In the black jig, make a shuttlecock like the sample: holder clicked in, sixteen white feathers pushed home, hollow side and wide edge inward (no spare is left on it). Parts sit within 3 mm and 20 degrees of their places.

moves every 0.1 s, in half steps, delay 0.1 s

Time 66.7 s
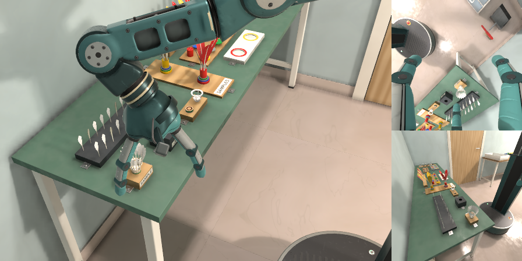C542 R479640384500600500403500524148t500416653i573542653m427542653e524562402

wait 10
R500494500
R500480500e500480500
R500462500e500462500
R500450500e500448500
R502450500e498446500
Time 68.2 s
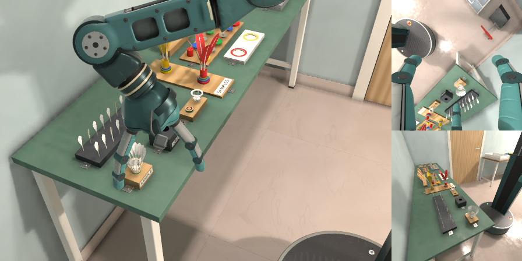C542 R479635384500600500403500524148t500416653i573542653m427542653e523558402

R502452500e500452500
R500456500e500456500
R500468500e502470500
Re502490500
hold
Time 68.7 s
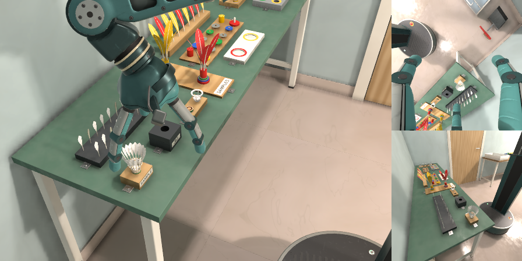C542 R479624384500600500403500524148t500416653i573542653m427542653e523546402

hold
hold
hold
R494506520500508502500t500503500i498499500m502499500
R486516540502516502500t500508500i493496500m507496500
R478526564502526504500t500512500i490494500m510494500
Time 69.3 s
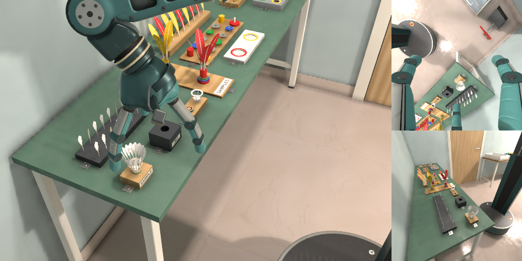C542 R479625385500600500403500526148t500416653i572542653m428542653e523546403

R476534578504532504500t500510500i490494500m510494500
R476536590504536506500t500508500i491495500m509495500
R482540594504538506500t500505500i491495500m509495500
R488538596504538504500t500505500i491495500m509495500
R494540596504538504500t500506500i491495500m509495500
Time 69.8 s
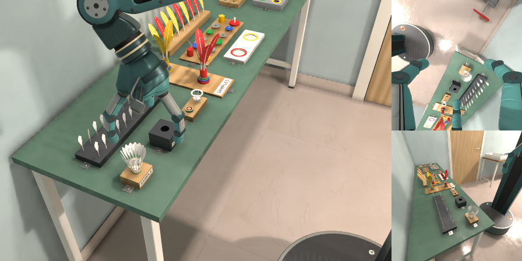C542 R474633405496600504414495551118t500431653i558533653m442533653e522550416

R496540596504538504500t500507500i491495500m509495500
R498530574502530502500t500508500i490494500m510494500
R502516538500516500500t500508500i490494500m510494500
Rt500508500i490494498m510494498
R500498498t500508500i490494493m510494493
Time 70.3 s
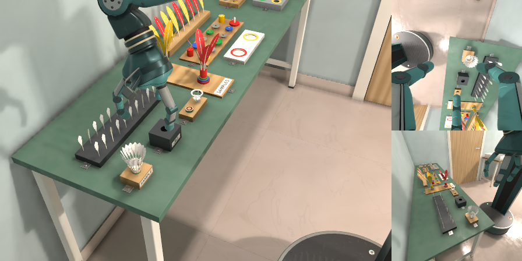C542 R473641425496600507432493573090t500442653i544525653m456525653e523555428

Rt500508499i490494488m510494488
Rt500509499i489494486m511494486
Rt500512493i490494490m510494490
Rt500512490i492496495m508496495
Rt500511487i497499498m502499498
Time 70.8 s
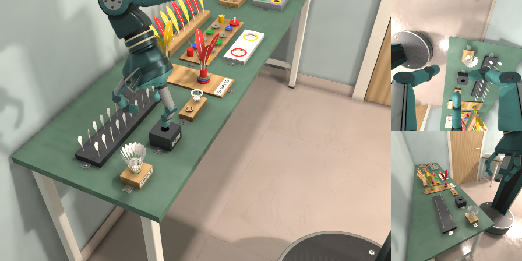C542 R473641424496600507432492573055t500456651i527516638m473516638e523554428

Rt500512489i498499499m502499499
Rt500510494
Rt500506501i493496497m507496497
Rt500493505i499500500m501500500
Rt500497500
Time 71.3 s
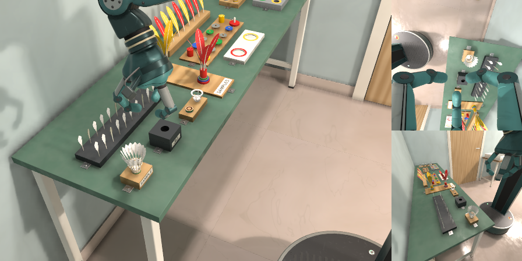C542 R473641424496600507432492572036t500473637i523513636m477513636e523554428

Rt500503497
R500500502t500506496
R500504506500504500500
R498508516502508502500
R498512528502512502500
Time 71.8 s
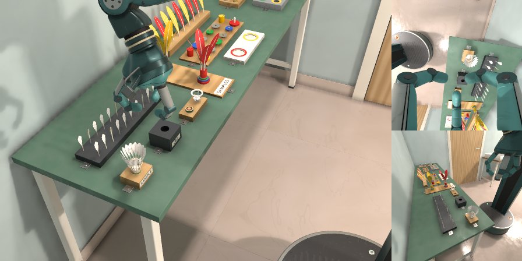C542 R473641425496600507432492573036t500473637i523513636m477513636e523555429

R500516540502516502500e510534524
R502522552500520500500e520548530
R506526560500524502500e520552536
R508530570502530502500e526552540
R514530578502534502500e532556542
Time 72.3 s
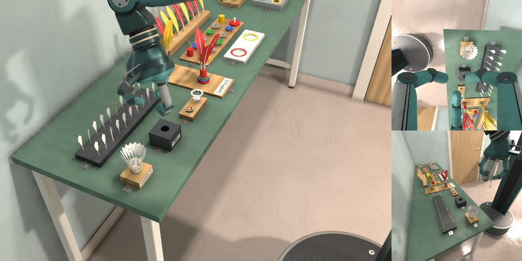C542 R474646436496600509444491582036t500473637i523513636m477513636e527563435

R522534584502536502500e538564544
R530534588502540502500e550566544
R542536590502542502500
R552534592500544502500
R562532590500546502500
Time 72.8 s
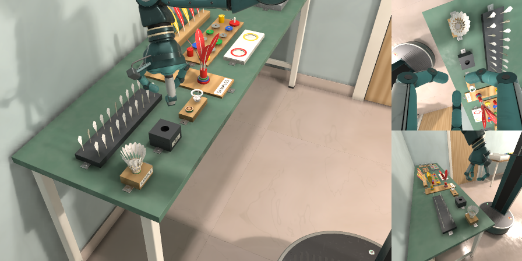C542 R480654457498599511475489596036t500473637i523513636m477513636e537579446

R572530586500548502500
R582528578500550502500
R592524570500550502500
R598518560500550502500
R604514550498548502500
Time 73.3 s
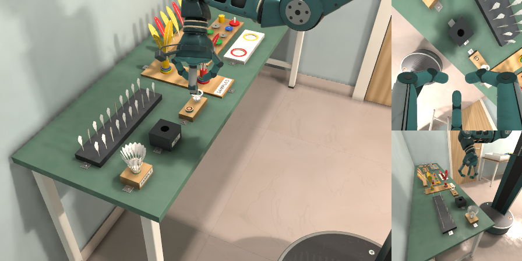C542 R500662478501599510517490598036t500473637i523513636m477513636e557597453

R604510538498548502500
R606506526498546502500
R604500516498546502500
R600494506496542502500
R596492498496540502500
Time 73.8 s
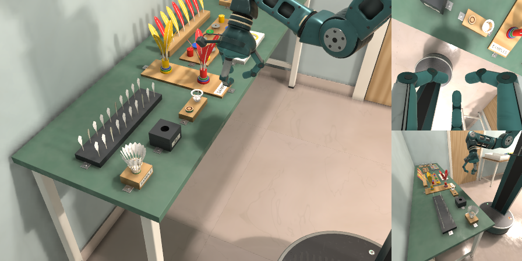C542 R527664487503600507556493582036t500473637i523513636m477513636e580611449

R588488490496538502500
R582486484496536502500
R572484478496532502500
R564486476498528500500
R554486476498524500500
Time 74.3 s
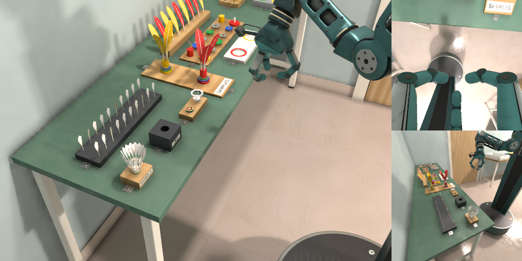C542 R549661483501600503580498560036t500473637i523513636m477513636e596618438

R546486478498522502500
R536486480496518502500
R528488484498514500500
R520492488498510500500
R512496492
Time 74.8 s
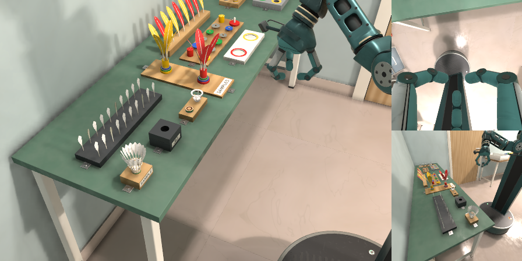C542 R560657478500600500590500544036t500473637i523513636m477513636e603620429

R504498496500502500500
hold
hold
hold
B502500498
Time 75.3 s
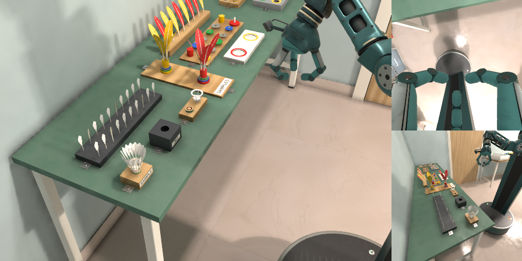C542 R562656477500600500591500542036t500473637i523513636m477513636e604620427

B508500488
B518500472
B529499454
R494502504 B538498440
B543497431
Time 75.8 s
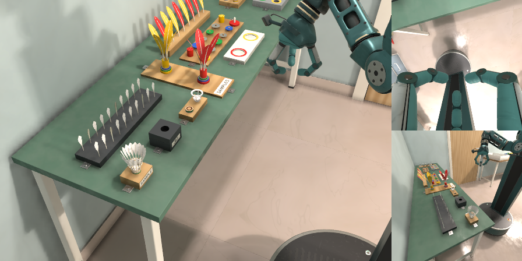C542 R560656484500600500594500533036t500473637i523513636m477513636e598620430

B547497427
R502500502 B547497427
B544497431
B538498439
B532498452
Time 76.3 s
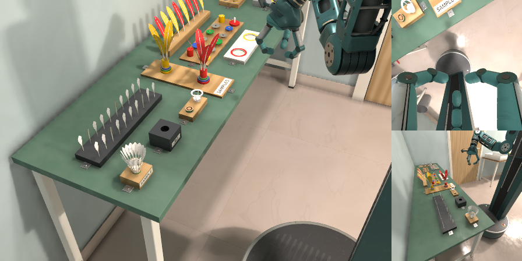C542 R557656507500600500600500509036t500473637i523513636m477513636e581620445

B522499468
B511499484
R502498496 B505499503
B509500520
B519500537
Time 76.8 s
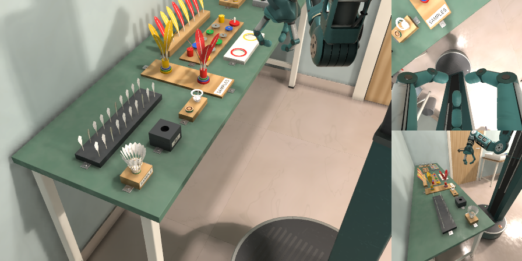C542 R556656515500600500600500501036t500473637i523513636m477513636e575620452

R494502502 B528501551
B535501563
B540502572
B543503577
R500498496 B543503579
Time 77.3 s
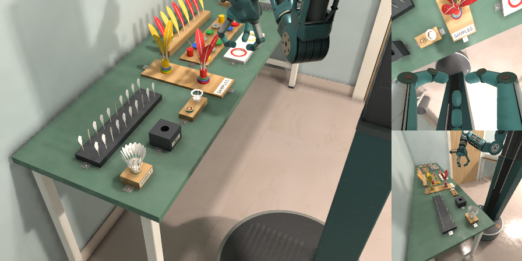C542 R527657516500600500598500521036t500473637i523513636m477513636e560620457

B541503575
B537502567
B531502557
R502500500 B524501544
B515501528
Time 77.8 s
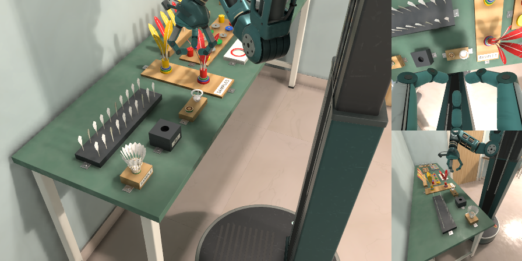C542 R493657508500600500590500544036t500473637i523513636m477513636e538620459

B506501511
R508498500
hold
hold
hold
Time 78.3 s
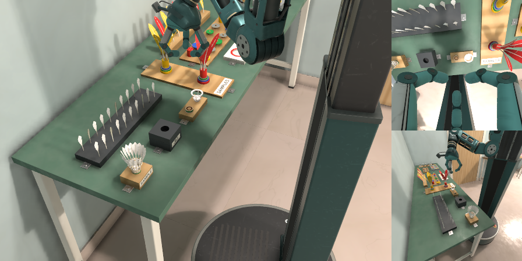C542 R490656506500600500588500547036t500473637i523513636m477513636e534620459

hold
hold
hold
hold
hold
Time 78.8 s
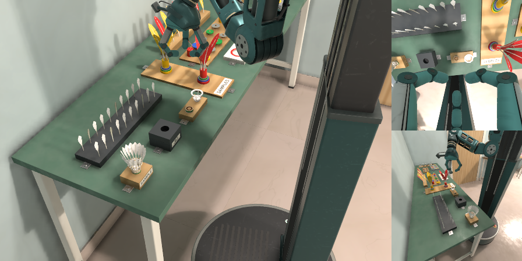C542 R489656506500600500589500546036t500473637i523513636m477513636e534620459

B500500500
hold
hold
hold
hold
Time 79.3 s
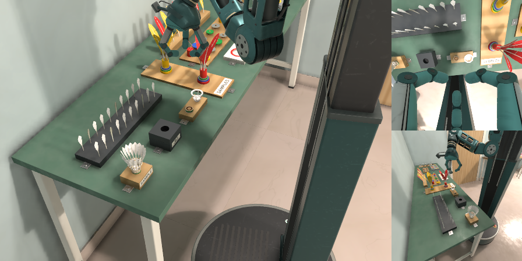C542 R489656506500600500589500546036t500473637i523513636m477513636e534620459

hold
hold
R500522498500496500500
R502544498500490500500
R506570496500484500500
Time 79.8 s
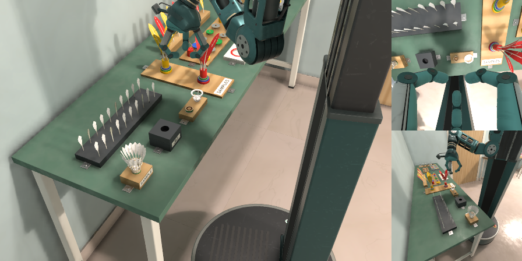C542 R489659506500600500588500548036t500473637i523513636m477513636e534620459

R506584496500480500500
R508598494500476500500
R506604494500476500500
R506606496500476500500
R506602496502478500500
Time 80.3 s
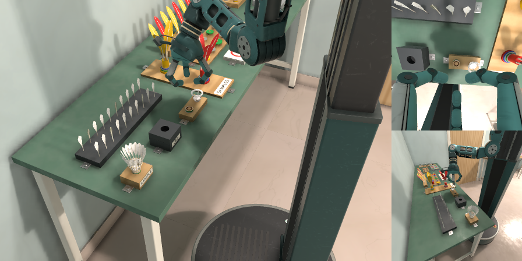C542 R491683505500600499577500564036t500473637i523513636m477513636e534620457

R506590496502484500500
R504578498500490500500
R500556500
R500536500
R500516500
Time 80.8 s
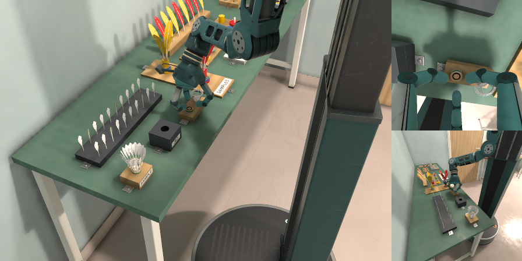C542 R492703504500600500570500571036t500473637i523513636m477513636e532619463

hold
hold
R500500498
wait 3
R498508500
R496518500
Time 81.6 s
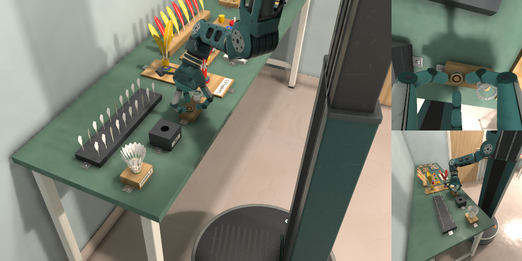C542 R492704504500600500570500571036t500473637i523513636m477513636e531619463

R496520500
R498518500
hold
hold
hold
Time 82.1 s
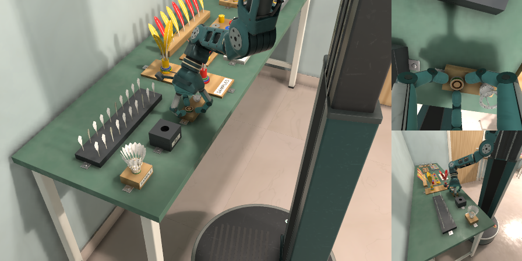C542 R491708504500600500570500571036t500474636i523513636m477513636e530619465

Rt500504500i496498500m504498500
hold
hold
Rt500503500i496498500m504498500
Ri496498501m504498501
Rt500503501
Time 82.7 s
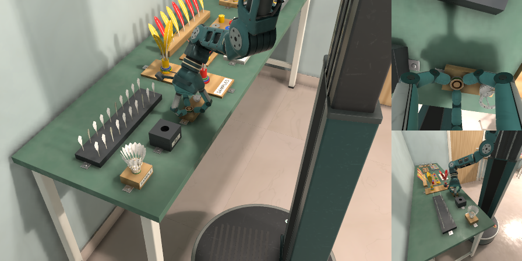C542 R491708504500600500570500571027t500478636i519511636m481511636e530619465

Rt500503501i496498501m504498501
Rt500501500i500500501m501500500
Rt500500499i497499498m503498498
Rt500502497i495497496m504497496
R500494500t500502498
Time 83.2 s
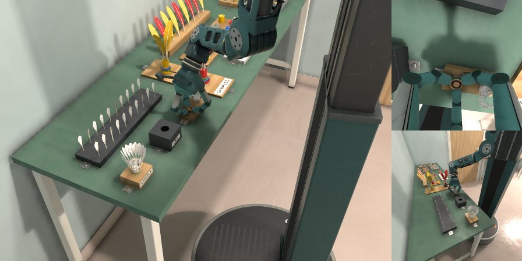C542 R491708504500600500570500571022t500480637i516509637m484509637e530619465

R500478500t500503499i495497498m505497498
R500456498
R500436498i496498498
R490434478
R470450448
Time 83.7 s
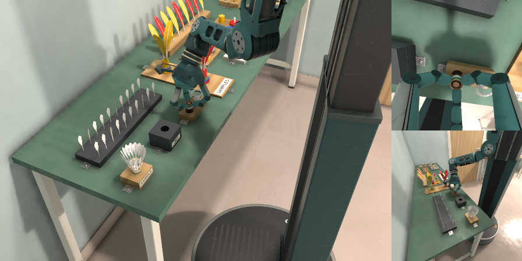C542 R491700504500600500570500571020t500480636i515509636m484509636e532620462

R454474418500500500500
R448492404
R450502404
R454506414
R462506434
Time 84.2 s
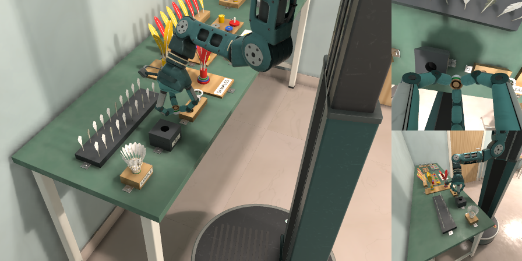C542 R481693485501600501570499571020t500480636i515509636m484509636e538620452

R474504454
R484502474
R492502488
hold
R500500500
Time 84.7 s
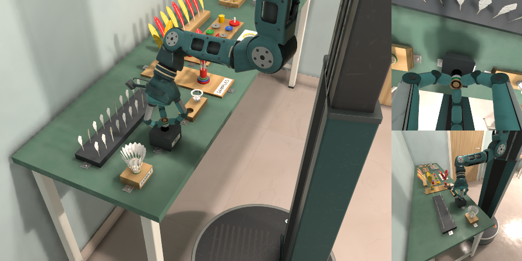C542 R475694474500600500570499571020t500480636i515509636m484509636e540620451

hold
hold
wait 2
R500510502
R498520502
R498524502
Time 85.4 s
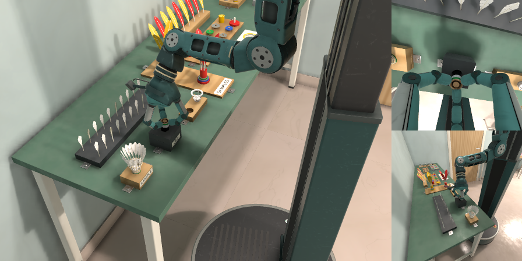C542 R475695474500600500570500571020t500480636i515509636m484509636e540620451

R498522502
R500520500
R500518500
hold
R500504500
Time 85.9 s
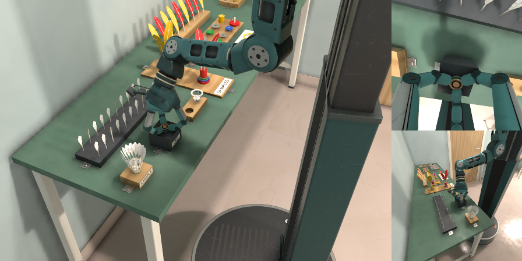C542 R474700475500600500570500571020t500480636i515509636m485509636e538620452

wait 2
Rt500501499i498498499m502498499
Rt500500501i499500500m501500500
Rt500499500i501500500m499500500
Rt500498500i502501500m498501500
Rt500497500i502501500m498501500
Rt500496500i503502500m497502500
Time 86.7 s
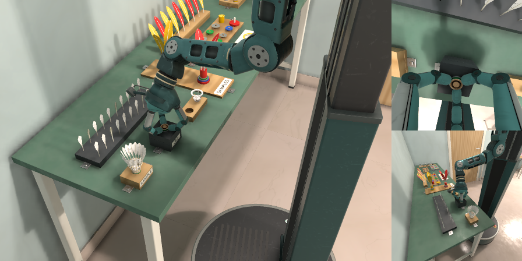C542 R474700475500600500570500571022t500479636i516509636m484509636e538620452

Rt500494500i506504500m493504500
Rt500494501i507504501m493504501
Rt500495501i507504501m493504501
Rt500496501
R502494500t500497501
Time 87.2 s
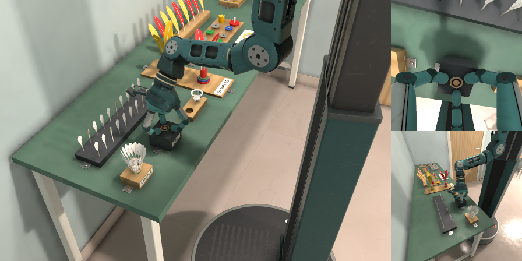C542 R474700475500600500570500571036t500473636i523513636m477513636e538620452

R502478500i502501501m498501501
R500466500t500500501i499499500m501499500
R500462498t500501500i498499500m502499500
R500470500t500504499i497498499m503498499
R500484500t500514493i485491491m515491491
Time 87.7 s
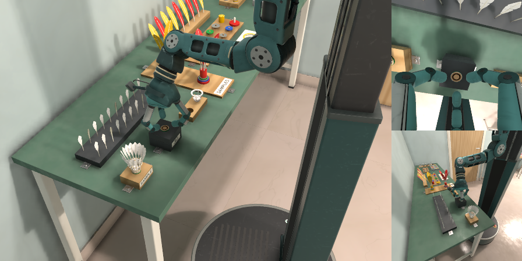C542 R474695475500600500570500571040t500471637i524514636m476514636e540620451

Rt500502500i499499500m501499500
R500500500t500504498i493496497m507496497
Rt500495503i507504504m493504504
Rt500495504i507504505m493504505
Rt500483513i518510514m482510514
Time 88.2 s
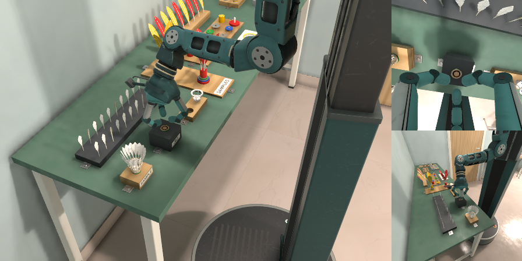C542 R474693475500600500570500571024t500477634i517510634m483510634e540620451

Rt500464518i533519519m467519519
Rt500449513i542524514m458524514
Rt500460506i538522505m462522505
Rt500473499i524514499m476514499
Rt500489498
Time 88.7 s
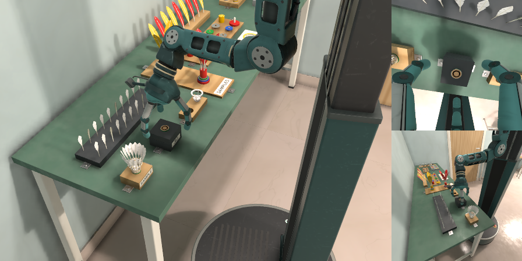C542 R474693475500600500570500571127t500427654i562536655m438536655e540620451

hold
hold
R510498518500502500500t500511500i495497500m505497500
R520498540t500515500i490494500m510494500
R532498564500502500500
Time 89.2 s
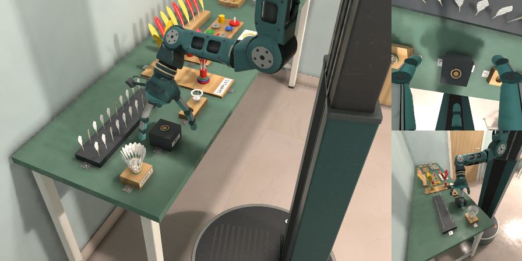C542 R475693476500600500570500571148t500418652i572541653m428541653e540620451

R542498580500504500500t500507499i491495499m509495499
R548496590t500504500i491495499m509495499
R552496596500504500500t500504500i491495499m509495499
R552496598502504498500t500505500i490494500m510494500
R552496596502504498500t500506500i489494500m511494500
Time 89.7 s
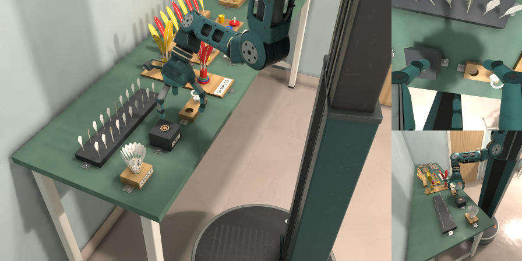C542 R486692496499600499572501569114t500433652i556532652m444532652e535620455

R546498586500504498500t500507500i489494500m511493500
R540502574500504498500t500508500i489494500m511494500
R526512548t500508500i489494500m511494500
R514520526t500508500i490494500m511494500
R504518508t500508500i490494500m510494500
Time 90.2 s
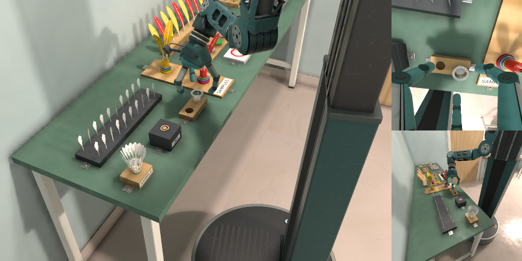C542 R497692516500600499575501566084t500444652i541524652m459524652e532619467

Rt500510500i491495500m509495500
Rt500512500i496498500m504498500
Rt500512500i496498500m503498500
Rt500511500
Rt500510497i484491495m516491495
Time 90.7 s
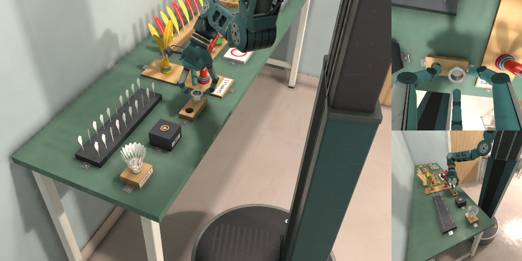C542 R497695517500600500575500567057t500460652i531518652m470518652e531618469

Rt500501500i499500500m501500500
Rt500499501i503502501m497502501
hold
hold
hold
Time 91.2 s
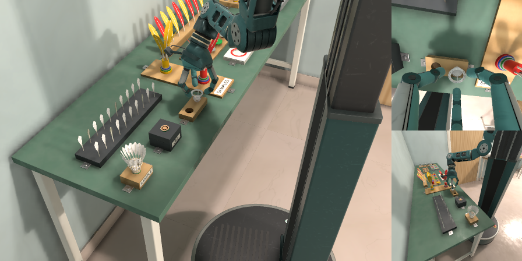C542 R497695517500600500575500567050t500465653i528516652m472516652e531618468

hold
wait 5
R500508502
R500516502
R500522502
R500524500
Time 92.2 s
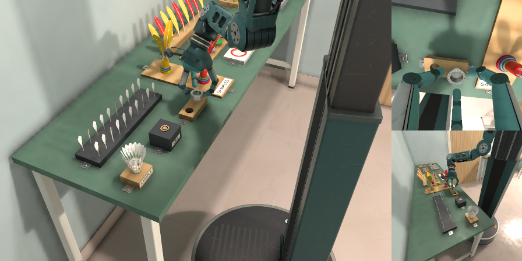C542 R497697517500600500575500567052t500465653i530517653m470517653e531618469

R500522500
R500518500
R500510500
R500504500
hold
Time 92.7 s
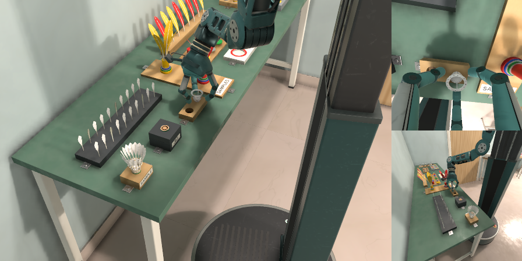C542 R497701517500600500575500567053t500465653i530517653m470517653e530618471

hold
Rt500504500i497498500m503499500
Rt500506500i495497500m504497500
Rt500506500
Rt500506500i495497500m505497500
Rt500506500i495497500m504497500
Rt500506500i495497500m504497500
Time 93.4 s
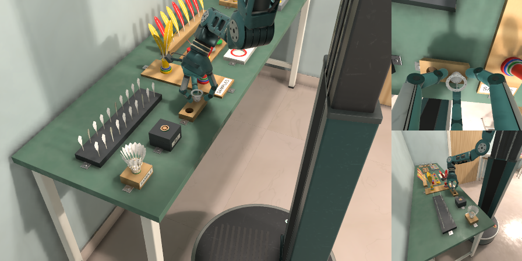C542 R497701517500600500575500567041t500472653i525514653m474515653e530618471

Rt500506500i495497500m505497500
Rt500506500i495497500
Rt500506500i495497500m505497500
Rt500506500i495497500m505497500
Rt500501500i495497500m505497500
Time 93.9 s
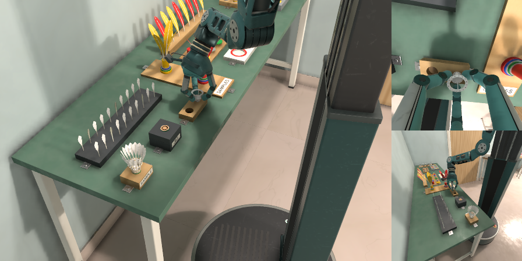C542 R497701517500600500575500567025t500481653i518510653m481511653e530618471

Rt500503498i496498498m503498498
Rt500507497i492495496m507496496
Rt500507497
Ri493496496
hold
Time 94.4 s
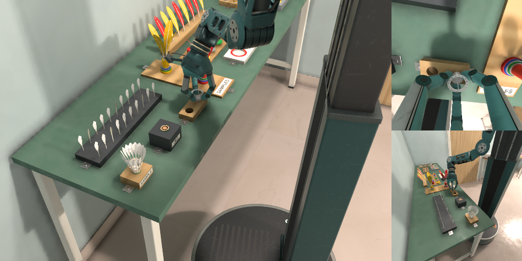C542 R497701517500600500575500567021t500483652i516509653m482510653e530618471

Rt500505498
hold
hold
R500486500
R500470500
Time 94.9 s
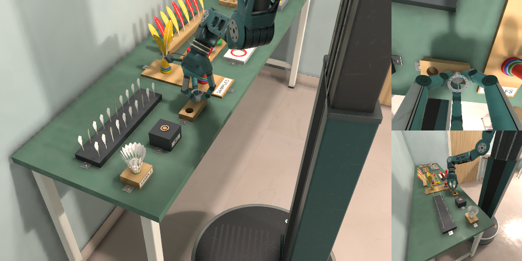C542 R497701517500600500575500567021t500483652i516509652m482510653e530618471

R500454498
R496446492502500500500m507496496
R482456464504498498500t500502499m507496497
R464472434508496496500
R454490412510494494500m506497498
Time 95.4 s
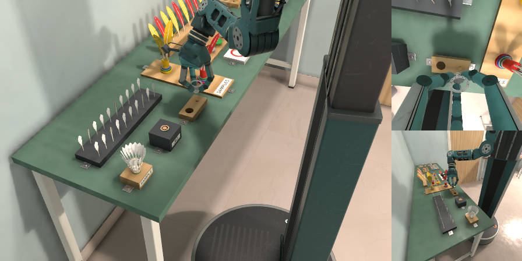C542 R495690512501600502574498567018t500485652i516509652m483510652e532619465

R450498406512494494500
R450502406512494494500
R452502408510494494500
R452502410510494496500
R452502412510494496500
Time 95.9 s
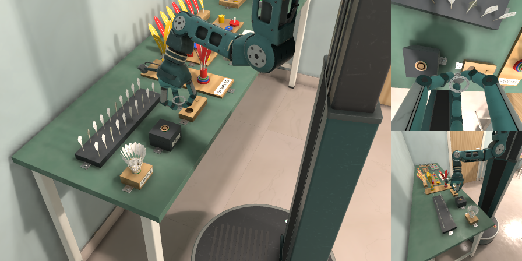C542 R482689489507599513570486570019t500485652i516509652m483510652e538620451

R458504424508494496500i493497497m506498497
R466508436506496498500i493497497m506498497
R478514460504498500500i493497497m506498497
R490516480502498500500i493497497m506498498
R498512494i492497497m506498498
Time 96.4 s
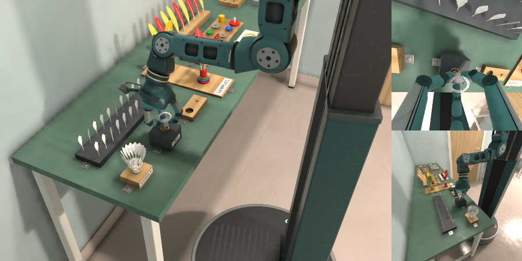C542 R474692474509598520567479571019t500485652i516509652m484509651e541620451

Ri492497497m506499498
Ri492497497m507499497
Ri492497497m507499497
Ri492497497m507499497
Ri492497497m507499498
Ri492497497m506499498
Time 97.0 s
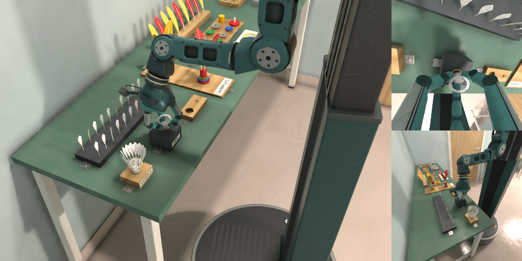C542 R474693473509598520566479572018t500485652i516509652m484509651e541620452

Ri492497497m507499498
Ri492497497m507499497
Ri492497496m507499497
R498500500i492497496m507499497
R496500498502500500500i492497497m507499498
R494500494504500500500i492497497m507499498
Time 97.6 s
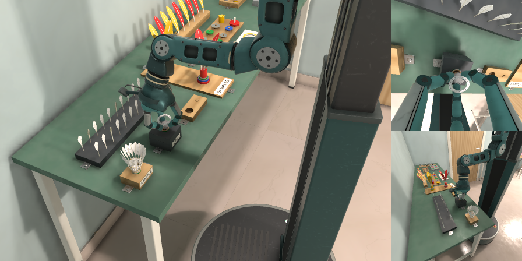C542 R474693473509598520566479572018t500485652i516509652m484509651e541620452

Ri492497497m507499498
Ri492497497m507499497
Ri492497497m507499497
Ri492497497m507500497
Rt500501499i492497497m507500498
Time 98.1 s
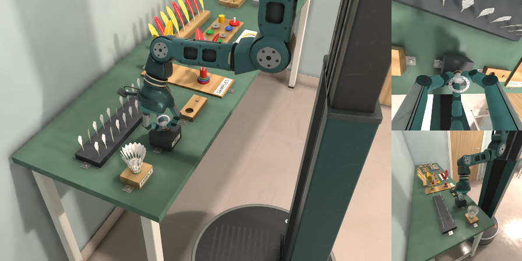C542 R473693473509597521566478571018t500485652i516509652m484509651e541620452

Ri492497497m507500498
Ri492497497m507500498
Ri492497497m507500498
Ri492497497m507500498
Ri492497497m507499497
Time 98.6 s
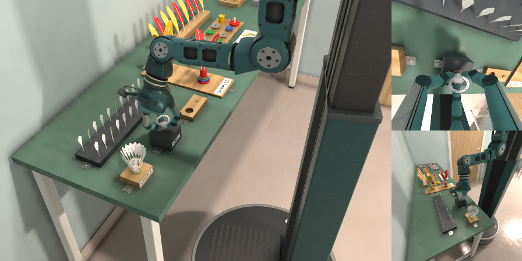C542 R473693473509597521566478571019t500484651i516509652m483510652e541620452

Ri492497497m507499497
Ri492497497m507499497
Ri492497497m507499498
R500502500i492497497m507499498
R500504500i492497497m507499498
R500504500i492497497m507499497
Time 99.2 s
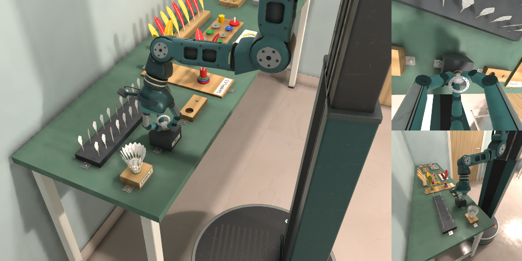C542 R473693473509597521566478571019t500484651i516509652m483510652e541620452

Ri492497497m508499497
R500502502t500501500i492497497m508499497
R500502504496500500500i492497497m507499497
R500502506490500500500i492497497m507499497
R500502506486500502500i492498497m507499498
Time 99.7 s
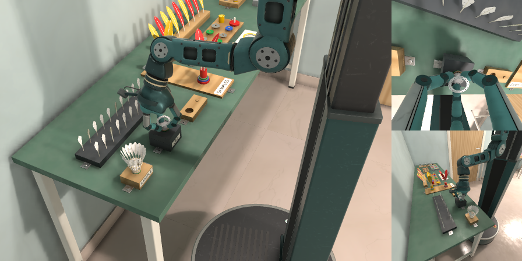C542 R473693473509598520566479572019t500484652i515509652m483510652e540620452

R502502506486502504500i493498497m507499498
R502502504486502504500i493498497m508499497
R502502504486500502500i493498497m508499497
R502504504486500502500i493498497m508499497
R502502502490500502500i493498497m508499497
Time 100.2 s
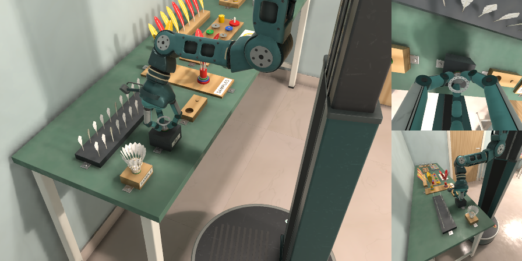C542 R473694474506600507567491573019t500484652i515509651m483510652e538620452

Ri493498497m508499497
Ri493498497m508499497
Ri493498497m507499497
Ri493498497m507499497
Ri493498497m507499497
Ri493498498m507499498
R500500500i493498498m507499498
Ri493498498m507499498
Ri492498497m508499497
Ri494499498m506499498
Rt500501500i498499500m502500500
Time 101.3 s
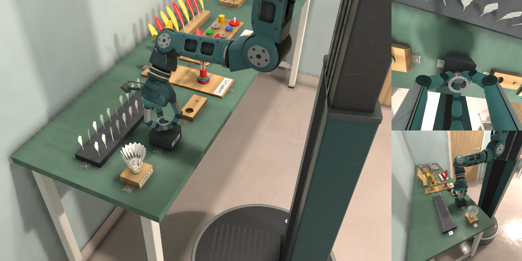C542 R473694474506600504567493574019t500484652i515509652m483510652e537620453

Rt500499500i501500500m499500500
Rt500498500i501501500m499501500
Rt500497500i502501500m498501500
Rt500497500i502501500m498501500
Rt500493500i505503500m495503500
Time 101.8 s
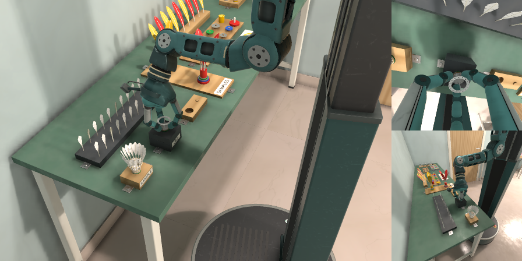C542 R473694474506600504567493574023t500482652i518510652m481511652e537620453

Rt500487500i511507500m490506500
Ri509505500
Rm495503500
hold
hold
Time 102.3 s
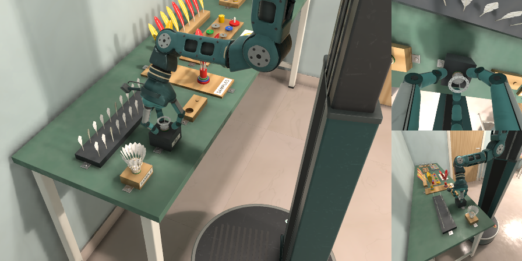C542 R473694474506600504567493574047t500469652i527516652m472516652e537620453

R500498500
R502488504498500504500
R506476506496500506500
R506468506494500508500
R504468502494500506500
R502480500498500504500
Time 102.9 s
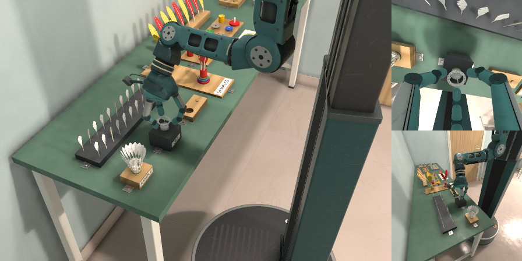C542 R474689475501600501568499574047t500469652i528516652m472516652e539620452

R500492500500500502500
hold
hold
Rt500502500i498499500m502499500
Rt500507500i493496500m506496500
Rt500511500i490494500m510495500
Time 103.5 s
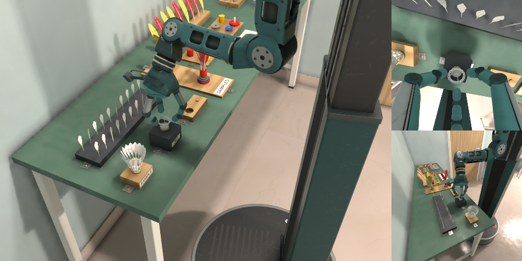C542 R474687475500600500568500574045t500469652i527515652m473516652e540620451

Rt500511500i490494500m510494500
Rt500503499i495497498m505497498
Rt500516492i479488488m521488488
Rt500502501i499499501m502499501
Rt500511496i487493494m513493494
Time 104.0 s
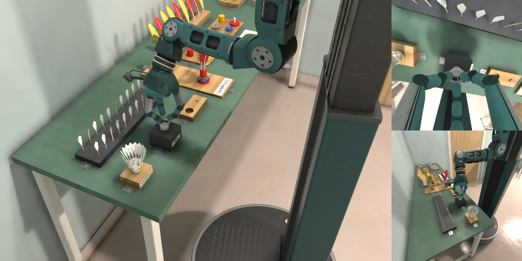C542 R474687475500600500568500574007t500486648i509505647m490506647e540620451

Rt500492505i508505506m492505506
Rt500495502
hold
hold
hold
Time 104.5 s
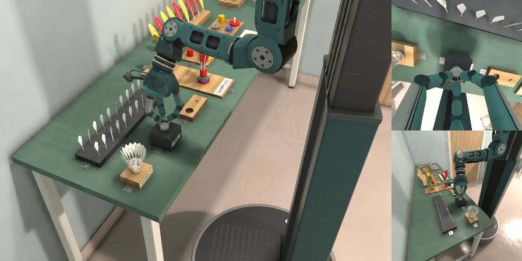C542 R474687475500600500568500574019t500482652i515509652m485509652e540620451

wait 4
R500504500
R500508500
R500510500
R500512500
R500516498
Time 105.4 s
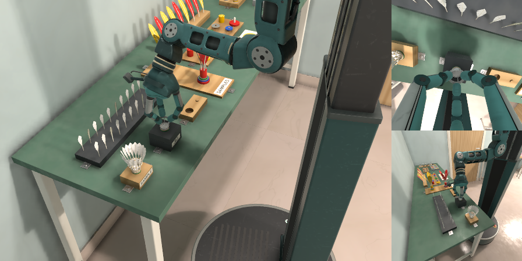C542 R474688475500600500568500574019t500481652i515509653m484509652e540620451

R500520498
R500522500t500500501
R500526500t500503499i496497498m503498499
R500528500t500504498i494496497m505497498
R502528500
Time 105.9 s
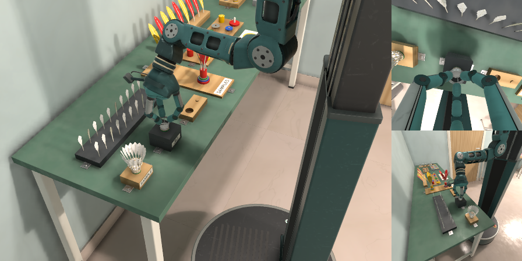C542 R474689475499600500568501574018t500482652i514508651m485509651e539620451

R504524502t500502500
hold
Rt500501502i498499500m501499500
Rt500501501i497498499m502499499
Rt500503500i497498498m503498498
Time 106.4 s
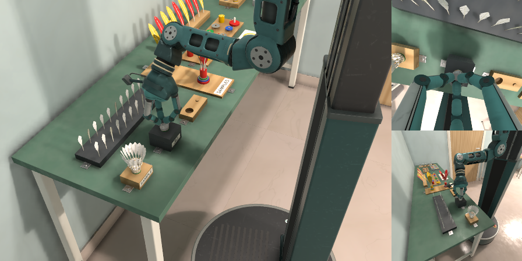C542 R473690474498600499567502574007t500486649i509505649m490506649e539620451

Rt500496504i508505504m493504504
Rt500494504m493504504
Rt500493505
Rt500492505i507504503m494504503
Ri508504503m493504503
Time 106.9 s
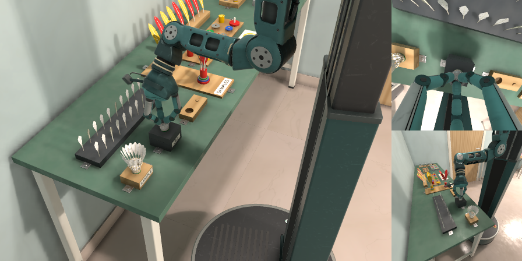C542 R473690474498600499568502574009t500485650i510506650m489506650e539620451

R508520500t500492505i508505504m492505504
R508508500i509505504m491505504
R508496500t500491504i509505504m491505504
R506486500t500491504i510506504m491505504
R502480500m493504503
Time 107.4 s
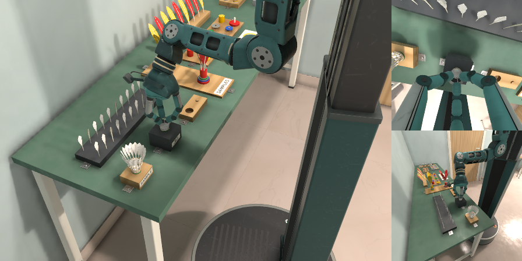C542 R474689475499600500568501574018t500482653i515509652m485509652e540620451

Rt500503499i499499500m501499500
R502494498t500506497i496497498m504498498
Ri495497498m505497498
hold
Rt500505499i514508499m505497499
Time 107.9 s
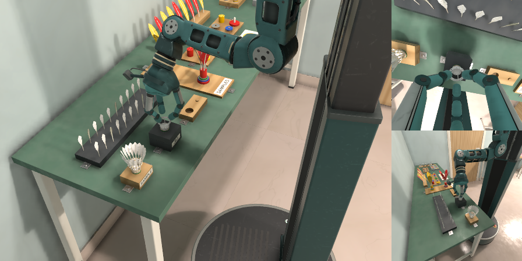C542 R474686475500600500568500574023t500481653i518510653m483510653e540620451

Ri518510502
Ri526515505
Ri526515502m502499500
Ri527515499
Ri527516496
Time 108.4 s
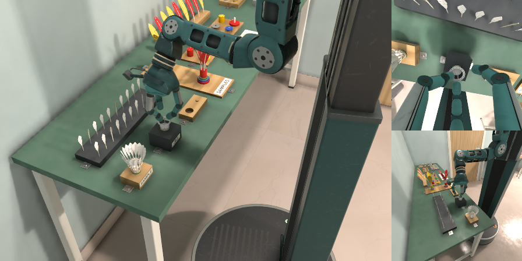C542 R474686475500600500568500574034t500486652i541524657m487507652e540620451

Ri527515493
Ri526515490
Ri525515487
Ri521512487
Ri516509489
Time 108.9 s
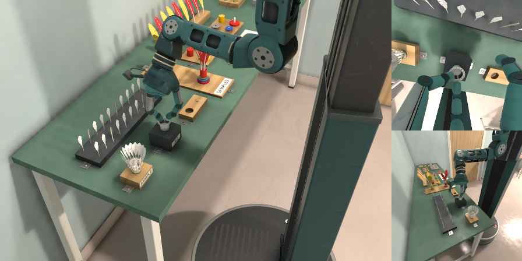C542 R474686475500600500568500574064t500486652i581547647m488507652e540620451

Ri511507491
hold
R500496500i505503496
R500482500
R500466500
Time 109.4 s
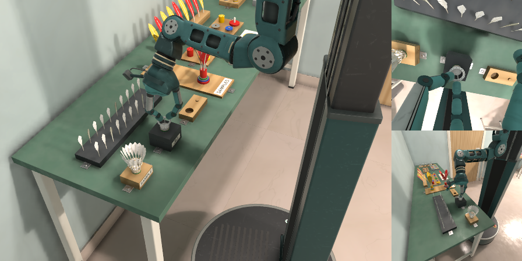C542 R474686475500600500568500574076t500486652i597556636m488507652e540620451

R500452500
R500450500
R500456500
R500468500
R500482500
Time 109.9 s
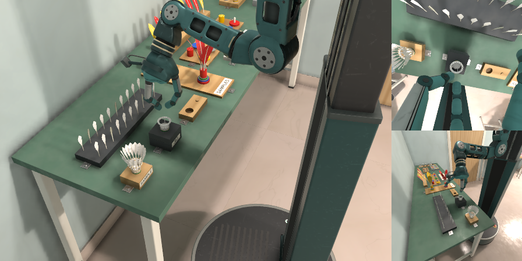C542 R474675475500600500568500574078t500486652i599557634m488507652e541620450

hold
hold
hold
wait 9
R488500508502506500500
R476502514502514500500
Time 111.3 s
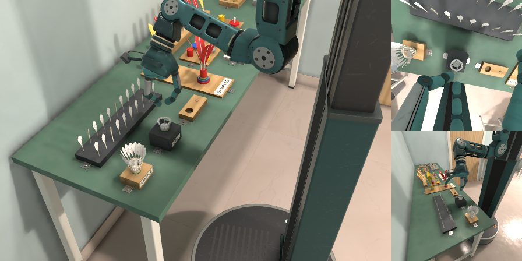C542 R474673475500600500568500574078t500486652i599557634m488507652e540620451

R462504522504522500500
R454504528506528500500
R448506532508534500500
R444506534508536502500
R442504534508536502500
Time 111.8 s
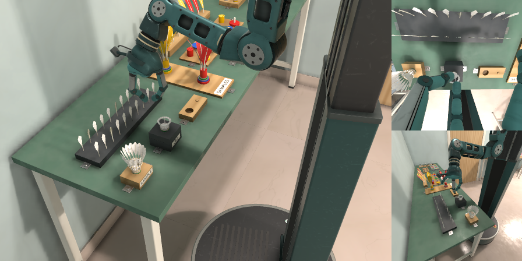C542 R463674482501600505583496556078t500486652i599557634m488507652e535620454

R444504534508536502500
R444508534508534502500
R448516532508532500500
R458532526506526500500
R472546516504518502500
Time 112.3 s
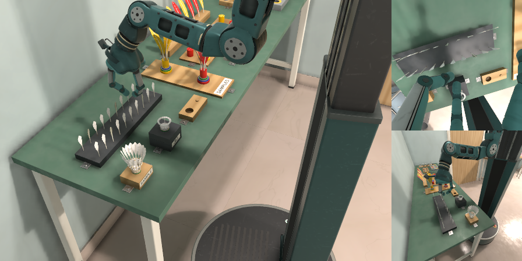C542 R449677490503599511596494528078t500486652i599557634m488507652e524619459

R488546508
R498536502
R502520500502500500500
hold
hold
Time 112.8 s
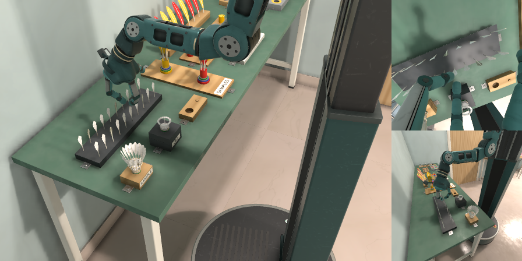C542 R447685492504599512597494522078t500486652i599557634m488507652e521618461

hold
hold
R500500500
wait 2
R498518500
R498534498
R498538498
R498528500
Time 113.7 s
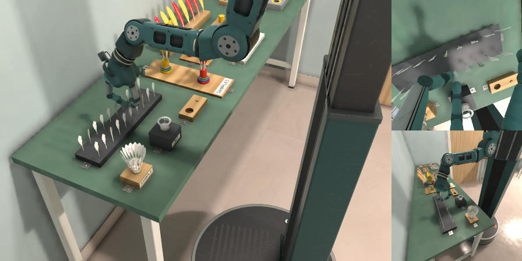C542 R447689492504599512597494522078t500486652i599557634m488507652e520618461

R500516500
R502506500
hold
hold
hold
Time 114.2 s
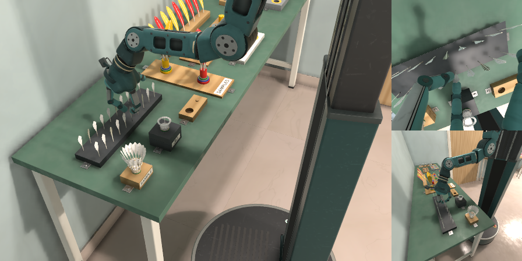C542 R447693492504599512597494522078t500486652i599557634m488507652e520618461

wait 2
Rt500502500m502499500
hold
Rt500502500
Rt500502500m502499500
Rt500502500
Rt500502500
Rt500502500m502499500
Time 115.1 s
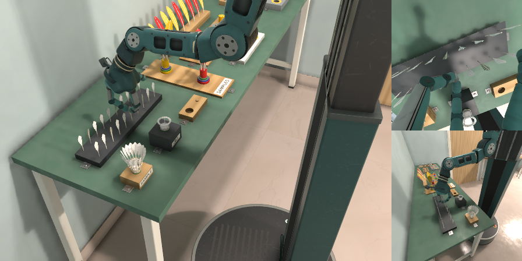C542 R447693492504599512597494522074t500489652i599557634m491505652e520618461

Rt500503500
Rt500503499m502499499
Rt500503499m503498499
Rt500504498
Rt500503499
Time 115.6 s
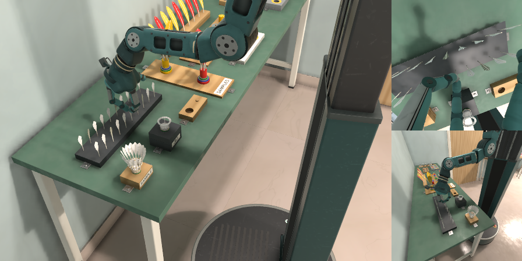C542 R447693492504599512597494522071t500492652i599557634m492505652e520618461

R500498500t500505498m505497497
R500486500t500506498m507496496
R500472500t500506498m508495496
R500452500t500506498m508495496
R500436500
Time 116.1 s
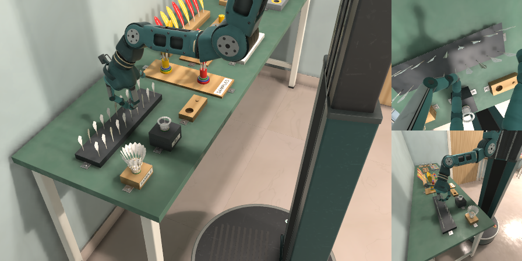C542 R447689492503599512597494522070t500493652i599557634m493504652e520618461

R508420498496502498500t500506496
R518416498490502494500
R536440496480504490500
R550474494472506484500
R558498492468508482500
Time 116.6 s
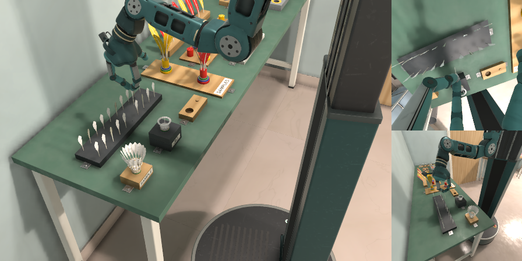C542 R452672491508600503597492521069t500493652i599557634m493504652e522618461

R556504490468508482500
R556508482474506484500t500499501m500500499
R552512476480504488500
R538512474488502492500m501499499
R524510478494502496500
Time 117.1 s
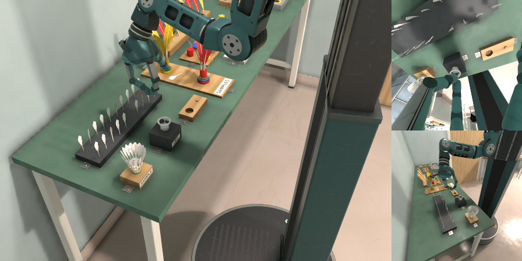C542 R466673486520596479597484519070t500493652i599557634m492504652e525619462

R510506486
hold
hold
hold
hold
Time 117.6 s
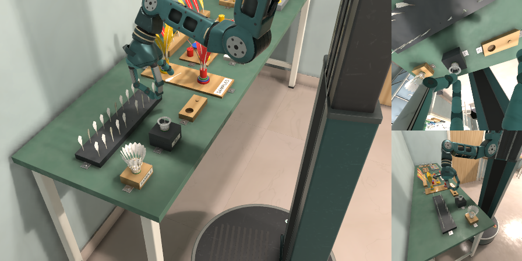C542 R468674483521595478597483518070t500493652i599557634m492505652e527619460

hold
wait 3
Rt500495500m496502500
hold
Rt500494500m496502500
hold
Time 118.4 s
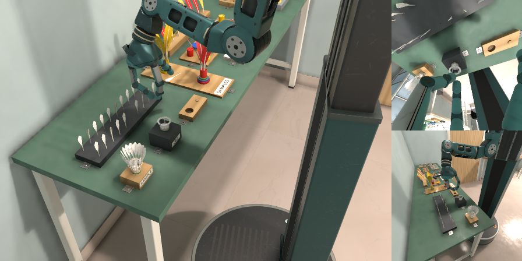C542 R468674483521595478597483518075t500489652i599557634m489506652e527619460

hold
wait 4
R486500500506498504500
R470502500512498506500
R454506498518496510500
R442508498522494512500
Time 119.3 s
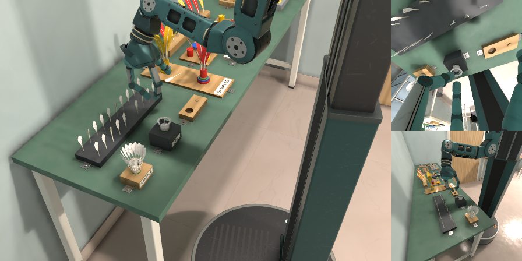C542 R465675484519597482597485518078t500486652i599557634m488507652e526619460

R434508498526494514500
R428510498528494516500
R430520498528494516500
R438532498524494514500
R460548500516496510500
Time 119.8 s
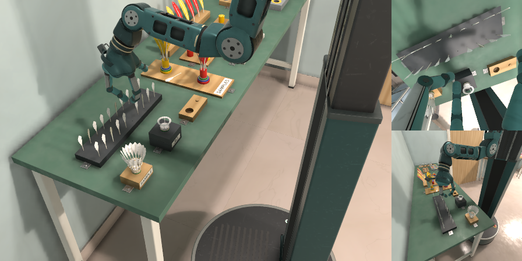C542 R448678484508600505597491521078t500486652i599557634m488507652e522619459

R484556500
R498550500
R500538500
R500530500
R500524500
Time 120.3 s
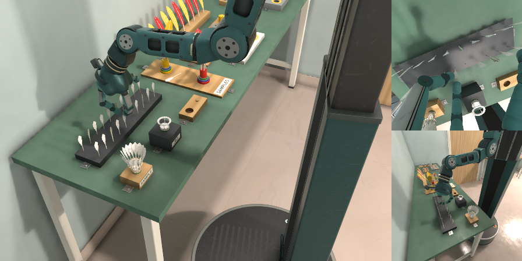C542 R443690484504599512597494522078t500486652i599557634m488507652e519618459

R502514500
R502506500
hold
hold
hold
hold
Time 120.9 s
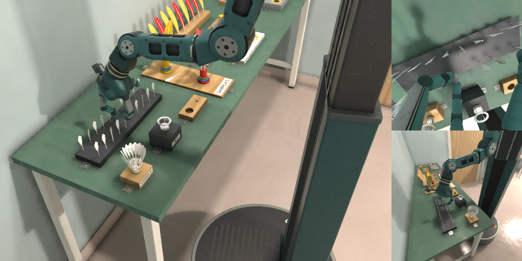C542 R443693484503599512597494522077t500487652i599557634m489507652e518618460

hold
Rt500502500m502499500
hold
Rt500502500
Rt500502500
Rt500502500m502499500
Rt500502500
Rt500502500
Rt500502500m502499499
Rt500503499m503499499
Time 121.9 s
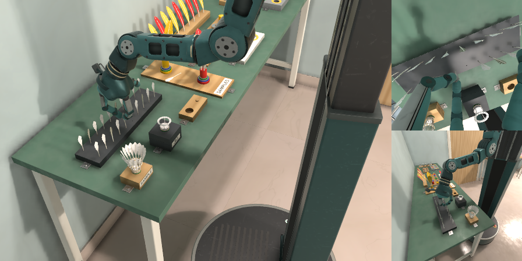C542 R443693484503599512597494522072t500490652i599557634m491505652e518618460

hold
Rt500503499
hold
Rt500504499m505497497
Rt500505499m506496497
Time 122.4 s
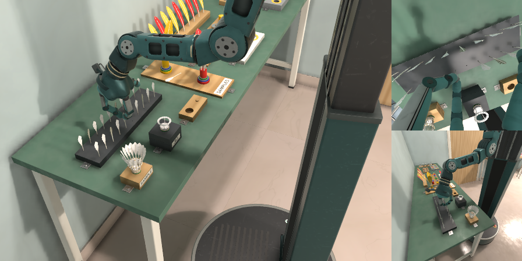C542 R443693484503599512597494522071t500492652i599557634m492505652e518618460

Rt500505499
Rt500505498
Rm507496496
Rt500504497
hold
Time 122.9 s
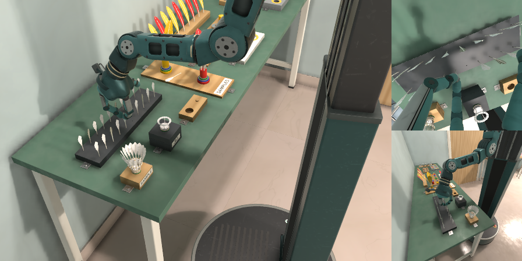C542 R443693484503599512597494522070t500493652i599557634m492505652e518618460

hold
hold
R500486500
R498470500
R498450500
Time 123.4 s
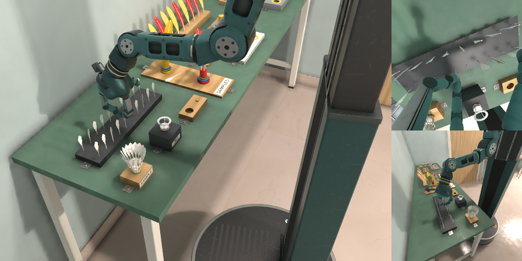C542 R443691484503599512597494522070t500493652i599557634m492504652e519618460

R502434500
R510418502496500498500
R522416506490502494500
R542442510482504490500
R560476516474506484500
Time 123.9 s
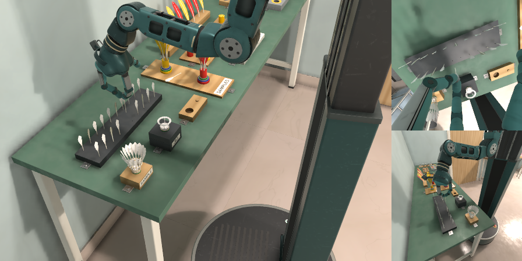C542 R446673485505600508597493522070t500493652i599557634m492504652e521618459

R570500518468508482500
R570506516468508482500
R566510504474506484500
R558512490480504488500
R544512482488502492500
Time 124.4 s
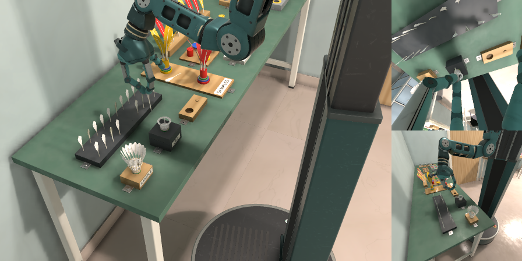C542 R463673487518597482597485519070t500493652i599557634m492504652e523619462

R526510482
R510506488498500498500
R502502496
hold
hold
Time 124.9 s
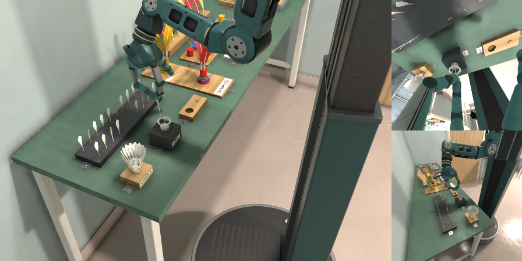C542 R468675483521595478597483519070t500493652i599557634m492504652e527619460

hold
hold
hold
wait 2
R500502500
R500504500500500498500
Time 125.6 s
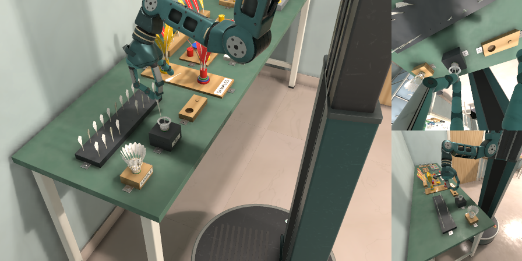C542 R468675483521595478597483519070t500493652i599557634m492504652e527619460

R500504500
R500504500
R500506500
R500508500
R500506500
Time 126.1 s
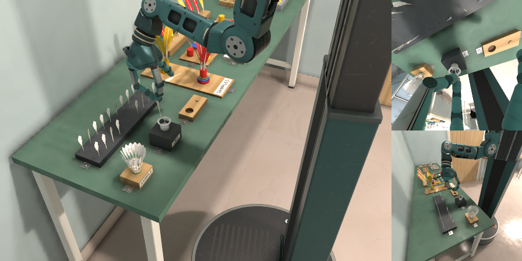C542 R468676483521595478597483519070t500493652i599557634m492504652e526619461

R500504498
hold
hold
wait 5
R502506496502498498500
R502512494506500498500
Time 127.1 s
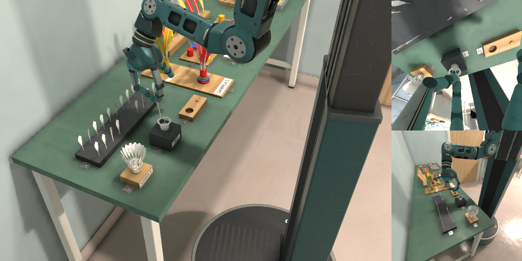C542 R468677483521595478597483519070t500493652i599557634m492504652e527619460

R502514492506506496500
R502512494506514496500
R504512494508522494500
R504512494510526494500
R502510496508524494500
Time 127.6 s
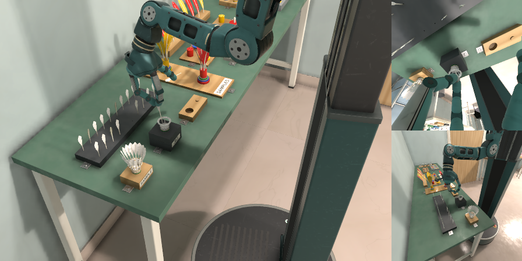C542 R469680482523595481597478510070t500493652i599557634m492504652e528619459

R500508498504520496500
R500508498502512498500
R502508498
R502508498
R502506498
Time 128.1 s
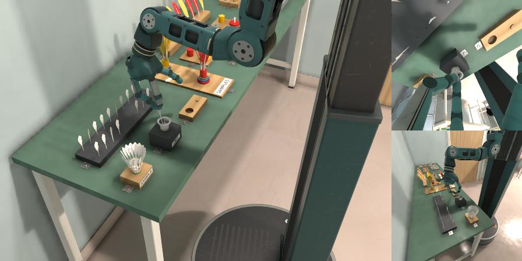C542 R469682481524595481597475495070t500493652i599557634m492504652e530620457

hold
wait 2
R500498500
R500494500
hold
hold
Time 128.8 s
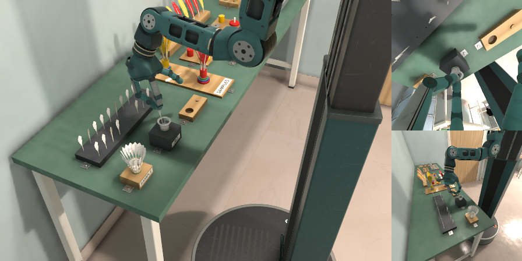C542 R469682481524595481597475495070t500493652i599557634m493504652e530620457

R500498502
hold
hold
hold
hold
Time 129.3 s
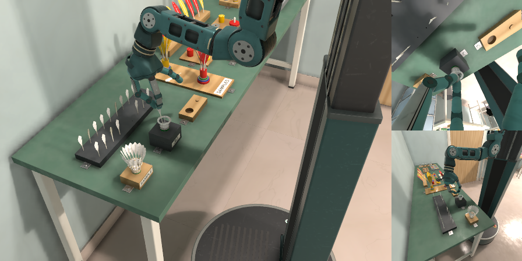C542 R469681481524595481597475495070t500493652i599557634m493504652e529620457

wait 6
R500504498
R500506498
R500506500
hold
hold
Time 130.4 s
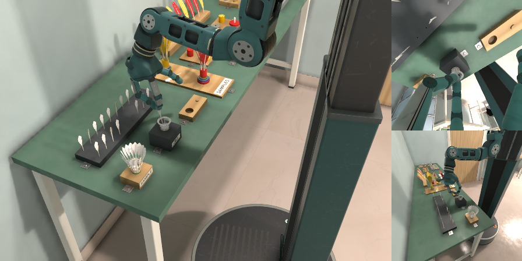C542 R469682481524595481597475495070t500493652i599557634m493504652e529620457

hold
Rt500495499m496502500
hold
hold
Rt500494501m496502500
Rt500496502
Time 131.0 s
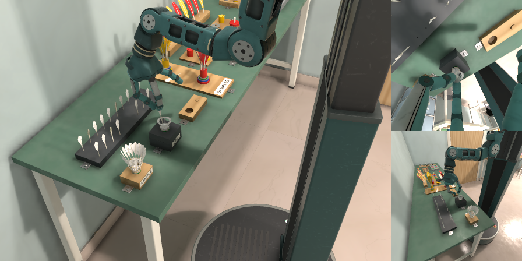C542 R469682481524595481597475495075t500489651i599557634m490506652e529620457

Rt500498502m499501501
Rm500500501
Rt500501500
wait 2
R496480504
R492462510502498500500
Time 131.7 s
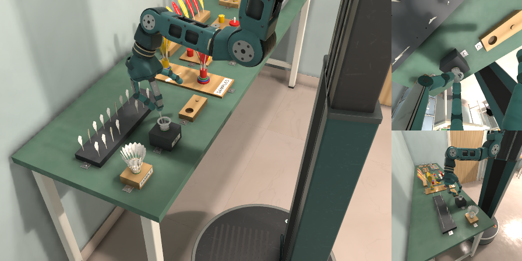C542 R469682481524595481597475495078t500486652i599557634m488507653e529620457

R480456522506494504500
R470464530508488508500
R460482536514482512500
R458500538518478514500
R456510540520476516500
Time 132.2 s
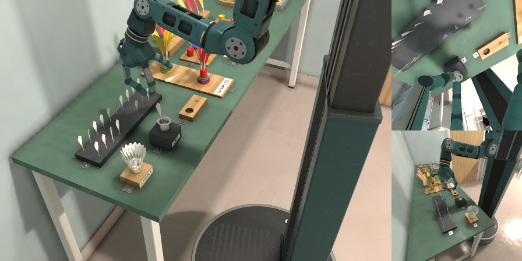C542 R462674488519598491598481503078t500486652i599557634m488507653e526619460

R456512540520476518500
R458520538520476518500
R462530534518478516500
R474546524512486510500
R486558514506492506500
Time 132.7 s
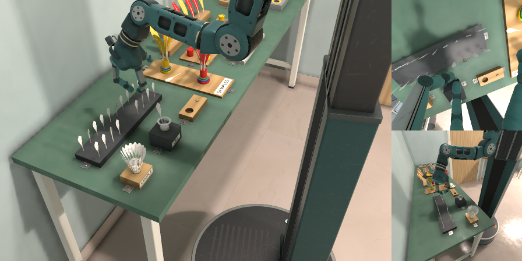C542 R451680498505599510598493521078t500486652i599557634m488507653e522618462

R496554506
R498542502
R500532500
R500526498
R502516498
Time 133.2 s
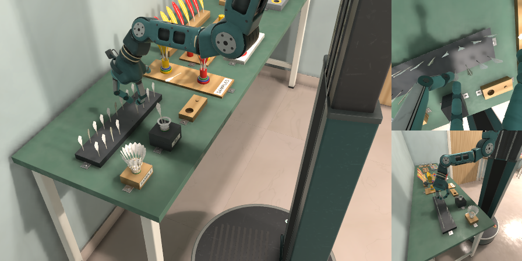C542 R450692500504599512597494523078t500486652i599557634m488507653e520618463

hold
hold
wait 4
R498500500
hold
hold
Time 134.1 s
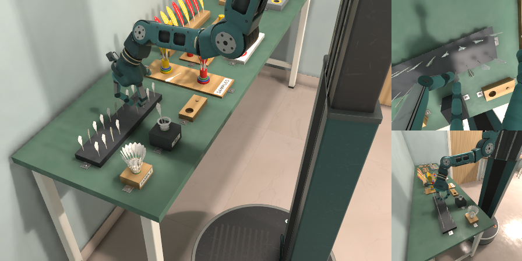C542 R450693500503599512597494523078t500486652i599557634m488507653e520618463

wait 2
Rt500502500m502499500
hold
Rt500502500
Rt500502500m502499500
Rt500502500
Rt500502500m502499500
Rt500503499m502499499
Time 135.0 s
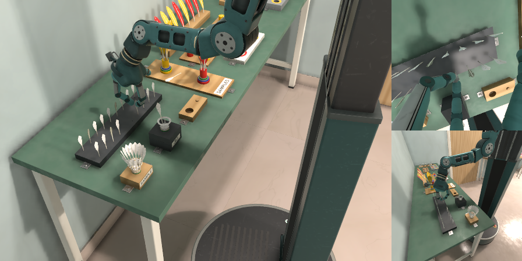C542 R450693500503599512597494523074t500489652i599557634m490506653e520618463

Rt500503499m503498499
Rt500503499
hold
Rt500503500m503498499
Rm503498498
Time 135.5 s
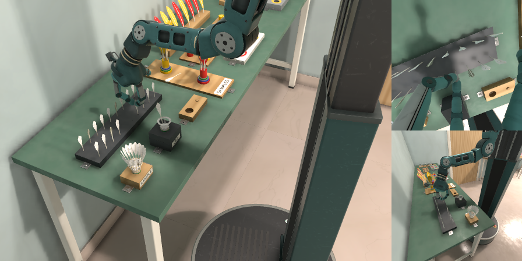C542 R450693500503599512597494523071t500492652i599557634m492505652e520618463

R500498500t500505499m506497497
R500486500t500505497m508496495
R500472500t500506497
R500456500t500505496
R500440498
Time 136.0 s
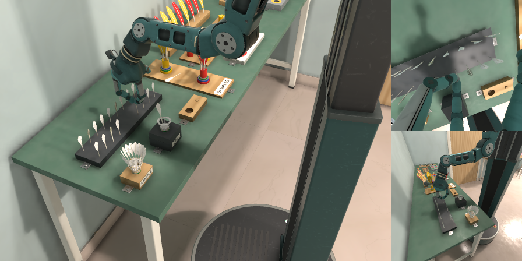C542 R450690500503599512597494522070t500493652i599557634m493504652e521618463

R502424496498498498500
R506416492496496496500
R514438482488490490500
R520468472482484484500
R524492466478480480500
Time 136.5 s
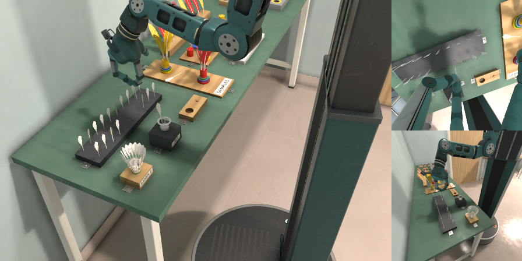C542 R452673497506599509596492526069t500493651i599557634m493504652e521618463

R524500464476480480500
R526506464476480480500
R528508464478482482500
R532510462482484484500
R534512462486488488500
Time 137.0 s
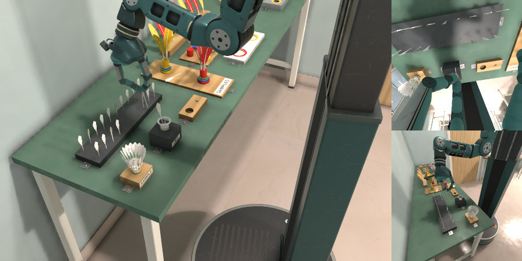C542 R459672488522597491588484544069t500493651i599557634m493504652e517617465

R530510470490492494500
R524508480
R514504492
R506502498500500498500
R500502500
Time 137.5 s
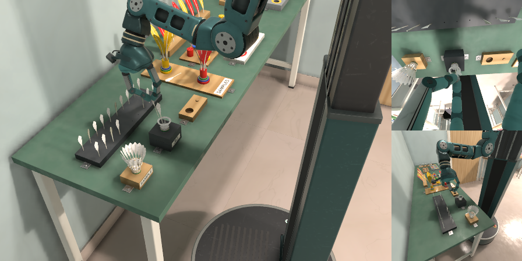C542 R465675481528595486584483551069t500493651i599557634m493504652e520618463

hold
hold
hold
hold
hold
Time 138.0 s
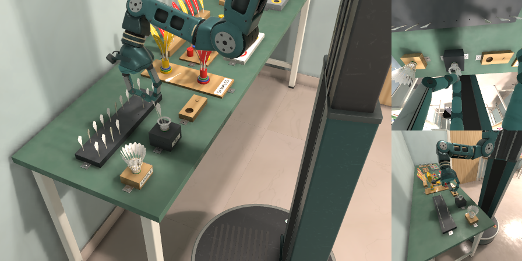C542 R465675481528595486584482551069t500493651i599557634m493504652e520618463

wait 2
R500502500498500500500
R500504500
R500506500
R500506500
R500506500
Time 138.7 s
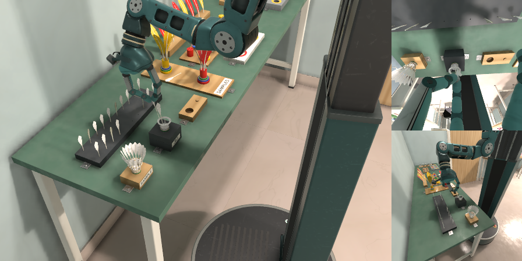C542 R465676481528595485584483551069t500493651i599557634m493504652e520618464

R500506500
hold
R502502500
hold
hold
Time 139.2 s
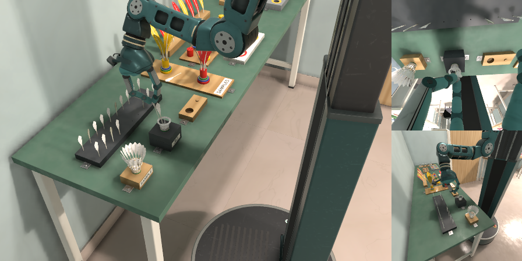C542 R466677481528595485584483551069t500493651i599557634m493504652e520618464

hold
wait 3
R502506498
R504510496502500500500
R506514494506506500500
R504512494508512500500
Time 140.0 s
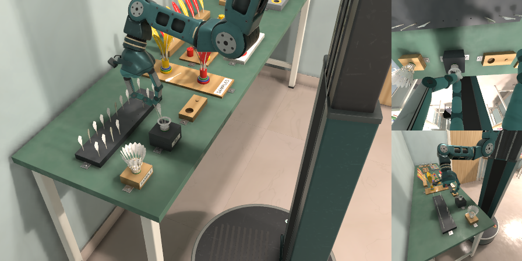C542 R466678481528595486584482551069t500493651i599557634m493504652e520618463

R504512494508516500500
R504512496508518498500
R504510496508518498500
R502508498506516498500
R502508498502510498500
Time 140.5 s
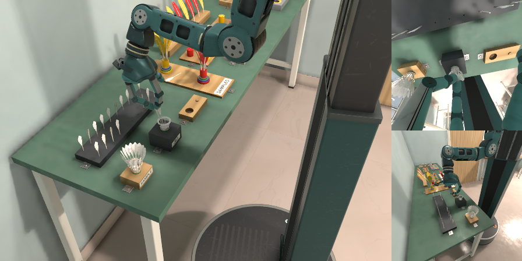C542 R467681480528595489590478537069t500493651i599557634m493504652e524619460

R502508498
R502506498
R502506498
hold
hold
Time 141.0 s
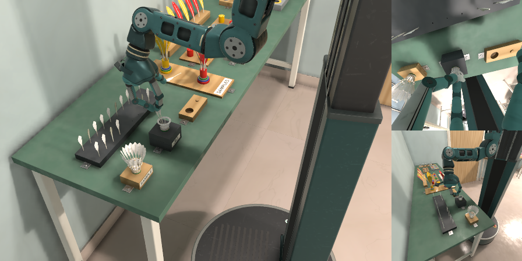C542 R467682479528595488591477534069t500493651i599557634m493504651e525619460

hold
Rt500495499m496502500
hold
hold
Rt500496501m496502500
Rt500498502m497502501
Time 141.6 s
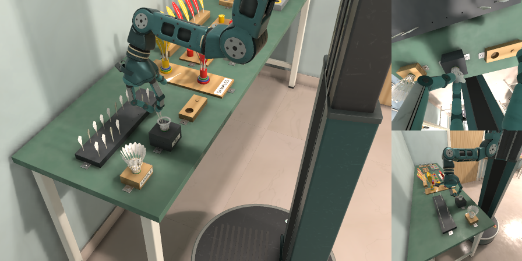C542 R468683479528595488591477534075t500488650i599557634m490506651e525619460

Rm498501501
hold
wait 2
R494478506
R488458510
R486452512
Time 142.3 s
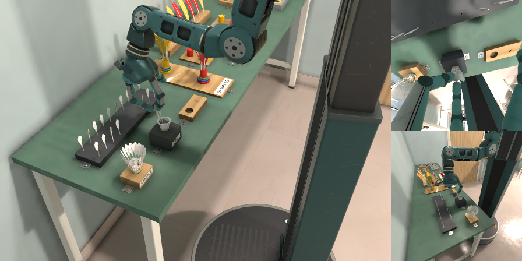C542 R467680480528595488591477534078t500486652i599557634m487507652e525619460

R490460508
R494474504
R498490502
hold
hold
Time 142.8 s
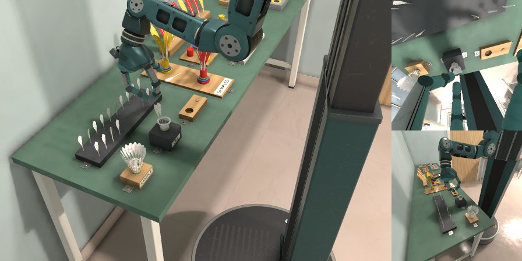C542 R465673481528595488591477534078t500486652i599557634m487507652e522618461

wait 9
R482502496506502506500
R460506490512504512500
R440508484518506518500
R426512482522508522500
R416516482524508524500
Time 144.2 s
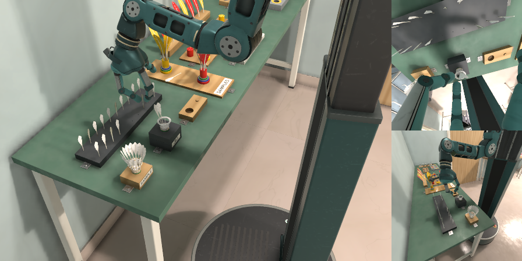C542 R458674480521598494593481530078t500486652i599557634m487507652e522618460

R416524482524508526500
R436542486520506520500
R460560490512504514500
R482562496506502508500
R496552500
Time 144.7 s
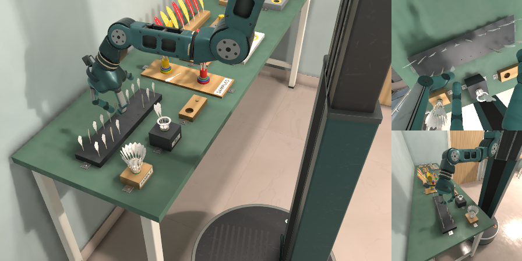C542 R440683477505599511597493522078t500486652i599557634m487507652e518618458

R502538502
R502528502
R500516500
hold
hold
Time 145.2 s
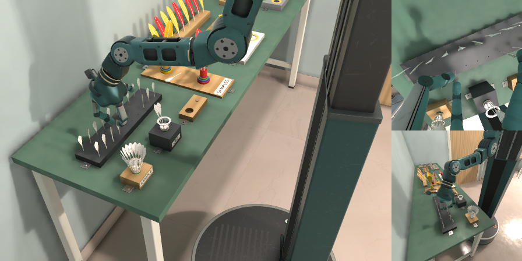C542 R439693477503599512597494522078t500486652i599557634m487507652e517618458

R500500500
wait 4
R498500500
hold
hold
hold
Rt500502500m502499500
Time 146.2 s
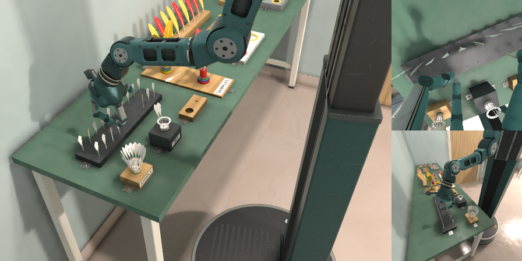C542 R439693477503599512597494522077t500487652i599557634m488507652e516617458

hold
Rt500502500
Rt500502500m502499500
Rt500502500
Rt500502500
Rt500502500m502499500
Rt500503500
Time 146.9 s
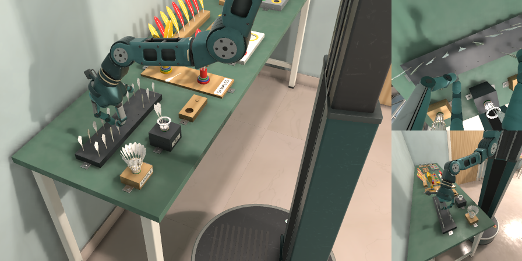C542 R439693477503599512597494522073t500490652i599557634m490506652e516617458

Rm502499500
Rt500503499m502499499
Rt500503498
Rt500504498m503498499
R500498500t500504498m506497498
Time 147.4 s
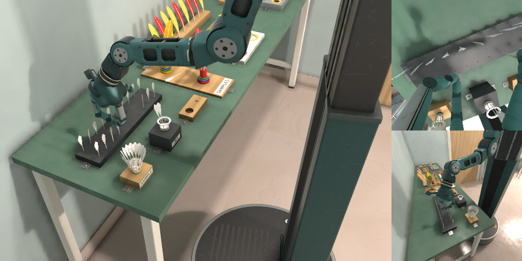C542 R439693477503599512597494522071t500493652i599557634m491505652e516617458

R500484500t500504498
R500468500m506496497
R500446500t500504499m507496496
R502430500498498498500m508495495
R508420502496492496500t500503499
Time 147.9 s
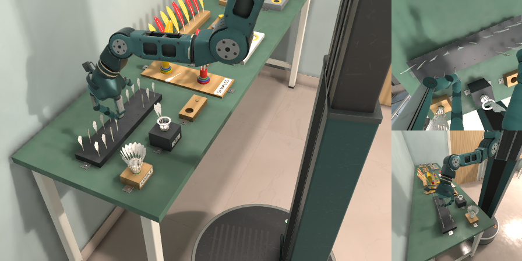C542 R439685477503599512597495522070t500493652i599557634m492505653e518618458

R516424504494486492500
R524446506490478488500
R528474508486470484500
R532496508484468482500
R532504508486468482500
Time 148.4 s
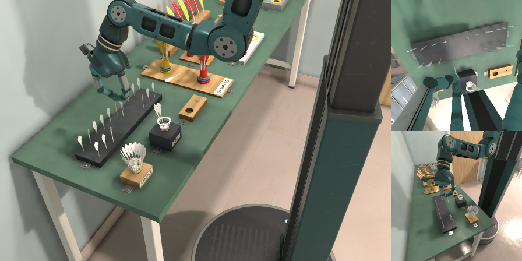C542 R445671478510599505591489540070t500493652i599557634m492504652e517618460

R534504508486468482500
R534504506484468482500
R534504504484468484500
R536506504486470484500
R540508502488474486500
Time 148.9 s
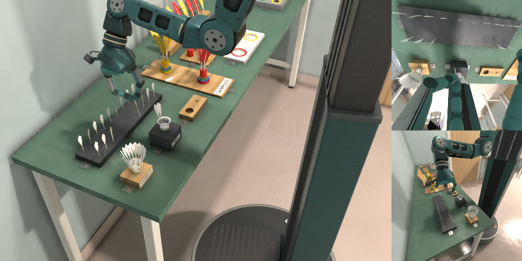C542 R454672479524597497574484566070t500493652i599557634m492504652e513616464

R542510500490478488500
R540512496494486492500
R532510494
R518506496500498498500
hold
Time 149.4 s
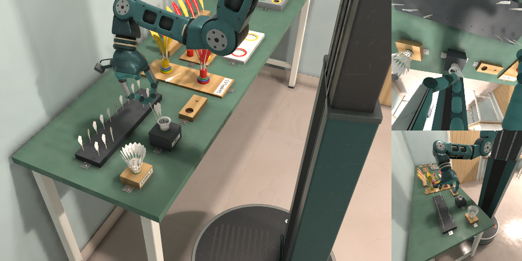C542 R463675478531595495563483576070t500493652i599557634m492504652e515616464

R500500500
hold
hold
hold
hold
hold
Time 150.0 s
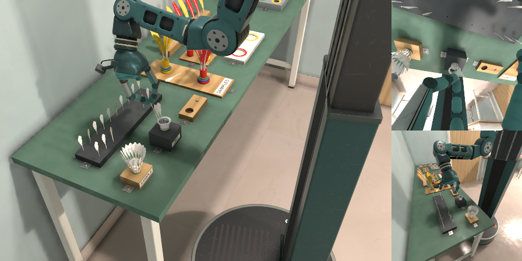C542 R464675478532595495562483576070t500493652i599557634m492504652e515617464

hold
R500500500500500498500
R500502500502498496500
hold
R500504500
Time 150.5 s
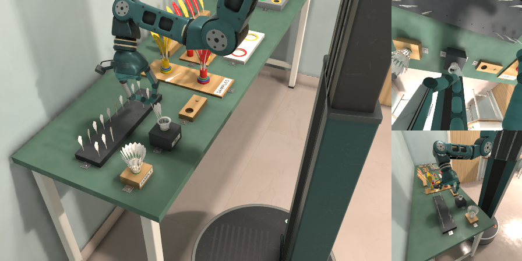C542 R464675478534594496562481576070t500493652i599557634m492504652e514616464

R500506500
R500506500
R500506500
R502506500
hold
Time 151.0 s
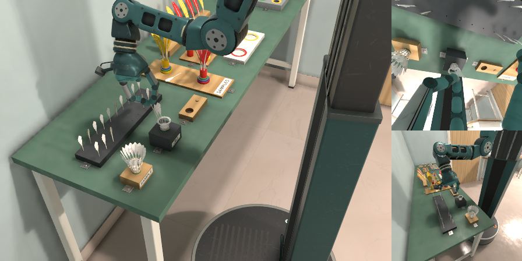C542 R464676478534594496561481577069t500493652i599557634m493504652e514616464

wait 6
R502500498
R500498498
R500496500502500500500
R500494500
R500496500502500498500
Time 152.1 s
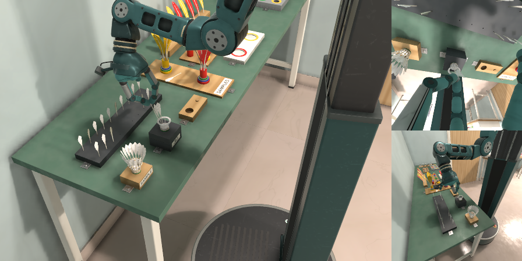C542 R464676478534594497561480576070t500493652i599557634m493504652e514616464

hold
hold
hold
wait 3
R500500500500500504500
R500500500498500506500
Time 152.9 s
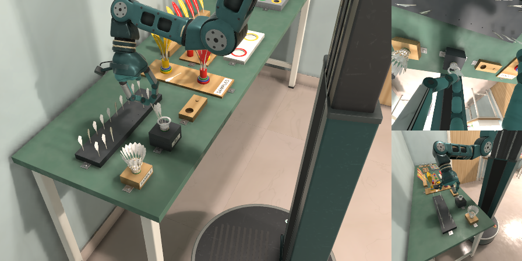C542 R464675478535594498561479576070t500493652i599557634m493504652e514616464

hold
R500502500
R500504500
R500506500
R502506500
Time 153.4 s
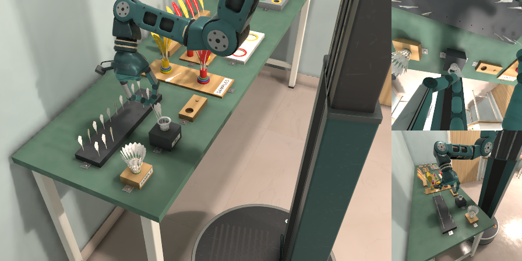C542 R464676478532595497562482576070t500493652i599557634m493504652e515617464

R502506500
hold
hold
hold
hold
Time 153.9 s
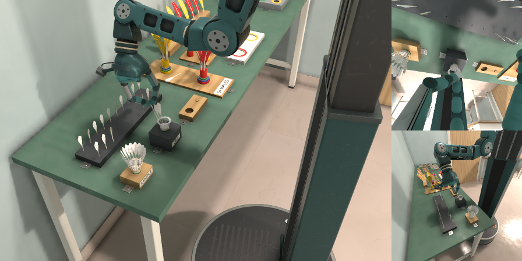C542 R464677478532595497562482576070t500493652i599557634m493504652e515617464

hold
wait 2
R502506498502500500500
R504512496
R506514496504506500500
R506512498506512500500
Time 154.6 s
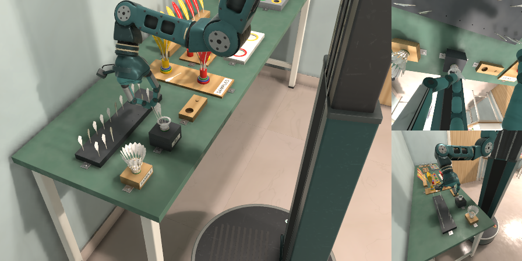C542 R464678478532595498562481576070t500493652i599557634m493504652e516617464

R506512498508516500500
R506512496510518500500
R504510496508518500500
R504508498506516500500
R504508500504510500500
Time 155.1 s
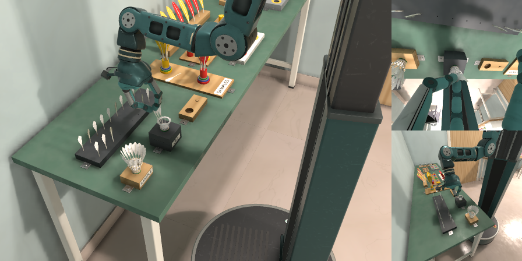C542 R466681477532595499572476565070t500493652i599557634m493504652e519618461

R502508500
R502506500
R502506500
hold
hold
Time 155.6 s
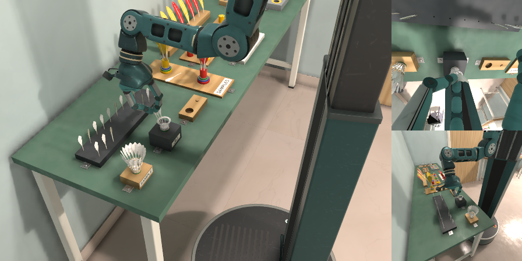C542 R466682477532595500574475562069t500493652i599557634m493504652e520618461

hold
Rt500495499m496502500
hold
hold
R500500500t500495501m496502500
Rt500497501m497502500
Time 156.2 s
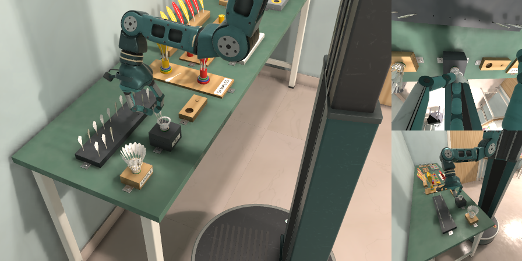C542 R466683477532595500574475562075t500488651i599557634m490506652e520618461

Rm498501500
Rm500500501
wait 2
R492478502
R486458504
R482452504
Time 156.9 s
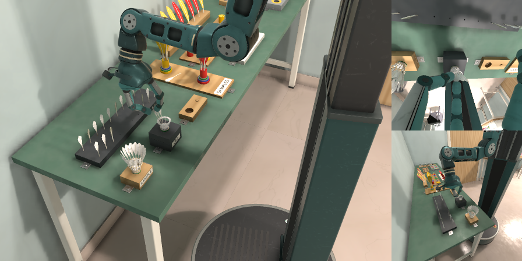C542 R465680477532595500574475562078t500486652i599557634m488507652e520618461

R486460502
R492476502
hold
hold
R500500500
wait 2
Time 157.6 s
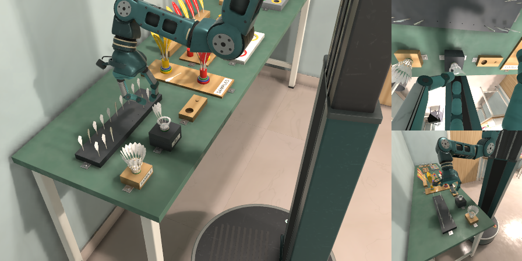C542 R463673478532595500574475562078t500486652i599557634m488507652e518617462

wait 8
R498502516502506504500
R496502534506512508500
R494504552508516512500
R492506564510520516500
R490508574512524520500
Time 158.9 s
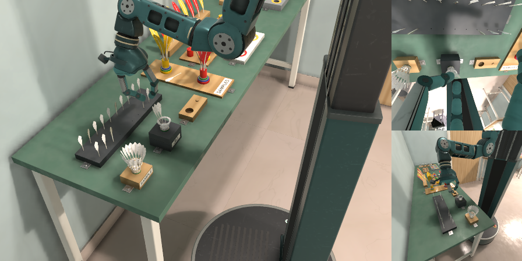C542 R462674484528596501579477556078t500486652i599557634m488507652e518618463

R490508578512526520500
R490508580512526520500
R490510582514526520500
R490518580514526520500
R490528572512522518500
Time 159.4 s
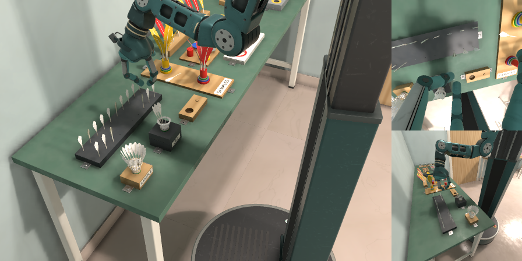C542 R459676504512599506593487535078t500486652i599557634m488507652e521618466

R494544548510516514500
R496556524
R500556506502502502500
R498542500
R500532498
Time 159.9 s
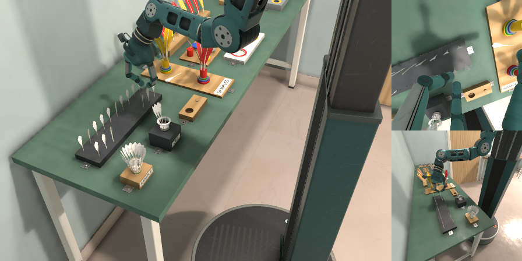C542 R458687515503599512597494523078t500486652i599557634m488507652e520617468

R500526498
hold
R500504500
R500500500
hold
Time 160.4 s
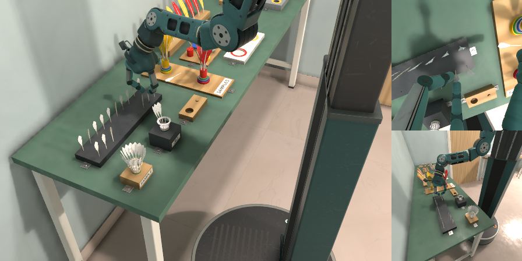C542 R458693515503599512597494523078t500486652i599557634m488507652e520617469

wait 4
R498500500
hold
hold
hold
Rt500502500m502499500
hold
Rt500502500
Rt500502500m502499500
Rt500502500
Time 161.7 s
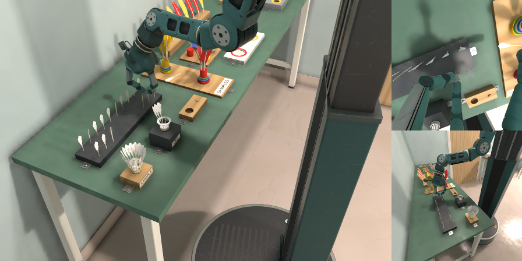C542 R458693515503599512597494523075t500488652i599557634m490506652e520617469

Rt500502500m502499500
Rt500502500m502499499
Rt500502500m503498499
Rt500502500
Rt500503500
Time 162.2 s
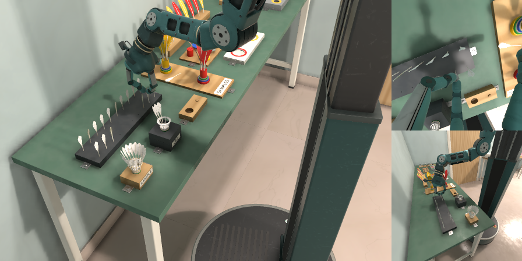C542 R458693515503599512597494523072t500490652i599557634m492505652e520617469

Rm503498499
Rm503498498
R500498500t500505498m505497497
R500486500t500506497m507496496
R500468500t500507496m508495495
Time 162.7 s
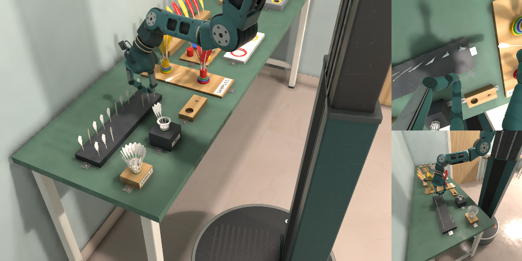C542 R458692515503599512597494523070t500492653i599557634m493504652e520617469

R500446500t500507495
R500428498
R500418488498494498500t500507496
R500420476496484494500
R500446464494474490500
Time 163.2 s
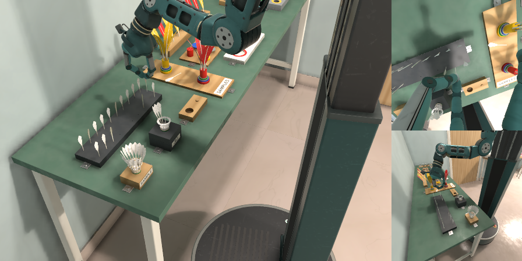C542 R457676513503599511596494526069t500493651i599557634m493504652e521618467

R498476454492468486500
R496496448490464484500
R496502446490464484500
R498504446488464486500
R498502446490464486500
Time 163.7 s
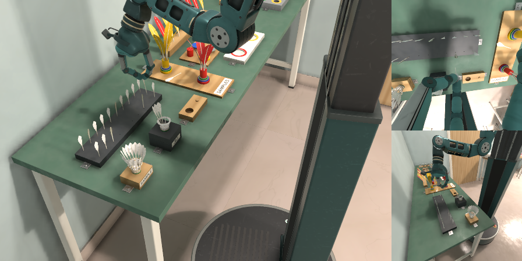C542 R457671501513599507584486553069t500493651i599557634m493504652e518617467

R498502446490464486500
R498502446490464486500
R498502446490464486500
R498502446490464486500
R500504446490466486500
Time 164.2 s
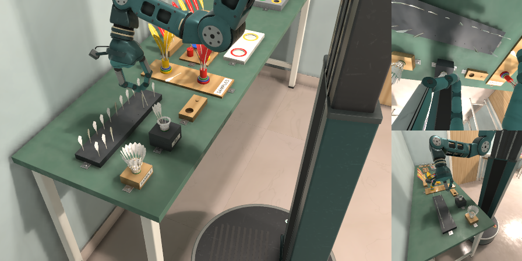C542 R457672487523597504560482578069t500493651i599557634m493504652e513615467

R502504450490466486500
R510506454490470488500
R518508464492474490500
R526510476494484494500
R528510490498492496500
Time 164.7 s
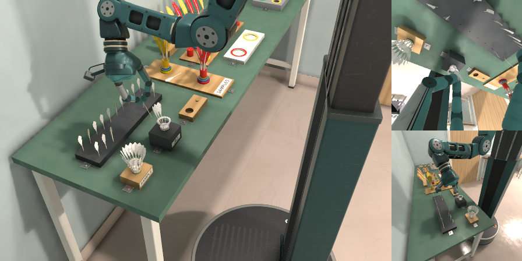C542 R459673476532595504535484592069t500493651i599557634m493504652e508614465

R520506498
hold
hold
R498500500
hold
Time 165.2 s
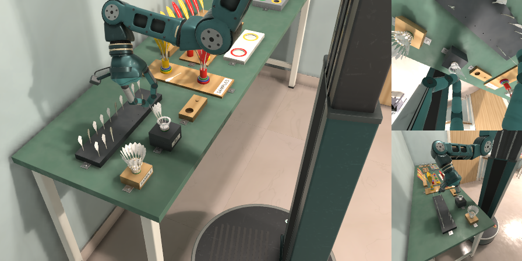C542 R463674475533594505533484593069t500493651i599557634m493504652e511615464

hold
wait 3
R500502500498500500500
R500504500498500502500
R500504500
R500504500
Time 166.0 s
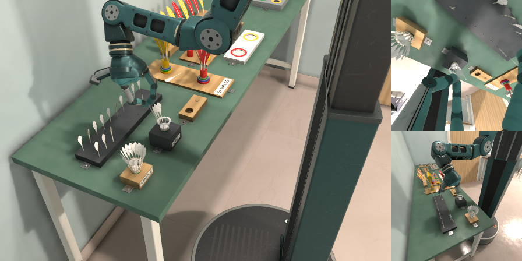C542 R463675475533594504533485593069t500493651i599557634m493504652e511615464

R500506500
R500506500
R502506500
R502506500
hold
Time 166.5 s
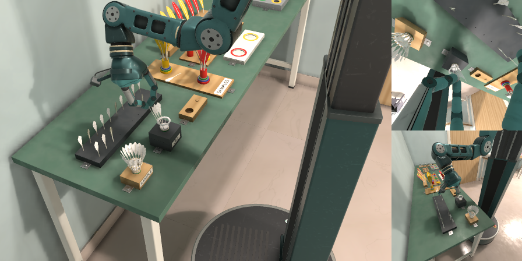C542 R463676475532595504534485593069t500493651i599557634m493504652e511615464

hold
hold
hold
hold
hold
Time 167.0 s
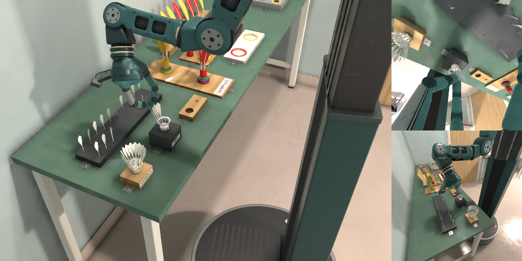C542 R463677475532595504534485593069t500493651i599557634m493504652e511615464

hold
R502506498502500500500
R504512496506500500500
R506514496508506500500
R506512498508512502500
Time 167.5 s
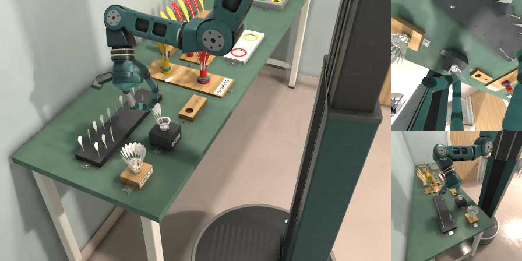C542 R463678475532594506534483592069t500493651i599557634m493504652e512616463

R506512498508516502500
R506512498508518504500
R506510500508518502500
R504510500506516502500
R504508500
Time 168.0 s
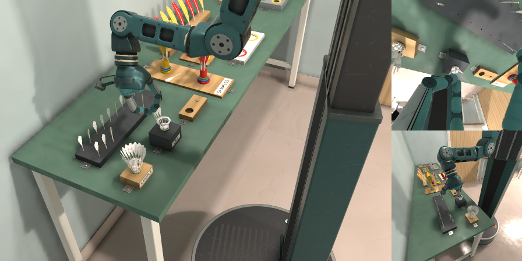C542 R465681474532595508547477585069t500493651i599557634m493504652e516617461

R504508500
R502506500500500500500
R502506500
hold
hold
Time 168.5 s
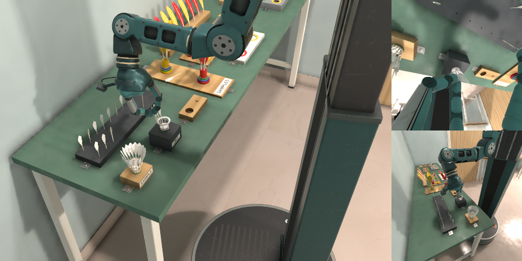C542 R465682474531595508549477584069t500493651i599557634m493504651e517617461

hold
Rt500495499m496502500
hold
hold
Rt500496501m496502500
Rt500498502m497502501
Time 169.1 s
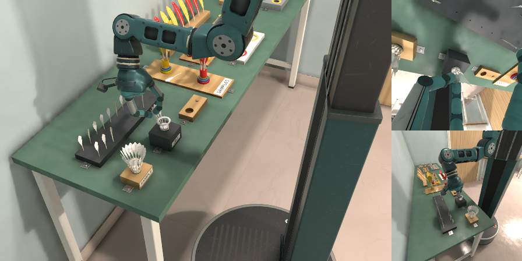C542 R466683474532595508549477584075t500488650i599557634m490506651e517618461

Rm498501501
hold
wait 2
R502500494502494500500
R504500488504486500500
R506504486504476498500
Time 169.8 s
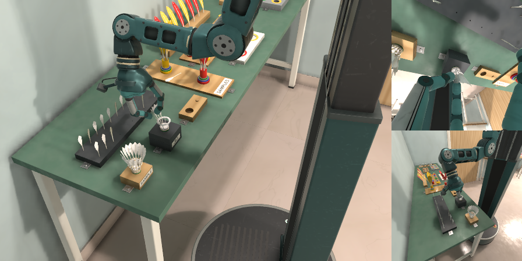C542 R466683474531595509548476584078t500487652i599557634m488507652e517618460

R508510488504472498500
R510516492504470498500
R512520494506472498500t500499500
R512522498504474498500
R510526500504478500500
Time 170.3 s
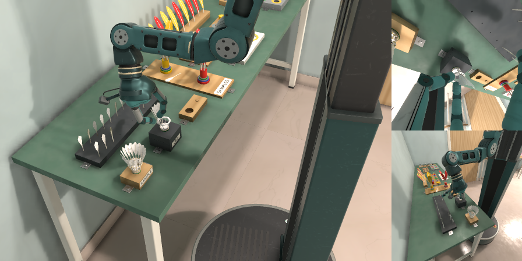C542 R468686472530593520527472592078t500486652i599557634m488507652e518618458

R510528502502486500500
R508526504
R504516504500498500500
hold
hold
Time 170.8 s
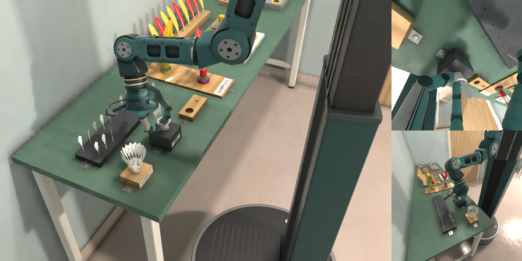C542 R470692472527593525517470594078t500486652i599557634m488507652e519618458

hold
Rt500503500m502499500
hold
Rm502499500
Rt500502500m502499500
Rm502499500
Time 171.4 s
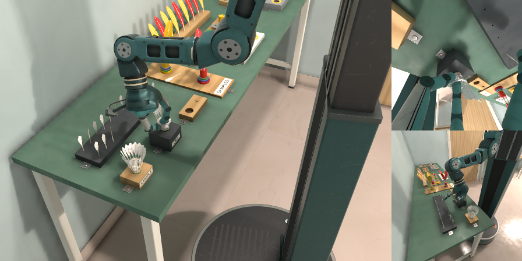C542 R470692472527593525517470594075t500488652i599557634m489506652e519618458

hold
Rm502499500
Rt500501500m502499500
Rt500503500
Rm502499500
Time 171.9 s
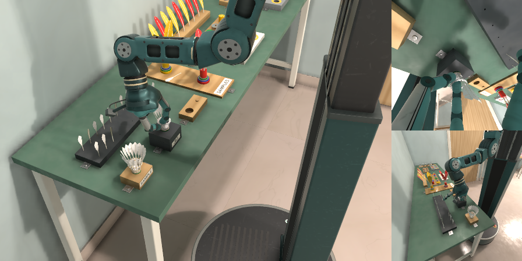C542 R470692472527593525517470594074t500489653i599557634m491505653e519618458

Rm503498499
Rm503498498
R500500500500502500500t500501499
R500500502500510502500t500500499m502499499
R500500502502520502500
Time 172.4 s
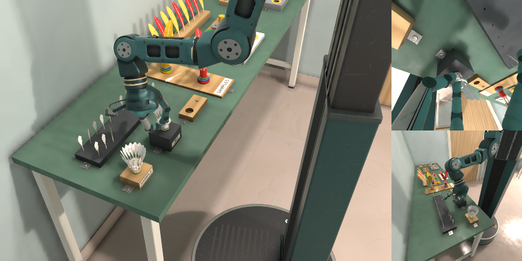C542 R470692472528593524518470594073t500490653i599557634m491505653e519618458

R500498504502528502500
R498498506502534504500
R498498506502538504500m500500499
R498500506502538502500
R498500506502538502500
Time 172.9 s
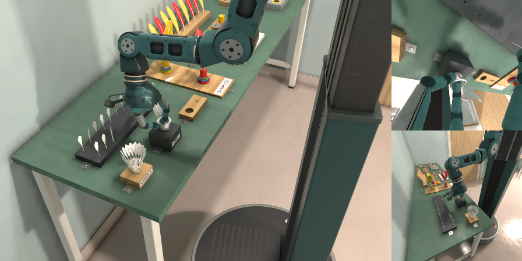C542 R469691473531593518544469585074t500489653i599557634m491505653e521618458

R498500506502536500500
R500500506500536500500t500501500
R500500508500538500500m502499499
R500500508500538500500
R500500508500538500500
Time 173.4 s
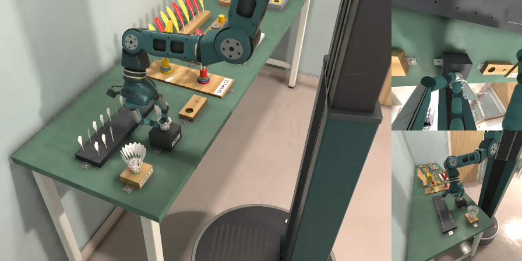C542 R469691475535593507569469565074t500490653i599557634m490506652e521618459

R502500508500536500500
R502500508500536500500
R502500508500538500500
R502500506502538500500
R502500506502538500500
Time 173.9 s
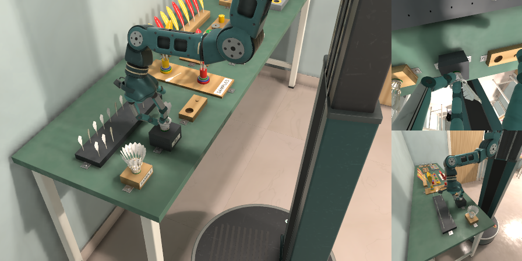C542 R470692476536593495587469539073t500490653i599557634m491505652e523619459

R504500508500536500500
R504500508500536500500
R504500506500538500500
R504498506500538500500
R506500506500536500500
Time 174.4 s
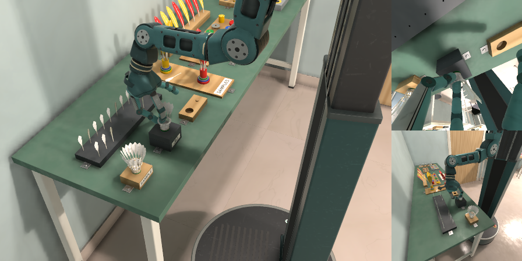C542 R471691478532593483595469508073t500490653i599557634m491505652e526619459

R506500504500532500500
R504500502502528500500
R502500502502518500500
hold
hold
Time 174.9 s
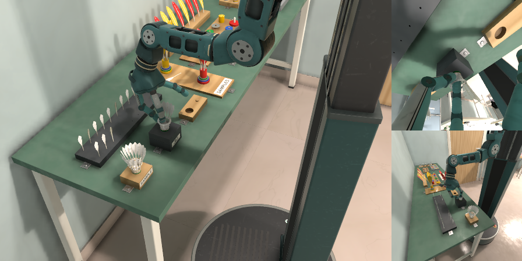C542 R471691478527593477594469486073t500490653i599557634m491505652e529620458

hold
Rt500497500m498501500
hold
hold
Rt500497500m498501500
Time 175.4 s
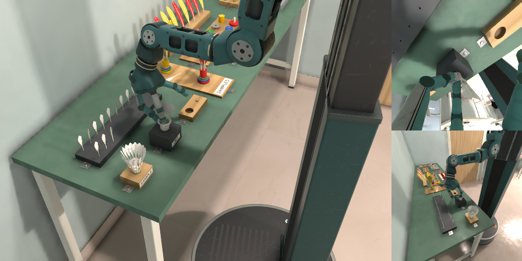C542 R472691478527593477594469486076t500487653i599557634m489506652e529620458

Rt500499499
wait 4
R496484504
R492468506
R488454510
R486448510
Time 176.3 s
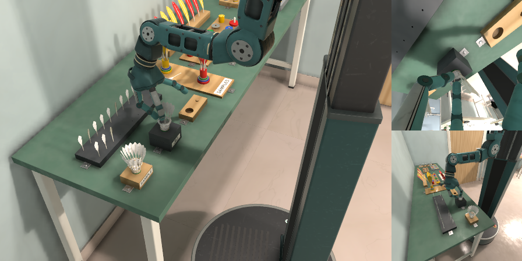C542 R471688479527593477594469486078t500486652i599557634m488507652e528620458

R486446512
R486450512
R490458510
R492468506
R496482504
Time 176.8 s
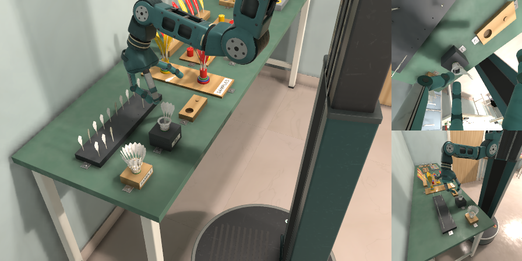C542 R468676482527593477594469486078t500486652i599557634m488507652e526619460

hold
R500500500
hold
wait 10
R486502490502494504500
R468502480506490508500
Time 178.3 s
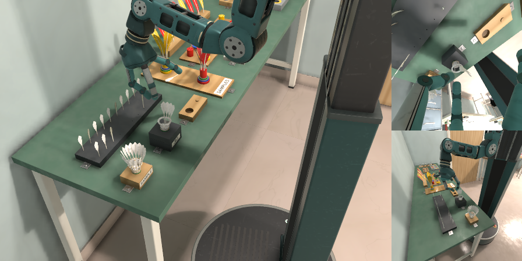C542 R467674482527593477594469486078t500486652i599557634m488507652e525619460

R450504468512484512500
R440504460516480514500
R432506454516474516500
R426506452516474516500
R424508450518474518500
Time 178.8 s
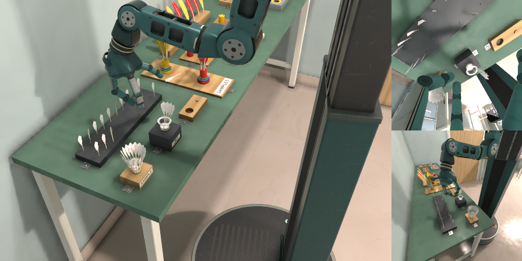C542 R454675475521597491598479498078t500486652i599557634m488507652e522619458

R424508450518474518500
R428514452518474518500
R432524456516476518500
R454542470510484512500
R476556484504492506500
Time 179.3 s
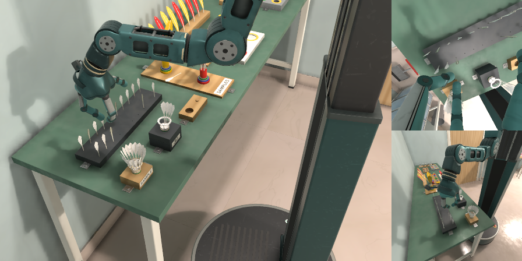C542 R435678463506599510598492519078t500486652i599557634m488507652e514617455

R492556496
R500546500
R502534502500500502500
R502526500
R500514500
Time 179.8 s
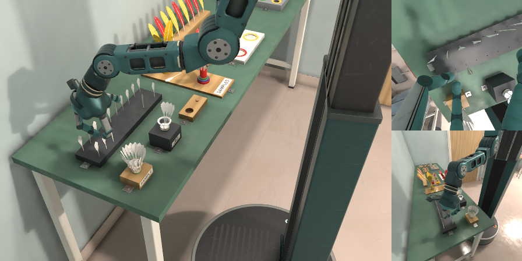C542 R432691461504599512597494522078t500486652i599557634m488507652e511616455

hold
hold
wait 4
Rt500502500m502499500
hold
Rt500502500
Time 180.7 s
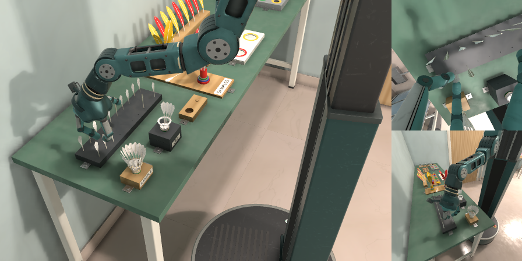C542 R432693461503599512597494522077t500487652i599557634m488507652e510616455

Rt500502500
Rt500502500m502499500
Rt500502500
Rt500502500
Rt500502500m502499500
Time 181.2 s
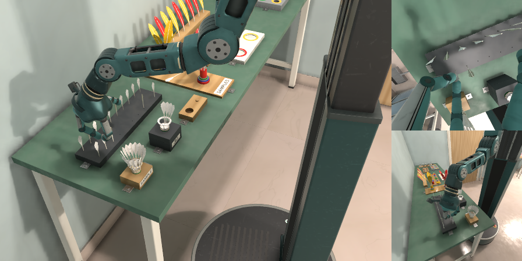C542 R432693461503599512597494522073t500490652i599557634m491505652e510616455

Rt500502500
Rt500503499m502499499
Rt500503500m503498499
Rm503498498
R500498500t500504499m506496497
R500486500t500505497m507496496
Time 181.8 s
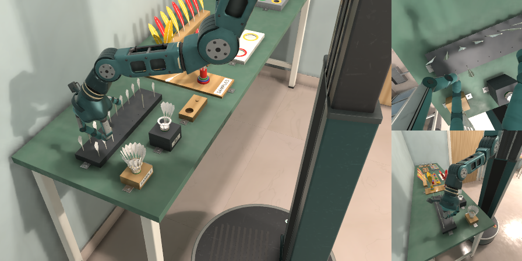C542 R432693461503599512597494522071t500492653i599557634m492505652e510616455

R500470500t500506497m507496496
R500448500t500506497m507496496
R502432502m508496496
R510418508498502498500t500505497
R522414520494504496500
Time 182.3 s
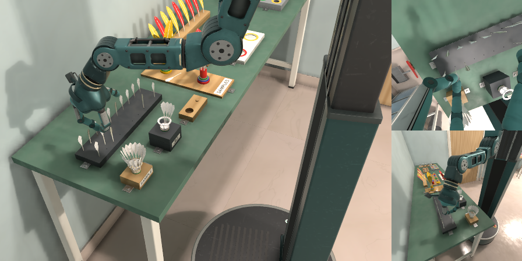C542 R432683461503599512597495522069t500493652i599557634m493504652e513617455

R548442542486508492500
R572478564478512488500
R586500574474514486500
R586504576474514488500
R584506574476514488500
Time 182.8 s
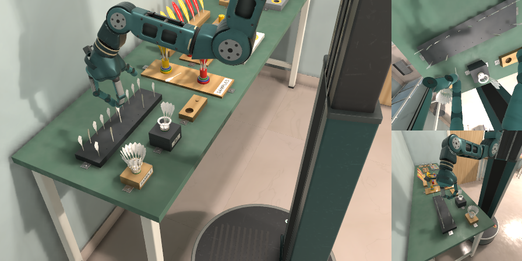C542 R445671472510599498598491516069t500493652i599557634m493504652e520618458

R582506568476512488500
R574508550480510488500
R566512528484508490500
R548514504492506494500
R528510488
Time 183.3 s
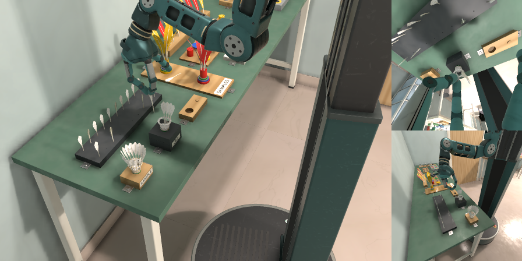C542 R466673486517596477598485508069t500493652i599557634m493504652e526619461

R510504486500500498500
hold
R498500500
hold
hold
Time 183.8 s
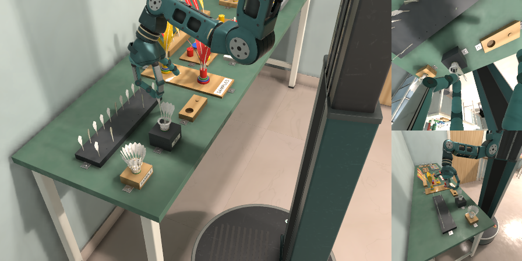C542 R469674484518595475598483507069t500493652i599557634m493504652e529619459

hold
hold
hold
hold
R500502500
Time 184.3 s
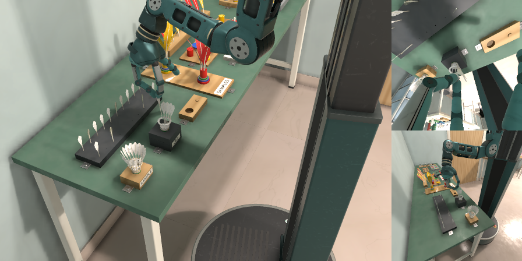C542 R469674484518595475598483507069t500493652i599557634m493504652e528619459

hold
R500504500
R500504500
R500506500
R500506500
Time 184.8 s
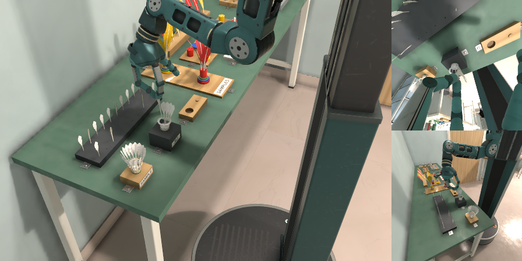C542 R469675484518595475598483507069t500493652i599557634m493504652e528619459

R500506498
R502504498
R502504498
hold
hold
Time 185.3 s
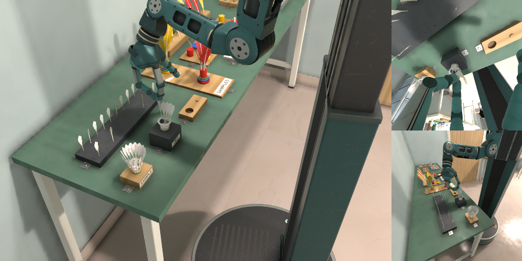C542 R470676484518595475598483507069t500493652i599557634m493504652e529619459

hold
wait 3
R502504498500498502500
R502510496
R504514494502504500500
R502514494504512498500
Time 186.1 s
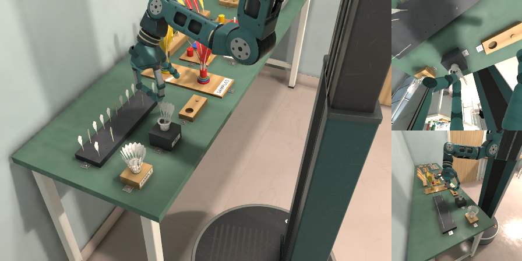C542 R470677484517595475598484508069t500493652i599557634m493504652e529620459

R502512494506516496500
R502510494506518494500
R502510496506518494500
R502510496504516496500
R502510496502510498500
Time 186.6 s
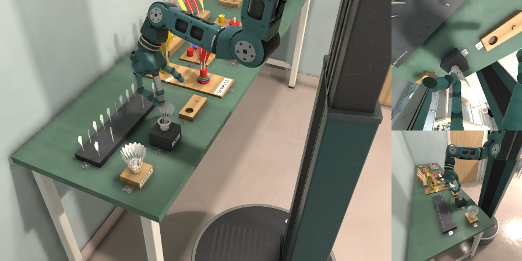C542 R470680482518596477598480494069t500493652i599557634m493504652e531620457

R500508498
R500506498
R500504498
R502504498
hold
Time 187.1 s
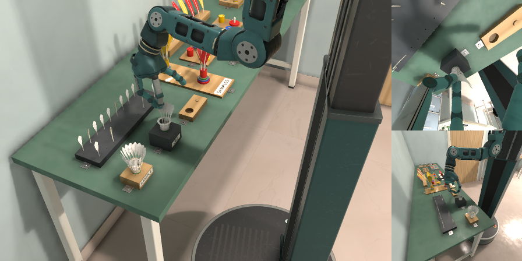C542 R470682482518596477597480490069t500493652i599557634m493504652e532620456

hold
hold
hold
Rt500495499i493496506m496502500
hold
Ri493496506
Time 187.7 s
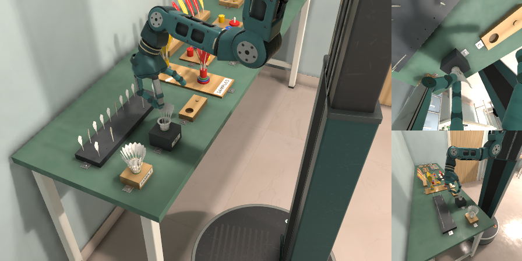C542 R470682482518596477597479490069t500491651i596556636m492505652e532620456

Rt500495501i492496506m496502500
Rt500497501i493496505
Rt500498502i493496505m498501501
Rt500500501i494497504
Ri495497504m500500501
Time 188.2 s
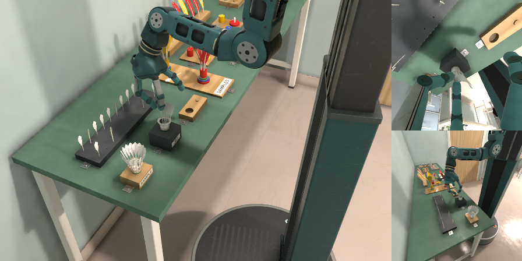C542 R471682482518596477597479490069t500486652i586550644m487507652e532620456

Ri495497504
Ri495497504
hold
hold
R498480506
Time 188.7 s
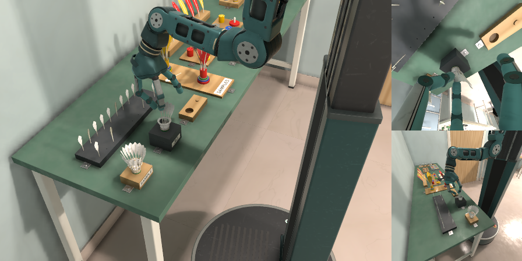C542 R471682482518596477597479490063t500486652i579546650m488507653e532620456

R494460516
R488456538506494502500
R484466558510486506500
R480484578516478510500
R480502590520476512500
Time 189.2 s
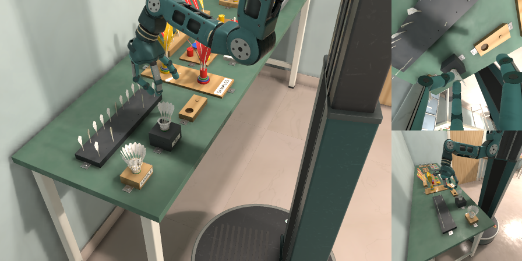C542 R468674491516597483598483495063t500486652i579545650m488507653e529620459

R480510596524474512500
R480510596524472512500
R480514594524472512500
R482522588522474512500
R486542564516482510500
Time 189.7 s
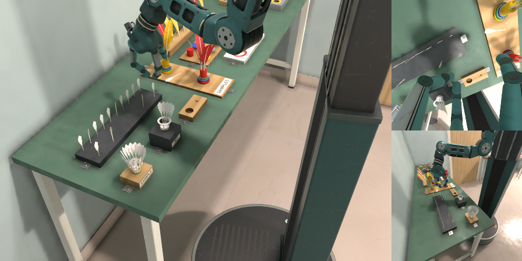C542 R463677516507600506598492516063t500486652i579545650m488507653e523618467

R492560536510490506500
R498560514
R500548502
R500536498
R500528498
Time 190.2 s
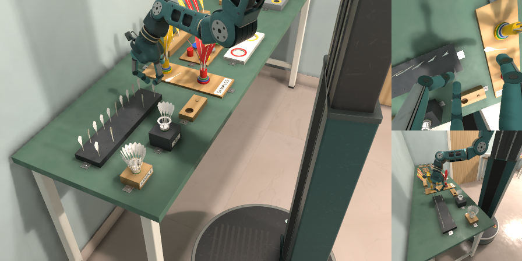C542 R461690523503599512597494522063t500486652i579545650m488507653e520616472

R500514500
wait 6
Rt500502500m502499500
hold
Rt500502500
Rt500502500m502499500
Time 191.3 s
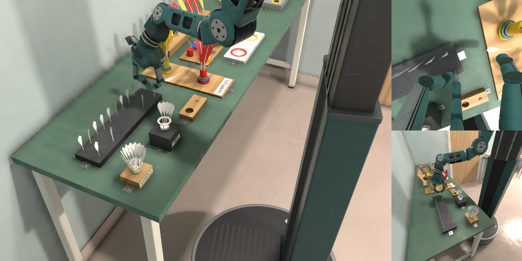C542 R461693523503599512597494522061t500487652i579545650m489507653e519616472

Rt500502500m502499500
Rt500502500
Rt500502500m503498499
Rt500503500
Rt500503499m503498498
Rt500504499m503498498
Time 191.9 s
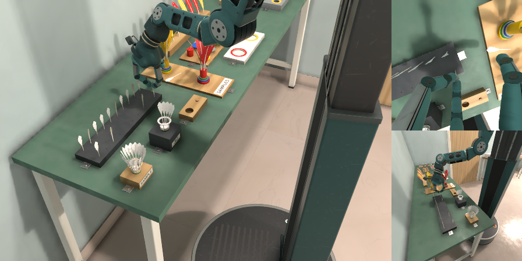C542 R461693523503599512597494522056t500491652i579545650m492505652e519616472

hold
Rt500504499
R500498500t500505498m506497498
R500488500t500505497m506496497
R500474500
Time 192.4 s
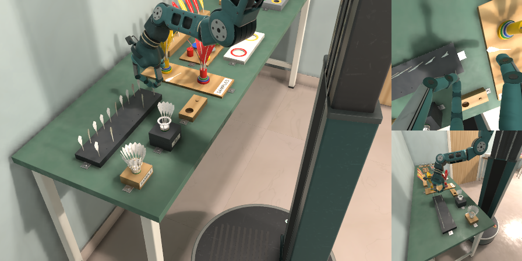C542 R461693523503599512597494522055t500493652i579545650m492505652e519616472

R500454500m508496496
R500438498t500505497
R500422494498498498500m508495495
R500416484496496496500
R500438454486492492500
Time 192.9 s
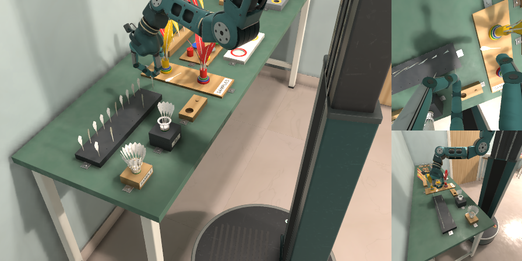C542 R462680522503599512597494522054t500493652i579545650m493504652e521617471

R500470424476490486500
R500492406472486482500
R500502402472486482500
R502506402470486482500
R504508406472488484500
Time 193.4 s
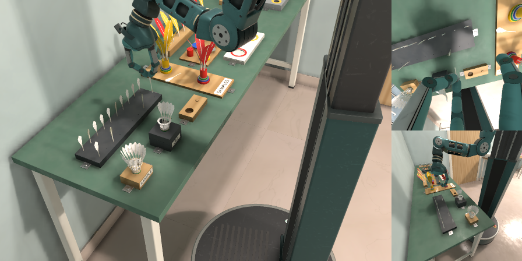C542 R462672503514599495594489533054t500493652i579545650m493504652e519617469

R510508422478490488500
R520512436486494492500
R522510458492496496500
R520508474496498498500
R512504488
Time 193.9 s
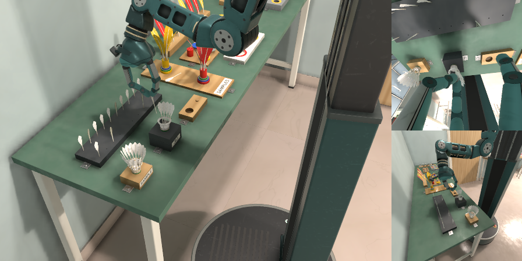C542 R465674484524595480589486542054t500493652i579545650m493504652e521618465

hold
hold
R498500502
hold
hold
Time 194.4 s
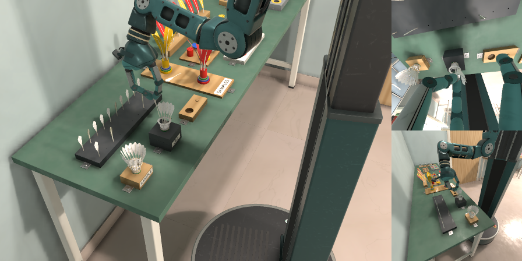C542 R467675483525595480589486543054t500493652i579545650m493504652e522618464

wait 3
R500502500
R500502500502500498500
R500504500
R500504500
R500506500
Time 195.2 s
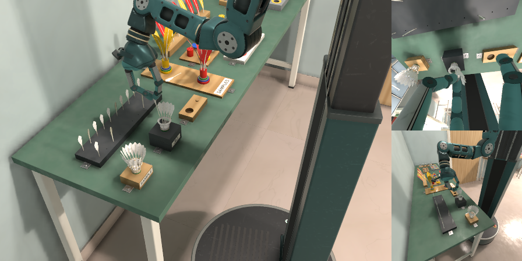C542 R467675483525595480589485542054t500493652i579545650m493504652e522618464

R500506500
R500506498
R502504498
R502504498
hold
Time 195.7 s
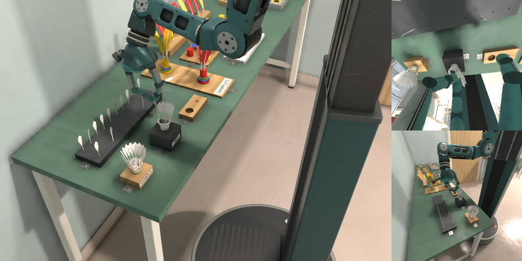C542 R467676483526595480589485543054t500493652i579545650m493504652e522618464

hold
hold
hold
hold
hold
hold
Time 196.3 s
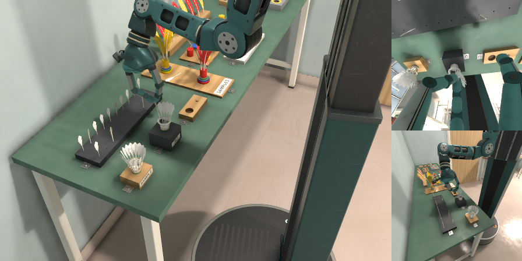C542 R467677483525595480589485543054t500493652i579545650m493504652e522618464

R502504498
R502510496502500500500
R504514494504506498500
R504514494506512498500
R504512494508516496500
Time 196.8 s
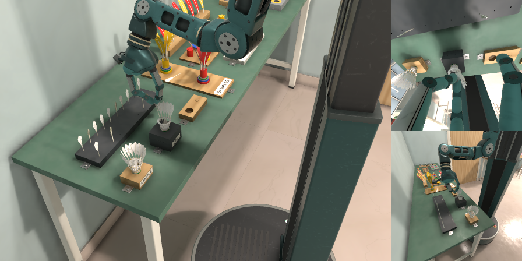C542 R467678482526595481590484541054t500493652i579545650m493504652e523618463

R504510494508518496500
R504510496506518496500
R502510496504516498500
R502508498504510498500
R502508498
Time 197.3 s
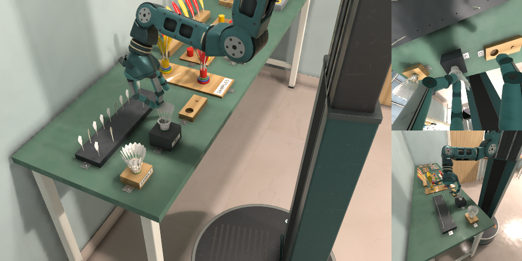C542 R468681481526595483594479526054t500493652i579545650m493504652e525619460

R502506498
R502506498
hold
hold
hold
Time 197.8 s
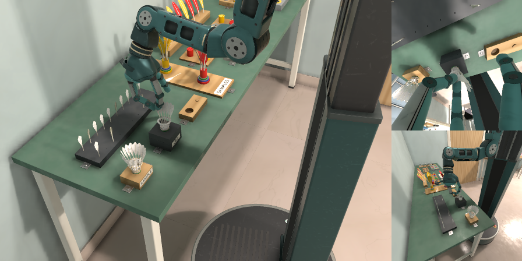C542 R468682481526595483595478525054t500493651i579545650m493504652e526619460

hold
Rt500495499i507504496m496502500
Ri508505495
Ri508505495
Rt500494500i507504495m496502500
Rt500497501i506504495
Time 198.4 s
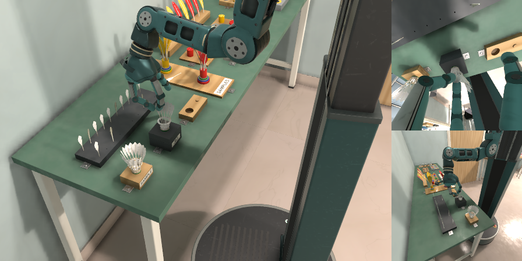C542 R469683480526595483594478525064t500488650i586549646m490506651e526619460

Rt500499502i505503496m498501501
Ri505503496
Ri505503495m500500501
hold
Ri504502496
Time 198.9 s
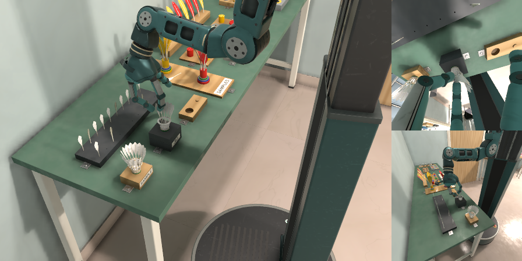C542 R469683480526595483594478525074t500486652i593554640m487507652e526619460

Ri505503495
hold
R498496502
R496480506
R488464508
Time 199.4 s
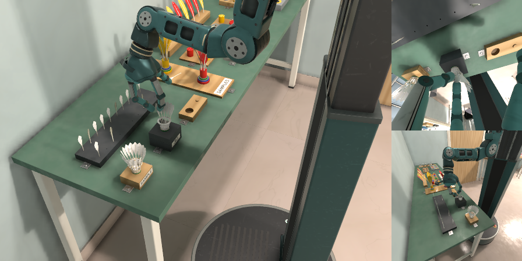C542 R468682480526595483594478525078t500486652i599557634m488507652e526619460

R472458500502500502500
R456462484506500506500
R440478460512500510500
R426496442516498514500
R420508432518498514500
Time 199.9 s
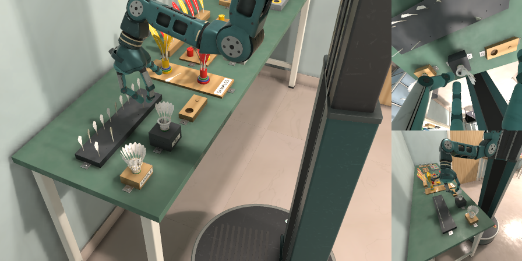C542 R460674478523597488595481524078t500486652i599557634m488507652e523619460

R418508432518498516500
R418508432518500516500
R420510434518500516500
R424518436516500516500
R432526444514498514500
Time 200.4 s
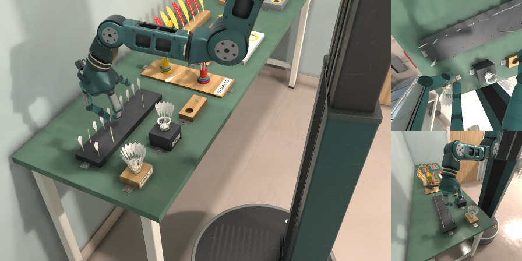C542 R439676462511599504597489522078t500486652i599557634m488507652e515617456

R454542462510498510500
R478556482506500506500
R494556496
R500544500
R502532500
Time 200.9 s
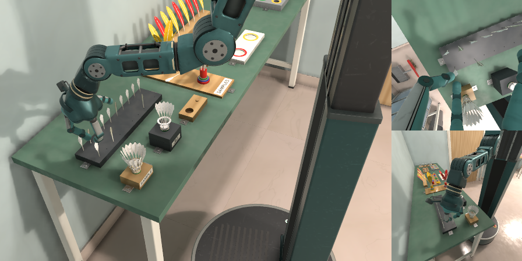C542 R428687454504599513597493522078t500486652i599557634m488507652e507615452

R502526500
R500514500
hold
hold
hold
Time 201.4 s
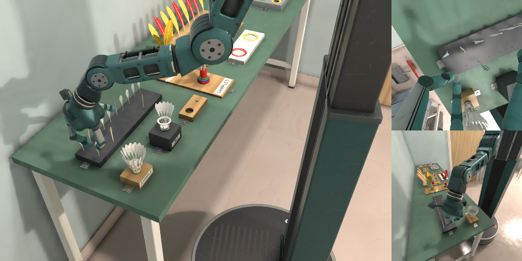C542 R428693454503599512597494522078t500486652i599557634m488507652e506614452

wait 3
Rt500502500m502499500
hold
Rt500502500
Rt500502500m502499500
Rt500502500
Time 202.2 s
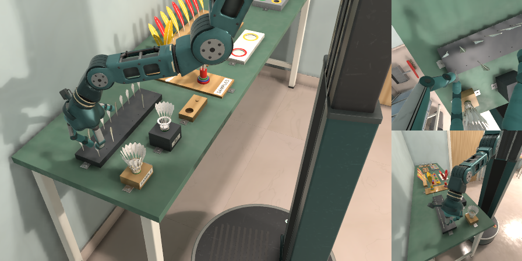C542 R428693454503599512597494522076t500488652i599557634m489506652e506615452

Rt500503500m502499500
Rm502499500
Rt500504499m502499499
Rt500503499m503498499
Rt500504498m503498498
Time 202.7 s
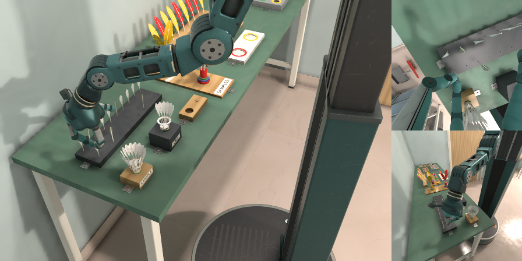C542 R428693454503599512597494522072t500492652i599557634m491505653e506615452

Rt500504498
Rm503498498
R500498500t500505498m506496497
R500486500
R500472500
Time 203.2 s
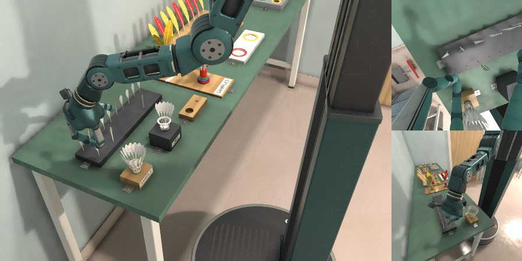C542 R428692454503599512597494522070t500493652i599557634m492505652e506615452

R500452500m507496497
R502434502
R508418508498496498500m507496496
R516414518494492494500
R534442536488482490500
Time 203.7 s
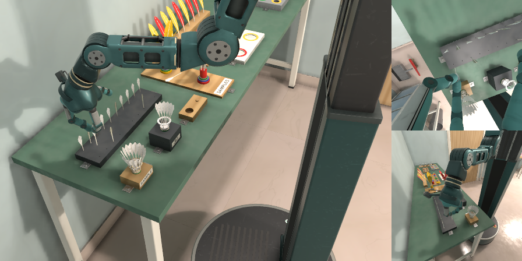C542 R429677455503599511597494524070t500493652i599557634m493504652e510616453

R550476552484476486500
R558498558482472484500
R558502560482470484500
R558504560482470484500
R558504560482470484500
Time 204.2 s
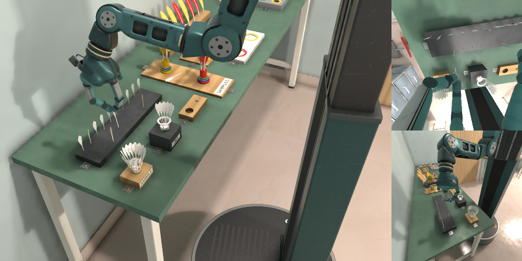C542 R443671467514599499588488546070t500493652i599557634m493504652e514617458

R558504558482470482500
R558506554484472484500
R558508542486476486500
R558512528488482490500
R548512510494490492500
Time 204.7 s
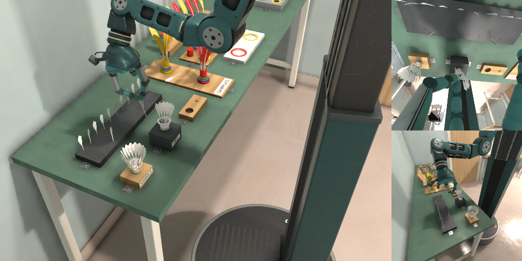C542 R458673480527596489573487568070t500493652i599557634m493504652e513616466

R536510498498496496500
R516504496
hold
hold
hold
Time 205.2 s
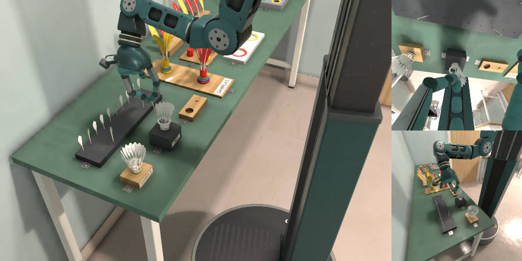C542 R464675480530595488570487570070t500493652i599557634m493504652e516617465

R500500500
hold
hold
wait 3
R500502500502500500500
R500504500
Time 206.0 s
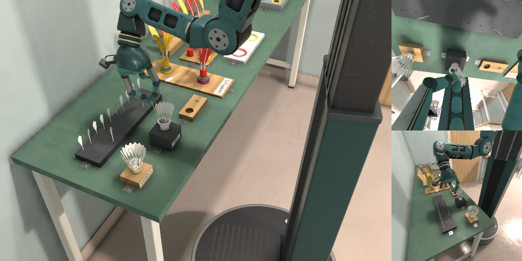C542 R464675480530595488570487570070t500493652i599557634m493504652e516617465

R500504500
R500506500
R500506500
R502506500
R502504500
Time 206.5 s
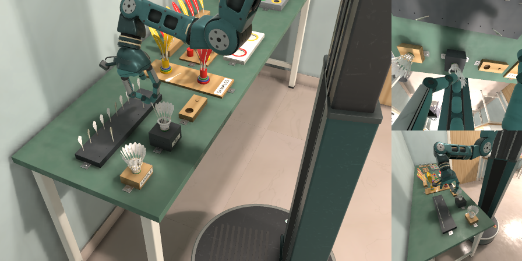C542 R464676480530595489570486570070t500493652i599557634m493504652e516617465

hold
R500502500
hold
hold
hold
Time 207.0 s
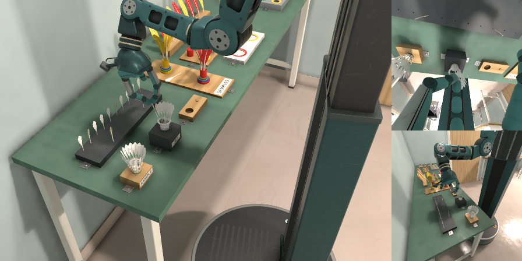C542 R464677480530595489570486570070t500493652i599557634m493504652e516617465

hold
hold
hold
R502504498502498500500
R506510496504500502500
R508514494504506502500
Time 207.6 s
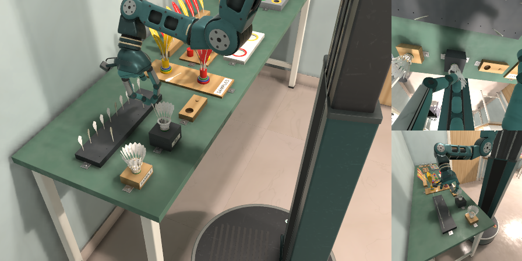C542 R464677480530595490570486570070t500493652i599557634m493504652e517617465

R506514494506512500500
R504512496508516500500
R504510496510518500500
R506510496508518498500
R504510496506516498500
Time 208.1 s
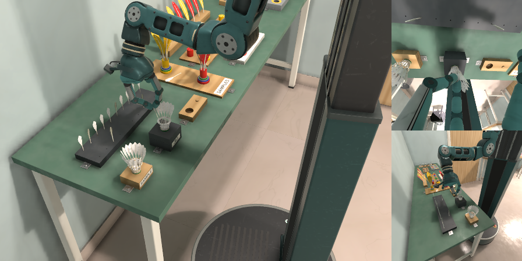C542 R466680479528596493577482561070t500493652i599557634m493504652e521618462

R502508500
R502508500
R502506500
R502506498
hold
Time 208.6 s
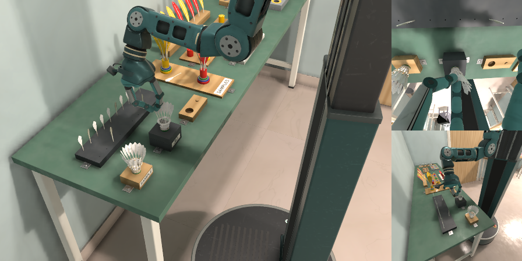C542 R466682479529596493581480555070t500493652i599557634m493504652e522618461

hold
hold
hold
Rt500495499m496502500
hold
hold
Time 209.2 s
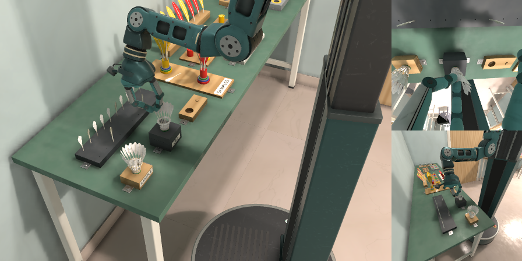C542 R467682478529596493581480555072t500491651i599557634m492505652e522618461

Rt500495501m496502500
Rt500497501
Rt500498501m499501501
Rm500500501
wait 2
R494478504
R488460508
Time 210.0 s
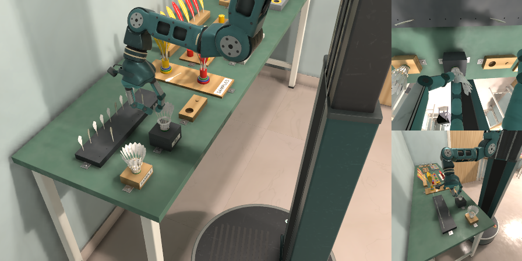C542 R467683478529596493581480555079t500486652i599557634m488507653e522618461

R484452508
R488460506
R492476504
hold
hold
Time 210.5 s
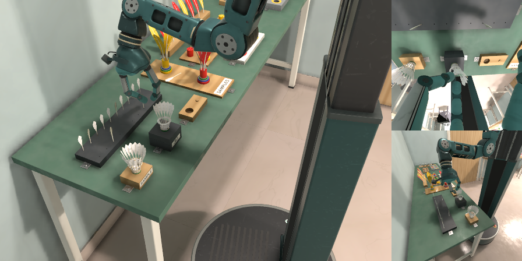C542 R464673480528596493581480555078t500486652i599557634m488507653e520618462

hold
hold
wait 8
R482500504504506504500
R462502510508512508500
R442506518512516514500
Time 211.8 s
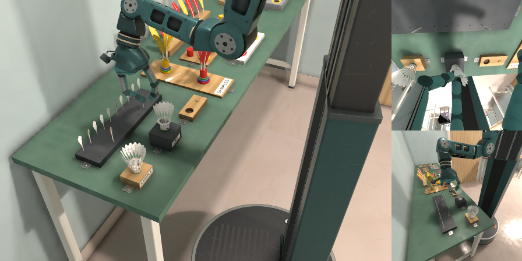C542 R462673480527596494583480553078t500486652i599557634m488507653e519618462

R428508522516520518500
R416510524518524520500
R412512526518524522500
R412514526518524522500
R418522524518524520500
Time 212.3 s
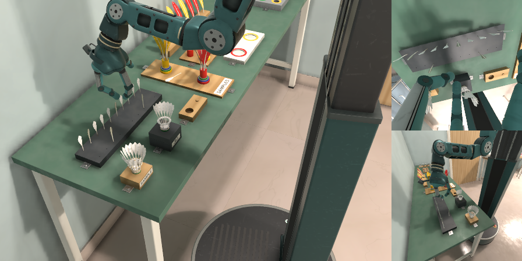C542 R442676487512599504593488534078t500486652i599557634m488507653e513616464

R440542516514518516500
R464560510510510510500
R486560504
R498548502
R502536500
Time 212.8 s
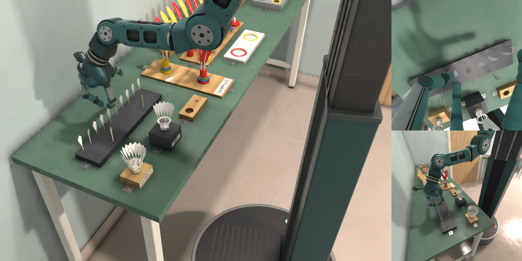C542 R430688490504599512597493522078t500486652i599557634m488507653e505613465

R502528500
R500516500
hold
hold
hold
hold
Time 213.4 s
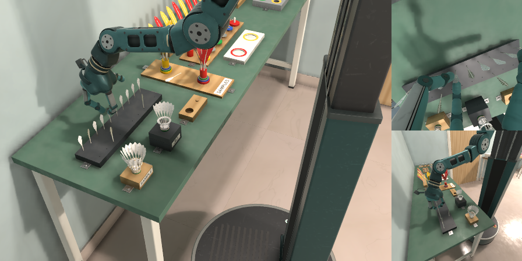C542 R430693491503599512597494522078t500486652i599557634m488507653e504613466

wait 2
Rt500502500m502499500
hold
Rt500502500
Rt500502500m502499500
Rt500502500m502499500
Rt500502500
Rt500502500m503498499
Rt500502500
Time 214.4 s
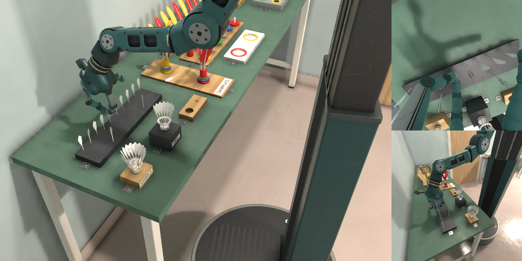C542 R430693491504599512597494522074t500489652i599557634m491505653e504613465

Rt500503500m503498499
Rm503498499
Rm503498498
Rt500504499
R500498500t500506498m505497497
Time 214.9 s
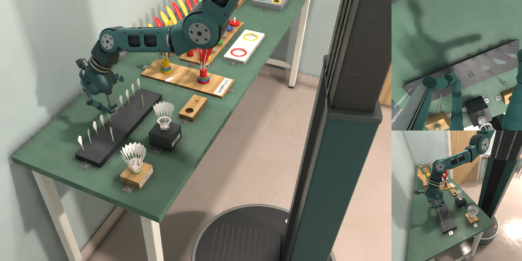C542 R430693490504599512597494522071t500491653i599557634m492504652e504613465

R500486500t500507496m507496496
R500470498t500507495m508495495
R500450500
R502434500t500506495
R506420498498494498500t500506496
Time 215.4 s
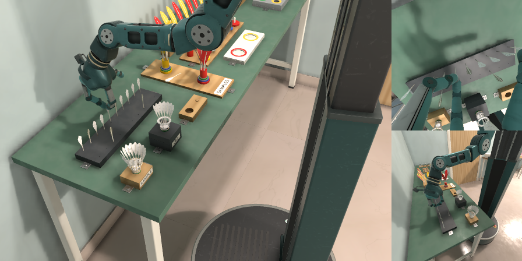C542 R430687490503599512597494523070t500493651i599557634m493504652e506613465

R514420494496488496500
R522440490492478492500
R530470486490470488500
R534492484488466486500
R536500482488466486500
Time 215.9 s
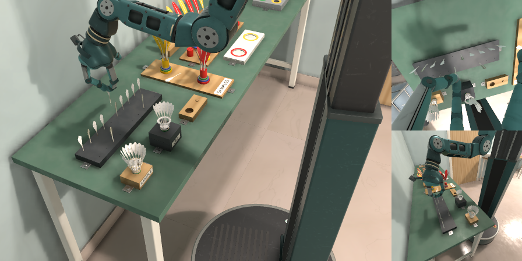C542 R435671488506599508593491536070t500493651i599557634m493504651e509614465

R536502482488466486500
R534504482488466486500
R534504484488466486500
R536502484488466486500
R536502482488466486500
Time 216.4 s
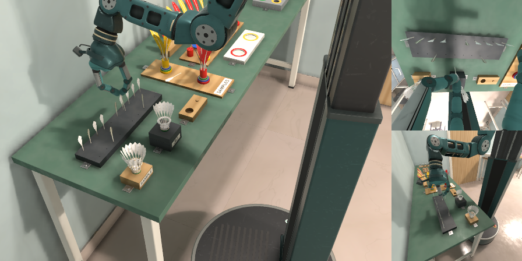C542 R444672483516599502576486564070t500493651i599557634m493504651e508614466

R536502482488466488500
R536504482488468488500
R540506484490470488500
R542506484490474488500
R546508486492478490500
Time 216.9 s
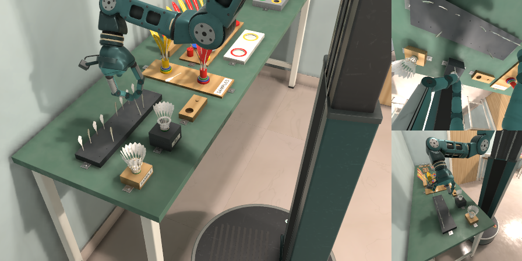C542 R454672479527596498553487584070t500493651i599557634m493504651e507614467

R542510492494486494500
R532510496
R518506500500498498500
R506502500
hold
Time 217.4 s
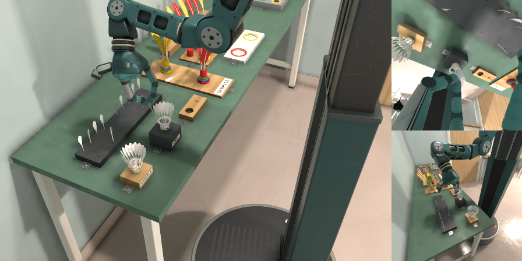C542 R463674477532595497542488590070t500493651i599557634m493504651e512615465

hold
hold
hold
hold
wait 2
R500502500502498496500
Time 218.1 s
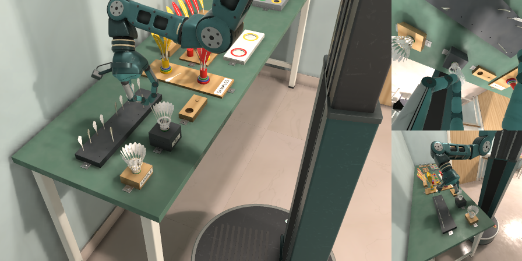C542 R463674477532595498542488590070t500493651i599557634m493504651e511615465

R500504500502498494500
hold
R500502500502500498500
R500504500
R500504500500500500500
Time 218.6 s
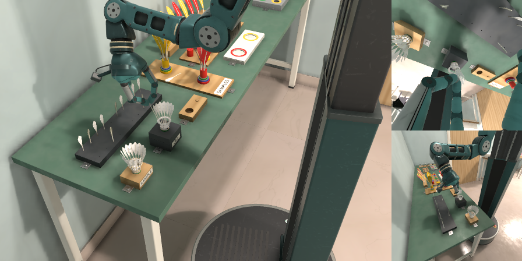C542 R463675477535594500541485590070t500493651i599557634m493504651e510615465

R500506500
R500506500
R502506500
R502504500
hold
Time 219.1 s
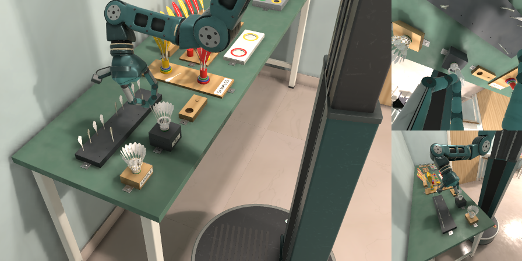C542 R463676477535594499541486590070t500493651i599557634m493504651e510615465

hold
hold
hold
hold
hold
hold
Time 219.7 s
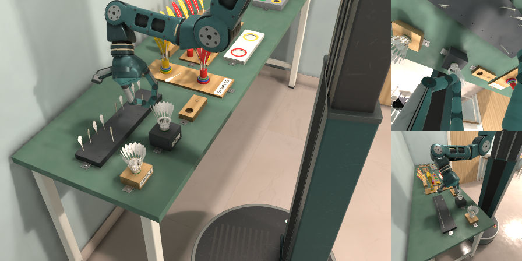C542 R463677477535594499541486590070t500493651i599557634m493504651e510615465

R504506498502500502500
R506512498
R508514498504506502500
R506512498506512502500
R506512498508516502500
R506512498508518502500
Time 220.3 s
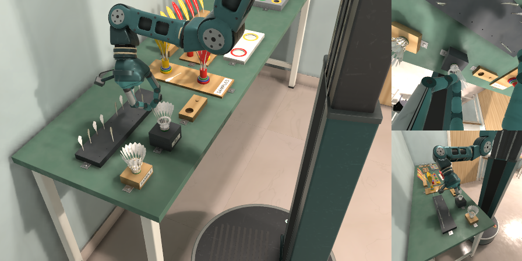C542 R465679476534594501545484588070t500493651i599557634m493504651e513616464

R504510498508518502500
R504510498506516500500
R504508500504510500500
R504508500
R502506500
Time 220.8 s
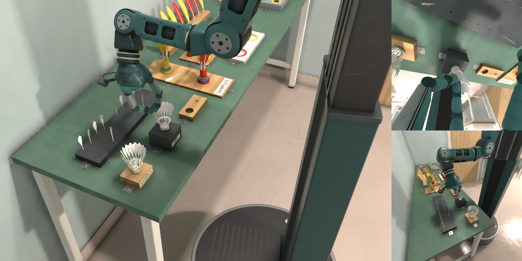C542 R466682476533594502556479580070t500493651i599557634m493504651e516617462

R502506500
hold
hold
hold
hold
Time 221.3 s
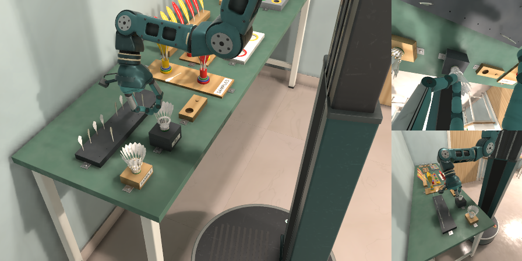C542 R466682476533594502557479580070t500493651i599557634m493504651e517617462

hold
hold
Rt500495499m496502500
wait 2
Rt500496501m496502500
Rt500498502m497502501
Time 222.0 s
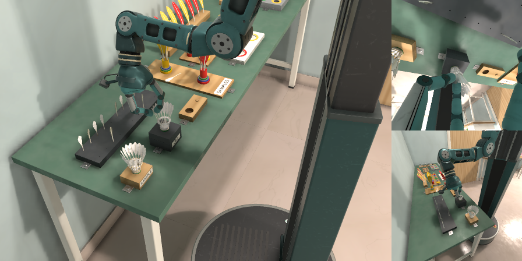C542 R466683476533594502556479580075t500488650i599557634m490506651e517617462

Rm498501501
Rt500500502
Rt500500501
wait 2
R500498494500492500500
R502500488502484500500
R504504484504476500500
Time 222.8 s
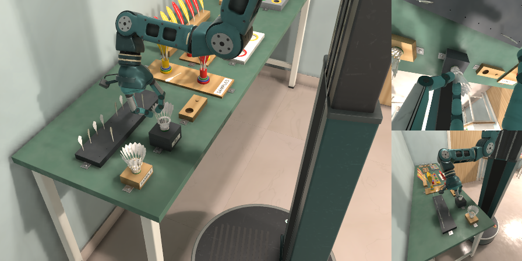C542 R466683476533594502555479581078t500486652i599557634m487507652e517617462

R508510484506472500500
R508514488506470500500
R508518492504472500500
R508522496504474500500
R508526498504478500500
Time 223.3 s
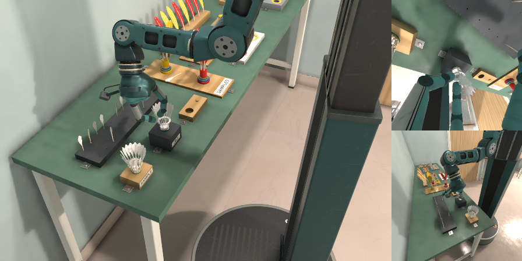C542 R468685473531594514535475590078t500486652i599557634m487507652e518618460

R508528500502486502500
R508526502500494500500
R506516502500498500500
hold
hold
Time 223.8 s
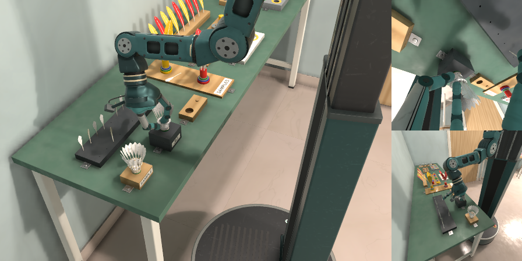C542 R470692473529594519524474593078t500486652i599557634m487507652e518618459

hold
Rt500503500m502499500
hold
Rm502499500
Rm502499500
Rt500501500m502499500
Rm502499500
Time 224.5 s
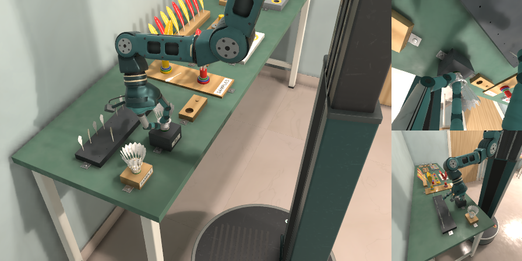C542 R470692473529594519524474593075t500489652i599557634m489506652e519618459

hold
Rt500501500m502499500
Rt500502500
Rm502499500
hold
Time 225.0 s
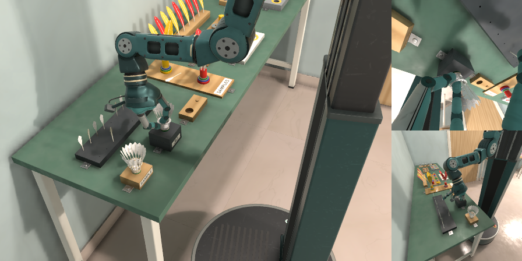C542 R470692473529594519524474593074t500489653i599557634m490506653e519618459

Rm503498499
R500500500500502500500t500501498m503498498
R500500502502510502500
R500500502504520502500
R500500504506530502500
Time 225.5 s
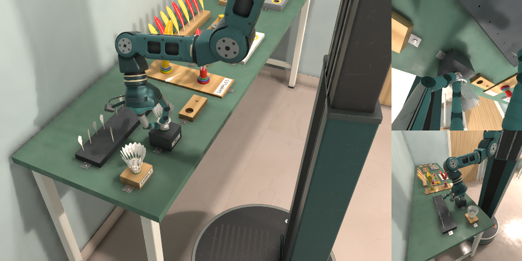C542 R470692473529594519527473593074t500489652i599557634m491505653e519618459

R498498504506536502500
R498498506506538502500
R498498506506540502500
R498500508504540500500
R498500508502538500500
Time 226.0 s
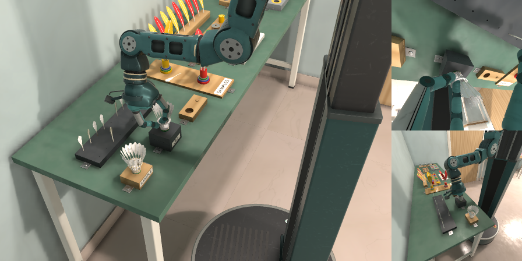C542 R470691474533593514554470579074t500488652i599557634m491505652e521618459

R498500508500538500500
R500500508500538500500
R502500510500540500500
R502500508500538500500
R502500508500538500500
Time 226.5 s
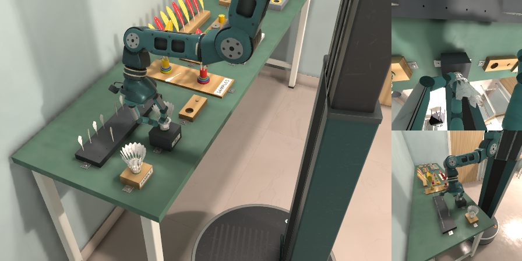C542 R469691476536593502577469555074t500488652i599557634m492505652e522619459

R502500508500538500500
R502500508500540500500
R504500508500540500500
R504500506502538500500
R506500506502538500500
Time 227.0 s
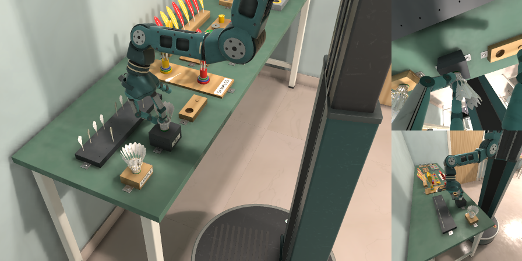C542 R470691477535593489592469525074t500489652i599557634m492505652e524619459

R504498506500538500500
R504500506500538500500
R506500504500534500500
R506500504500530500500
R502500502500518500500
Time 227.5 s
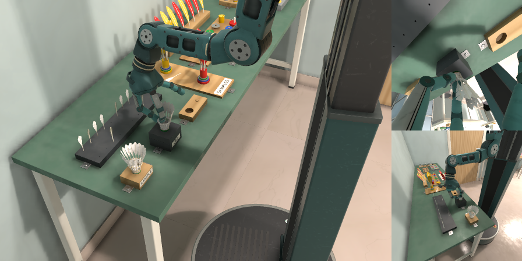C542 R471691478529593479595469494074t500489652i599557634m492505652e528619458

hold
R500500500
hold
Rt500497500m498501500
hold
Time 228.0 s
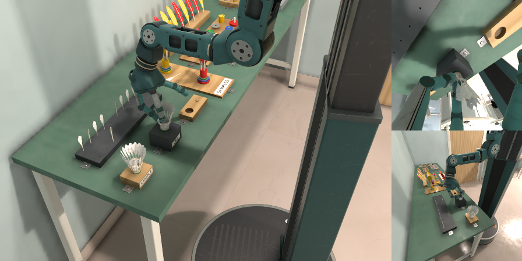C542 R471691479527593476594469486074t500489652i599557634m492505652e529620458

Rm498501500
Rm498501500
Rm498501500
hold
hold
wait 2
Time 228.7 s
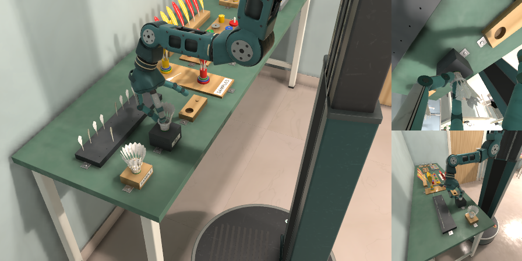C542 R471691479528593477594469486078t500486652i599557634m488507652e529620458

hold
R496484504
R492468506
R488454510
R488450510
R486448512
R486450512
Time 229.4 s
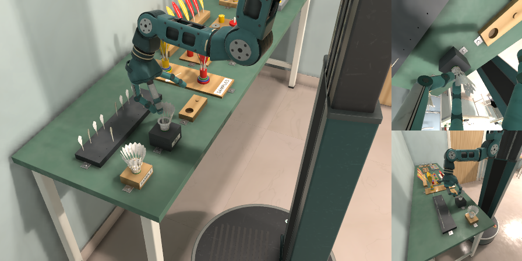C542 R470683480527593477594469486078t500486652i599557634m488507652e527619458

R488458510
R492468506
R496482502
hold
hold
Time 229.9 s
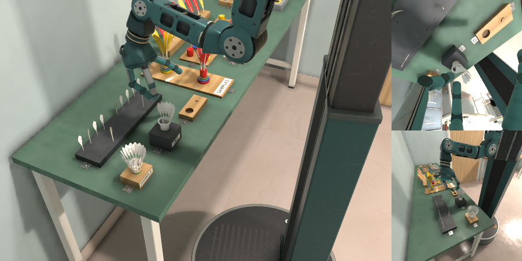C542 R467674482527593477594469486078t500486652i599557634m488507652e525619460

hold
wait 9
R488502510504496504500
R474502520508490508500
R458504530512482510500
R448504538514478514500
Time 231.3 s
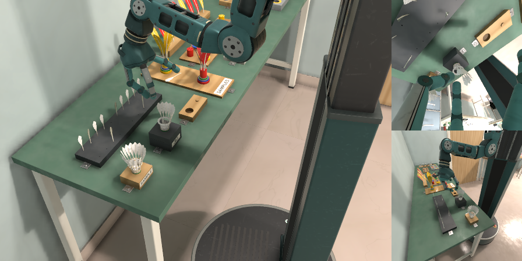C542 R465674484526594480595471489078t500486652i599557634m488507652e523619461

R442506544516476516500
R438506548518474518500
R438506548518474518500
R438508548518474518500
R440514548518474518500
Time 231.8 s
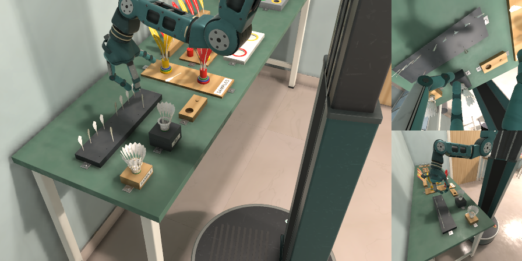C542 R450676496516599498599485507078t500486652i599557634m488507652e515616465

R444524544518476516500
R462544530512484512500
R480558514506492508500
R494556506
R500544500
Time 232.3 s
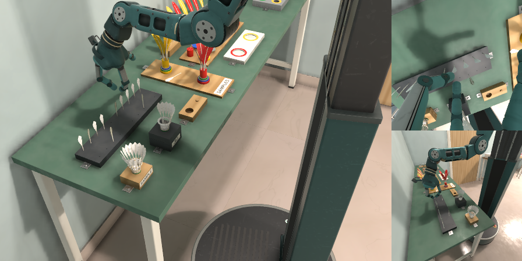C542 R438684506504599511597494522078t500486652i599557634m488507652e509614470

R500532500
R500526500
R500514500
hold
hold
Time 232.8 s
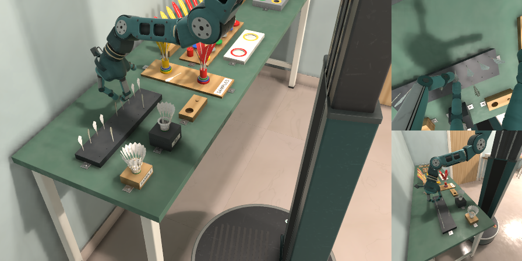C542 R438692506503599512597494522078t500486652i599557634m488507652e507613471

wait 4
Rt500503500m502499500
hold
hold
Rt500503500
Rm502499500
Rt500503500
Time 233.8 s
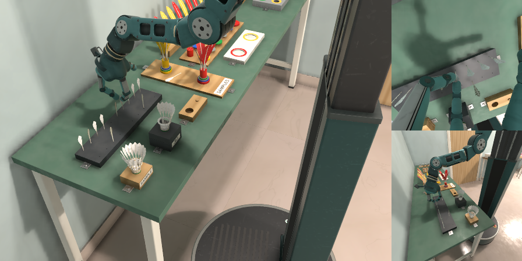C542 R438692506503599512597495522075t500489652i599557634m490506652e507613471

Rt500503500
Rt500503499m502499499
Rt500503499m503498499
Rt500503499
Rt500503499
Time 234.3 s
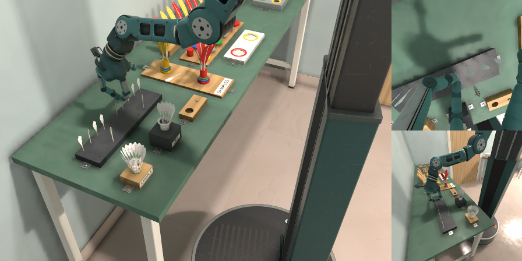C542 R438692506503599512597495522072t500493652i599557634m491505652e507613471

Rm503498498
Rt500504498m507496497
R500488500m508496496
R500474500m508495496
R500456500
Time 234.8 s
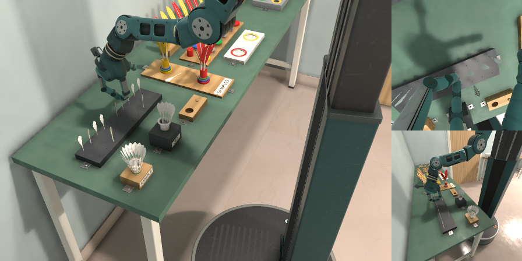C542 R438692506503599512597494522070t500493652i599557634m492504652e507613471

R500440500t500503498
R502422498500500498500m508495495
R512416494496502496500
R536436480488506492500
R564466468478512488500
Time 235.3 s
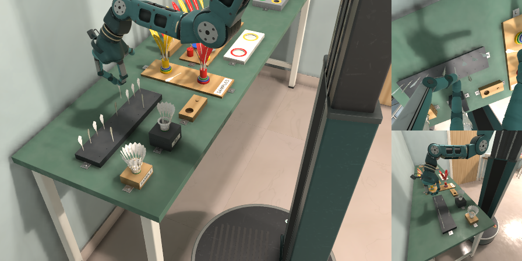C542 R439675505504599511597494522070t500493652i599557634m493504652e510614469

R580492458472516486500
R582502458470518486500
R582506458472516484500
R578508456474514486500
R564510456480510488500
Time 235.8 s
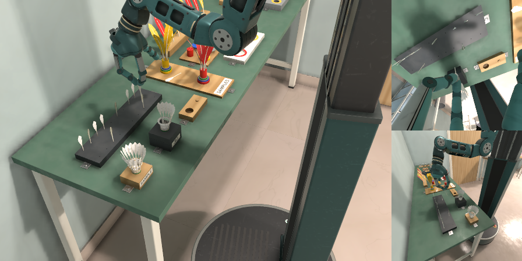C542 R458672495514598488599487511070t500493652i599557634m493504652e520618465

R548512458486508492500
R532510466
R520508476
R508504488
R502502496
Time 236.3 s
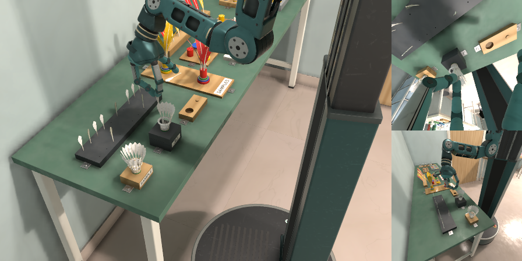C542 R469674485518595477598483507070t500493652i599557634m493504652e528619459

hold
hold
hold
hold
hold
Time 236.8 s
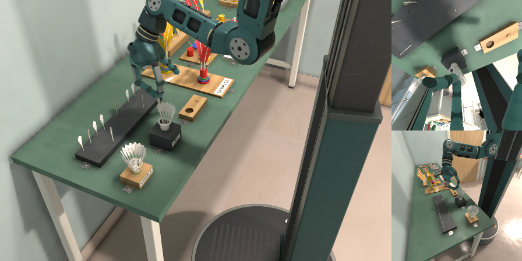C542 R469674484518595477598483507070t500493652i599557634m493504652e529619459

hold
hold
R490500506
R480500512
R474500516
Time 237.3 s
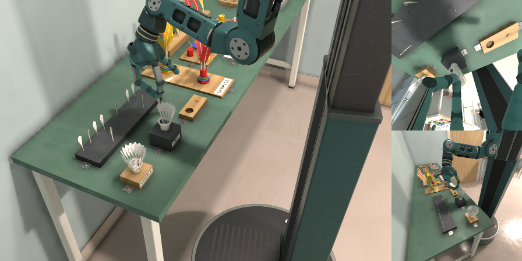C542 R469674485518595477598483507070t500493652i599557634m493504652e528619460

R476500514
R484500510
hold
hold
hold
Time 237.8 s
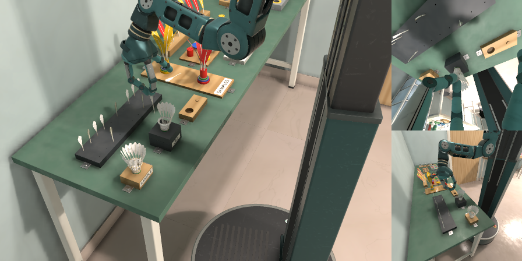C542 R464674488519595477598483507070t500493652i599557634m493504652e524619463

hold
hold
hold
R500500492500486500500
R502498484500470500500
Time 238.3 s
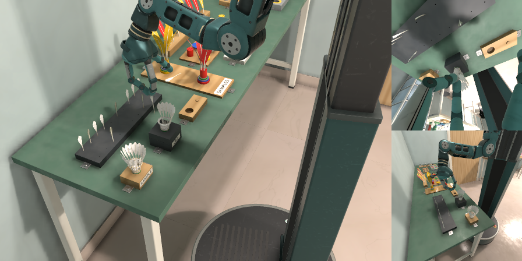C542 R464674487519595477598483508070t500493652i599557634m493504652e524619463

R504498480500462502500
R506498482502464502500
R506498482502464502500
R504498482502464502500
R504498482500462500500
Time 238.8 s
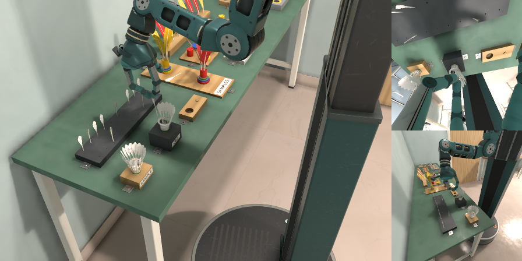C542 R466674483524596485591484538070t500493652i599557634m493504652e523619462

R504498482500466500500
R502500488500478500500
hold
R500500500
hold
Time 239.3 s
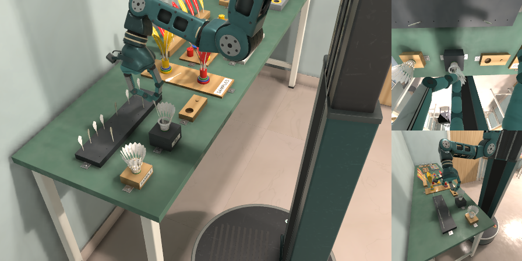C542 R466674480526596490582484555070t500493652i599557634m493504652e522618462

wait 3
R500500500502500502500
hold
R500502500
R500504500
R500506500
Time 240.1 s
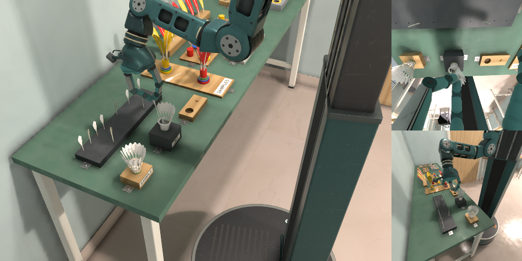C542 R466674480525596491582484555070t500493652i599557634m493504652e523619461

R500506500
R500506500
R502506500
hold
hold
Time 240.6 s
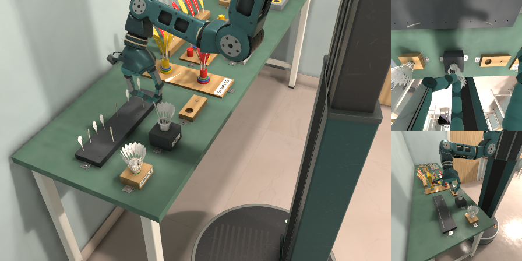C542 R466675480525596491582484555070t500493652i599557634m493504652e523619461

hold
hold
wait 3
R500506500498500498500
R500514500496502496500
R502516500498508496500
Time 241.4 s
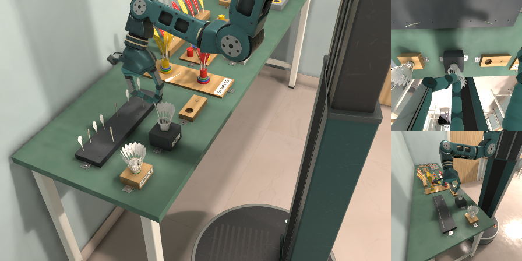C542 R466676480525596491582484555070t500493652i599557634m493504652e523619461

R504514498504514498500
R506512496508518498500
R504512494508518498500
R502510496506518498500
R502510498506516498500
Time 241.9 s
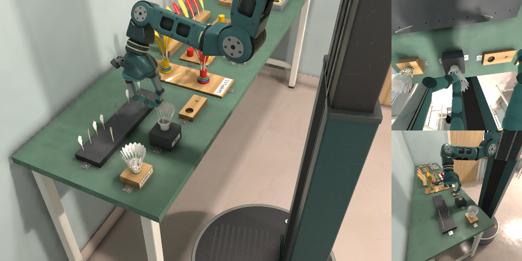C542 R467679480527596490587480545070t500493652i599557634m493504652e524619460

R502508498
R502508498
R502506498500500500500
R502506498
hold
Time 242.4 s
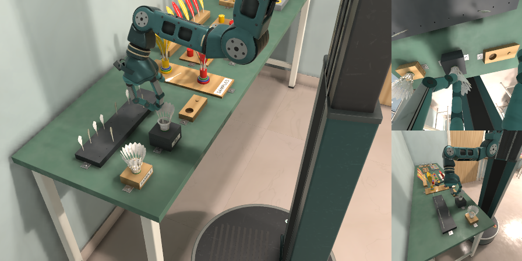C542 R468681479527596491590478538070t500493652i599557634m493504652e526619459

hold
R502502500
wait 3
Rt500495499m496502500
hold
hold
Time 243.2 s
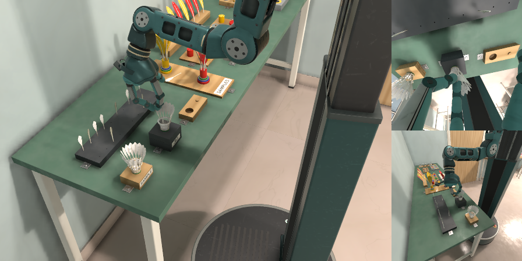C542 R468682479527596491590478538071t500492651i599557634m493504652e526619459

Rt500495500m496502500
Rt500497502m497502501
Rt500499502m498501501
hold
hold
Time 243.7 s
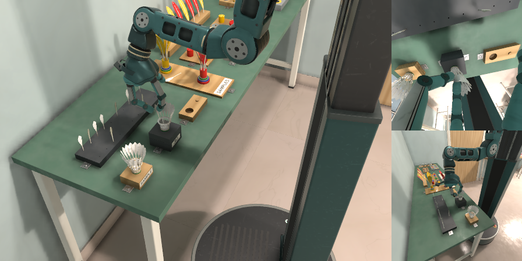C542 R468682479527596491590478538079t500486653i599557634m487507653e526619459

hold
R494480504
R486462508
R464456510504502504500
R442466508508506508500
R420486504512508514500
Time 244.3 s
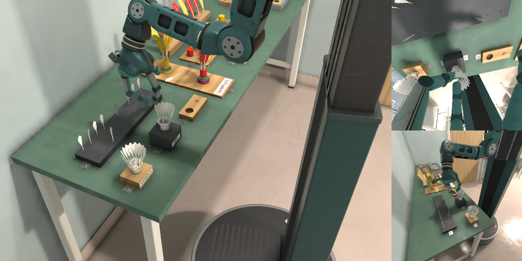C542 R463675481525596492591479537079t500486653i599557634m487507653e523619460

R404502504516510518500
R396510502518510520500
R396512502520510520500
R400518502518508520500
R410526502516508518500
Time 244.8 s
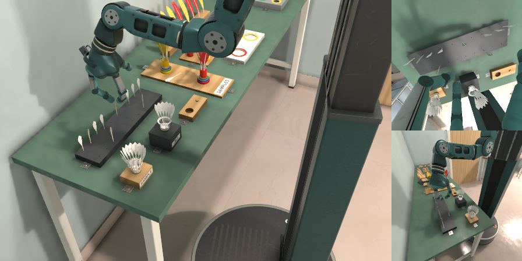C542 R438676482511599505596488526079t500486653i599557634m487507653e512616462

R438544502512506514500
R470560502
R492558500
R498546500
R502534500
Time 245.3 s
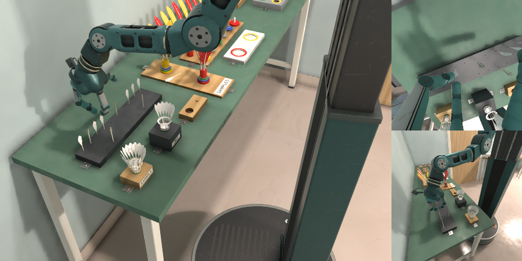C542 R426688483504599512597494523079t500486653i599557634m487507653e503613463

R502526500
R500514502
R500506500
hold
hold
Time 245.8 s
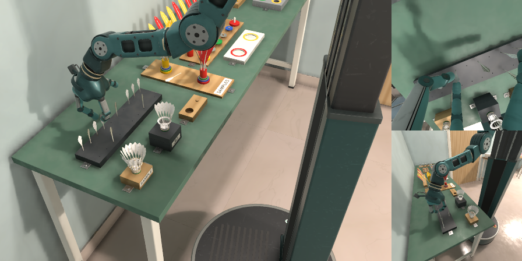C542 R427693483503599512597494523079t500486653i599557634m487507653e502612463

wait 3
Rt500502500m502499500
hold
Rt500502500
Rt500502500m502499500
Rt500503500
Rm502499500
Rt500503499m502499499
Rt500503499m502499499
Rm503498499
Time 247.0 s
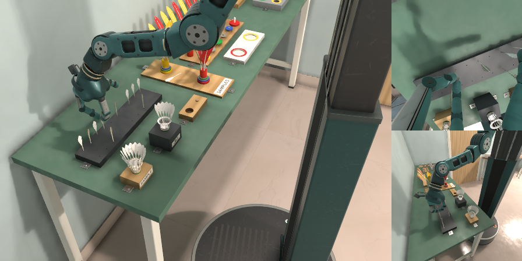C542 R427693483503599512597494523073t500491652i599557634m491505653e502612463

Rt500503499
Rt500503499m502499500
Rt500504499m503499499
R500498500t500504498m506497497
R500486500m508496496
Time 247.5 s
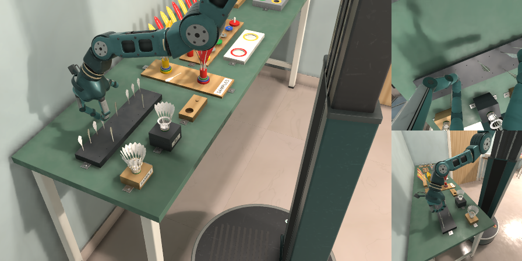C542 R427693483503599512597494523071t500493652i599557634m491505653e502612463

R500472500t500504497
R498452500t500503497m508495495
R500438500
R506422500500496498500t500503498
R516416500498492496500
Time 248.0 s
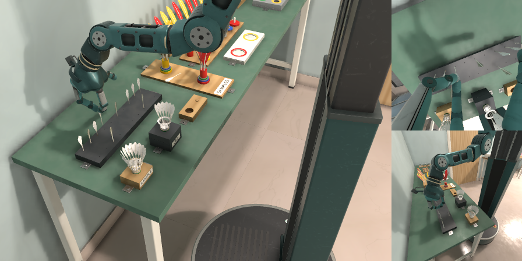C542 R427684483503599512597494523070t500493651i599557634m493504652e504613462

R530438498494482492500
R544470496490474488500
R550492496488468484500
R550500496486468484500
R550504496486468484500
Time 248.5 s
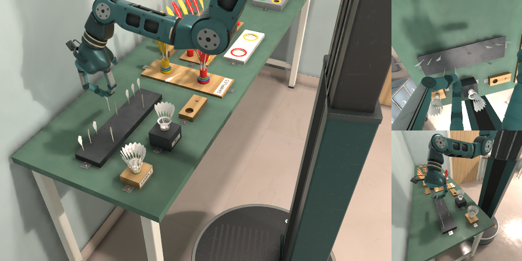C542 R435671482509599507591489540070t500492651i599557634m493504652e508615463

R552504496488468484500
R552504496488468486500
R552504494488470486500
R552504494488470486500
R552504494488470486500
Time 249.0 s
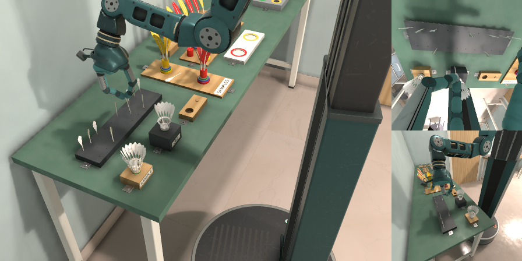C542 R449672480520598500575485565070t500492651i599557634m493504652e511615465

R554508494490476486500
R554510492492482490500
R546510492496488494500
R532508494498494496500
R516506496
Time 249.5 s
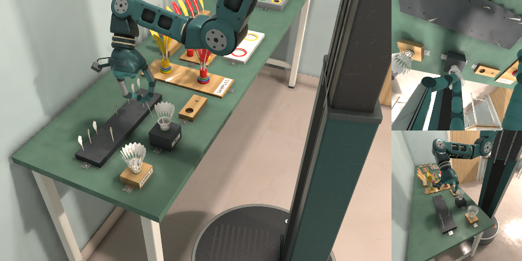C542 R462674478529596497559484579070t500492651i599557634m493504652e515616464

hold
hold
hold
hold
hold
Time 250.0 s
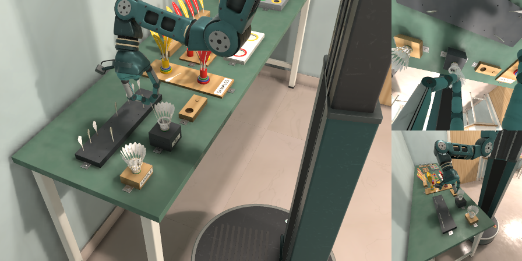C542 R464674478530595497558484580070t500492651i599557634m493504652e516617464

hold
hold
hold
R500500500500500498500
R500500500502500496500
R500502500502498496500
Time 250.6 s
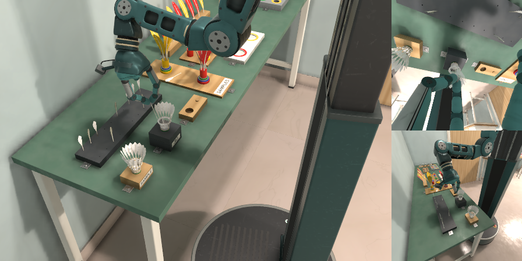C542 R464674478531595497558484580070t500492651i599557634m493504652e516617464

R500504500
R500506500
R500506500
R502506500
hold
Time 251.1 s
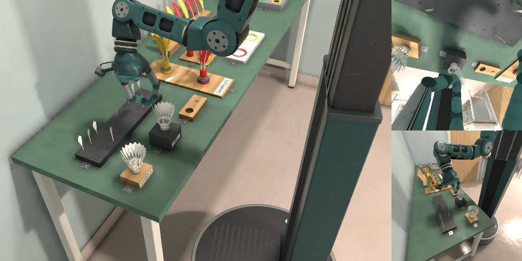C542 R464675478532595498557482580070t500492651i599557634m493504652e515617464

R502504500
hold
hold
hold
hold
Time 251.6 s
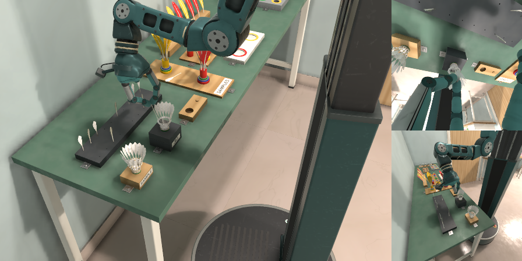C542 R464676478532595498557482580070t500492651i599557634m493504652e515617464

hold
hold
hold
hold
hold
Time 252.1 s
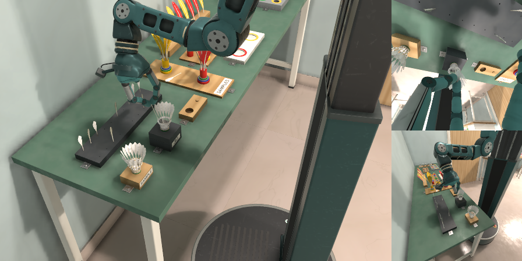C542 R464676478532595498557482580070t500492651i599557634m493504652e515617464

hold
hold
hold
hold
hold
hold
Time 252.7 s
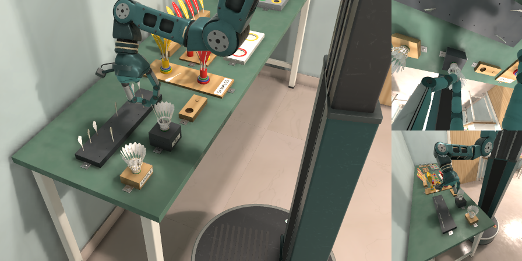C542 R464676478532595498557482580070t500492651i599557634m493504652e515617464

hold
hold
hold
hold
hold
hold
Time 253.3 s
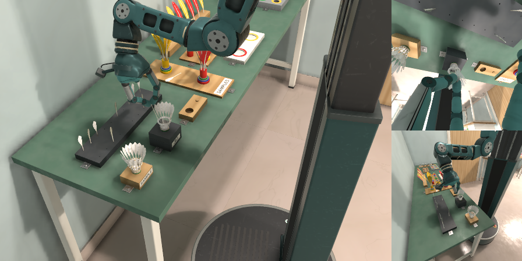C542 R464676478532595498557482580070t500492651i599557634m493504652e515617464

hold
hold
hold
hold
hold
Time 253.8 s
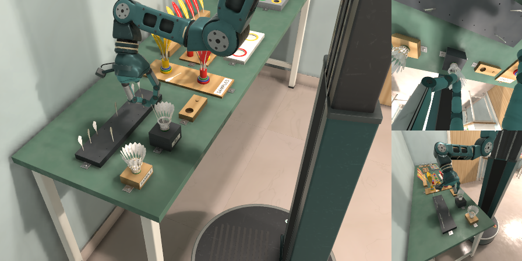C542 R464676478532595498557482580070t500492651i599557634m493504652e515617464

hold
hold
hold
hold
hold
hold
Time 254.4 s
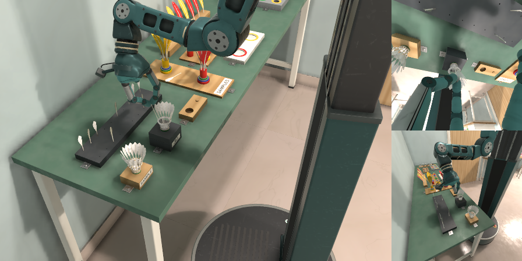C542 R464676478532595498557482580070t500492651i599557634m493504652e515617464

hold
hold
hold
hold
hold
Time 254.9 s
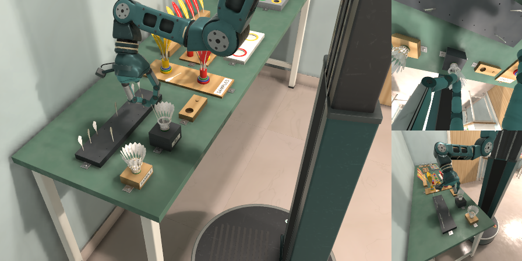C542 R464676478532595498557482580070t500492651i599557634m493504652e515617464

hold
hold
hold
hold
hold
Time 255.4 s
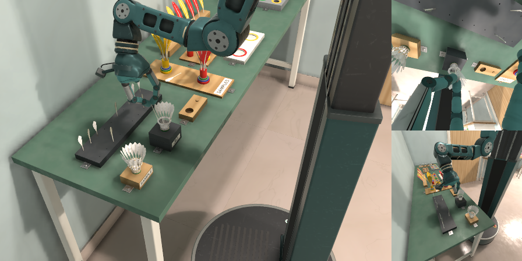C542 R464676478532595498557482580070t500492651i599557634m493504652e515617464

hold
hold
hold
R502506502496504498500
R504512504494506498500
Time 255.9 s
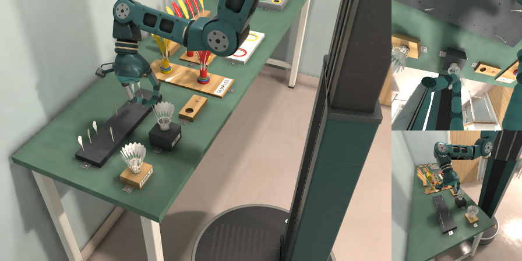C542 R464676478532595498557482580070t500492651i599557634m493504652e515617464

R504514504498510498500
R504514500504514500500
R506514498508518500500
R506512496510518500500
R504510496508518500500
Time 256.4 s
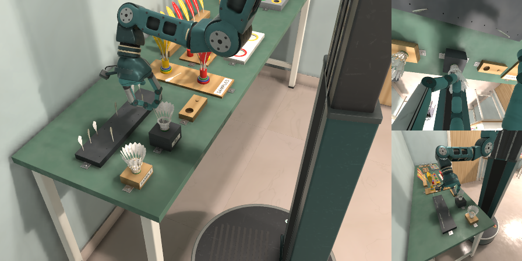C542 R466680478533594495566480572070t500492651i599557634m493504652e516617464

R504508498506516500500
R502508500
R502508500
hold
R502504500
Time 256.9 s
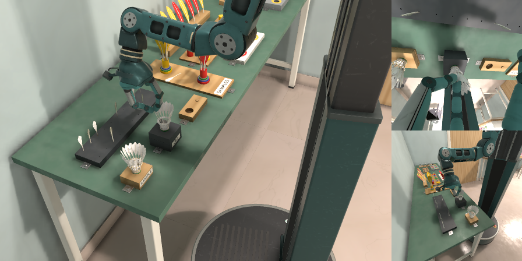C542 R466682478533594496572478566070t500492651i599557634m493504652e519618462

hold
hold
R502502498
hold
hold
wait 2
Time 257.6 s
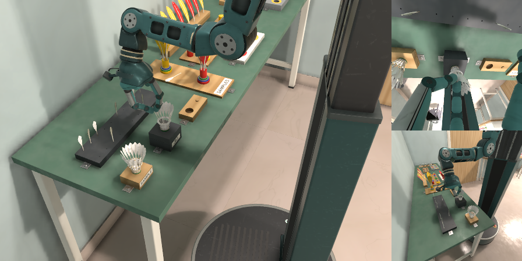C542 R466682477532594496572478566070t500493651i599557634m493504652e519618462

hold
Rt500495499m496502500
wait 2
Rt500497501m496502500
Rt500498502m497502501
Rm498501501
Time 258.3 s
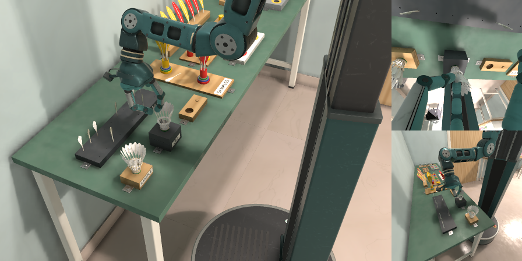C542 R467682477533594496572478566076t500488650i599557634m490506651e519618462

hold
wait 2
R492480504
R486460506
R482454506
R484460504
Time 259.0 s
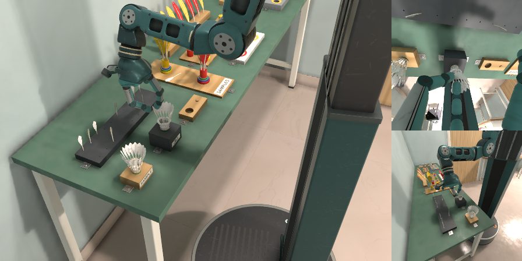C542 R465679478532595496572478566079t500486652i599557634m487507652e518618462

R490476504
hold
hold
hold
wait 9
R492500514504506504500
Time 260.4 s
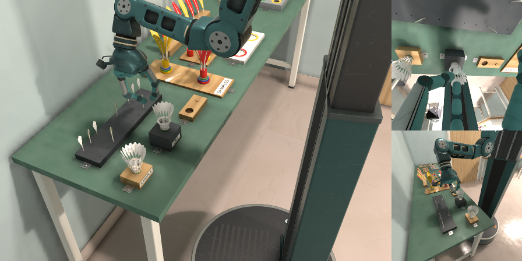C542 R463673479533594496572478566079t500486652i599557634m487507652e516617463

R482502530506512508500
R470504548510518512500
R462506558512522516500
R458508568514526518500
R456508572516528520500
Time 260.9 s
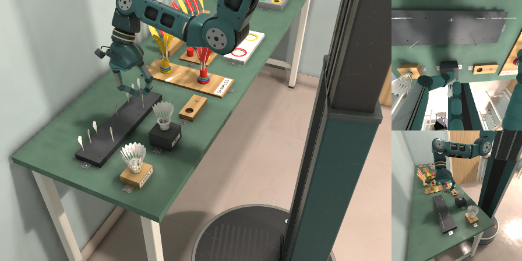C542 R457674489523597499582481554079t500486652i599557634m487507652e515616466

R454506574516528520500
R456508572516528520500
R456514570516528520500
R458522566514526520500
R470542548510518514500
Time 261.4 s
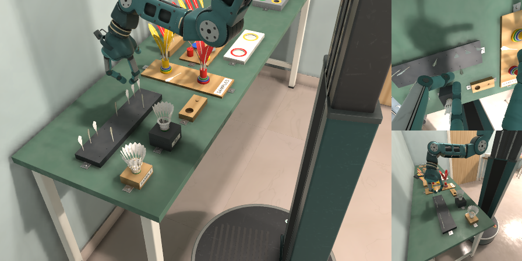C542 R445677508508599508595490529079t500486652i599557634m487507652e512614470

R484558526508510508500
R494560508
R498546500
R500534500
R502528500
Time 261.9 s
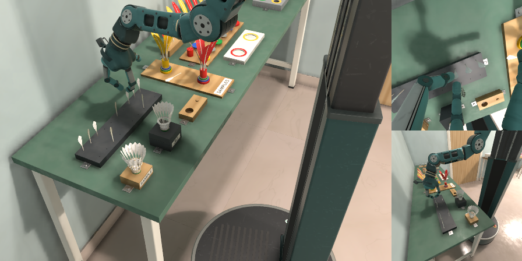C542 R441690513504599512597494522079t500486652i599557634m488507652e508613473

R500516500
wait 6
Rt500502500m502499500
hold
Rt500502500
Rt500502500m502499500
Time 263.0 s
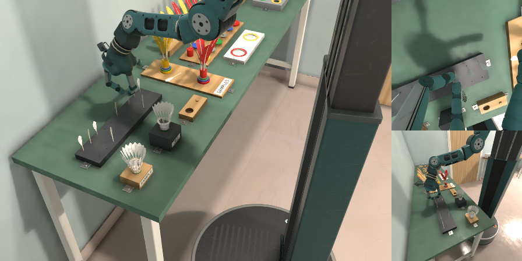C542 R442693513503599512597494522076t500488652i599557634m489506652e507612474

Rt500502500
Rt500502500
Rt500502500m502499500
Rt500502500
Rt500503500m502499500
Rt500503499m503498499
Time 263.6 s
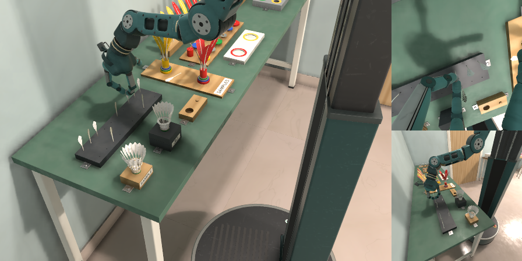C542 R442693513503599512597494522073t500491652i599557634m491505653e507612474

Rt500503499m503498498
Rt500504499
R500498500m506496497
R500486500t500505498m507496496
R500470498
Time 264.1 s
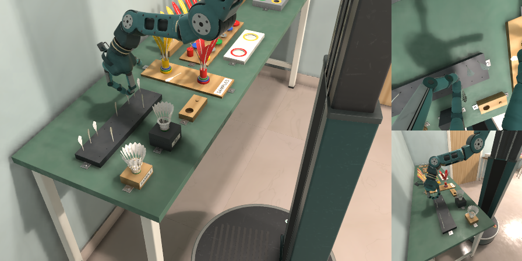C542 R442693513503599512597494522071t500493652i599557634m492505652e507612474

R500452498t500504497m508495495
R500436498
R502420494498496498500t500504497
R506416486496488496500
R512440474494478492500
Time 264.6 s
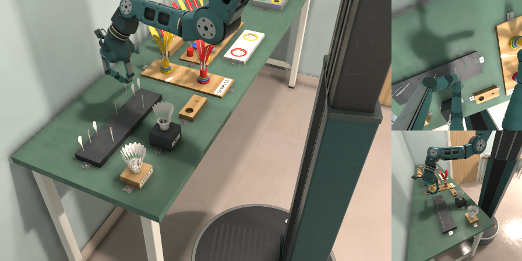C542 R442679513503599512597494523070t500493651i599557634m493504652e510614472

R516472462492470488500
R518494456490466486500
R516500454490466486500
R518502454490466488500
R518502452490466488500
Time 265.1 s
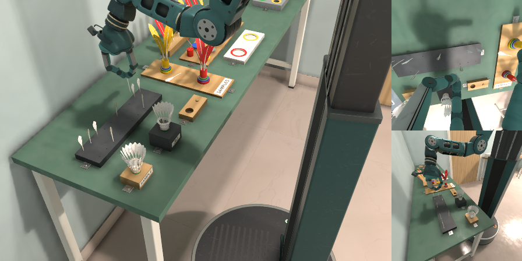C542 R446671503510599507587488547070t500493651i599557634m493504652e510614471

R518502452490466488500
R518502454492466486500
R518502454492466486500
R518502454490466486500
R518504454490466488500
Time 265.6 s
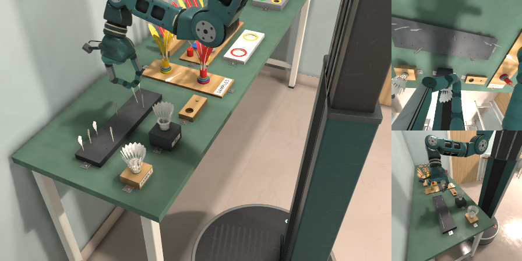C542 R450672491519598504567484572070t500493651i599557634m493504652e509614469

R518504454490466488500
R520504454490468488500
R520502456492468488500
R528506462492472488500
R536510472494478490500
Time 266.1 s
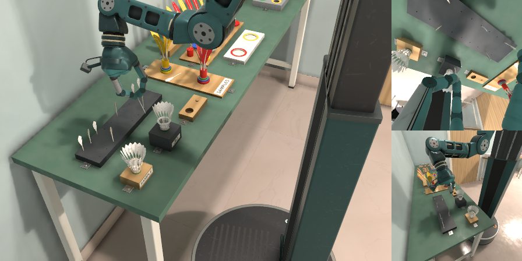C542 R455672479528596504541485590070t500493651i599557634m493504652e507614466

R536510484496486494500
R530508494
R516504500498498500500
R506502500
hold
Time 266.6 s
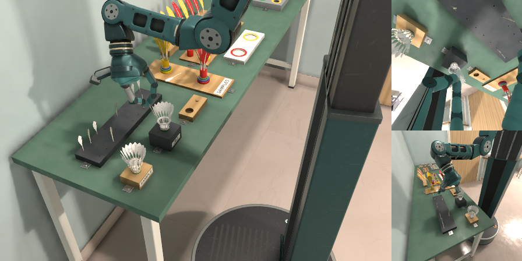C542 R463674475532595504530486594070t500493651i599557634m493504652e510615464

hold
hold
hold
hold
hold
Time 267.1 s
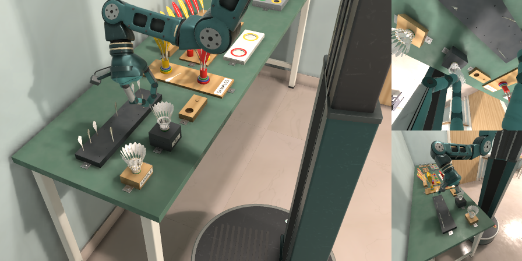C542 R463674475532595504530486595070t500493651i599557634m493504652e510615464

hold
R500502500
R500504500
R500506500
R500506500
R500504500
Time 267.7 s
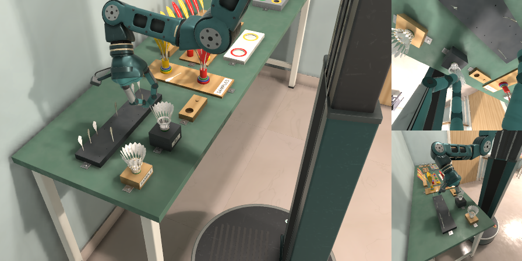C542 R463675475532595504530486595070t500493651i599557634m493504652e510615464

R500504500
R502506500
R502506500
hold
hold
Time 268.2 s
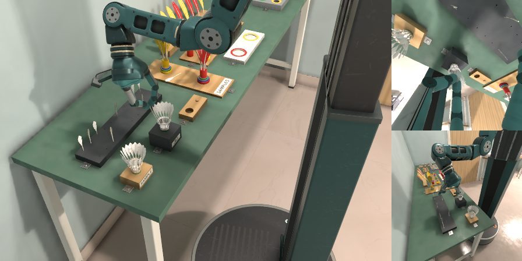C542 R463677475532595504530486595070t500493651i599557634m493504652e510615464

hold
hold
hold
hold
hold
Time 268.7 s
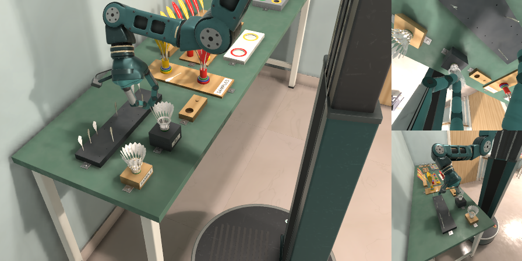C542 R463677475532595504530486595070t500493651i599557634m493504652e510615464

hold
hold
R504506500500500502500
R508510498502500504500
R510514498504504504500
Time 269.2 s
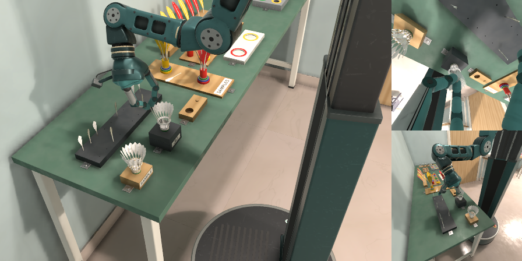C542 R464677475531595504530487594070t500493651i599557634m493504652e511615464

R508514498506512504500
R506512500506518502500
R506510500508520502500
R504510500508518502500
R504510498506514502500
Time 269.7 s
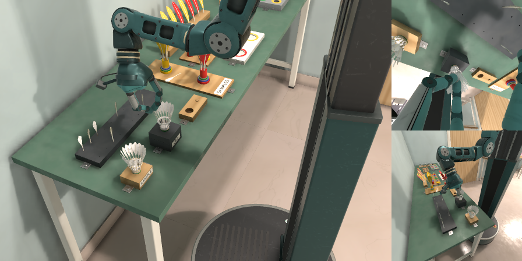C542 R465680475530595505541482589070t500493651i599557634m493504652e516617462

R504508498504508500500
R502508500
R502506500
R502504500
R502504500
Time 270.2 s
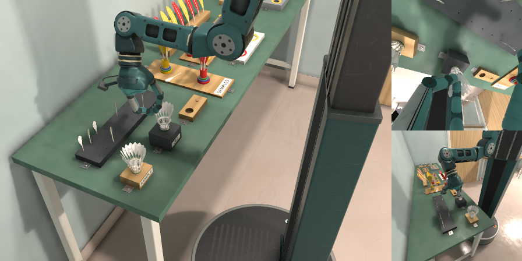C542 R466682475530595506546480586070t500493651i599557634m493504652e517617461

hold
hold
hold
Rt500495499m496502500
hold
hold
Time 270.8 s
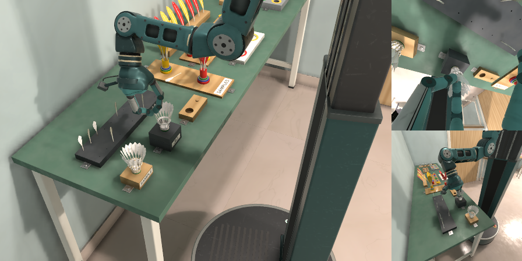C542 R466682475530595506546480587072t500491650i599557634m492505651e517617461

Rt500496501m496502500
Rt500498502m497502501
Rm498501501
Rm500500501
hold
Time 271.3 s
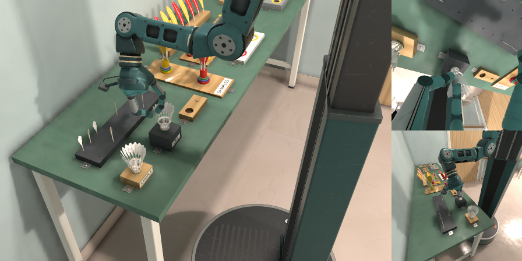C542 R466683475530595506546480587079t500486652i599557634m487507652e518618461

hold
R502500494502494500500
R504500490504486500500
R508504486506478500500t500499500
R508508486508474500500
R510516488508472500500
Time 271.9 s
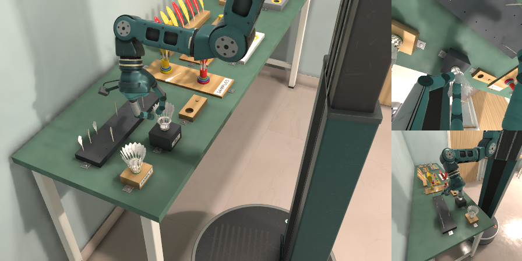C542 R467683473529595512536477590078t500486652i599557634m488507652e518618460

R510520492508472500500
R510524494506474500500
R510526498506478500500
R510528502
R508526502502494500500
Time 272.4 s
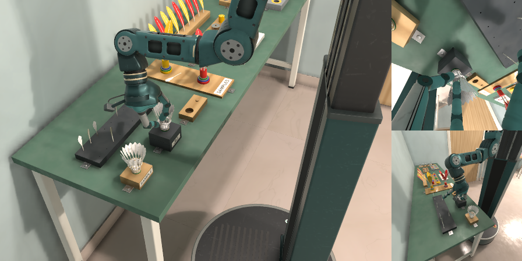C542 R469689472525594525515471594079t500486652i599557634m488507652e521618458

R504516502
hold
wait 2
Rt500503500m502499500
hold
Rm502499500
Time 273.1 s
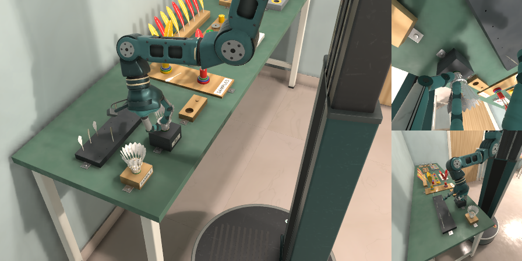C542 R470692472524594525514471595077t500487652i599557634m489507652e521618457

Rt500502500m502499500
hold
hold
Rt500501501m502499500
Rt500503500m503499500
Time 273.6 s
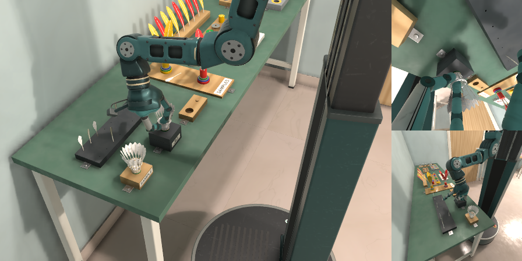C542 R470691472524594525514471595075t500489652i599557634m490506653e521618457

hold
Rt500503499m503498499
Rm502499499
Rt500501499m501499499
R500500502500502500500t500500499m500500499
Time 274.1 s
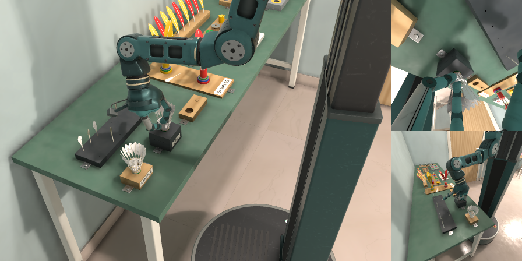C542 R470691472524594525514471595073t500490653i599557634m491505653e521618457

R498500502500510500500
R498500502502520500500
R498498504502530502500m502499499
R498498506502536502500
R498500506502538500500m503498498
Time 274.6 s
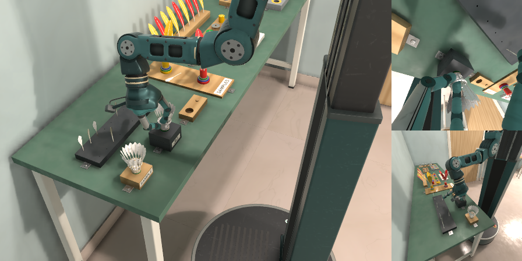C542 R470691473527594522529470591074t500490652i599557634m490506653e521618458

R496500506502538500500t500500501m504498498
R498500506502538500500t500501500
R498498508500538500500
R500500508500538500500
R500500508500538502500
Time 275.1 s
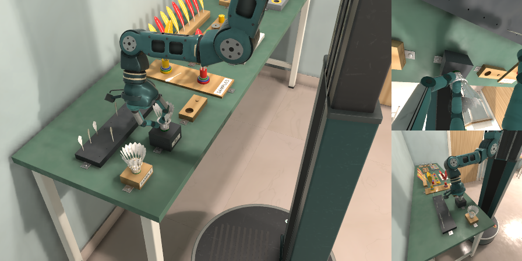C542 R469691474534593512558469575073t500489653i599557634m492505652e521618459

R502500506500538500500
R500500508500538500500
R500500508502538500500
R500500508502538500500
R502498508500538500500
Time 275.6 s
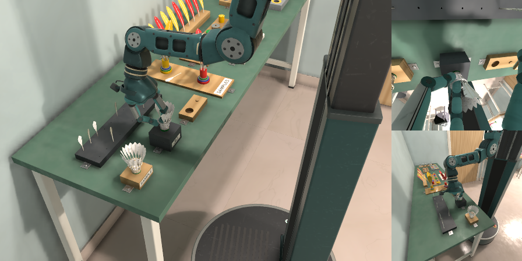C542 R470691476536593501580469551073t500489653i599557634m492505652e522619459

R502498508500538500500
R504500506500538500500
R504500506500538500500
R504500506500538500500
R504500508502538500500
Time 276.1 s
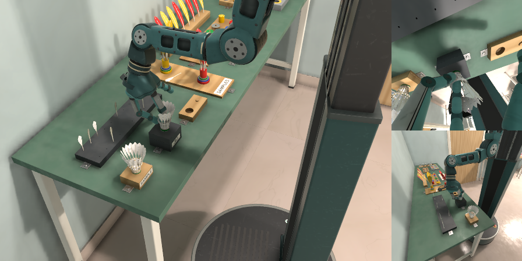C542 R470691477534593488593469522073t500489653i599557634m492505652e525619459

R504500506502538500500
R506500506500536500500
R506500504500534500500
R504500504500528500500
R502500502500518500500
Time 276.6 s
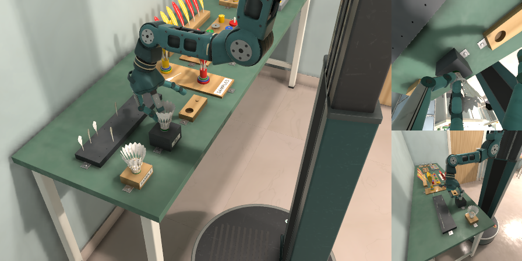C542 R472691478529593478595469491073t500489653i599557634m492505652e528619458

hold
hold
hold
Rt500497500m498501500
hold
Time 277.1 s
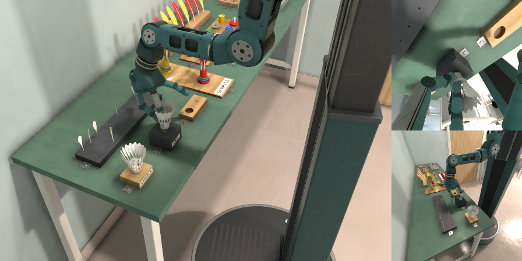C542 R472691479527593476594469486073t500489653i599557634m492505652e529620458

hold
Rt500497500m498501500
Rt500499500m497501501
hold
hold
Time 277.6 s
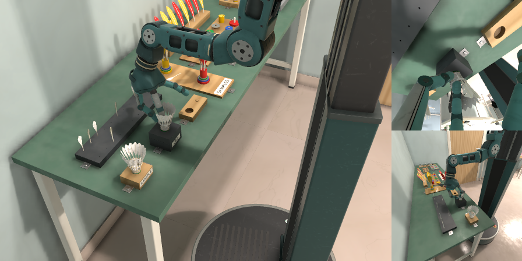C542 R472691479527593477594469486078t500485653i599557634m489506652e529620458

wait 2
R496480504
R490460508
R484444512
R482440514
R472438512502496502500
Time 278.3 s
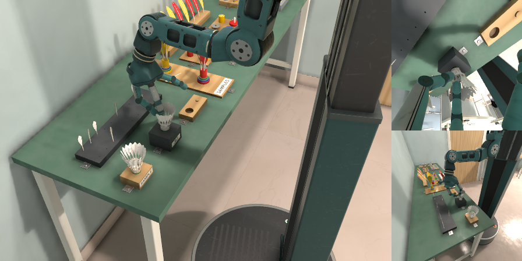C542 R470684480527593477594469486079t500485653i599557634m488507653e528619458

R460446506506492504500
R438470496510484510500
R416492486514478514500
R406506480518474516500
R402508478518472518500
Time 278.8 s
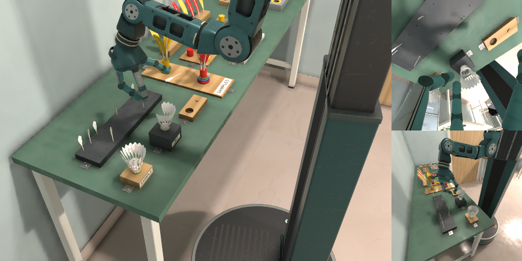C542 R457674481523596486597476494079t500485653i599557634m488507653e521618461

R404508480518472518500
R404508480518474518500
R406512480518474518500
R414522482516476518500
R440542488510484514500
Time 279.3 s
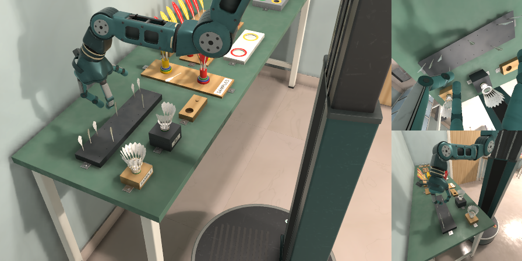C542 R432677476510599506598489515079t500485653i599557634m488507653e507615460

R468558494506492508500
R490558500
R500546500500498502500
R502534500
R502526500
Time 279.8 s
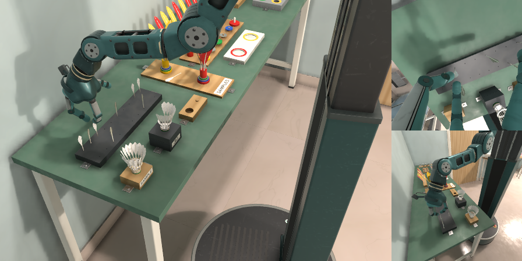C542 R423689475504599512597494522079t500485653i599557634m488507653e500612460

R500516500
R500506500
hold
hold
hold
hold
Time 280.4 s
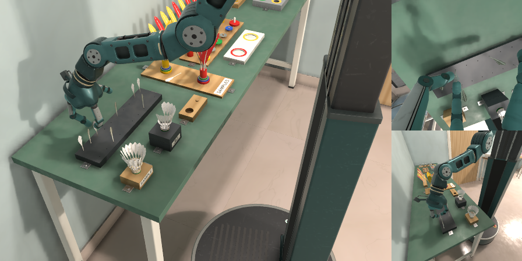C542 R423692475503599512597494522079t500485653i599557634m488507653e499611460

hold
hold
hold
R500500502
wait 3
Rt500502500m502499500
hold
Rt500502500
Rt500503500m502499500
Rm502499500
Rt500503499m502499499
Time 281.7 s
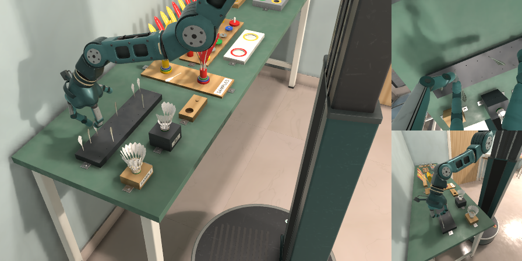C542 R423692475503599512597494522076t500488653i599557634m490506653e499611460

Rt500504499m503498499
Rt500504499
Rt500504499
Rt500505498m503498498
Rt500505497
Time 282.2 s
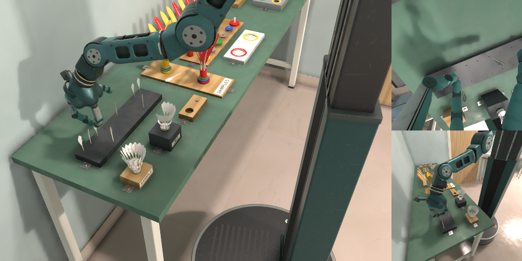C542 R423692475503599512597494522072t500492653i599557634m492505653e499611460

hold
R500498500t500506496m506497497
R500486498m507496497
R500468498t500505497
R500446500t500505498
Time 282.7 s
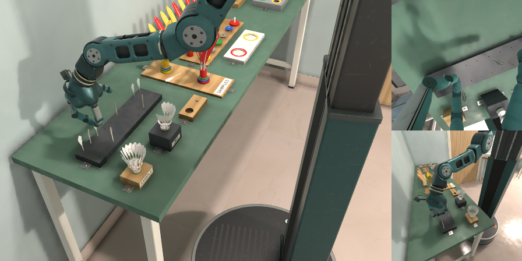C542 R423691475503599512597494522070t500493651i599557634m492504652e500611460

R502430502t500505499m507496496
R514416506498502498500m508495495
R532416512492504494500
R564444526486508490500
R592480536478512488500
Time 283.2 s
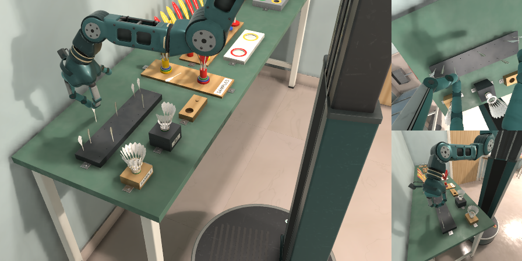C542 R426674476504599510597494521070t500493652i599557634m493504652e505614460

R608500540476514486500
R608504540476514486500
R608504540476514486500
R604506538476514486500
R592508522480512488500
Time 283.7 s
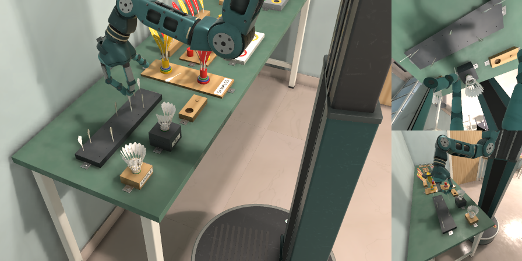C542 R452671485514598489598487512070t500493653i599557634m493504652e519618462

R574512504484508490500
R552512488
R528510482498502496500
R512506486
hold
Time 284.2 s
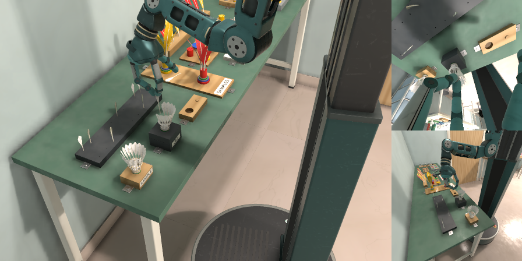C542 R469673485519595476598482507070t500493653i599557634m493504652e528619460

hold
hold
R500500500
hold
hold
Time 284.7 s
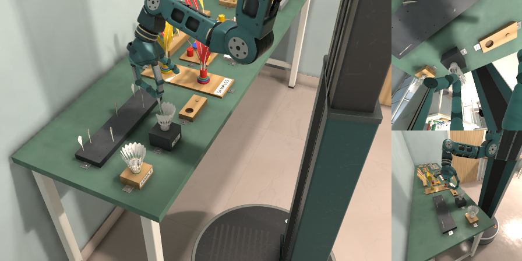C542 R469674484520595476598481507070t500493653i599557634m493504652e528619460

hold
hold
R494500510
R488500522
R486500528
R486500524
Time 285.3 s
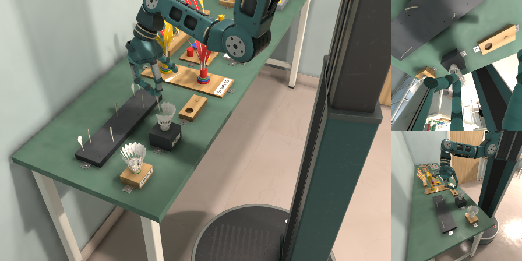C542 R468674487520595476598481507070t500493653i599557634m493504652e526619461

R492500514
R496498506
hold
hold
hold
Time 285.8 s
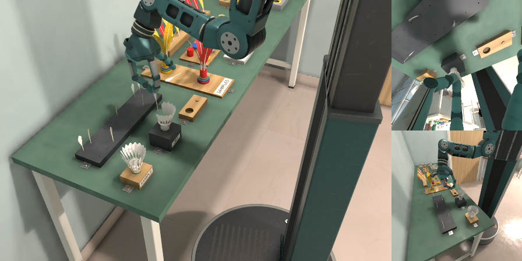C542 R467674490520595476598481507070t500493653i599557634m493504652e524618463

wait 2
R504500494
R508500488500500502500
R512502486500498504500
R510500486
R510500486500498502500
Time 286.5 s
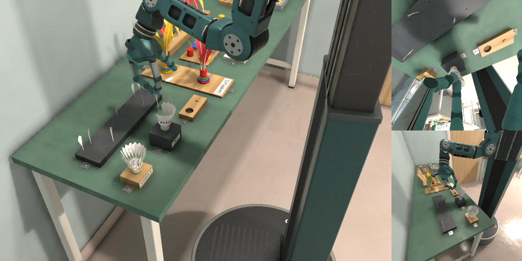C542 R468674488519595476598483508070t500493653i599557634m493504652e526619462

R510500486500498502500
R510502486500498504500
R510502488
R506500492
hold
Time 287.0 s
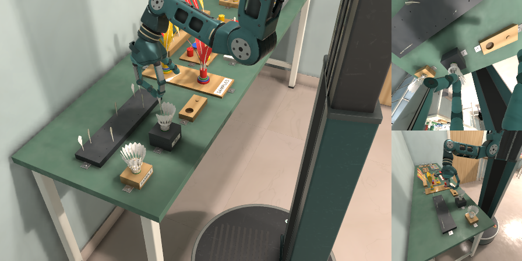C542 R470674484517596477598485509070t500493653i599557634m493504652e530620458

hold
hold
hold
hold
hold
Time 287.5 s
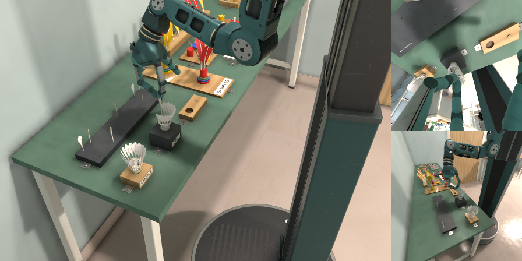C542 R471674484517596477598485509070t500493653i599557634m493504652e530620458

R500500500502500502500
hold
R500504500502500502500
R500506500
R502506500
R500504500
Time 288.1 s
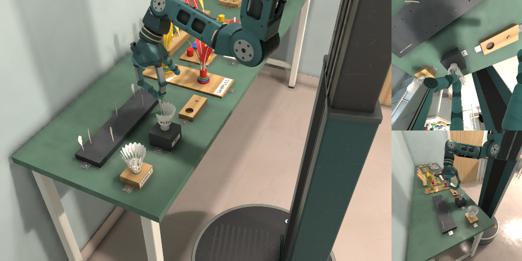C542 R471675484515596478599486509070t500493653i599557634m493504652e531620458

R500506498
R500506498
hold
hold
hold
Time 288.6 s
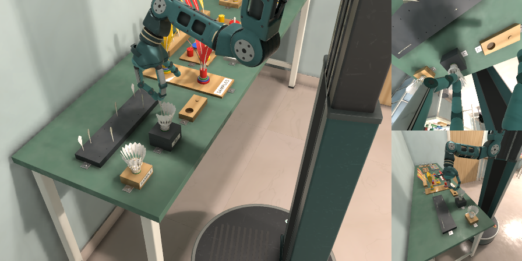C542 R471676484515596478599486509070t500493653i599557634m493504652e531620457

hold
hold
hold
hold
hold
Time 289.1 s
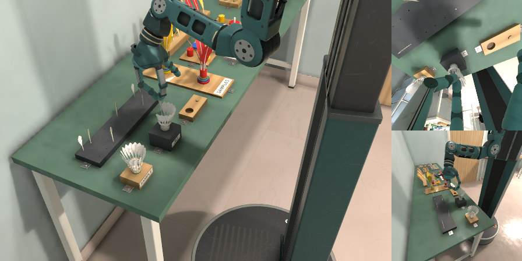C542 R471676484515596478599486509070t500493653i599557634m493504652e531620457

hold
hold
hold
hold
hold
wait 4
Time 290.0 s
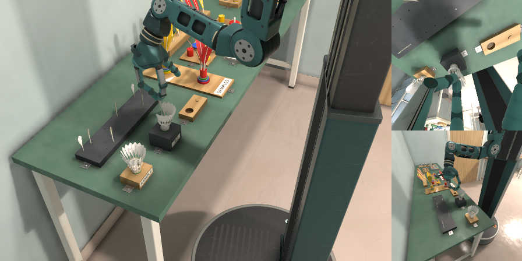C542 R471676484515596478599486509070t500493653i599557634m493504652e531620457

hold
hold
hold
hold
hold
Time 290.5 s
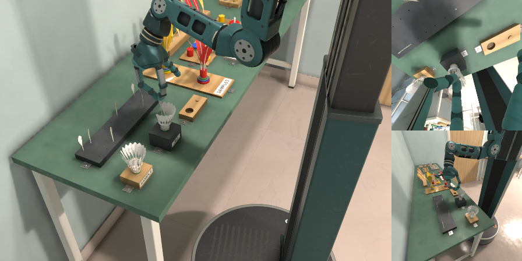C542 R471676484515596478599486509070t500493653i599557634m493504652e531620457

R500506498
R502512498498502498500
R502514496498506496500
R502514496502512496500
R500512494506516496500
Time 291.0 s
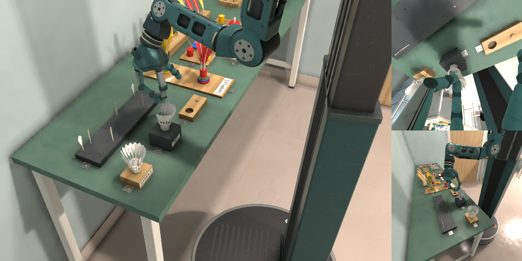C542 R471678483516596477599485506070t500493653i599557634m493504652e531620457

R502512492506520494500
R502510494504520494500
R500510496502516496500
R500508498502508498500
R500506498
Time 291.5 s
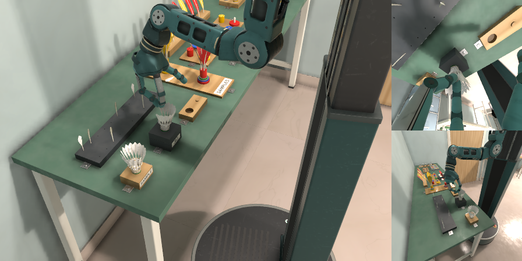C542 R471681482517596478598481491070t500493653i599557634m493504652e533620456

R502506498
R502506498
hold
hold
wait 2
Rt500495500m496502500
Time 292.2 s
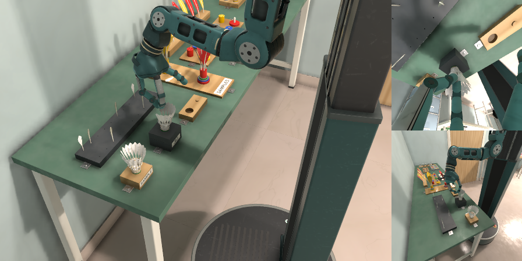C542 R471682482517596478598481490070t500493652i599557634m493504652e533620455

hold
Rt500495499
Rt500495500m496502500
Rt500497500
Rm498501501
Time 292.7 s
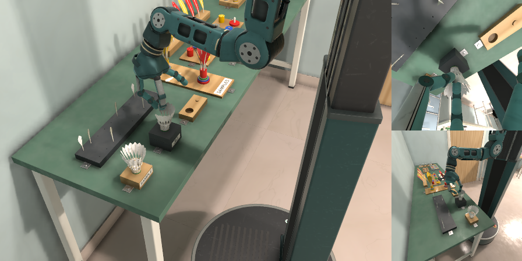C542 R472682482517596478598480490077t500487652i599557634m489507652e533620455

Rm500500501
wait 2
R496480506
R494460512
R494454516
R496462512
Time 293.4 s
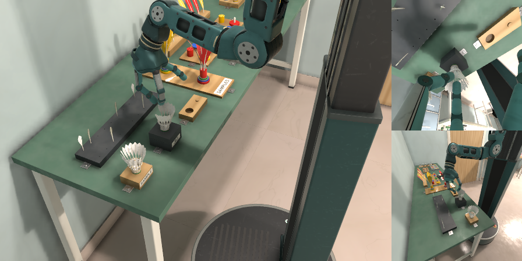C542 R471677483517596478598481490078t500486652i599557634m488507653e533620456

R498476506
R498490502
hold
hold
hold
hold
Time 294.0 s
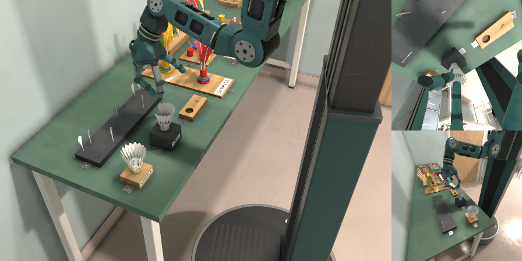C542 R470673484517596478598480490078t500486652i599557634m488507653e531620457

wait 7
R490502516504496502500
R478504534508492504500
R462506552512486506500
R454506562514482508500
R446508574518478510500
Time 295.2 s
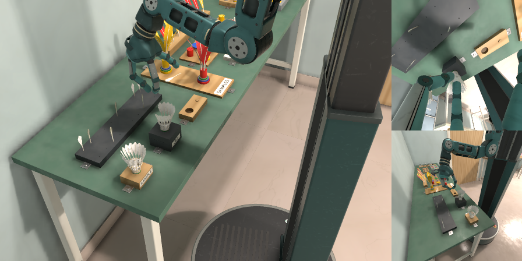C542 R465674492516598485599484496078t500486652i599557634m488507653e527619460

R444508580520476512500
R442508582522476512500
R444510580522476512500
R448518574520478510500
R454528566516480510500
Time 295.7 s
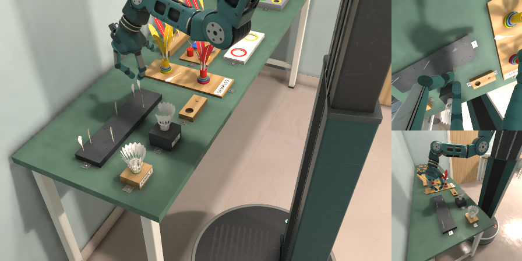C542 R451677513508600505599492515078t500486652i599557634m488507653e516616470

R470544544512486506500
R486556520
R496554502
R500542498500500502500
R500530498
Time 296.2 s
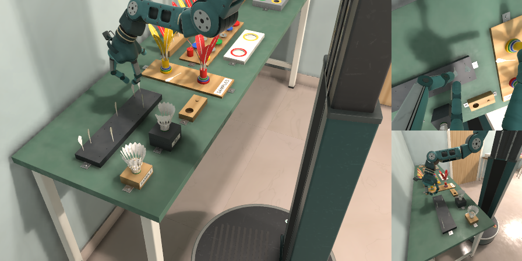C542 R445688521504599512597493522078t500486652i599557634m488507653e509612477

R502524500
R500514500
hold
hold
hold
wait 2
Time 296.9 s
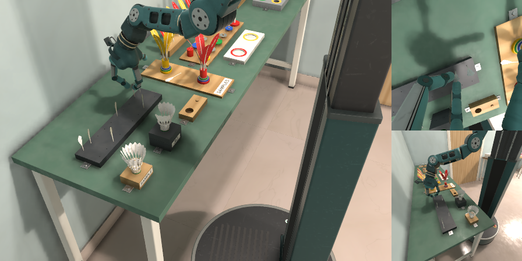C542 R445692521503599512597494522078t500486652i599557634m488507653e508611478

hold
hold
R498500500
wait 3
Rt500503500m502499500
hold
hold
Rt500503500m502499500
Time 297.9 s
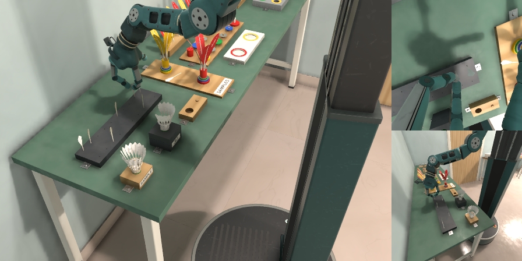C542 R445693521503599512597494522076t500488652i599557634m489506653e507611478

Rm502499500
Rt500503500m502499499
Rt500503499m503498499
Rt500503499
Rt500503499
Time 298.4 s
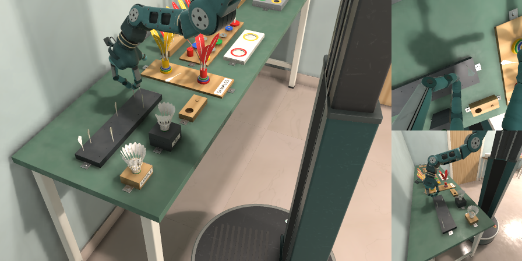C542 R445693521503599512597494522072t500492652i599557634m492505652e507611478

Rm503498499
Rm503498498
hold
R500498500t500504499m506497497
R500486500m507496496
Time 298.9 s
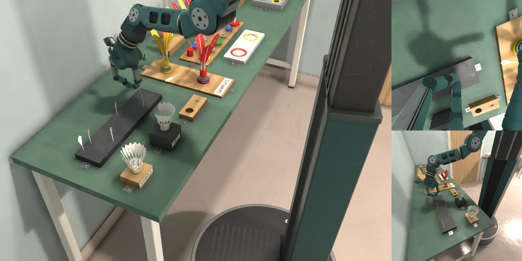C542 R445692521503599512597494522071t500492652i599557634m492505652e507611478

R500472500t500505498m508496496
R500452500
R502436498t500505497m508495495
R504418492498498498500
R510414480496498496500
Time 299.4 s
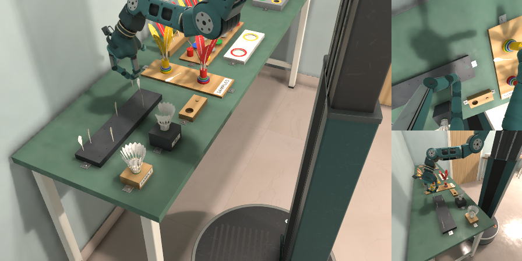C542 R445681521503599512597494522070t500493652i599557634m493504652e510613476

R524440452488494490500
R538474424482490484500
R546496406478486482500
R548502404476486482500
R548504406476486482500
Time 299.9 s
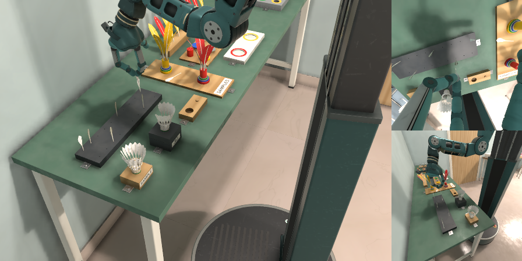C542 R453671504513599500594488531070t500493652i599557634m493504652e514615470

R546504410478488482500
R544508422484490486500
R540510440488494490500
R534512458
R522508474
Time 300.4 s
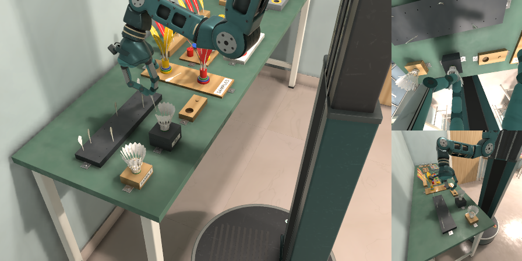C542 R465673484525596487589482541070t500493652i599557634m493504652e521618463

R512506488498500500500
hold
hold
hold
hold
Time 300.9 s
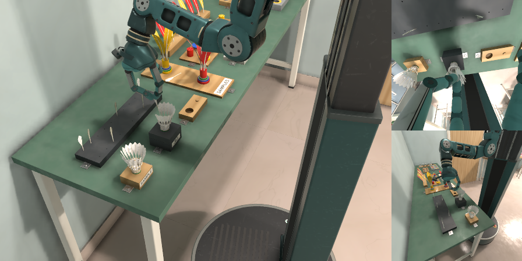C542 R467674482525596486589483541070t500493652i599557634m493504652e524619461

hold
hold
hold
hold
R492500508
R482500516
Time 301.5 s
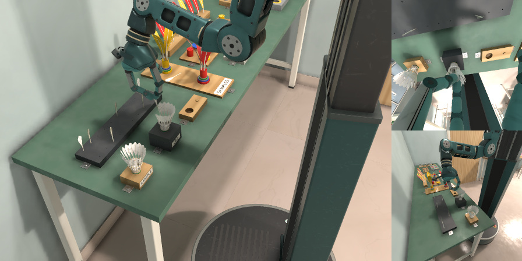C542 R467674482525596486589483541070t500493652i599557634m493504652e524619461

R478498520
R480500518
R486500512
hold
hold
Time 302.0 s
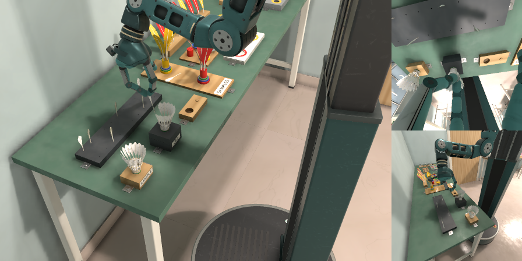C542 R462674486525596486589483541070t500493652i599557634m493504652e519617465

hold
hold
hold
hold
R506500494
R514500488500500502500
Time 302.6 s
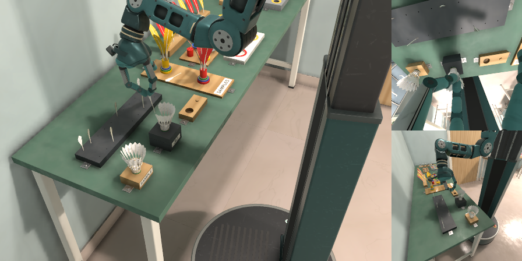C542 R462674486525596486589483541070t500493652i599557634m493504652e519617465

R518500486500500504500
R518500486502500506500
R516500486502502506500
R514502486
R508500492
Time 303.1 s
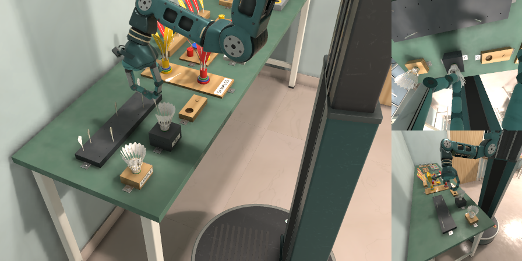C542 R467674482521597487590486541070t500493652i599557634m493504652e525619461

hold
hold
hold
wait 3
R500502500
hold
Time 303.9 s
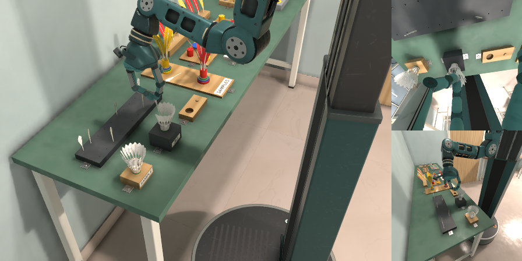C542 R467674481521597487590486541070t500493652i599557634m493504652e526619460

R500504500500500502500
R500504500
R500506500
R500506500
R500506500
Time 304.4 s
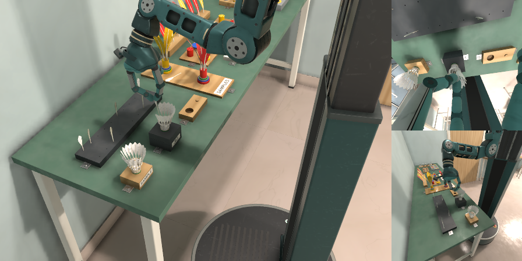C542 R467675481520597487590487540070t500493652i599557634m493504652e527619460

R502504500
hold
hold
hold
hold
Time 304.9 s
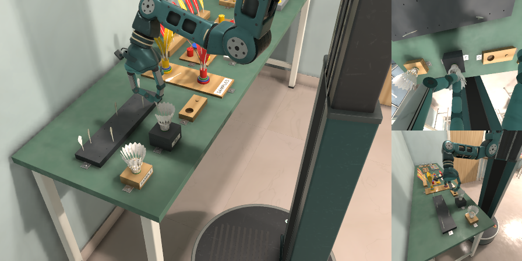C542 R467676481520597487590487541070t500493652i599557634m493504652e527619460

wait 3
R500508498500500498500
R500514496500502496500
R502514496502508496500
R502512496504514498500
R504512496506518498500
R504512494508518498500
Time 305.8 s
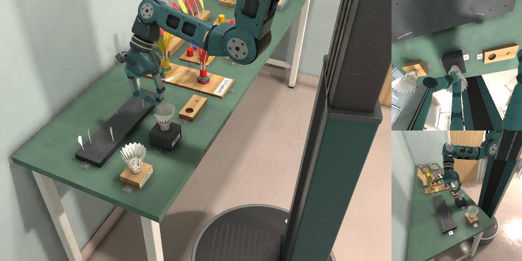C542 R468678481522597487592484536070t500493652i599557634m493504652e527619459

R502510496508518498500
R502510498504516498500
R502510498502510498500
R502508498
R500506498
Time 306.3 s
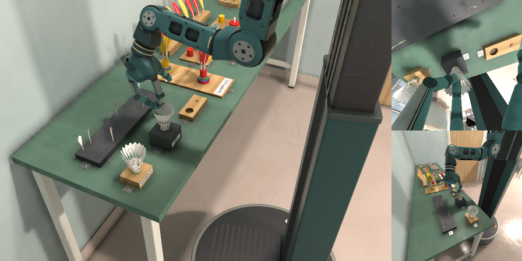C542 R468681480522597488596481522070t500493652i599557634m493504652e530620457

R502504500
R502504500
hold
hold
Rt500495500i497498502m496502500
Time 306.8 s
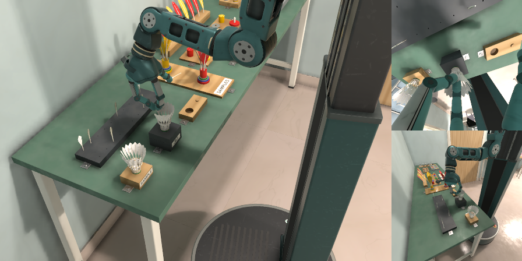C542 R468682480522597489596481521070t500493652i599557634m493504652e530620457

R502502498i493496507
Rt500495499i493496507
Rt500494500i492496506m496502500
Rt500496501i492496506m497502501
Rt500498502i492495506m498501501
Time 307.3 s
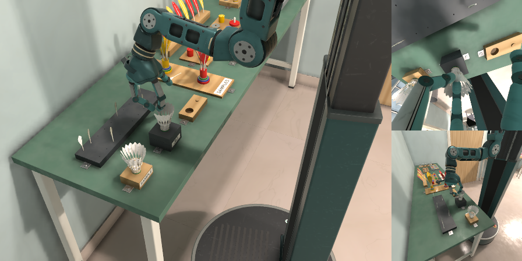C542 R469682480522597489596481521071t500487651i592553640m489506651e530620457

Ri493496505
Rt500501500i493496505
Ri493496504
hold
hold
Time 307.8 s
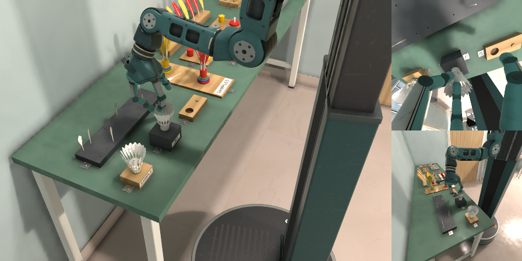C542 R469682480522597489596481522065t500486653i582547648m487507652e530620457

R496480504
R490462512
R482456532504500502500
R474464552506498504500
R466482574510498508500
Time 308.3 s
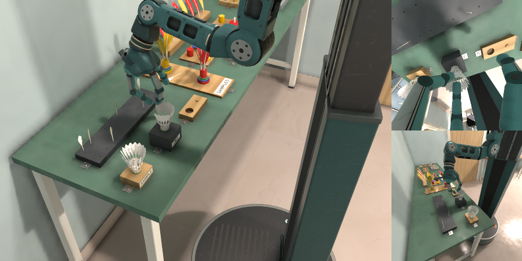C542 R467676482522597489596481521063t500486652i579545649m487507652e528619458

R464500590512498510500
R464508598514498512500
R462508600514498512500
R462508598516498512500
R462510596516498512500
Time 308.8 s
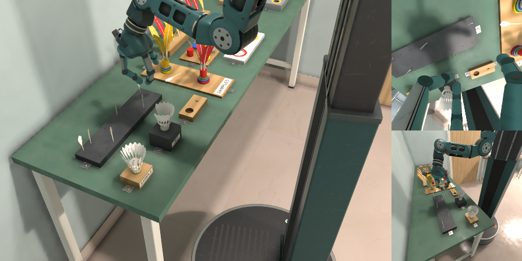C542 R458675505513599500597487521063t500486652i579545649m487507652e519617468

R464516594514496512500
R466524586514498512500
R478542560510498508500
R488558530506500506500
R496556508
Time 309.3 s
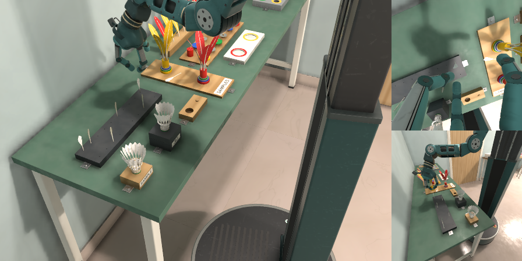C542 R449681527504599511597493522063t500486652i579545649m487507652e510612479

R500544500
R500534498
R500528498
hold
R500504500
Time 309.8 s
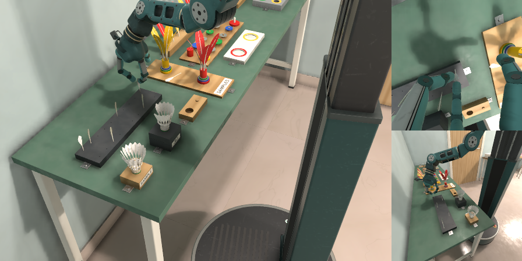C542 R449692529503599512597494522063t500486652i579545649m487507652e508610482

R500500500
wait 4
Rt500502500m502499500
hold
Rt500502500
Rt500502500m502499500
Rt500502500
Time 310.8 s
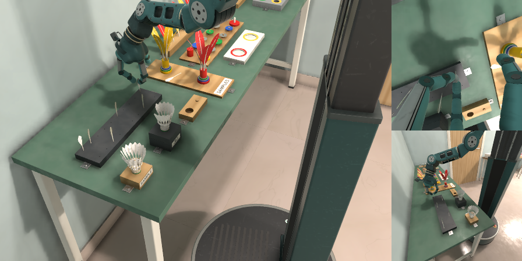C542 R449693529503599512597494522060t500488652i579545649m489506652e508609482

Rt500502500
Rt500502500m502499500
Rt500503500
Rt500503499m502499499
Rt500503499m503498499
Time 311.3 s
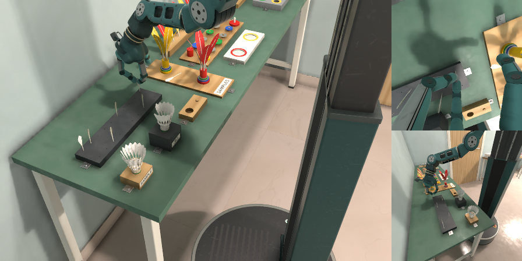C542 R449693529503599512597494522057t500491652i579545649m491505653e508610482

Rt500504499
Rt500504499m503498499
R500498500t500505498m506496497
R500486500m508495495
R500470498t500504497
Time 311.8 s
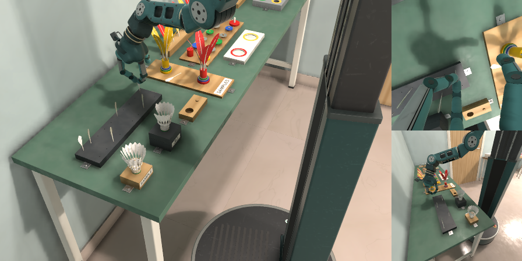C542 R449692529503599512597494522055t500493652i579545649m492505653e508610482

R500452498
R502436498500498498500
R502418492498496498500
R504414478496494496500
R512440448490484490500
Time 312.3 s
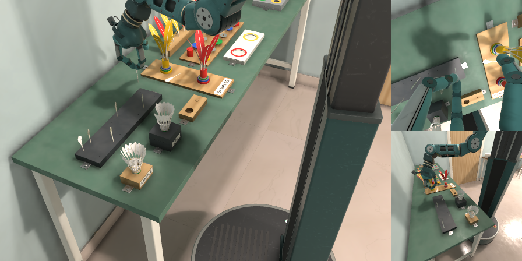C542 R449677528503599512597494524054t500493651i579545649m493504652e511612479

R518474422486476484500
R520496406482472482500
R520502402482470482500
R520504402482470482500
R520506404482470482500
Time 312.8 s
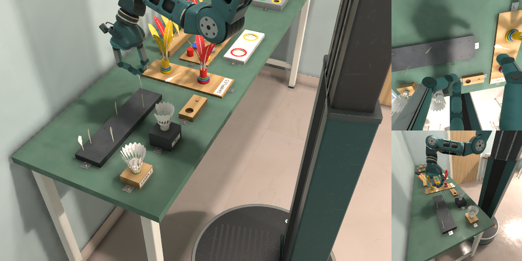C542 R454671506515599501588486546054t500493651i579545649m493504652e512614473

R520504406482472484500
R522504408484472484500
R528508422486478486500
R532510440490484490500
R532510460
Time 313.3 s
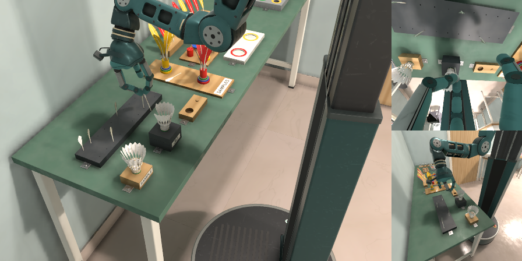C542 R460673484529596493573483566054t500493651i579545649m493504652e513616467

R526508478498498498500
R516506492498500500500
hold
hold
hold
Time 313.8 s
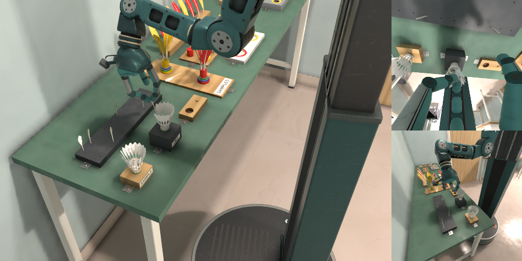C542 R465674479530595492571483568054t500493651i579545649m493504652e518617464

hold
hold
hold
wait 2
R500502500
R500504500498500498500
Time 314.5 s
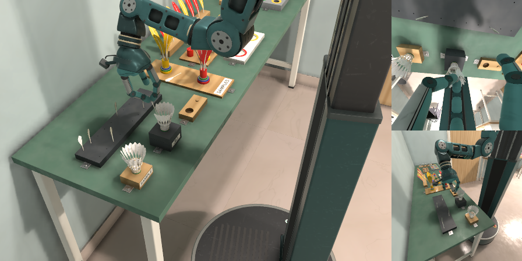C542 R464674479530595492571483568054t500493651i579545649m493504652e517617464

R500504500
R500504500
R500506500
R500506500
R500506500
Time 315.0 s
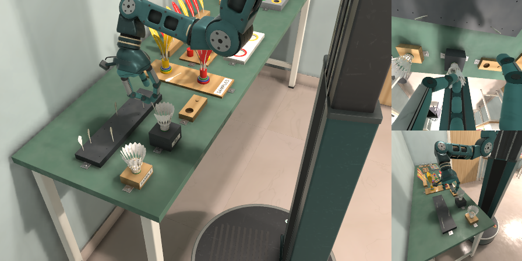C542 R464675479531595491571483568054t500493651i579545649m493504652e517617464

R500504500
hold
hold
hold
hold
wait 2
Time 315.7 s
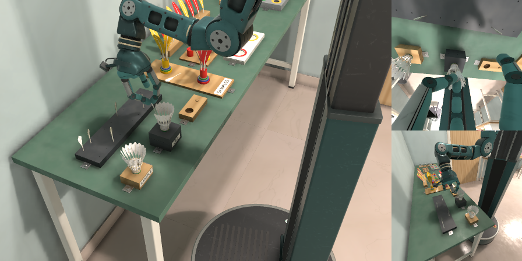C542 R464676479531595491571483568054t500493651i579545649m493504652e517617464

hold
R504506496502500502500
R506512494504500504500
R508514494506506502500
R506512496508512500500
R504512496508516500500
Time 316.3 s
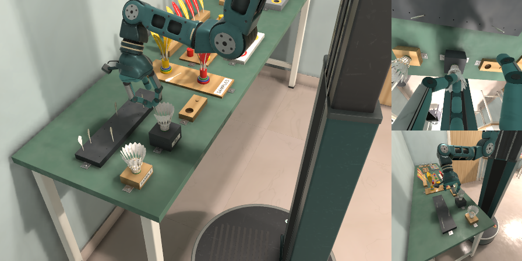C542 R466678479529595494573482566054t500493651i579545649m493504652e519618463

R504512496508518500500
R504510498508518500500
R504510498506516498500
R502508498
R502506500500504500500
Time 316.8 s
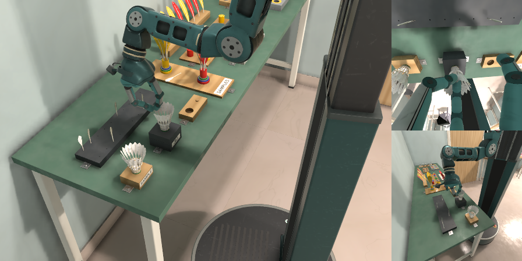C542 R467681478529595495581478554054t500493651i579545649m493504652e523619460

R502506500
R502506500
hold
hold
hold
Rt500495499i508505495m496502500
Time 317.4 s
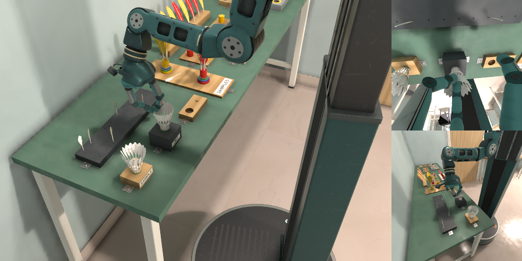C542 R467682478529596495582478553054t500493651i579545649m493504652e523619460

hold
Ri508505495
Rt500496501i508505495m496502500
Rt500498502i508505494m497502501
Ri507504494m499501501
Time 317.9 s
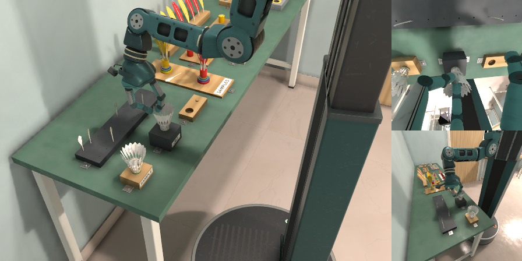C542 R467682478529596495582478553070t500487651i590552643m489507651e523619460

Ri505503496
Ri505503495
Ri505503495
Ri503502497
Ri502501497
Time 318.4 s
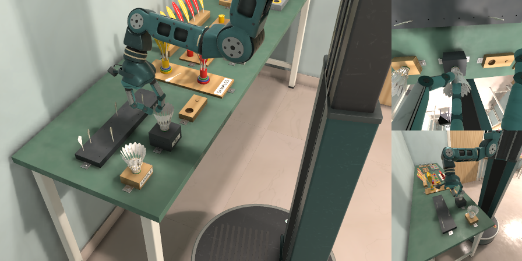C542 R467682478529596495582478553077t500487652i598557635m488507652e523619460

Rt500499500
R498496500
R494480502
R488462506i502501499
R486456508i502501499
R488460506i502501499
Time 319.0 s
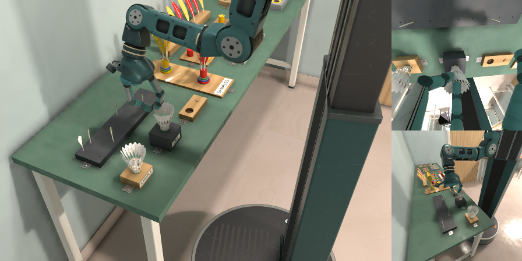C542 R466679478529596495582478553077t500486652i598556635m488507652e522619460

R492476502
R496490500
Ri501500499
hold
Rt500504500i499500500m503499500
Ri495497505
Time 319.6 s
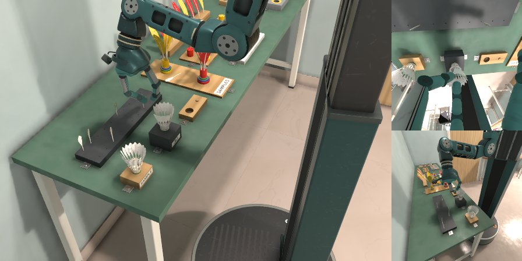C542 R464673479529596495582478553079t500486652i600558633m488507652e520618461

Rt500504500
Rt500505499i495497505m504498499
Ri495497505m504498499
Ri495497505m504498499
Ri494497505
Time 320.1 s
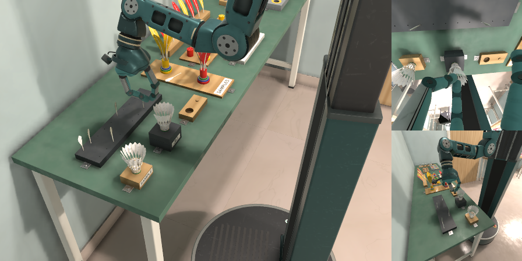C542 R464673479529596495582478553066t500492652i593554640m492505652e520618461

Ri494497504
Ri494497504
Ri494497504
Ri494497504
Ri494497504
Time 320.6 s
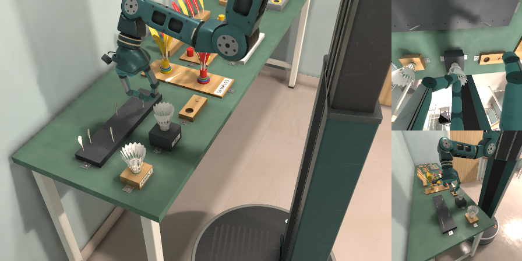C542 R464673479529596495582478553060t500492652i585549646m493504652e520618461

Ri494497504
R500500502502498500500i494497504
R500500508502494500500i494496503
R500498514504488500500i494496503
R500496524506478500500i494496503
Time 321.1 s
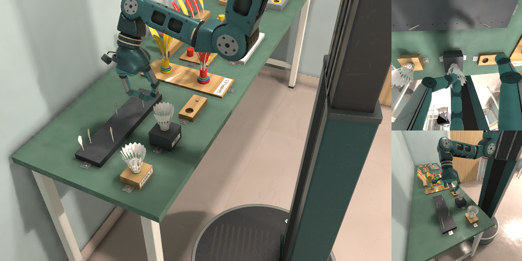C542 R464673480529596497581478555053t500492652i576544652m493504652e520618461

R500496532508470498500i494496503
R500496538510466498500i494496503
R498496542512464498500i494496503
R500498544512462500500i494496502
R500498546512462500500i494496502
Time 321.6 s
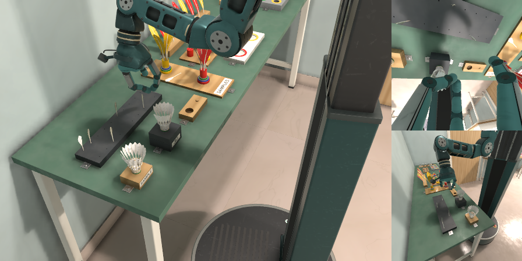C542 R464672490529595513562471573046t500492652i568539656m493504652e517617464

R502496546512462498500i494496502
R504496548512462498500i493496502
R506498550512462498500i493496502
R508500554510462498500i493496502
R510500556510462500500i493496501
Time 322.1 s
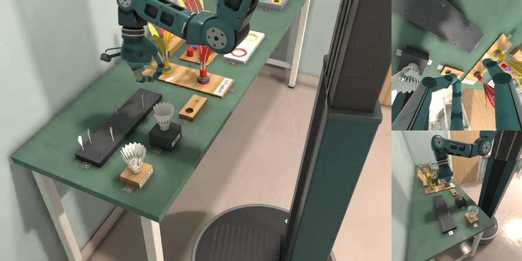C542 R465672503522592531534463586039t500492652i558534659m493504652e515616466

R512502558512462500500i493496501
R516502560512462498500i493496501
R516502562512462498500i493496501
R514502562512462500500i493496501
R514502562512462500500i493496501
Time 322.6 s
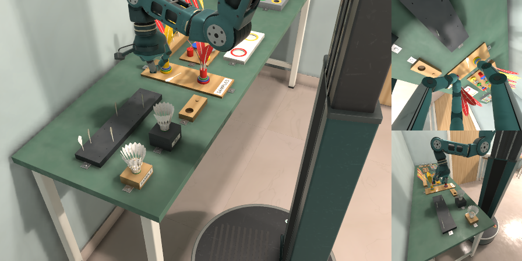C542 R468672518510589545504454589031t500492652i548528660m493504652e516616468

R514502562512462498500i493496500
R514502562512462498500i493496500
R514502562512462498500i493496500
R514502562512462500500i493496500
R512506562510468500500i493496500
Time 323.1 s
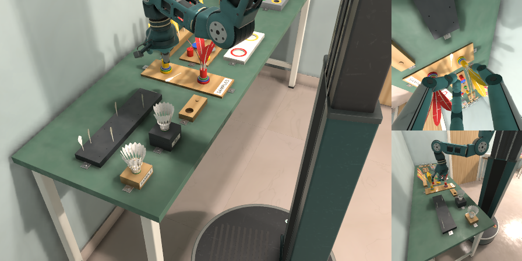C542 R472672535494583555475446580024t500492652i538522661m493504652e518616471

R510512560508476500500i493496500
R506514550i493496499
R502514536502496498500i493496499
R500508520i494496499
R500504506i494496499
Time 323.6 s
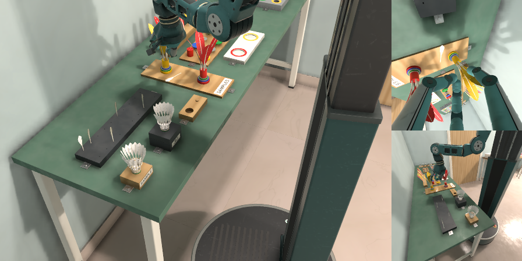C542 R473675547486581557463442573016t500492652i528516660m493504652e517615476

Ri494496499
Ri494496499
Ri494496498
Ri494496498
R500504500i494496498
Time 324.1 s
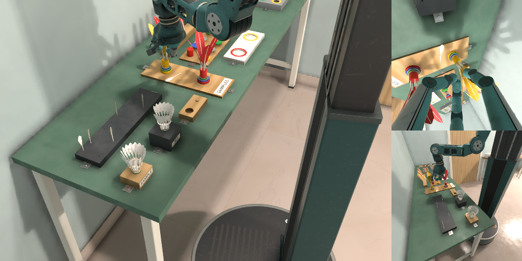C542 R473676547486581557463442573009t500492652i519511658m493504652e517614477

R500516500i494496498e500516500
R500532500i494496498e500534500
R500548500i494497498e500546500
R500556500i496498498e500546500
R500552500e500546500
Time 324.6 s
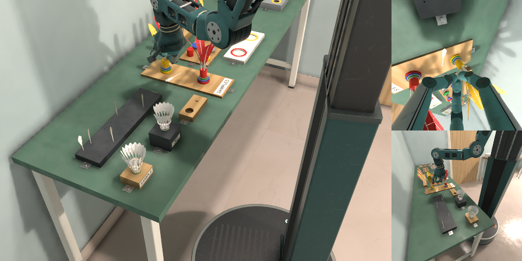C542 R474683547486581557463442573003t500492652i511506656m493504652e517620477

R500546500i498499499e500546500
R500542500i498499499e500546500
R500538500i498499499e502546500
R500528500e502540500
Ri499499499
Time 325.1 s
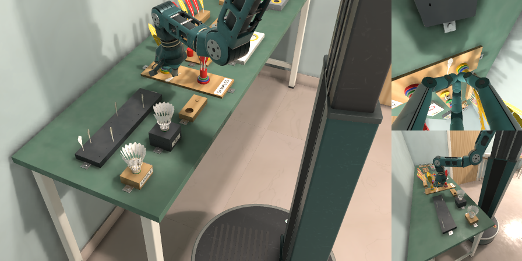C542 R473695548486581557463442573001t500492652i509505654m493504652e517632477

hold
Ri499499499
Ri498499499
hold
Ri498499499
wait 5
R498510510
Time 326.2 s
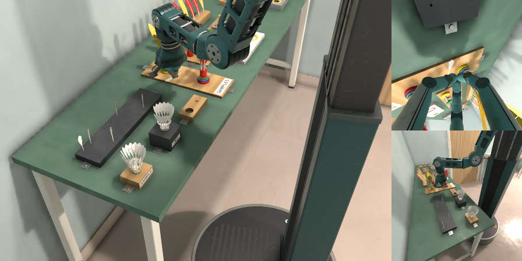C542 R474696548486581557463442573001t500492652i508505654m493504652e517634477

R496522518500500502500
R496530524
R498532520
R498526514
R500520506
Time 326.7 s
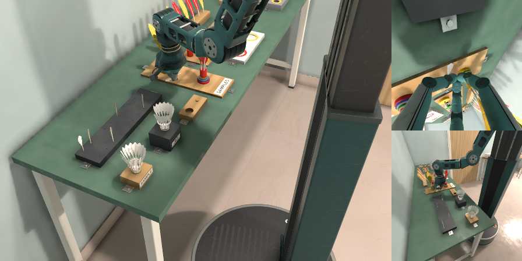C542 R473702552485581557464442573001t500492652i508505654m493504652e515633480

R500510500
hold
hold
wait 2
R500504502
R500506502
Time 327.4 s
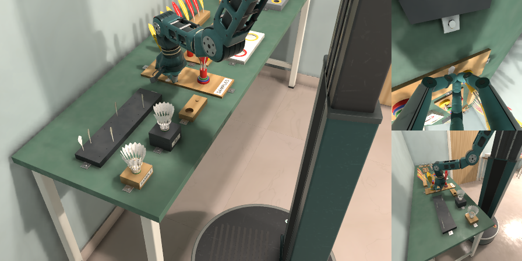C542 R473704552485581557464442573001t500492652i508505654m493504652e515632481

R500506502
R500504502
hold
hold
hold
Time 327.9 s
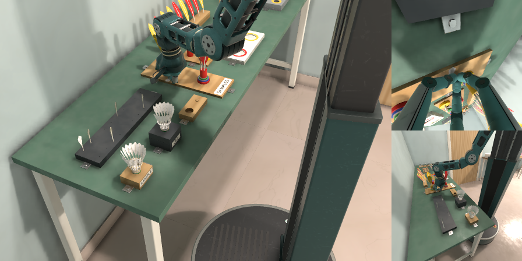C542 R473705553485581557464442573001t500492652i508505654m493504652e514632482

R500502498
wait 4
R500502500
hold
hold
hold
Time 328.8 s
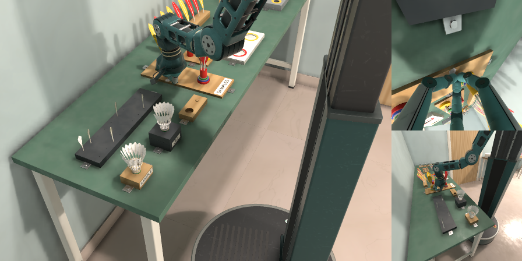C542 R473705553485581557464442573001t500492652i508505654m493504652e514632482

hold
R500502500
hold
R500502500
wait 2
R502502498
R502502494
R502502488
R502502484
R504502484
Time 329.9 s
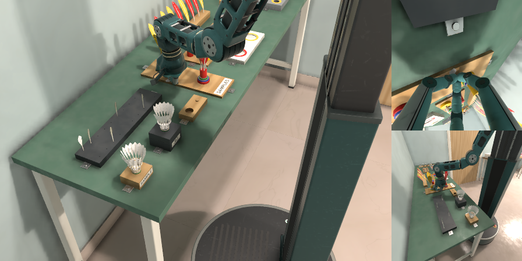C542 R473705551485581557464442573000t500493651i508505654m493504652e515632481

R504502484
R504502486
R502502488
R502502490
R502504490
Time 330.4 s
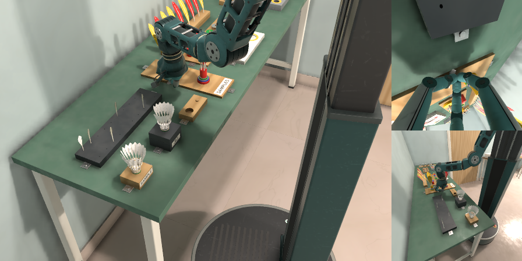C542 R474705548485581557464442573000t500493651i508505654m492504652e517634478

R502504490t500501500
R502504490
R502506490
R502506490
R502508488
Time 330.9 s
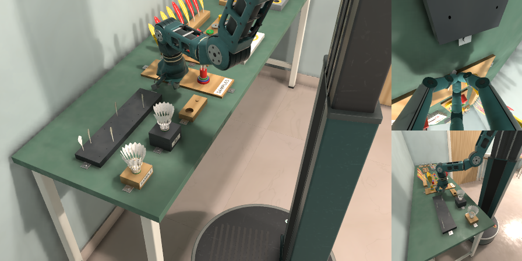C542 R474706546485581557464442573000t500494651i508505654m492505653e518635476

R504508486t500499501
R504508486t500498501
R504506488
R502504494
Rt500501499
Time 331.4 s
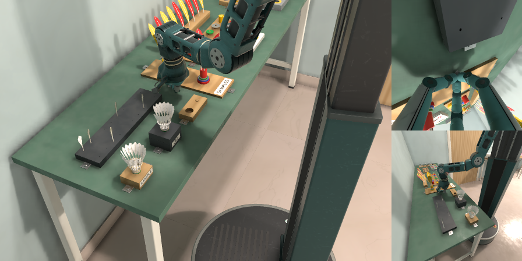C542 R475707542485581557464442573001t500492652i508505654m492504652e519636474

hold
hold
hold
hold
hold
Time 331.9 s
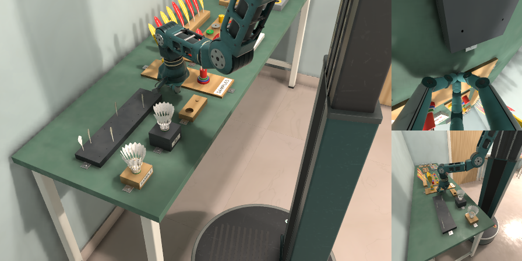C542 R475707542485581557464442573001t500492652i508505654m492504652e519636473

hold
hold
hold
hold
hold
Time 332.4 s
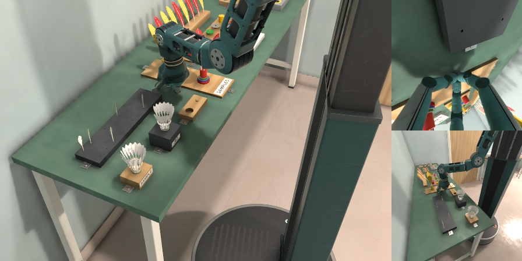C542 R475707542485581557464442573001t500492652i508505654m492504652e519636473

hold
R500494498
R498490500
R494490506
R486492512
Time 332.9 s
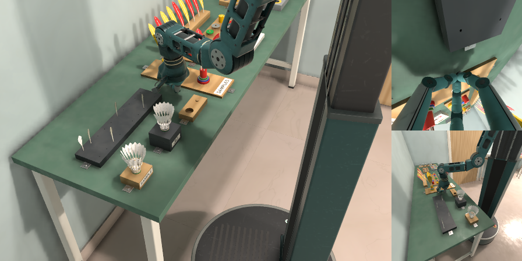C542 R475706542485581557464442573001t500492652i508505654m492504652e519636473

R486496514
R488502512
hold
R498502500
hold
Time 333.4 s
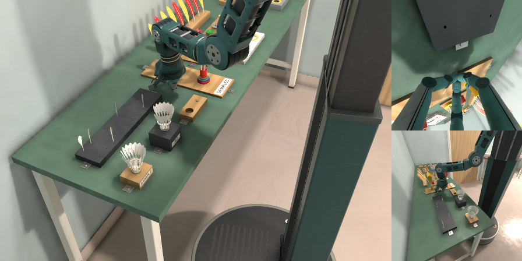C542 R472705545485581557464442573001t500492652i508505654m492504652e517634476

hold
hold
hold
hold
hold
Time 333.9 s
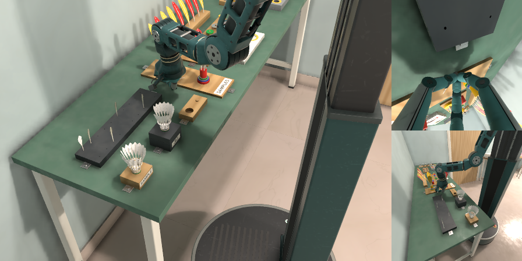C542 R472705545485581557464442573001t500492652i508505654m492504652e517634476

R500500500
R500496500
R500490500
R502486502502500498500
R508486504
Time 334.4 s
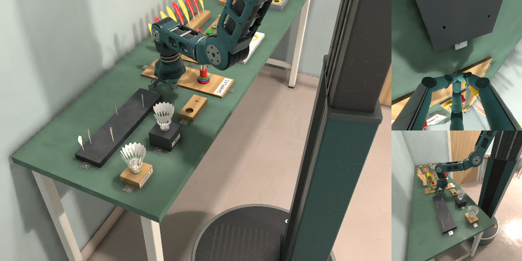C542 R472705545485581557464442573001t500492652i508505654m492504652e517634476

R518488506504502496500
R526494508506504492500
R528498508508504492500
R528498510508502492500
R528500508508502492500
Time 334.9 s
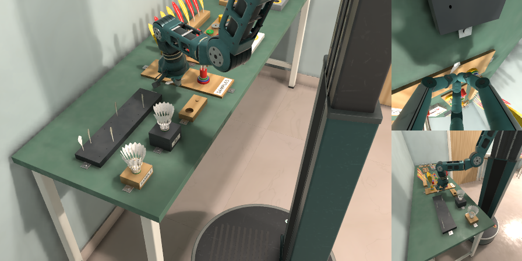C542 R477702546490579560463441571001t500492652i508505654m492504652e518635475

R524504508506502492500
R516508504504502494500
R508512504502502498500
R502514500
R500514500
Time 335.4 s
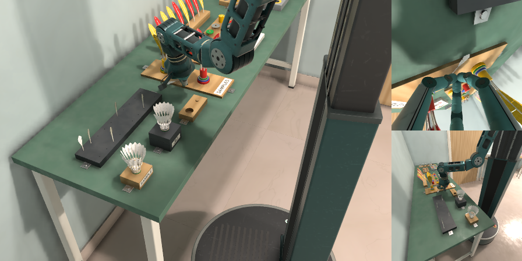C542 R482703548495577564460440569001t500492652i508505654m492504652e520636474

R498510502
R498506504
R496502508t500501500
R494502510t500502500
R494500512t500502500
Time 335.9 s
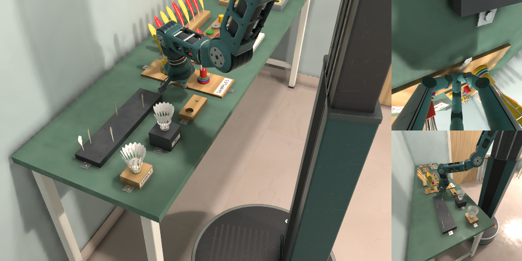C542 R482706549495577564461439569000t500493651i508505654m492504652e519635475

R494500514t500503500
R494502512t500502499
R492502512t500501499
R492500510t500500499
R492500510
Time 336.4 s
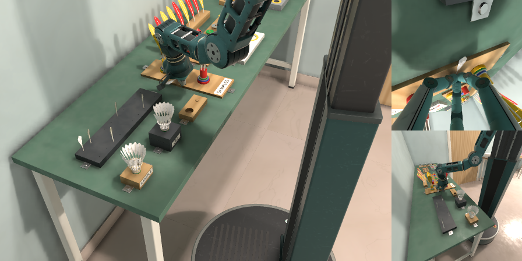C542 R480706552495577564461440569000t500494652i508505654m492505653e517634478

R492502510
R492500510
R494500506t500501500
hold
R500500498t500501500
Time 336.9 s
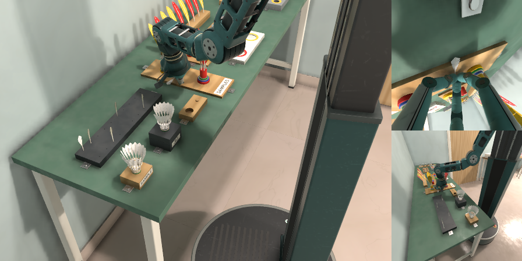C542 R478706554495577564461440569001t500493652i508505654m492505653e515633480

R504496494t500501500
R506490492
R504480490
R498474488
R490476480t500501499
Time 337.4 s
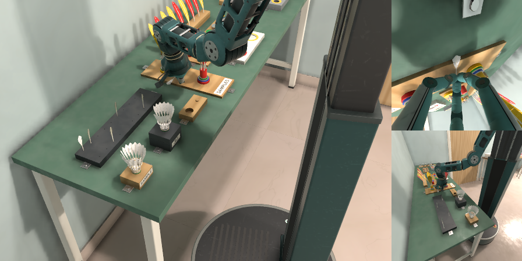C542 R479703553495577564461440569001t500493652i508505654m492505653e516634478

R486480478
R482482478
R486486482
hold
hold
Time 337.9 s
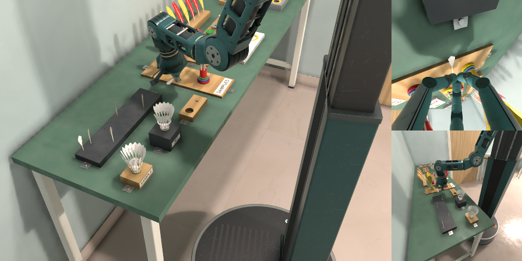C542 R476698548495577564461439569001t500492652i508505654m492504653e516635475

hold
hold
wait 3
R496508504
R492516510
R490520512
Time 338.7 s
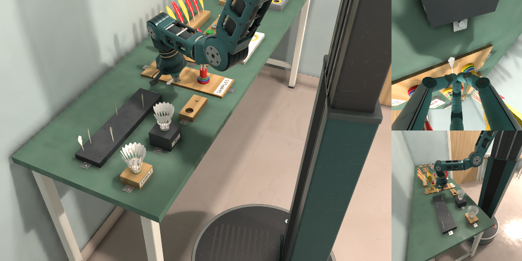C542 R475699548495577564461440569001t500492652i508505654m492504653e516635475

R492520512
R494520506
R496516504
R498512500
R500510500
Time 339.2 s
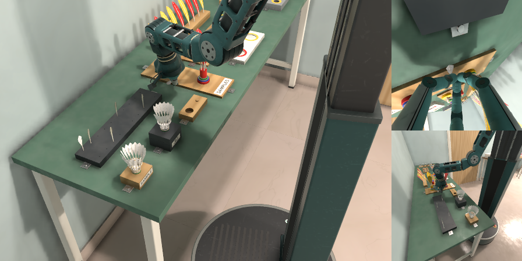C542 R474704550495577564461439569001t500492652i508505654m492504653e513633478

hold
R500504500
R500504500
hold
hold
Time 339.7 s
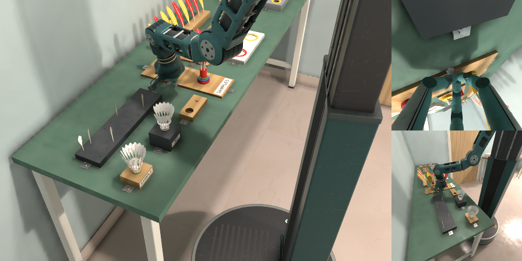C542 R474705550495577564461439569000t500493651i508505654m492504653e513633479

Rt500501500
hold
hold
R500502500
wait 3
Rt500501499
hold
hold
R502502500t500501500
R506502498
R510502496
R512502494t500501500
R514502494
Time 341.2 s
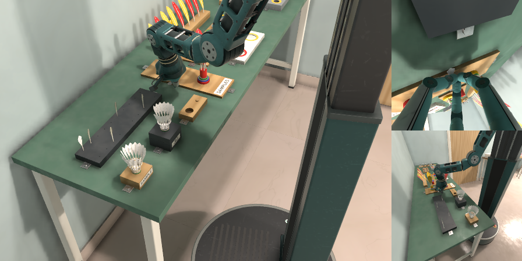C542 R475706549495577564461439569000t500494651i508505654m492505653e514633478

R516502492
R518502492t500500501
R518502492
R518502492t500499500
R518502492t500498500m503498498
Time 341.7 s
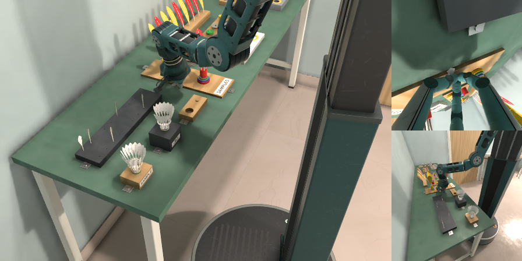C542 R479705547495577564461439569000t500494652i508505654m492505653e517635475

R518502494
R518502494t500498500
R516502492
R514502494
R510502496
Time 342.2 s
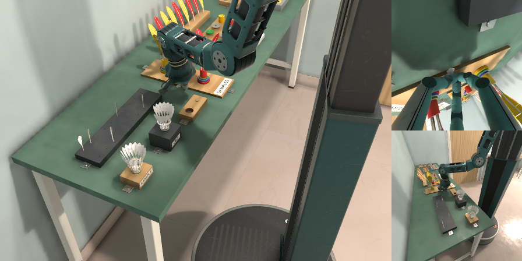C542 R483705545495577564461439569000t500493651i508505654m492504652e521636472

R508502496t500500501
Rt500502500i498499498
R502502500t500504500
Rt500503500
Rt500501500i497498498
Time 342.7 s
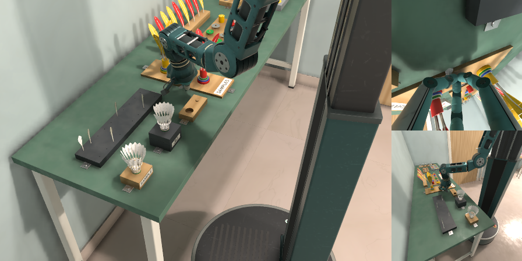C542 R484706545495577564461440569000t500494652i509505653m492505652e522637471

hold
Rt500500499
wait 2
R500496500
R500492500
R500488502t500501500
R500490502
R500494500t500501500
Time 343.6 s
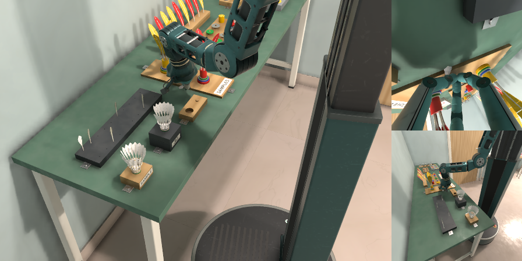C542 R484704545495577564461440569000t500493652i508505653m492505652e522637471

hold
R502500496
R506500494
R508500492
R508500494
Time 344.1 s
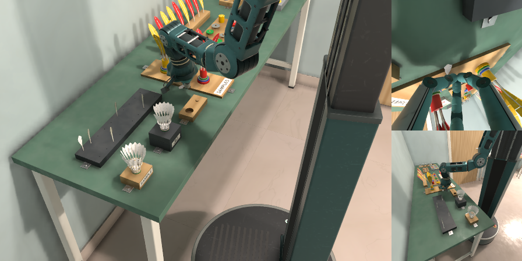C542 R485704544495577564461440569001t500493652i508505653m492505652e522637470

R504502496
R500502500
hold
hold
R500500500
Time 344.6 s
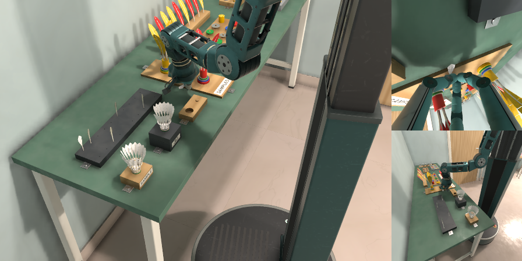C542 R486704544495577564461440569001t500493652i508505653m492505652e523637469

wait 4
R500502500
R500504500
hold
hold
hold
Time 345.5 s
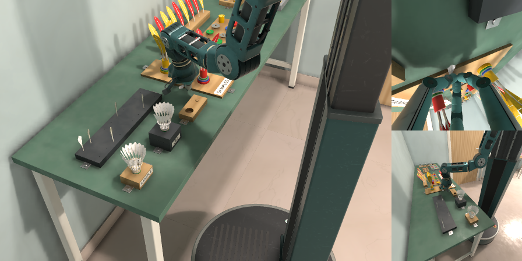C542 R485704544495577564461440569001t500493652i508505653m492505652e523637469

hold
hold
hold
hold
R500502500
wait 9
R500502500
hold
hold
hold
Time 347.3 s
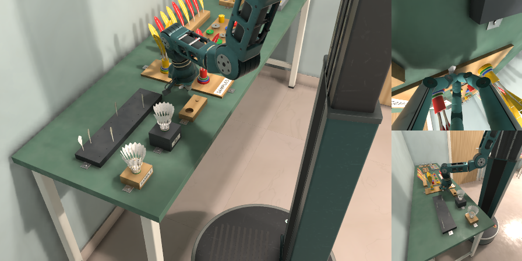C542 R485705544495577564461440569001t500493652i508505653m492505652e523637469

hold
hold
hold
hold
hold
R500502500
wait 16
R500502498
R498502496
R496502492
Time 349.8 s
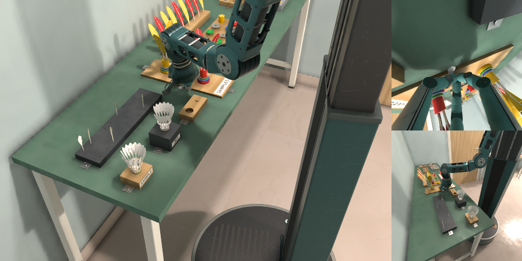C542 R485705544495577564461440569000t500493652i508505653m492505652e523637469

R496500492
R496500494
R494502494
R494502494
R494502494
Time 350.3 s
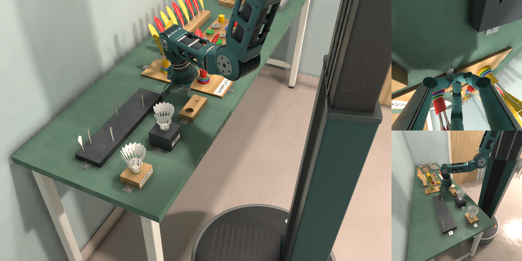C542 R484705542495577564461439569000t500493652i508505653m492505652e523637469

R496504494
R496504494
R496504492
R494504492
R494504490
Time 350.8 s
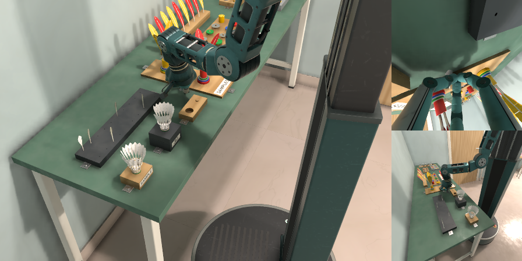C542 R483706540495577564461439569000t500493652i508505653m492505652e523637468

R494502492t500501499
hold
hold
hold
R500500500
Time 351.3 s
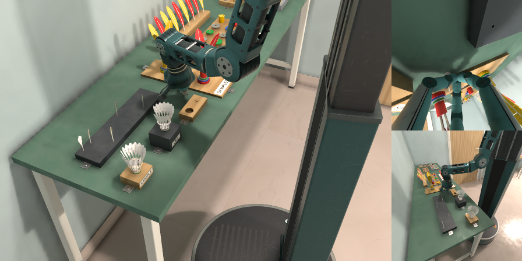C542 R482707539495577564461440569000t500493652i508505653m492504652e523638468

hold
hold
hold
R500490500
R500482500
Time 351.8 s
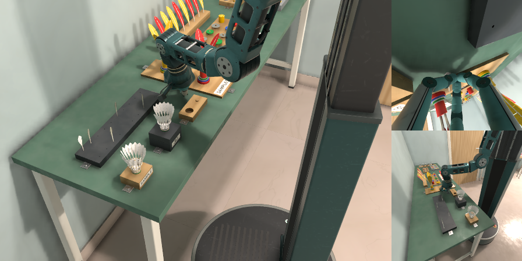C542 R482707539495577564461440569000t500493652i508505653m492504652e523638468

R500482498498496496500
R502486498496492494500
R500490498494486490500
R500492498490482484500
R500492498488476480500
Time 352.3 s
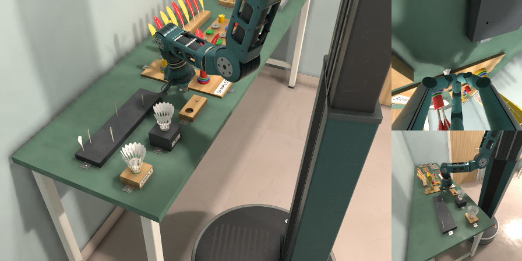C542 R482703538495578562455443569000t500493652i508505653m492504652e523638468

R500492496486474478500
R500494496486472478500
R498494496486472476500
R500494496484470476500
R500494498484470478500
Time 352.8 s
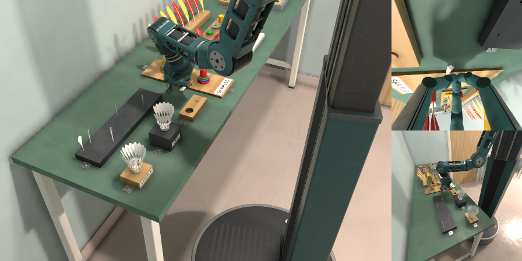C542 R482701537497586551431462561000t500493652i508505653m492504652e518636472

R502496498484472478500
R502498498486472476500
R502498500486472476500
R502500502486472478500
R502502502486472478500
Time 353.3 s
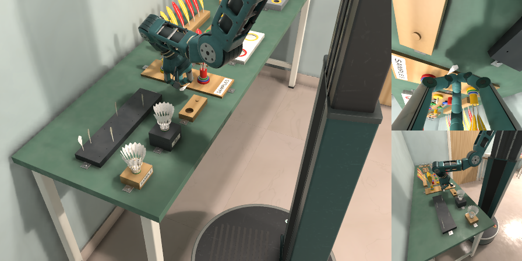C542 R483701536504592538411485544000t500493652i508505653m492504652e512633477

R504506504486472476500
R504506504486472478500
R504506506486474480500
R504506504488478482500
R504508504492484486500
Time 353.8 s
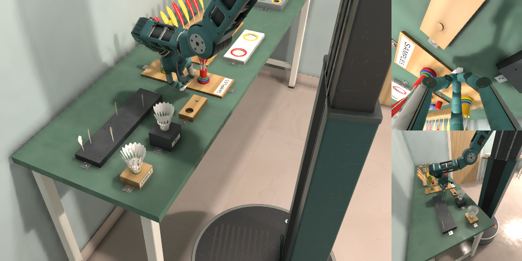C542 R484702537514595528403508521000t500493652i508505653m492504652e506629482

R504510504496490492500
R504512504498494496500
R502508502
hold
hold
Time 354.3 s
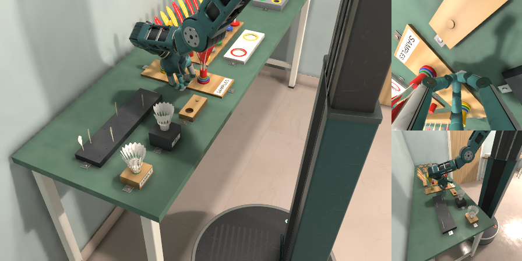C542 R485704538518595525402516512000t500493652i508505653m492504652e502626484

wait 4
R500502498
R500504496
R500506496
R500506498
R500506500
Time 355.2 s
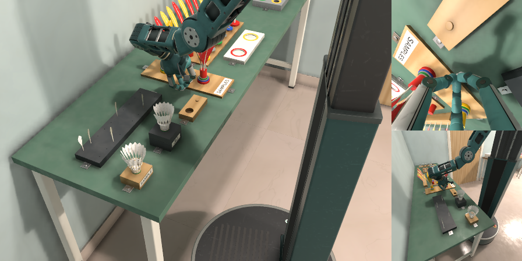C542 R485705537518595525402516512000t500493652i508505653m492504652e502626484

R500506500
R500506500
R498504500
hold
hold
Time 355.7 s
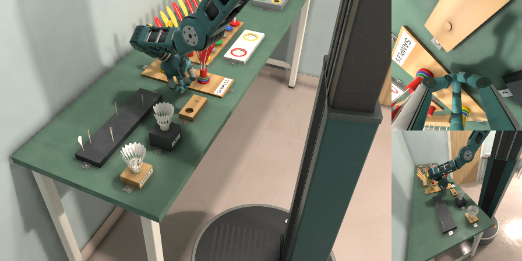C542 R485707537518595525402515512000t500493652i508505653m492504652e502626485

R500500500
hold
hold
R500500500
hold
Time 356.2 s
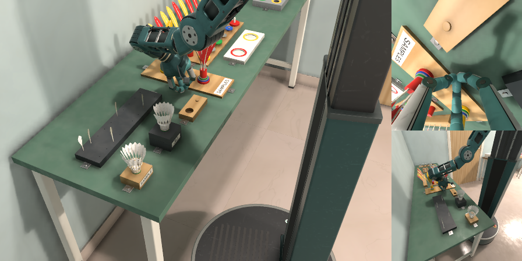C542 R485707537518595525402515512000t500493652i508505653m492504652e501626485

hold
hold
R500502500
hold
hold
R500502500
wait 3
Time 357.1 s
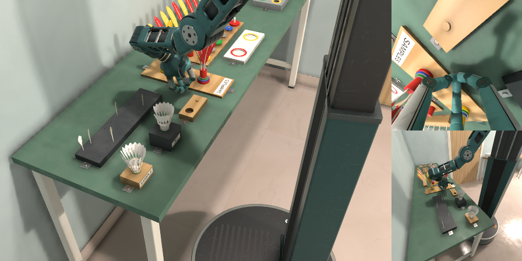C542 R485707537518595525402515512000t500492652i508504652m492504652e501625485

hold
hold
hold
hold
hold
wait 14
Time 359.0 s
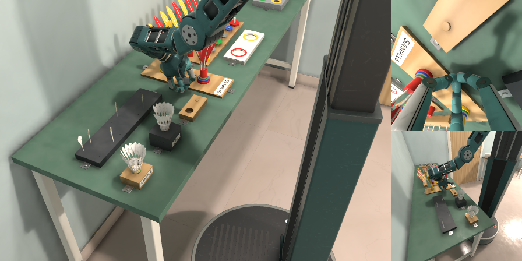C542 R485707537518595525402515512000t500492652i508504652m492504652e501625485

hold
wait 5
R500502500
R500504500
Ri497498499
Ri496498498
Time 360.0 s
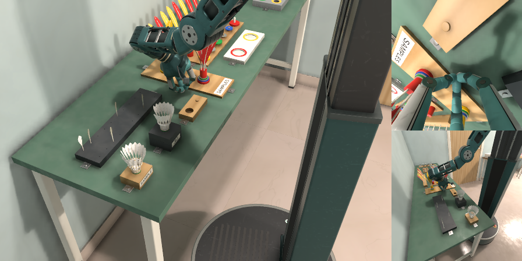C542 R485707537518595526402515512000t500492652i507504652m492504652e501625485

hold
Ri497498499
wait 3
R500502498
R498504496i498499499
R496504494
R494502492
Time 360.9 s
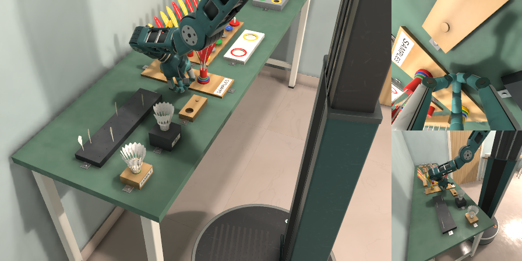C542 R485707537518595526402515512000t500492652i507504652m492504652e501625485

R494502490
R492502488
R492500488
R490500486
R490500486
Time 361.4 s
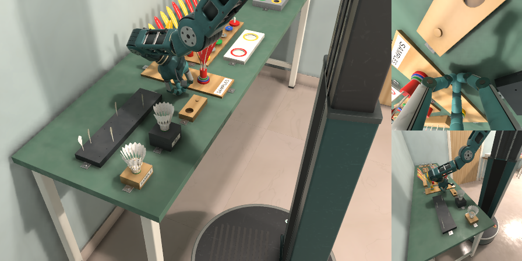C542 R483708534518595525402516512000t500492652i507504652m492504652e500626484

R488500486
R488500486
R488500486
R490500488
R492500488
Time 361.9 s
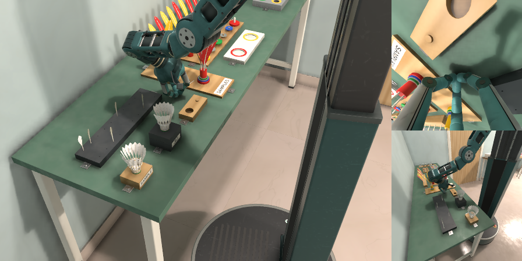C542 R480708531518595526402516512000t500492652i507504652m492504652e499626482

R492502490
R492502490
R492502492
R494500492
R496500494
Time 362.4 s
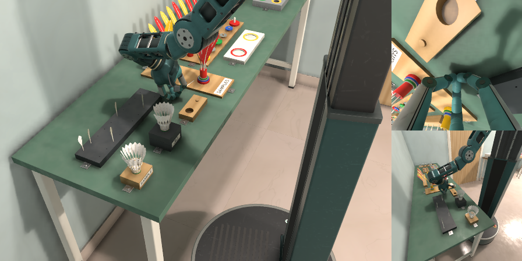C542 R478708528518595525402516512000t500492652i507504652m492504652e498625481

R496500494
hold
hold
R500492500
R500484500
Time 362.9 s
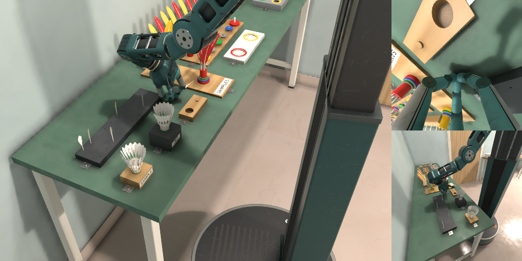C542 R477708527518595525402516512000t500492652i507504652m492504652e497625481

R500480500498500504500
R502480500498500508500
R502484498498500512500
R500486498496498516500
R500488496496498518500
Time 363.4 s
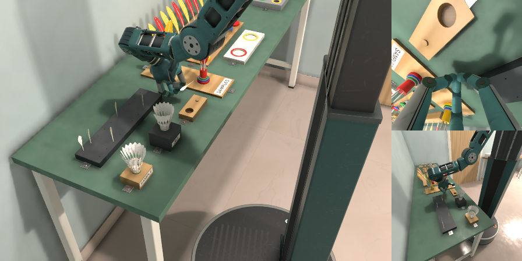C542 R477704527513596524401511512000t500492652i507504652m492504652e502629478

R500488496496498520500
R500488496496498520500
R500488498496498518500
R500488498496498518500
R500488498496498518500
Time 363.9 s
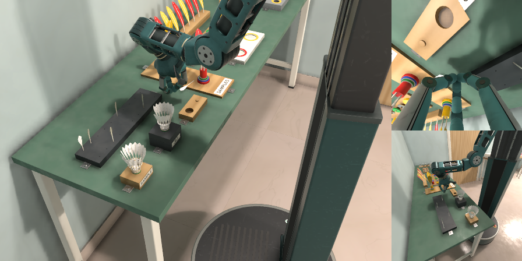C542 R476700526497598521401494510000t500492652i507504652m492504652e511633474

R500490498498498516500
R500492498498498512500
R500494498
hold
R500500500500500500500
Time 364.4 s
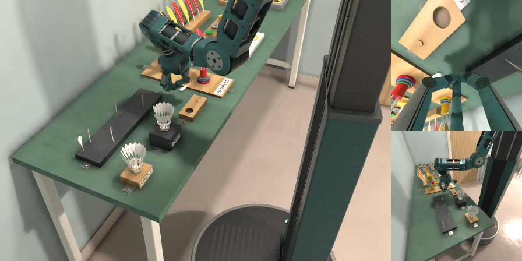C542 R476698525484597519402483508000t500492652i507504652m492504652e516635472

hold
hold
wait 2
R500496500
R500486500e500488500
R500478500e500478500
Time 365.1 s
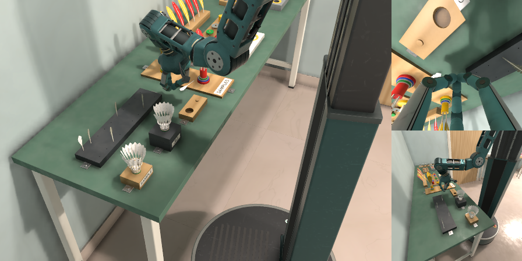C542 R476697525484597519402483508000t500492652i507504652m492504652e516635472

R500480500e500476500
hold
hold
hold
hold
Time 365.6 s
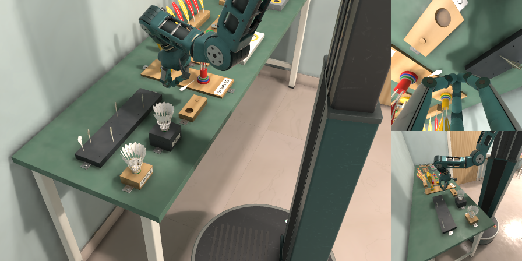C542 R476694525484597519402483508000t500492652i507504652m492504652e516632472

hold
Rt500500501i499499499m501499499
Rt500486505i511506504m489506504
Rt500459508i534520507m466520507
Rt500442504i555532503m445532504
Rt500441496i555532496m445532497
Rt500460492i538522493
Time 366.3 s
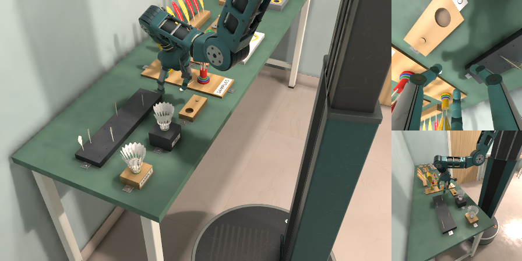C542 R476694525484597519402483508090t500446660i545526660m454526660e516632472

Rt500479494
Rm493504497
hold
hold
hold
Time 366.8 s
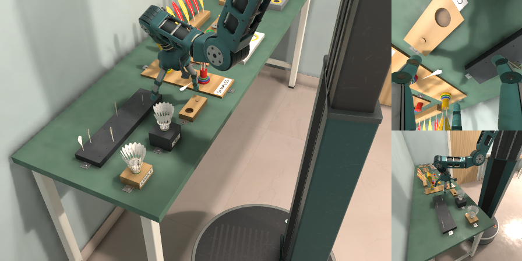C542 R476694525484597519402483508148t500416653i573542653m427542653e516632472

R502504504498500498500t500509500i497498500m503498500
R504510506496502496500t500513500i492495500m508495500
R506512510494502496500t500512500i490494500m510494500
R506514510494502494500t500508499i491495499m509495499
R506514510494502494500t500505500i491495499m509495499
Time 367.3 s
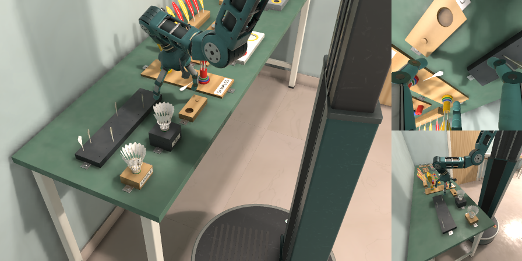C542 R477696527487598516402485510129t500428653i564537653m436537653e515631473

R506514510496502494500t500504500i491495500m509495500
R506514510496502494500t500505500i490494500m510494500
R508514510494502494500t500506500i490494500m511494500
R506514510494502494500t500507500i490494500m510494500
R506516510494502494500t500508500i490494500m510494500
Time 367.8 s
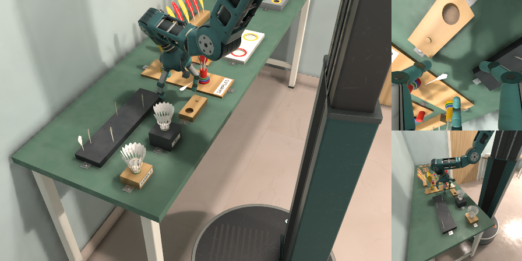C542 R479700529493599511401491512102t500437653i550529653m450529652e512629478

R504514510496502494500t500508500i490494500m510494499
R506514510494502496500t500508500i490494495m510494495
R506514510494502496500t500508500i490494490m510494490
R506514510494502494500t500508500i490494486m511494486
R506514508496502494500t500512495i490494488m510494488
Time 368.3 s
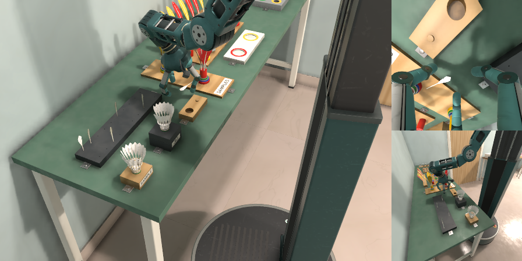C542 R480704531497600506401496514069t500449653i534519646m466519646e508625484

R506512508496502496500t500512491i490494493m510494493
Rt500511488i490494497m509495497
R500500502500500498500t500512488i495497499m505497499
R500500500t500510492i495497500m504498500
Rt500508496m503498500
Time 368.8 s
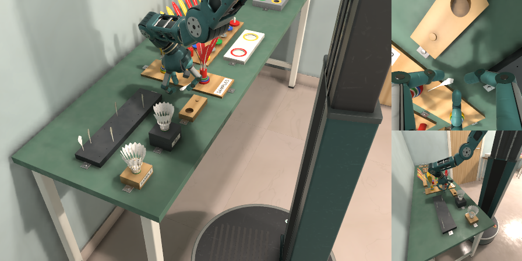C542 R482706533500600504401500515037t500468639i521512636m479512636e505622488

R500500500t500506499
Rt500505500
Rt500505500
Rt500504499i497498498m502499499
Rt500502500i500500499m500500501
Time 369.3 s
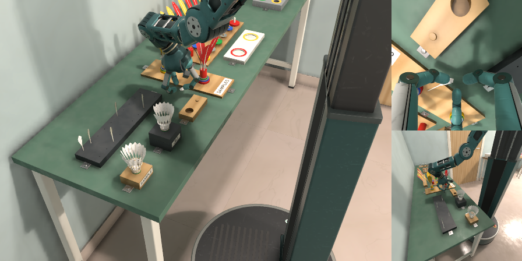C542 R482706533500600504401500515027t500477637i518511637m482511636e505622488

Rt500501500
Ri501501501
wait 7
R504504504
R506506508
R508508512
R508508512
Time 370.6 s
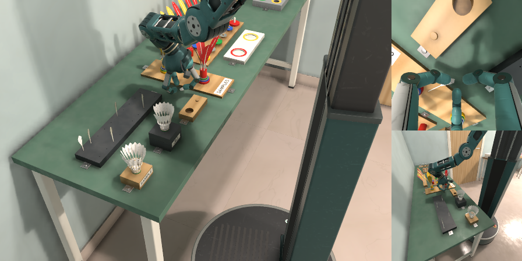C542 R482707533500600504401500515026t500478636i518511637m482511637e505622489

R508510510
R506510508
R504510506
R502510504
R502510502
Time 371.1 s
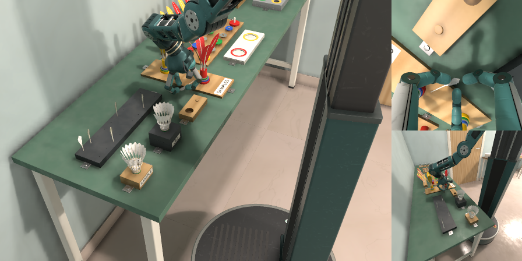C542 R484709536500600504401500515026t500478636i518511637m482511637e504619492

R500506502
R500504500
hold
hold
hold
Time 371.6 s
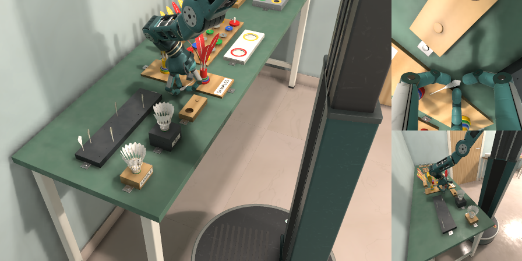C542 R484711536500600504401500515026t500478636i518511637m482511637e502618494

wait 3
Rt500505500i496497500m505497500
hold
Rt500505500i495497500
Rt500504500i495497500m505497499
Rt500504500i495497500m505497500
Rt500504500i495497500m505497500
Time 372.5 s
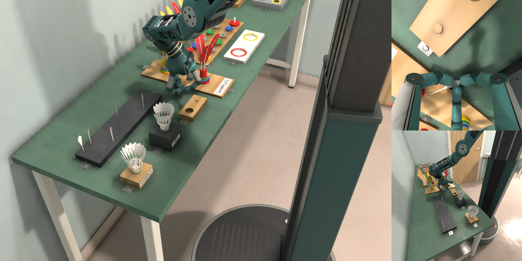C542 R484711536500600504401500515014t500484636i513508637m487508637e502618494

Rt500504500i495497500m505497500
Rt500505499i500500499m500500499
Rt500506499i501501499
Rt500506499
Rt500506499
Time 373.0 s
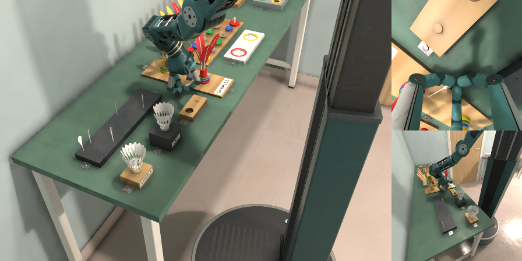C542 R484711536500600504401500515008t500488638i510506636m488507638e502618494

Rt500504499
Rt500503497i497498498m506497496
Rt500504496i495497497m508495495
Ri495497497
hold
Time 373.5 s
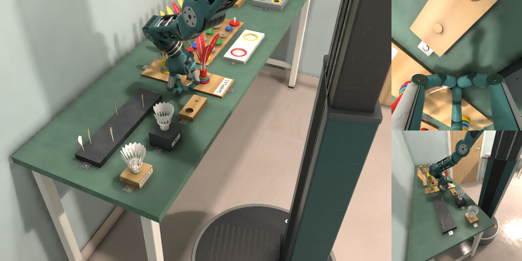C542 R484711536500600504401500515006t500490638i508505635m487508638e502618494

hold
hold
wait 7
R500500500
R500498500
R500494498
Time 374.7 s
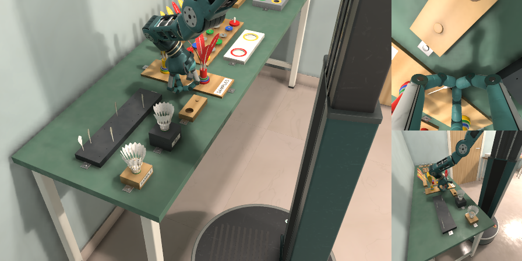C542 R484711536500600504401500515004t500490637i507504634m487507638e503618493

R498492498
R496492496
R494490492
R492490488
R490490488
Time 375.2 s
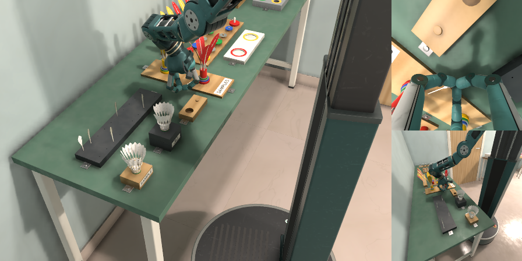C542 R483709535500600504401500515004t500490637i507504634m487507638e504620491

R488492488
R490492488
R494496490
hold
hold
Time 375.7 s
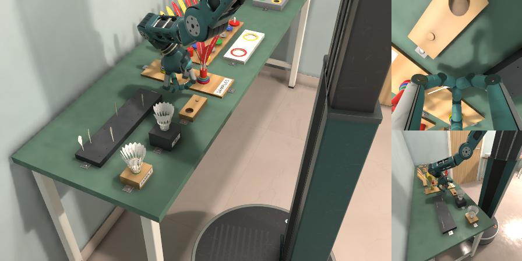C542 R481707532500600504401500515004t500490637i507504634m487507638e504622488

hold
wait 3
R498488498500500504500
R498476492500502510500
R498474484500504520500
R496478478498504528500
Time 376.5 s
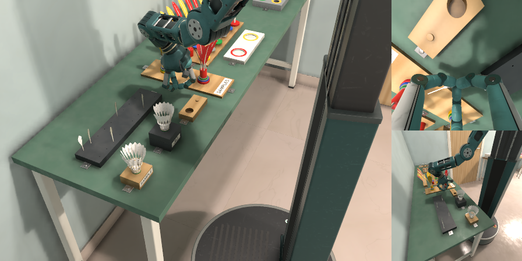C542 R480705532497600504401497515004t500490637i507504634m487507638e507624486

R494480474498506534500
R492478470498508536500
R490476470498510538500
R486472474496512538500
R484472478494512538500
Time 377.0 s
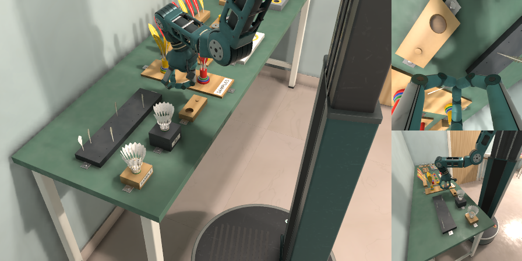C542 R478699525469595504407469522004t500490637i507504634m487507638e520632475

R484472480494514536500
R482472482492514536500
R482470482490516536500
R480470482490516536500
R480470484490516534500
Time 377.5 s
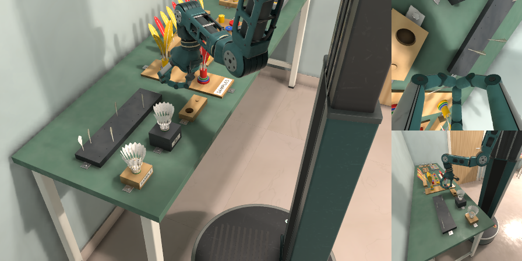C542 R473691520441581505425443535004t500490637i507504634m487507638e528635467

R480470486490516534500
R482472490490516536500
R482474494490516536500
R482474498490516536500
R482476500490516534500
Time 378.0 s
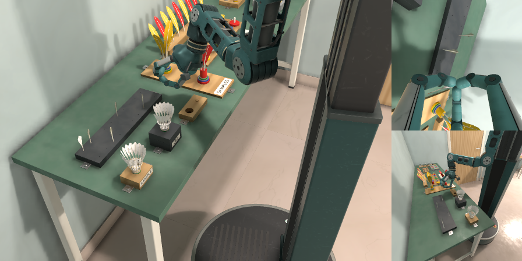C542 R467682517420559509452428549004t500490637i507504634m487507638e533636461

R482480504490518534500
R484482508490518534500
R486484512490518534500
R486490514488516534500
R488498512486514534500
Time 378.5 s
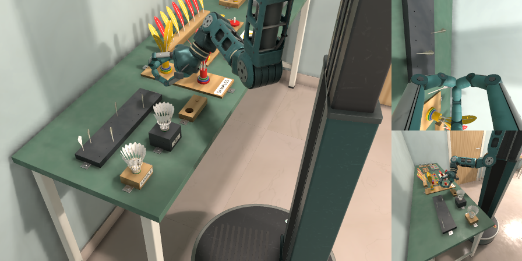C542 R462676518408534519483423561004t500490637i507504634m487507638e535636457

R494506512482512534500
R498516512480512532500
R500526510478508530500
R502536510476506528500
R504544510478504524500
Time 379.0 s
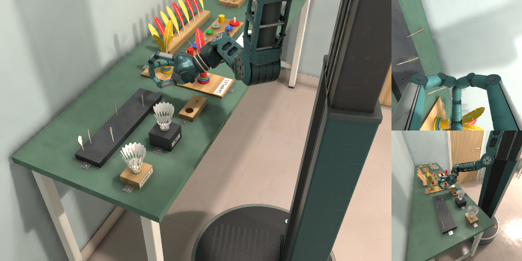C542 R460678522404510525512433573004t500490637i507504634m487507638e535636461

R504552508484504518500
R502546502492502510500
R502536498496500502500
R500520496
R500508498
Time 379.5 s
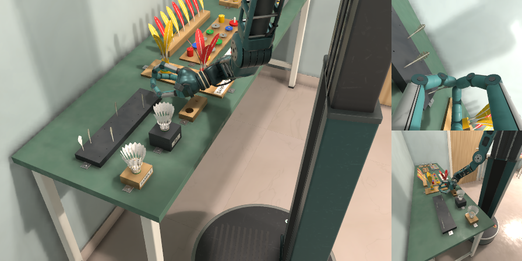C542 R461689523404499527523444580004t500490637i507504634m487507638e532633475

hold
hold
hold
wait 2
R500502500
R500504500
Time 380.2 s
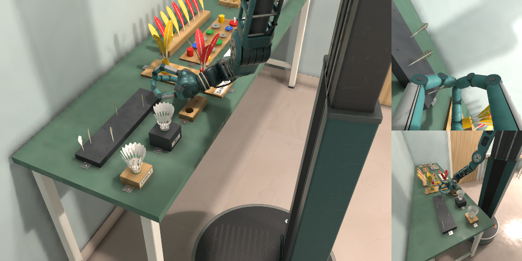C542 R461690523404500527523444580004t500490637i507504634m487507638e531633476

hold
R500502500
hold
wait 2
R500502500
R500504500
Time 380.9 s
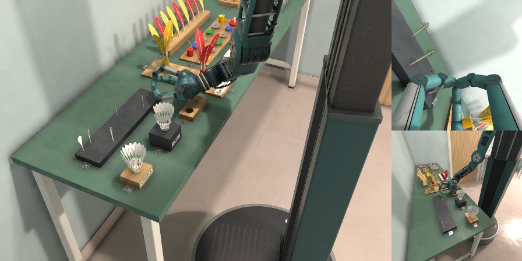C542 R461690523404500527522444580004t500490637i507504634m487507638e531633477

hold
hold
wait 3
R500502500
R500504500
hold
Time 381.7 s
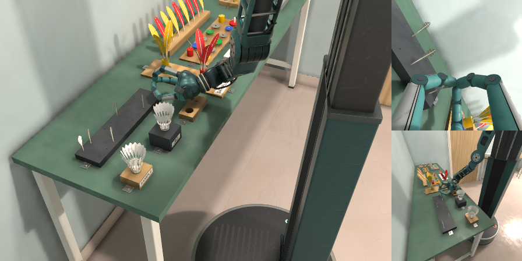C542 R461691523404500527522444580004t500490637i507504634m487507638e531632478

hold
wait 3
R500502500
R500504500
R500504500
hold
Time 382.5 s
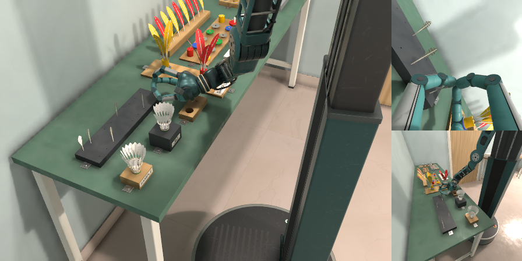C542 R461692523404500527523444580004t500490637i507504634m487507638e531632479

hold
R500500500
hold
hold
R500502500
R500504500
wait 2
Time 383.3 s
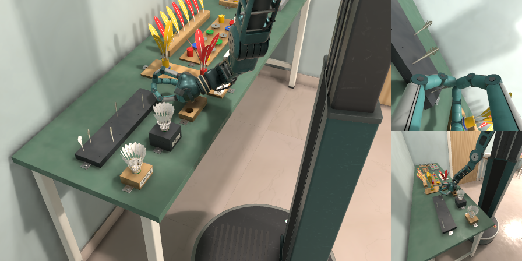C542 R461692523404500527523444580004t500490637i507504634m487507638e530632481

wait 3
Rt500503497i500500499m506497496
Rt500496498i505503501m501500497
Rt500489500i511506502m495503498
Rt500487501i512507502m493504499
Rt500488501i511506502m492505500
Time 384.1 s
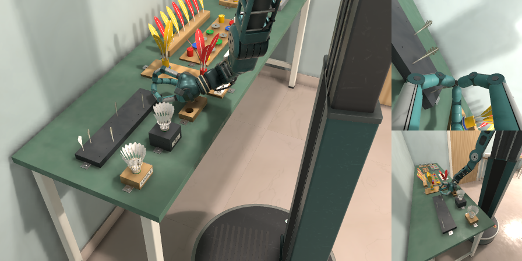C542 R461692523404500527523444580014t500484637i512507635m486508636e530631481

Rt500495499i506503501m495503501
Rt500499499i502501501m498501501
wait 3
R508500498
R518500494
R526500492
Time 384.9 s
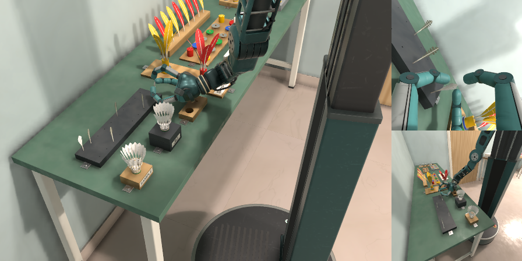C542 R462692523404500527522444580029t500477636i520511637m480512637e530632481

R526500492
R526500492
R524500494
R516500496
hold
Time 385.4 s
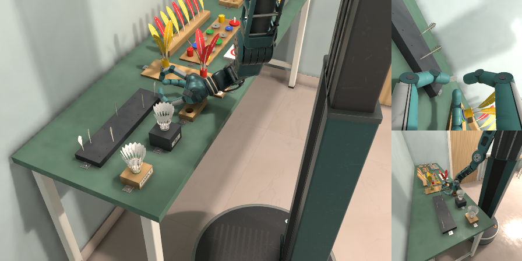C542 R468692521404500527522444580029t500477636i520511637m480512637e533633476

hold
hold
R498496500e500494502
R500482500e500482502
R500464500e500466500
R500452500e500458494
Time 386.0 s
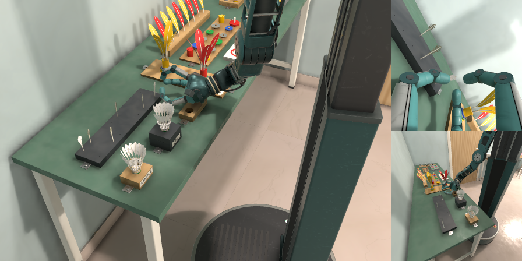C542 R469691521404500527522444580029t500477636i520511637m480512637e534632476

R500448498e502458490
R500452498e500458494
R500464498e498452512
R500482500
hold
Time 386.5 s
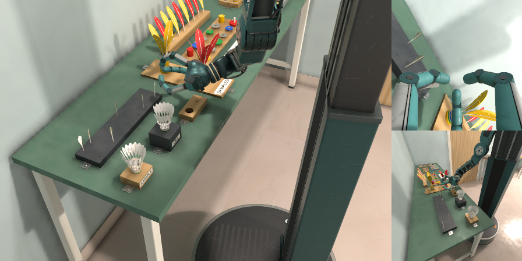C542 R469679521404500527522444580029t500477636i520511637m480512637e534621475

hold
hold
hold
R496498500504502494500
R492496502508504488500
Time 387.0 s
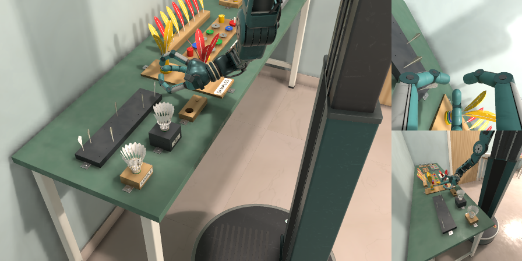C542 R469679521404500527522444580029t500477636i520511637m480512637e534619476

R486492502514504482500
R484488504518502476500
R484488506522498472500
R486488506522492470500
R488490506520486470500
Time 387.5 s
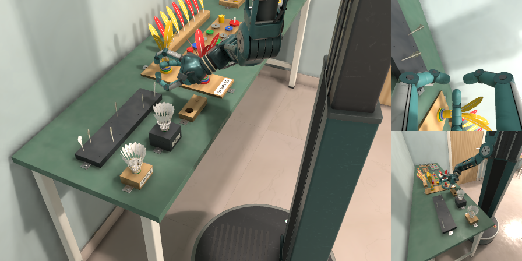C542 R466677522405513529513431572029t500477636i520511637m480512637e534622463

R490492506518482470500
R492494506516478472500
R494494504514476474500
R496494504514474474500
R496496502512472474500
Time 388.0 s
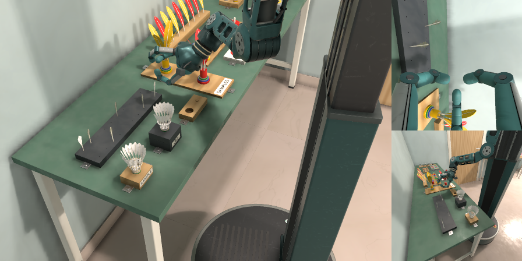C542 R463676523407534518483422560029t500477636i520511637m480512637e533622464

R496496504510472474500
R496496504508470474500
R496496504508470476500
R498498502508468476500
R498498500508468476500
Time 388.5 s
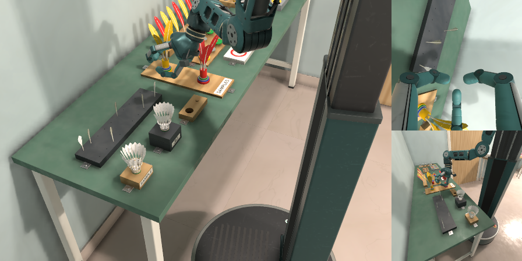C542 R463675523415553499452424544029t500477636i520511637m480512637e529620472

R498498502508470476500
R498498502508470474500
R496498502508470474500
R496498502510470474500
R496498500510472474500
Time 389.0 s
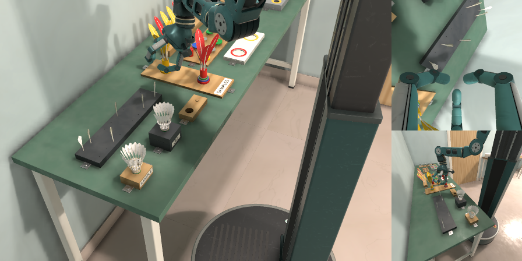C542 R463675523432571482427436522029t500477636i520511637m480512637e521617481

R496498500510472474500
R496498500510472474500
R496498500512472474500
R496498500514472474500
R496498498514474474500
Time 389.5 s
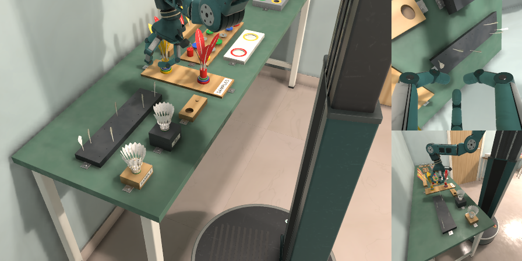C542 R463676523456586475411454497029t500477636i520511637m480512637e512613485

R496498500514474474500
R496498498514474472500
R496498500516476474500
R496500498516478476500
R496500498514482480500
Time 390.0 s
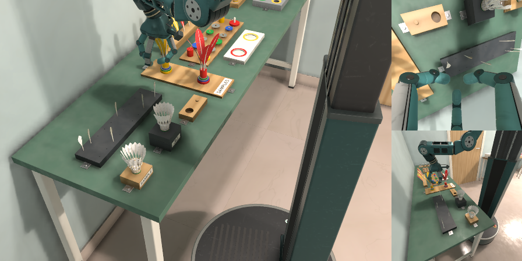C542 R463675523483596479407477471029t500477636i520511637m480512637e503609485

R498500498512484482500
R498498500510488486500
hold
R498500500502498498500
hold
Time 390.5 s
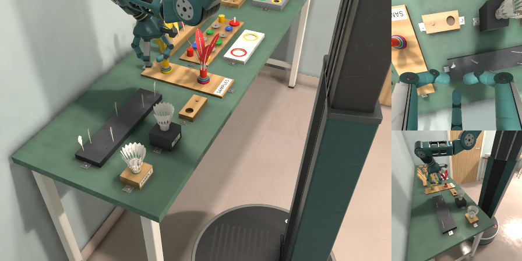C542 R462675523499599487409494458029t500477636i520511637m480512637e498607483

hold
hold
Rt500498502i502501502m498501502
Rt500485511i513508511m487507511
Rt500464518i533519518m468519518
Rt500449514i546527514m454526514
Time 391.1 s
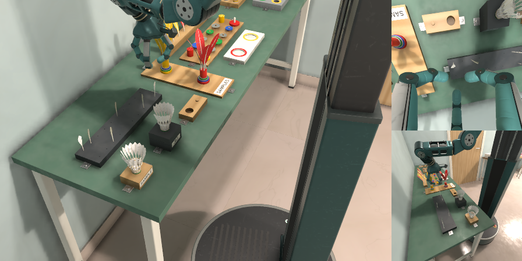C542 R462675523499599487409494458045t500469643i526515643m473515644e498607483

Rt500456505i541524505m459524505
Rt500472498
Rm490506497
hold
hold
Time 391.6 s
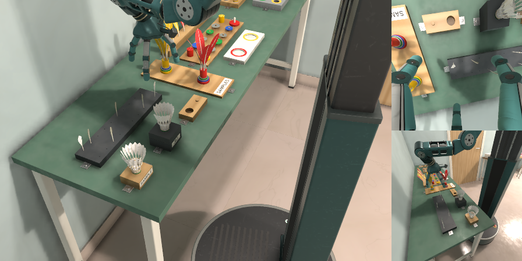C542 R462675523499599487409494458148t500416652i573542653m428542653e498607483

hold
Rt500511501i513507492m508495501
Rt500530506i521512486m524486506
Rt500540507i522513485m527484506
Rt500540503i517510486m527484503
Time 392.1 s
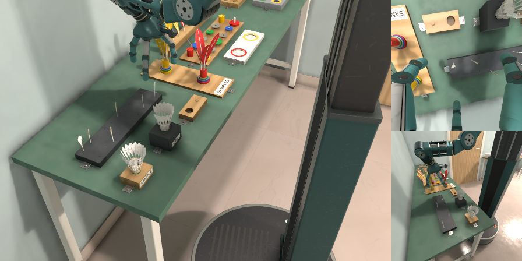C542 R462675523499599487409494458139t500434656i587550645m440534656e498607483

Rt500540497m527484499
Rt500530494m527485496
Rt500522493m523487496
Rt500510496m519489496
Rt500503499
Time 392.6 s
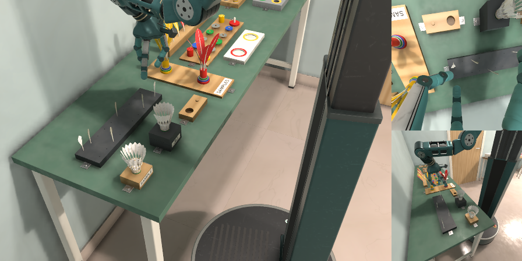C542 R462675523499599487409494458086t500485652i599557634m479512655e498607483

hold
hold
hold
R504514500500502502500
R506528498500504504500
R508536498500504506500
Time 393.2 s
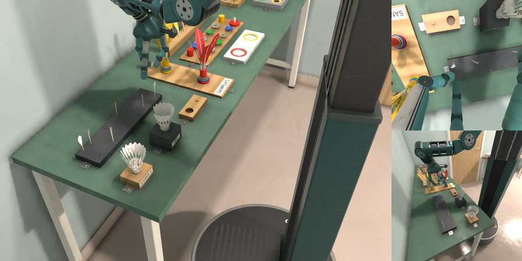C542 R462676523499599487409493458078t500486652i599557634m488507653e498608483

R504536498500504506500
R504532498500504506500
R502522500
R502512500
hold
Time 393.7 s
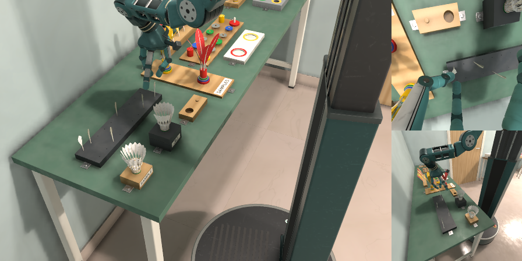C542 R464685523494599487408489461078t500486652i599557634m488507653e500609483

hold
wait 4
R500518500
R500534500500502500500
R500538500
R500530502
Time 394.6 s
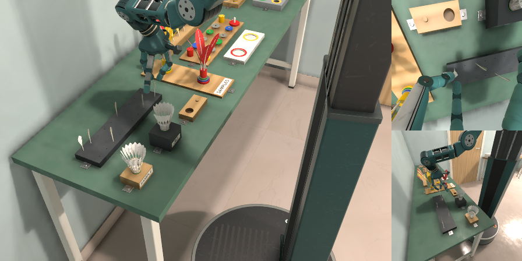C542 R464688523494599487408489462078t500486652i599557634m488507653e499608484

R500518500
hold
hold
hold
hold
hold
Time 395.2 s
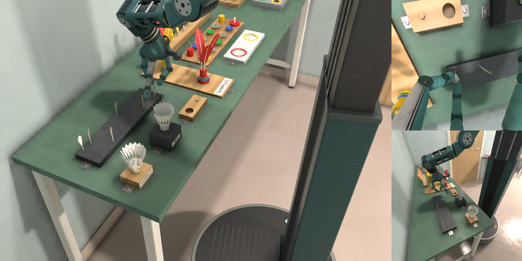C542 R464693523494599487408489462078t500486652i599557634m488507653e497606485

hold
Rt500502500m502499500
hold
Rt500502500
Rt500502500m502499500
Rt500502500m502499500
Rt500502500
Rt500503500m503498499
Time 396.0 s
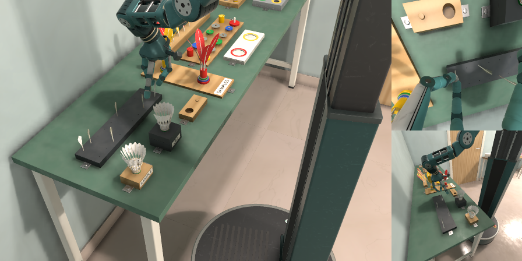C542 R464693523494599487408489462074t500489652i599557634m490506653e497606485

Rt500503499
Rt500503499m503498499
Rt500504498m503498498
hold
hold
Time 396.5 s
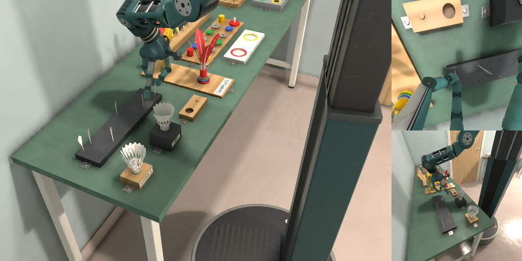C542 R464693523494599487408489462071t500492652i599557634m492505652e497606485

R500484500t500505498m507496497
R502466502t500506498
R500446500502502502500t500506498
R500432498504502504500t500506498m508495496
R500430492508508514500
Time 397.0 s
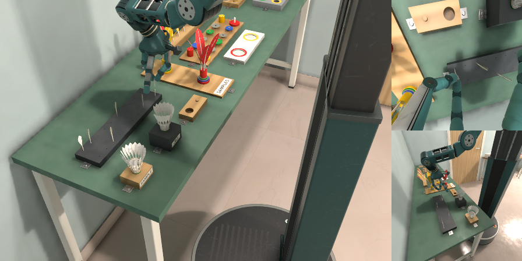C542 R464686523493599488408489463070t500493652i599557634m492504653e500609483

R502438486514514524500t500506497
R504450482518518528500
R502460480518520528500
R500468480516522528500
R498476480514526526500
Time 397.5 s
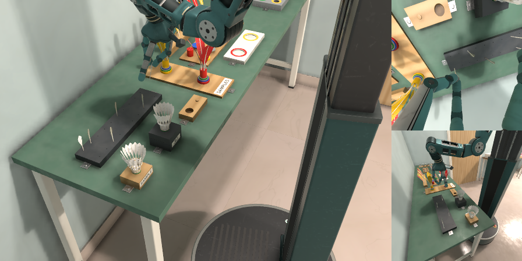C542 R463672520474597502407476471070t500493652i599557634m493504653e513617472

R496482480512528524500
R496486478510530522500
R496490476508532520500
R496494476506534518500
R494498474506536518500
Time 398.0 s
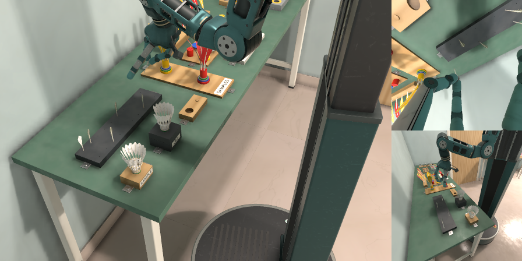C542 R462667515458588522409459491070t500493652i599557634m493504653e523621463

R494500476504536516500
R494504476502536516500
R494504476500538514500
R496506474498538514500
R494506474498538512500
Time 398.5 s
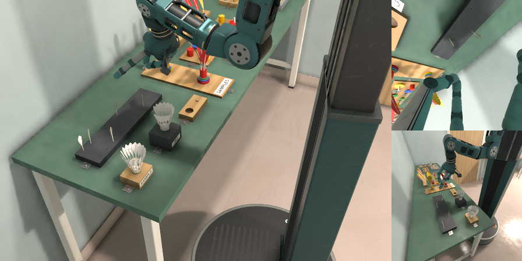C542 R461667509456581539417447518070t500493652i599557634m493504653e528622458

R494506474496536512500
R494506474496538510500
R494506472494538510500
R494506472492538510500
R496504472490538510500
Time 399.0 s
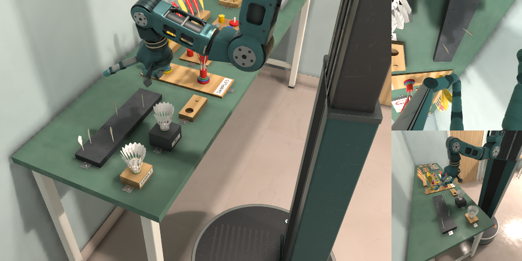C542 R459668503464578550434440545070t500493652i599557634m493504653e529622456

R496504470490538508500
R496504470488536506500
R496504470484536506500
R498504470482534504500
R498504468480534504500
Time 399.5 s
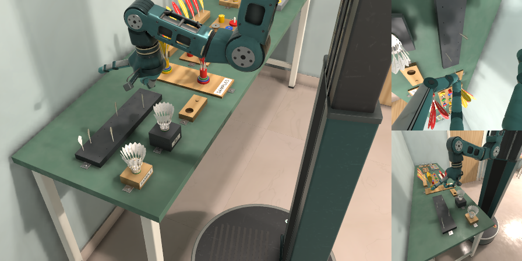C542 R459669495475581553457442569070t500493652i599557634m493504653e527622456

R498504468480534504500
R498504470478534502500
R498502470478534500500
R498502472478534500500
R498502474480534498500
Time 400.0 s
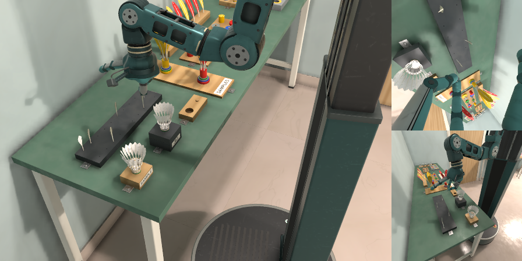C542 R458670487488590543483456588070t500493652i599557634m493504653e524622457

R498502476480534496500
R496502478482534494500
R494502480482534490500
R494502484484532488500
R492500486484532486500
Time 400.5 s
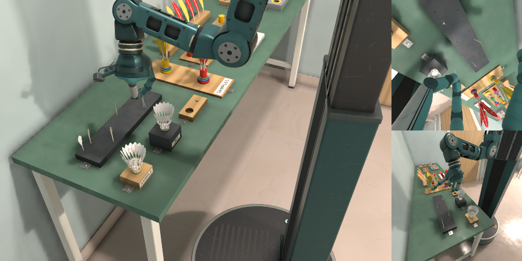C542 R458671480504596529510471595070t500493652i599557634m493504653e519621459

R494502488486532484500
R494500490488530484500
R498502492488528484500
R502502492488526486500
R514506492490522488500
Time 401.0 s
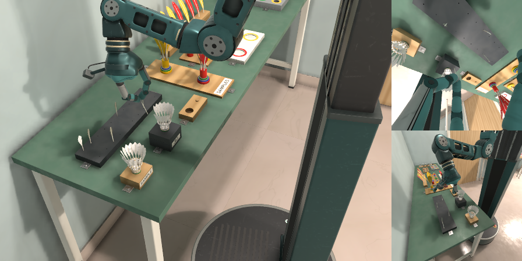C542 R457672477523597513532480592070t500493652i599557634m493504653e511618463

R522508494494516490500
R528510496496510494500
R528508498
R520506498
hold
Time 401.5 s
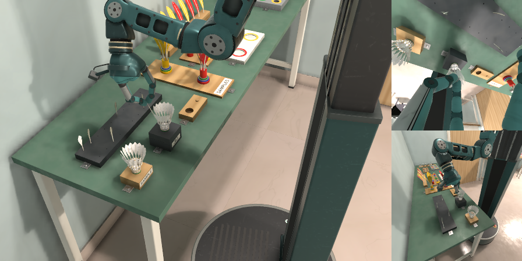C542 R462673475531595504543482589070t500493652i599557634m493504653e513619463

hold
hold
hold
hold
hold
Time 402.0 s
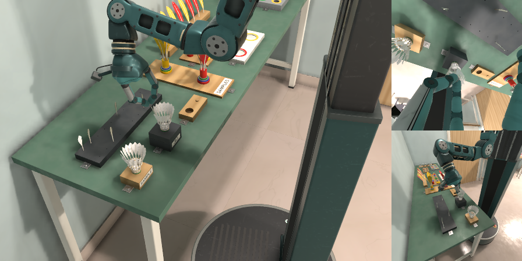C542 R463674475531595504543482589070t500493652i599557634m493504653e514619463

hold
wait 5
R500502500504498504500
R500502500506498506500
R502502498504498506500
R500500500
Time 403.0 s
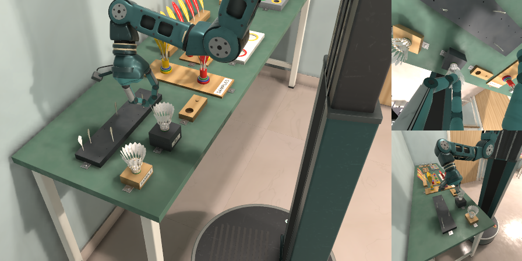C542 R463674475528596507542481589070t500493652i599557634m493504653e515619462

R500502500
R498506500
R500508500
R500506500
R502504500
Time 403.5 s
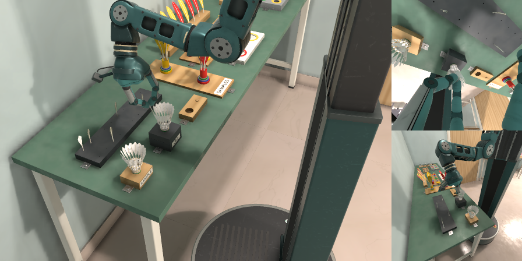C542 R463675475527596507542481589070t500493652i599557634m493504653e516620462

R502504500
R502504500
hold
hold
hold
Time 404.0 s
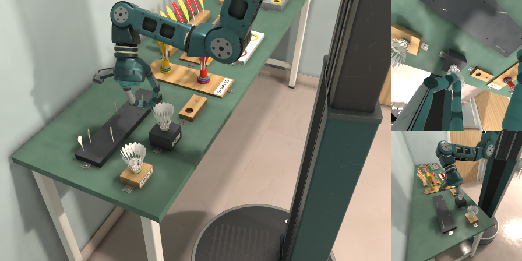C542 R463676475527596507542481589070t500493652i599557634m493504653e516620462

hold
hold
hold
hold
hold
hold
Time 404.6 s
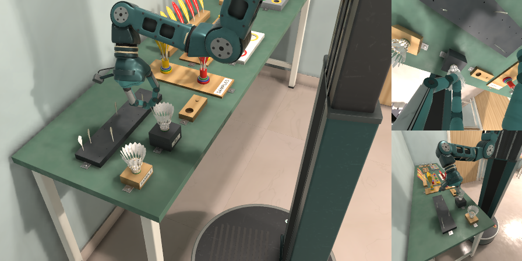C542 R463676475527596507542481589070t500493652i599557634m493504653e516620462

hold
hold
hold
hold
hold
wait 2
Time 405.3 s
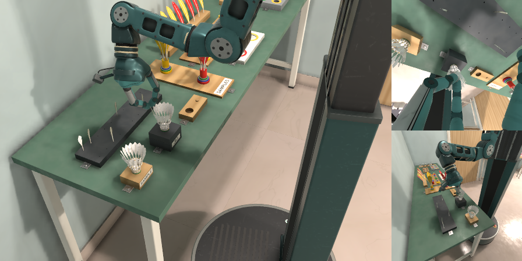C542 R463676475527596507542481589070t500493652i599557634m493504653e516620462

hold
hold
hold
hold
hold
hold
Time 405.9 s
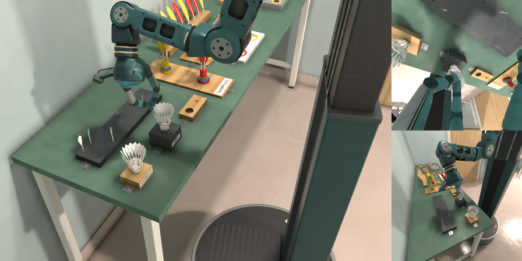C542 R463676475527596507542481589070t500493652i599557634m493504653e516620462

R502506500
R504512500502502500500
R508514500504506502500
R508512498506512502500
R506512498508518504500
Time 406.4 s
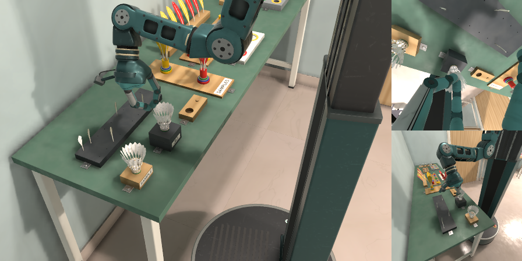C542 R464678475527596508544480588070t500493652i599557634m493504653e517620461

R506512498508520504500
R506510500508518502500
R502508500506514502500
R502508500504508500500
R502508500
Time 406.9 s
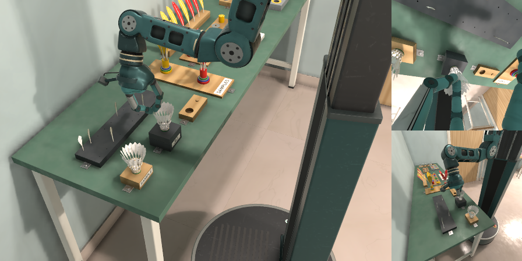C542 R466681475526596510557476579070t500493652i599557634m493504653e522621459

R502508500
R502506500
hold
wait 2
Rt500495500m496502500
hold
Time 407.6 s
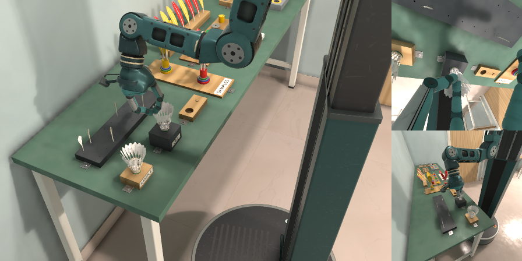C542 R466682475526596511558475578069t500493652i599557634m493504653e522621459

hold
Rt500495500m496502501
Rt500497500m498501500
hold
hold
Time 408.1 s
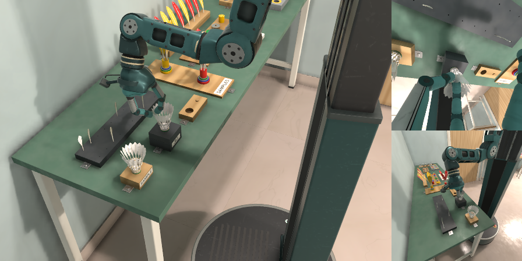C542 R466682475527596511558475578078t500486652i599557634m488507653e522621459

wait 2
R498492500
R496484500
R492480498
R494480498
R496486500
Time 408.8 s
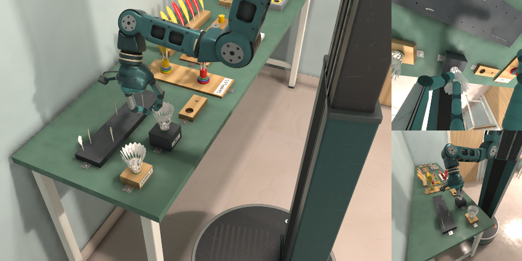C542 R465679475527596511558475578078t500486652i599557634m488507653e522621459

hold
hold
hold
R500496500
R500488500e500488500
R500482500e500478500
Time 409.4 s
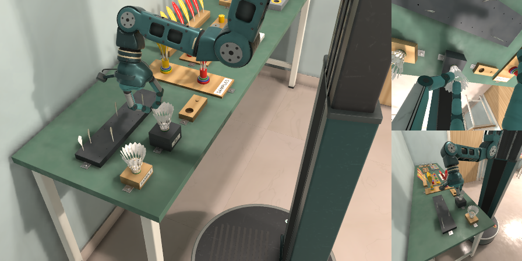C542 R465677475527596511558475578078t500486652i599557634m488507653e521621459

R500484500e500480500
hold
hold
hold
R484500494500508504500
R464502488502514506500
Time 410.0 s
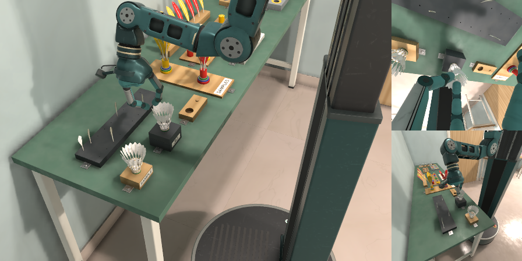C542 R465675475527596511558475578078t500486652i599557634m488507653e521618459

R444502482504522510500
R430502478504526512500
R422502476504530514500
R416502476506532516500
R414502474506534518500
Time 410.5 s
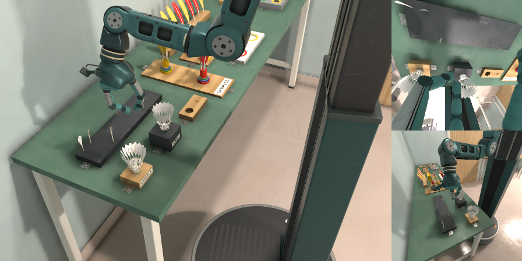C542 R450676471521597509573479564078t500486652i599557634m488507653e515617459

R416502472506534518500
R416502472506534516500
R416504472506532516500
R416508474506532516500
R422518476506530516500
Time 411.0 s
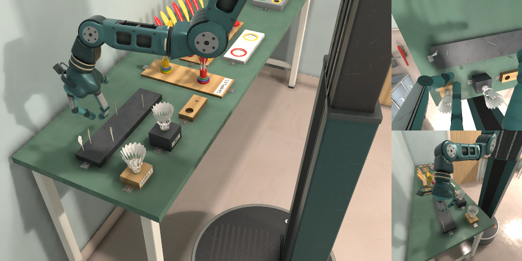C542 R428676464510599510591487538078t500486652i599557634m488507653e504613457

R444538482504522512500
R470556490502512508500
R492558496
R500546500
R500534500
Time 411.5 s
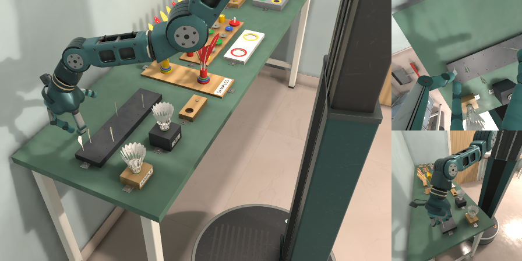C542 R416686460504599512597494522078t500486652i599557634m488507653e493608455

R500528500
R500516500
hold
hold
hold
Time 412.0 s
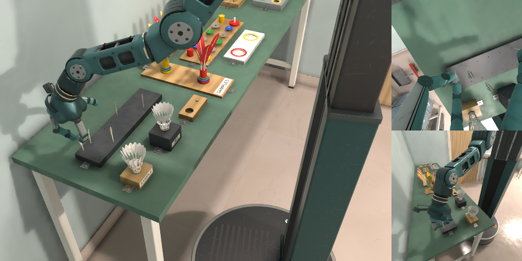C542 R415692460503599512597494523078t500486652i599557634m488507653e491606455

hold
hold
hold
hold
hold
hold
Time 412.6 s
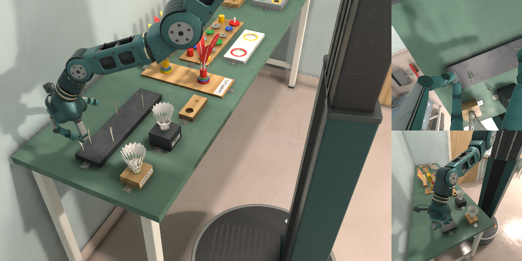C542 R416692460503599512597494523078t500486652i599557634m488507653e491606455

hold
hold
R502500500
hold
hold
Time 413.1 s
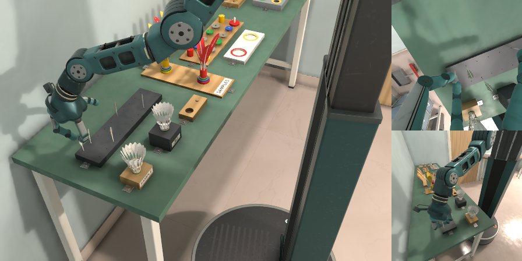C542 R416692460503599512597494523078t500486652i599557634m488507653e491606455

hold
hold
Rt500503500m502499500
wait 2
Rt500503500m502499500
hold
Rt500503500m502499500
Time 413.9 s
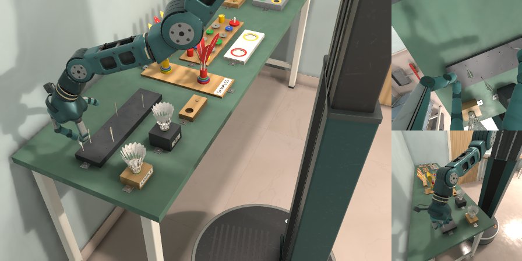C542 R416692460503599512597494523074t500490652i599557634m490506653e491606455

Rt500503499m502499499
Rm503498499
Rt500503499
Rt500503499
Rm503498498
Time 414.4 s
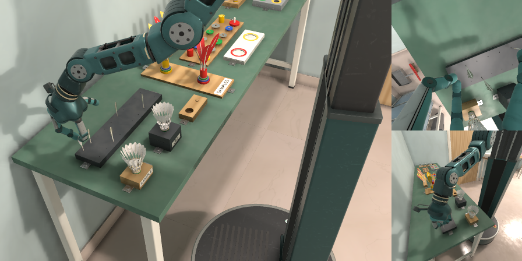C542 R416692460503599512597494523071t500492652i599557634m491505653e491606455

hold
Rt500503499m507496497
Rm507496497
hold
Rt500504498m508495495
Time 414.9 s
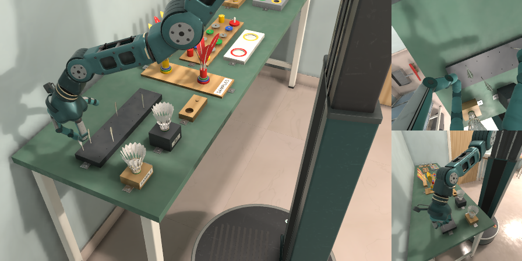C542 R416692460503599512597494523070t500493652i599557634m492504653e491606455

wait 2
Rt500497499m498501500
Rm496502500
Rt500497499
Rt500496499m496502500
Rt500496501
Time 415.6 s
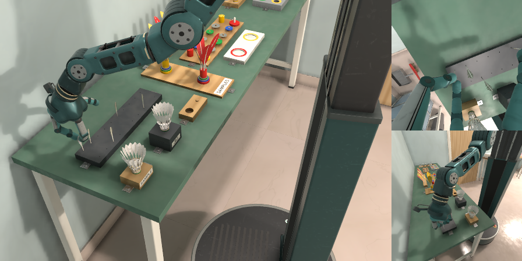C542 R416692460503599512597494523074t500490651i599557634m490506652e491606455

Rm499501500
hold
hold
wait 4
R500500498504492500500
R500500496506482500500
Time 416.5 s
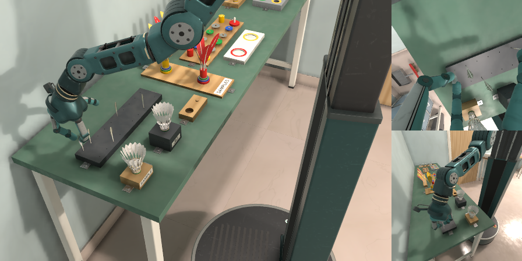C542 R416692460503599512597494523078t500486652i599557634m488507652e491606455

R500500494508476500500
R500500496508476500500
R500500498506484500500
hold
R500500500
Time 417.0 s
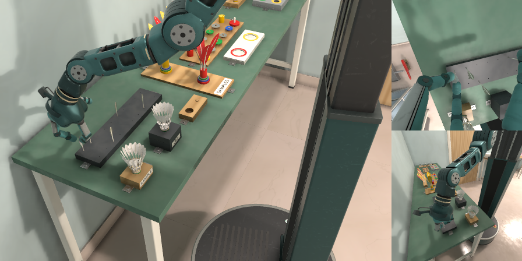C542 R416692459501598518592492539078t500486652i599557634m488507652e492607454

hold
hold
Rt500503500m502499500
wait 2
Rt500503500m502499500
hold
Rt500503500
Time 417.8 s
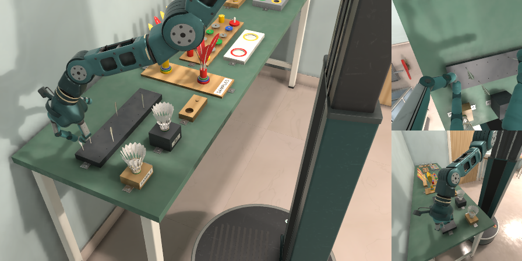C542 R416692459501598518592492538075t500489652i599557634m490506652e492607454

Rt500503499m502499500
Rt500503499
hold
Rt500503499m502499499
Rm503498499
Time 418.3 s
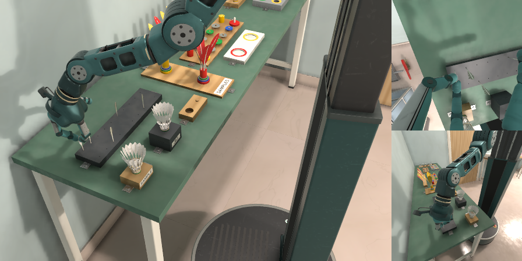C542 R416692459501598518592492538072t500492652i599557634m491505653e492607454

hold
R500498500t500503499m507496497
R500486498m507496496
R502472498m508495496
R502452498
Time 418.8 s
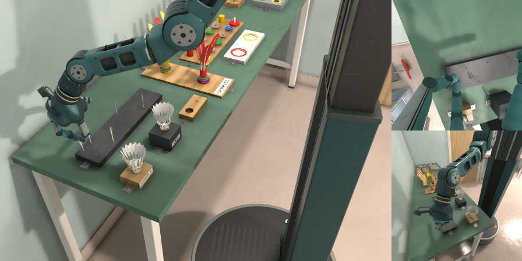C542 R416691459501598518592492538070t500493652i599557634m492505653e492607454

R502436500t500504498m508495495
R506420504500496498500
R516416506498490494500
R530440510496480490500
R542470514496472486500
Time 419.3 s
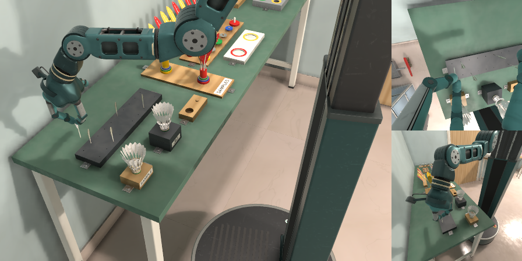C542 R417674460501598518591491541070t500493652i599557634m493504652e498610454

R548494514496466484500
R548500514494466484500
R550502514494466484500
R550504514494466484500
R550504514496466484500
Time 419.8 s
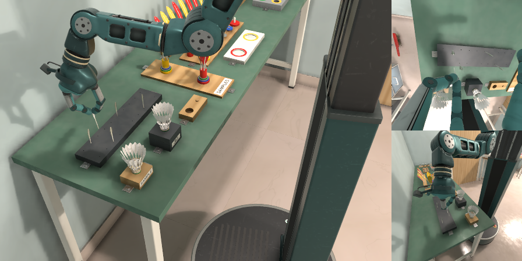C542 R429671463509599515574484565070t500493652i599557634m493504652e503612457

R550504514496466484500
R550502514494466484500
R550502514494468484500
R550502514496468484500
R550504514496466484500
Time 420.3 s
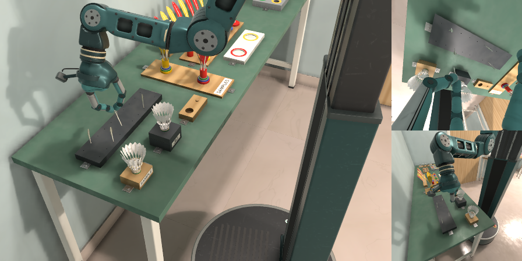C542 R442671466517597514549479585070t500493652i599557634m493504652e506613460

R550504514494468484500
R550504514494470484500
R554508514496474486500
R554510516498478490500
R546510512500486492500
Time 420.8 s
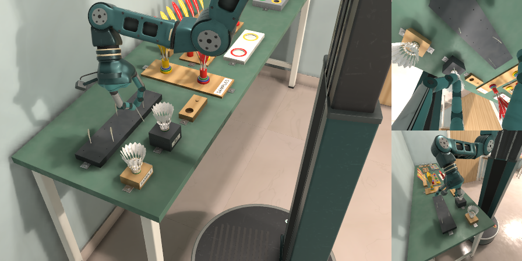C542 R456673470525595516521479595070t500493652i599557634m493504652e509614461

R532508510500494496500
hold
R504502502
hold
hold
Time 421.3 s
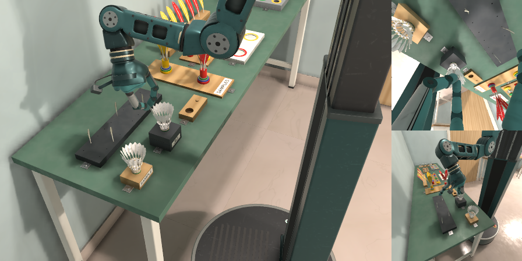C542 R463674472527595517514479597070t500493652i599557634m493504652e513616460

hold
hold
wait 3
R500500500500500502500
hold
R502502500498500502500
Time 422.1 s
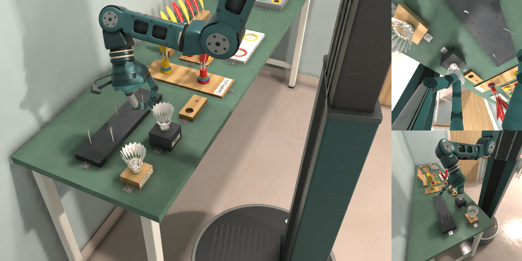C542 R463674472527595517514479597070t500493652i599557634m493504652e513616460

hold
R500504500
R500506500
R500506500
R502504500
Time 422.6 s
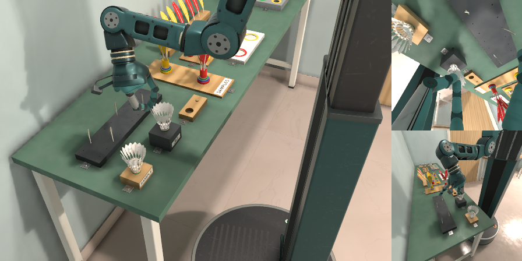C542 R463675472526595516514479597070t500493652i599557634m493504652e514616460

hold
hold
R500500500
hold
hold
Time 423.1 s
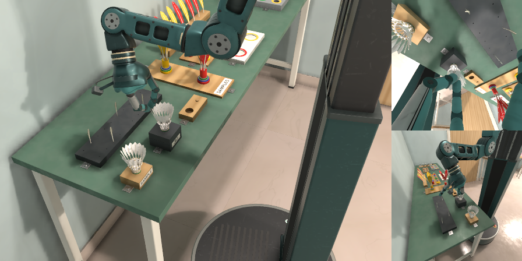C542 R463676472526595516514479597070t500493652i599557634m493504652e514616460

hold
hold
hold
hold
hold
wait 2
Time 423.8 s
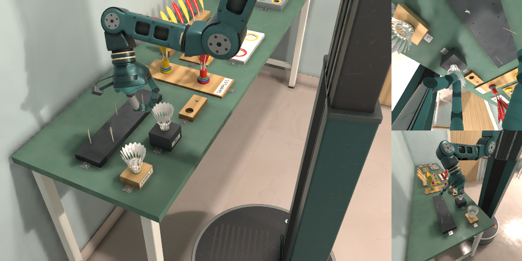C542 R463676472526595516514479597070t500493652i599557634m493504652e514616460

hold
hold
hold
hold
hold
hold
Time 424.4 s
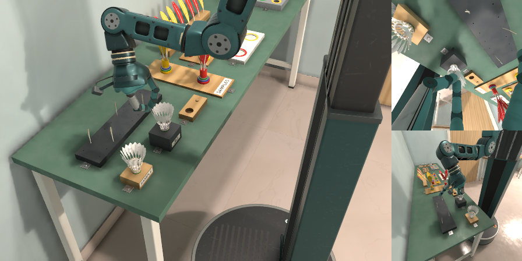C542 R463676472526595516514479597070t500493652i599557634m493504652e514616460

hold
hold
hold
hold
hold
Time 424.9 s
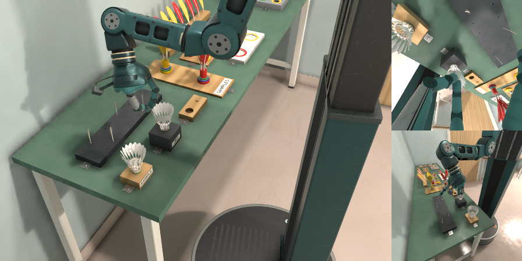C542 R463676472526595516514479597070t500493652i599557634m493504652e514616460

hold
hold
hold
hold
hold
hold
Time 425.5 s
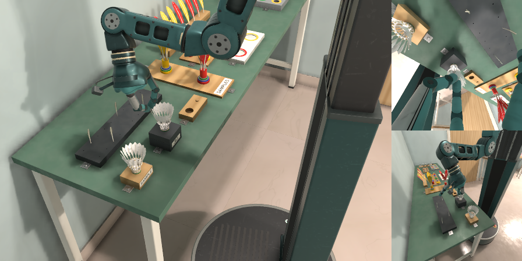C542 R463676472526595516514479597070t500493652i599557634m493504652e514616460

hold
hold
hold
hold
hold
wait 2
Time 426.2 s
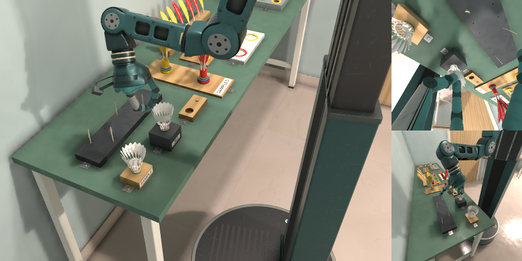C542 R463676472526595516514479597070t500493652i599557634m493504652e514616460

hold
hold
hold
hold
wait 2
R504506500502500504500
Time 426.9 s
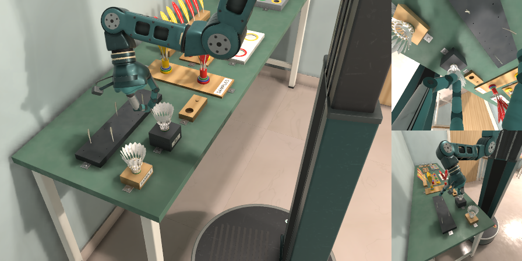C542 R463676472526595516514479597070t500493652i599557634m493504652e514616460

R508510500502500506500
R508512500502502504500
R506512500502506502500
R504512500504514502500
R504510502508520502500
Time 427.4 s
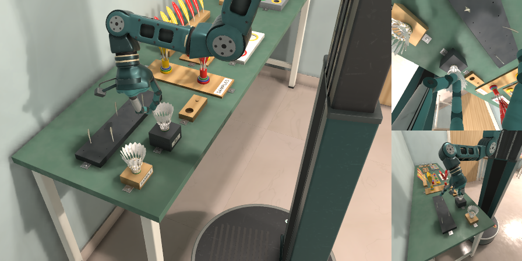C542 R465678472524596517516478596070t500493652i599557634m493504652e517617459

R502508502508522502500
R502506500506518502500
R502504500504512502500
R502504500502508502500
hold
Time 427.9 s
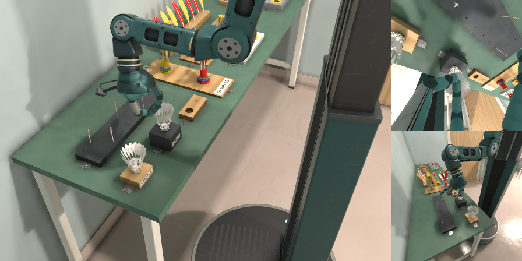C542 R465680472525595519532474591070t500493652i599557634m493504652e519618458

hold
hold
hold
hold
hold
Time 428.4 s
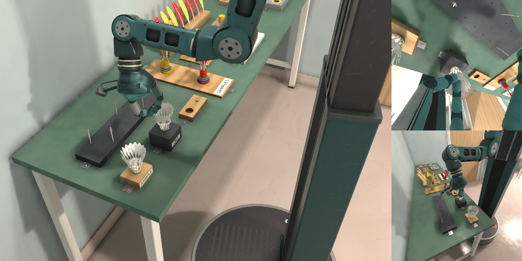C542 R465680472525595518533474591070t500493652i599557634m493504652e520618458

hold
hold
hold
hold
hold
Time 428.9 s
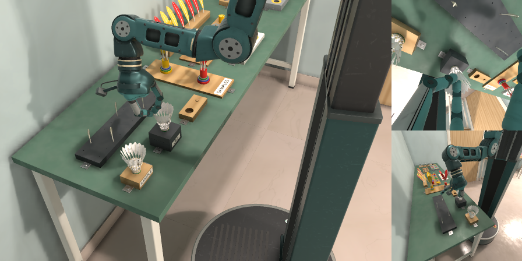C542 R465680472525595518533474591070t500493652i599557634m493504652e520618458

hold
hold
hold
hold
hold
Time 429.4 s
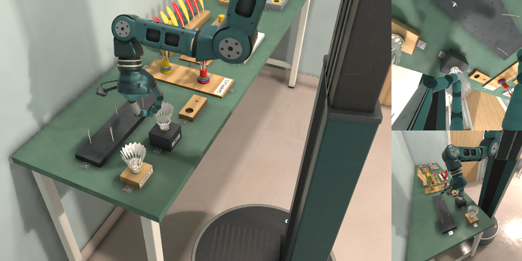C542 R465680472525595518533474591070t500493652i599557634m493504652e520618458

hold
hold
hold
hold
hold
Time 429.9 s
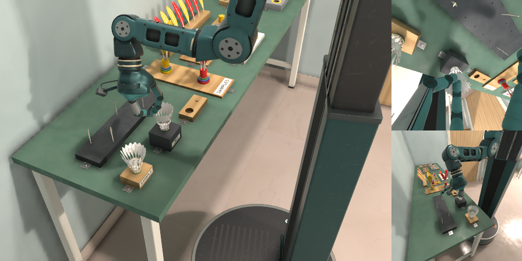C542 R465680472525595518533474591070t500493652i599557634m493504652e520618458

hold
hold
hold
hold
hold
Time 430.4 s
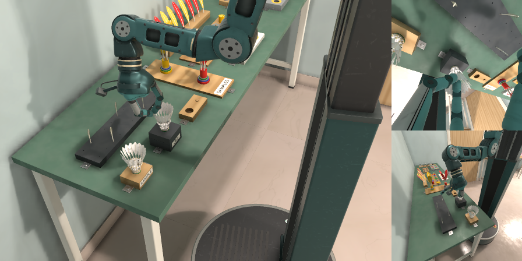C542 R465680472525595518533474591070t500493652i599557634m493504652e520618458

hold
hold
Rt500495500m496502500
hold
Rt500495499
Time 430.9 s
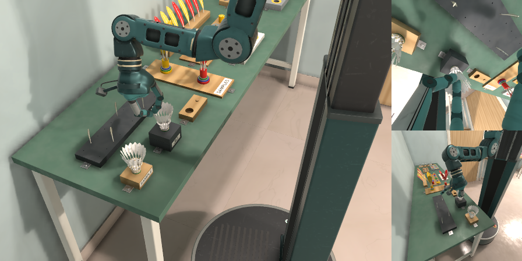C542 R465680472525595518533474591072t500491652i599557634m491505652e520618458

Rt500495500m496502500
Rt500497500
Rt500499501
Rm500500501
hold
hold
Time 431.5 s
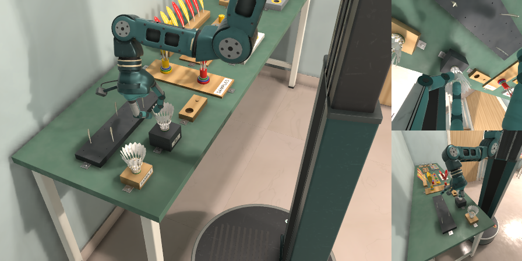C542 R465680472525595518533474591079t500486652i599557634m487507653e520618458

hold
R498500502496492496500
R496502504492486494500
R496500504494488496500
hold
hold
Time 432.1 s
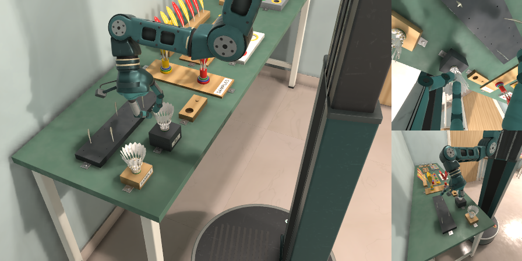C542 R465681473526595517526476594078t500486652i599557634m488507653e517617459

R500500498
hold
Rt500508499m506496499
hold
Rm506497498
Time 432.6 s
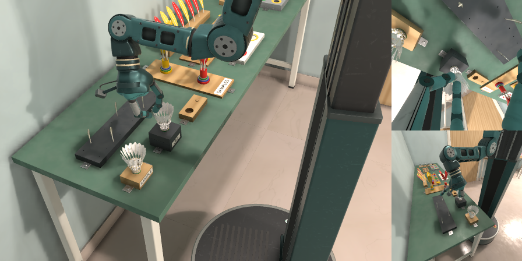C542 R465681472526595517526476594074t500490652i599557634m490506653e517617459

hold
Rt500503499m505497497
Rt500504498m507496496
Rt500505498m509495495
Rm509495495
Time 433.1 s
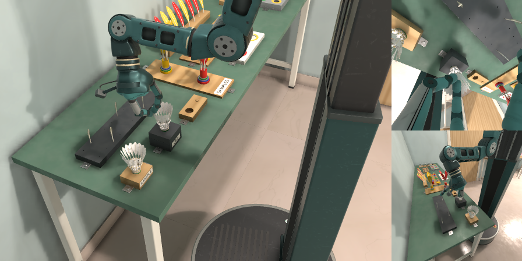C542 R465681472526595517526476594070t500493652i599557634m493504652e517617459

Rm509495495
Rt500505497m510494494
hold
hold
hold
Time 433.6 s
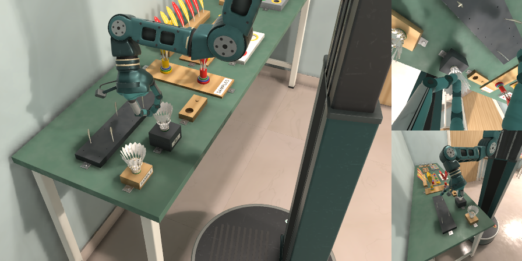C542 R465681472526595517526476594069t500493652i599557634m493504652e517617459

hold
hold
hold
R500502500
R502504502
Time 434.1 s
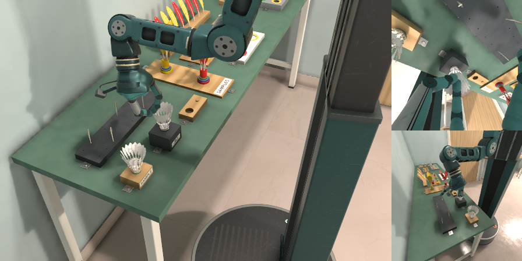C542 R465681472526595517526476594069t500493652i599557634m493504652e517617459

hold
hold
hold
hold
Rt500494499m495503500
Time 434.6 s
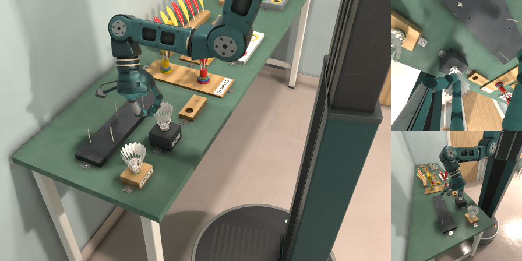C542 R465681473526595517526476594069t500493652i599557634m494504652e517617459

hold
Rt500494499
R500502500t500494500m495503500
Rt500498502m498501501
Rt500500502
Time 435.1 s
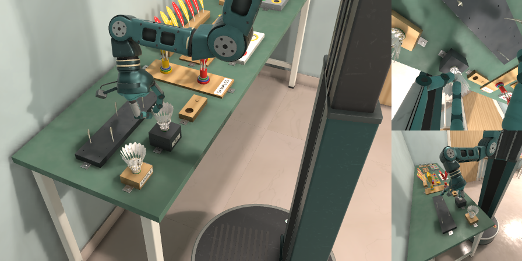C542 R465681473526595517526476594079t500485651i599557634m488507651e517617459

hold
hold
hold
R494480498
R490462496
R504448498496504508500
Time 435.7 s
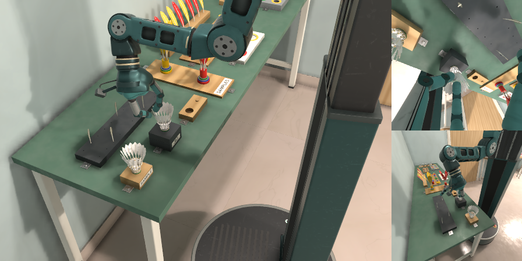C542 R464679472526595517526476594078t500486652i599557634m488507652e517617459

R526448504490508516500
R550452512486512522500
R562460514486512524500
R562468512486512524500
R554474510488512520500
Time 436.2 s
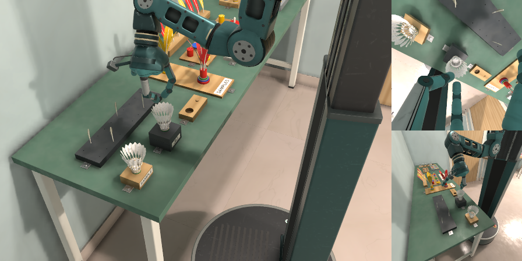C542 R473667474511599506536490593078t500486652i599557634m488507652e529619457

R540480508492508516500
R526486506494506510500
R514494504
hold
R500500500500500500500
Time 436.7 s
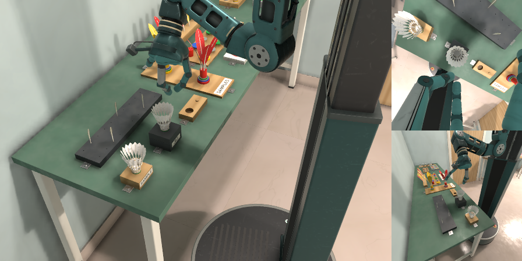C542 R481663475500600500542500591078t500486652i599557634m488507652e539619452

hold
Rt500489500i496498504m489506500
Rt500477501i484491513m486508501
Rt500474502i476486517m484510502
Rt500471501i475486516m481511502
Rt500476499i480488510m481511501
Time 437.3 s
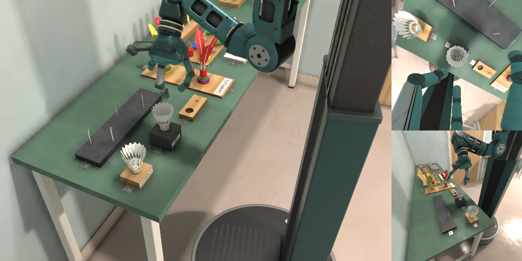C542 R481663475500600500542500591091t500466654i587550644m476514653e539619451

Ri485491505m482510499
Ri490494502m485509498
Ri491495500
Ri491495500
Ri491495500
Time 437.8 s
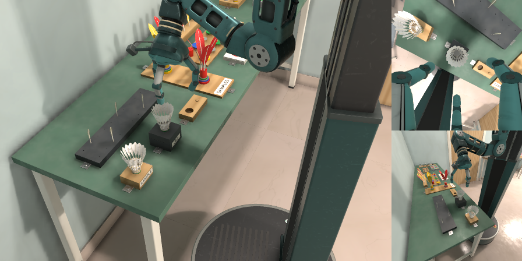C542 R481663475500600500542500591107t500443653i563536654m452528653e539619452

Ri491495499
Ri493496498
hold
hold
hold
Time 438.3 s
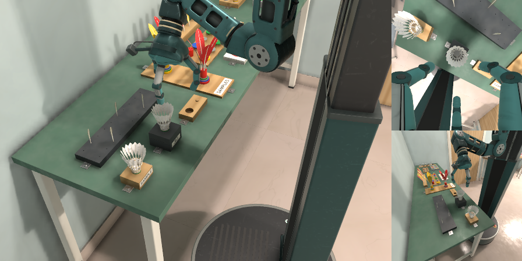C542 R481663475500600500542500591099t500443653i550529653m450529653e539619452

hold
hold
hold
hold
hold
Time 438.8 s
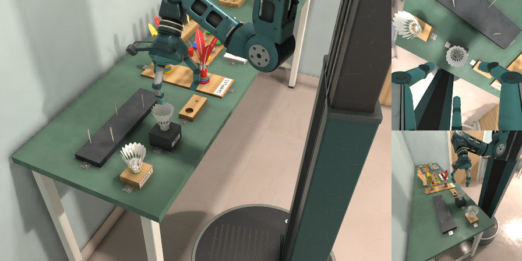C542 R481663475500600500542500591099t500442653i550529652m450529653e539619452

hold
hold
hold
hold
hold
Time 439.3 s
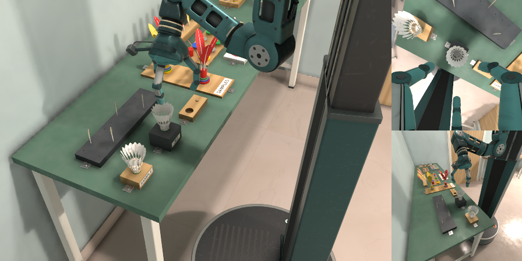C542 R481663475500600500542500591099t500442653i550529652m450529653e539619452

done
